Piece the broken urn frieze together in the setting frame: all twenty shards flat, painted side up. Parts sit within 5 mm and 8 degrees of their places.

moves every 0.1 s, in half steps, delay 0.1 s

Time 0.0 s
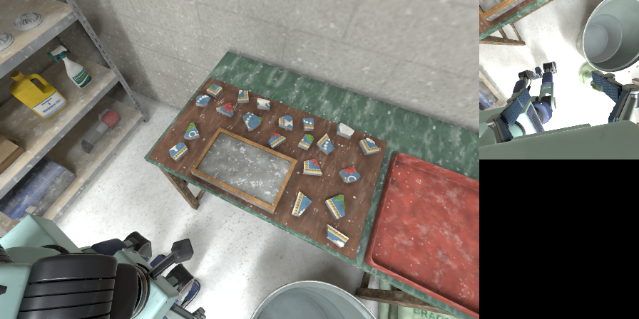C563 R460628248499600500580501441138e382519243

hold
B503498497
B511494490
B523487480
B534480470
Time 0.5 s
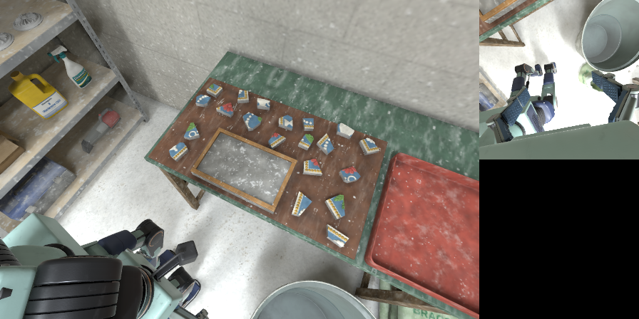C563 R463627248499600500579501439138e384519244

B542475463
B548472457
B552469453
B553467452
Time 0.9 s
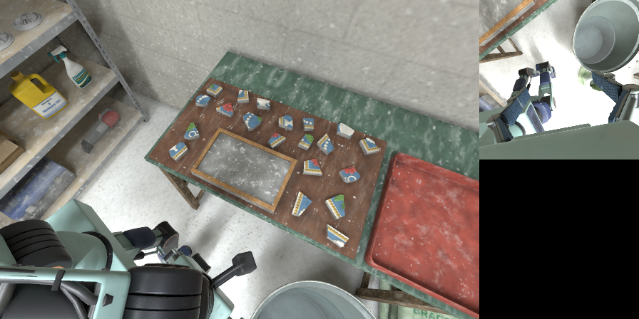C563 R484628246499600500571501430138e402519250

B552468453
B549470456
B543474461
B534480469
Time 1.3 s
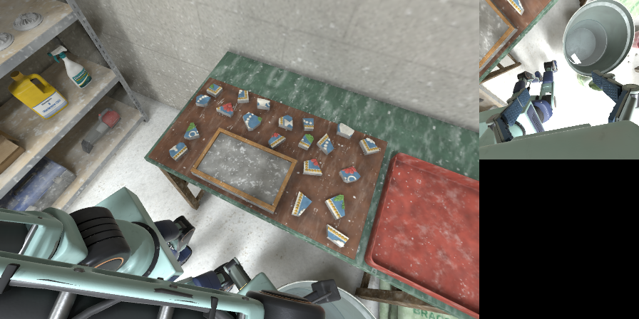C563 R508628240499600500561501421138e428519256

B525485476
B515492486
hold
hold
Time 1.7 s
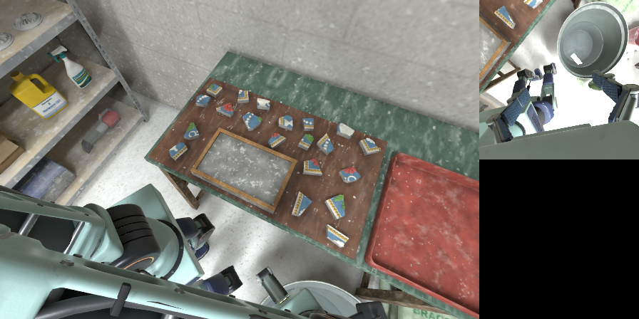C563 R517628236499600500556501417138e441519258

hold
hold
hold
hold
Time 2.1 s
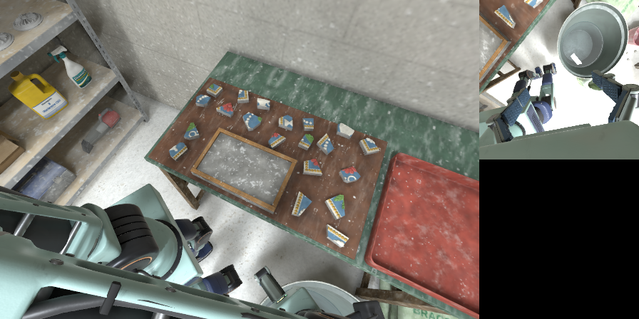C563 R516628236499600500556501417138e441519257

E501500
E514506
E541516
E572528
E592536
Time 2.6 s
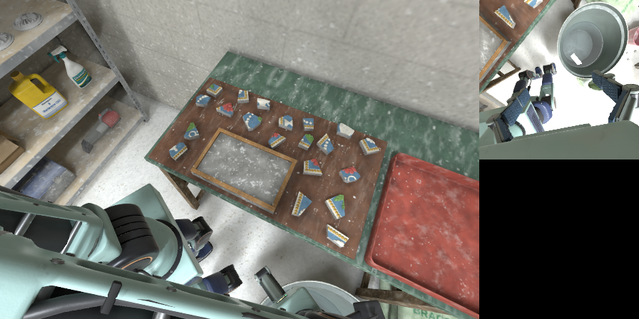C563 R517628236499600500556501417138e441519258

E592536
E570527
hold
hold
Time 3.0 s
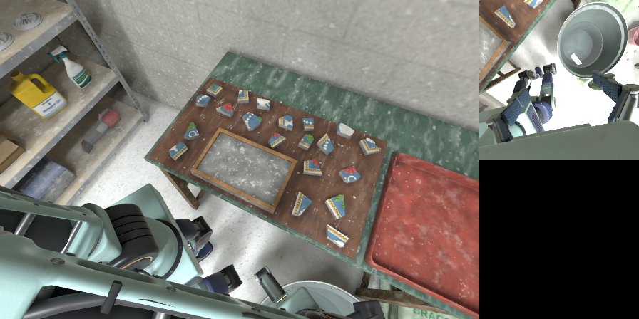C563 R517628236499600500556501417138e441519258

hold
hold
hold
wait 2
R500500510500502500460
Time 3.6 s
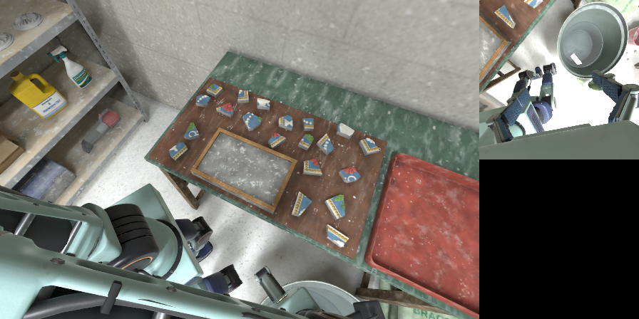C563 R517628236499600500556501417138e441519258

R497500526500504500460
R495500560500510500460
R493500595500514500460
R491500616500518500460
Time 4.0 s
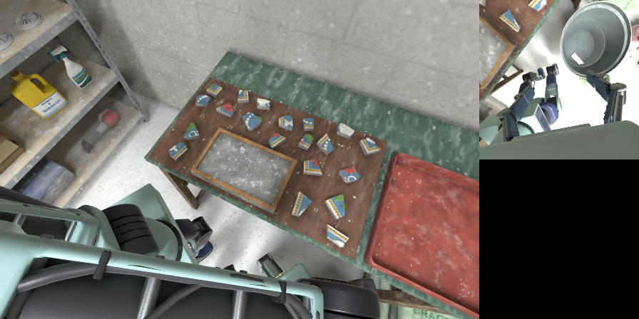C563 R516628246499600500551500414114e439519256

R488500624502520501460
R485500630502522501467
R484500631502522501500
R483500630503520503500
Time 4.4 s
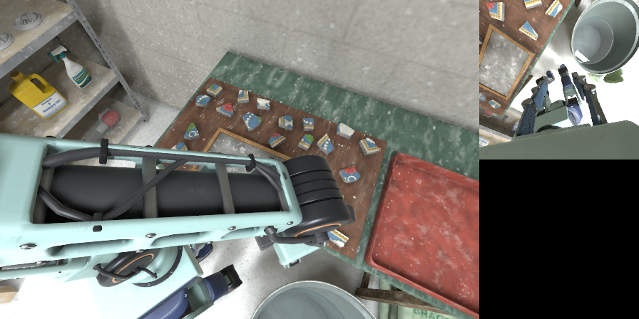C563 R513628273499600499537499407059e436519256

R481500629503520503500
R478502629503520503500
R500500500500500500500
hold
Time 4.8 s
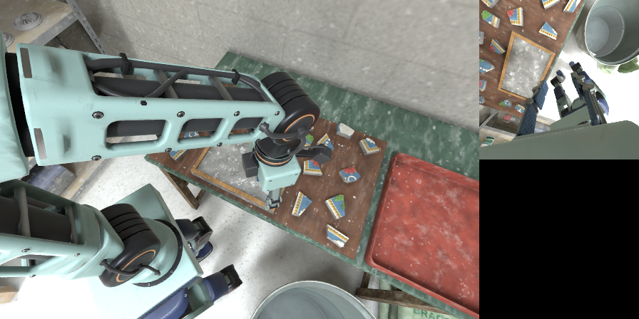C563 R509628298498600498525499403059e441518262

hold
hold
hold
R501500498
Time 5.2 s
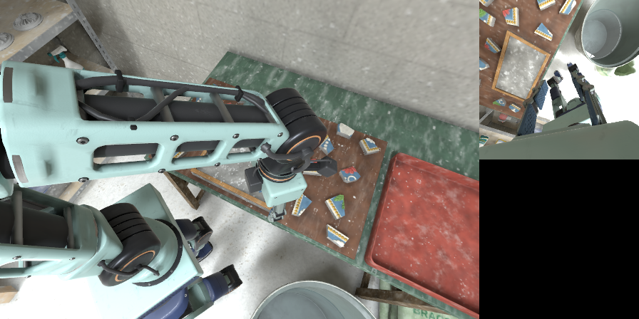C563 R511628291498600498528499404059e440518260

R504504501
R500500500
hold
hold
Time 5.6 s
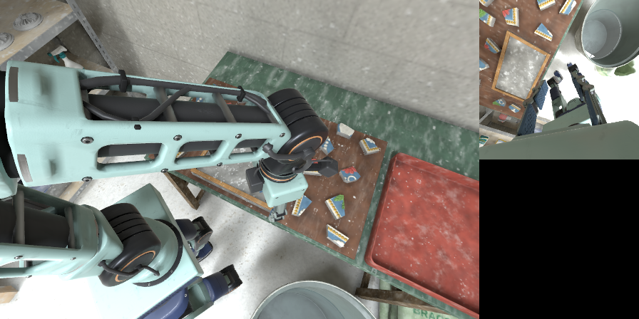C563 R511628291498600498528499404059e440518260

hold
hold
hold
R503502497
R509504489
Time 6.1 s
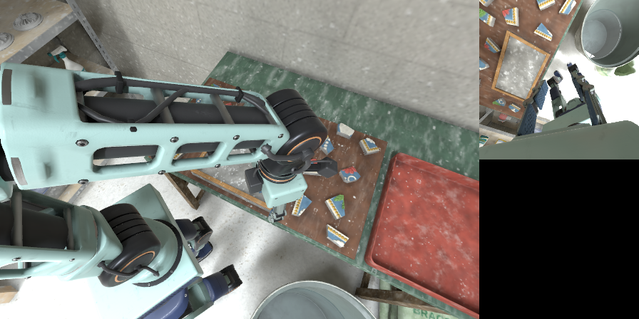C563 R511628290498600499528499404059e440518260

R500500500
hold
hold
hold
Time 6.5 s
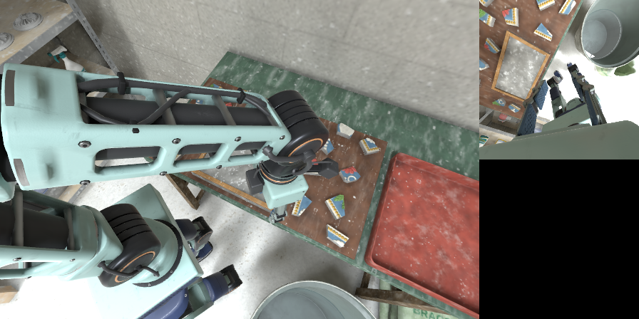C563 R511628290498600499528499404059e440518260

hold
hold
E510500
E535500
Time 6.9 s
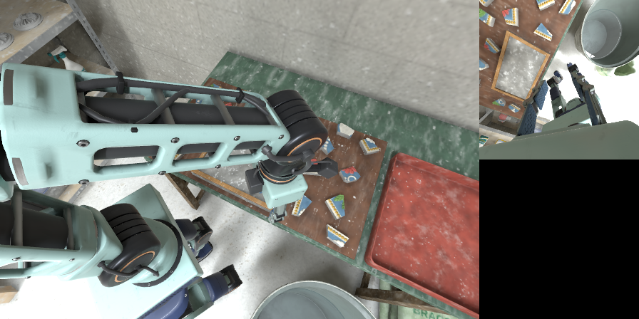C563 R511628290498600498528499404059e440518260

E565500
E588500
E591500
E572500
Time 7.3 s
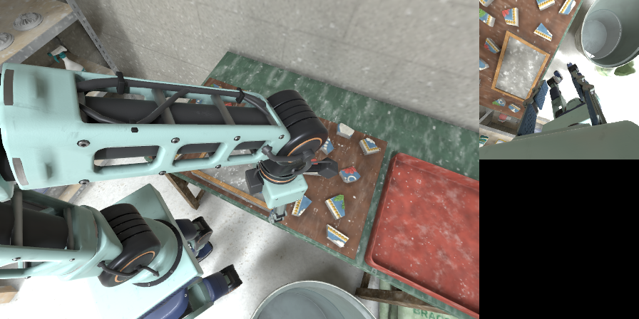C563 R511628290498600499528499404059e440518260

hold
hold
hold
hold
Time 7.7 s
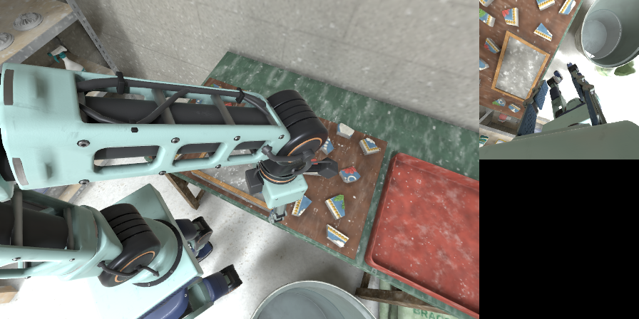C563 R511628290498600499528499404059e440518260

hold
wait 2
R504504500
R512508503
R530520513
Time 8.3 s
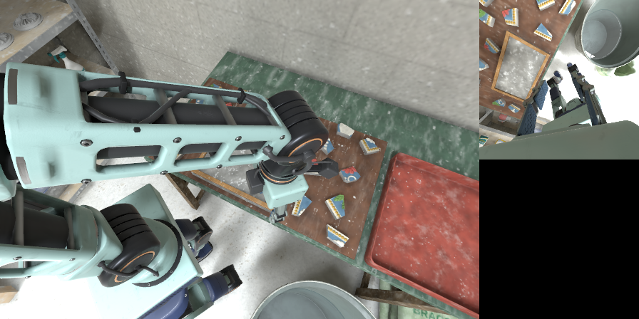C563 R512628290498600499528499404059e440518260

R543534529
R543546557
R530550583
R511546598502504499500
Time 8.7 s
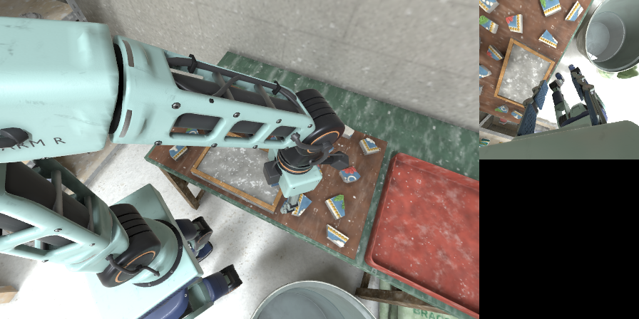C563 R520636299497600498528499404059e451519270

R495540603502508499500
R484536606502512499500
R476532609502516499500
R471528607502518499500
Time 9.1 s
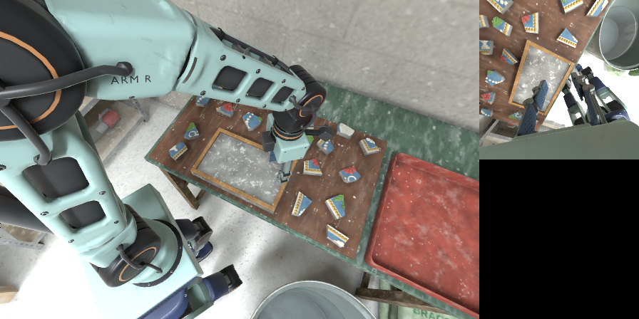C563 R519645322497600498521499402059e460522284

R466528605503520501500
R464528601503520501500
R462526602503518501500
R459524604503518501500
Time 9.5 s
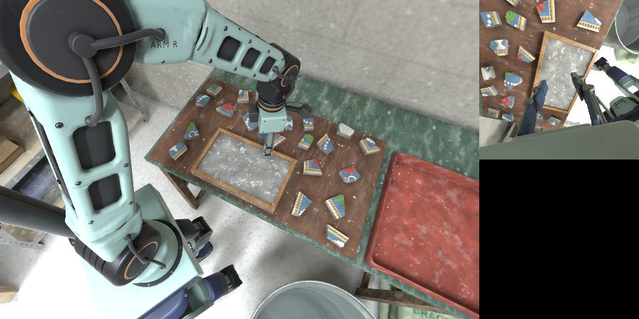C563 R511652344496600498506499400059e463526296

R458524602504518500500
R457526600504518500500
R456526598503520501500
R454524599503520501500
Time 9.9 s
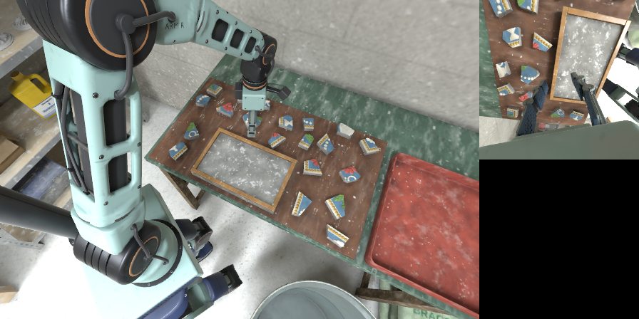C563 R502657367496600500492499400059e463532310

R454524599503518501500
R454524597503518501500
R452526598503518501500
R450526599503518501500
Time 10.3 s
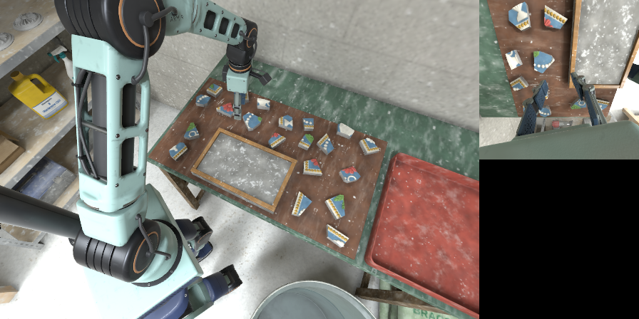C563 R492663388495600500478499403059e461541323

R452528598503520501500
R453528595503520501500
R452530594503518501500
R452532594503518501500
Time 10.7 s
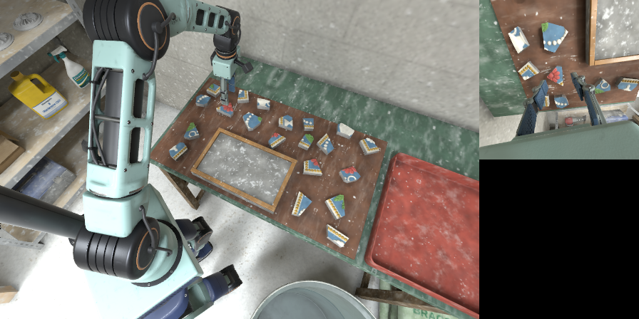C563 R482669410495600501464499407059e456553337

R450534594503518501500
R452536594503518501500
R452540589503518501500
R460540577504518500500
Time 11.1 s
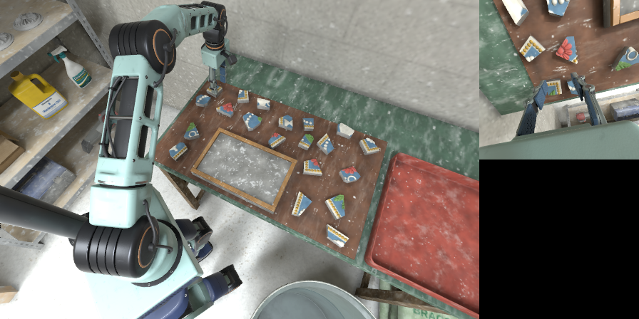C563 R471677430494600502451499413059e452572348

R470534560504516500500
R481522537503510501500
R493512518503506501500
R499504507
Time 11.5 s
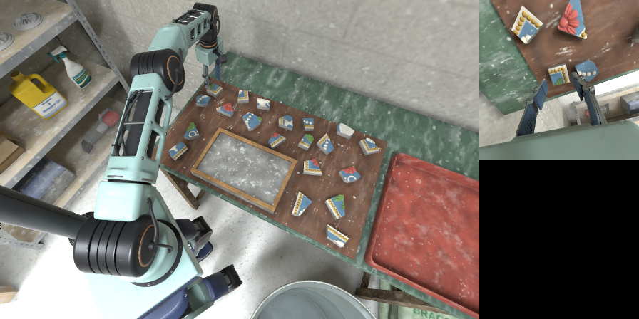C563 R465683441495600503443499418059e451592355

hold
hold
hold
hold
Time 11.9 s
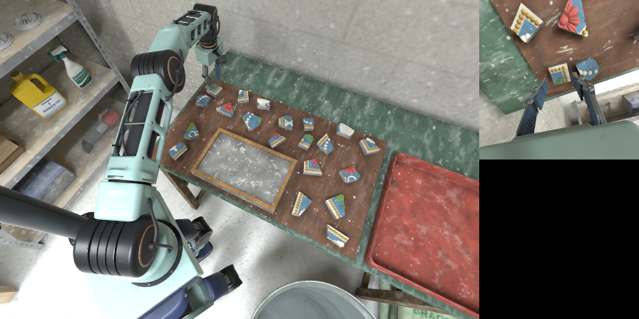C563 R465684441494600504442500419059e451592355

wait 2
R504508494498500501500
R507516490
R506528493
R501532497
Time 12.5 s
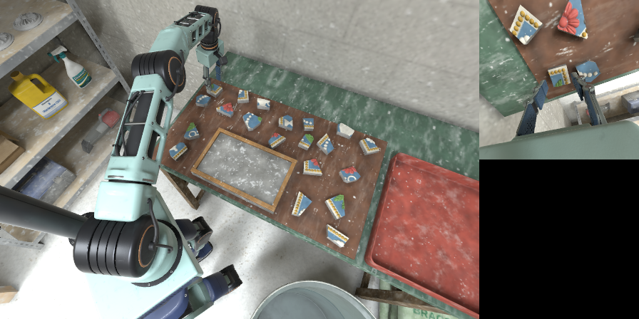C563 R465685440494600503442499419059e452593355

R499534498
R500530500
R501520502
hold
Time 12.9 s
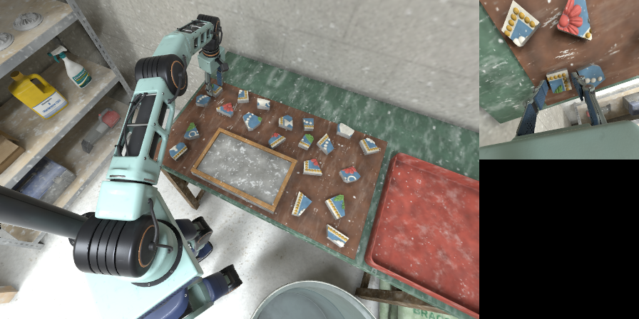C563 R466692440494600503442499419059e452596355

R500500500
R500500500500500500460
R498500501500500500460
R500500500500500500460
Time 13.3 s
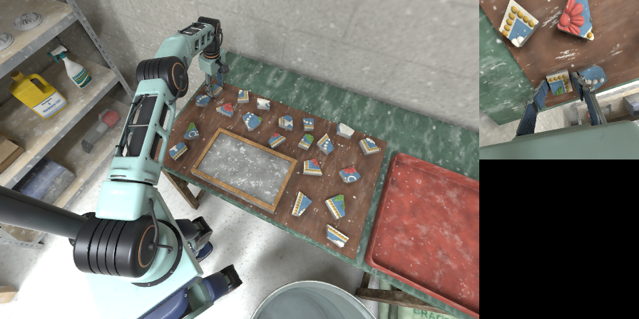C563 R466693440494600503442499419059e452597356

R500500500500500500460
R500500500500500500490
R500500500500500500490
R500500500500500500490
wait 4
R506488493500496500500
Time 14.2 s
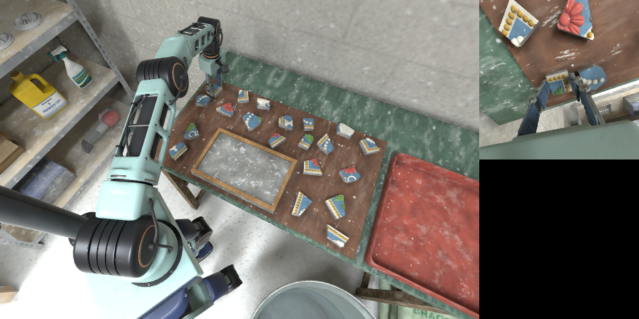C563 R466693440494600503442499419048e452597356

R513472481500490500500
R531446456500478500500
R551428432500466500500
R562432413500456500500
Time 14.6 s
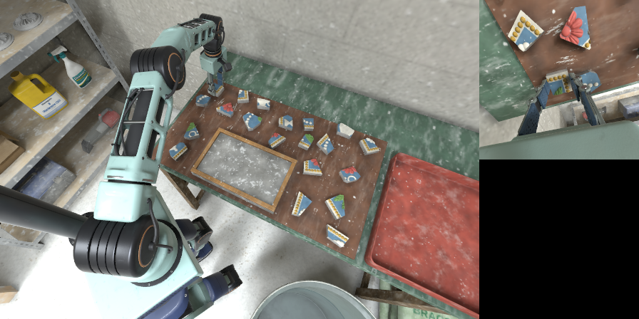C563 R469687435494600503449500414048e453586353

R567452405497452499500e528406455
R569476404496452500500
R569492404496450500500
R569500404497450499500
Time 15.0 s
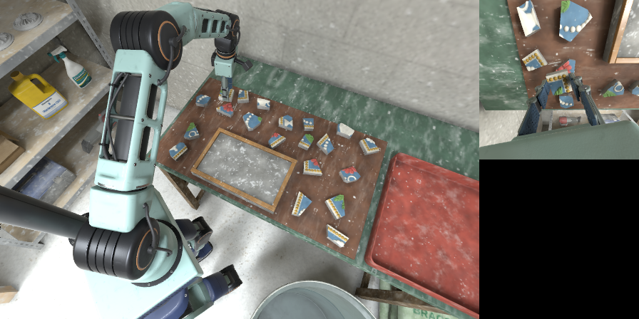C563 R483676416493600502482500402048e459563343

R568500406498452501500
R569500404498450501500
R567502405497450499500
R567500405499452498500
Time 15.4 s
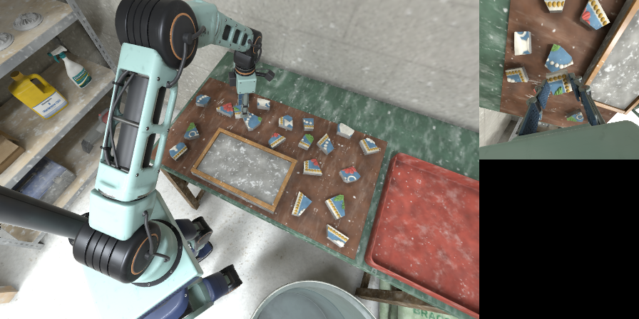C563 R498676394493600499520500402048e469554333

R565500405500452500500
R569500404498450501500
R567500405497450499500
R565506405497452499500
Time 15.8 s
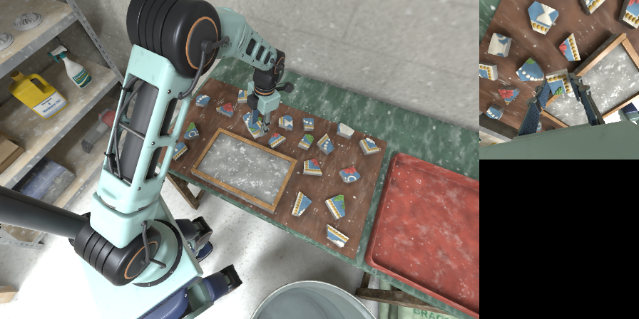C563 R512676373494600497555501416048e479547322

R564512404497452499500
R561518411498454501500
R553522422500460500500
R536518447500474500500
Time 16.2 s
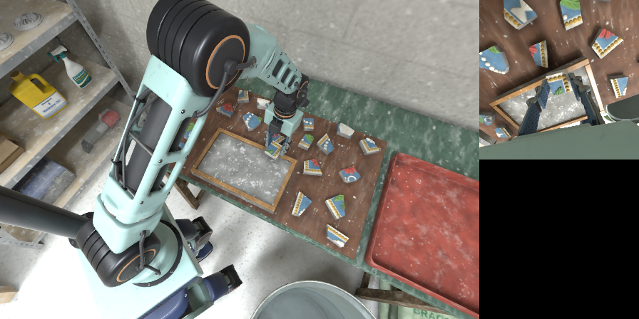C563 R526679353496600494581500441048e488545312

R518510472499486498500
R507502490497494499500
R501500497
hold
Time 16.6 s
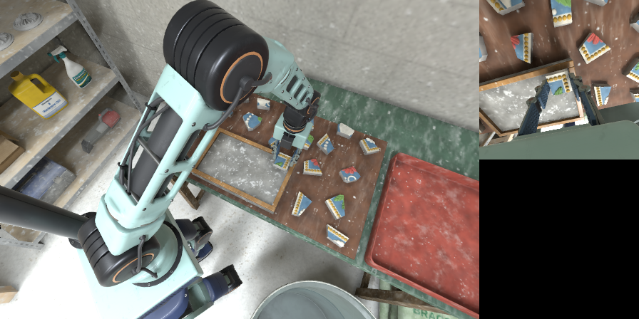C563 R531681345497600494588500453048e492546308

hold
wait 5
R500506496
R500512491
R501518493499500503500
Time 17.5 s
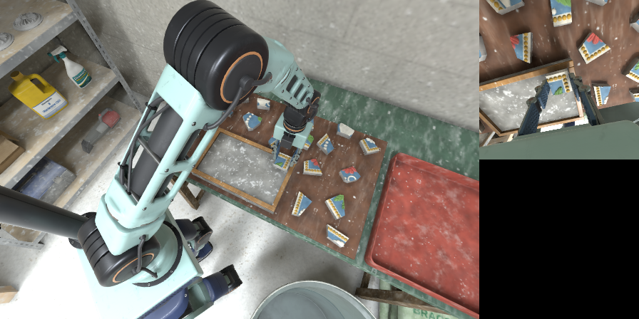C563 R531682345496600494588500453048e492546308

R504518498
R503512501500500500500
R500506500502500499510
hold
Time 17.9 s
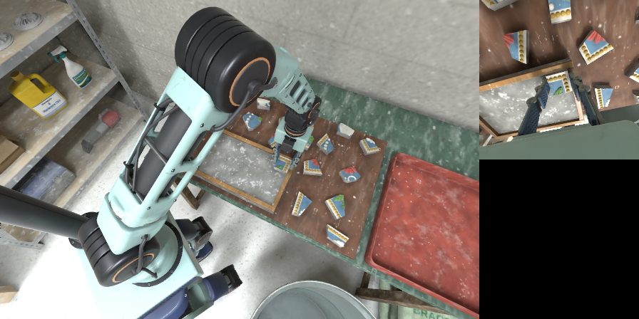C563 R532685344495600493588501453048e494548309

hold
hold
R500500500
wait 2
R500490500
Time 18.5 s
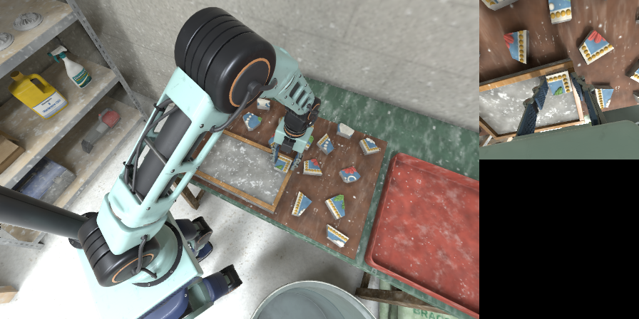C563 R532686344495600494588501453059e494548309

R501476502500502500511
R507468506500512500500
R515466513500524500500
R527478525501546497500
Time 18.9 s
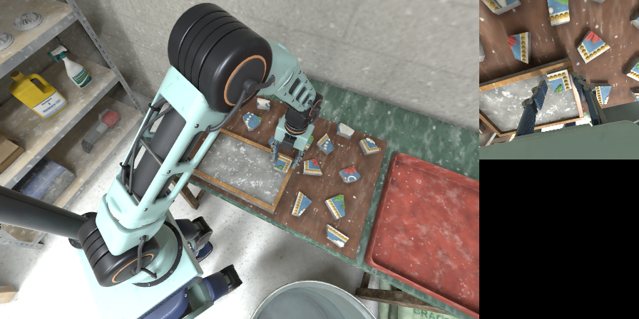C563 R532681344495600494586501449066e492546308

R536492537503566497500
R541500543504576498500
R546500545504580498500
R544502546503580497500
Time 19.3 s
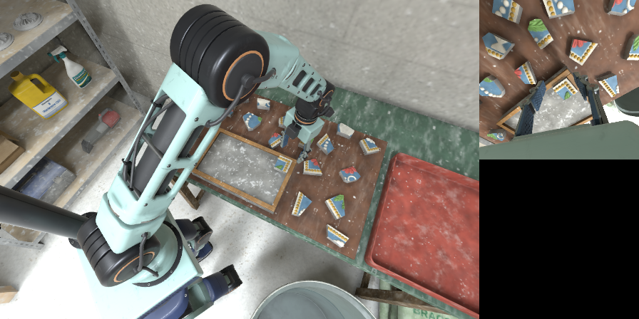C563 R540678352495600497555500417070e493549312

R544504546500580496500
R544514546500580496500
R544522546502580495500
R541528543500574496500
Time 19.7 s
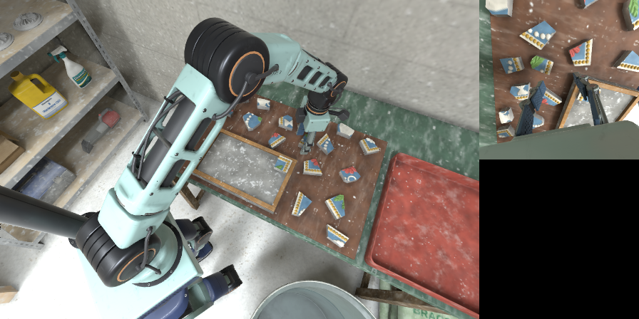C563 R550680362497600500497500400070e494558321

R536528537500566496500
R524522524500544496500
R513512514501524497500
hold
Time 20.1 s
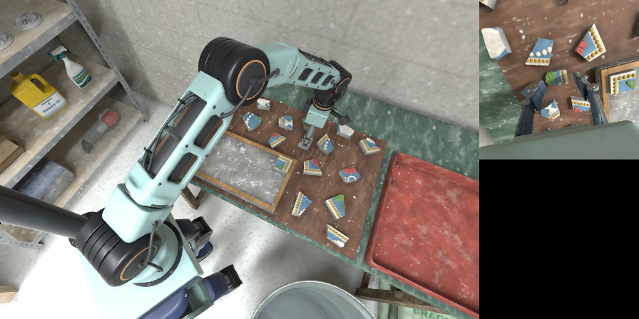C563 R557686369499600499451499413070e495569328

hold
R500500500
hold
hold
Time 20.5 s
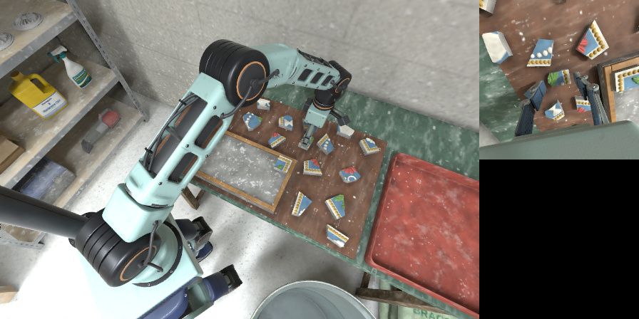C563 R558686370500600500448500415070e495570329

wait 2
R501514502500502500500
R501530502500504500500
R501534502501504502500
R501528502
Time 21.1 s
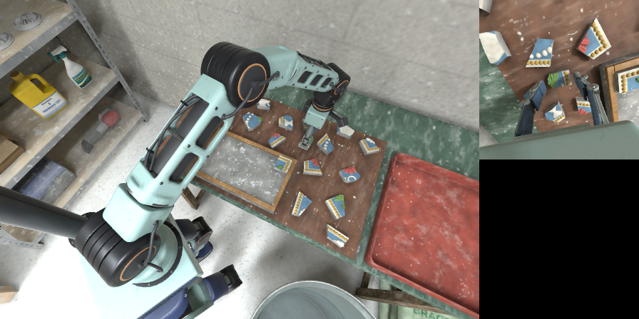C563 R558689370500600500446500416070e496572329

R500516500500502500500
R500506500
hold
R500500500
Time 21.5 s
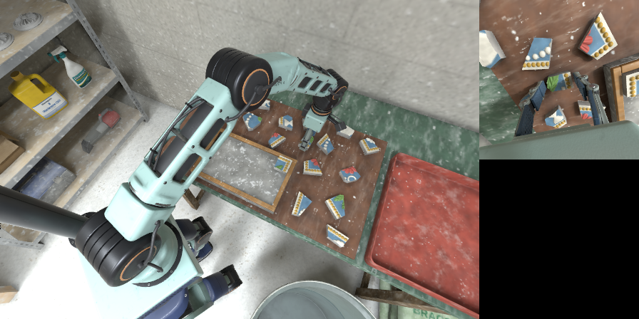C563 R558693371499600500445500416070e497575330

R500502500500500500460
R500500500500500500460
R500500500500500500460
R500500500500500500460
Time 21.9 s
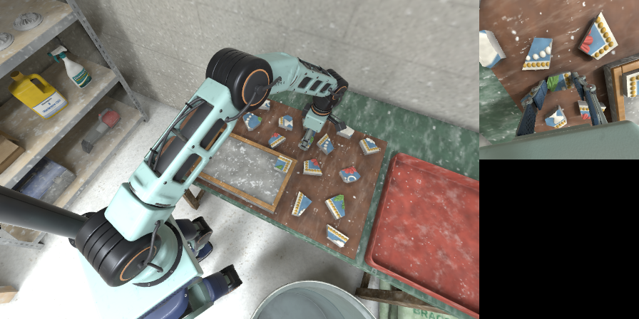C563 R558693371499600500445500416059e497575330

R500500500500500500490
R500500500500500500490
R500500500500500500490
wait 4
R496488495500492500500
R487474486500482500500
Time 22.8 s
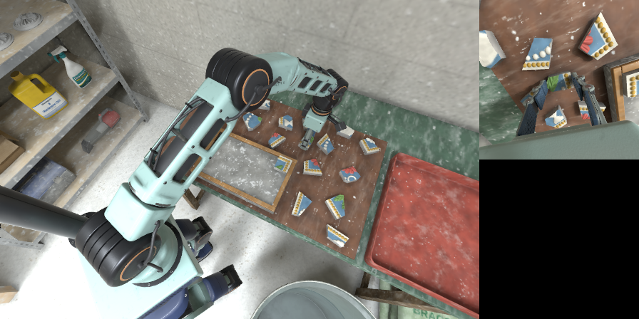C563 R558693370499600500445500416058e497575330

R473446468500462500500
R457428451498440501500
R445432441498424501500
R440452435498416501500
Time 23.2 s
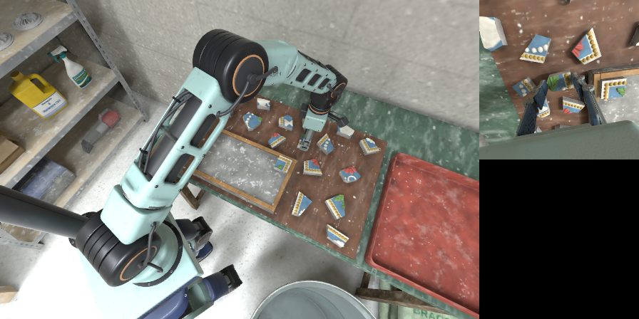C563 R552683364500600500471500404058e493561324

R439478433498414501500
R437494432498414501500
R437500432498414501500
R439500433498414501500
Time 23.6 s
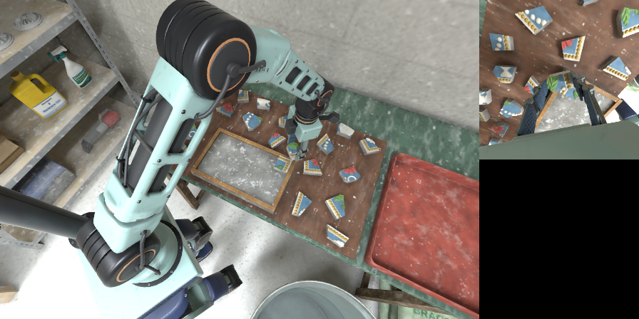C563 R539677350500600500535500406058e488545311

R444504437498420501500
R450506446498430501500
R466504463498454501500
R483502481498476501500
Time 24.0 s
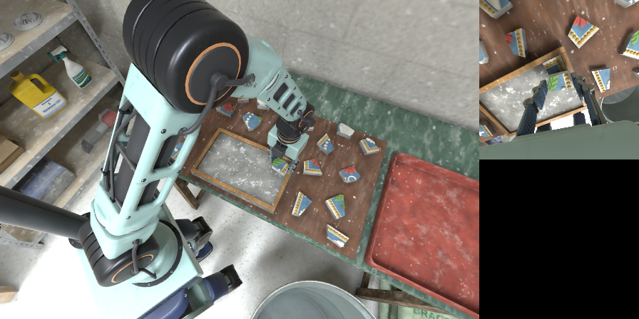C563 R526677336501600501582500443058e486537300

R493502494
R497502499
hold
R500500500500500500500
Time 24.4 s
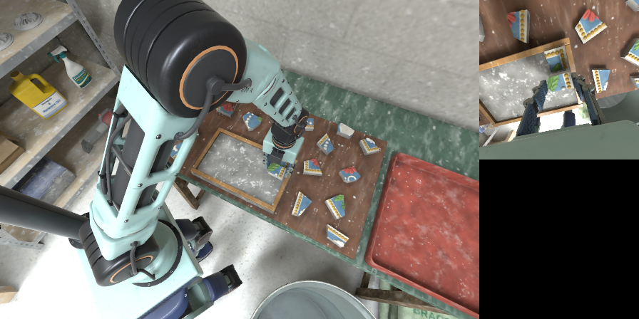C563 R524678333500600500588500452058e485536298

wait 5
R501506497
R503514497499500503500
R503526497
R502532499
R502528499
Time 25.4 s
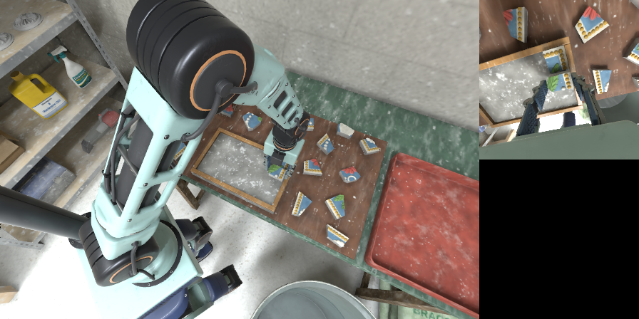C563 R524681333499600499588501452058e488538300

R503518501
R501510502
R501506502500500500510
hold
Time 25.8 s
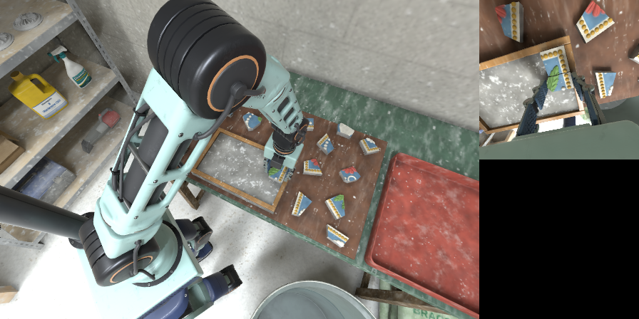C563 R524685333499600499588501452058e490541302

hold
hold
hold
hold
R500488500
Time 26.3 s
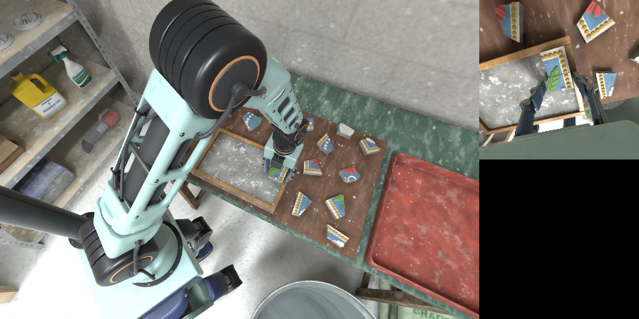C563 R525686333499600499588501452068e491541302

R501476497
R514468492500496500500
R531470482500492500500
R561480469500488500500
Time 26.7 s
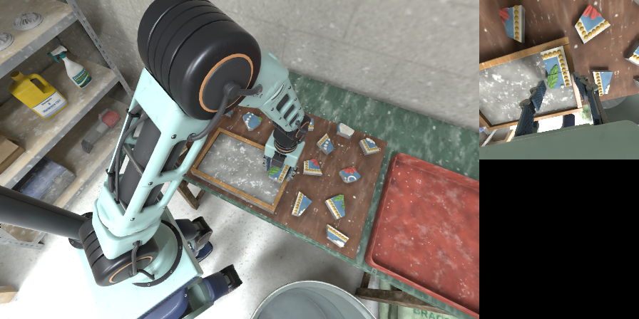C563 R526681332499600499588501453068e489539299

R585494456500482500500
R597502448500478500500
R603504446499478498500
R601512446499478498500
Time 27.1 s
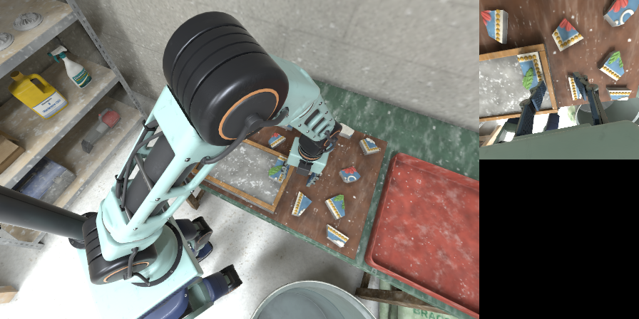C563 R542679324499600500594501465068e496541292

R600522449499478498500
R596528451499480498500
R583528456501482497500
R555520471501488497500
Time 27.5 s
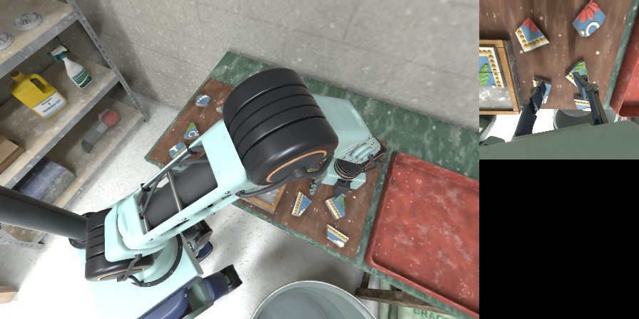C563 R564683312499600499598501481068e509551285

R528510485499494498500
R511504495
hold
hold
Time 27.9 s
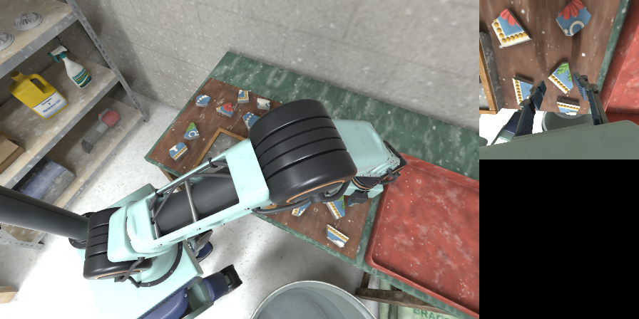C563 R572686308499600500599501487068e514556282

hold
hold
hold
hold
R501514502
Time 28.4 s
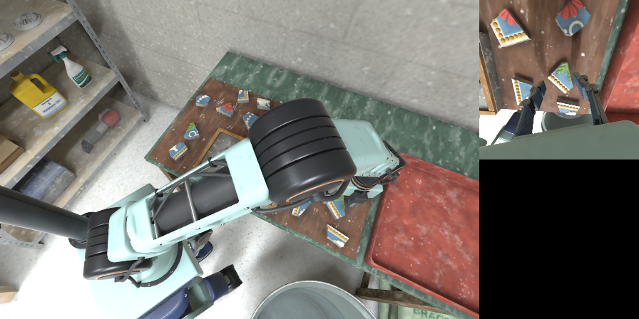C563 R572686308500600500599500487068e514556282

R500526504
R500530504501500502500
R501524502
R502514499
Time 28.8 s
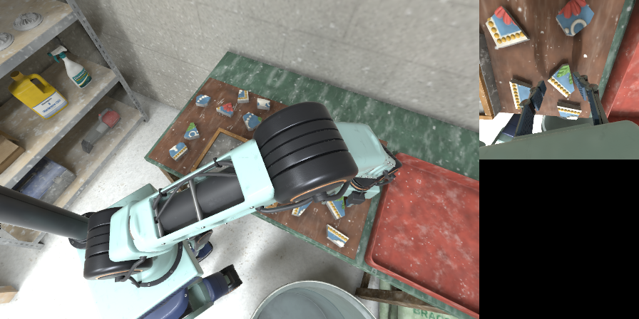C563 R572691309499600500599501487068e515559283

R500506500
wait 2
R500500500500500500460
R500500500500500500460
R500500500500500500460
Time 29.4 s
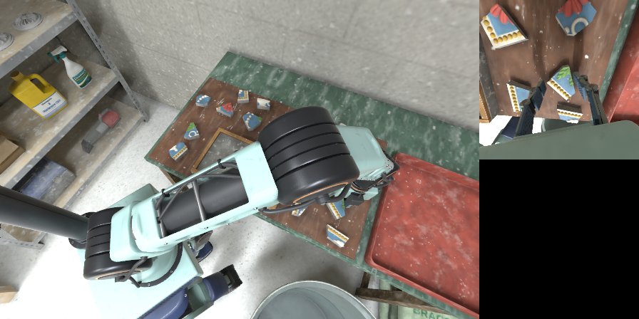C563 R572693309499600500599501487068e516560283

hold
hold
R500500500500500500460
R500500500500500500490
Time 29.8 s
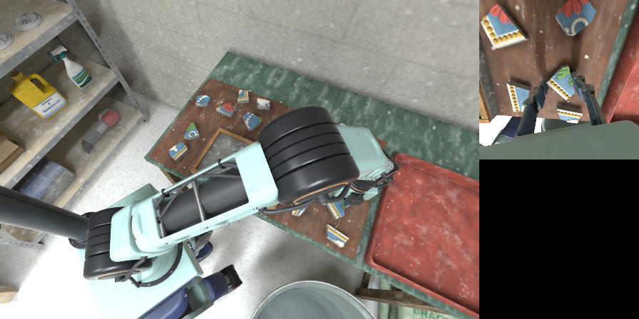C563 R572693309499600500599501487058e516560283

R500500500500500500490
R500500500500500500490
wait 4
R495488504500506500500
R487474510500518500500
R470446526503540501500
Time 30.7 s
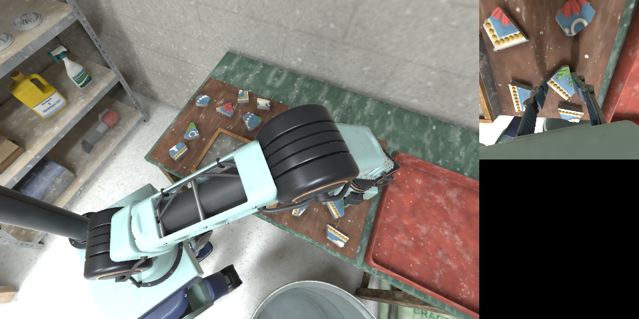C563 R572691309499600500599501483058e516559283

R453426541503564503500
R441428548503580503500
R436446553505588502500
R434470553505590502500
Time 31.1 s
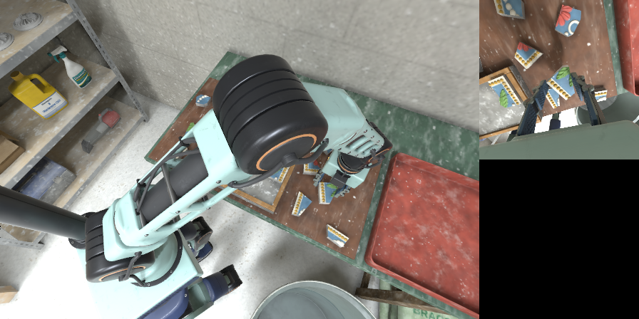C563 R561677318499600503578502437058e505548288

R434490553505590502500
R431500552504590500500
R431500551504592500500
R431498551504592498500
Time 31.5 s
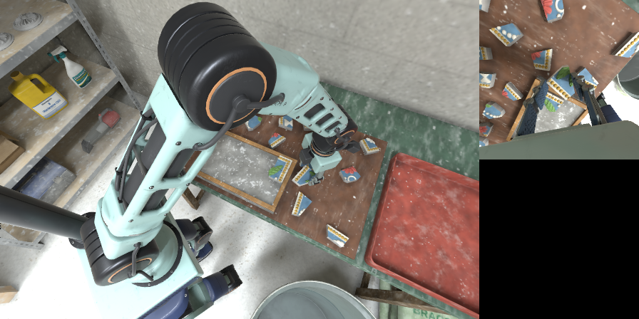C563 R546675330503600505520505402058e493540297

R431500551504592498500
R429502551503590497500
R428504550501588497500
R433508545501584497500
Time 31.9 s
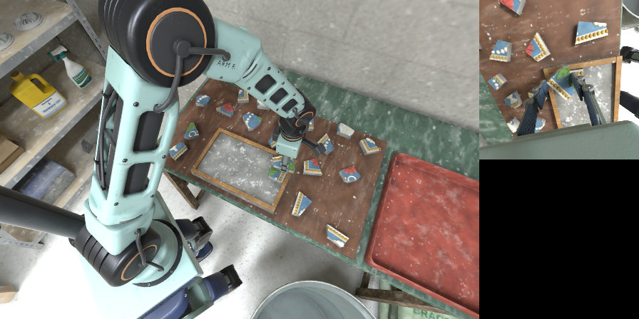C563 R531675341509600503453507412058e478537309

R441510539501574497500
R459510527500550500500
R479506516500526500500
R492504506500510500500
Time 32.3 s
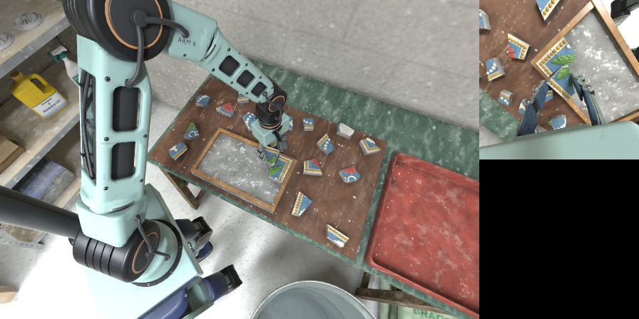C563 R520677348511599499418508443058e464539320

hold
hold
hold
R500498500500502500500
hold
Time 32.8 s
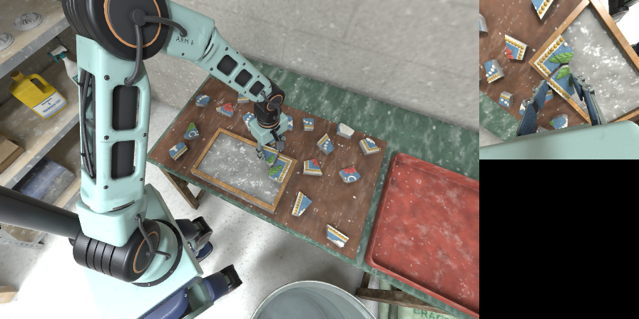C563 R520677348511599498417508445058e463540321

hold
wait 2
R502508499499500503500
R504516500495500504500
R504522500
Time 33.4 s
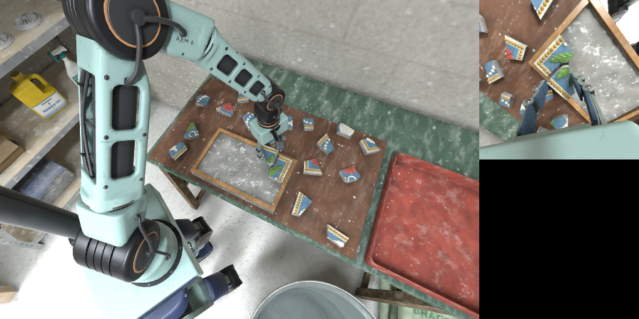C563 R520677348510599498416508446058e463540322

R503524501
R502520499
R504516498
R502510499
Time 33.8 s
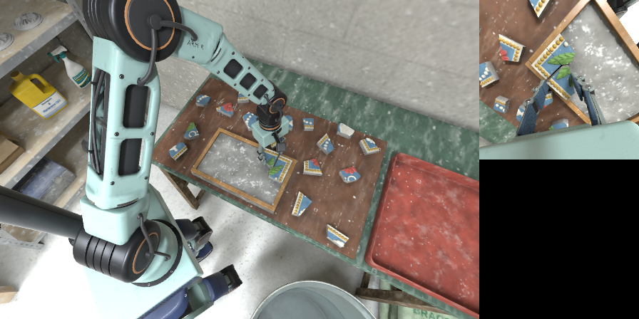C563 R521682348509599496416506446058e465544325

R501504502500500500510
hold
R500500500
hold
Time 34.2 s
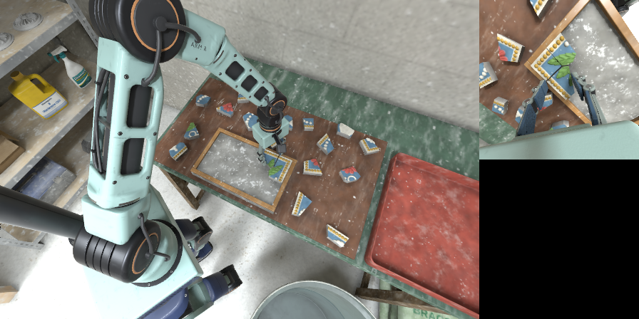C563 R521684348509599496416506446065e466545326

hold
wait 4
R503500503
R509498505
hold
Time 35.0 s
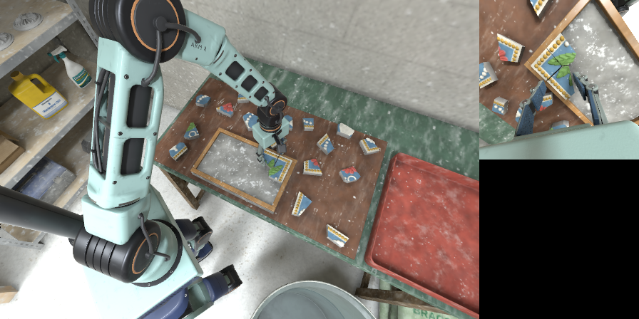C563 R521684349509599496416506446068e466545326

hold
hold
R500490500
R501480502500500500493
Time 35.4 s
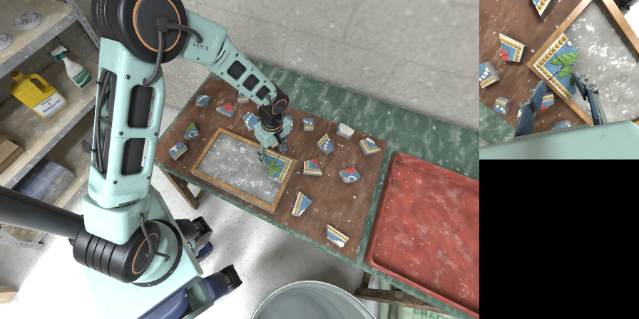C563 R522683349509599496416506446068e467545326

R510476513501492502500
R526476528501482502500
R550486552499468503500
R566496574500454504500
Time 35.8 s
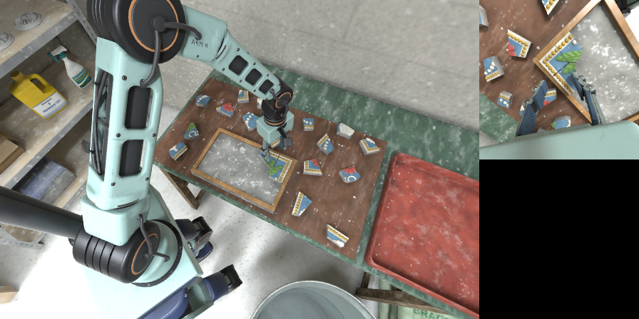C563 R525679352509600497420505440061e467544324

R578502586501448506500
R584504590502446505500
R584514590502444505500
R581526589500444504500
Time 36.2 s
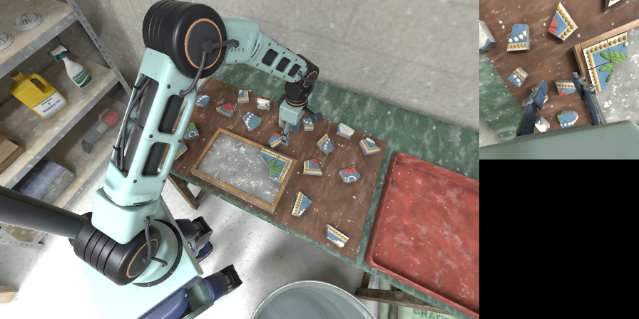C563 R541679370505600499447502415061e481555328

R571530580500452504500
R562528571502458504500
R547522551503470501500
R529514531502482499500
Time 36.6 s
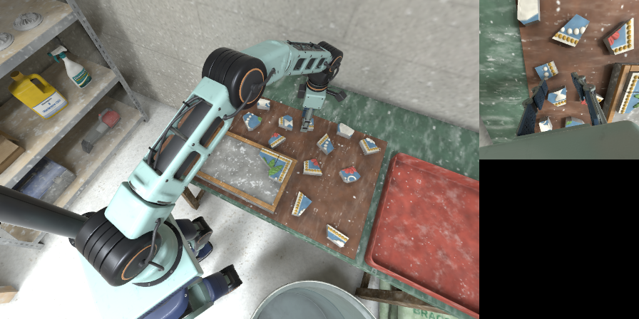C563 R557684387500600499483499402061e496580333

R512506517502490499500
R505502506
hold
hold
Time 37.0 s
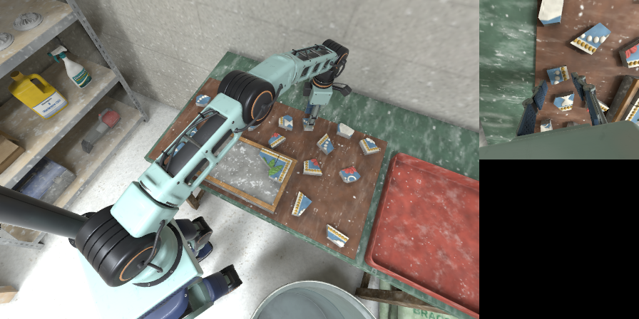C563 R560686391499600500492500400061e500591334

hold
hold
hold
R498516501
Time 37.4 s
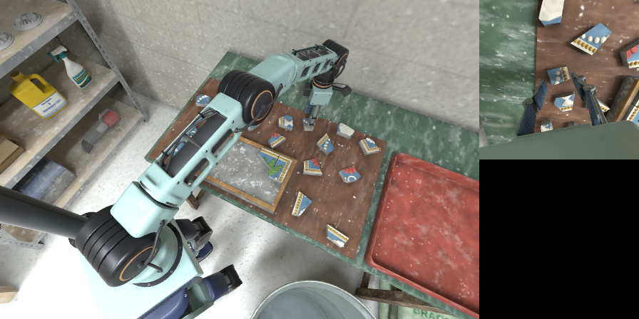C563 R561686392500600500492500400061e500590333

R498530501
R498532501
R500524500
R500516500
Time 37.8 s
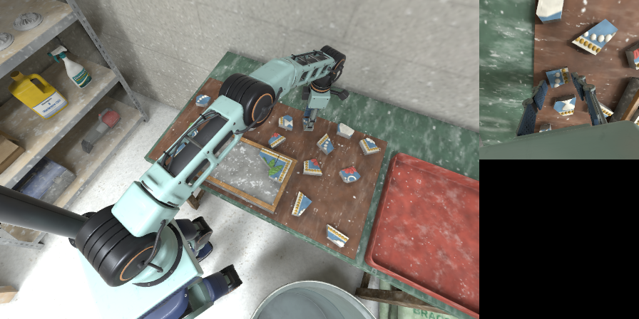C563 R560692392499600500492500400061e500593334

R500508500
hold
hold
hold
R500500500501500502460
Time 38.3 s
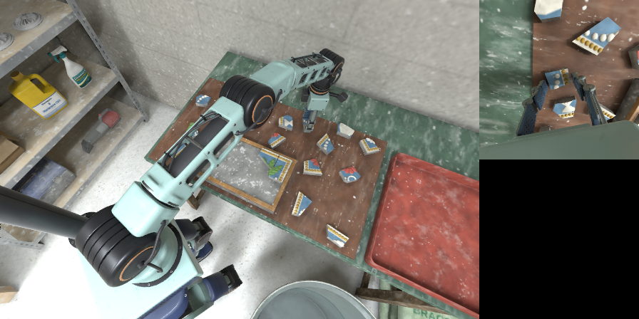C563 R560693392500600500492500400061e500594334

R500500500501500502460
R500500500500500500460
R500500500500500500460
R500500500500500500490
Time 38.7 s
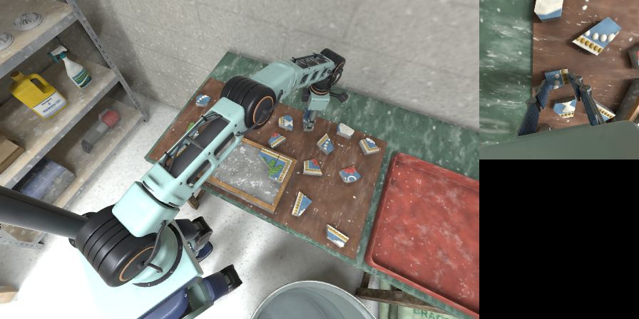C563 R560693392499600500492500400050e500595334

R500500500500500500490
R500500500500500500490
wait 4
R496490491500496500500
R488474479500490500500
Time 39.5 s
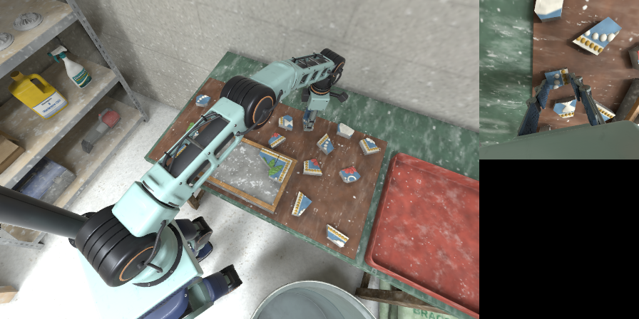C563 R560693392499600500492500400050e500595334

R475450459499480498500
R460432435497470499500
R449434415498460501500
R443448401498454501500
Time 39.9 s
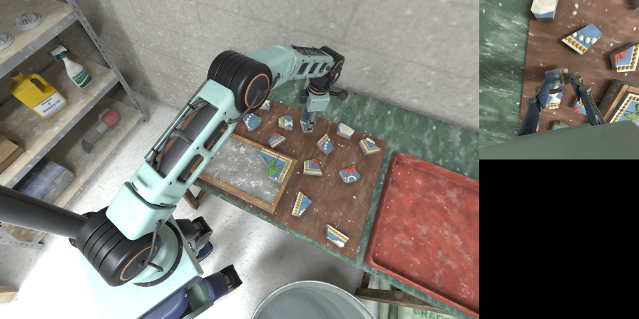C563 R555684383500600500506500400050e496574330

R439470392498450501500
R437488392496448502500
R438500394496450502500
R439502393496450502500
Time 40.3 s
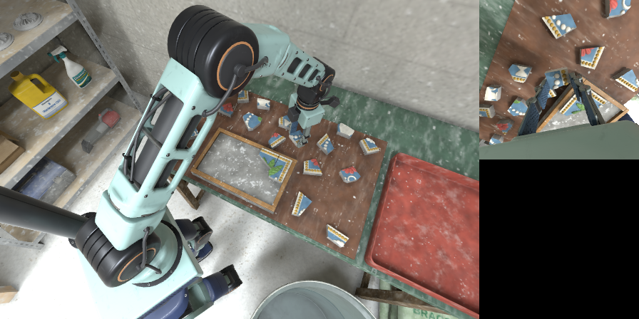C563 R542676360501600501542501409050e489550316

R439502392498450501500
R439502393498450501500
R442504399496452502500
R449506409496456502500
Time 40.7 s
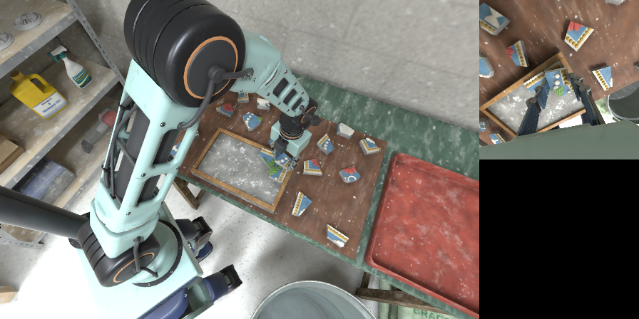C563 R528676337501600501573500432050e485537302

R463506436499470503500
R479504463499484503500
R490504483498492501500
hold
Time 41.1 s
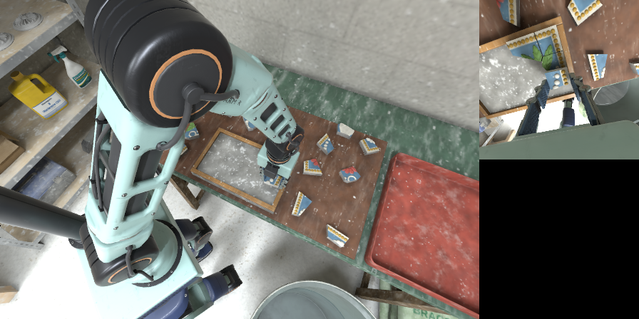C563 R519677322500600501587500451050e483532293

hold
hold
hold
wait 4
R502504499499500503500
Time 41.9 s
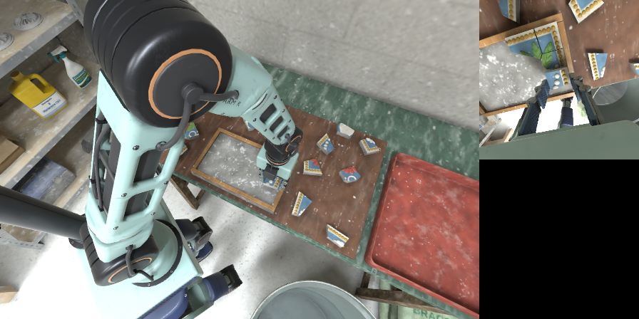C563 R519678322500600500588500452050e482532293

R501512497
R501524497
R500532500
R503528501
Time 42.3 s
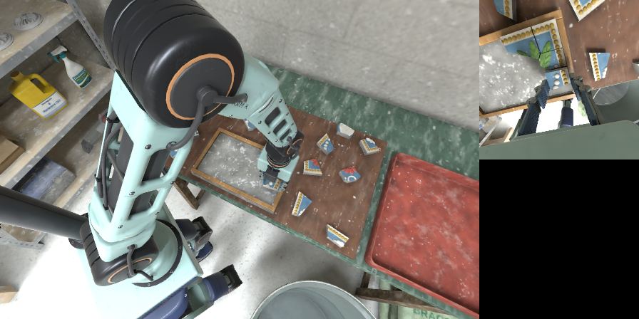C563 R519681321499600500588501452050e485534294

R503520501
R503510501
R500504500500500500510
hold
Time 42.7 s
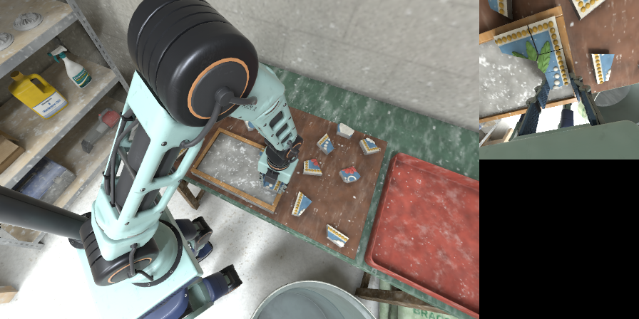C563 R520685322499600500588501452050e488537296

hold
R500500500
hold
hold
R501490502
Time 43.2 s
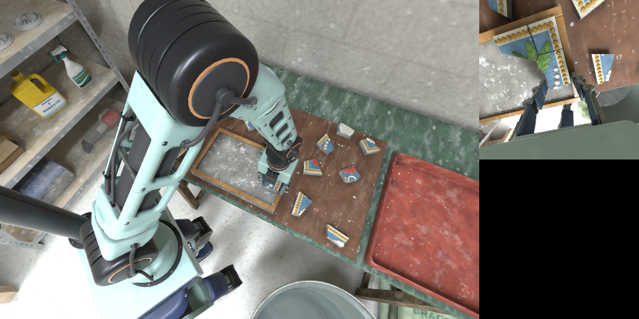C563 R520685322499600500588501452060e488537297

R499478507500504500522
R494468527500518500500
R490468552500536500500
R484480582500554500500
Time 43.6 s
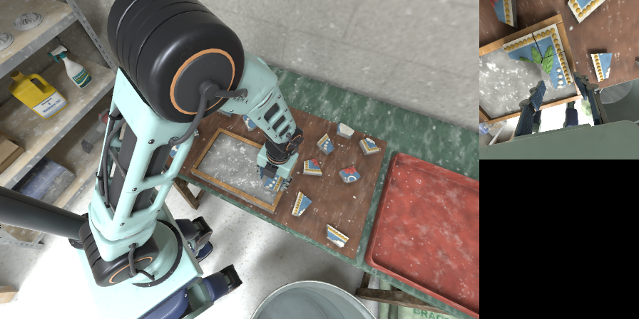C563 R519680326499600500583501444076e485535296

R479494606500568500500
R476500618500576500500e461526581
R476502618502578499500e459530580
R476502618502580499500
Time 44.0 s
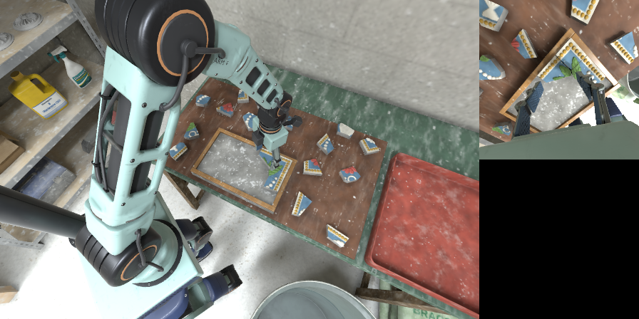C563 R515678349499600499544500410082e477538310

R479504619502580499500
R479514619502580499500
R478524617503578501500
R479530610503572501500
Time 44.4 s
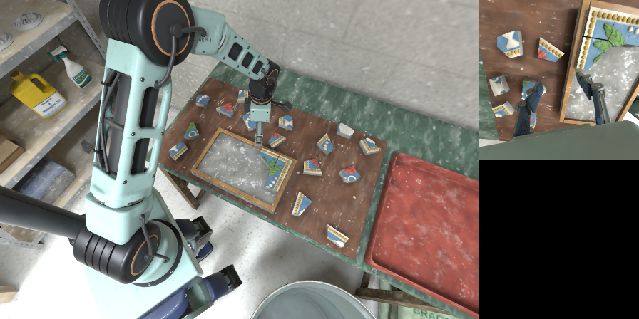C563 R510681375500600499484499401082e468547327

R483530595502564499500
R486520563502544499500
R492510532502522499500
R500504511502508499500
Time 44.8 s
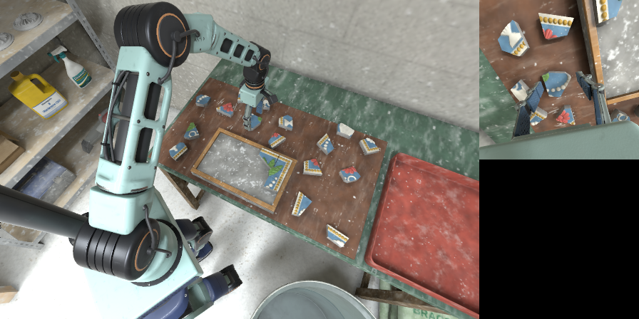C563 R506686392499600499446499416082e463560340

R501502502502502499500
hold
hold
hold
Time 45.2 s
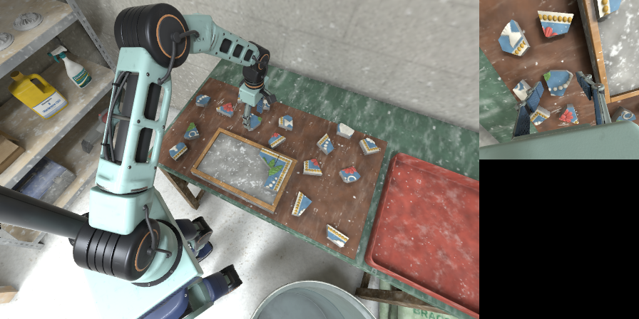C563 R507686393500600500445500417082e462561341

hold
hold
R502516499
R502530499
R503534501501500502500
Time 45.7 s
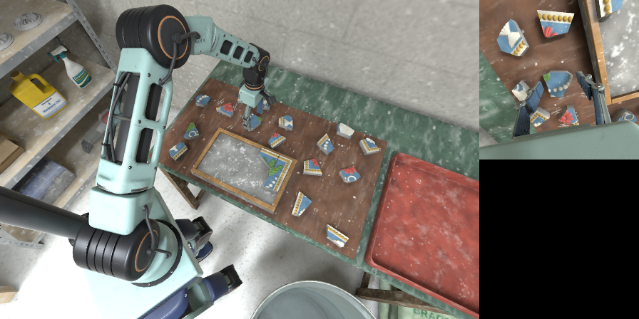C563 R507689393500600500445500417082e463562341

R503526501
R502516499
R498506501500500500500
hold
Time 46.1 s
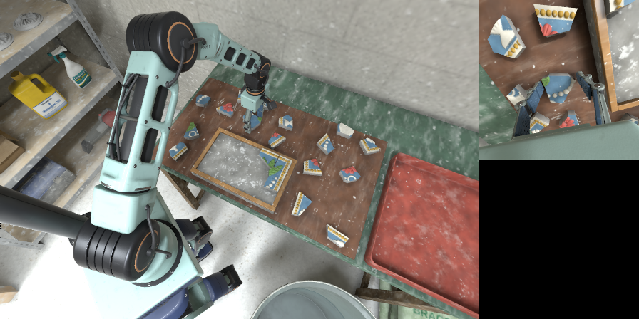C563 R507693393499600500445500417082e464565342

hold
R500500500500500500460
R500500500500500500460
R500500500500500500460
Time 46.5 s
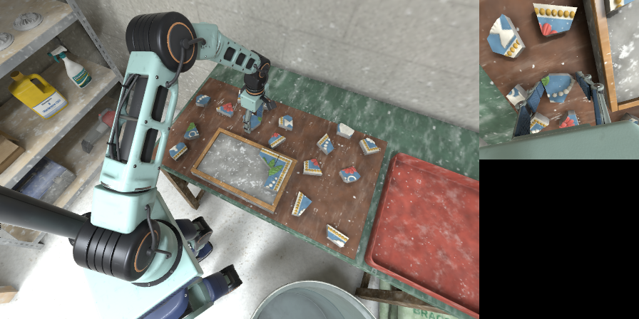C563 R507694393499600500445499417076e464565343

R500500500500500500460
R500500500500500500490
R500500500500500500490
R500500500500500500490
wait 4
R502490490
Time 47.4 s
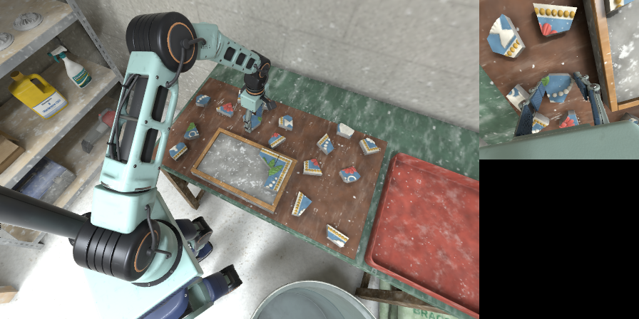C563 R507694393499600500445499417071e464565343

R502474475500496500500
R504446446500490500500
R506426414500486500500
R507432394500484500500
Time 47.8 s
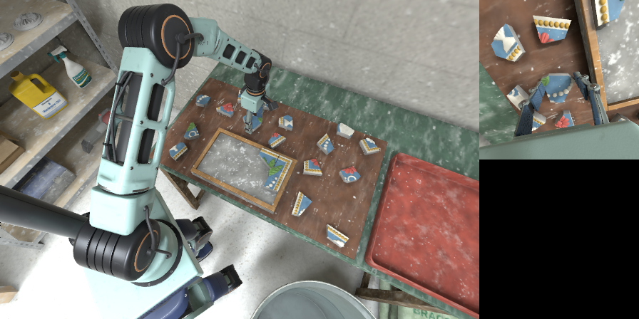C563 R507688387499600500448500415071e464558338

R509454382497482499500
R508480380496480500500
R508494380498480501500
R507500379498480501500
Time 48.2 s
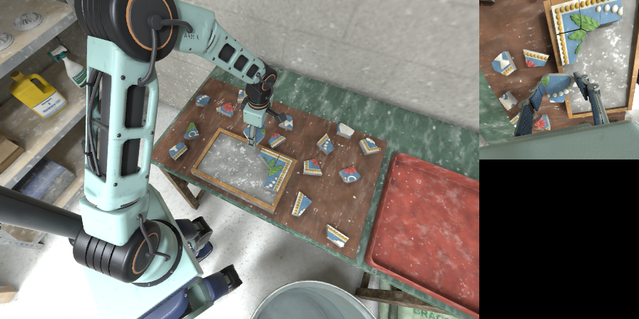C563 R509677363500600500460500408071e465541323

R506502381498482501500
R506504390498482501500
R505504404498484501500
R504504435497490499500
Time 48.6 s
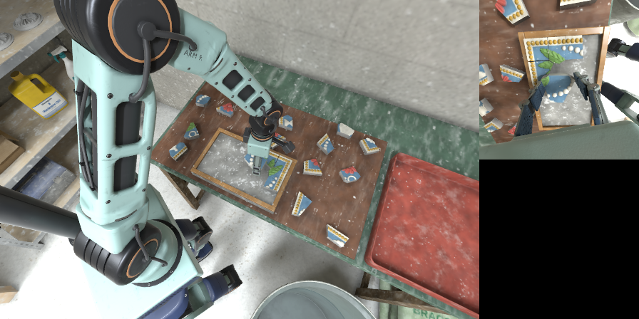C563 R510677337500600501474501403071e469534309

R502502466497494499500
R501502488
R501500497
hold
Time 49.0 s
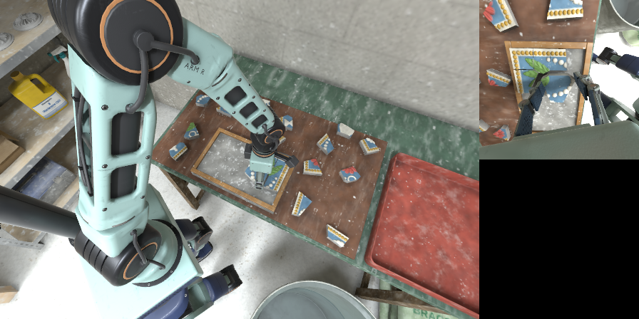C563 R510678328500600500479500402071e471532305

hold
hold
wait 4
R502506499501500502500
R502514499
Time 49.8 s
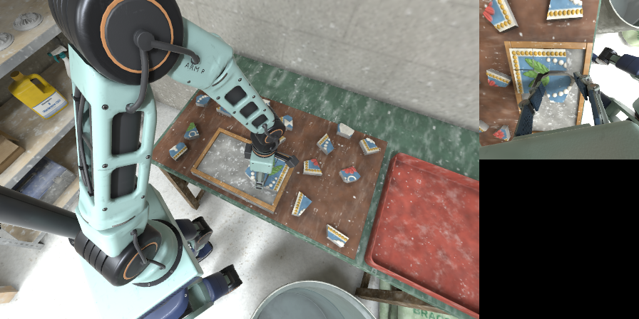C563 R510678328500600500479500402071e471532305

R500524500
R500532500
R502528499
R502518499
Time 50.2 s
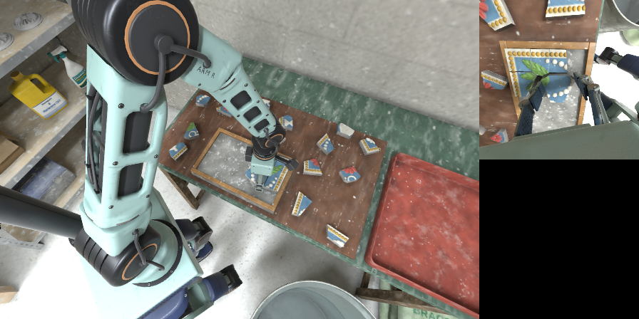C563 R511683327499600500479500402071e475535308

R502508499
R500504500500500500510
R500502500
hold
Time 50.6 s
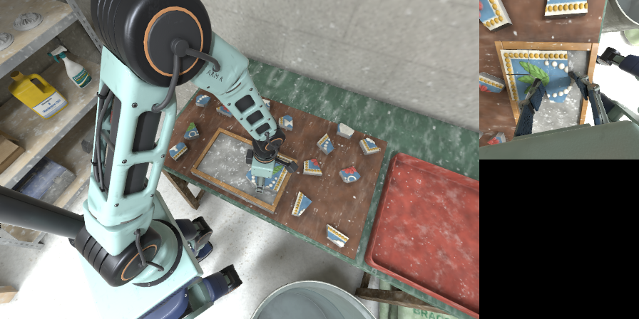C563 R511686327499600500479500402072e477537309

hold
hold
hold
R500490500
R500478500500500500508
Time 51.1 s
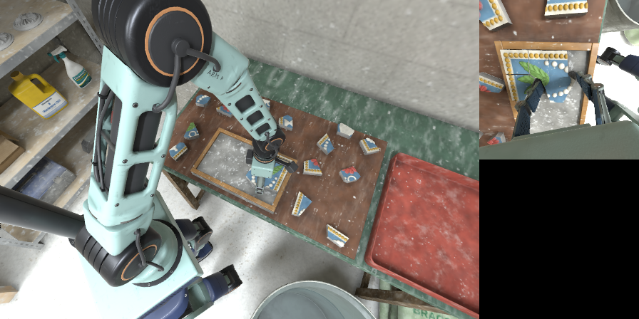C563 R511686327499600500479500402082e477537309

R506470495500504500500
R518470486500510500500
R543484470500522500500
R571498453500534500500
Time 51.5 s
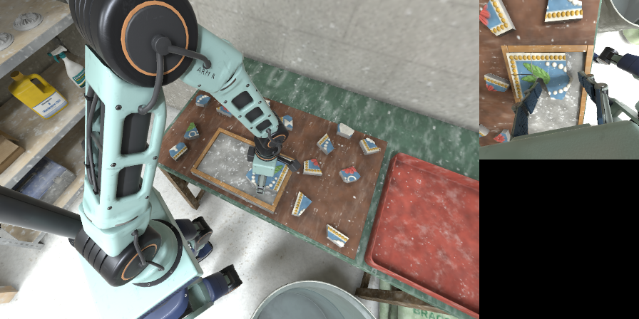C563 R513680326499600500476500403090e474534306

R589512443500542500500
R594522436500548500500
R590528440500546500500
R579530447499540498500
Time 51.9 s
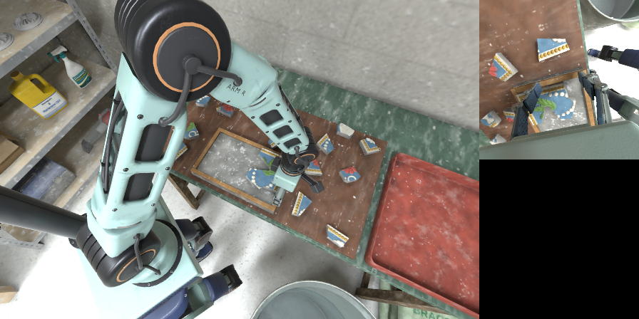C563 R530682314499600500448500415090e484538304

R554522465499526498500
R529510481499514498500
R510502493
hold
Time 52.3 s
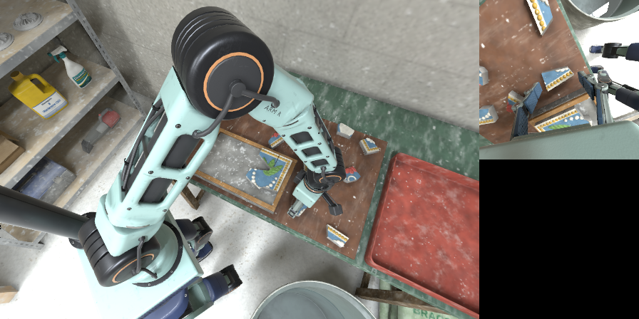C563 R543687306499600500431499428090e493544303

R500500500
hold
hold
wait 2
R501516502
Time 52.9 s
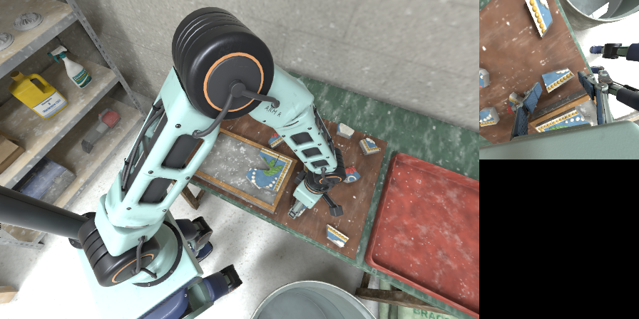C563 R543687306500600500430500428090e493544303

R503530501
R502532499501502502500
R500524500
R500514500
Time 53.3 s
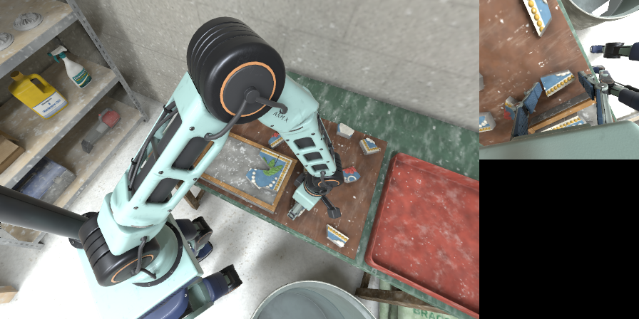C563 R543692306499600500430499429090e496547304

R500506500
R500502500
hold
R500500500500500500460
R500500500500500500460
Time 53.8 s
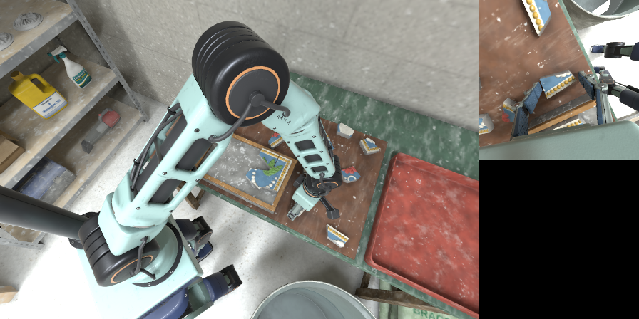C563 R543694306499600500430499429090e498548304

R500500500500500500460
R500500500500500500460
R500500500500500500490
R500500500500500500490
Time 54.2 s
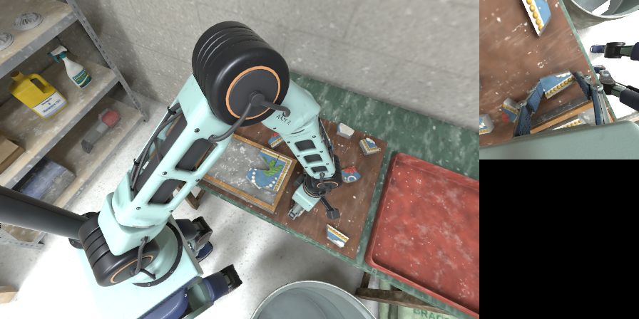C563 R543694306499600500430499429079e498548304

R500500500500500500490
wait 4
R498488501500496500500
R490472502500490500500
R473446508500472500500
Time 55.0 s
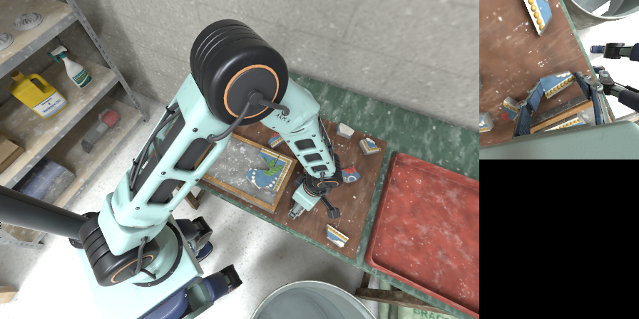C563 R543692306499600500431499427079e497548304

R452428515499452498500
R433434521499436498500
R422452526498424501500
R420476527499420503500
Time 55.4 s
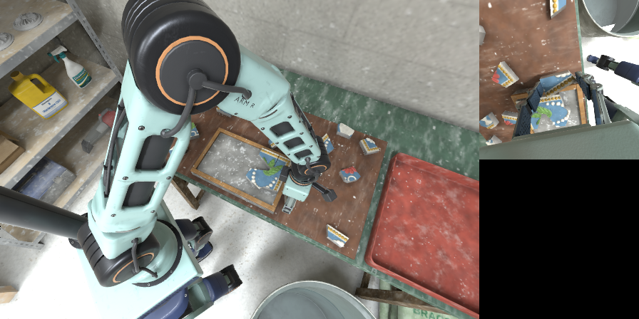C563 R531678310501600500465500406079e485536299

R417494530498418501500
R417502530500418500500
R417502530501418502500
R424502527501426502500
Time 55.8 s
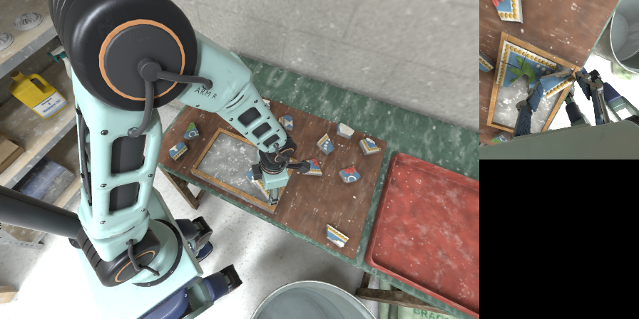C563 R513677316500600500527500404079e476530296

R433506526500436500500
R454506518500456500500
R475504509501476502500
R492502501501490502500
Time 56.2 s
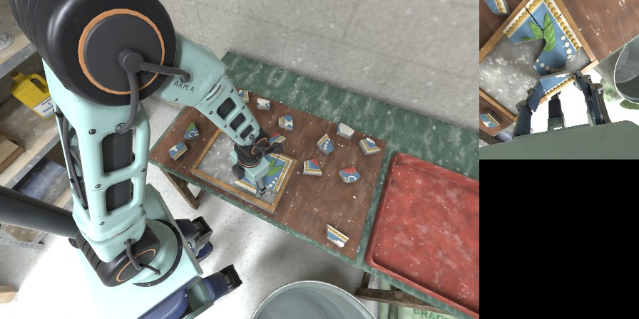C563 R501678321500600500564500423079e471528296

R498500501
hold
hold
hold
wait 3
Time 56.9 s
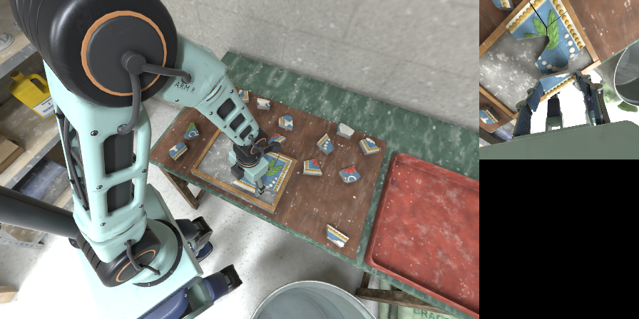C563 R500678321500600500566500425079e471528295

hold
R501506497498500501500
R500516496
R499528498498502501500
R499534498
R500528500
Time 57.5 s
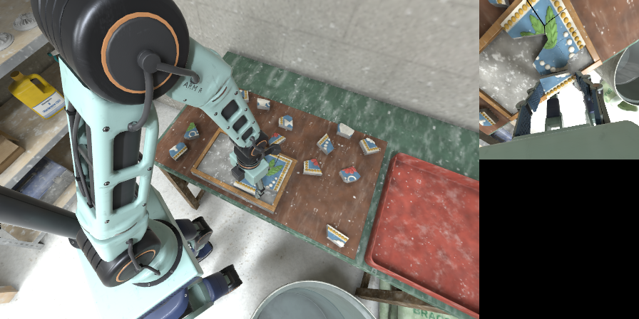C563 R500681320499600499566500424079e474530298

R500518500
R500508500
R500504500500500500510
hold
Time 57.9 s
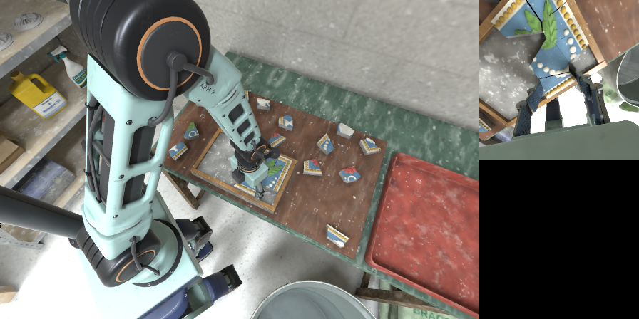C563 R500686320499600499565500424079e477533301

hold
hold
hold
hold
R500490500
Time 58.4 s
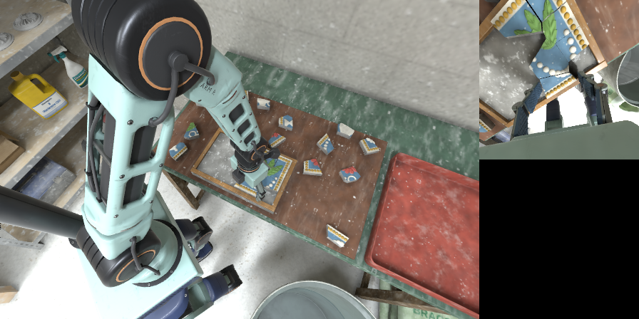C563 R500686320499600499565500424089e477533301

R500478500500500500476
R501466502500498500500
R506464508500496500500
R517478534500490500500
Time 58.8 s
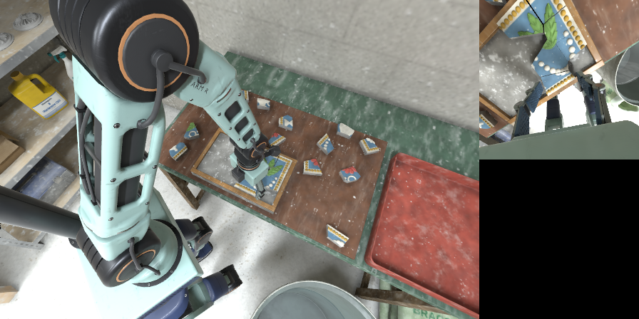C563 R500682321499600499566500425079e474530298

R530492559500484500500
R543500582500478500500
R550500594500472500500
R551500600500470500500
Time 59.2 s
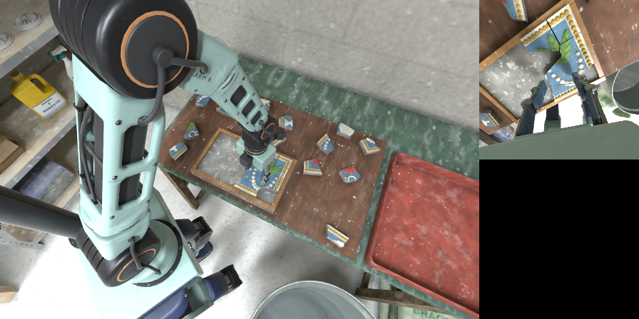C563 R506679332499600499574500433065e475532302

R551500600502470499500
R553498599502470499500
R553498599502472499500e525546546
R552502602502472499500e525550546
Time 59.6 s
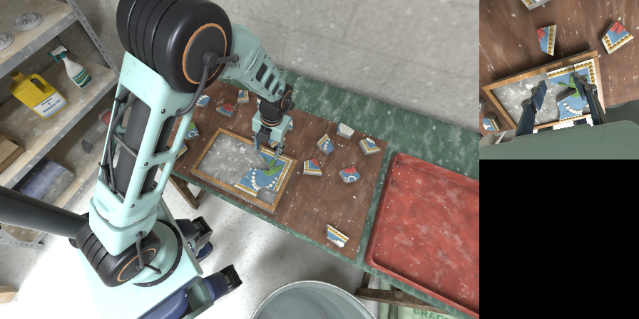C563 R518679354499600499587500452065e483541311

R552504602501472497500
R555512598503472497500
R552522597504472498500
R550528592502472499500
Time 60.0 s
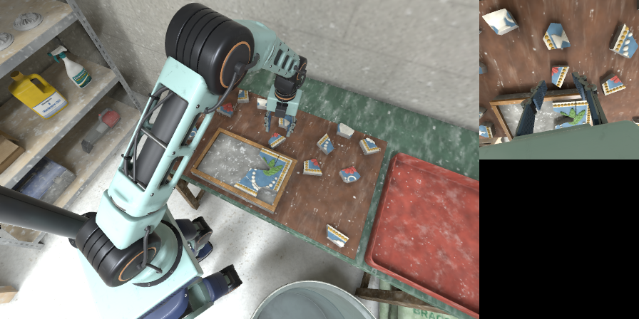C563 R530680376499600499596500472065e489555321

R545530581502476499500
R529522555503484497500
R515510528503492497500
R508502512
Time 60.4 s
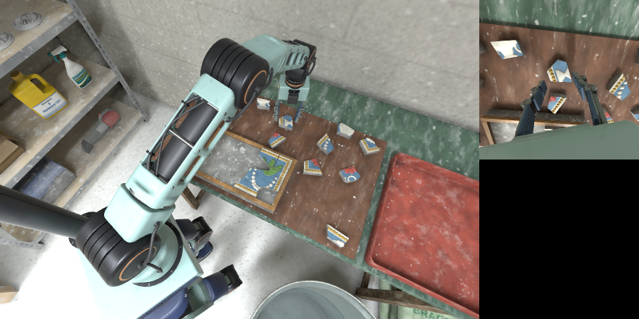C563 R539686393499600499599501489065e495573330

hold
hold
hold
hold
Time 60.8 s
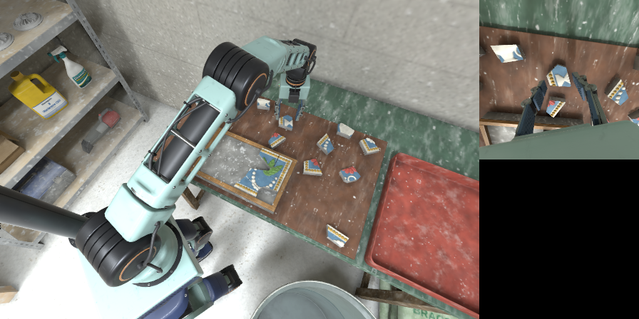C563 R540686394500600500599500490065e495574331

hold
hold
R496516502
R494530501
R496534500499500503500
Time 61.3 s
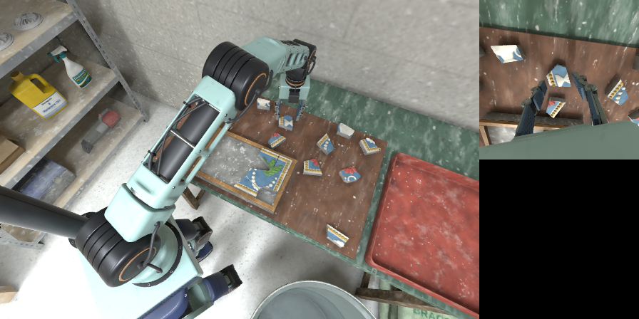C563 R539687394500600500599500490065e495575331

R500526500
R500516500
hold
R500500500
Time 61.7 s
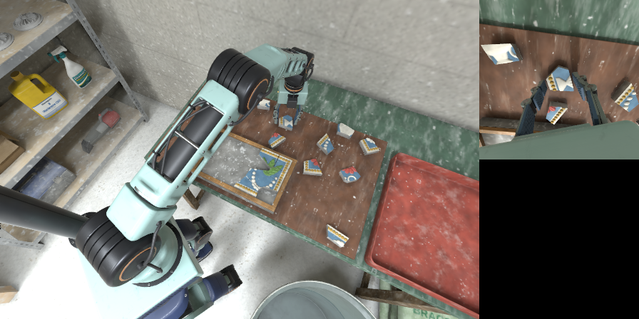C563 R539693394499600499599501490065e496579332

R500500500500500500460
R500502500500500500460
R500500500500500500460
R500500500500500500460
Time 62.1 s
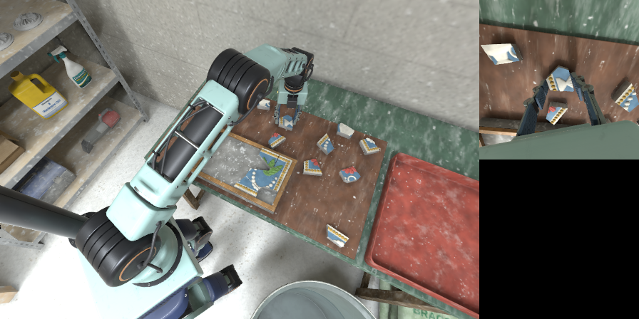C563 R539693394499600499599501490054e496579332

R500500500500500500490
R500500500500500500490
R500500500500500500490
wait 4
R495490494500496500500
R486474482500490500500
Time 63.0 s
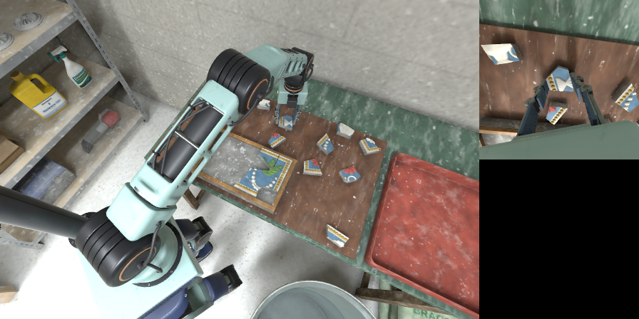C563 R539693394499600499599501490053e496579332

R467444460499480498500
R447426436499468498500
R434430420500458500500
R427448410499454503500
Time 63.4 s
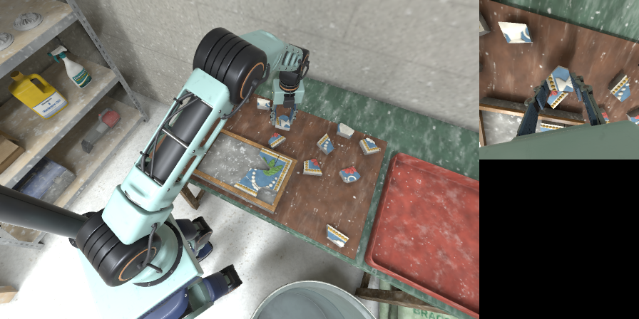C563 R532683386501600500600499505053e493562325

R426474408496452502500
R426492408496452502500
R425500411496452502500
R427500410498452501500
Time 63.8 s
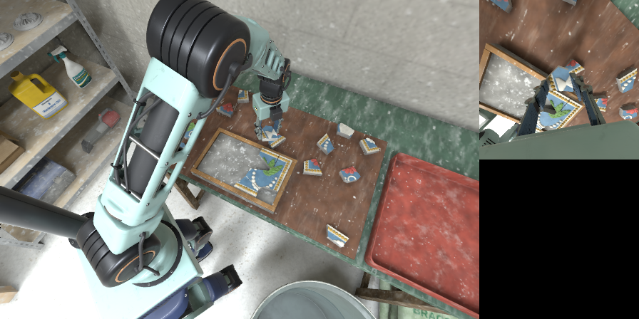C563 R516676366501600500592499539053e486543311

R426500408498452501500
R427500410498454501500
R428502412498454501500
R431504415498454501500
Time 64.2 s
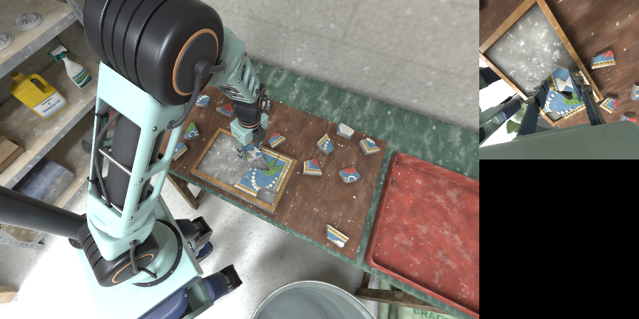C563 R500676347501600501572499569053e479533299

R443506431498464501500
R458508451497474503500
R480508474497486503500
R494504492498496501500
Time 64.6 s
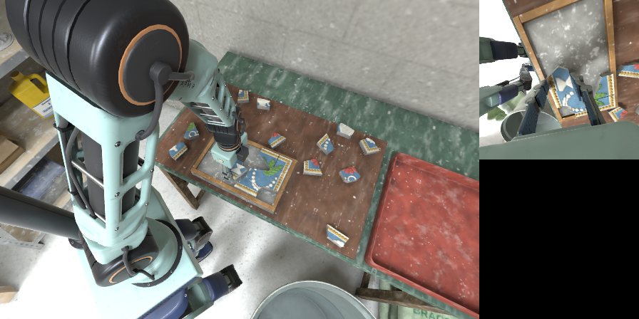C563 R487677331500600500550499587053e474528293

R497502499
R499500498500500500500
R500500500
R500500500
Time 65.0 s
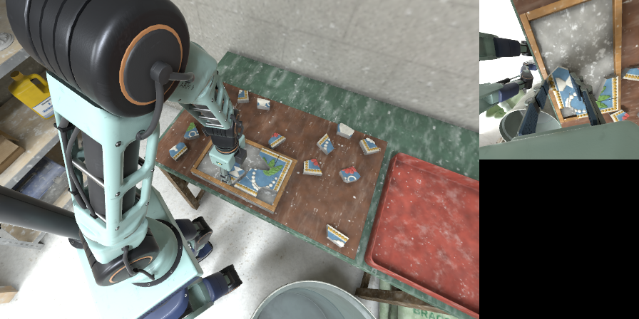C563 R486677330500600500548500588053e474528293

hold
hold
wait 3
R502506499
R502512499498498501500
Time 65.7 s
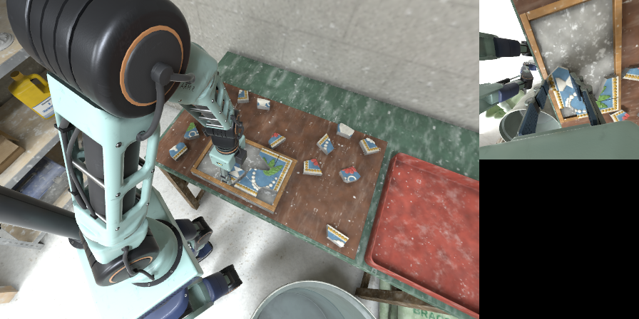C563 R486677330500600500548500588053e474528293

R503524501
R503532501
R502528499
R501518497
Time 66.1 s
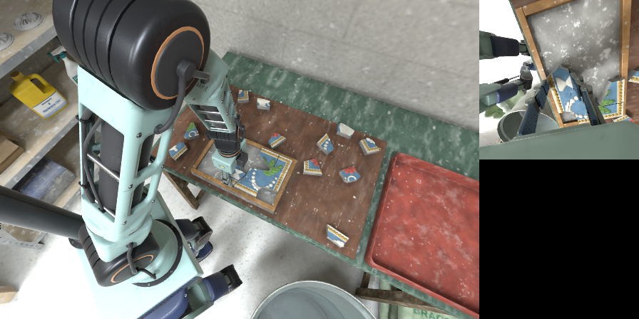C563 R487683330499600499547501588053e478531297

R499510498
R500504500500500500510
R500502500
hold
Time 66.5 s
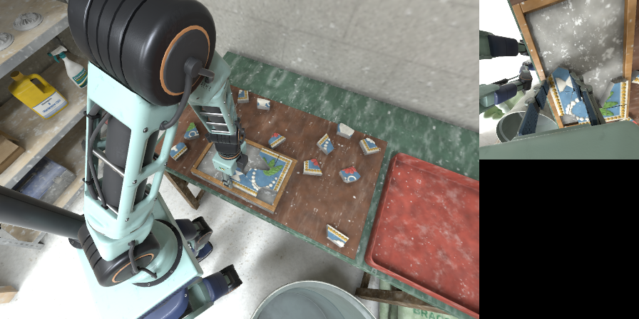C563 R487685330499600499547501588056e479533299

hold
hold
hold
R497488503
R491476510500496500515
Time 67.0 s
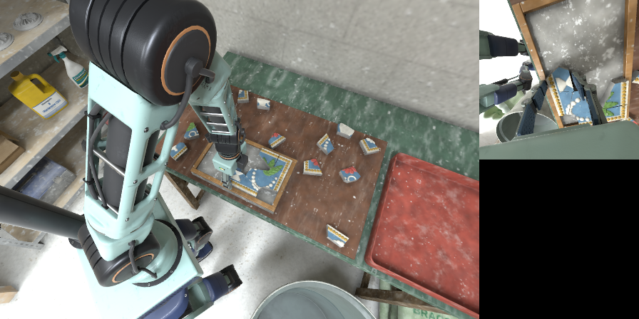C563 R487685330499600499547501588064e479533300

R475470528500488500500
R459470551500480500500
R442482572500474500500
R431494586500470500500
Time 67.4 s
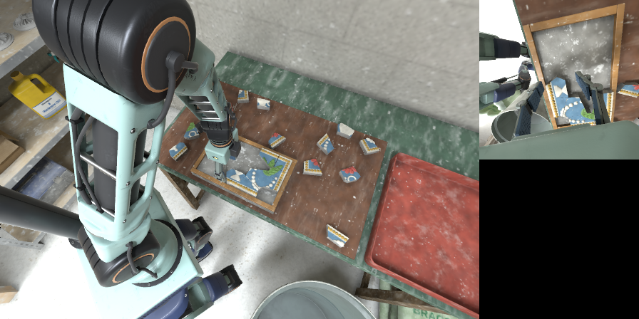C563 R480679338500600499537501593079e475530298

R428500589500468500500
R428500589502466499500
R428502589503466501500
R429504591503466501500
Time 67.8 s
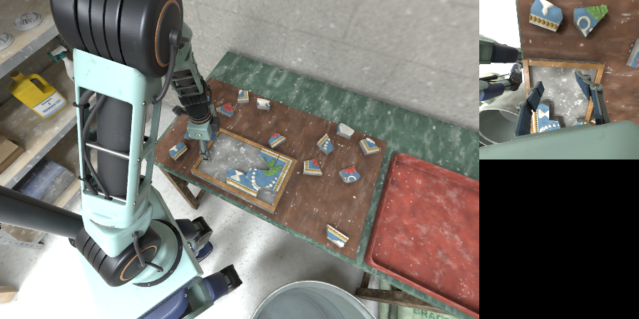C563 R465679358500600499513501599079e471534309

R430512588501466502500
R430522588502468499500
R434530582502470499500
R442528572503474501500
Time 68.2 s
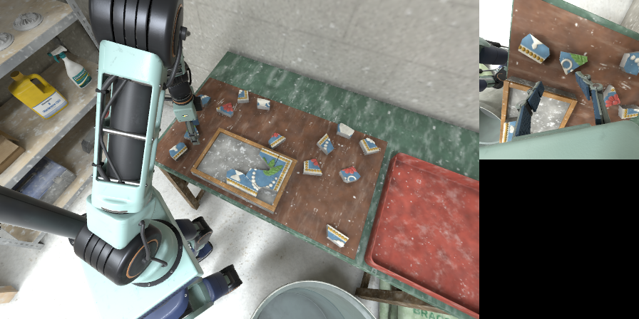C563 R449682377501600499487501599079e468543323

R462520548503482501500
R481510526503490501500
R493504510
hold
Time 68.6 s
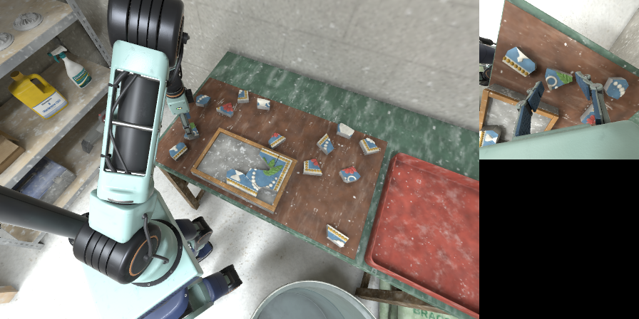C563 R442686386500600500476500597079e466551332

hold
hold
hold
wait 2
R502514499499500498500
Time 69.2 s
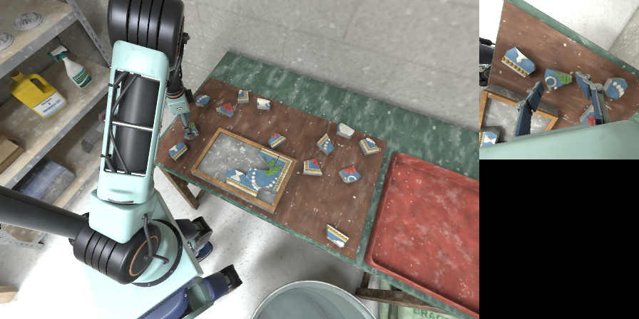C563 R442686386500600500476500597079e466551332

R504528498
R501530497
R500522500500500500500
R500514500
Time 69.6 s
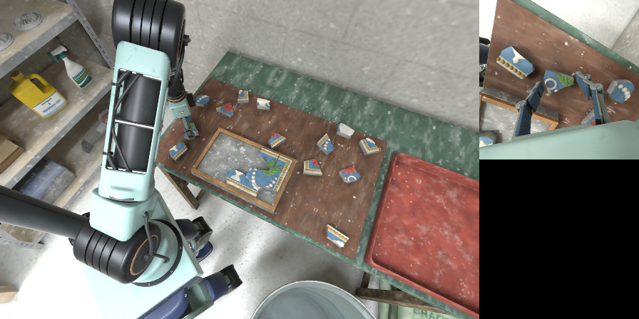C563 R442691386500600500476500597079e465553334

hold
R500502500
R500500500500500500460
R500500500500500500460
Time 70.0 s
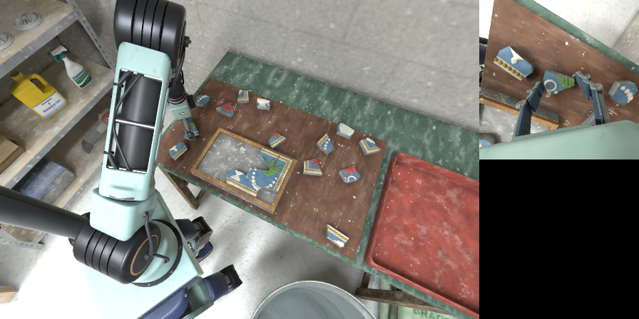C563 R442693386501600499476501597079e465554335

R500500500500500500460
R500500500500500500460
R500500500500500500490
R500500500500500500490
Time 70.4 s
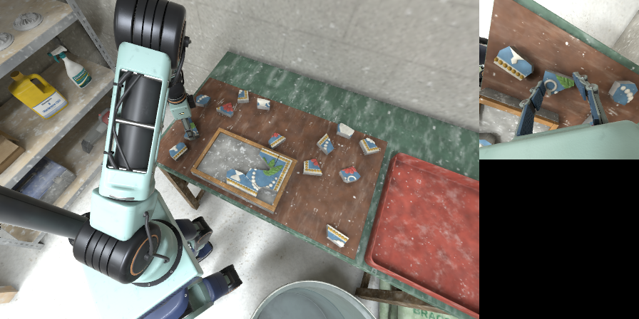C563 R442693386501600500476501597068e465554335

R500500500500500500490
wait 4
R504488498500502500500
R510472493500510500500
R531446482503528501500
R555426467503550501500
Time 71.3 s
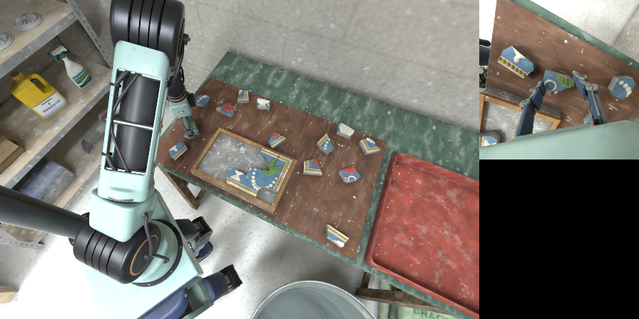C563 R444689385500600500482500598068e465552333

R577428452504568500500
R588446446506580499500
R592472446506584499500
R594490445504586498500
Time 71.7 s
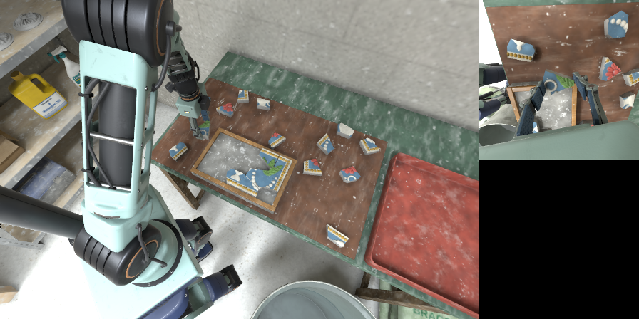C563 R461675375502600505534495594068e467538317

R593498443503586497500
R593500443504584494500
R590500442503584492500
R590500442501584493500
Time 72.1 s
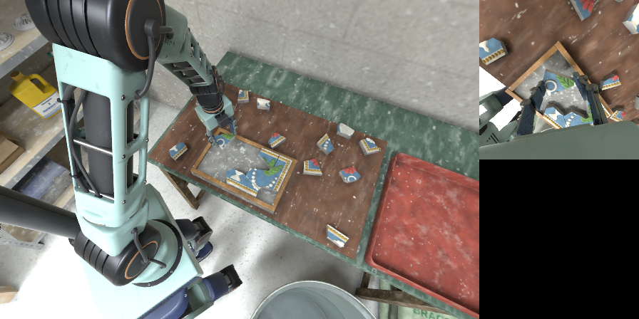C563 R481675362508600505584491553068e466533310

R589498445501586493500
R589500445499584494500e496502506
R582502448499578494500
R572506455498568495500
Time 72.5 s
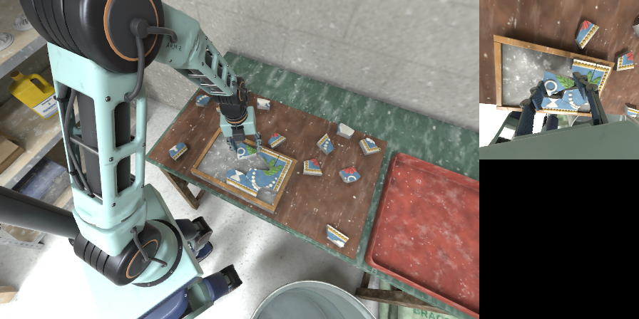C563 R501675350513599498599487492068e465532309

R550504469498546495500
R526504484498524496500
R508500494499510498500
hold
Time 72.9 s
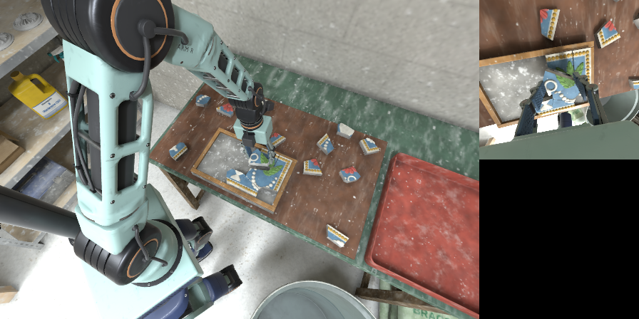C563 R510676344515599492591483462068e467534311

hold
hold
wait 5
R499508498
R500518496
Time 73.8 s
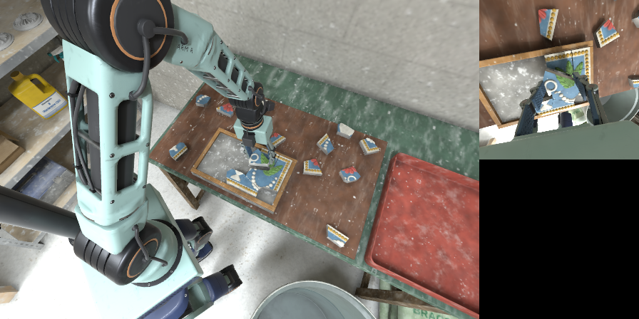C563 R510675344515599492591483462068e467534311

R501530497
R500534500
R502528499
R503518497503498501500
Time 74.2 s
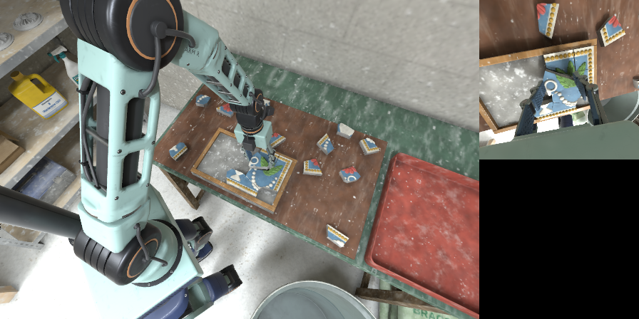C563 R510681343515599492591483462068e469537315

R503510497
R502506499500500500510
hold
hold
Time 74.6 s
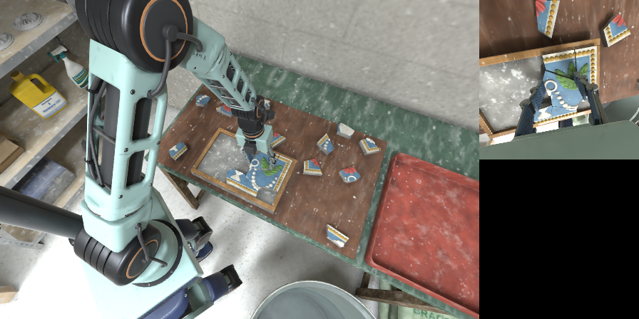C563 R511684343514599493591484463071e471538316

hold
hold
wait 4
R505498498
R511498495
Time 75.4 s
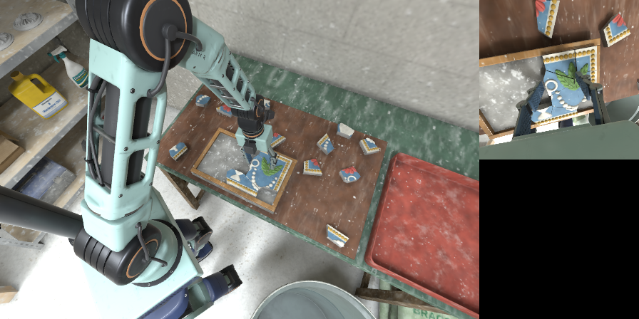C563 R511684343515599493591484463078e470538316

hold
hold
hold
R502488499
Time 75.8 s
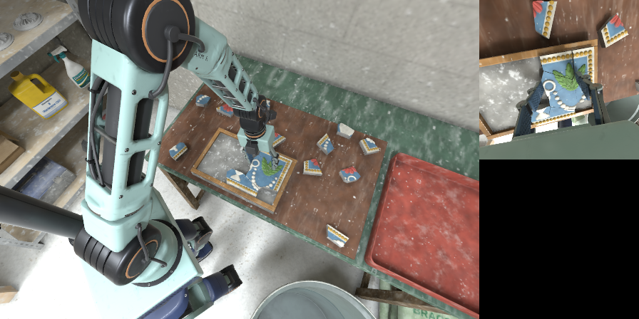C563 R512684342514599493591484463078e471538315

R501476502500498500469
R502470514500490500500
R504470533501480502500
R506482563500462504500
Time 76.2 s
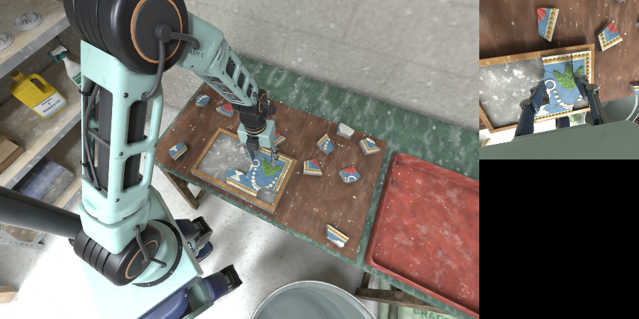C563 R512679344515599494593484468062e470536313

R509494588500446504500
R509500603501436506500
R510500607501434506500
R511498609501432506500
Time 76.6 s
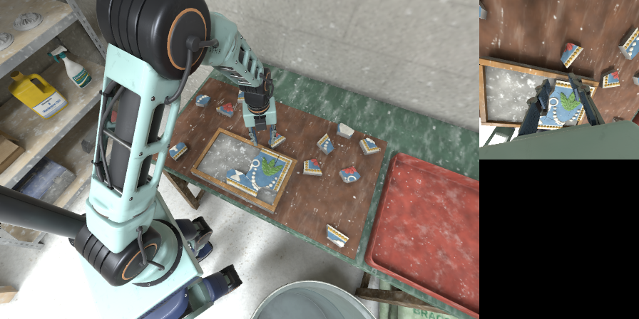C563 R514677364511599499599489508047e476540314

R510500611501432506500
R512502611498432505500
R512508611498432505500
R513520612498432505500
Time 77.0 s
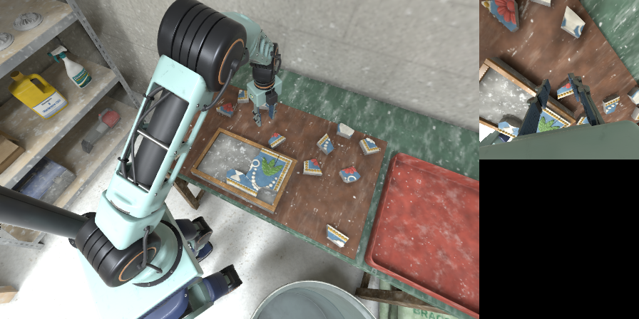C563 R517677388505600502582494557047e486551321

R512530611497434503500
R509532603496438502500
R507532593498444501500
R506524563500462500500
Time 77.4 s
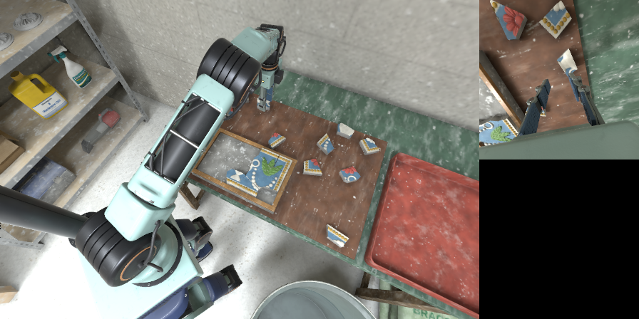C563 R519683411500600500546500589047e492575334

R504514533500480500500
R502502514
hold
hold
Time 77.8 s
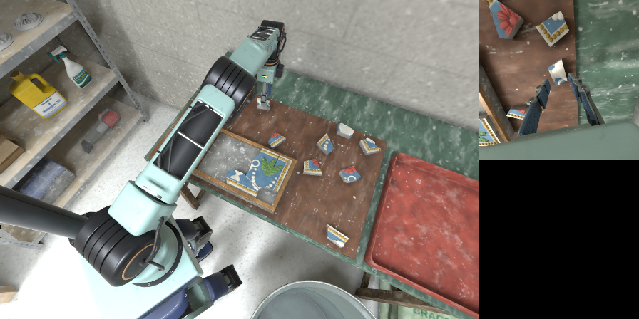C563 R520686418500600499533501594047e491589340

R500500500502500499500
hold
hold
hold
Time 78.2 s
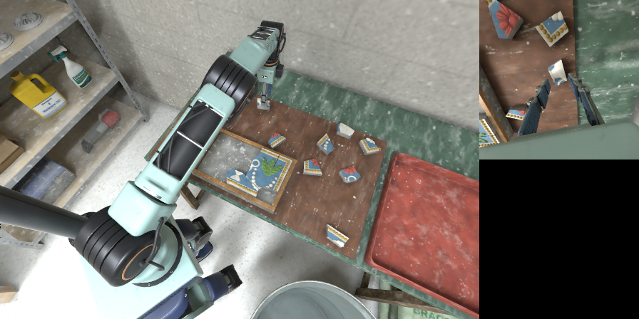C563 R520686418500600500533500594047e491588340

R498516501
R496530502
R498534501
R500528500
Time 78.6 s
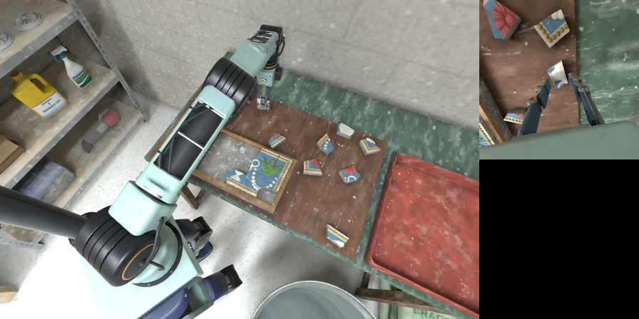C563 R519690418500600500533500594047e491590340

R500516500500500500500
hold
R500502500
R500502500500500500460
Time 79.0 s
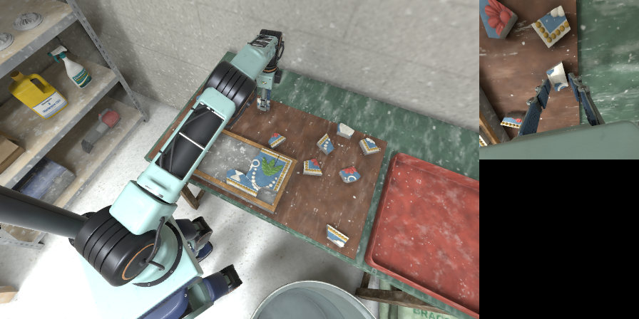C563 R519693418500600500533500594047e491592341

R500502500500500500460
R500500500500500500460
R500500500500500500464
hold
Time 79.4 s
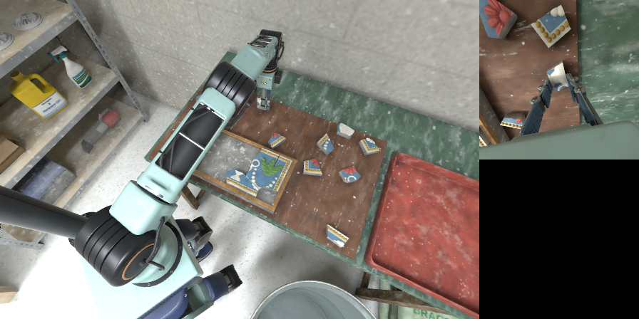C563 R519693418500600500533500594036e491593341

hold
R498488495500506500500
R496472486500518500500
R491446469500542500500
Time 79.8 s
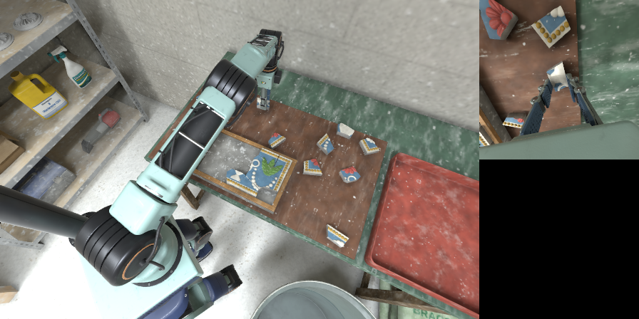C563 R519692417500600500537500593035e491591340

R483428453501564502500
R479432439501580502500
R479450433499588503500
R476476432499592503500
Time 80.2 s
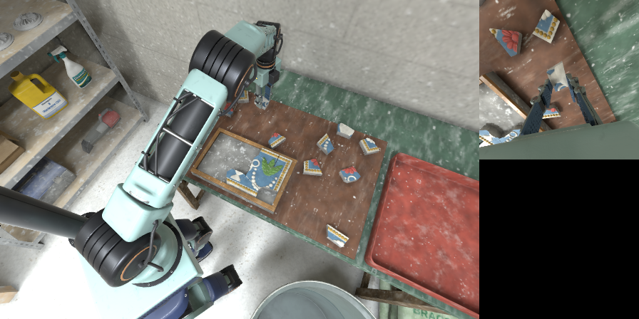C563 R516679406500600501578499563035e490571333

R475492434499592503500
R474500437499590503500
R476500436499592503500
R477500438501592502500
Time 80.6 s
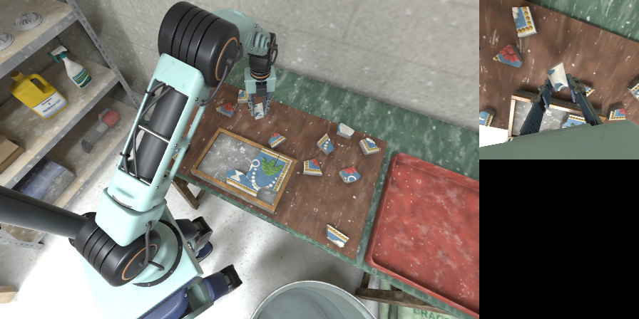C563 R510677392500600501600500498035e484555326

R477500438500590500500
R477500438498590501500
R476500441499592503500
R478500442499592503500
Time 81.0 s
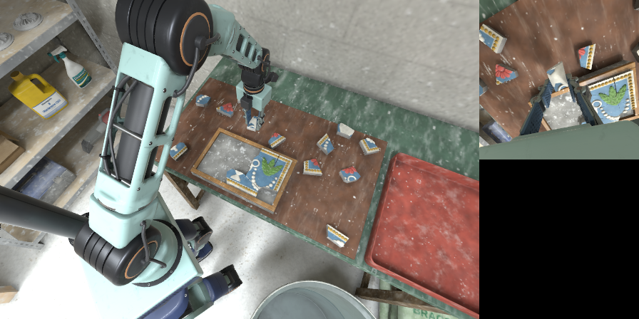C563 R505677378500600501575500434035e475546322

R478500442501590502500
R478500442500590500500
R480500441498590501500
R481500443499592503500
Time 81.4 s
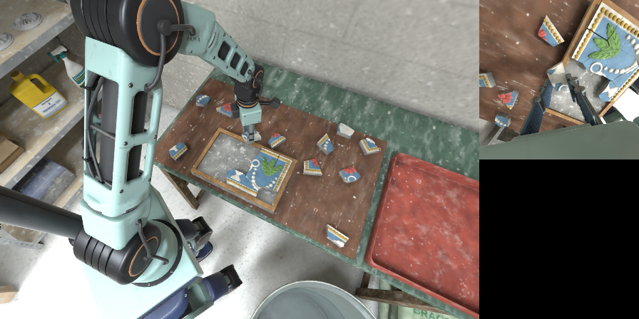C563 R500677365501600501515501401035e467540319

R481500443501592502500
R485502446500584500500
R487504451498572501500
R490504467498550501500
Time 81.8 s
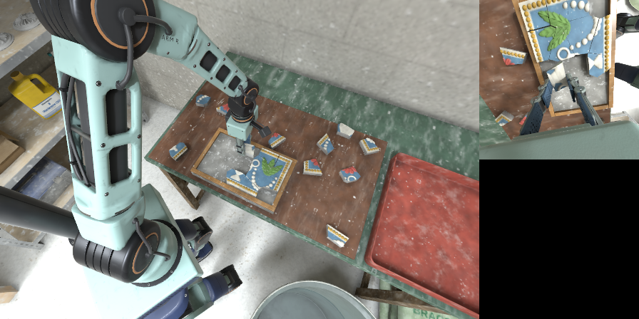C563 R497677353500600501451501413035e461535316

R495502483500526500500
R499500494500510500500
hold
R500500500
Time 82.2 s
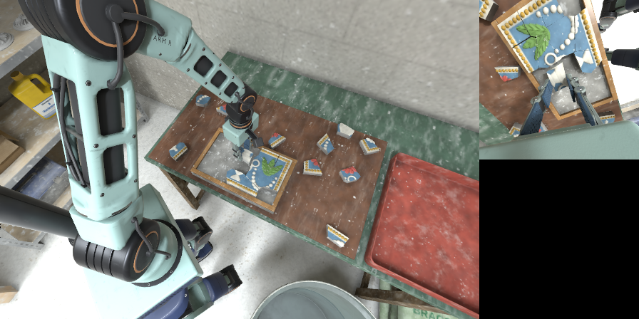C563 R496677350500600500436501423035e459534315

hold
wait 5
R500506500499498503500
R503514501499496503500
R503526501
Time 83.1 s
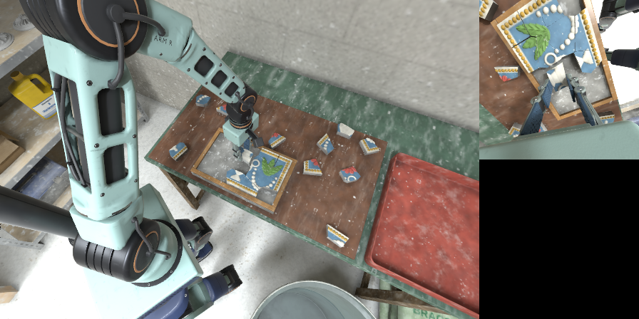C563 R496678350500600500437500423035e459535316

R500534500
R500530500
R502520499
R502510499
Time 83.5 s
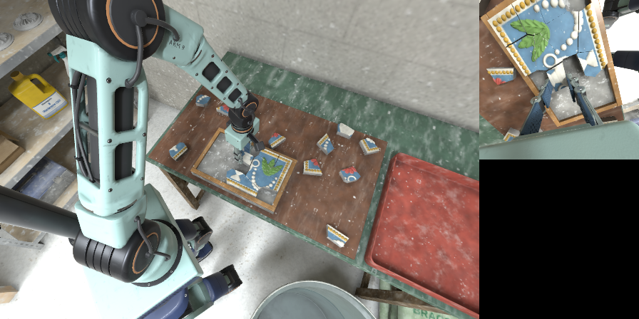C563 R496684350499600500437499422035e462538320

R502504499500500500510
hold
R500500500
hold
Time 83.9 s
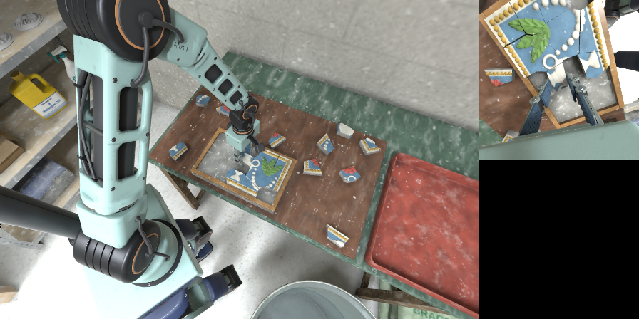C563 R496685350499600500437499422043e463539320

hold
hold
R500490500
R497478499500500500534
R491468500
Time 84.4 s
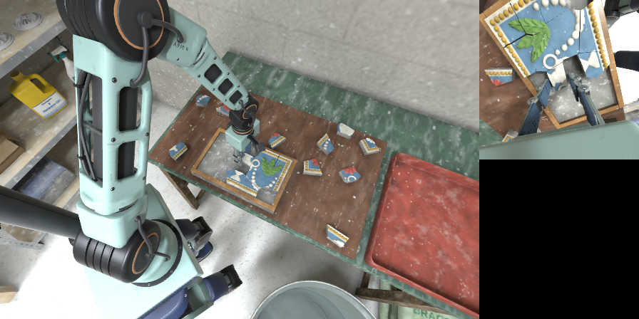C563 R496685350499600500437499422046e463539320

R477468503500502500500
R447480513500508500500
R416492518500514500500
R393500521500516500500
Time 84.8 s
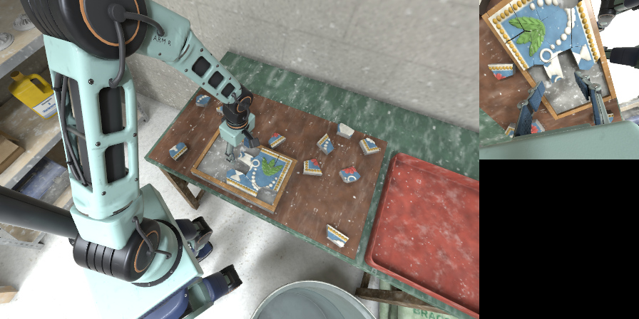C563 R490679351499600500435500424079e457535316

R383502523500516500500
R383502522500518500500
R383504522501518502500
R381512522501518502500
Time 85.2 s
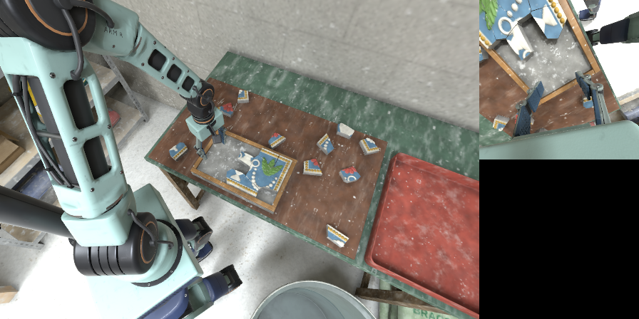C563 R466679356500600500426500433080e441533317

R383522523499516503500
R390528523499516503500
R405530518500514500500
R435520511501510502500
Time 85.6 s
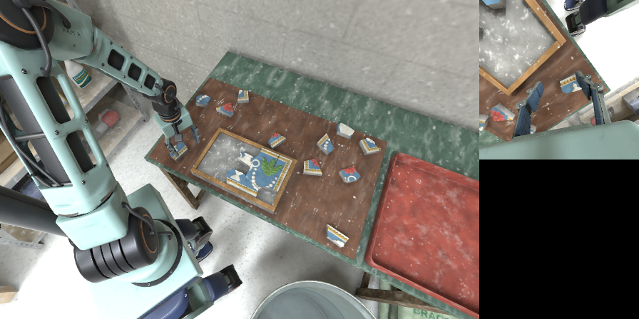C563 R441683361500600499418500443080e426537319

R465510505501504502500
R488504503
hold
hold
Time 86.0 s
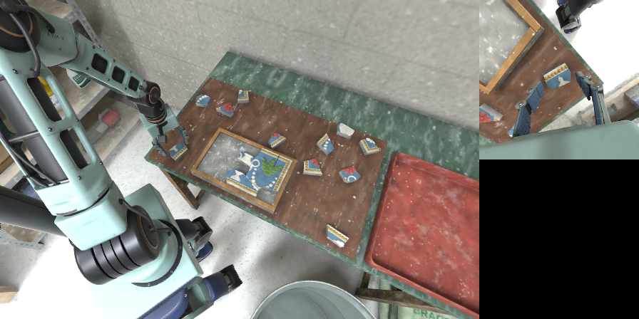C563 R432686362500600500415500447080e420539320

hold
hold
hold
hold
R503514501
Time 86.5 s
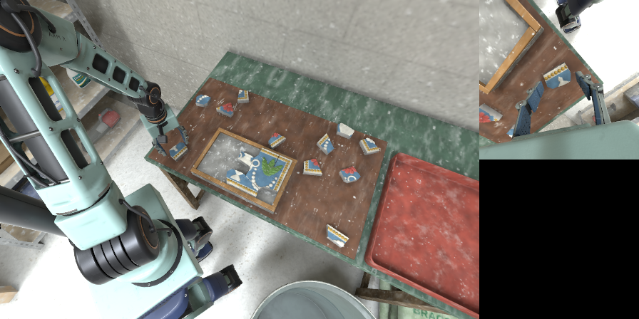C563 R432686362500600500415500447080e421539320

R506526499
R504528500
R502524499
R500516500
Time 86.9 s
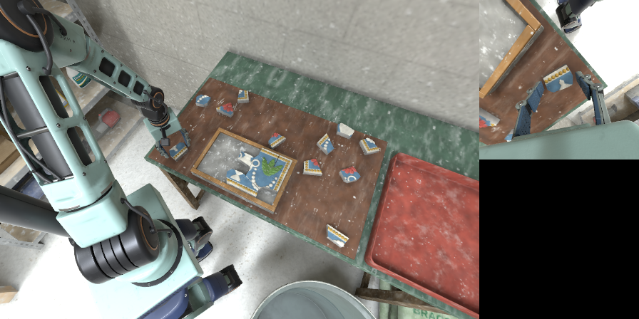C563 R432691362500600500415500447080e421542324

hold
R500500500
R500500500500502500460
R500500500500502500460
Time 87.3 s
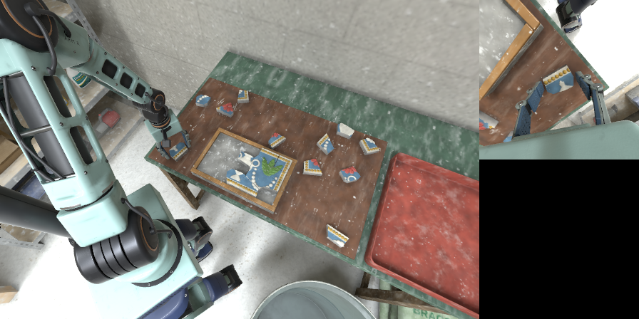C563 R432692362500600500415500447080e422543325

R500500500500500500460
R500500500500500500460
R500500500500500500490
R500500500500500500490
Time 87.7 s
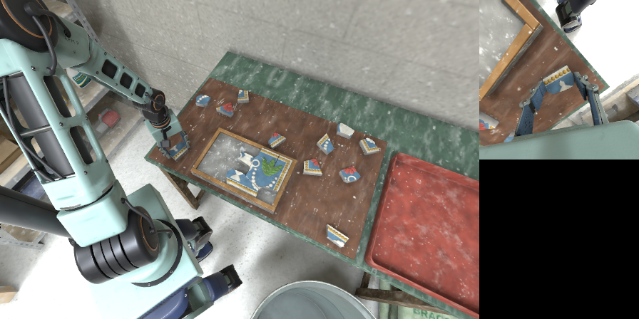C563 R432692362500600500415500447068e422543325

R500500500500500500490
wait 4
R504488498500496500500
R513474499498490501500
R539446498499472503500
R567426499499454503500
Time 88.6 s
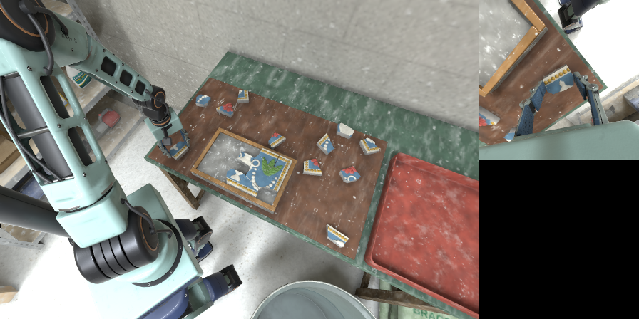C563 R434688362499600499419499442068e422541324

R594432495496436502500
R607452494496424500500
R612476496496420500500
R611492494495418498500
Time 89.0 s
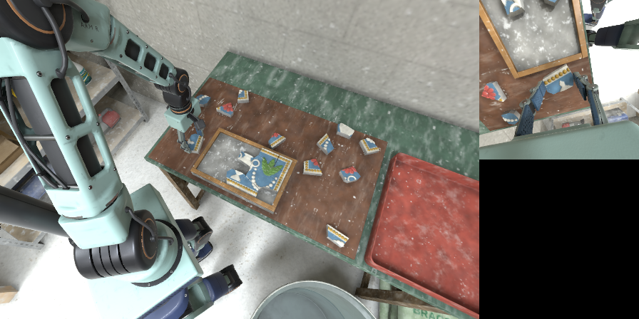C563 R455675361498600497457497410068e437533316

R611500494495418498500
R609502495495418498500
R611500494497416497500
R609500493496418495500
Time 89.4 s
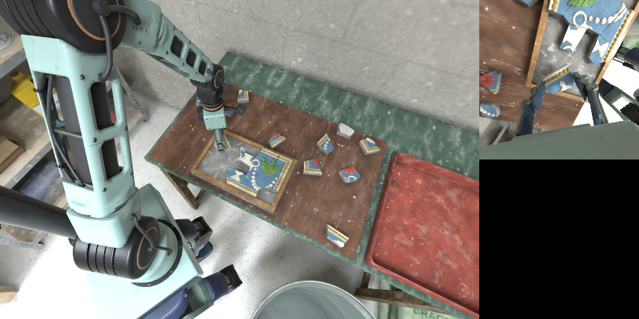C563 R479675360501600493519493402068e452535318

R601502495496424495500
R589504493497434497500
R559504496498456496500
R530502500501476497500
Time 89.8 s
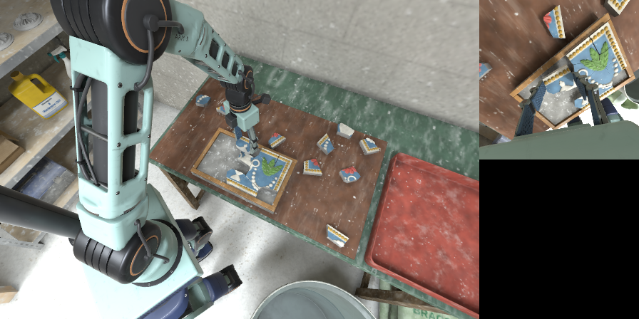C563 R500676358506600493566490425068e465537317

R511500500501490497500
R502500499
hold
hold
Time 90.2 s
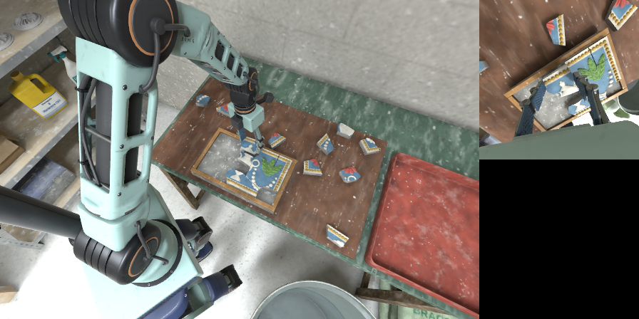C563 R502676358508599494571490430068e467537317

hold
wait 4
R500508500
R497518499501500502500
R497526499
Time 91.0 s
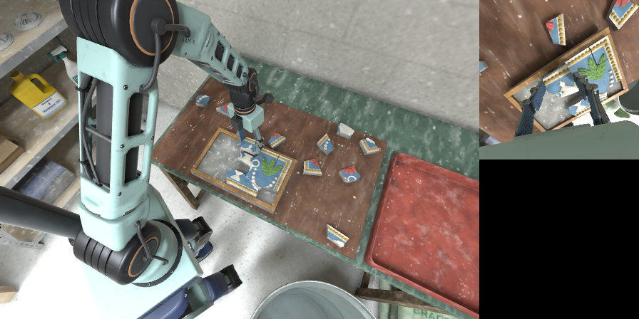C563 R502678358508599494571490430068e467538317

R500530500
R500526500
R502518499
R502510499
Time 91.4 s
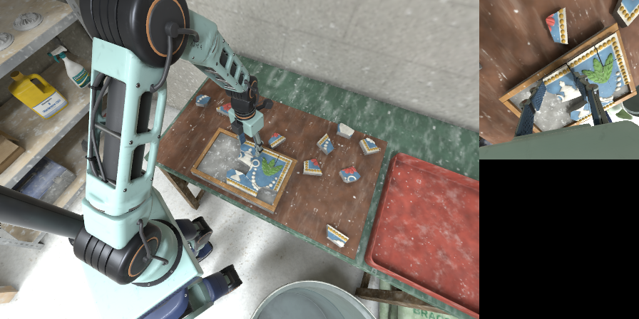C563 R502683358507600494571491430068e469541320

R500506500500500500510
hold
hold
hold
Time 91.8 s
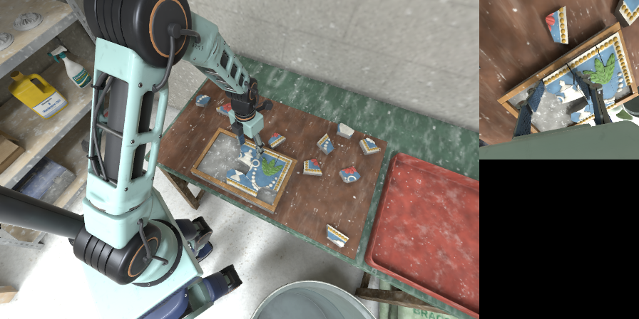C563 R502685358507600494571491430079e469542321

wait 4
R502500499
R505498496
R508498492
hold
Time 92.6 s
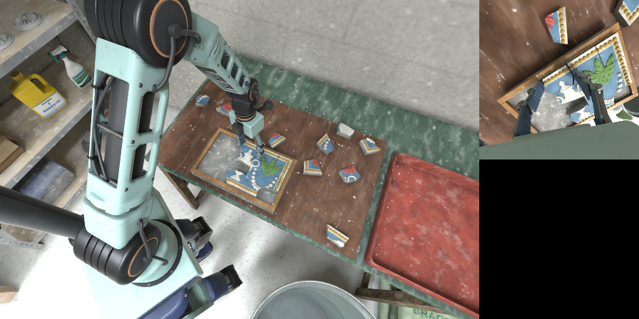C563 R502684358507600494571491430079e469542321

hold
hold
R500488500
R503478501
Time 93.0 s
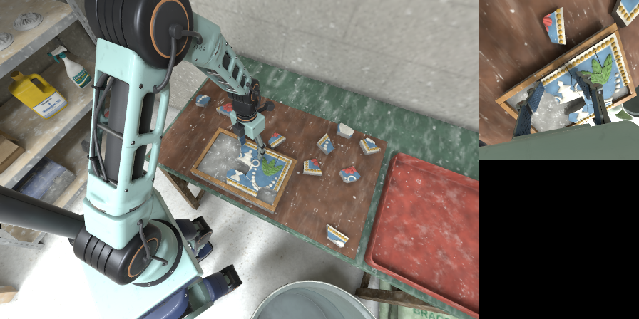C563 R503684357507600494571491430079e470541320

R517472503502498499500
R537472510
R567482518505498498500
R595494526507496497500
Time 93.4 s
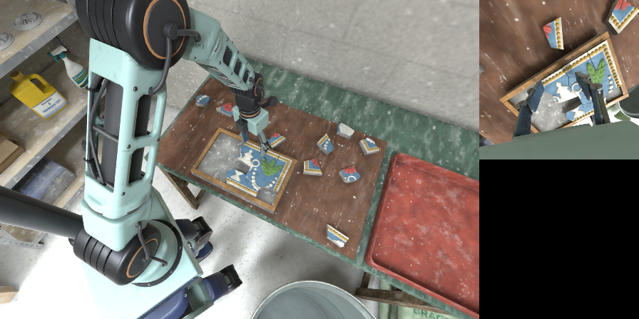C563 R507679358508600495572491431079e470539317

R609500528509496496500
R614500530509496496500
R615500532508494494500
R615500532510494493500
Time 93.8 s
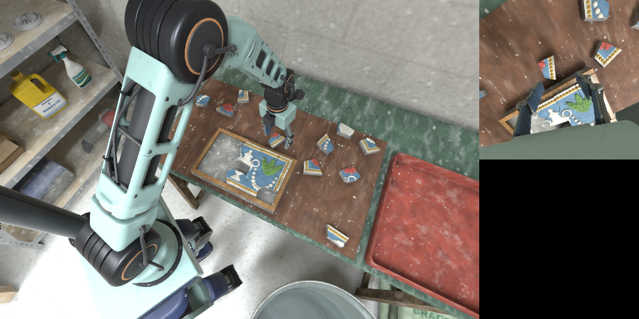C563 R529678364510600501573494432079e482545317

R614500530511496495500
R616498529511496495500
R617502531511496495500
R615506532511494495500
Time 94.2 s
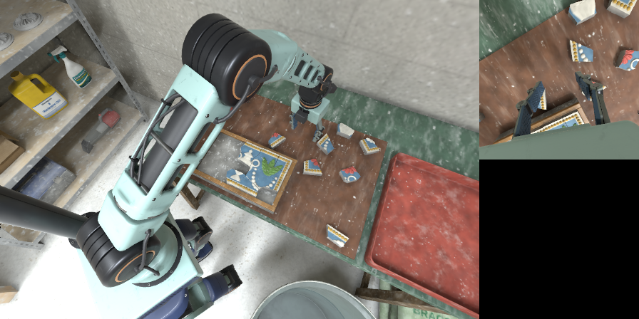C563 R555678371513599508576496435079e495555316

R615516532513494494500
R615526532513496494500
R607532529510496493500
R593532527508496494500
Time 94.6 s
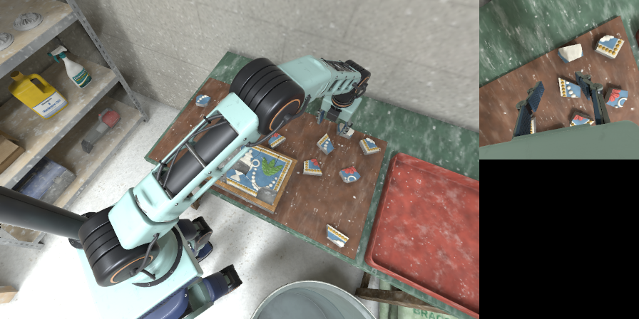C563 R580682378514598517578499437079e509574316

R563522518506498495500
R534512511505498498500
R512504508
R503502503
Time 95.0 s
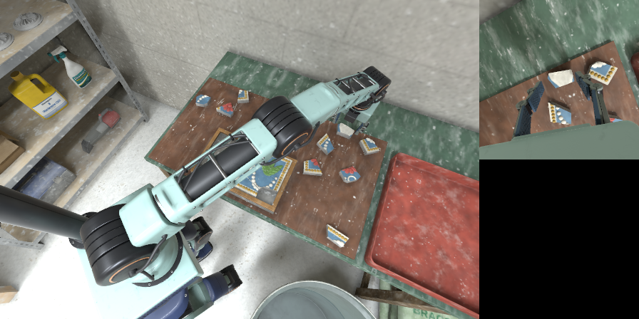C563 R595686382516596521580500439079e516594316

hold
hold
hold
hold
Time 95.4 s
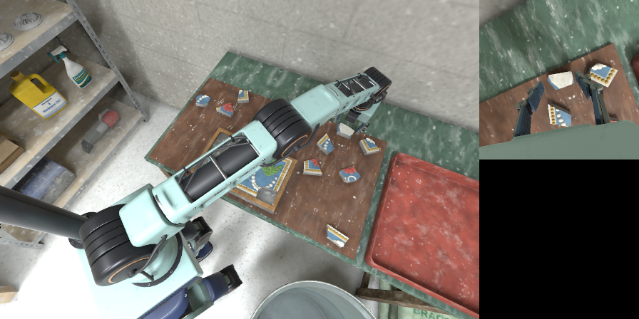C563 R595687382516596522580500439079e516594316

hold
R503514501
R503528501
R503532501498500501500
R500524500
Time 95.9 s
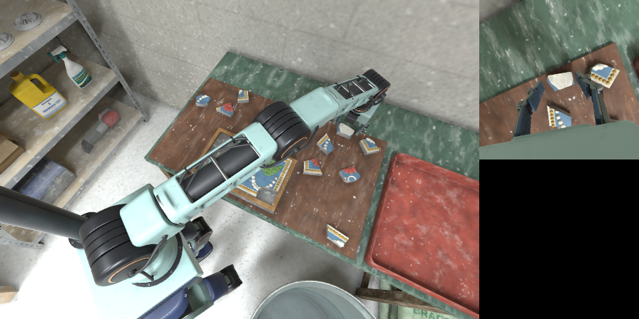C563 R595690382516596522580500439079e516597317

R500514500
R500506500
hold
hold
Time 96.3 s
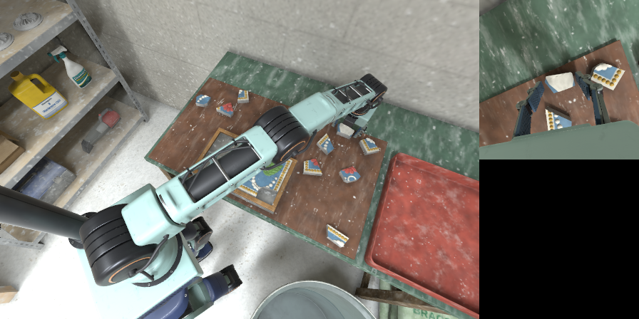C563 R595693382516596521580500439079e516600317

hold
R500500500500500500460
R500500500500500500460
R500500500500500500460
R500500500500500500460
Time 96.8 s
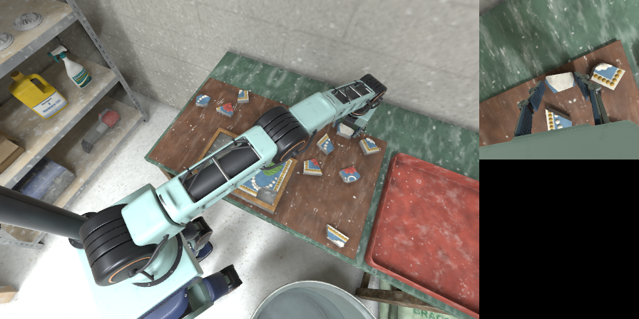C563 R595693382516596521580500439069e516600317

R500500500500500500490
R500500500500500500490
R500500500500500500490
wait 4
R492488497
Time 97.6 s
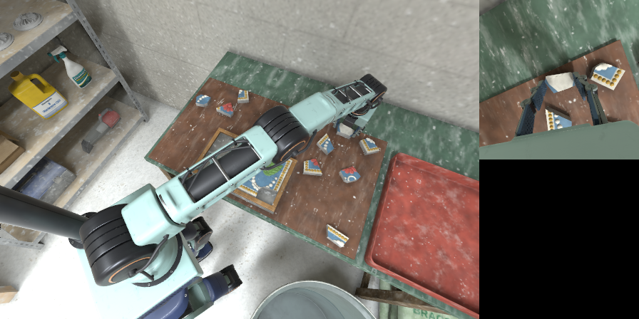C563 R595693382516596521580500439066e516600317

R479474492
R458454484
R438444475499498498500
R423438471497498499500
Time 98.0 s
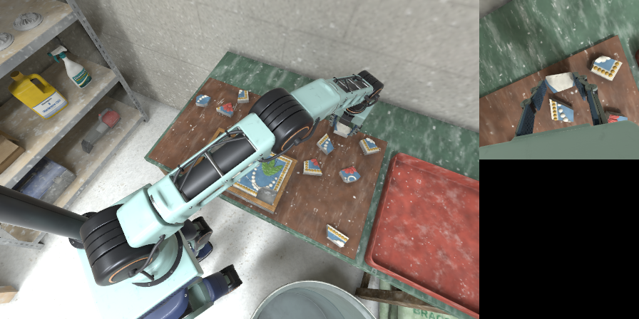C563 R589686380517596522580499439066e515587315

R402440462496498500500
R386450455495498498500
R378472452497498497500
R378494452496498500500
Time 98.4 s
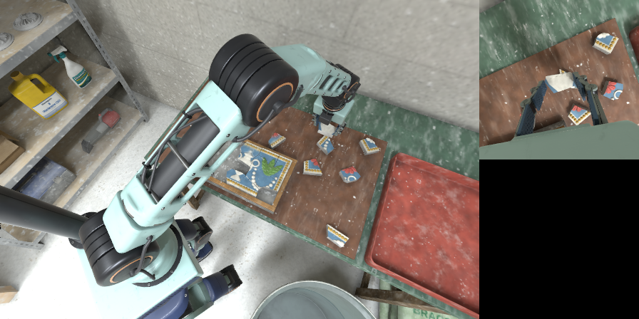C563 R567674371520596521580496441066e502557310

R379504453496498500500
R381504454495498498500
R380504453495498498500
R380504453497498499500
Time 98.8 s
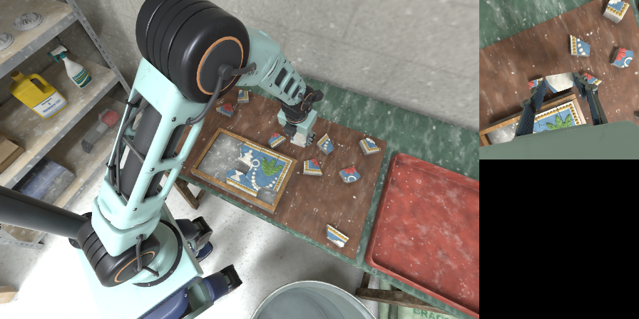C563 R541674361523595519581492442066e486541307

R380502453497498499500
R381502454495498498500
R379504455495498498500
R379504455497498497500
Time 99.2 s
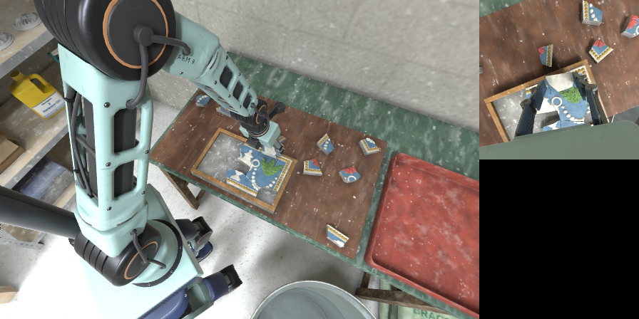C563 R515674350525595518582489443066e469532306

R389506457497498497500
R408508464
R442508478497498499500
R471506489
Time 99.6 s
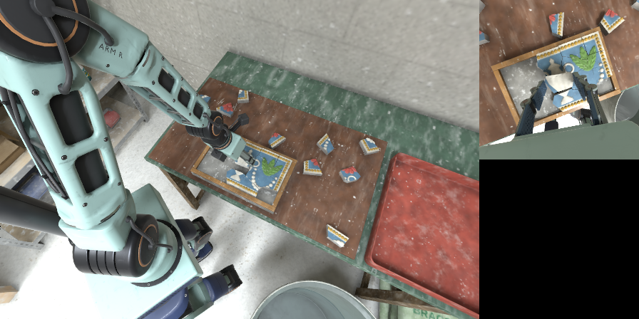C563 R493675342527595517582486444066e449528307

hold
R497500499
hold
hold
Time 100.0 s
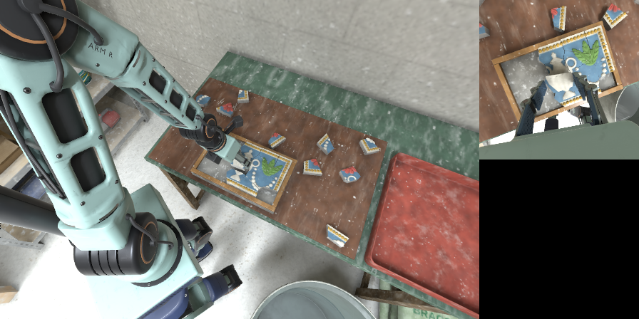C563 R491676341527595516582486445066e445528307

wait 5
R504504498
R505508496499500503500
R503510497
R502512499
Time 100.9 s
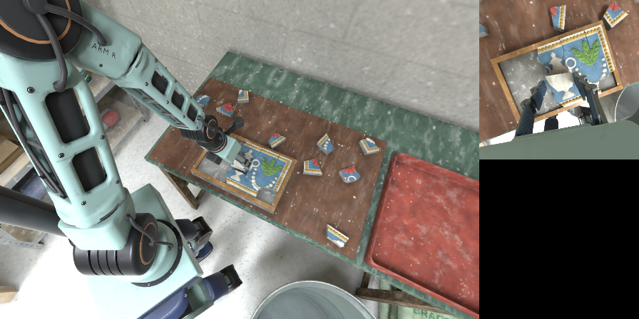C563 R491677340526595516582486445066e447528308

R500522500
R500532500
R500528500
R500518500
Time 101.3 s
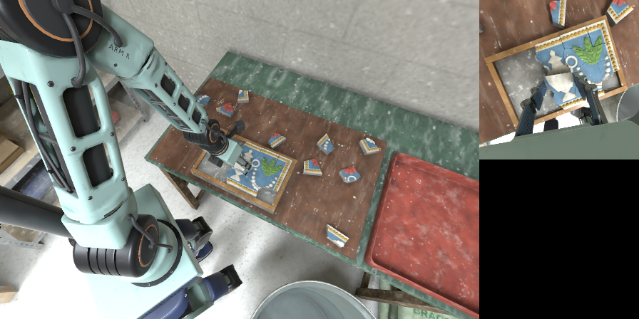C563 R492681340526595516582487445066e449531313

R499510498
R499506498500500500510
hold
hold
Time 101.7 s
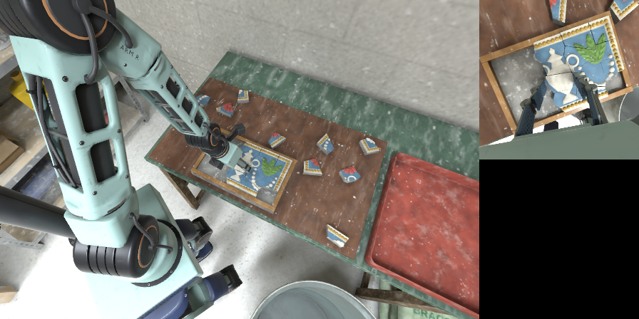C563 R492684340526595516582487445069e450533316

hold
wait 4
R502500499
R505498498
R508498494
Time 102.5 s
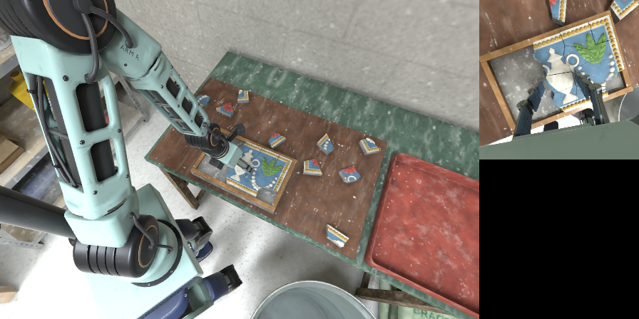C563 R492684340526595516582487445076e450533316

R506498495
hold
hold
R500490500
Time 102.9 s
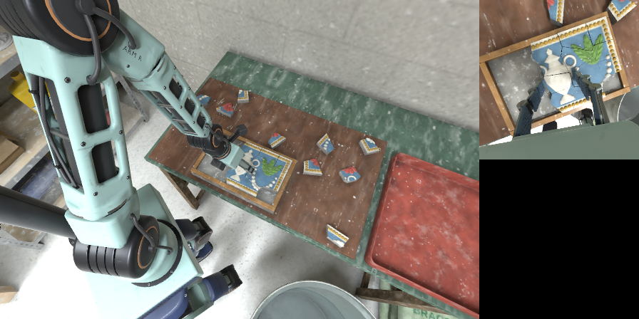C563 R493684339526595516582487445076e451533315

R502478499500500500470
R508468492498496501500
R516468486498490501500
R530480478497484503500
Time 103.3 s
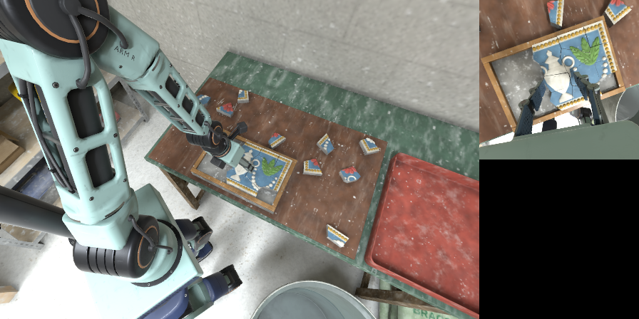C563 R494680339526595516583487446066e451530310

R540494471497480503500
R543498470497478503500
R541498469497476503500
R544500465497476503500
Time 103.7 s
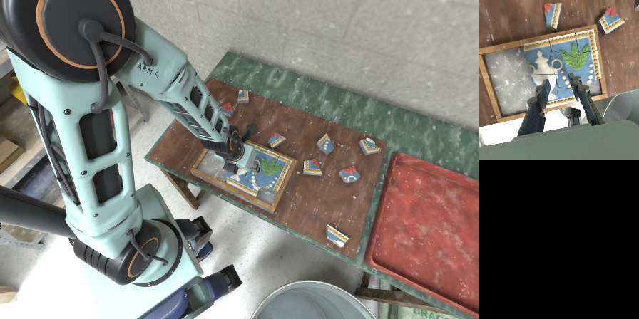C563 R501677333521596517590488459046e463527299

R547500464495476502500
R545500464495478502500
R544500465495478504500e549508443
R556500458495472502500e549512439
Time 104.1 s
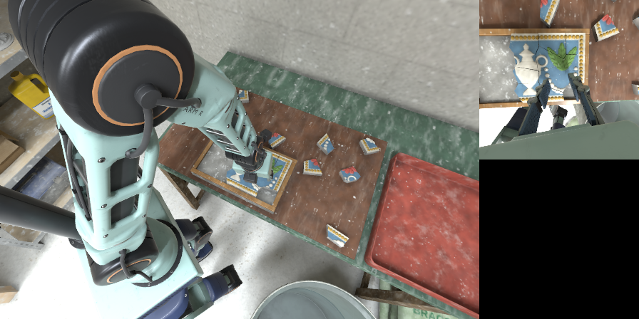C563 R510677326515597518597490477046e477528286

R569500448493462503500e555516432
R579500436491456504500e554522430
R587500431491450504500e555528427
R595500427488446503500e554536430
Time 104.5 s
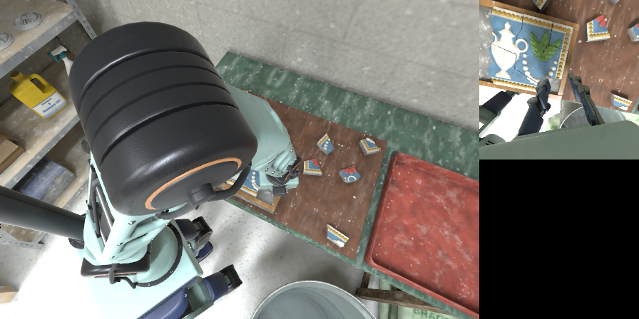C563 R524677315507598516600492504046e489531272

R597504424487446501500
R597510424487446499500
R596520426488446499500
R595530427488446497500
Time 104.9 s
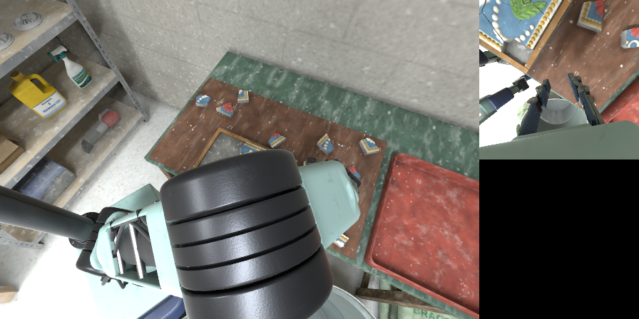C563 R545678299499600509590496544046e500540258

R586536433487450495500
R575532443489456496500
R547522464494470496500
R524512480496484495500
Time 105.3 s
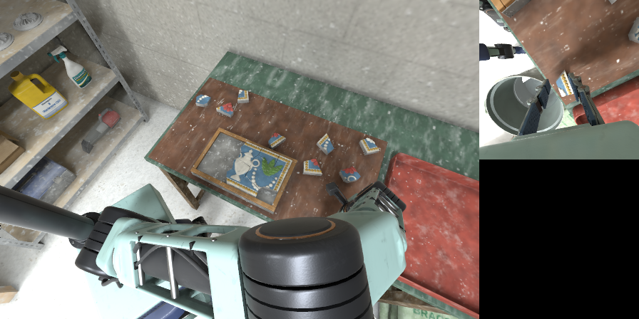C563 R564684285498600502567500574046e511553250

R508504494
hold
hold
hold
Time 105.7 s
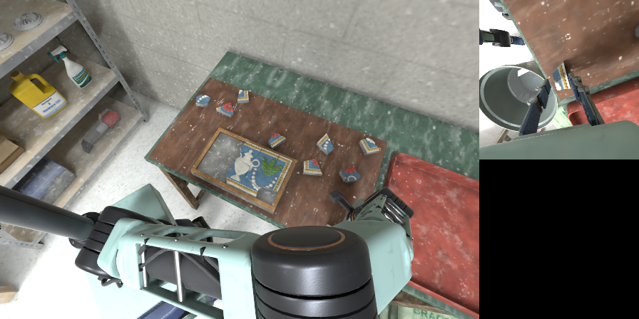C563 R567686282500600500562500579046e512555250

hold
hold
hold
R502514504
R504528505500498500500
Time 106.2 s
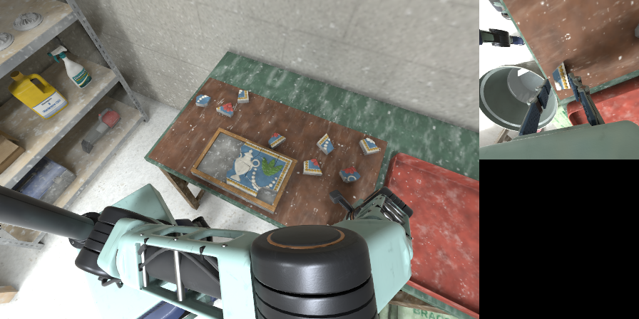C563 R567686282500600500562500579046e512554250

R503530503
R501524502
R501514502500500500500
R500508500
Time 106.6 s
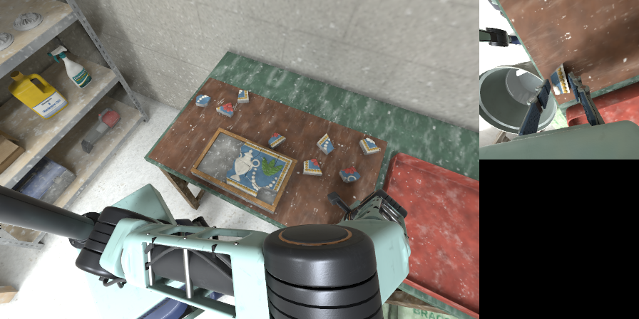C563 R567692283500600500561500579046e515558251

hold
hold
R500500500500500500460
R500500500500500500460
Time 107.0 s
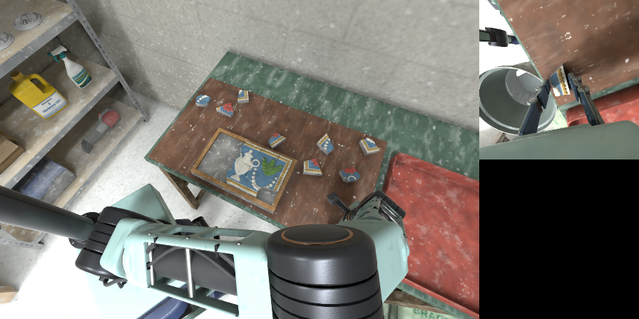C563 R567693283500600500561500579046e516559251

R500500500500500500460
R500500500500500500465
hold
hold
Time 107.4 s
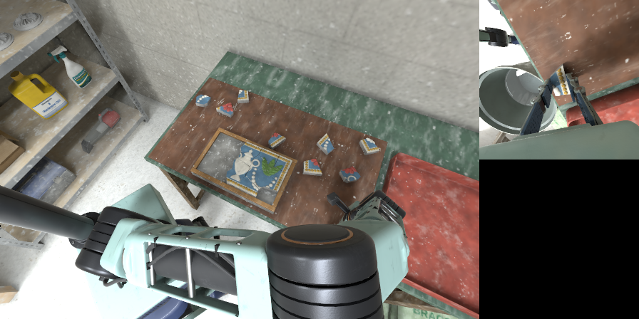C563 R567693283500600500561500579035e516559251

R493488503500506500500
R481472511500518500500
R457446526500540500500
R433428541500560500500
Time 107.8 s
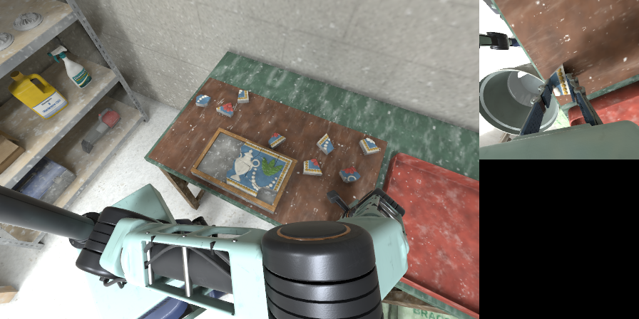C563 R565690284500600500566500575035e514556252

R417434550501574502500
R409454556503584501500
R407478557503586501500
R406494555501586502500
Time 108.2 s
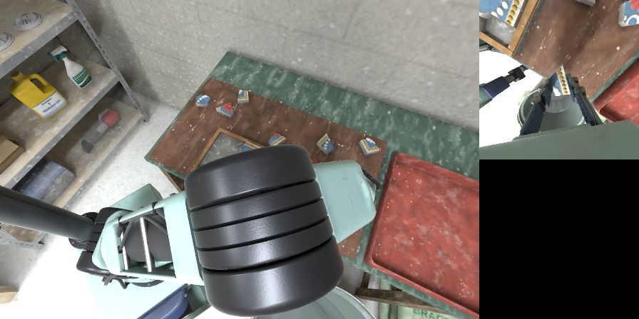C563 R549677294501600500595499530035e500540263

R406500555502586504500
R406500555501588502500
R407500552503586501500
R405500553503588501500
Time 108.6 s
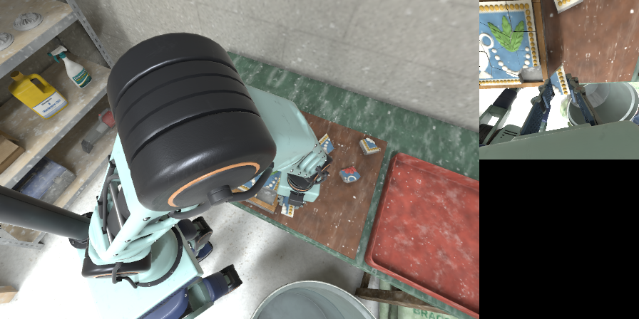C563 R528676306500600500594500466035e489532277

R406500550501586502500
R405500551501586502500
R406500550503586501500
R405500551503588501500
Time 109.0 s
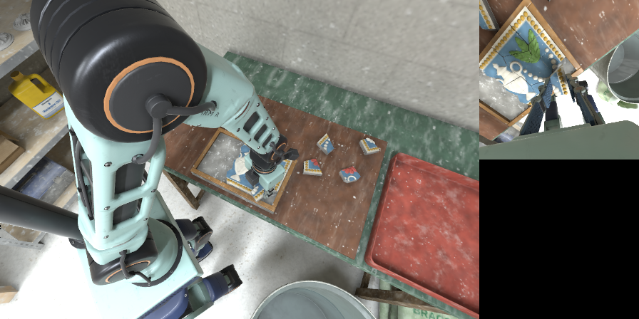C563 R508676317501600500553499415035e477528289

R405500551502588504500
R406502550502586504500
R411504546501580502500
R421504539503570501500
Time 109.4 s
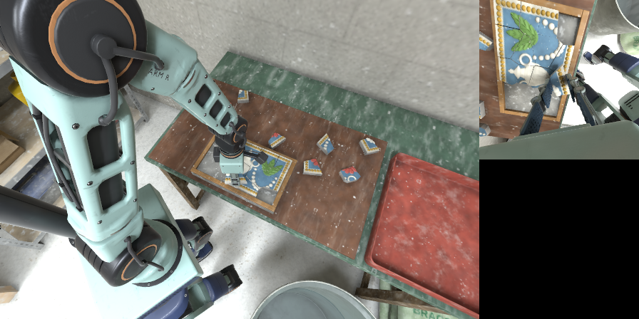C563 R487676328500600499489500401035e463527298

R446504526503548501500
R471502513501524502500
R490500507501510502500
R499500503
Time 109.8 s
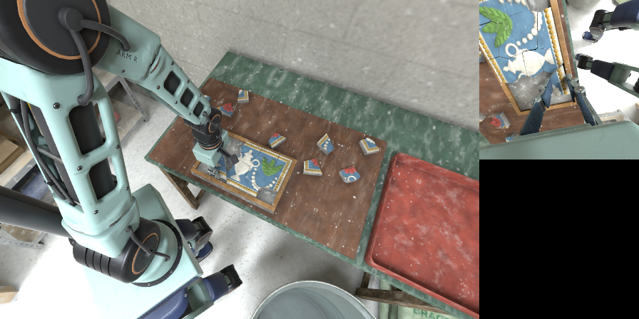C563 R475677334501600500453500412035e455527302

R500500500
hold
hold
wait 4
R500506500499500503500
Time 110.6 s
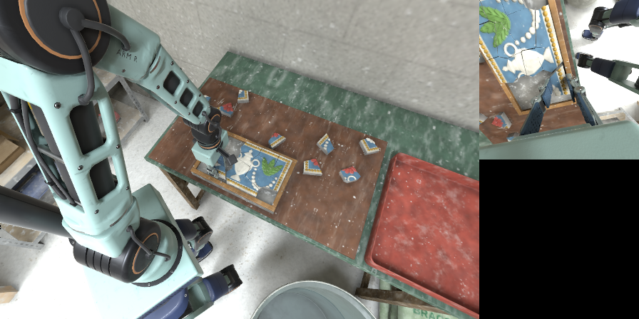C563 R475677334500600500452500412035e455527302

R499516498
R499528498
R499534498
R501528497
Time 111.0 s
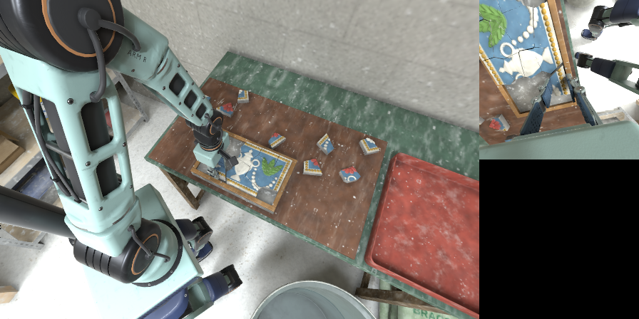C563 R475680334499600500452499412035e458529306

R503518497
R501510497
R500504500500500500510
hold
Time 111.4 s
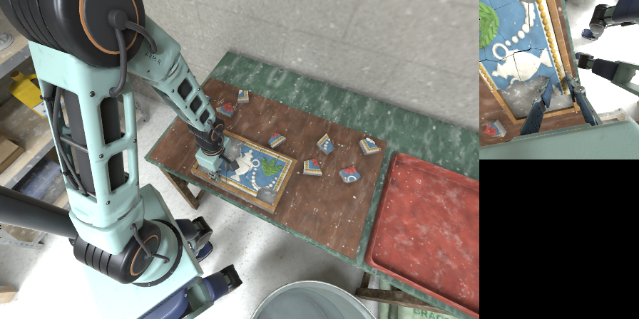C563 R475685333499600500452499412035e460531309

R500502500
hold
hold
hold
R500488500
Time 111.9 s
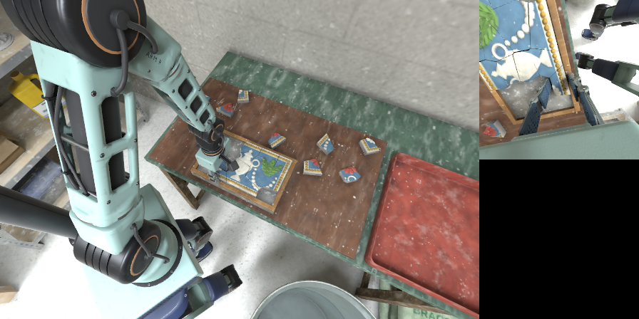C563 R475685333499600500452499412045e461532310

R499476503500500500524
R494468516500494500500
R490468537500488500500
R484480568500478500500
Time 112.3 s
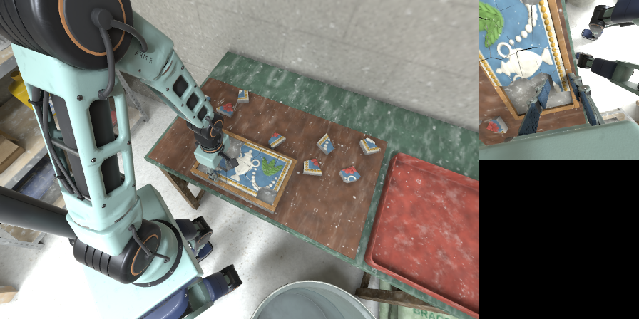C563 R474681335499600500454499411053e458529306

R477494596500466500500
R471500611500460500500
R470500614500460500500
R471500616500460500500
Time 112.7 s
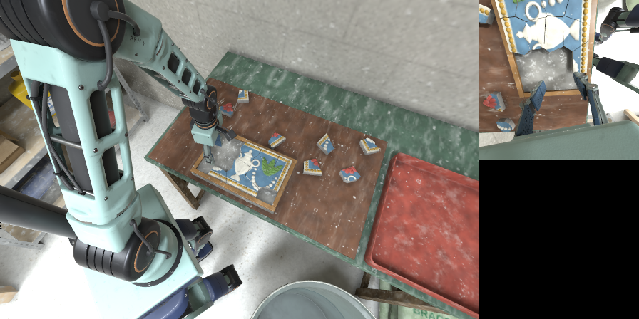C563 R470678354499600499475499403069e454532313

R471500616502460499500
R471500616502458499500e503540551
R469498617502458499500
R471500618503460501500
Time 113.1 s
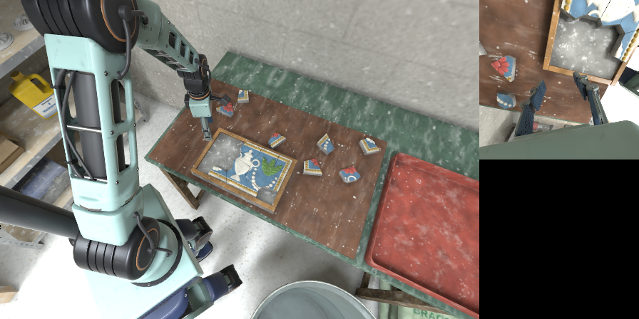C563 R463678379500600498507498400069e454540325

R470504619503460501500
R472514615503460501500
R471524616504460498500
R474530608504462498500
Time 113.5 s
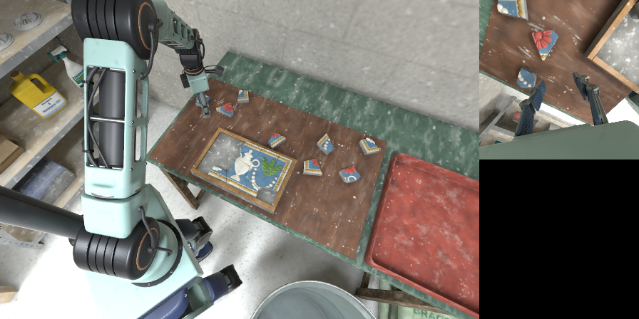C563 R457680405499600498537499407069e454554338

R476530594503468501500
R485522564503478501500
R491512535504488500500
R498504514
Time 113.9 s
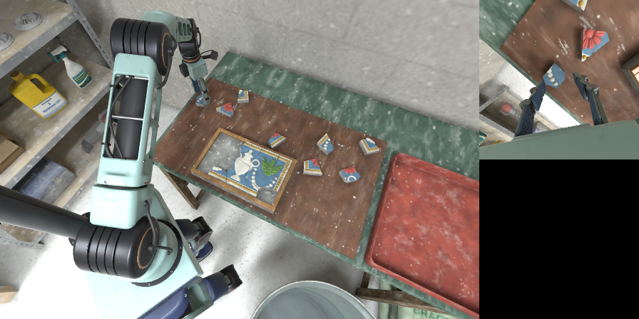C563 R452686424500600498558499418069e452572349

hold
hold
R500500500500500500500
hold
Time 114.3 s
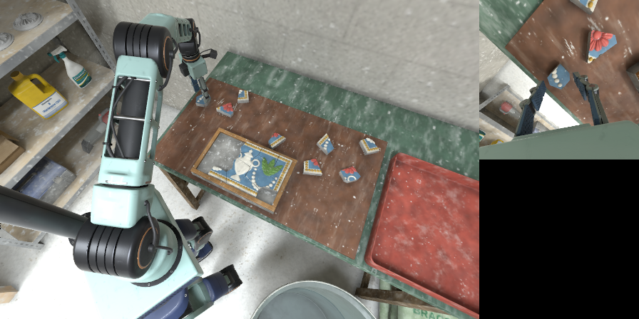C563 R452686426500600500559500419069e452573349

R500500500
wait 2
R498514501
R496526500
R497530499
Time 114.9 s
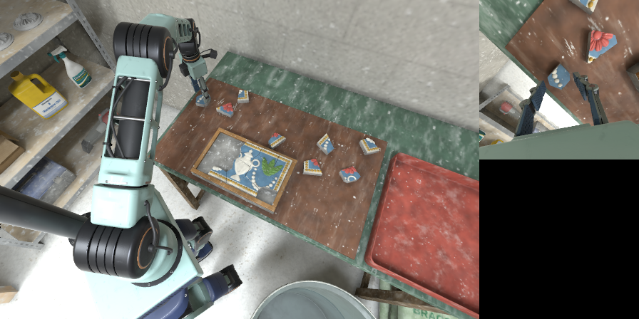C563 R452687426500600500559500419069e452574349

R498522501498500501500
R500514500
hold
R500500500
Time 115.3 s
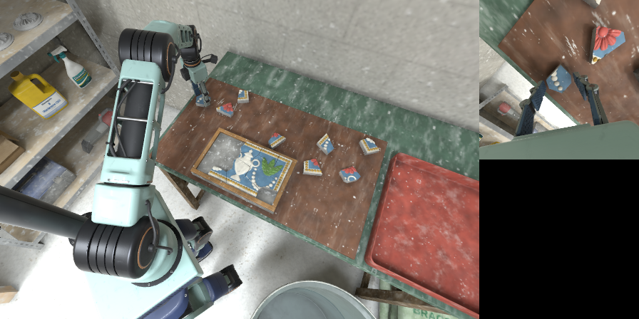C563 R451693426499600499559499419069e452578351

R500500500502500499460
R500500500500500500460
R500500500500500500460
R500500500500500500460
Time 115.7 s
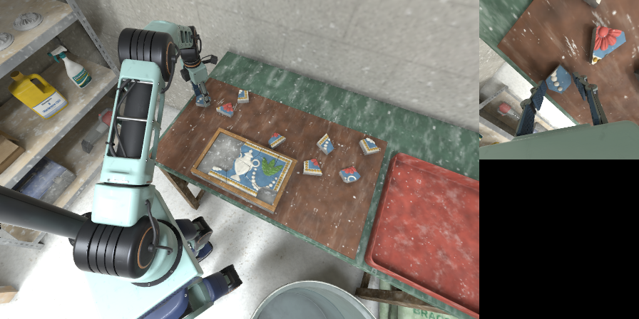C563 R451693426499600499559500419062e452578351

R500502500500500500490
R500502500500500500490
R500502500500500500490
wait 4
R502490495500492500500
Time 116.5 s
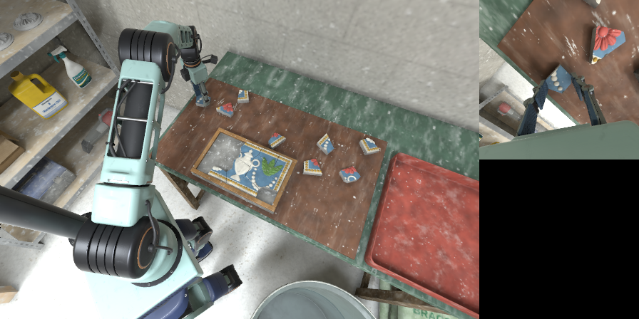C563 R451693426499600499559500419057e452578351

R506474484500482500500
R513446461503460501500
R521426438503438501500
R526428425501424502500
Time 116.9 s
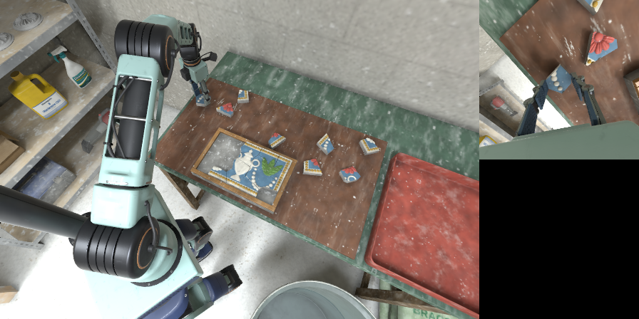C563 R453687422499600500572500430057e454570347

R527446418499416503500
R530472414497414503500
R531492416496414502500
R530500419497412503500e558474452
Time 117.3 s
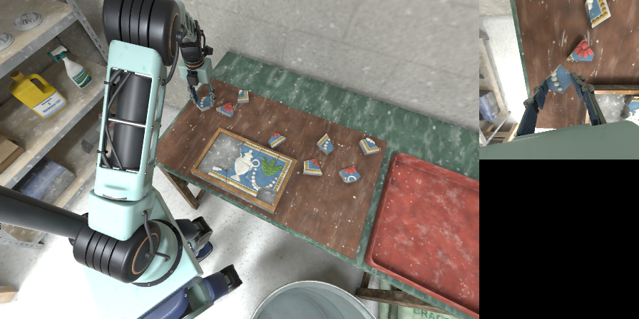C563 R459675404497600501599503484057e464552333

R531502416497412503500e559478450
R531500416497414503500e552480450
R529500417496412502500e547482453
R528502420496414502500
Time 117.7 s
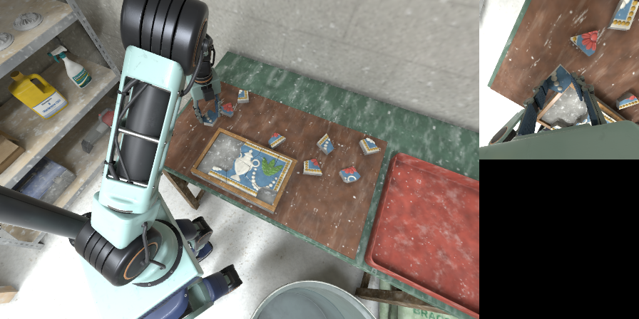C563 R465675386495600498587505549057e476546322

R528502420495414502500
R528500420495412502500
R528500420495412502500
R527502418494412501500
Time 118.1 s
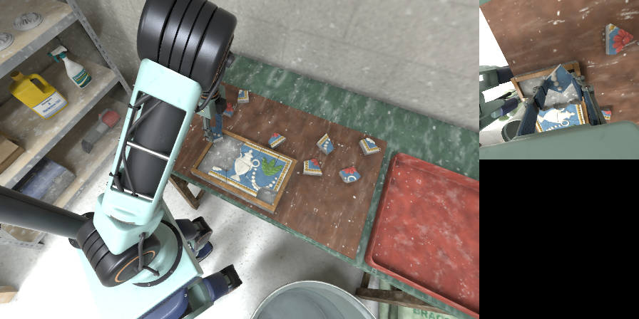C563 R471675368496600493538508592057e484543312

R525504419494414501500
R523504424496420500500
R521506434495430498500
R513506455497452499500
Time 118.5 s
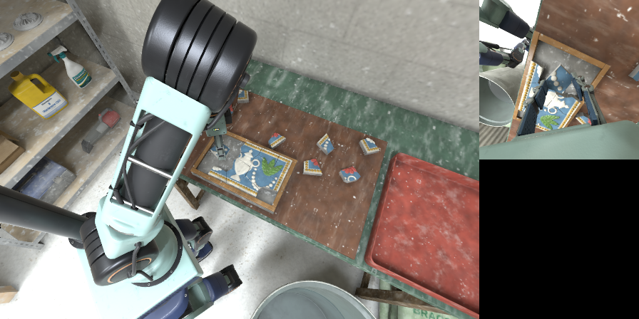C563 R476675351501599489475511596057e489540302

R507504477497474499500
R503502492
R499502498498498501500
hold
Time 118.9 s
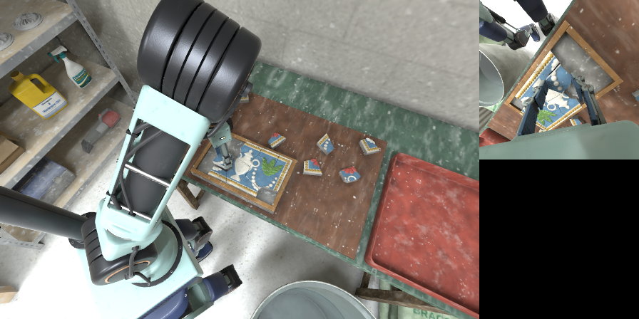C563 R478676344505599489453512587057e489538299

hold
hold
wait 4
R500506500502500499500
R500514500
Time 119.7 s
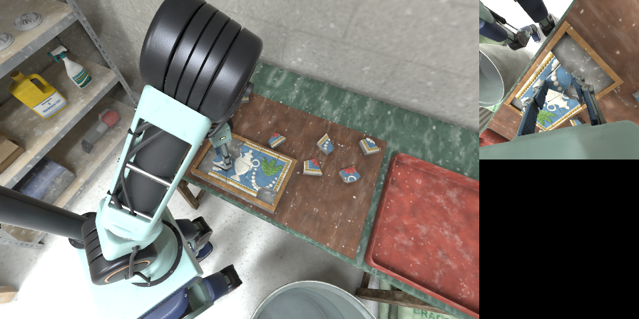C563 R478676344504599488452512587057e490539299

R500522500
R503528501
R502526499
R502518499
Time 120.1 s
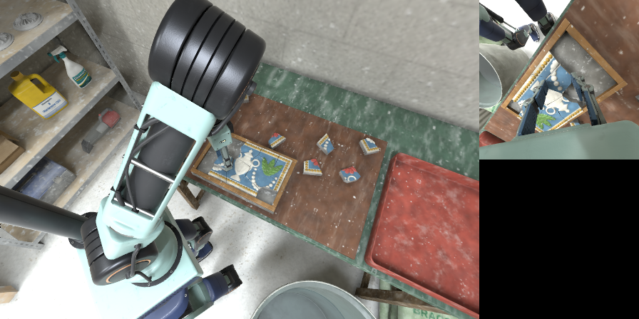C563 R478681344504599489452512587057e491541302

R499510498
R499504498500500500510
R500502500
hold
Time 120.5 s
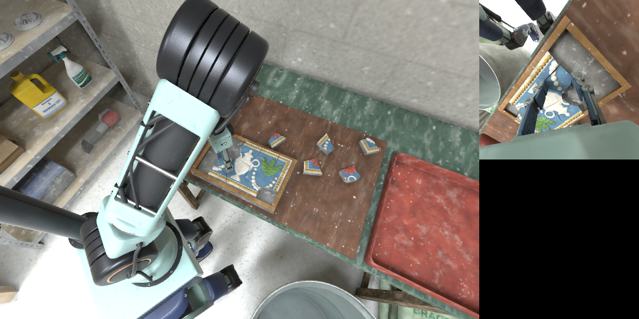C563 R478684344504599489452512587059e491542303

hold
hold
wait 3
R501500497
R504498494
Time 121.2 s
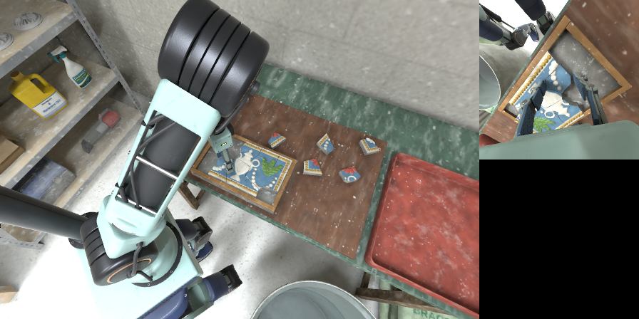C563 R478684344504599489452512587067e492543303

R505498491
hold
hold
R500500500
hold
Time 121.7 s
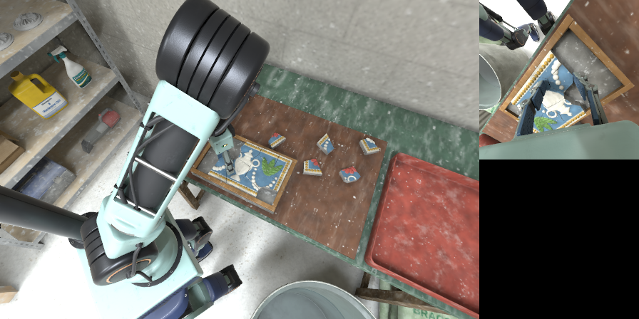C563 R479684343504599489452512587067e492542302

R500498500
R500490500
R501480506501504502491
R505472526503520501500
R512470552503540501500
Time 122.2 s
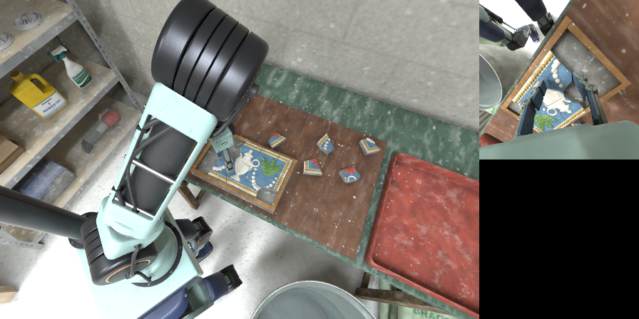C563 R479681344503599489455511589063e491541301

R518482580503562501500
R523494601504580500500
R524498614504588500500
R524498614506588499500
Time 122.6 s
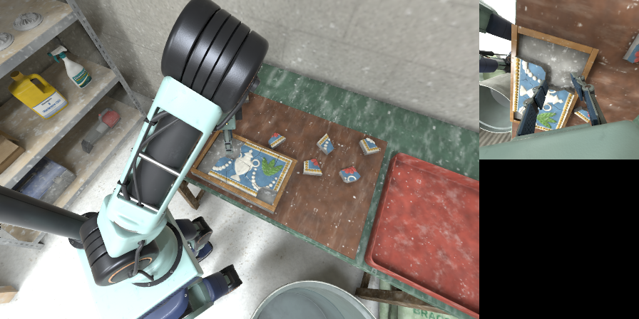C563 R484677363498600491504509600058e492544306

R524500614507588497500
R523500615507588497500
R523500617505590498500
R523506617505590496500
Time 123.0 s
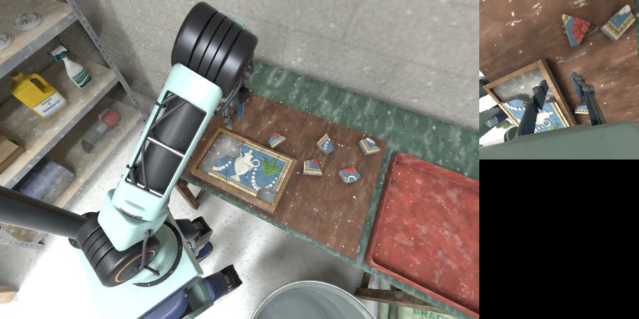C563 R489677388495600496566506575058e490552319

R523518617504590494500
R522526613504586494500
R521532607504582494500
R520532594504572494500
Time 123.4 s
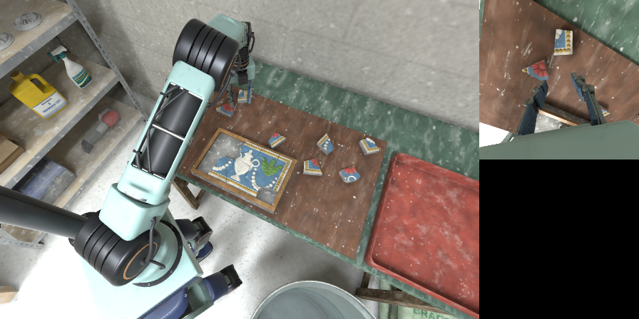C563 R494681413497600499598503517058e483567335

R513524564503550497500
R507512534503526497500
R504504514503510497500
hold
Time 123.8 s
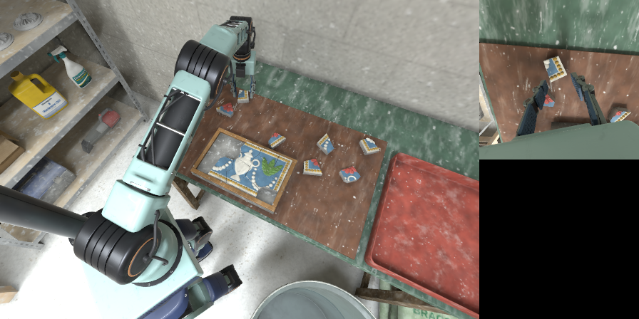C563 R496686425500600499599500485058e478583345

hold
hold
hold
hold
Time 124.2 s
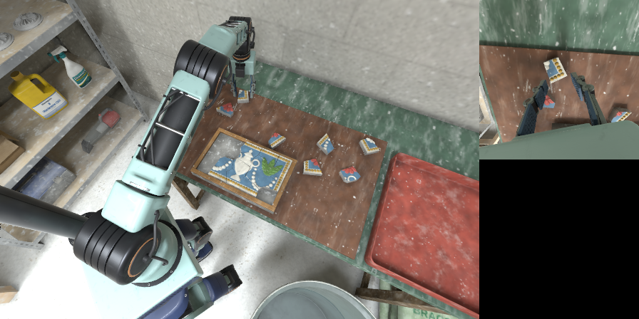C563 R496686425500600500599500485058e478583345

hold
R499516498
R499530498498500501500
R497534499
R498528501
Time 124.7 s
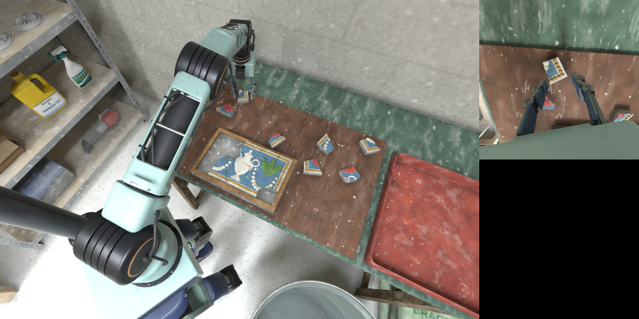C563 R496689425500600500599500485058e478585346

R499516498
R500508500
hold
hold
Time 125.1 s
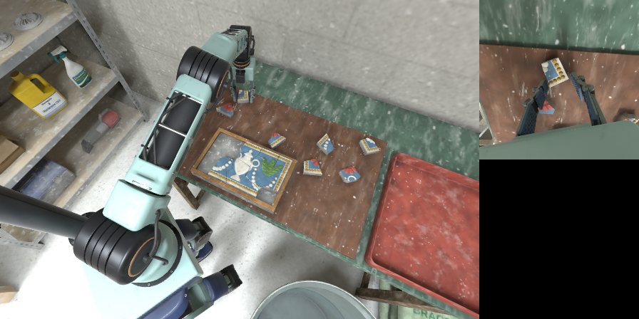C563 R496693425500600499599500485058e478588347

R500500500501500502460
R500500500501500502460
R500500500498500501460
R500500500498500501460
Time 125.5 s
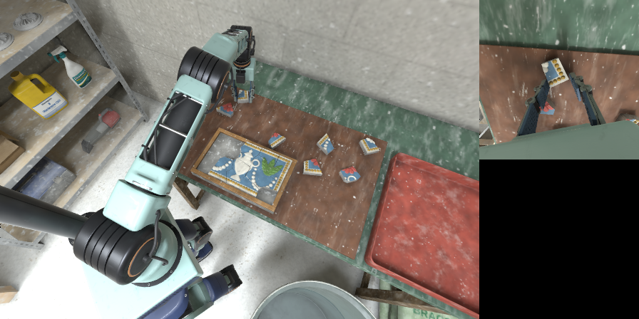C563 R496693425499600500599501485048e478588347

R500500500500500500490
R500500500500500500490
R500500500500500500490
hold
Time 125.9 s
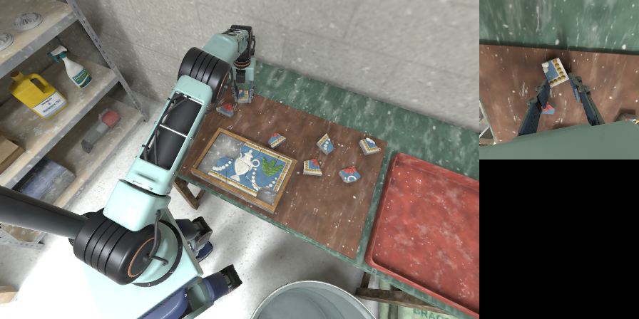C563 R496693425499600499599501485047e478588347

hold
hold
hold
R496490491500504500500
R490474478500514500500
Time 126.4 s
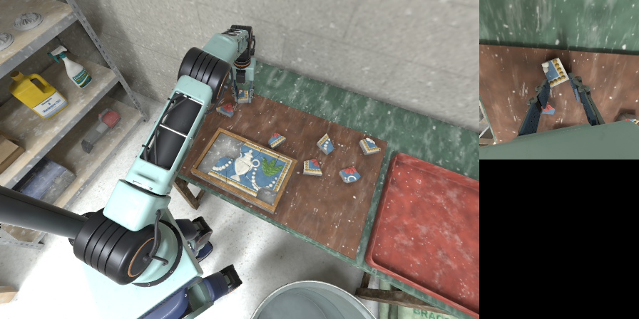C563 R496693425499600499599501484047e478588347

R477446453500534500500e500408465
R461426428500552500500e490374448
R450428408500564500500
R446448399499570503500
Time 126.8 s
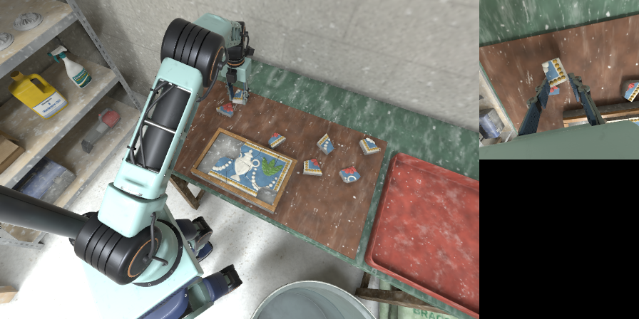C563 R490681413500600501590500456047e477569340

R446474399497572503500
R446492399497574503500
R446500404499574503500
R449500405498574501500
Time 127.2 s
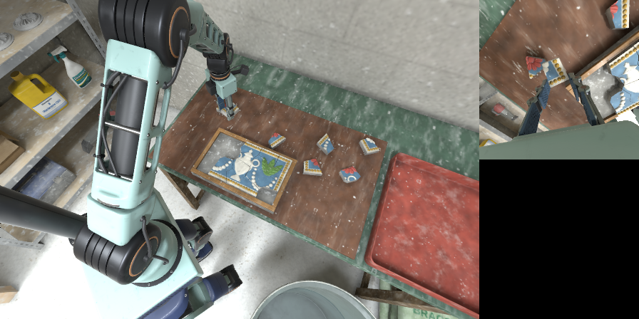C563 R478676391499600501553501415047e468547327

R451500404498572501500
R451502406498572501500
R453502405499574503500
R456500406499574503500
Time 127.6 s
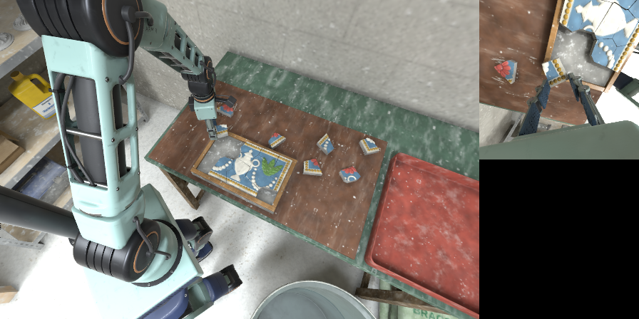C563 R467676370500600501499501400047e457536318

R459500407498572501500
R460502410498568501500
R467506427498556501500
R478508446498542501500
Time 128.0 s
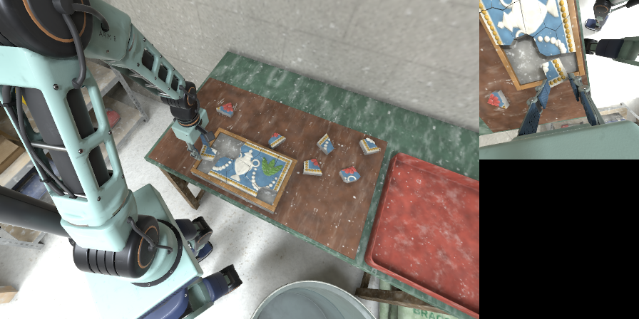C563 R458676350500600501449501414047e448529309

R488506473498522501500
R496504491498508501500
hold
hold
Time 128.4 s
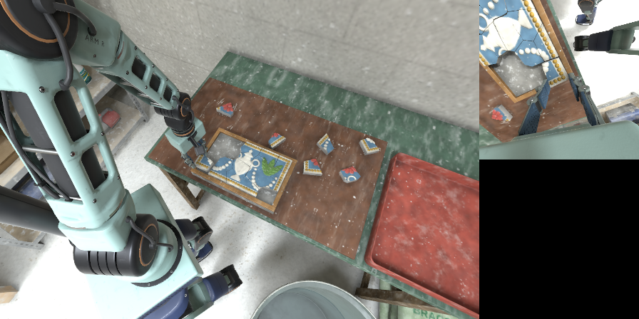C563 R456677344500600500436500423047e445528307

hold
hold
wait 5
R500506500
R501514502
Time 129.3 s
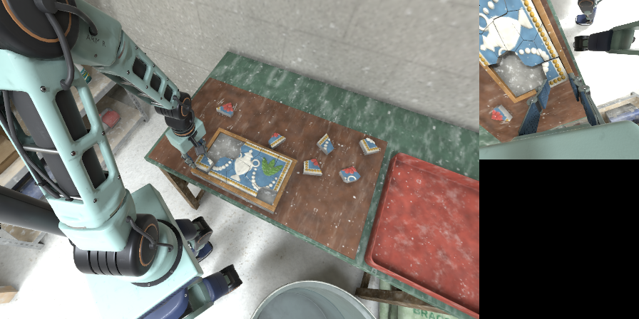C563 R456677344500600500436500423047e445528307

R501526502498502501500
R500534500
R500528500
R500518500
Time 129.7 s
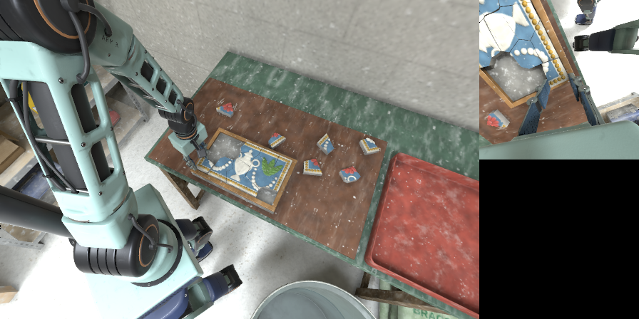C563 R456683345500600499436499423047e446531313

R499510498
R500506500502500499510
hold
hold
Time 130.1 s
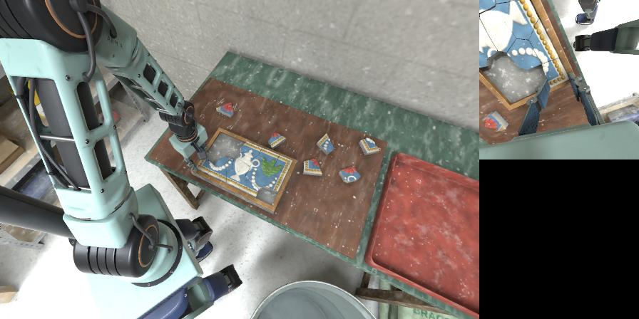C563 R456685345500600500436500423051e447532315

hold
hold
hold
R500488500
R506476499500500500510
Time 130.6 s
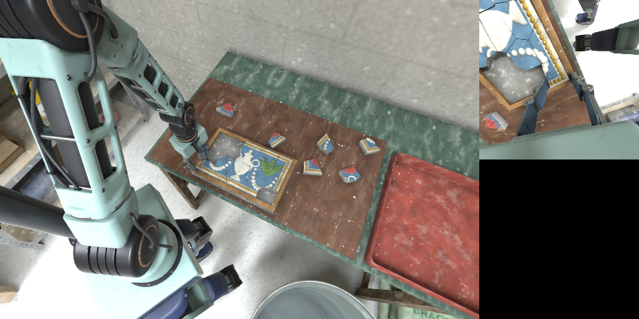C563 R456685345500600500436500423057e447533315

R530470498500502500500
R559470496498504501500
R592480494498508501500
R614494491500510500500
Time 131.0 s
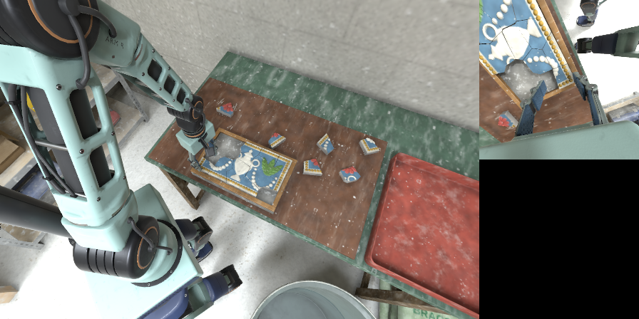C563 R465679344500600500434499425067e449529309

R628500491500512500500
R631500490499512498500
R629500489499510498500
R627500490501510497500
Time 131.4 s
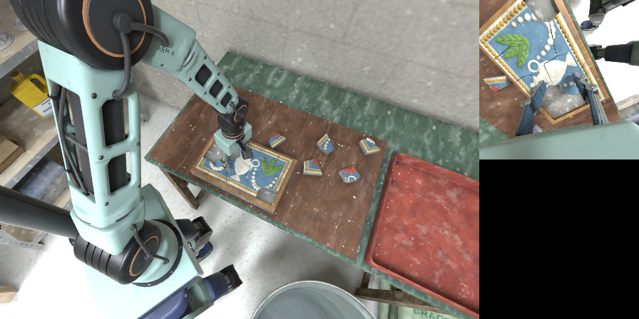C563 R493679342499600500428499431067e462532309

R629500491501512497500
R628500491499512498500
R628500491499512498500
R629500491499512498500e566534497
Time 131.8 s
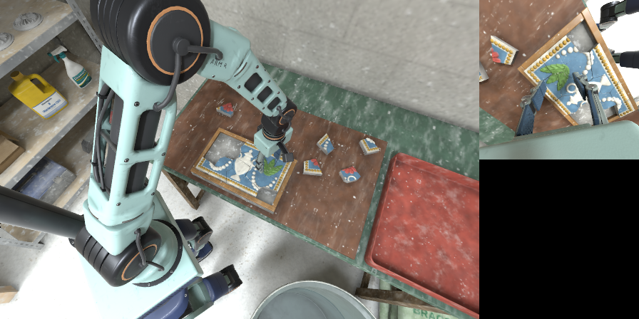C563 R521679340499600499422499437067e476537310

R629498491501512497500e567538494
R629500491502510499500e563544498
R629502491502510499500e564552500
R628506491501512497500e565558499
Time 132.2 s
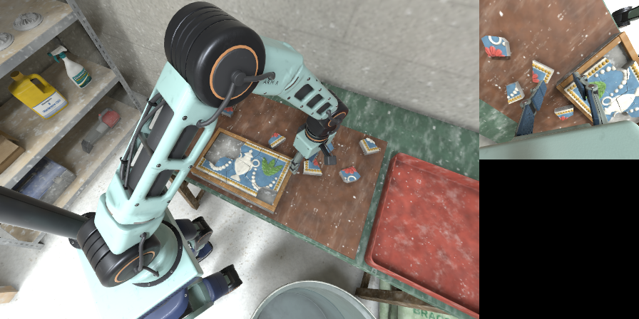C563 R549679338499600500417499444067e491546310

R627512490501512497500
R625522490501510497500
R619530491501510497500
R602530494501510497500
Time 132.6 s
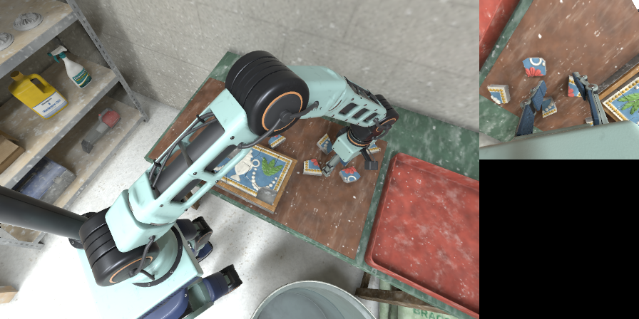C563 R577682336499600500413499451067e507562309

R569522498
R536512502501504497500
R514504502
hold
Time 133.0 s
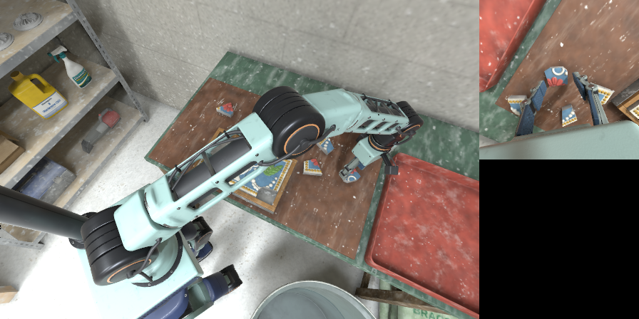C563 R590686335499600500411499455067e516578308

hold
hold
hold
hold
hold
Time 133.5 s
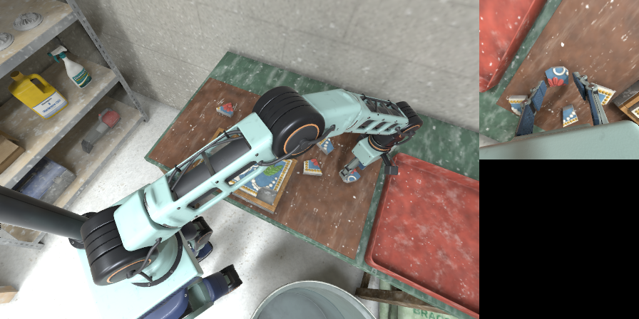C563 R590687335500600500411500455067e516578308

R502512499
R504526498
R504530498
R503524501500498500500
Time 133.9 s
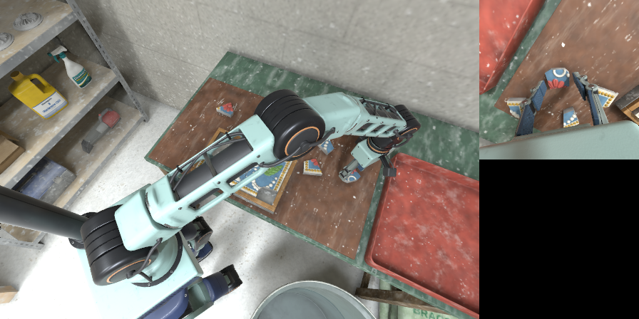C563 R591690335499600500411500455067e517579308

R500514500
R500506500
hold
R500500500500500500460
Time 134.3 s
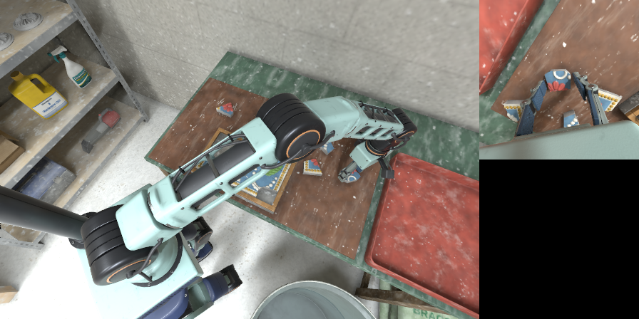C563 R591693335500600500411500454067e517582308

R500500500500500500460
R500500500500500500460
R500500500500500500460
R500500500500500500490
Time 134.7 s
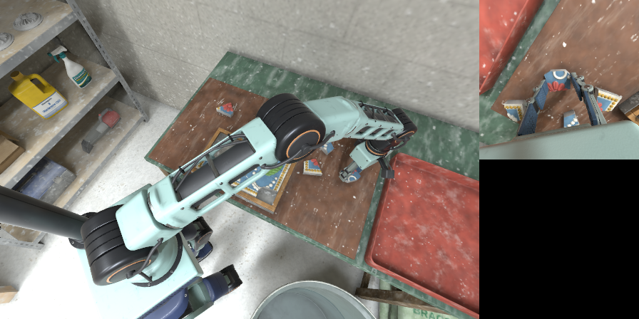C563 R591693335500600500411500455056e517582308

R500500500500500500490
R500500500500500500490
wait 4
R490490502500498500500
R476474504499494503500
R446446511499486503500
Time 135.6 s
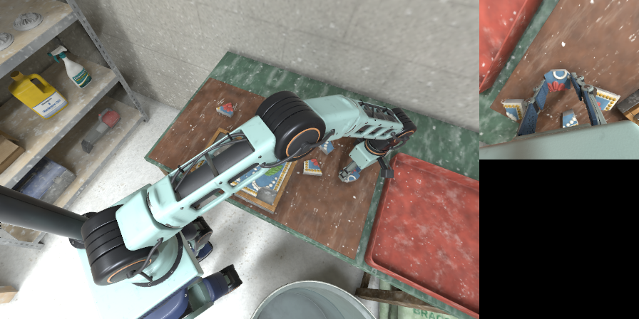C563 R589691335499600500412499453055e517581308

R416426518497480503500
R393424521495474502500
R384442521494472505500
R381468522494472505500
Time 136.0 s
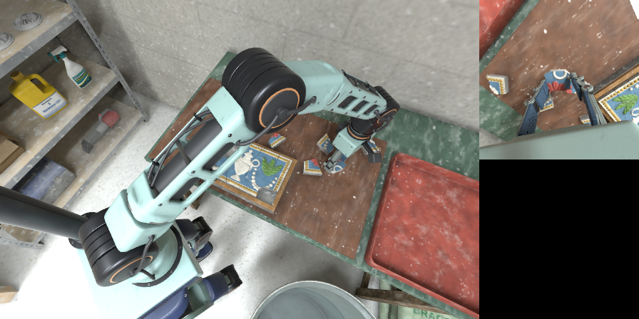C563 R570677339499600498420498439055e506562310

R382488524494470505500
R380498525494470505500
R380500525494472505500
R378500526494472505500
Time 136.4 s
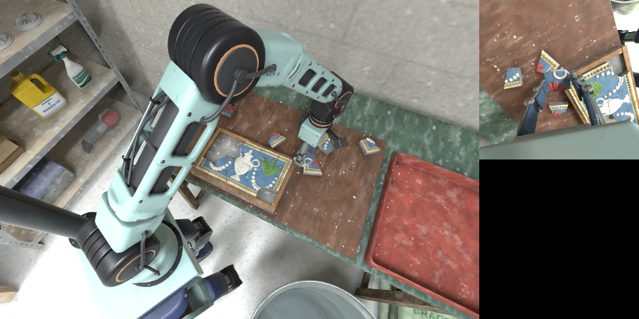C563 R544674344497600493436493424055e491548312

R380500525495470502500
R382500524495470502500
R380500525493472503500
R380502525493472503500
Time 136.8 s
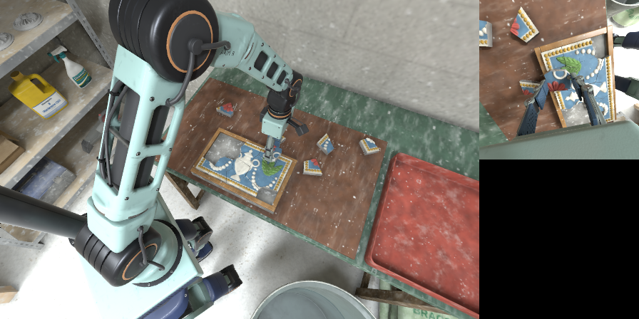C563 R518674350498599489455489412055e478541314

R380504525495472502500
R388508524495472502500
R403510519496476500500
R434510514496484502500
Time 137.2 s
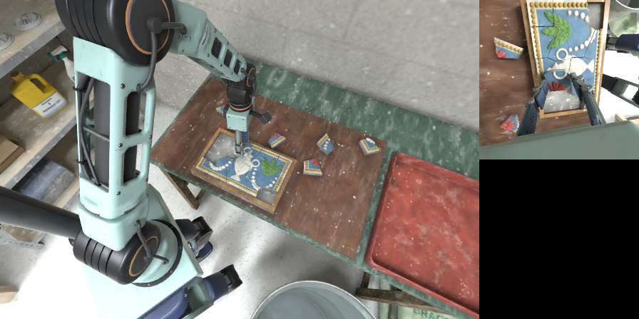C563 R493675355500599484474484405055e465538318

R466506507498492501500
R487502501
R496500502501500502500
hold
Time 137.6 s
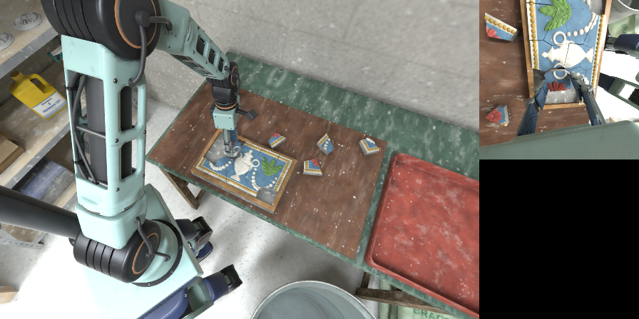C563 R486676356501598483480483404055e461538319

hold
hold
hold
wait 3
R499508498502500499500
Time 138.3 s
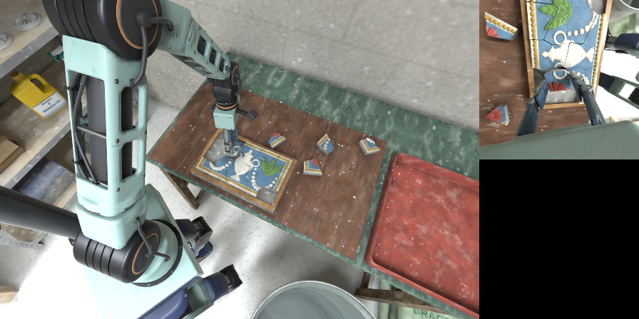C563 R486676356500599483480483404055e461538319

R497516499504500498500
R497524499
R500526500
R502522499
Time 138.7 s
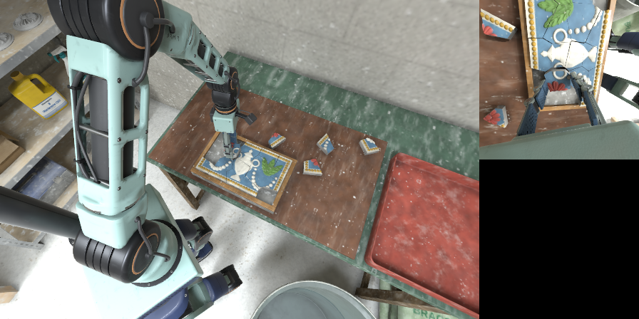C563 R485680356501599484480485403055e462539321

R504516498
R503510497
R502504499500500500510
hold
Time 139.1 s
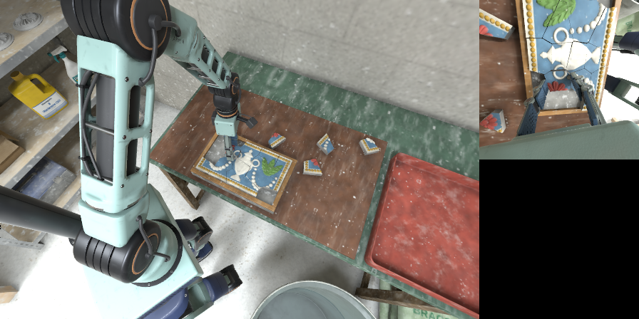C563 R486684356501599484480485403055e463541323

hold
hold
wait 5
R499500494
R498498490
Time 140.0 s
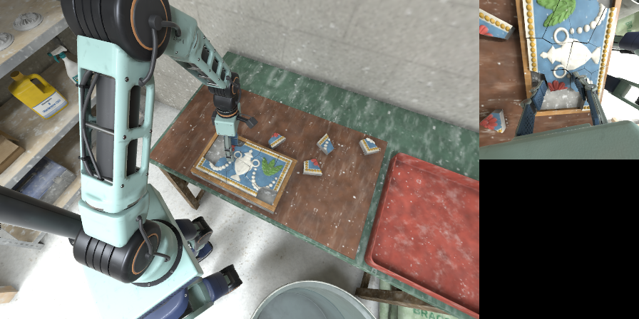C563 R486683356501599484480485403066e463541323

R499498492
hold
hold
R500490500
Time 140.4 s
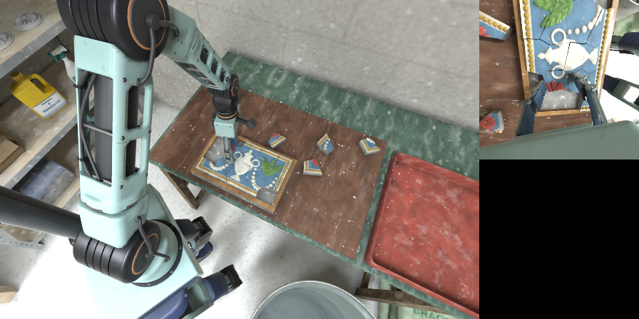C563 R486683354501599484480485403066e463540322

R503478501502502499514
R515472504502510499500
R534472511503522501500
R561482523506540499500
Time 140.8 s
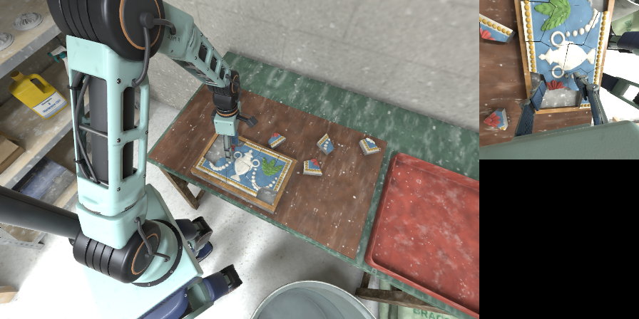C563 R487679355501599485476486404075e462538320

R587494533508556499500
R602504538510566498500e552530514
R605510539512568497500
R605520539511568495500
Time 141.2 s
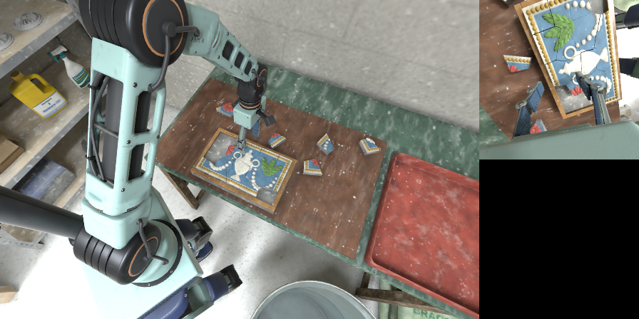C563 R504677361497600491441491420080e470542321

R600530539510566493500
R582534531508554492500
R558532522506538493500
R530524513505522496500
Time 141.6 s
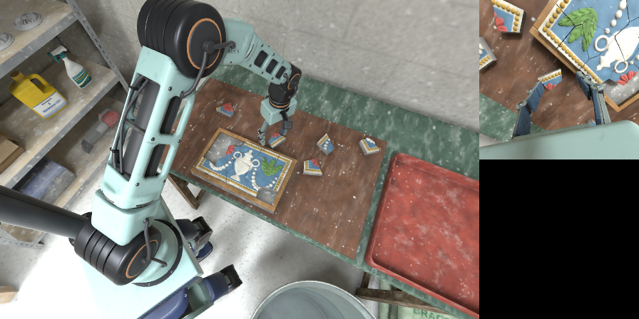C563 R525683369498600498411497455080e479552327

R511514506
hold
R500500500
hold
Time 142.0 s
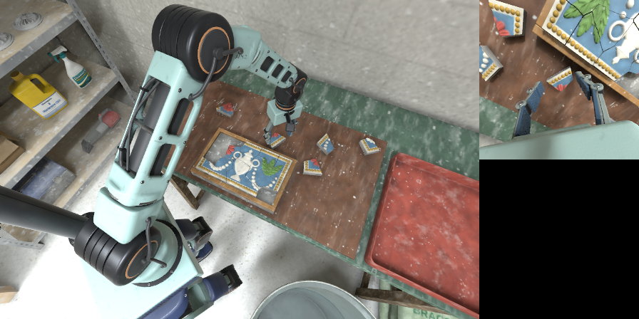C563 R529686371500600500407500464080e481556329

hold
hold
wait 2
R500514500
R500528500500502500500
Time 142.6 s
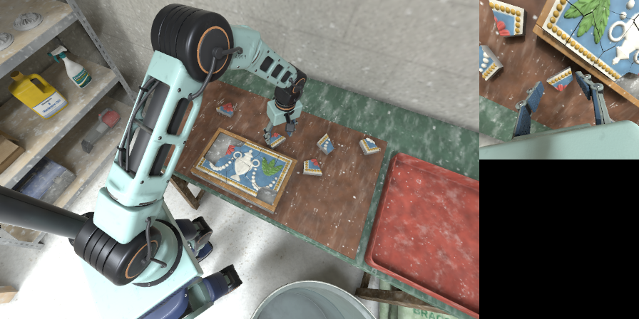C563 R529687371500600500407500464080e481556329

R500532500
R500524500501500502500
R500514500
hold
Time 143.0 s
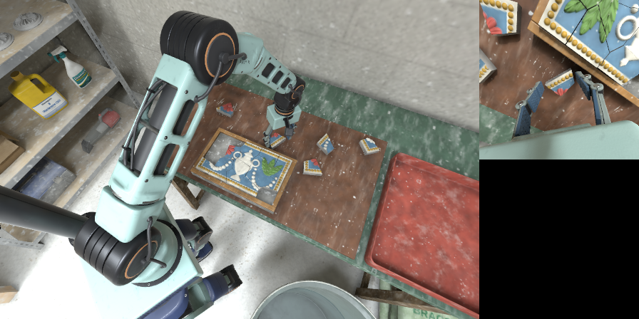C563 R529693371499600500406499465080e483559330

R500502500
R500500500500500500460
R500500500500500500460
R500500500500500500460
R500500500500500500460
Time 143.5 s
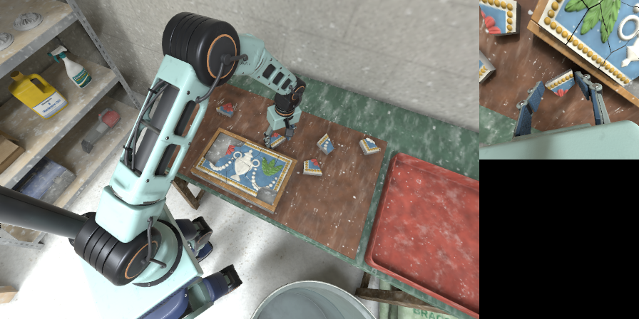C563 R529693371499600500407499465072e483560330

R500500500500500500490
R500500500500500500490
R500500500500500500490
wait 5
R497488499500498500500
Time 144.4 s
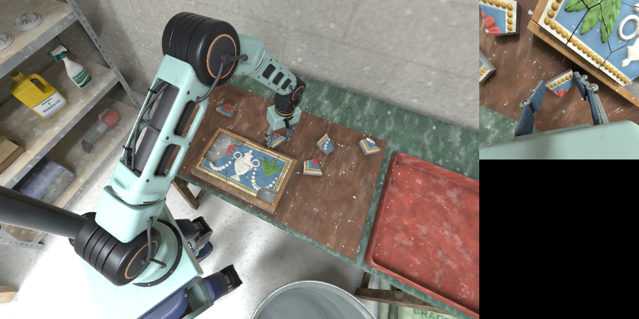C563 R529693371499600500407499464068e483560330

R493474499498490501500
R480446500496470502500
R468426501496448500500
R452428500494428501500
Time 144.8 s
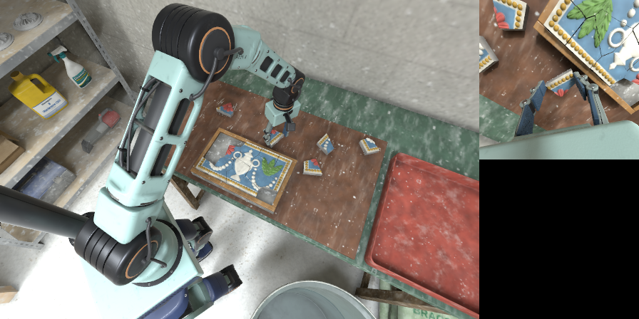C563 R526685371499600499414498450068e481556328

R443448499490414502500
R439472501489410500500
R437492502490410498500
R433500501492410497500
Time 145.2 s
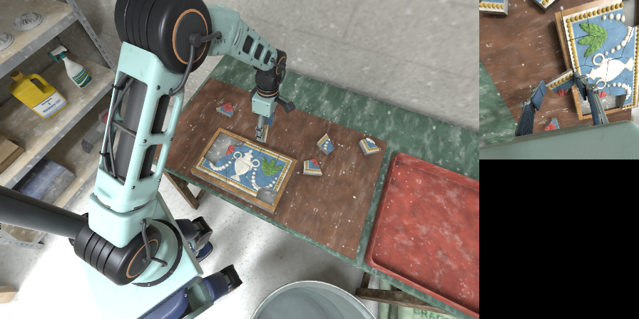C563 R514675371502600493461494408068e474546323

R432500500491410495500
R431500498493408494500
R430502496493410494500
R435502496495418494500
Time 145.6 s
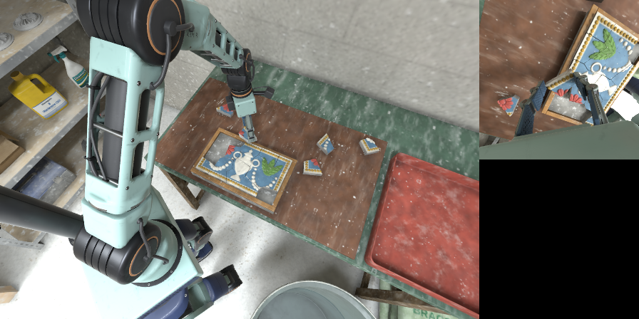C563 R499675370511599492530489405068e467542322

R441504496498428495500
R459504496498452496500
R479504498499474498500
R493502499498490501500
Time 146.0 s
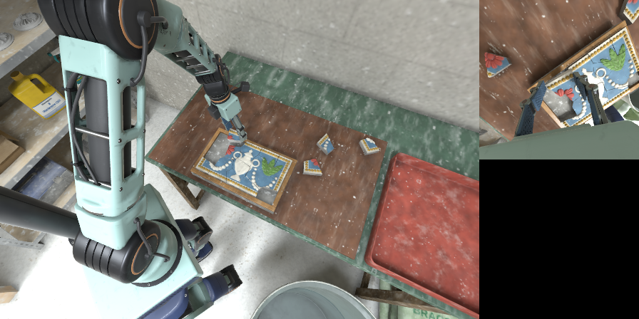C563 R488676370518598497568485428068e461538319

R498500501
R500500500500500500500
R500500500
hold
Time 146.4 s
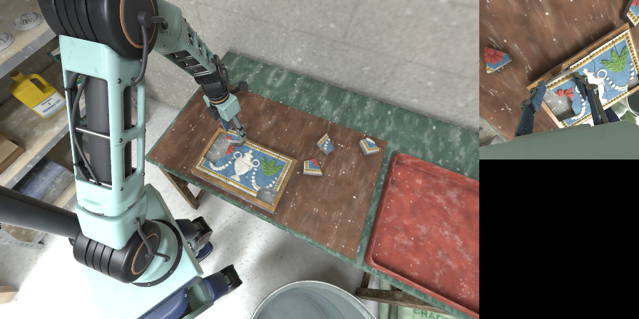C563 R488676369518598497570485430068e461538319

hold
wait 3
R501508497498500501500
R503518497495498504500
R502528499
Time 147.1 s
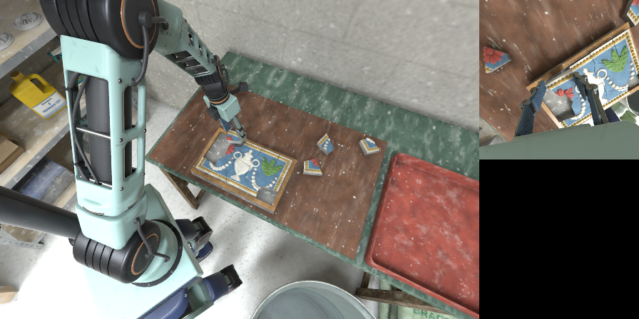C563 R488677369517598496571485431068e461538320

R502532499
R500526500
R500518500
R500510500
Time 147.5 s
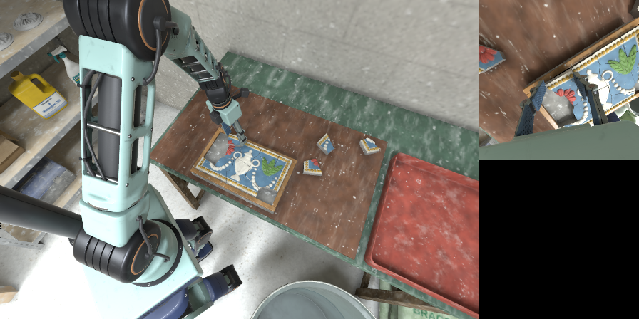C563 R488683369516599495571485431068e463542323

R500504500500500500510
hold
R500500500
hold
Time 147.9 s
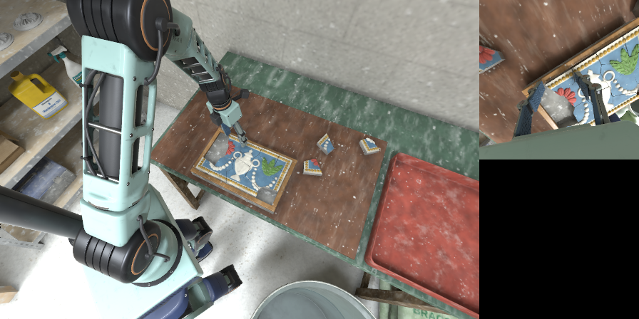C563 R488684369516599495571485431078e463542324

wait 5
R505500496
R508498492
R506498493
hold
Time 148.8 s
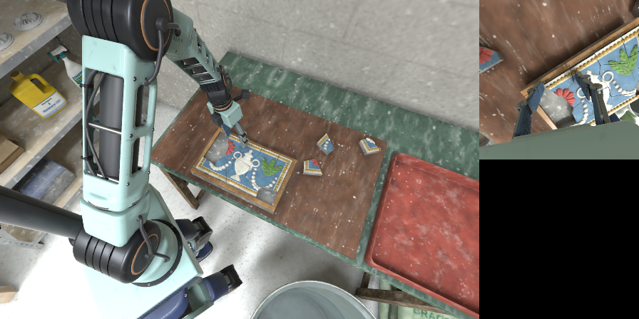C563 R489684368516599495571485431078e463542324

hold
hold
R500490500e505494491
R504478498500500500494e507488482
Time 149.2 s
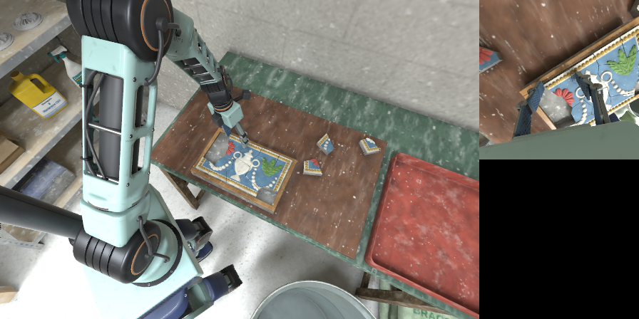C563 R489684368516599495571485431078e463542324

R518468492500494500500
R537468484501484502500
R568480470500472504500
R598492459501460506500
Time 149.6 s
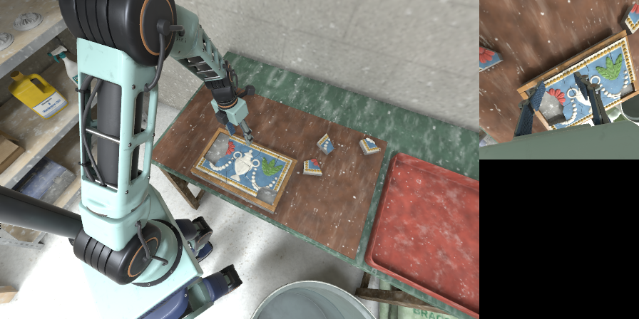C563 R495677366516599497577486437072e466538318

R615500453500454509500
R619500452500452509500
R619500452499450507500
R620500449497450508500
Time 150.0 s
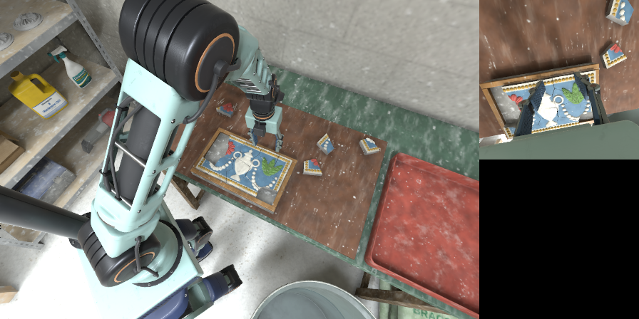C563 R519677355509600501594492468072e484539306

R618504450496450506500
R617508452496450506500
R609520454496454506500
R596530460495462504500
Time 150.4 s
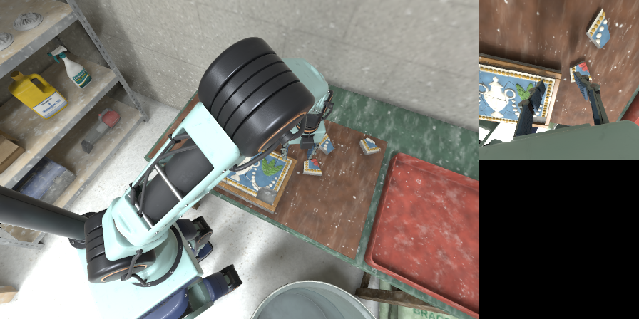C563 R545678345502600501600498505072e502547293

R567534473496472502500
R534532487498484501500
R511522495
R503512501
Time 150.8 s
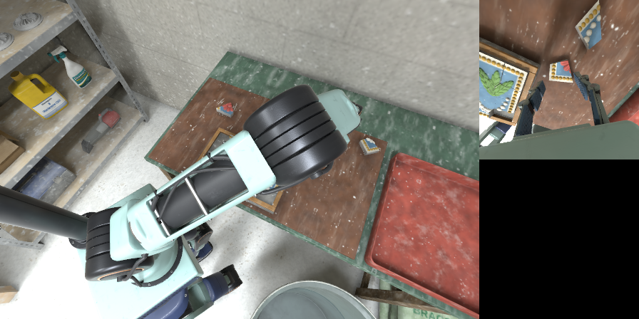C563 R557685340499600500597501523072e513558289

hold
hold
hold
hold
hold
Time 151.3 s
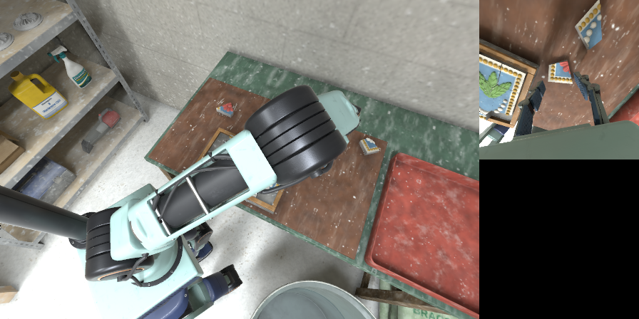C563 R557686340500600500597500523072e513559290

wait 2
R500516500
R500530500
R500534500
R500526500500500500500
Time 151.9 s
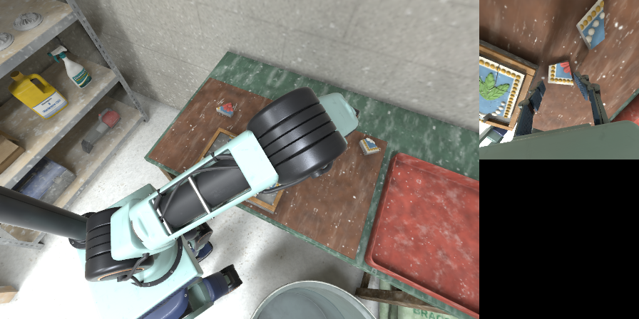C563 R557690340499600500597501523072e515560290

R500516500
hold
R500500500
R500500500500500500460
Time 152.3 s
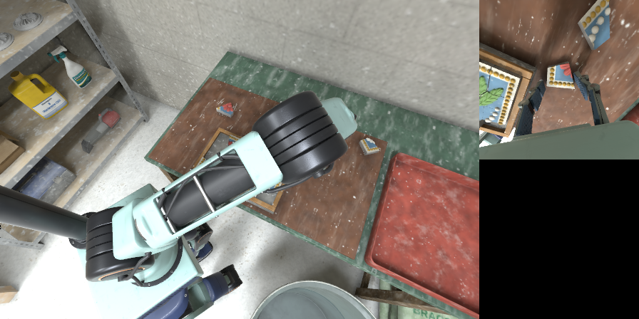C563 R557693340499600500597501523072e516563291

R500500500500500500460
R500500500500500500460
R500500500500500500460
R500500500500500500490
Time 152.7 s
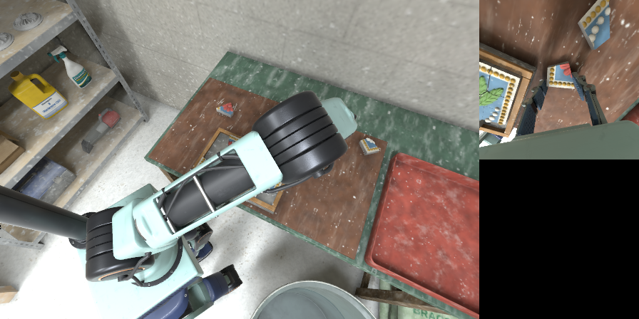C563 R557693340499600500597501523061e516563291

R500500500500500500490
R500500500500500500490
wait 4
R500488500
R496474502500502500500
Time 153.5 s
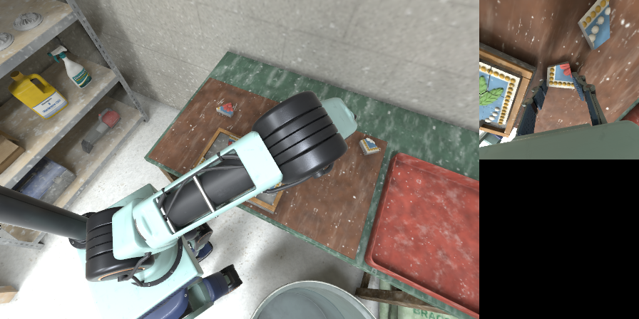C563 R557693340499600500597501523061e516563291

R481446506500512500500
R460426513500524500500
R426432526500546500500e445436509
R398452537501564502500
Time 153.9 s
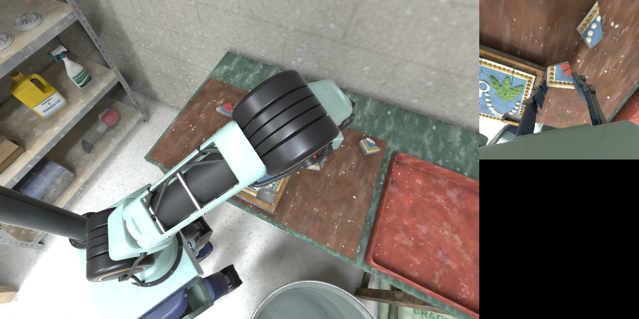C563 R551681342500600500600500509061e510554291

R382476544501574502500
R376492546501578502500
R376500546501580502500
R379500547501580502500
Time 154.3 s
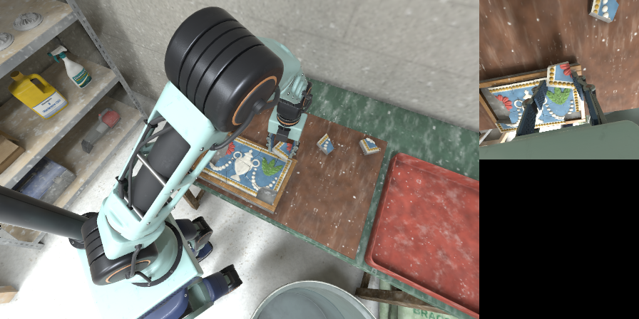C563 R525676352500600500588500453061e495543299

R379500547501580502500
R379500547501580502500
R377500548501580502500
R379502547501580502500
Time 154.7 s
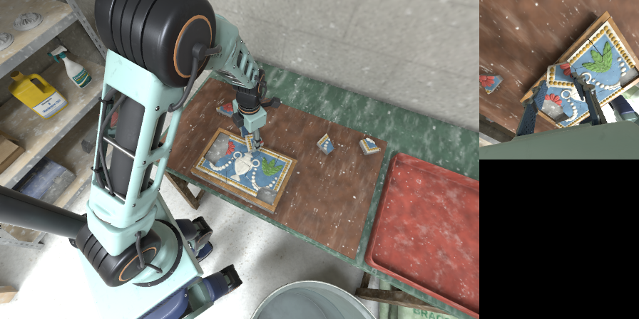C563 R498676362500600500546500411061e478538310

R391504544501574502500
R404506540503564501500
R435506527503544501500
R466504513501524502500
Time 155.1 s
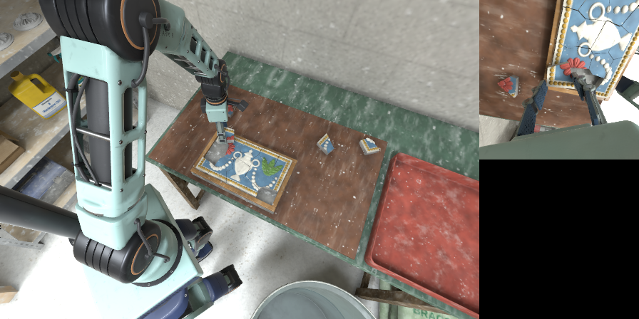C563 R476677371500600500496500400061e461537318

R488502503
R498500501500502500500
hold
hold
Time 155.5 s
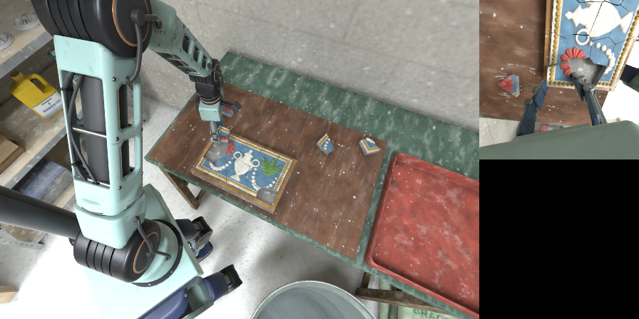C563 R473678372500600500489500401061e458538320

hold
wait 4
R497506499498502501500
R497512499
R498524501499500503500
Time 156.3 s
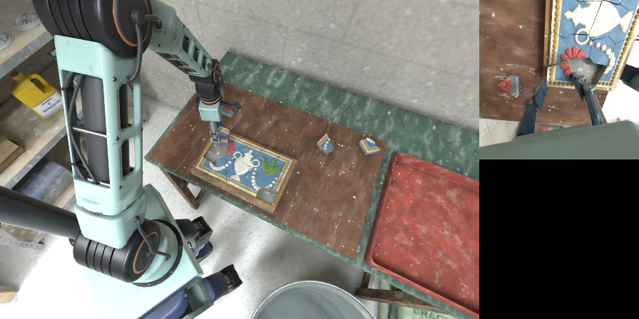C563 R473679372500600500488500401061e458538320

R500532500
R500528500
R500520500
R500510500
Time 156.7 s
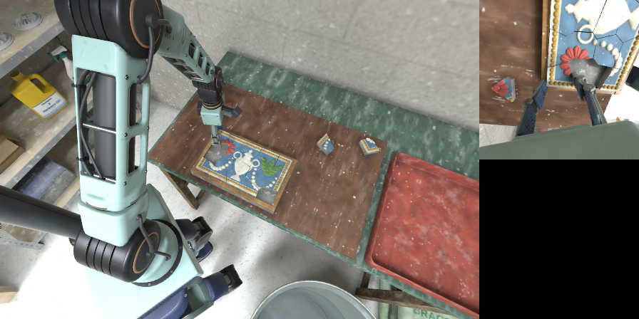C563 R473684372499600499488499401061e460541324

R500504500500500500510
R500502500
hold
R500500500
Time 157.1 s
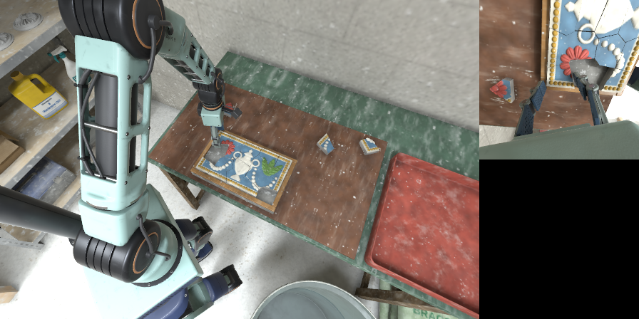C563 R473686372499600499488499401071e460542325

hold
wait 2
R500488500
R501476502499500498495
R501470508500502500500
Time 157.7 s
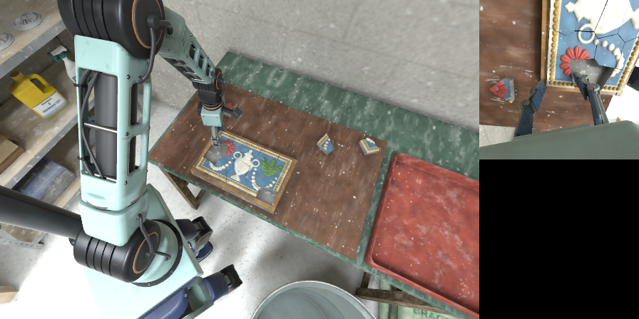C563 R473685372499600499488499401071e460542324

R502470525500506500500
R508482558500516500500
R510496592500526500500
R514512614500532500500
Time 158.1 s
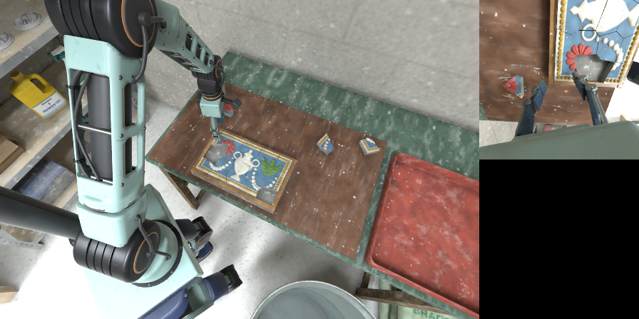C563 R474679378499600499482499402066e459541324

R517522622502536499500
R514528616502534499500
R513530604502530499500
R508522571504520498500
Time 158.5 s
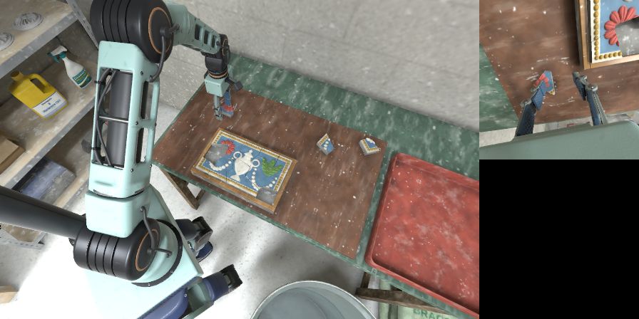C563 R477683404499600499458498409066e458557339

R505512537504510498500
R502502514
hold
hold
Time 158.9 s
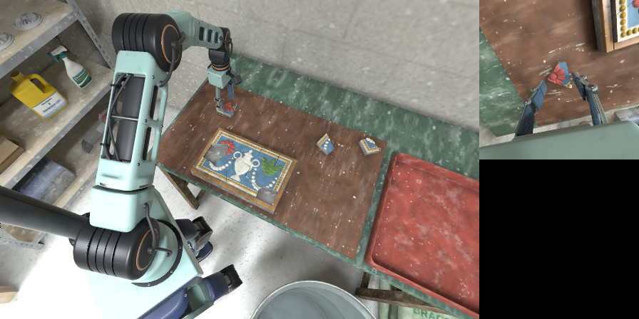C563 R479686414500600499449499414066e458566345

hold
hold
hold
hold
R498514501
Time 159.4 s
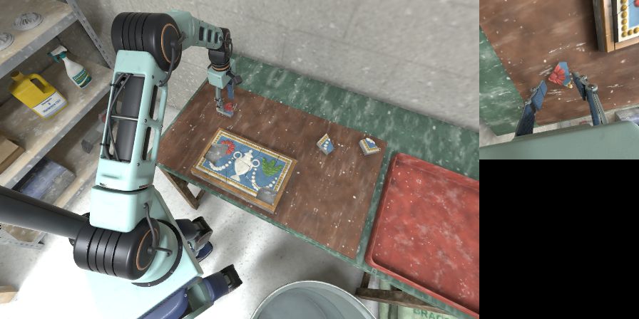C563 R479686414500600500449500414066e458566345

R498528501
R498532501
R499524503
R500516500
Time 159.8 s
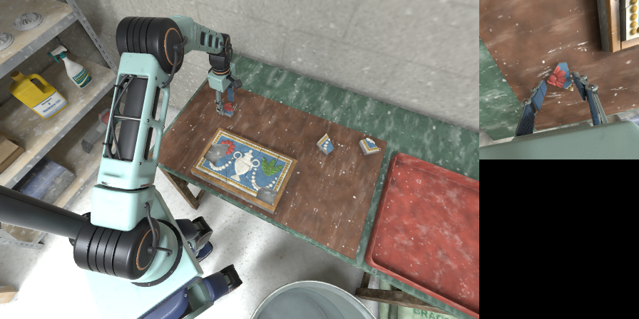C563 R478691414500600500449500414066e458569346

hold
hold
R500500500
R500500500498500501460
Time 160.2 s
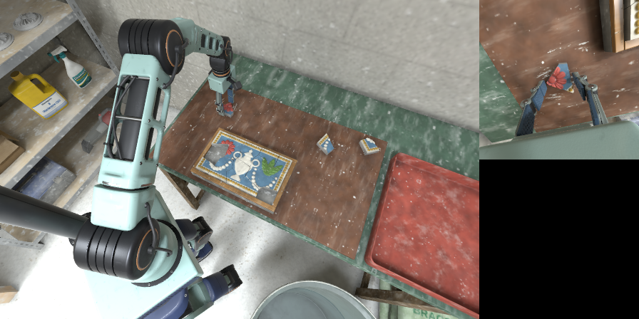C563 R478693414500600500449500414066e458570347

R500500500498500501460
R500500500500500500460
R500500500500500500460
R500500500500500500490
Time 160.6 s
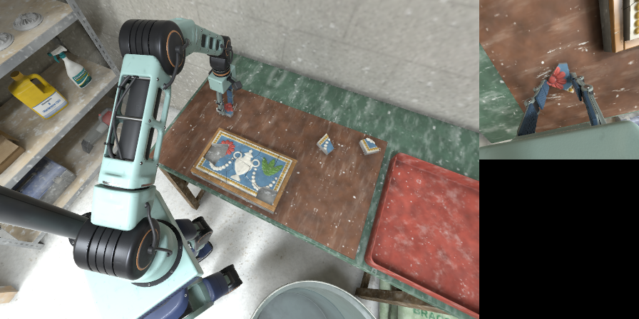C563 R478693414500600499449499414055e458570347

R500500500500500500490
R500500500500500500490
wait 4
R499490492502504499500
R498474475504508498500
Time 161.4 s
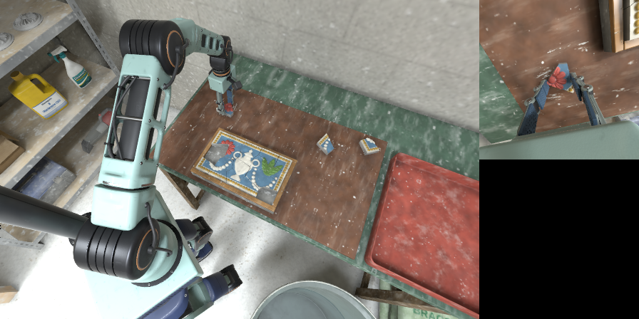C563 R478693414499600499449499414054e458570347

R496444443505514496500
R495424410506522495500
R492428388506530493500
R489446376505534491500
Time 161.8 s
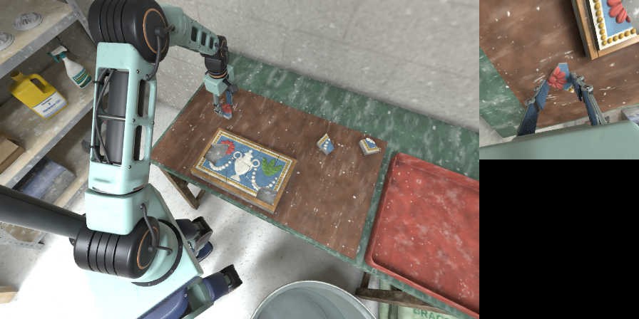C563 R478682403503600504440505420054e454554337

R488472374504534489500
R490492375504534489500
R490502384502532490500
R490506399501528493500
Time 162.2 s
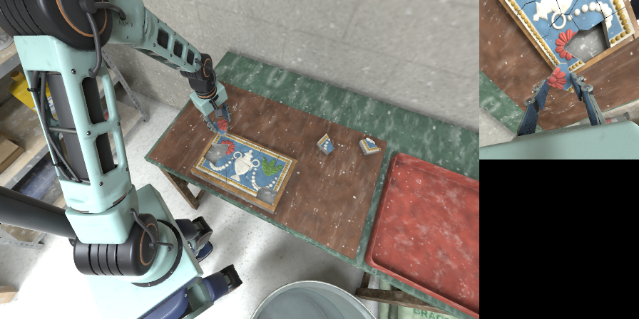C563 R475675375512599508423514438054e444536320

R494506433499518494500
R498504466498510496500
R499502487
hold
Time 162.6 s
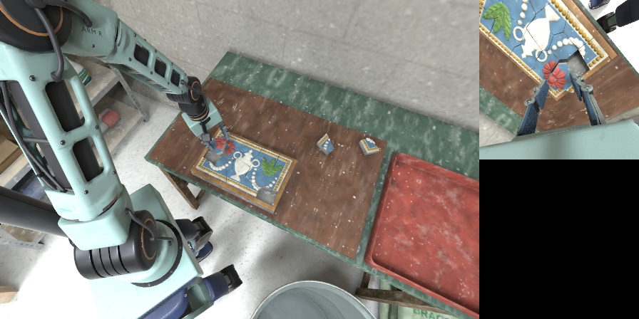C563 R474675360517598507415519450054e438532314

hold
hold
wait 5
R504502498
R506506499
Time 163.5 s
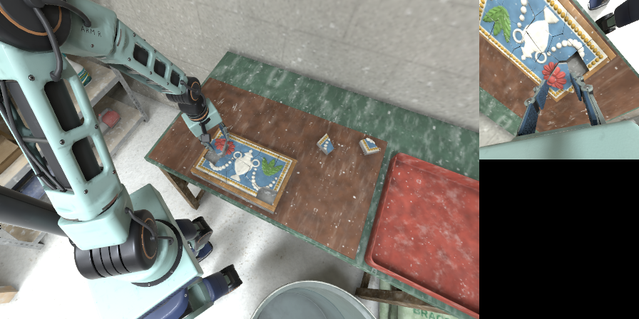C563 R474676359517598507415518451054e438532314

R504508500
R502510499
R500522500
R500530500
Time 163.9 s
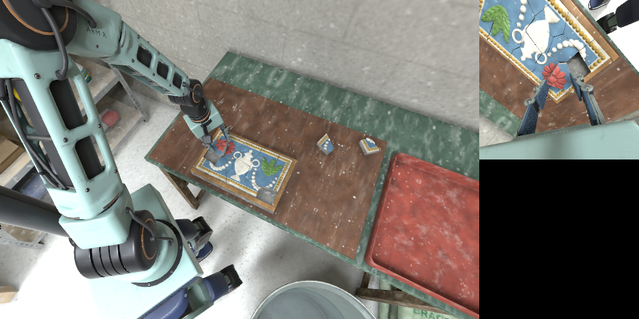C563 R475678359517598507415518451054e438533316

R500526500
R499518498
R499510498
R500506500500500500510
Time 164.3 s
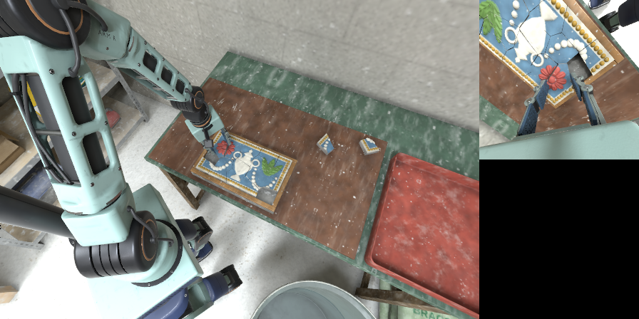C563 R475683359517598507415518451054e439536320

hold
hold
hold
hold
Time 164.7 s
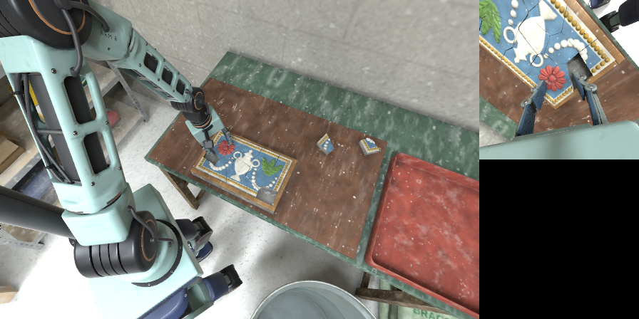C563 R475684359517598506415518451065e439536321

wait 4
R506500504
R511498506
hold
R503498501
hold
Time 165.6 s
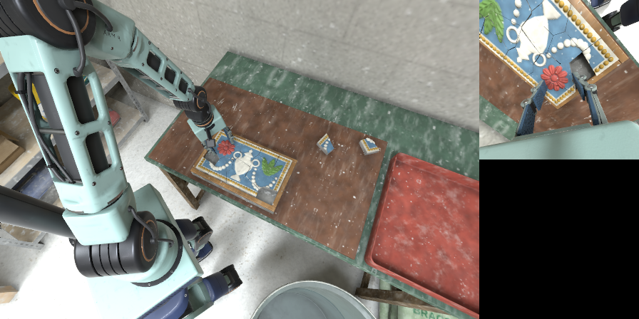C563 R476683360517598506415518451065e440537321

hold
R503490501
R507478501500496500506
R527470501501486502500
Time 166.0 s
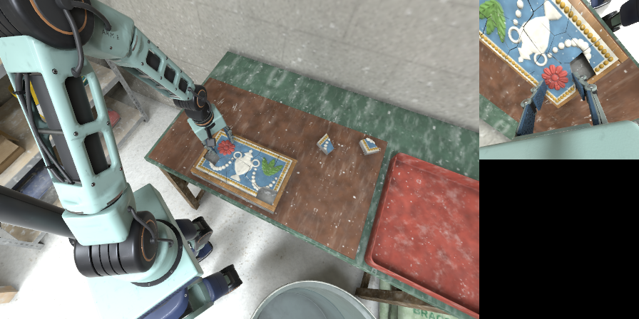C563 R476682360517598507415518450065e440536320

R555470502499472503500
R588480505497456503500
R610494506497444503500e600506488
R621500505495440504500e607516490
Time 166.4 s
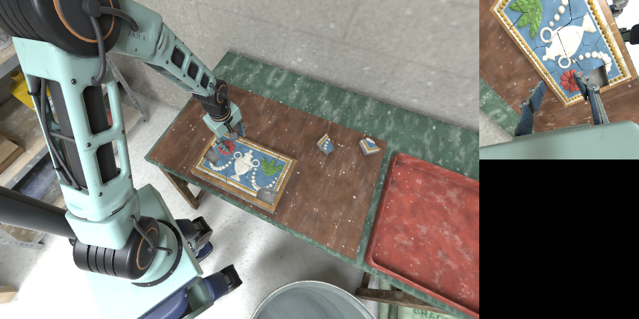C563 R491677361513599509431516430071e452533315

R621500507495438502500
R625498506495436502500
R622500505495436502500
R623500506494436501500
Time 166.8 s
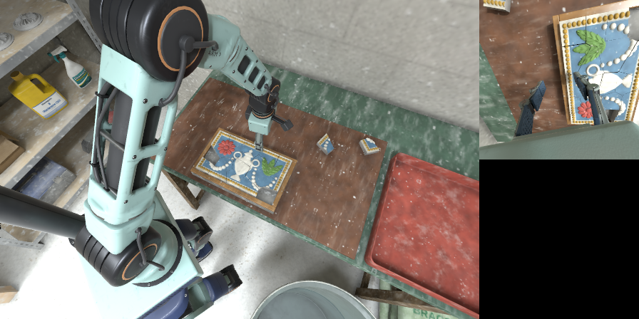C563 R517677362505599510471511405071e475538312

R621500507494438501500
R622504509494438501500
R620510508495438498500
R620522510494436496500
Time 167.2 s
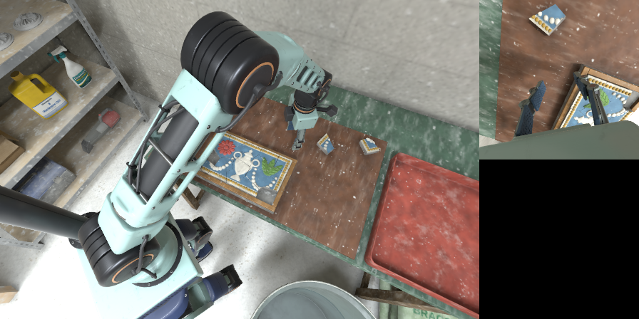C563 R544677364499600506518506402071e495550310

R618530509494438496500
R611536509496442495500
R598534509496450495500
R564522506498466496500
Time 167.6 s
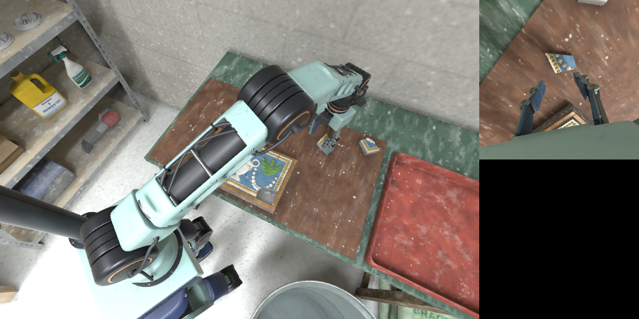C563 R569684366498600501560502420071e511571311

R535512504500482496500
R514502502
R503500503501498497500
hold
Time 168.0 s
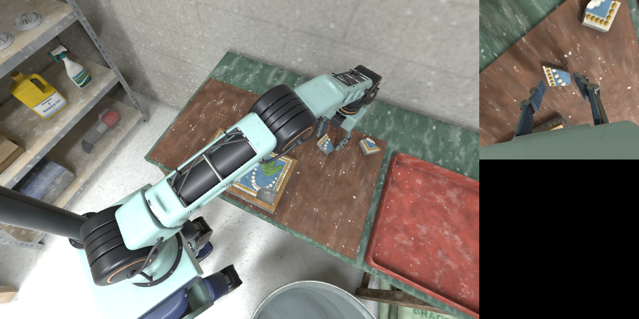C563 R576686366500600500569500428071e515582313

hold
hold
R500500500
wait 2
R501514502498500501500
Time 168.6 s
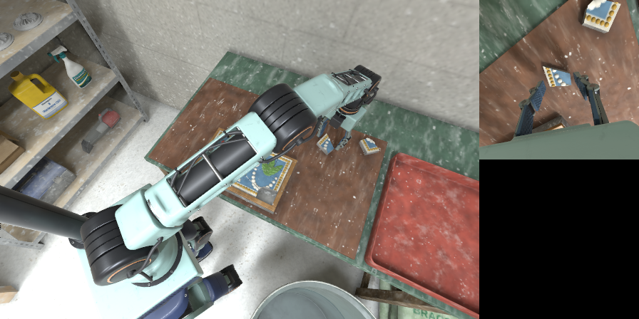C563 R576686366500600501569500428071e515581313

R501528502
R499532503499500503500
R500522500
R500514500
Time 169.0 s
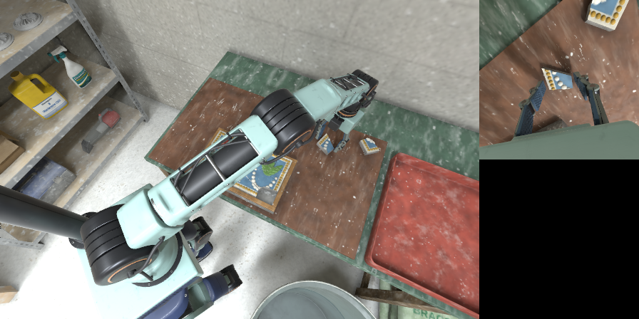C563 R575692367499600500569501428071e515586314

R500506500
R500502500
hold
R500500500500500500460
R500500500500500500460
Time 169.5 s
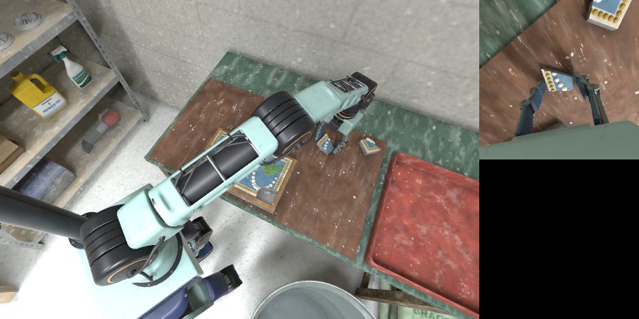C563 R576693367499600500569501428071e516587314

R500500500500500500460
R500500500500500500460
R500500500500500500490
R500500500500500500490
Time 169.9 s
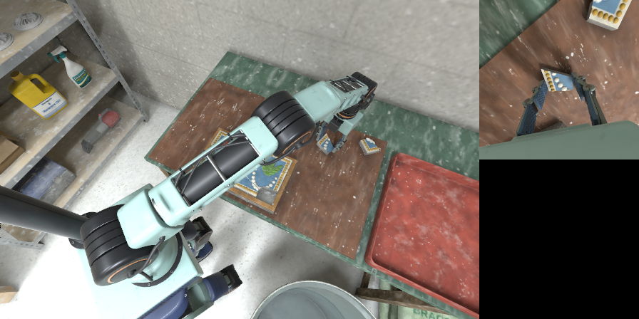C563 R576693367499600500569501428060e516587314

R500500500500500500490
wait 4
R491490500
R477474497499498498500
R447444493499494498500
R416424489497492499500
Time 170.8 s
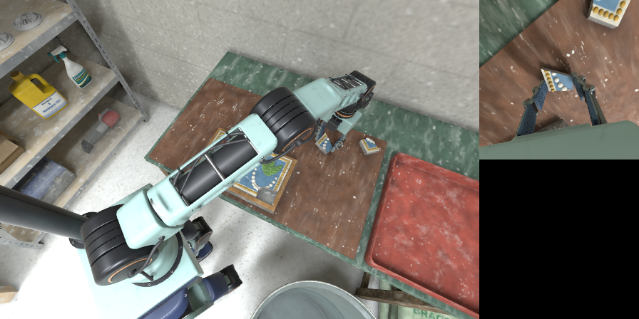C563 R573691366499600500570500428060e514582314

R396426487497492499500
R384442486496492500500
R382468485496492500500
R382488485497490499500e447436489
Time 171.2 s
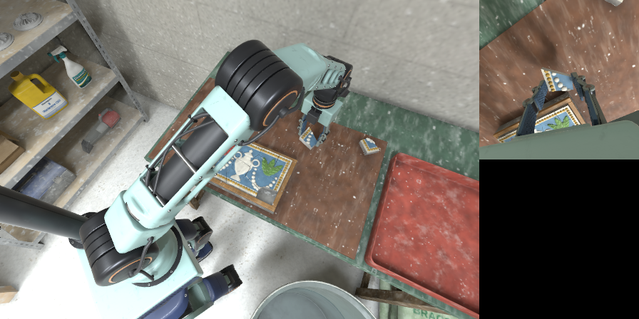C563 R552676364502600498574497433060e502557310

R383500484497490499500
R382500487497490499500
R380500486497490499500
R382500485497492499500
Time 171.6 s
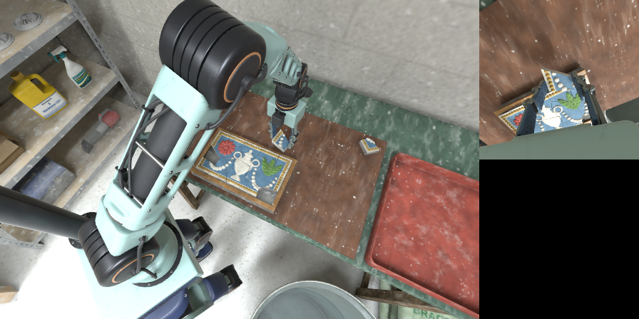C563 R526674360505600497579495438060e489544308

R383500484497492499500
R384500486496490500500
R382500485497490499500
R382500485497490499500
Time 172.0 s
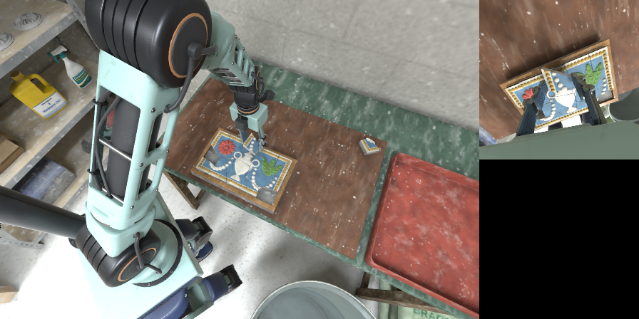C563 R501674357507600496583492444060e475536308

R384500486497490499500
R389502486497492499500
R409506488499494498500
R435508492500494500500
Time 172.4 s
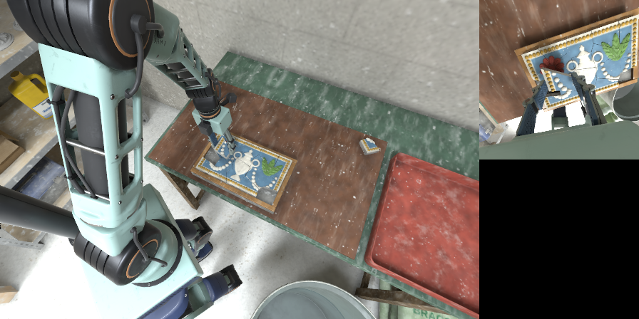C563 R475674354509599495586489450060e462531309

R465508496
R488504499
R498502501
hold
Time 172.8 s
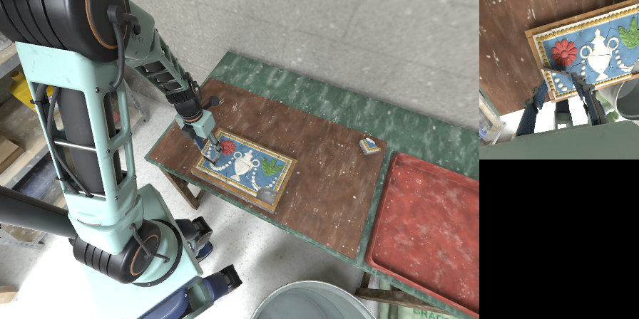C563 R466676352510599495587489453060e457531310

hold
hold
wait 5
R501502497496500502500
R500506496
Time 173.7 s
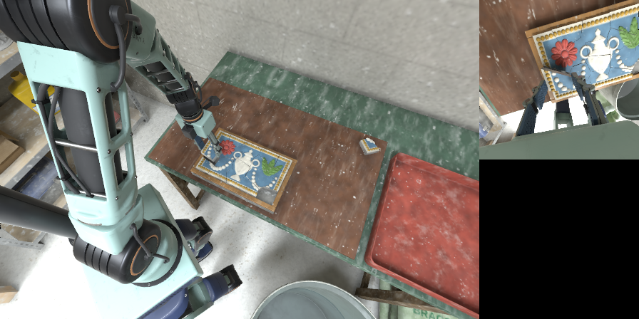C563 R466676352510599495587489453060e458531310

R501510497499502503500
R499512498
R500522500
R500530500
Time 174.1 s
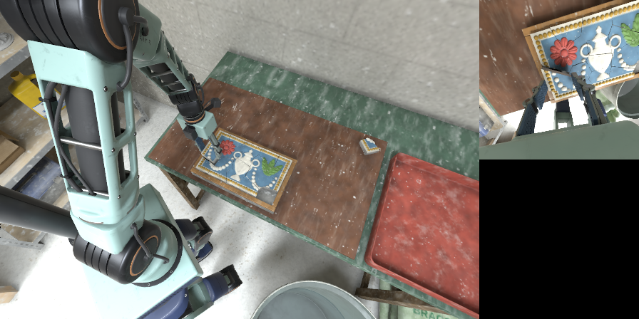C563 R466678352508599493587490452060e459532312

R500528500
R500518500
R500510500
R500504500500498500510
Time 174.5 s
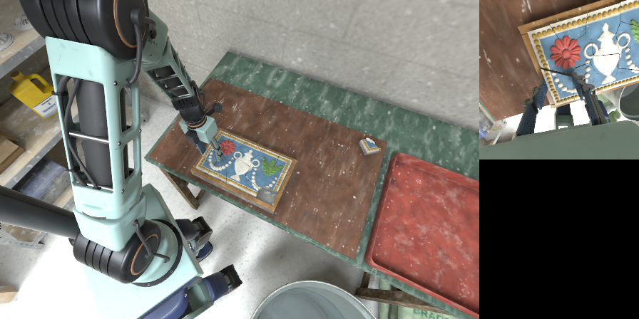C563 R466684352508599493587490452060e460535316

R500502500
hold
hold
hold
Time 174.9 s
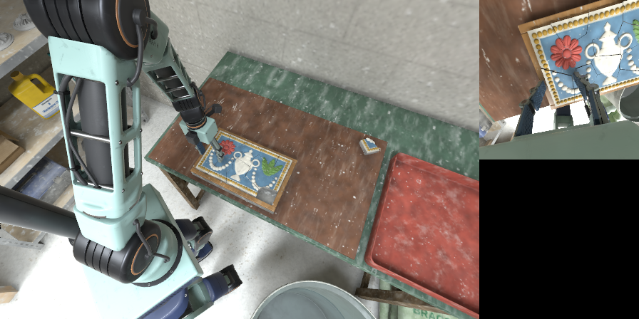C563 R466684352508599493588490453070e460536317

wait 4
R505498498
R509498496
hold
hold
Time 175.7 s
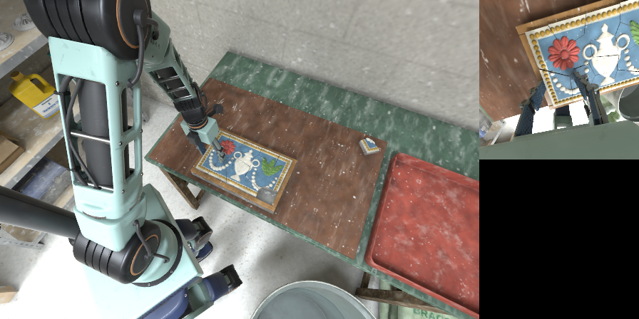C563 R468684351508599493588490453070e460535316

hold
R500488500
R504476500500502500500
R518470501500504500500
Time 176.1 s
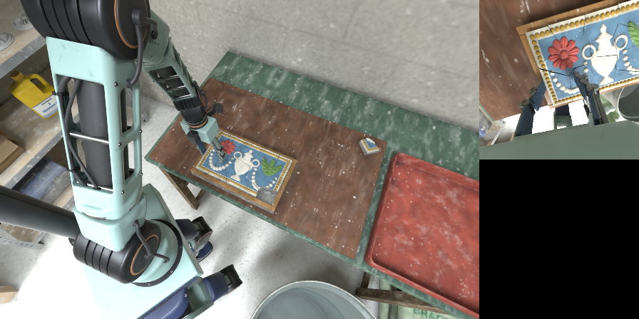C563 R468682351508599493587490453070e460535316

R538472503502506499500
R573482507504510498500
R604494506506514499500
R621500507508516499500
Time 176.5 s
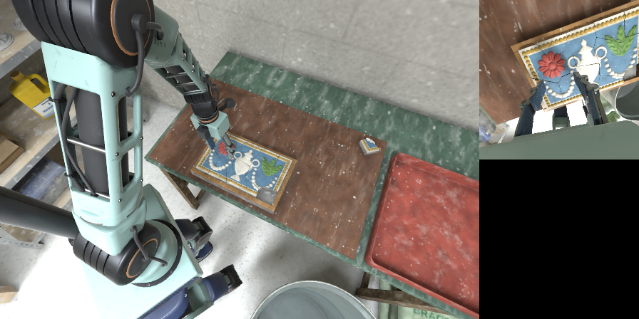C563 R479677352508600495584490447070e463532310

R626500507507518497500
R627500509507518497500
R627500509507518497500
R627500509506518495500e557524490
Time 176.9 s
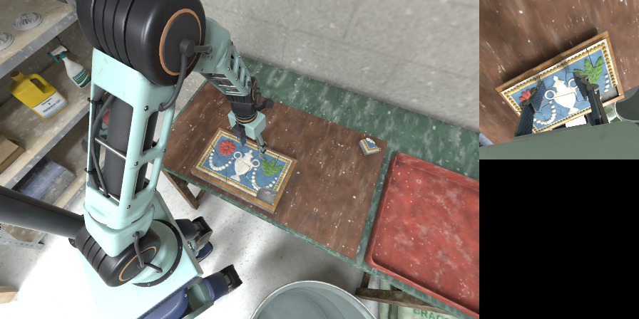C563 R507678354509600499576493436070e476536308

R625500510508518494500
R627500509508518494500
R627498509508518494500
R625498510508518494500
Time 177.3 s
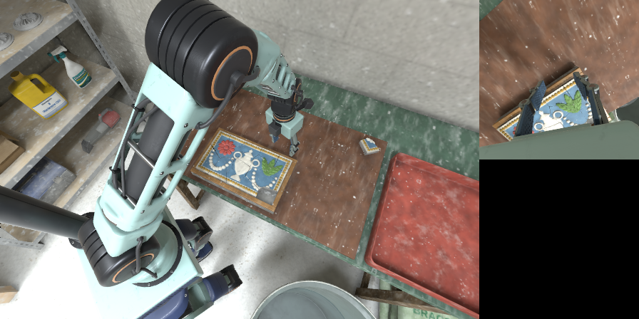C563 R535678356512599503566494425070e489542306

R627500509508518494500
R625500510508518492500
R625500510506518493500
R623500511506518493500
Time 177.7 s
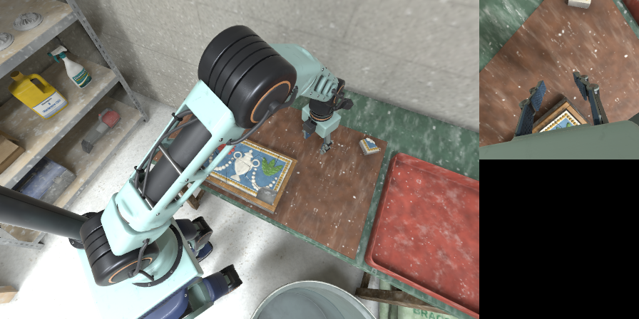C563 R562678358516598506555496417070e500552306

R625506510508518492500
R625516510508518492500
R623526511508518492500
R615530512508518492500
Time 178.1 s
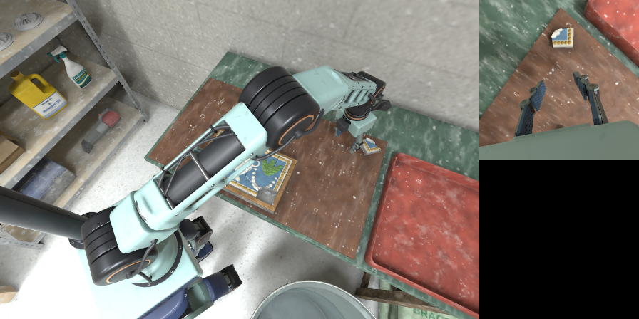C563 R590680360521598508543498410070e511568308

R601530510505514491500
R569522509504510494500
R534512507
R513504505502502495500
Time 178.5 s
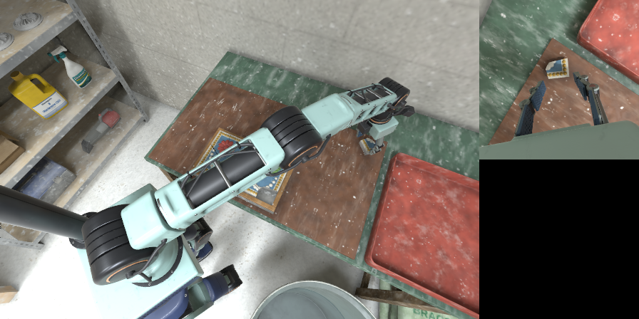C563 R608686362524597509534500406070e519592310

hold
R501500502
R501498502500500500500
hold
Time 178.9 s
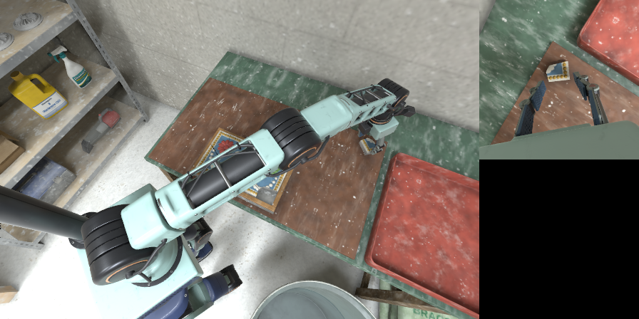C563 R609686362526596509534500406070e519594311

hold
hold
R500516500
R503528501
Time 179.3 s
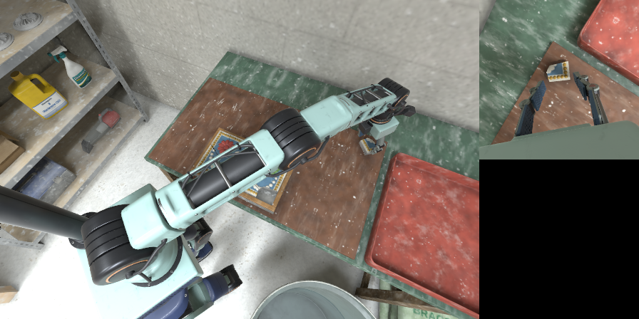C563 R609686362526596509534500406070e519595311

R503532501499500503500
R500526500
R500518500
hold
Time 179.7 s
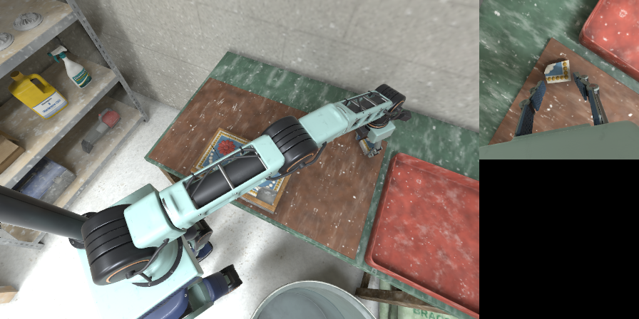C563 R609692362525597508534500406070e520601311

hold
R500500500
R500500500500500500460
R500500500500500500460
R500500500500500500460
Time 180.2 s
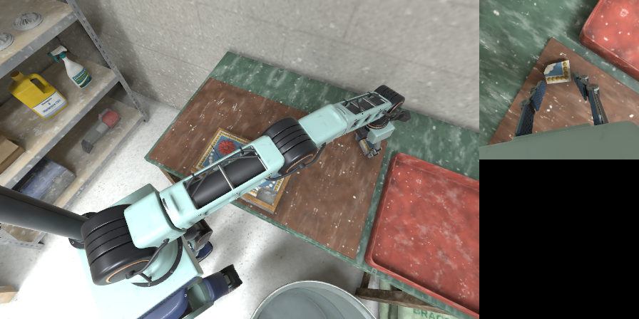C563 R610693363525596509534500406069e520602311

R500500500500500500460
R500500500500500500490
R500500500500500500490
R500500500500500500490
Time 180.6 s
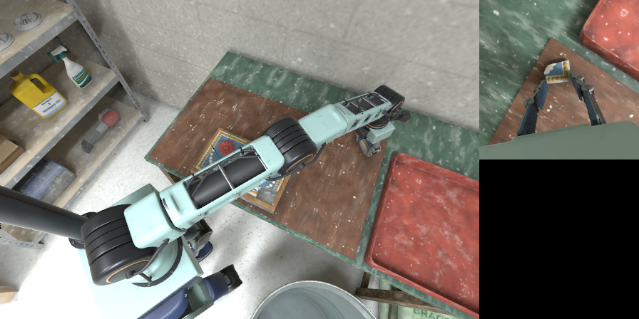C563 R609693363525596508534500406056e520602312

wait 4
R491488495500498500500
R480476489502494499500
R463456477503490501500
R447446469501486502500
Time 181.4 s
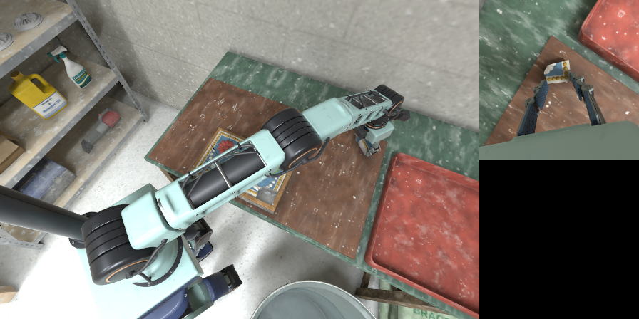C563 R606689361525596510537500407056e520594310

R435440463501484502500
R413444453502480504490e470376437
R403454445502476504460
R435474463502484504460
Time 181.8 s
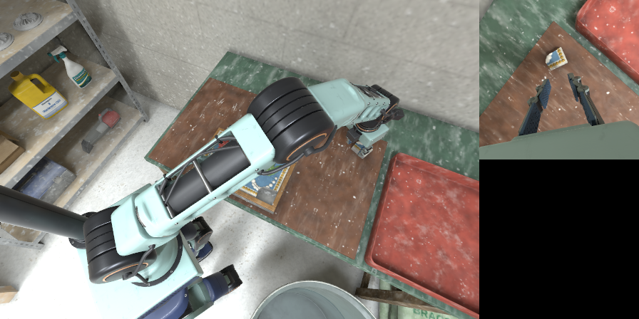C563 R591677352524596515549502413041e514566300

R477494488500494504465
hold
hold
hold
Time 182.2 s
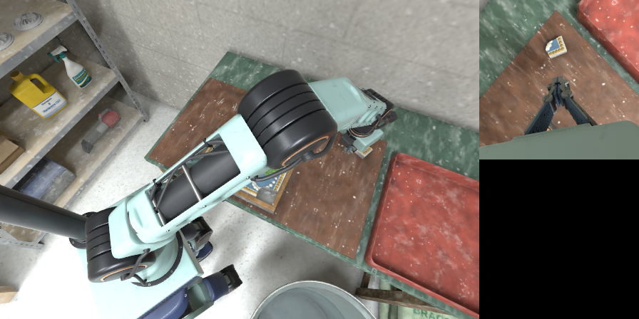C563 R585675349521596517553503415000e511557294

hold
R508504503500500500540
R517510510498498501540
R541524523496496502540
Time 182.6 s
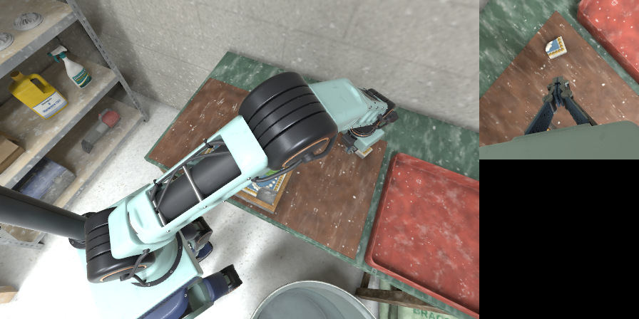C563 R586675349521596517553503415000e512558294

R563538538495494502495
R570542539494492505500
R565536537495492502500
R550528528496494500540
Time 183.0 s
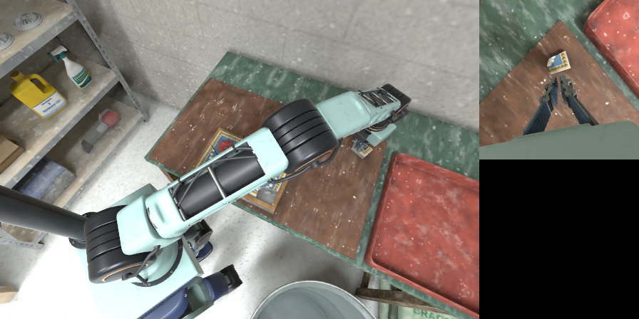C563 R599683357517598513558501418002e519577301

R532518518497498499540
R517508510501500497540
R508500503501500497540
R503498503501500497540
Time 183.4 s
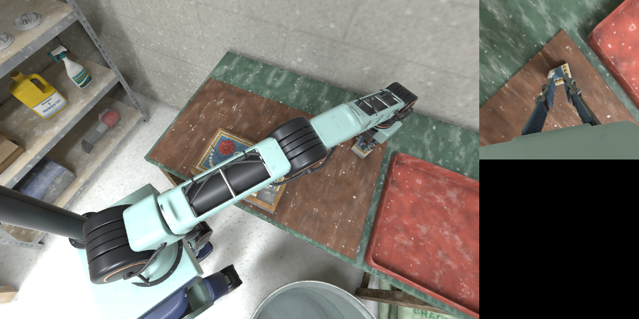C563 R605686360516598512559500419029e522594306

R501500502500500500535
R500500500500500500500
hold
hold
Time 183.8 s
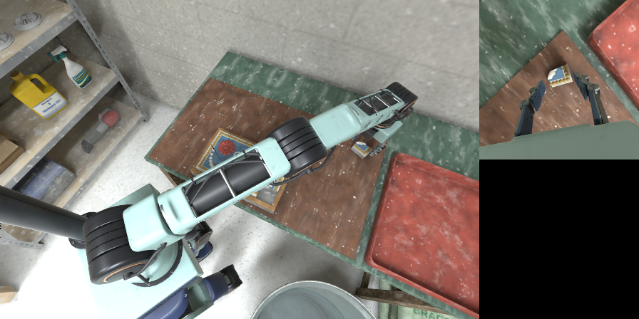C563 R605686360517598512559500419071e522595306

hold
R502512499500498500500
R502526499501496502500
R502530499499496503500
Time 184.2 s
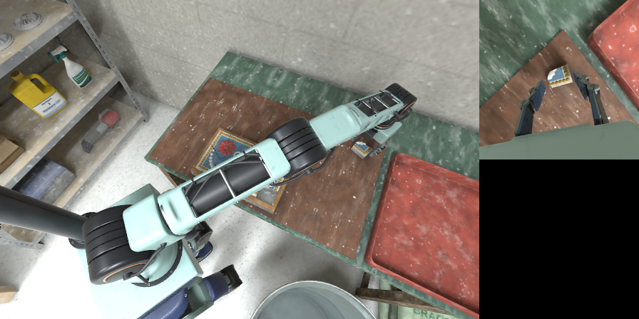C563 R605688360516598512560500420071e522595306

R500526500
R500514500500498500500
R500506500
hold
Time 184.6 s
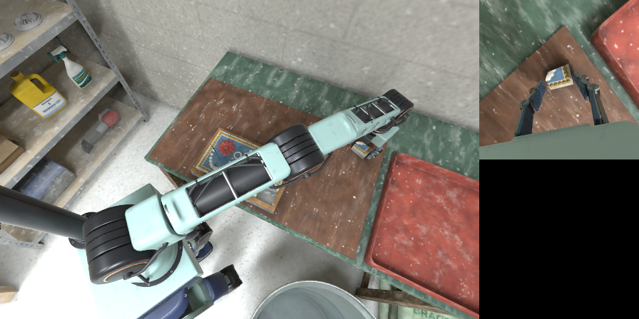C563 R606692360515598513562501421071e522601307

R500502500500500500460
R500500500500500500460
R500500500500500500460
R500500500500500500460
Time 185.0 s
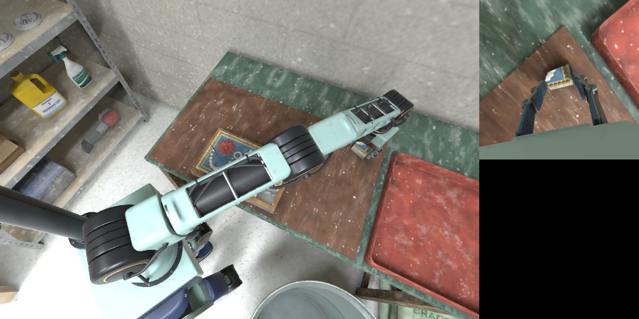C563 R606693360515598513562501421061e522601307

R500500500500500500490
R500500500500500500490
R500500500500500500490
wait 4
R492490497
R481474491500498500500
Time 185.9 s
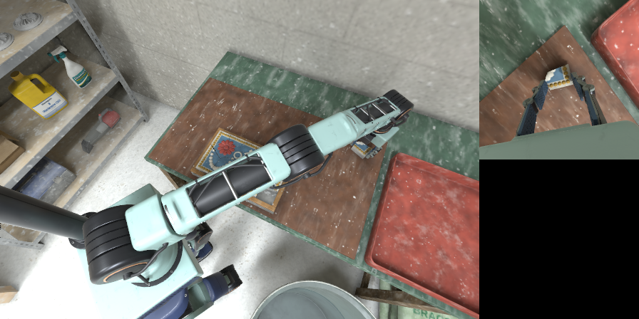C563 R606693360515598513562501421059e522601307

R462450478501494502500
R441436467502492504500
R424432457502490504500
R407438449501488506500
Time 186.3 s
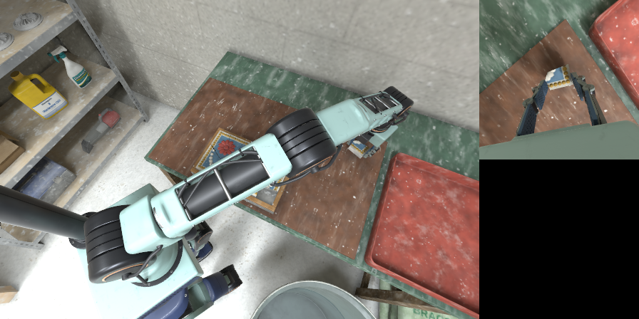C563 R598683356515598514564501424059e521580300

R397454445501486508500
R394480444501486508500
R396496443501486508500
R396502443501486508500
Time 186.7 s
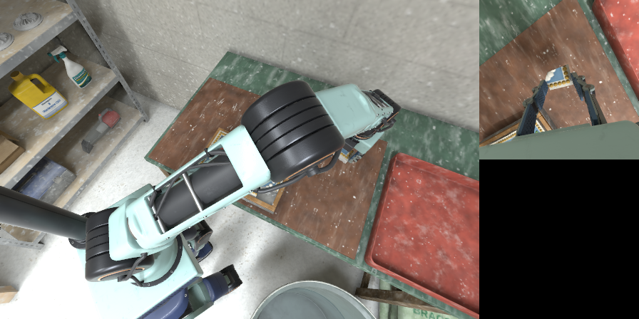C563 R576674344511598517571504430059e511555288

R396502443501486508500e467452447
R395502446501486508500e468458448
R397500445501486508500e466460454
R397502445500486509500e463464457
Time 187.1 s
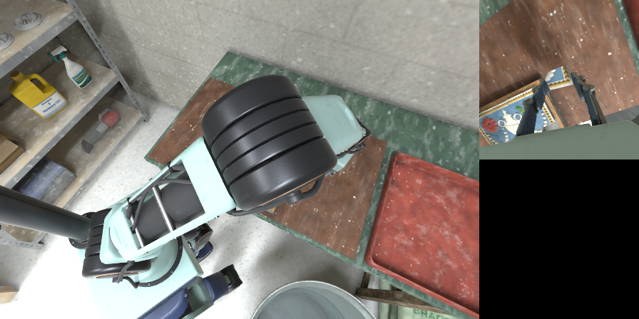C563 R553674332505598519578508438059e503543277

R397502445499486507500e464468459
R397502445501486506500e462470460
R402504447501486508500
R408508451501488508500
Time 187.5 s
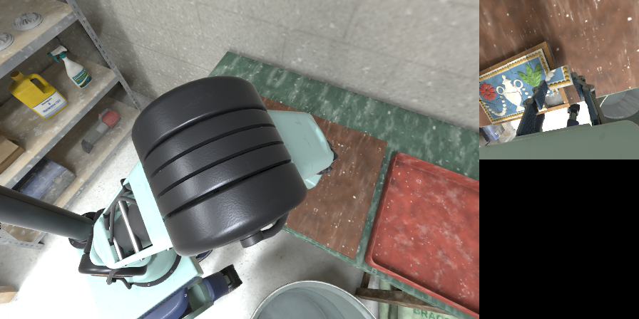C563 R531673320499598520583512446059e494534268

R429508464501490506500
R457504477
R483502490499498503500
R495502498
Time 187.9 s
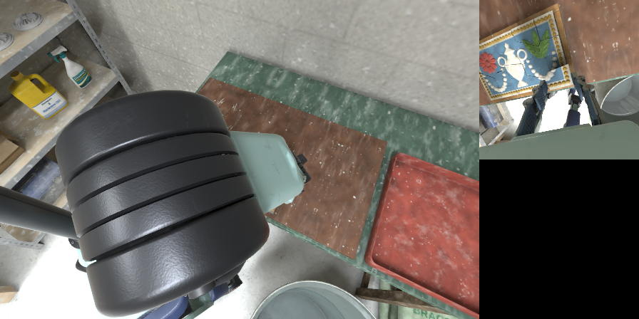C563 R515675312495598521586515452059e489531262

hold
hold
hold
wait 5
R498506501
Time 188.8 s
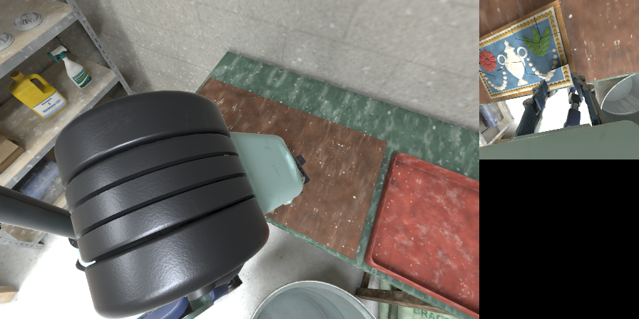C563 R515675312494598521587516452059e489531262

R496516502503500501500
R496526502
R500532500
R503528501
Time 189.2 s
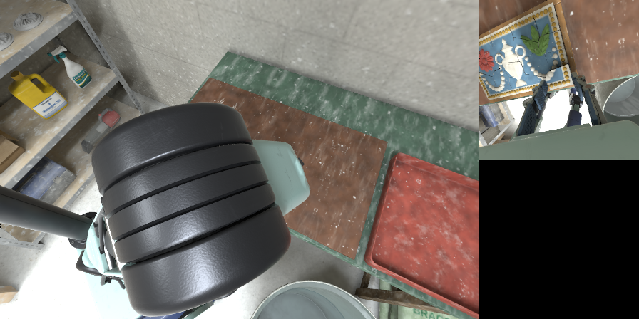C563 R514679312493597522586517453059e492533262

R502518499
R500508500
R500504500500500500510
R500502500
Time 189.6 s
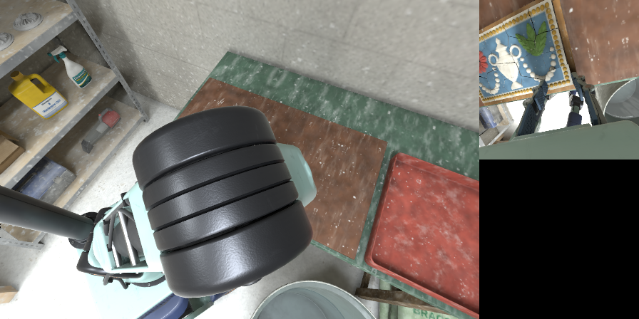C563 R514683312493597522586516452060e496536264

hold
hold
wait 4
R498500501
R495500502
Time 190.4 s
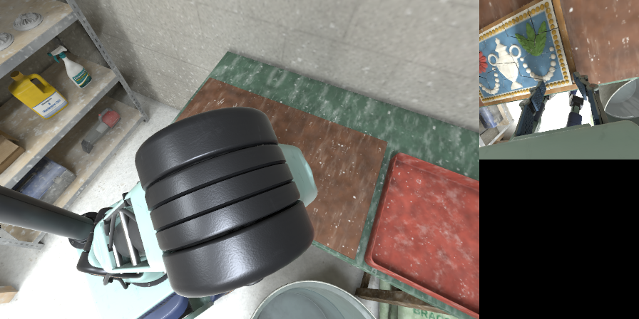C563 R514683312493597522586517453069e496536264

R489498505
hold
hold
R501500502
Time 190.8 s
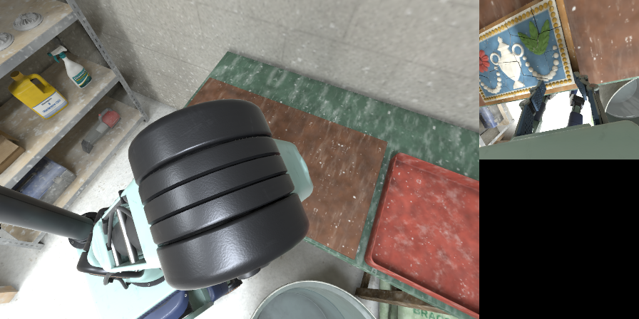C563 R513683313493597522586517453069e495536265

hold
R500498500
R500490500
R503474501498500501500
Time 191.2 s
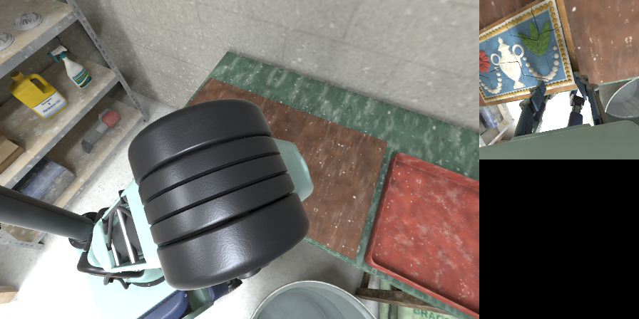C563 R513682313493597522586517453069e495535265

R512448503495500498500
R527424508489500496540
R542412512483500497540
R554408518480500494540
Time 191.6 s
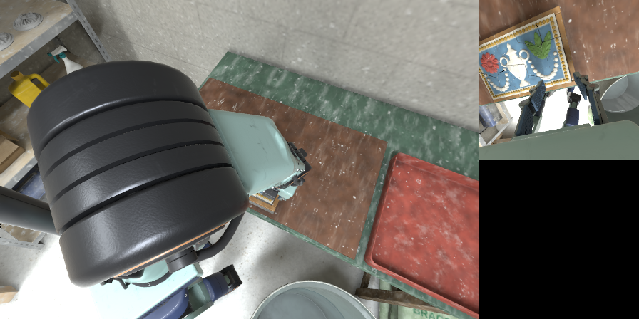C563 R517669314495599516587512452074e486530265

R556410517480500494540
R550414515481500496540
R535434509488500497533
R519458504492500497500
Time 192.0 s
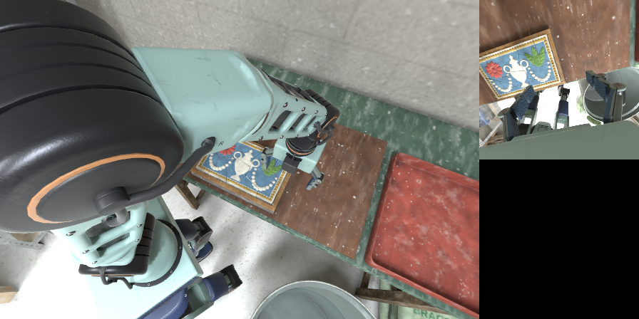C563 R528650317499600502587502451127e477525271

R507480501
hold
hold
R500500500
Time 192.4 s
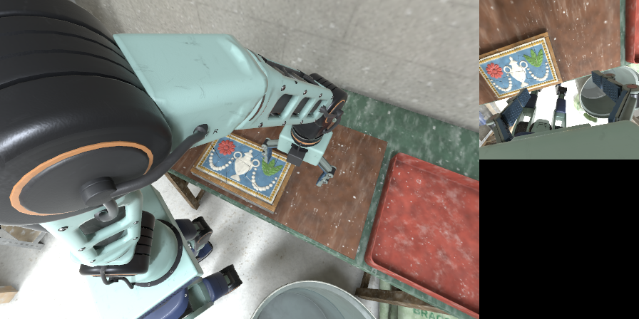C563 R530646317500600500587500451138e475524272

hold
hold
hold
hold
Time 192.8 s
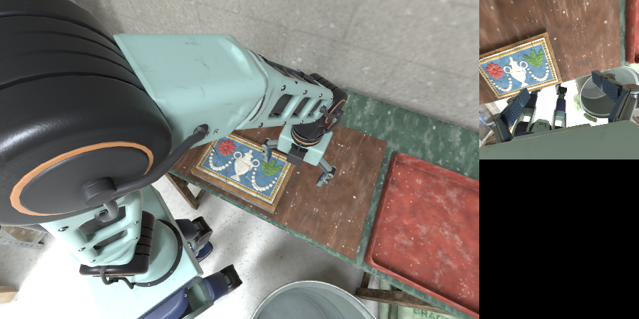C563 R530646317500600500587500451138e475524272

hold
hold
hold
hold
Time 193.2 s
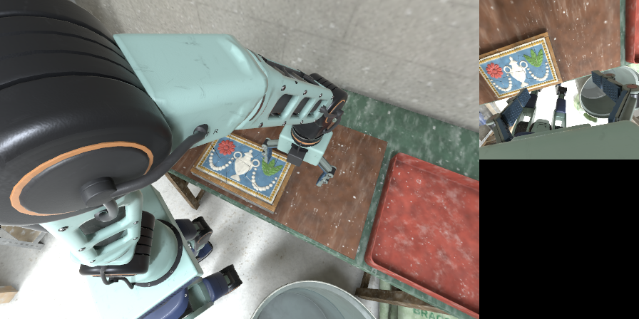C563 R530646317500600500587500451138e475524272

done
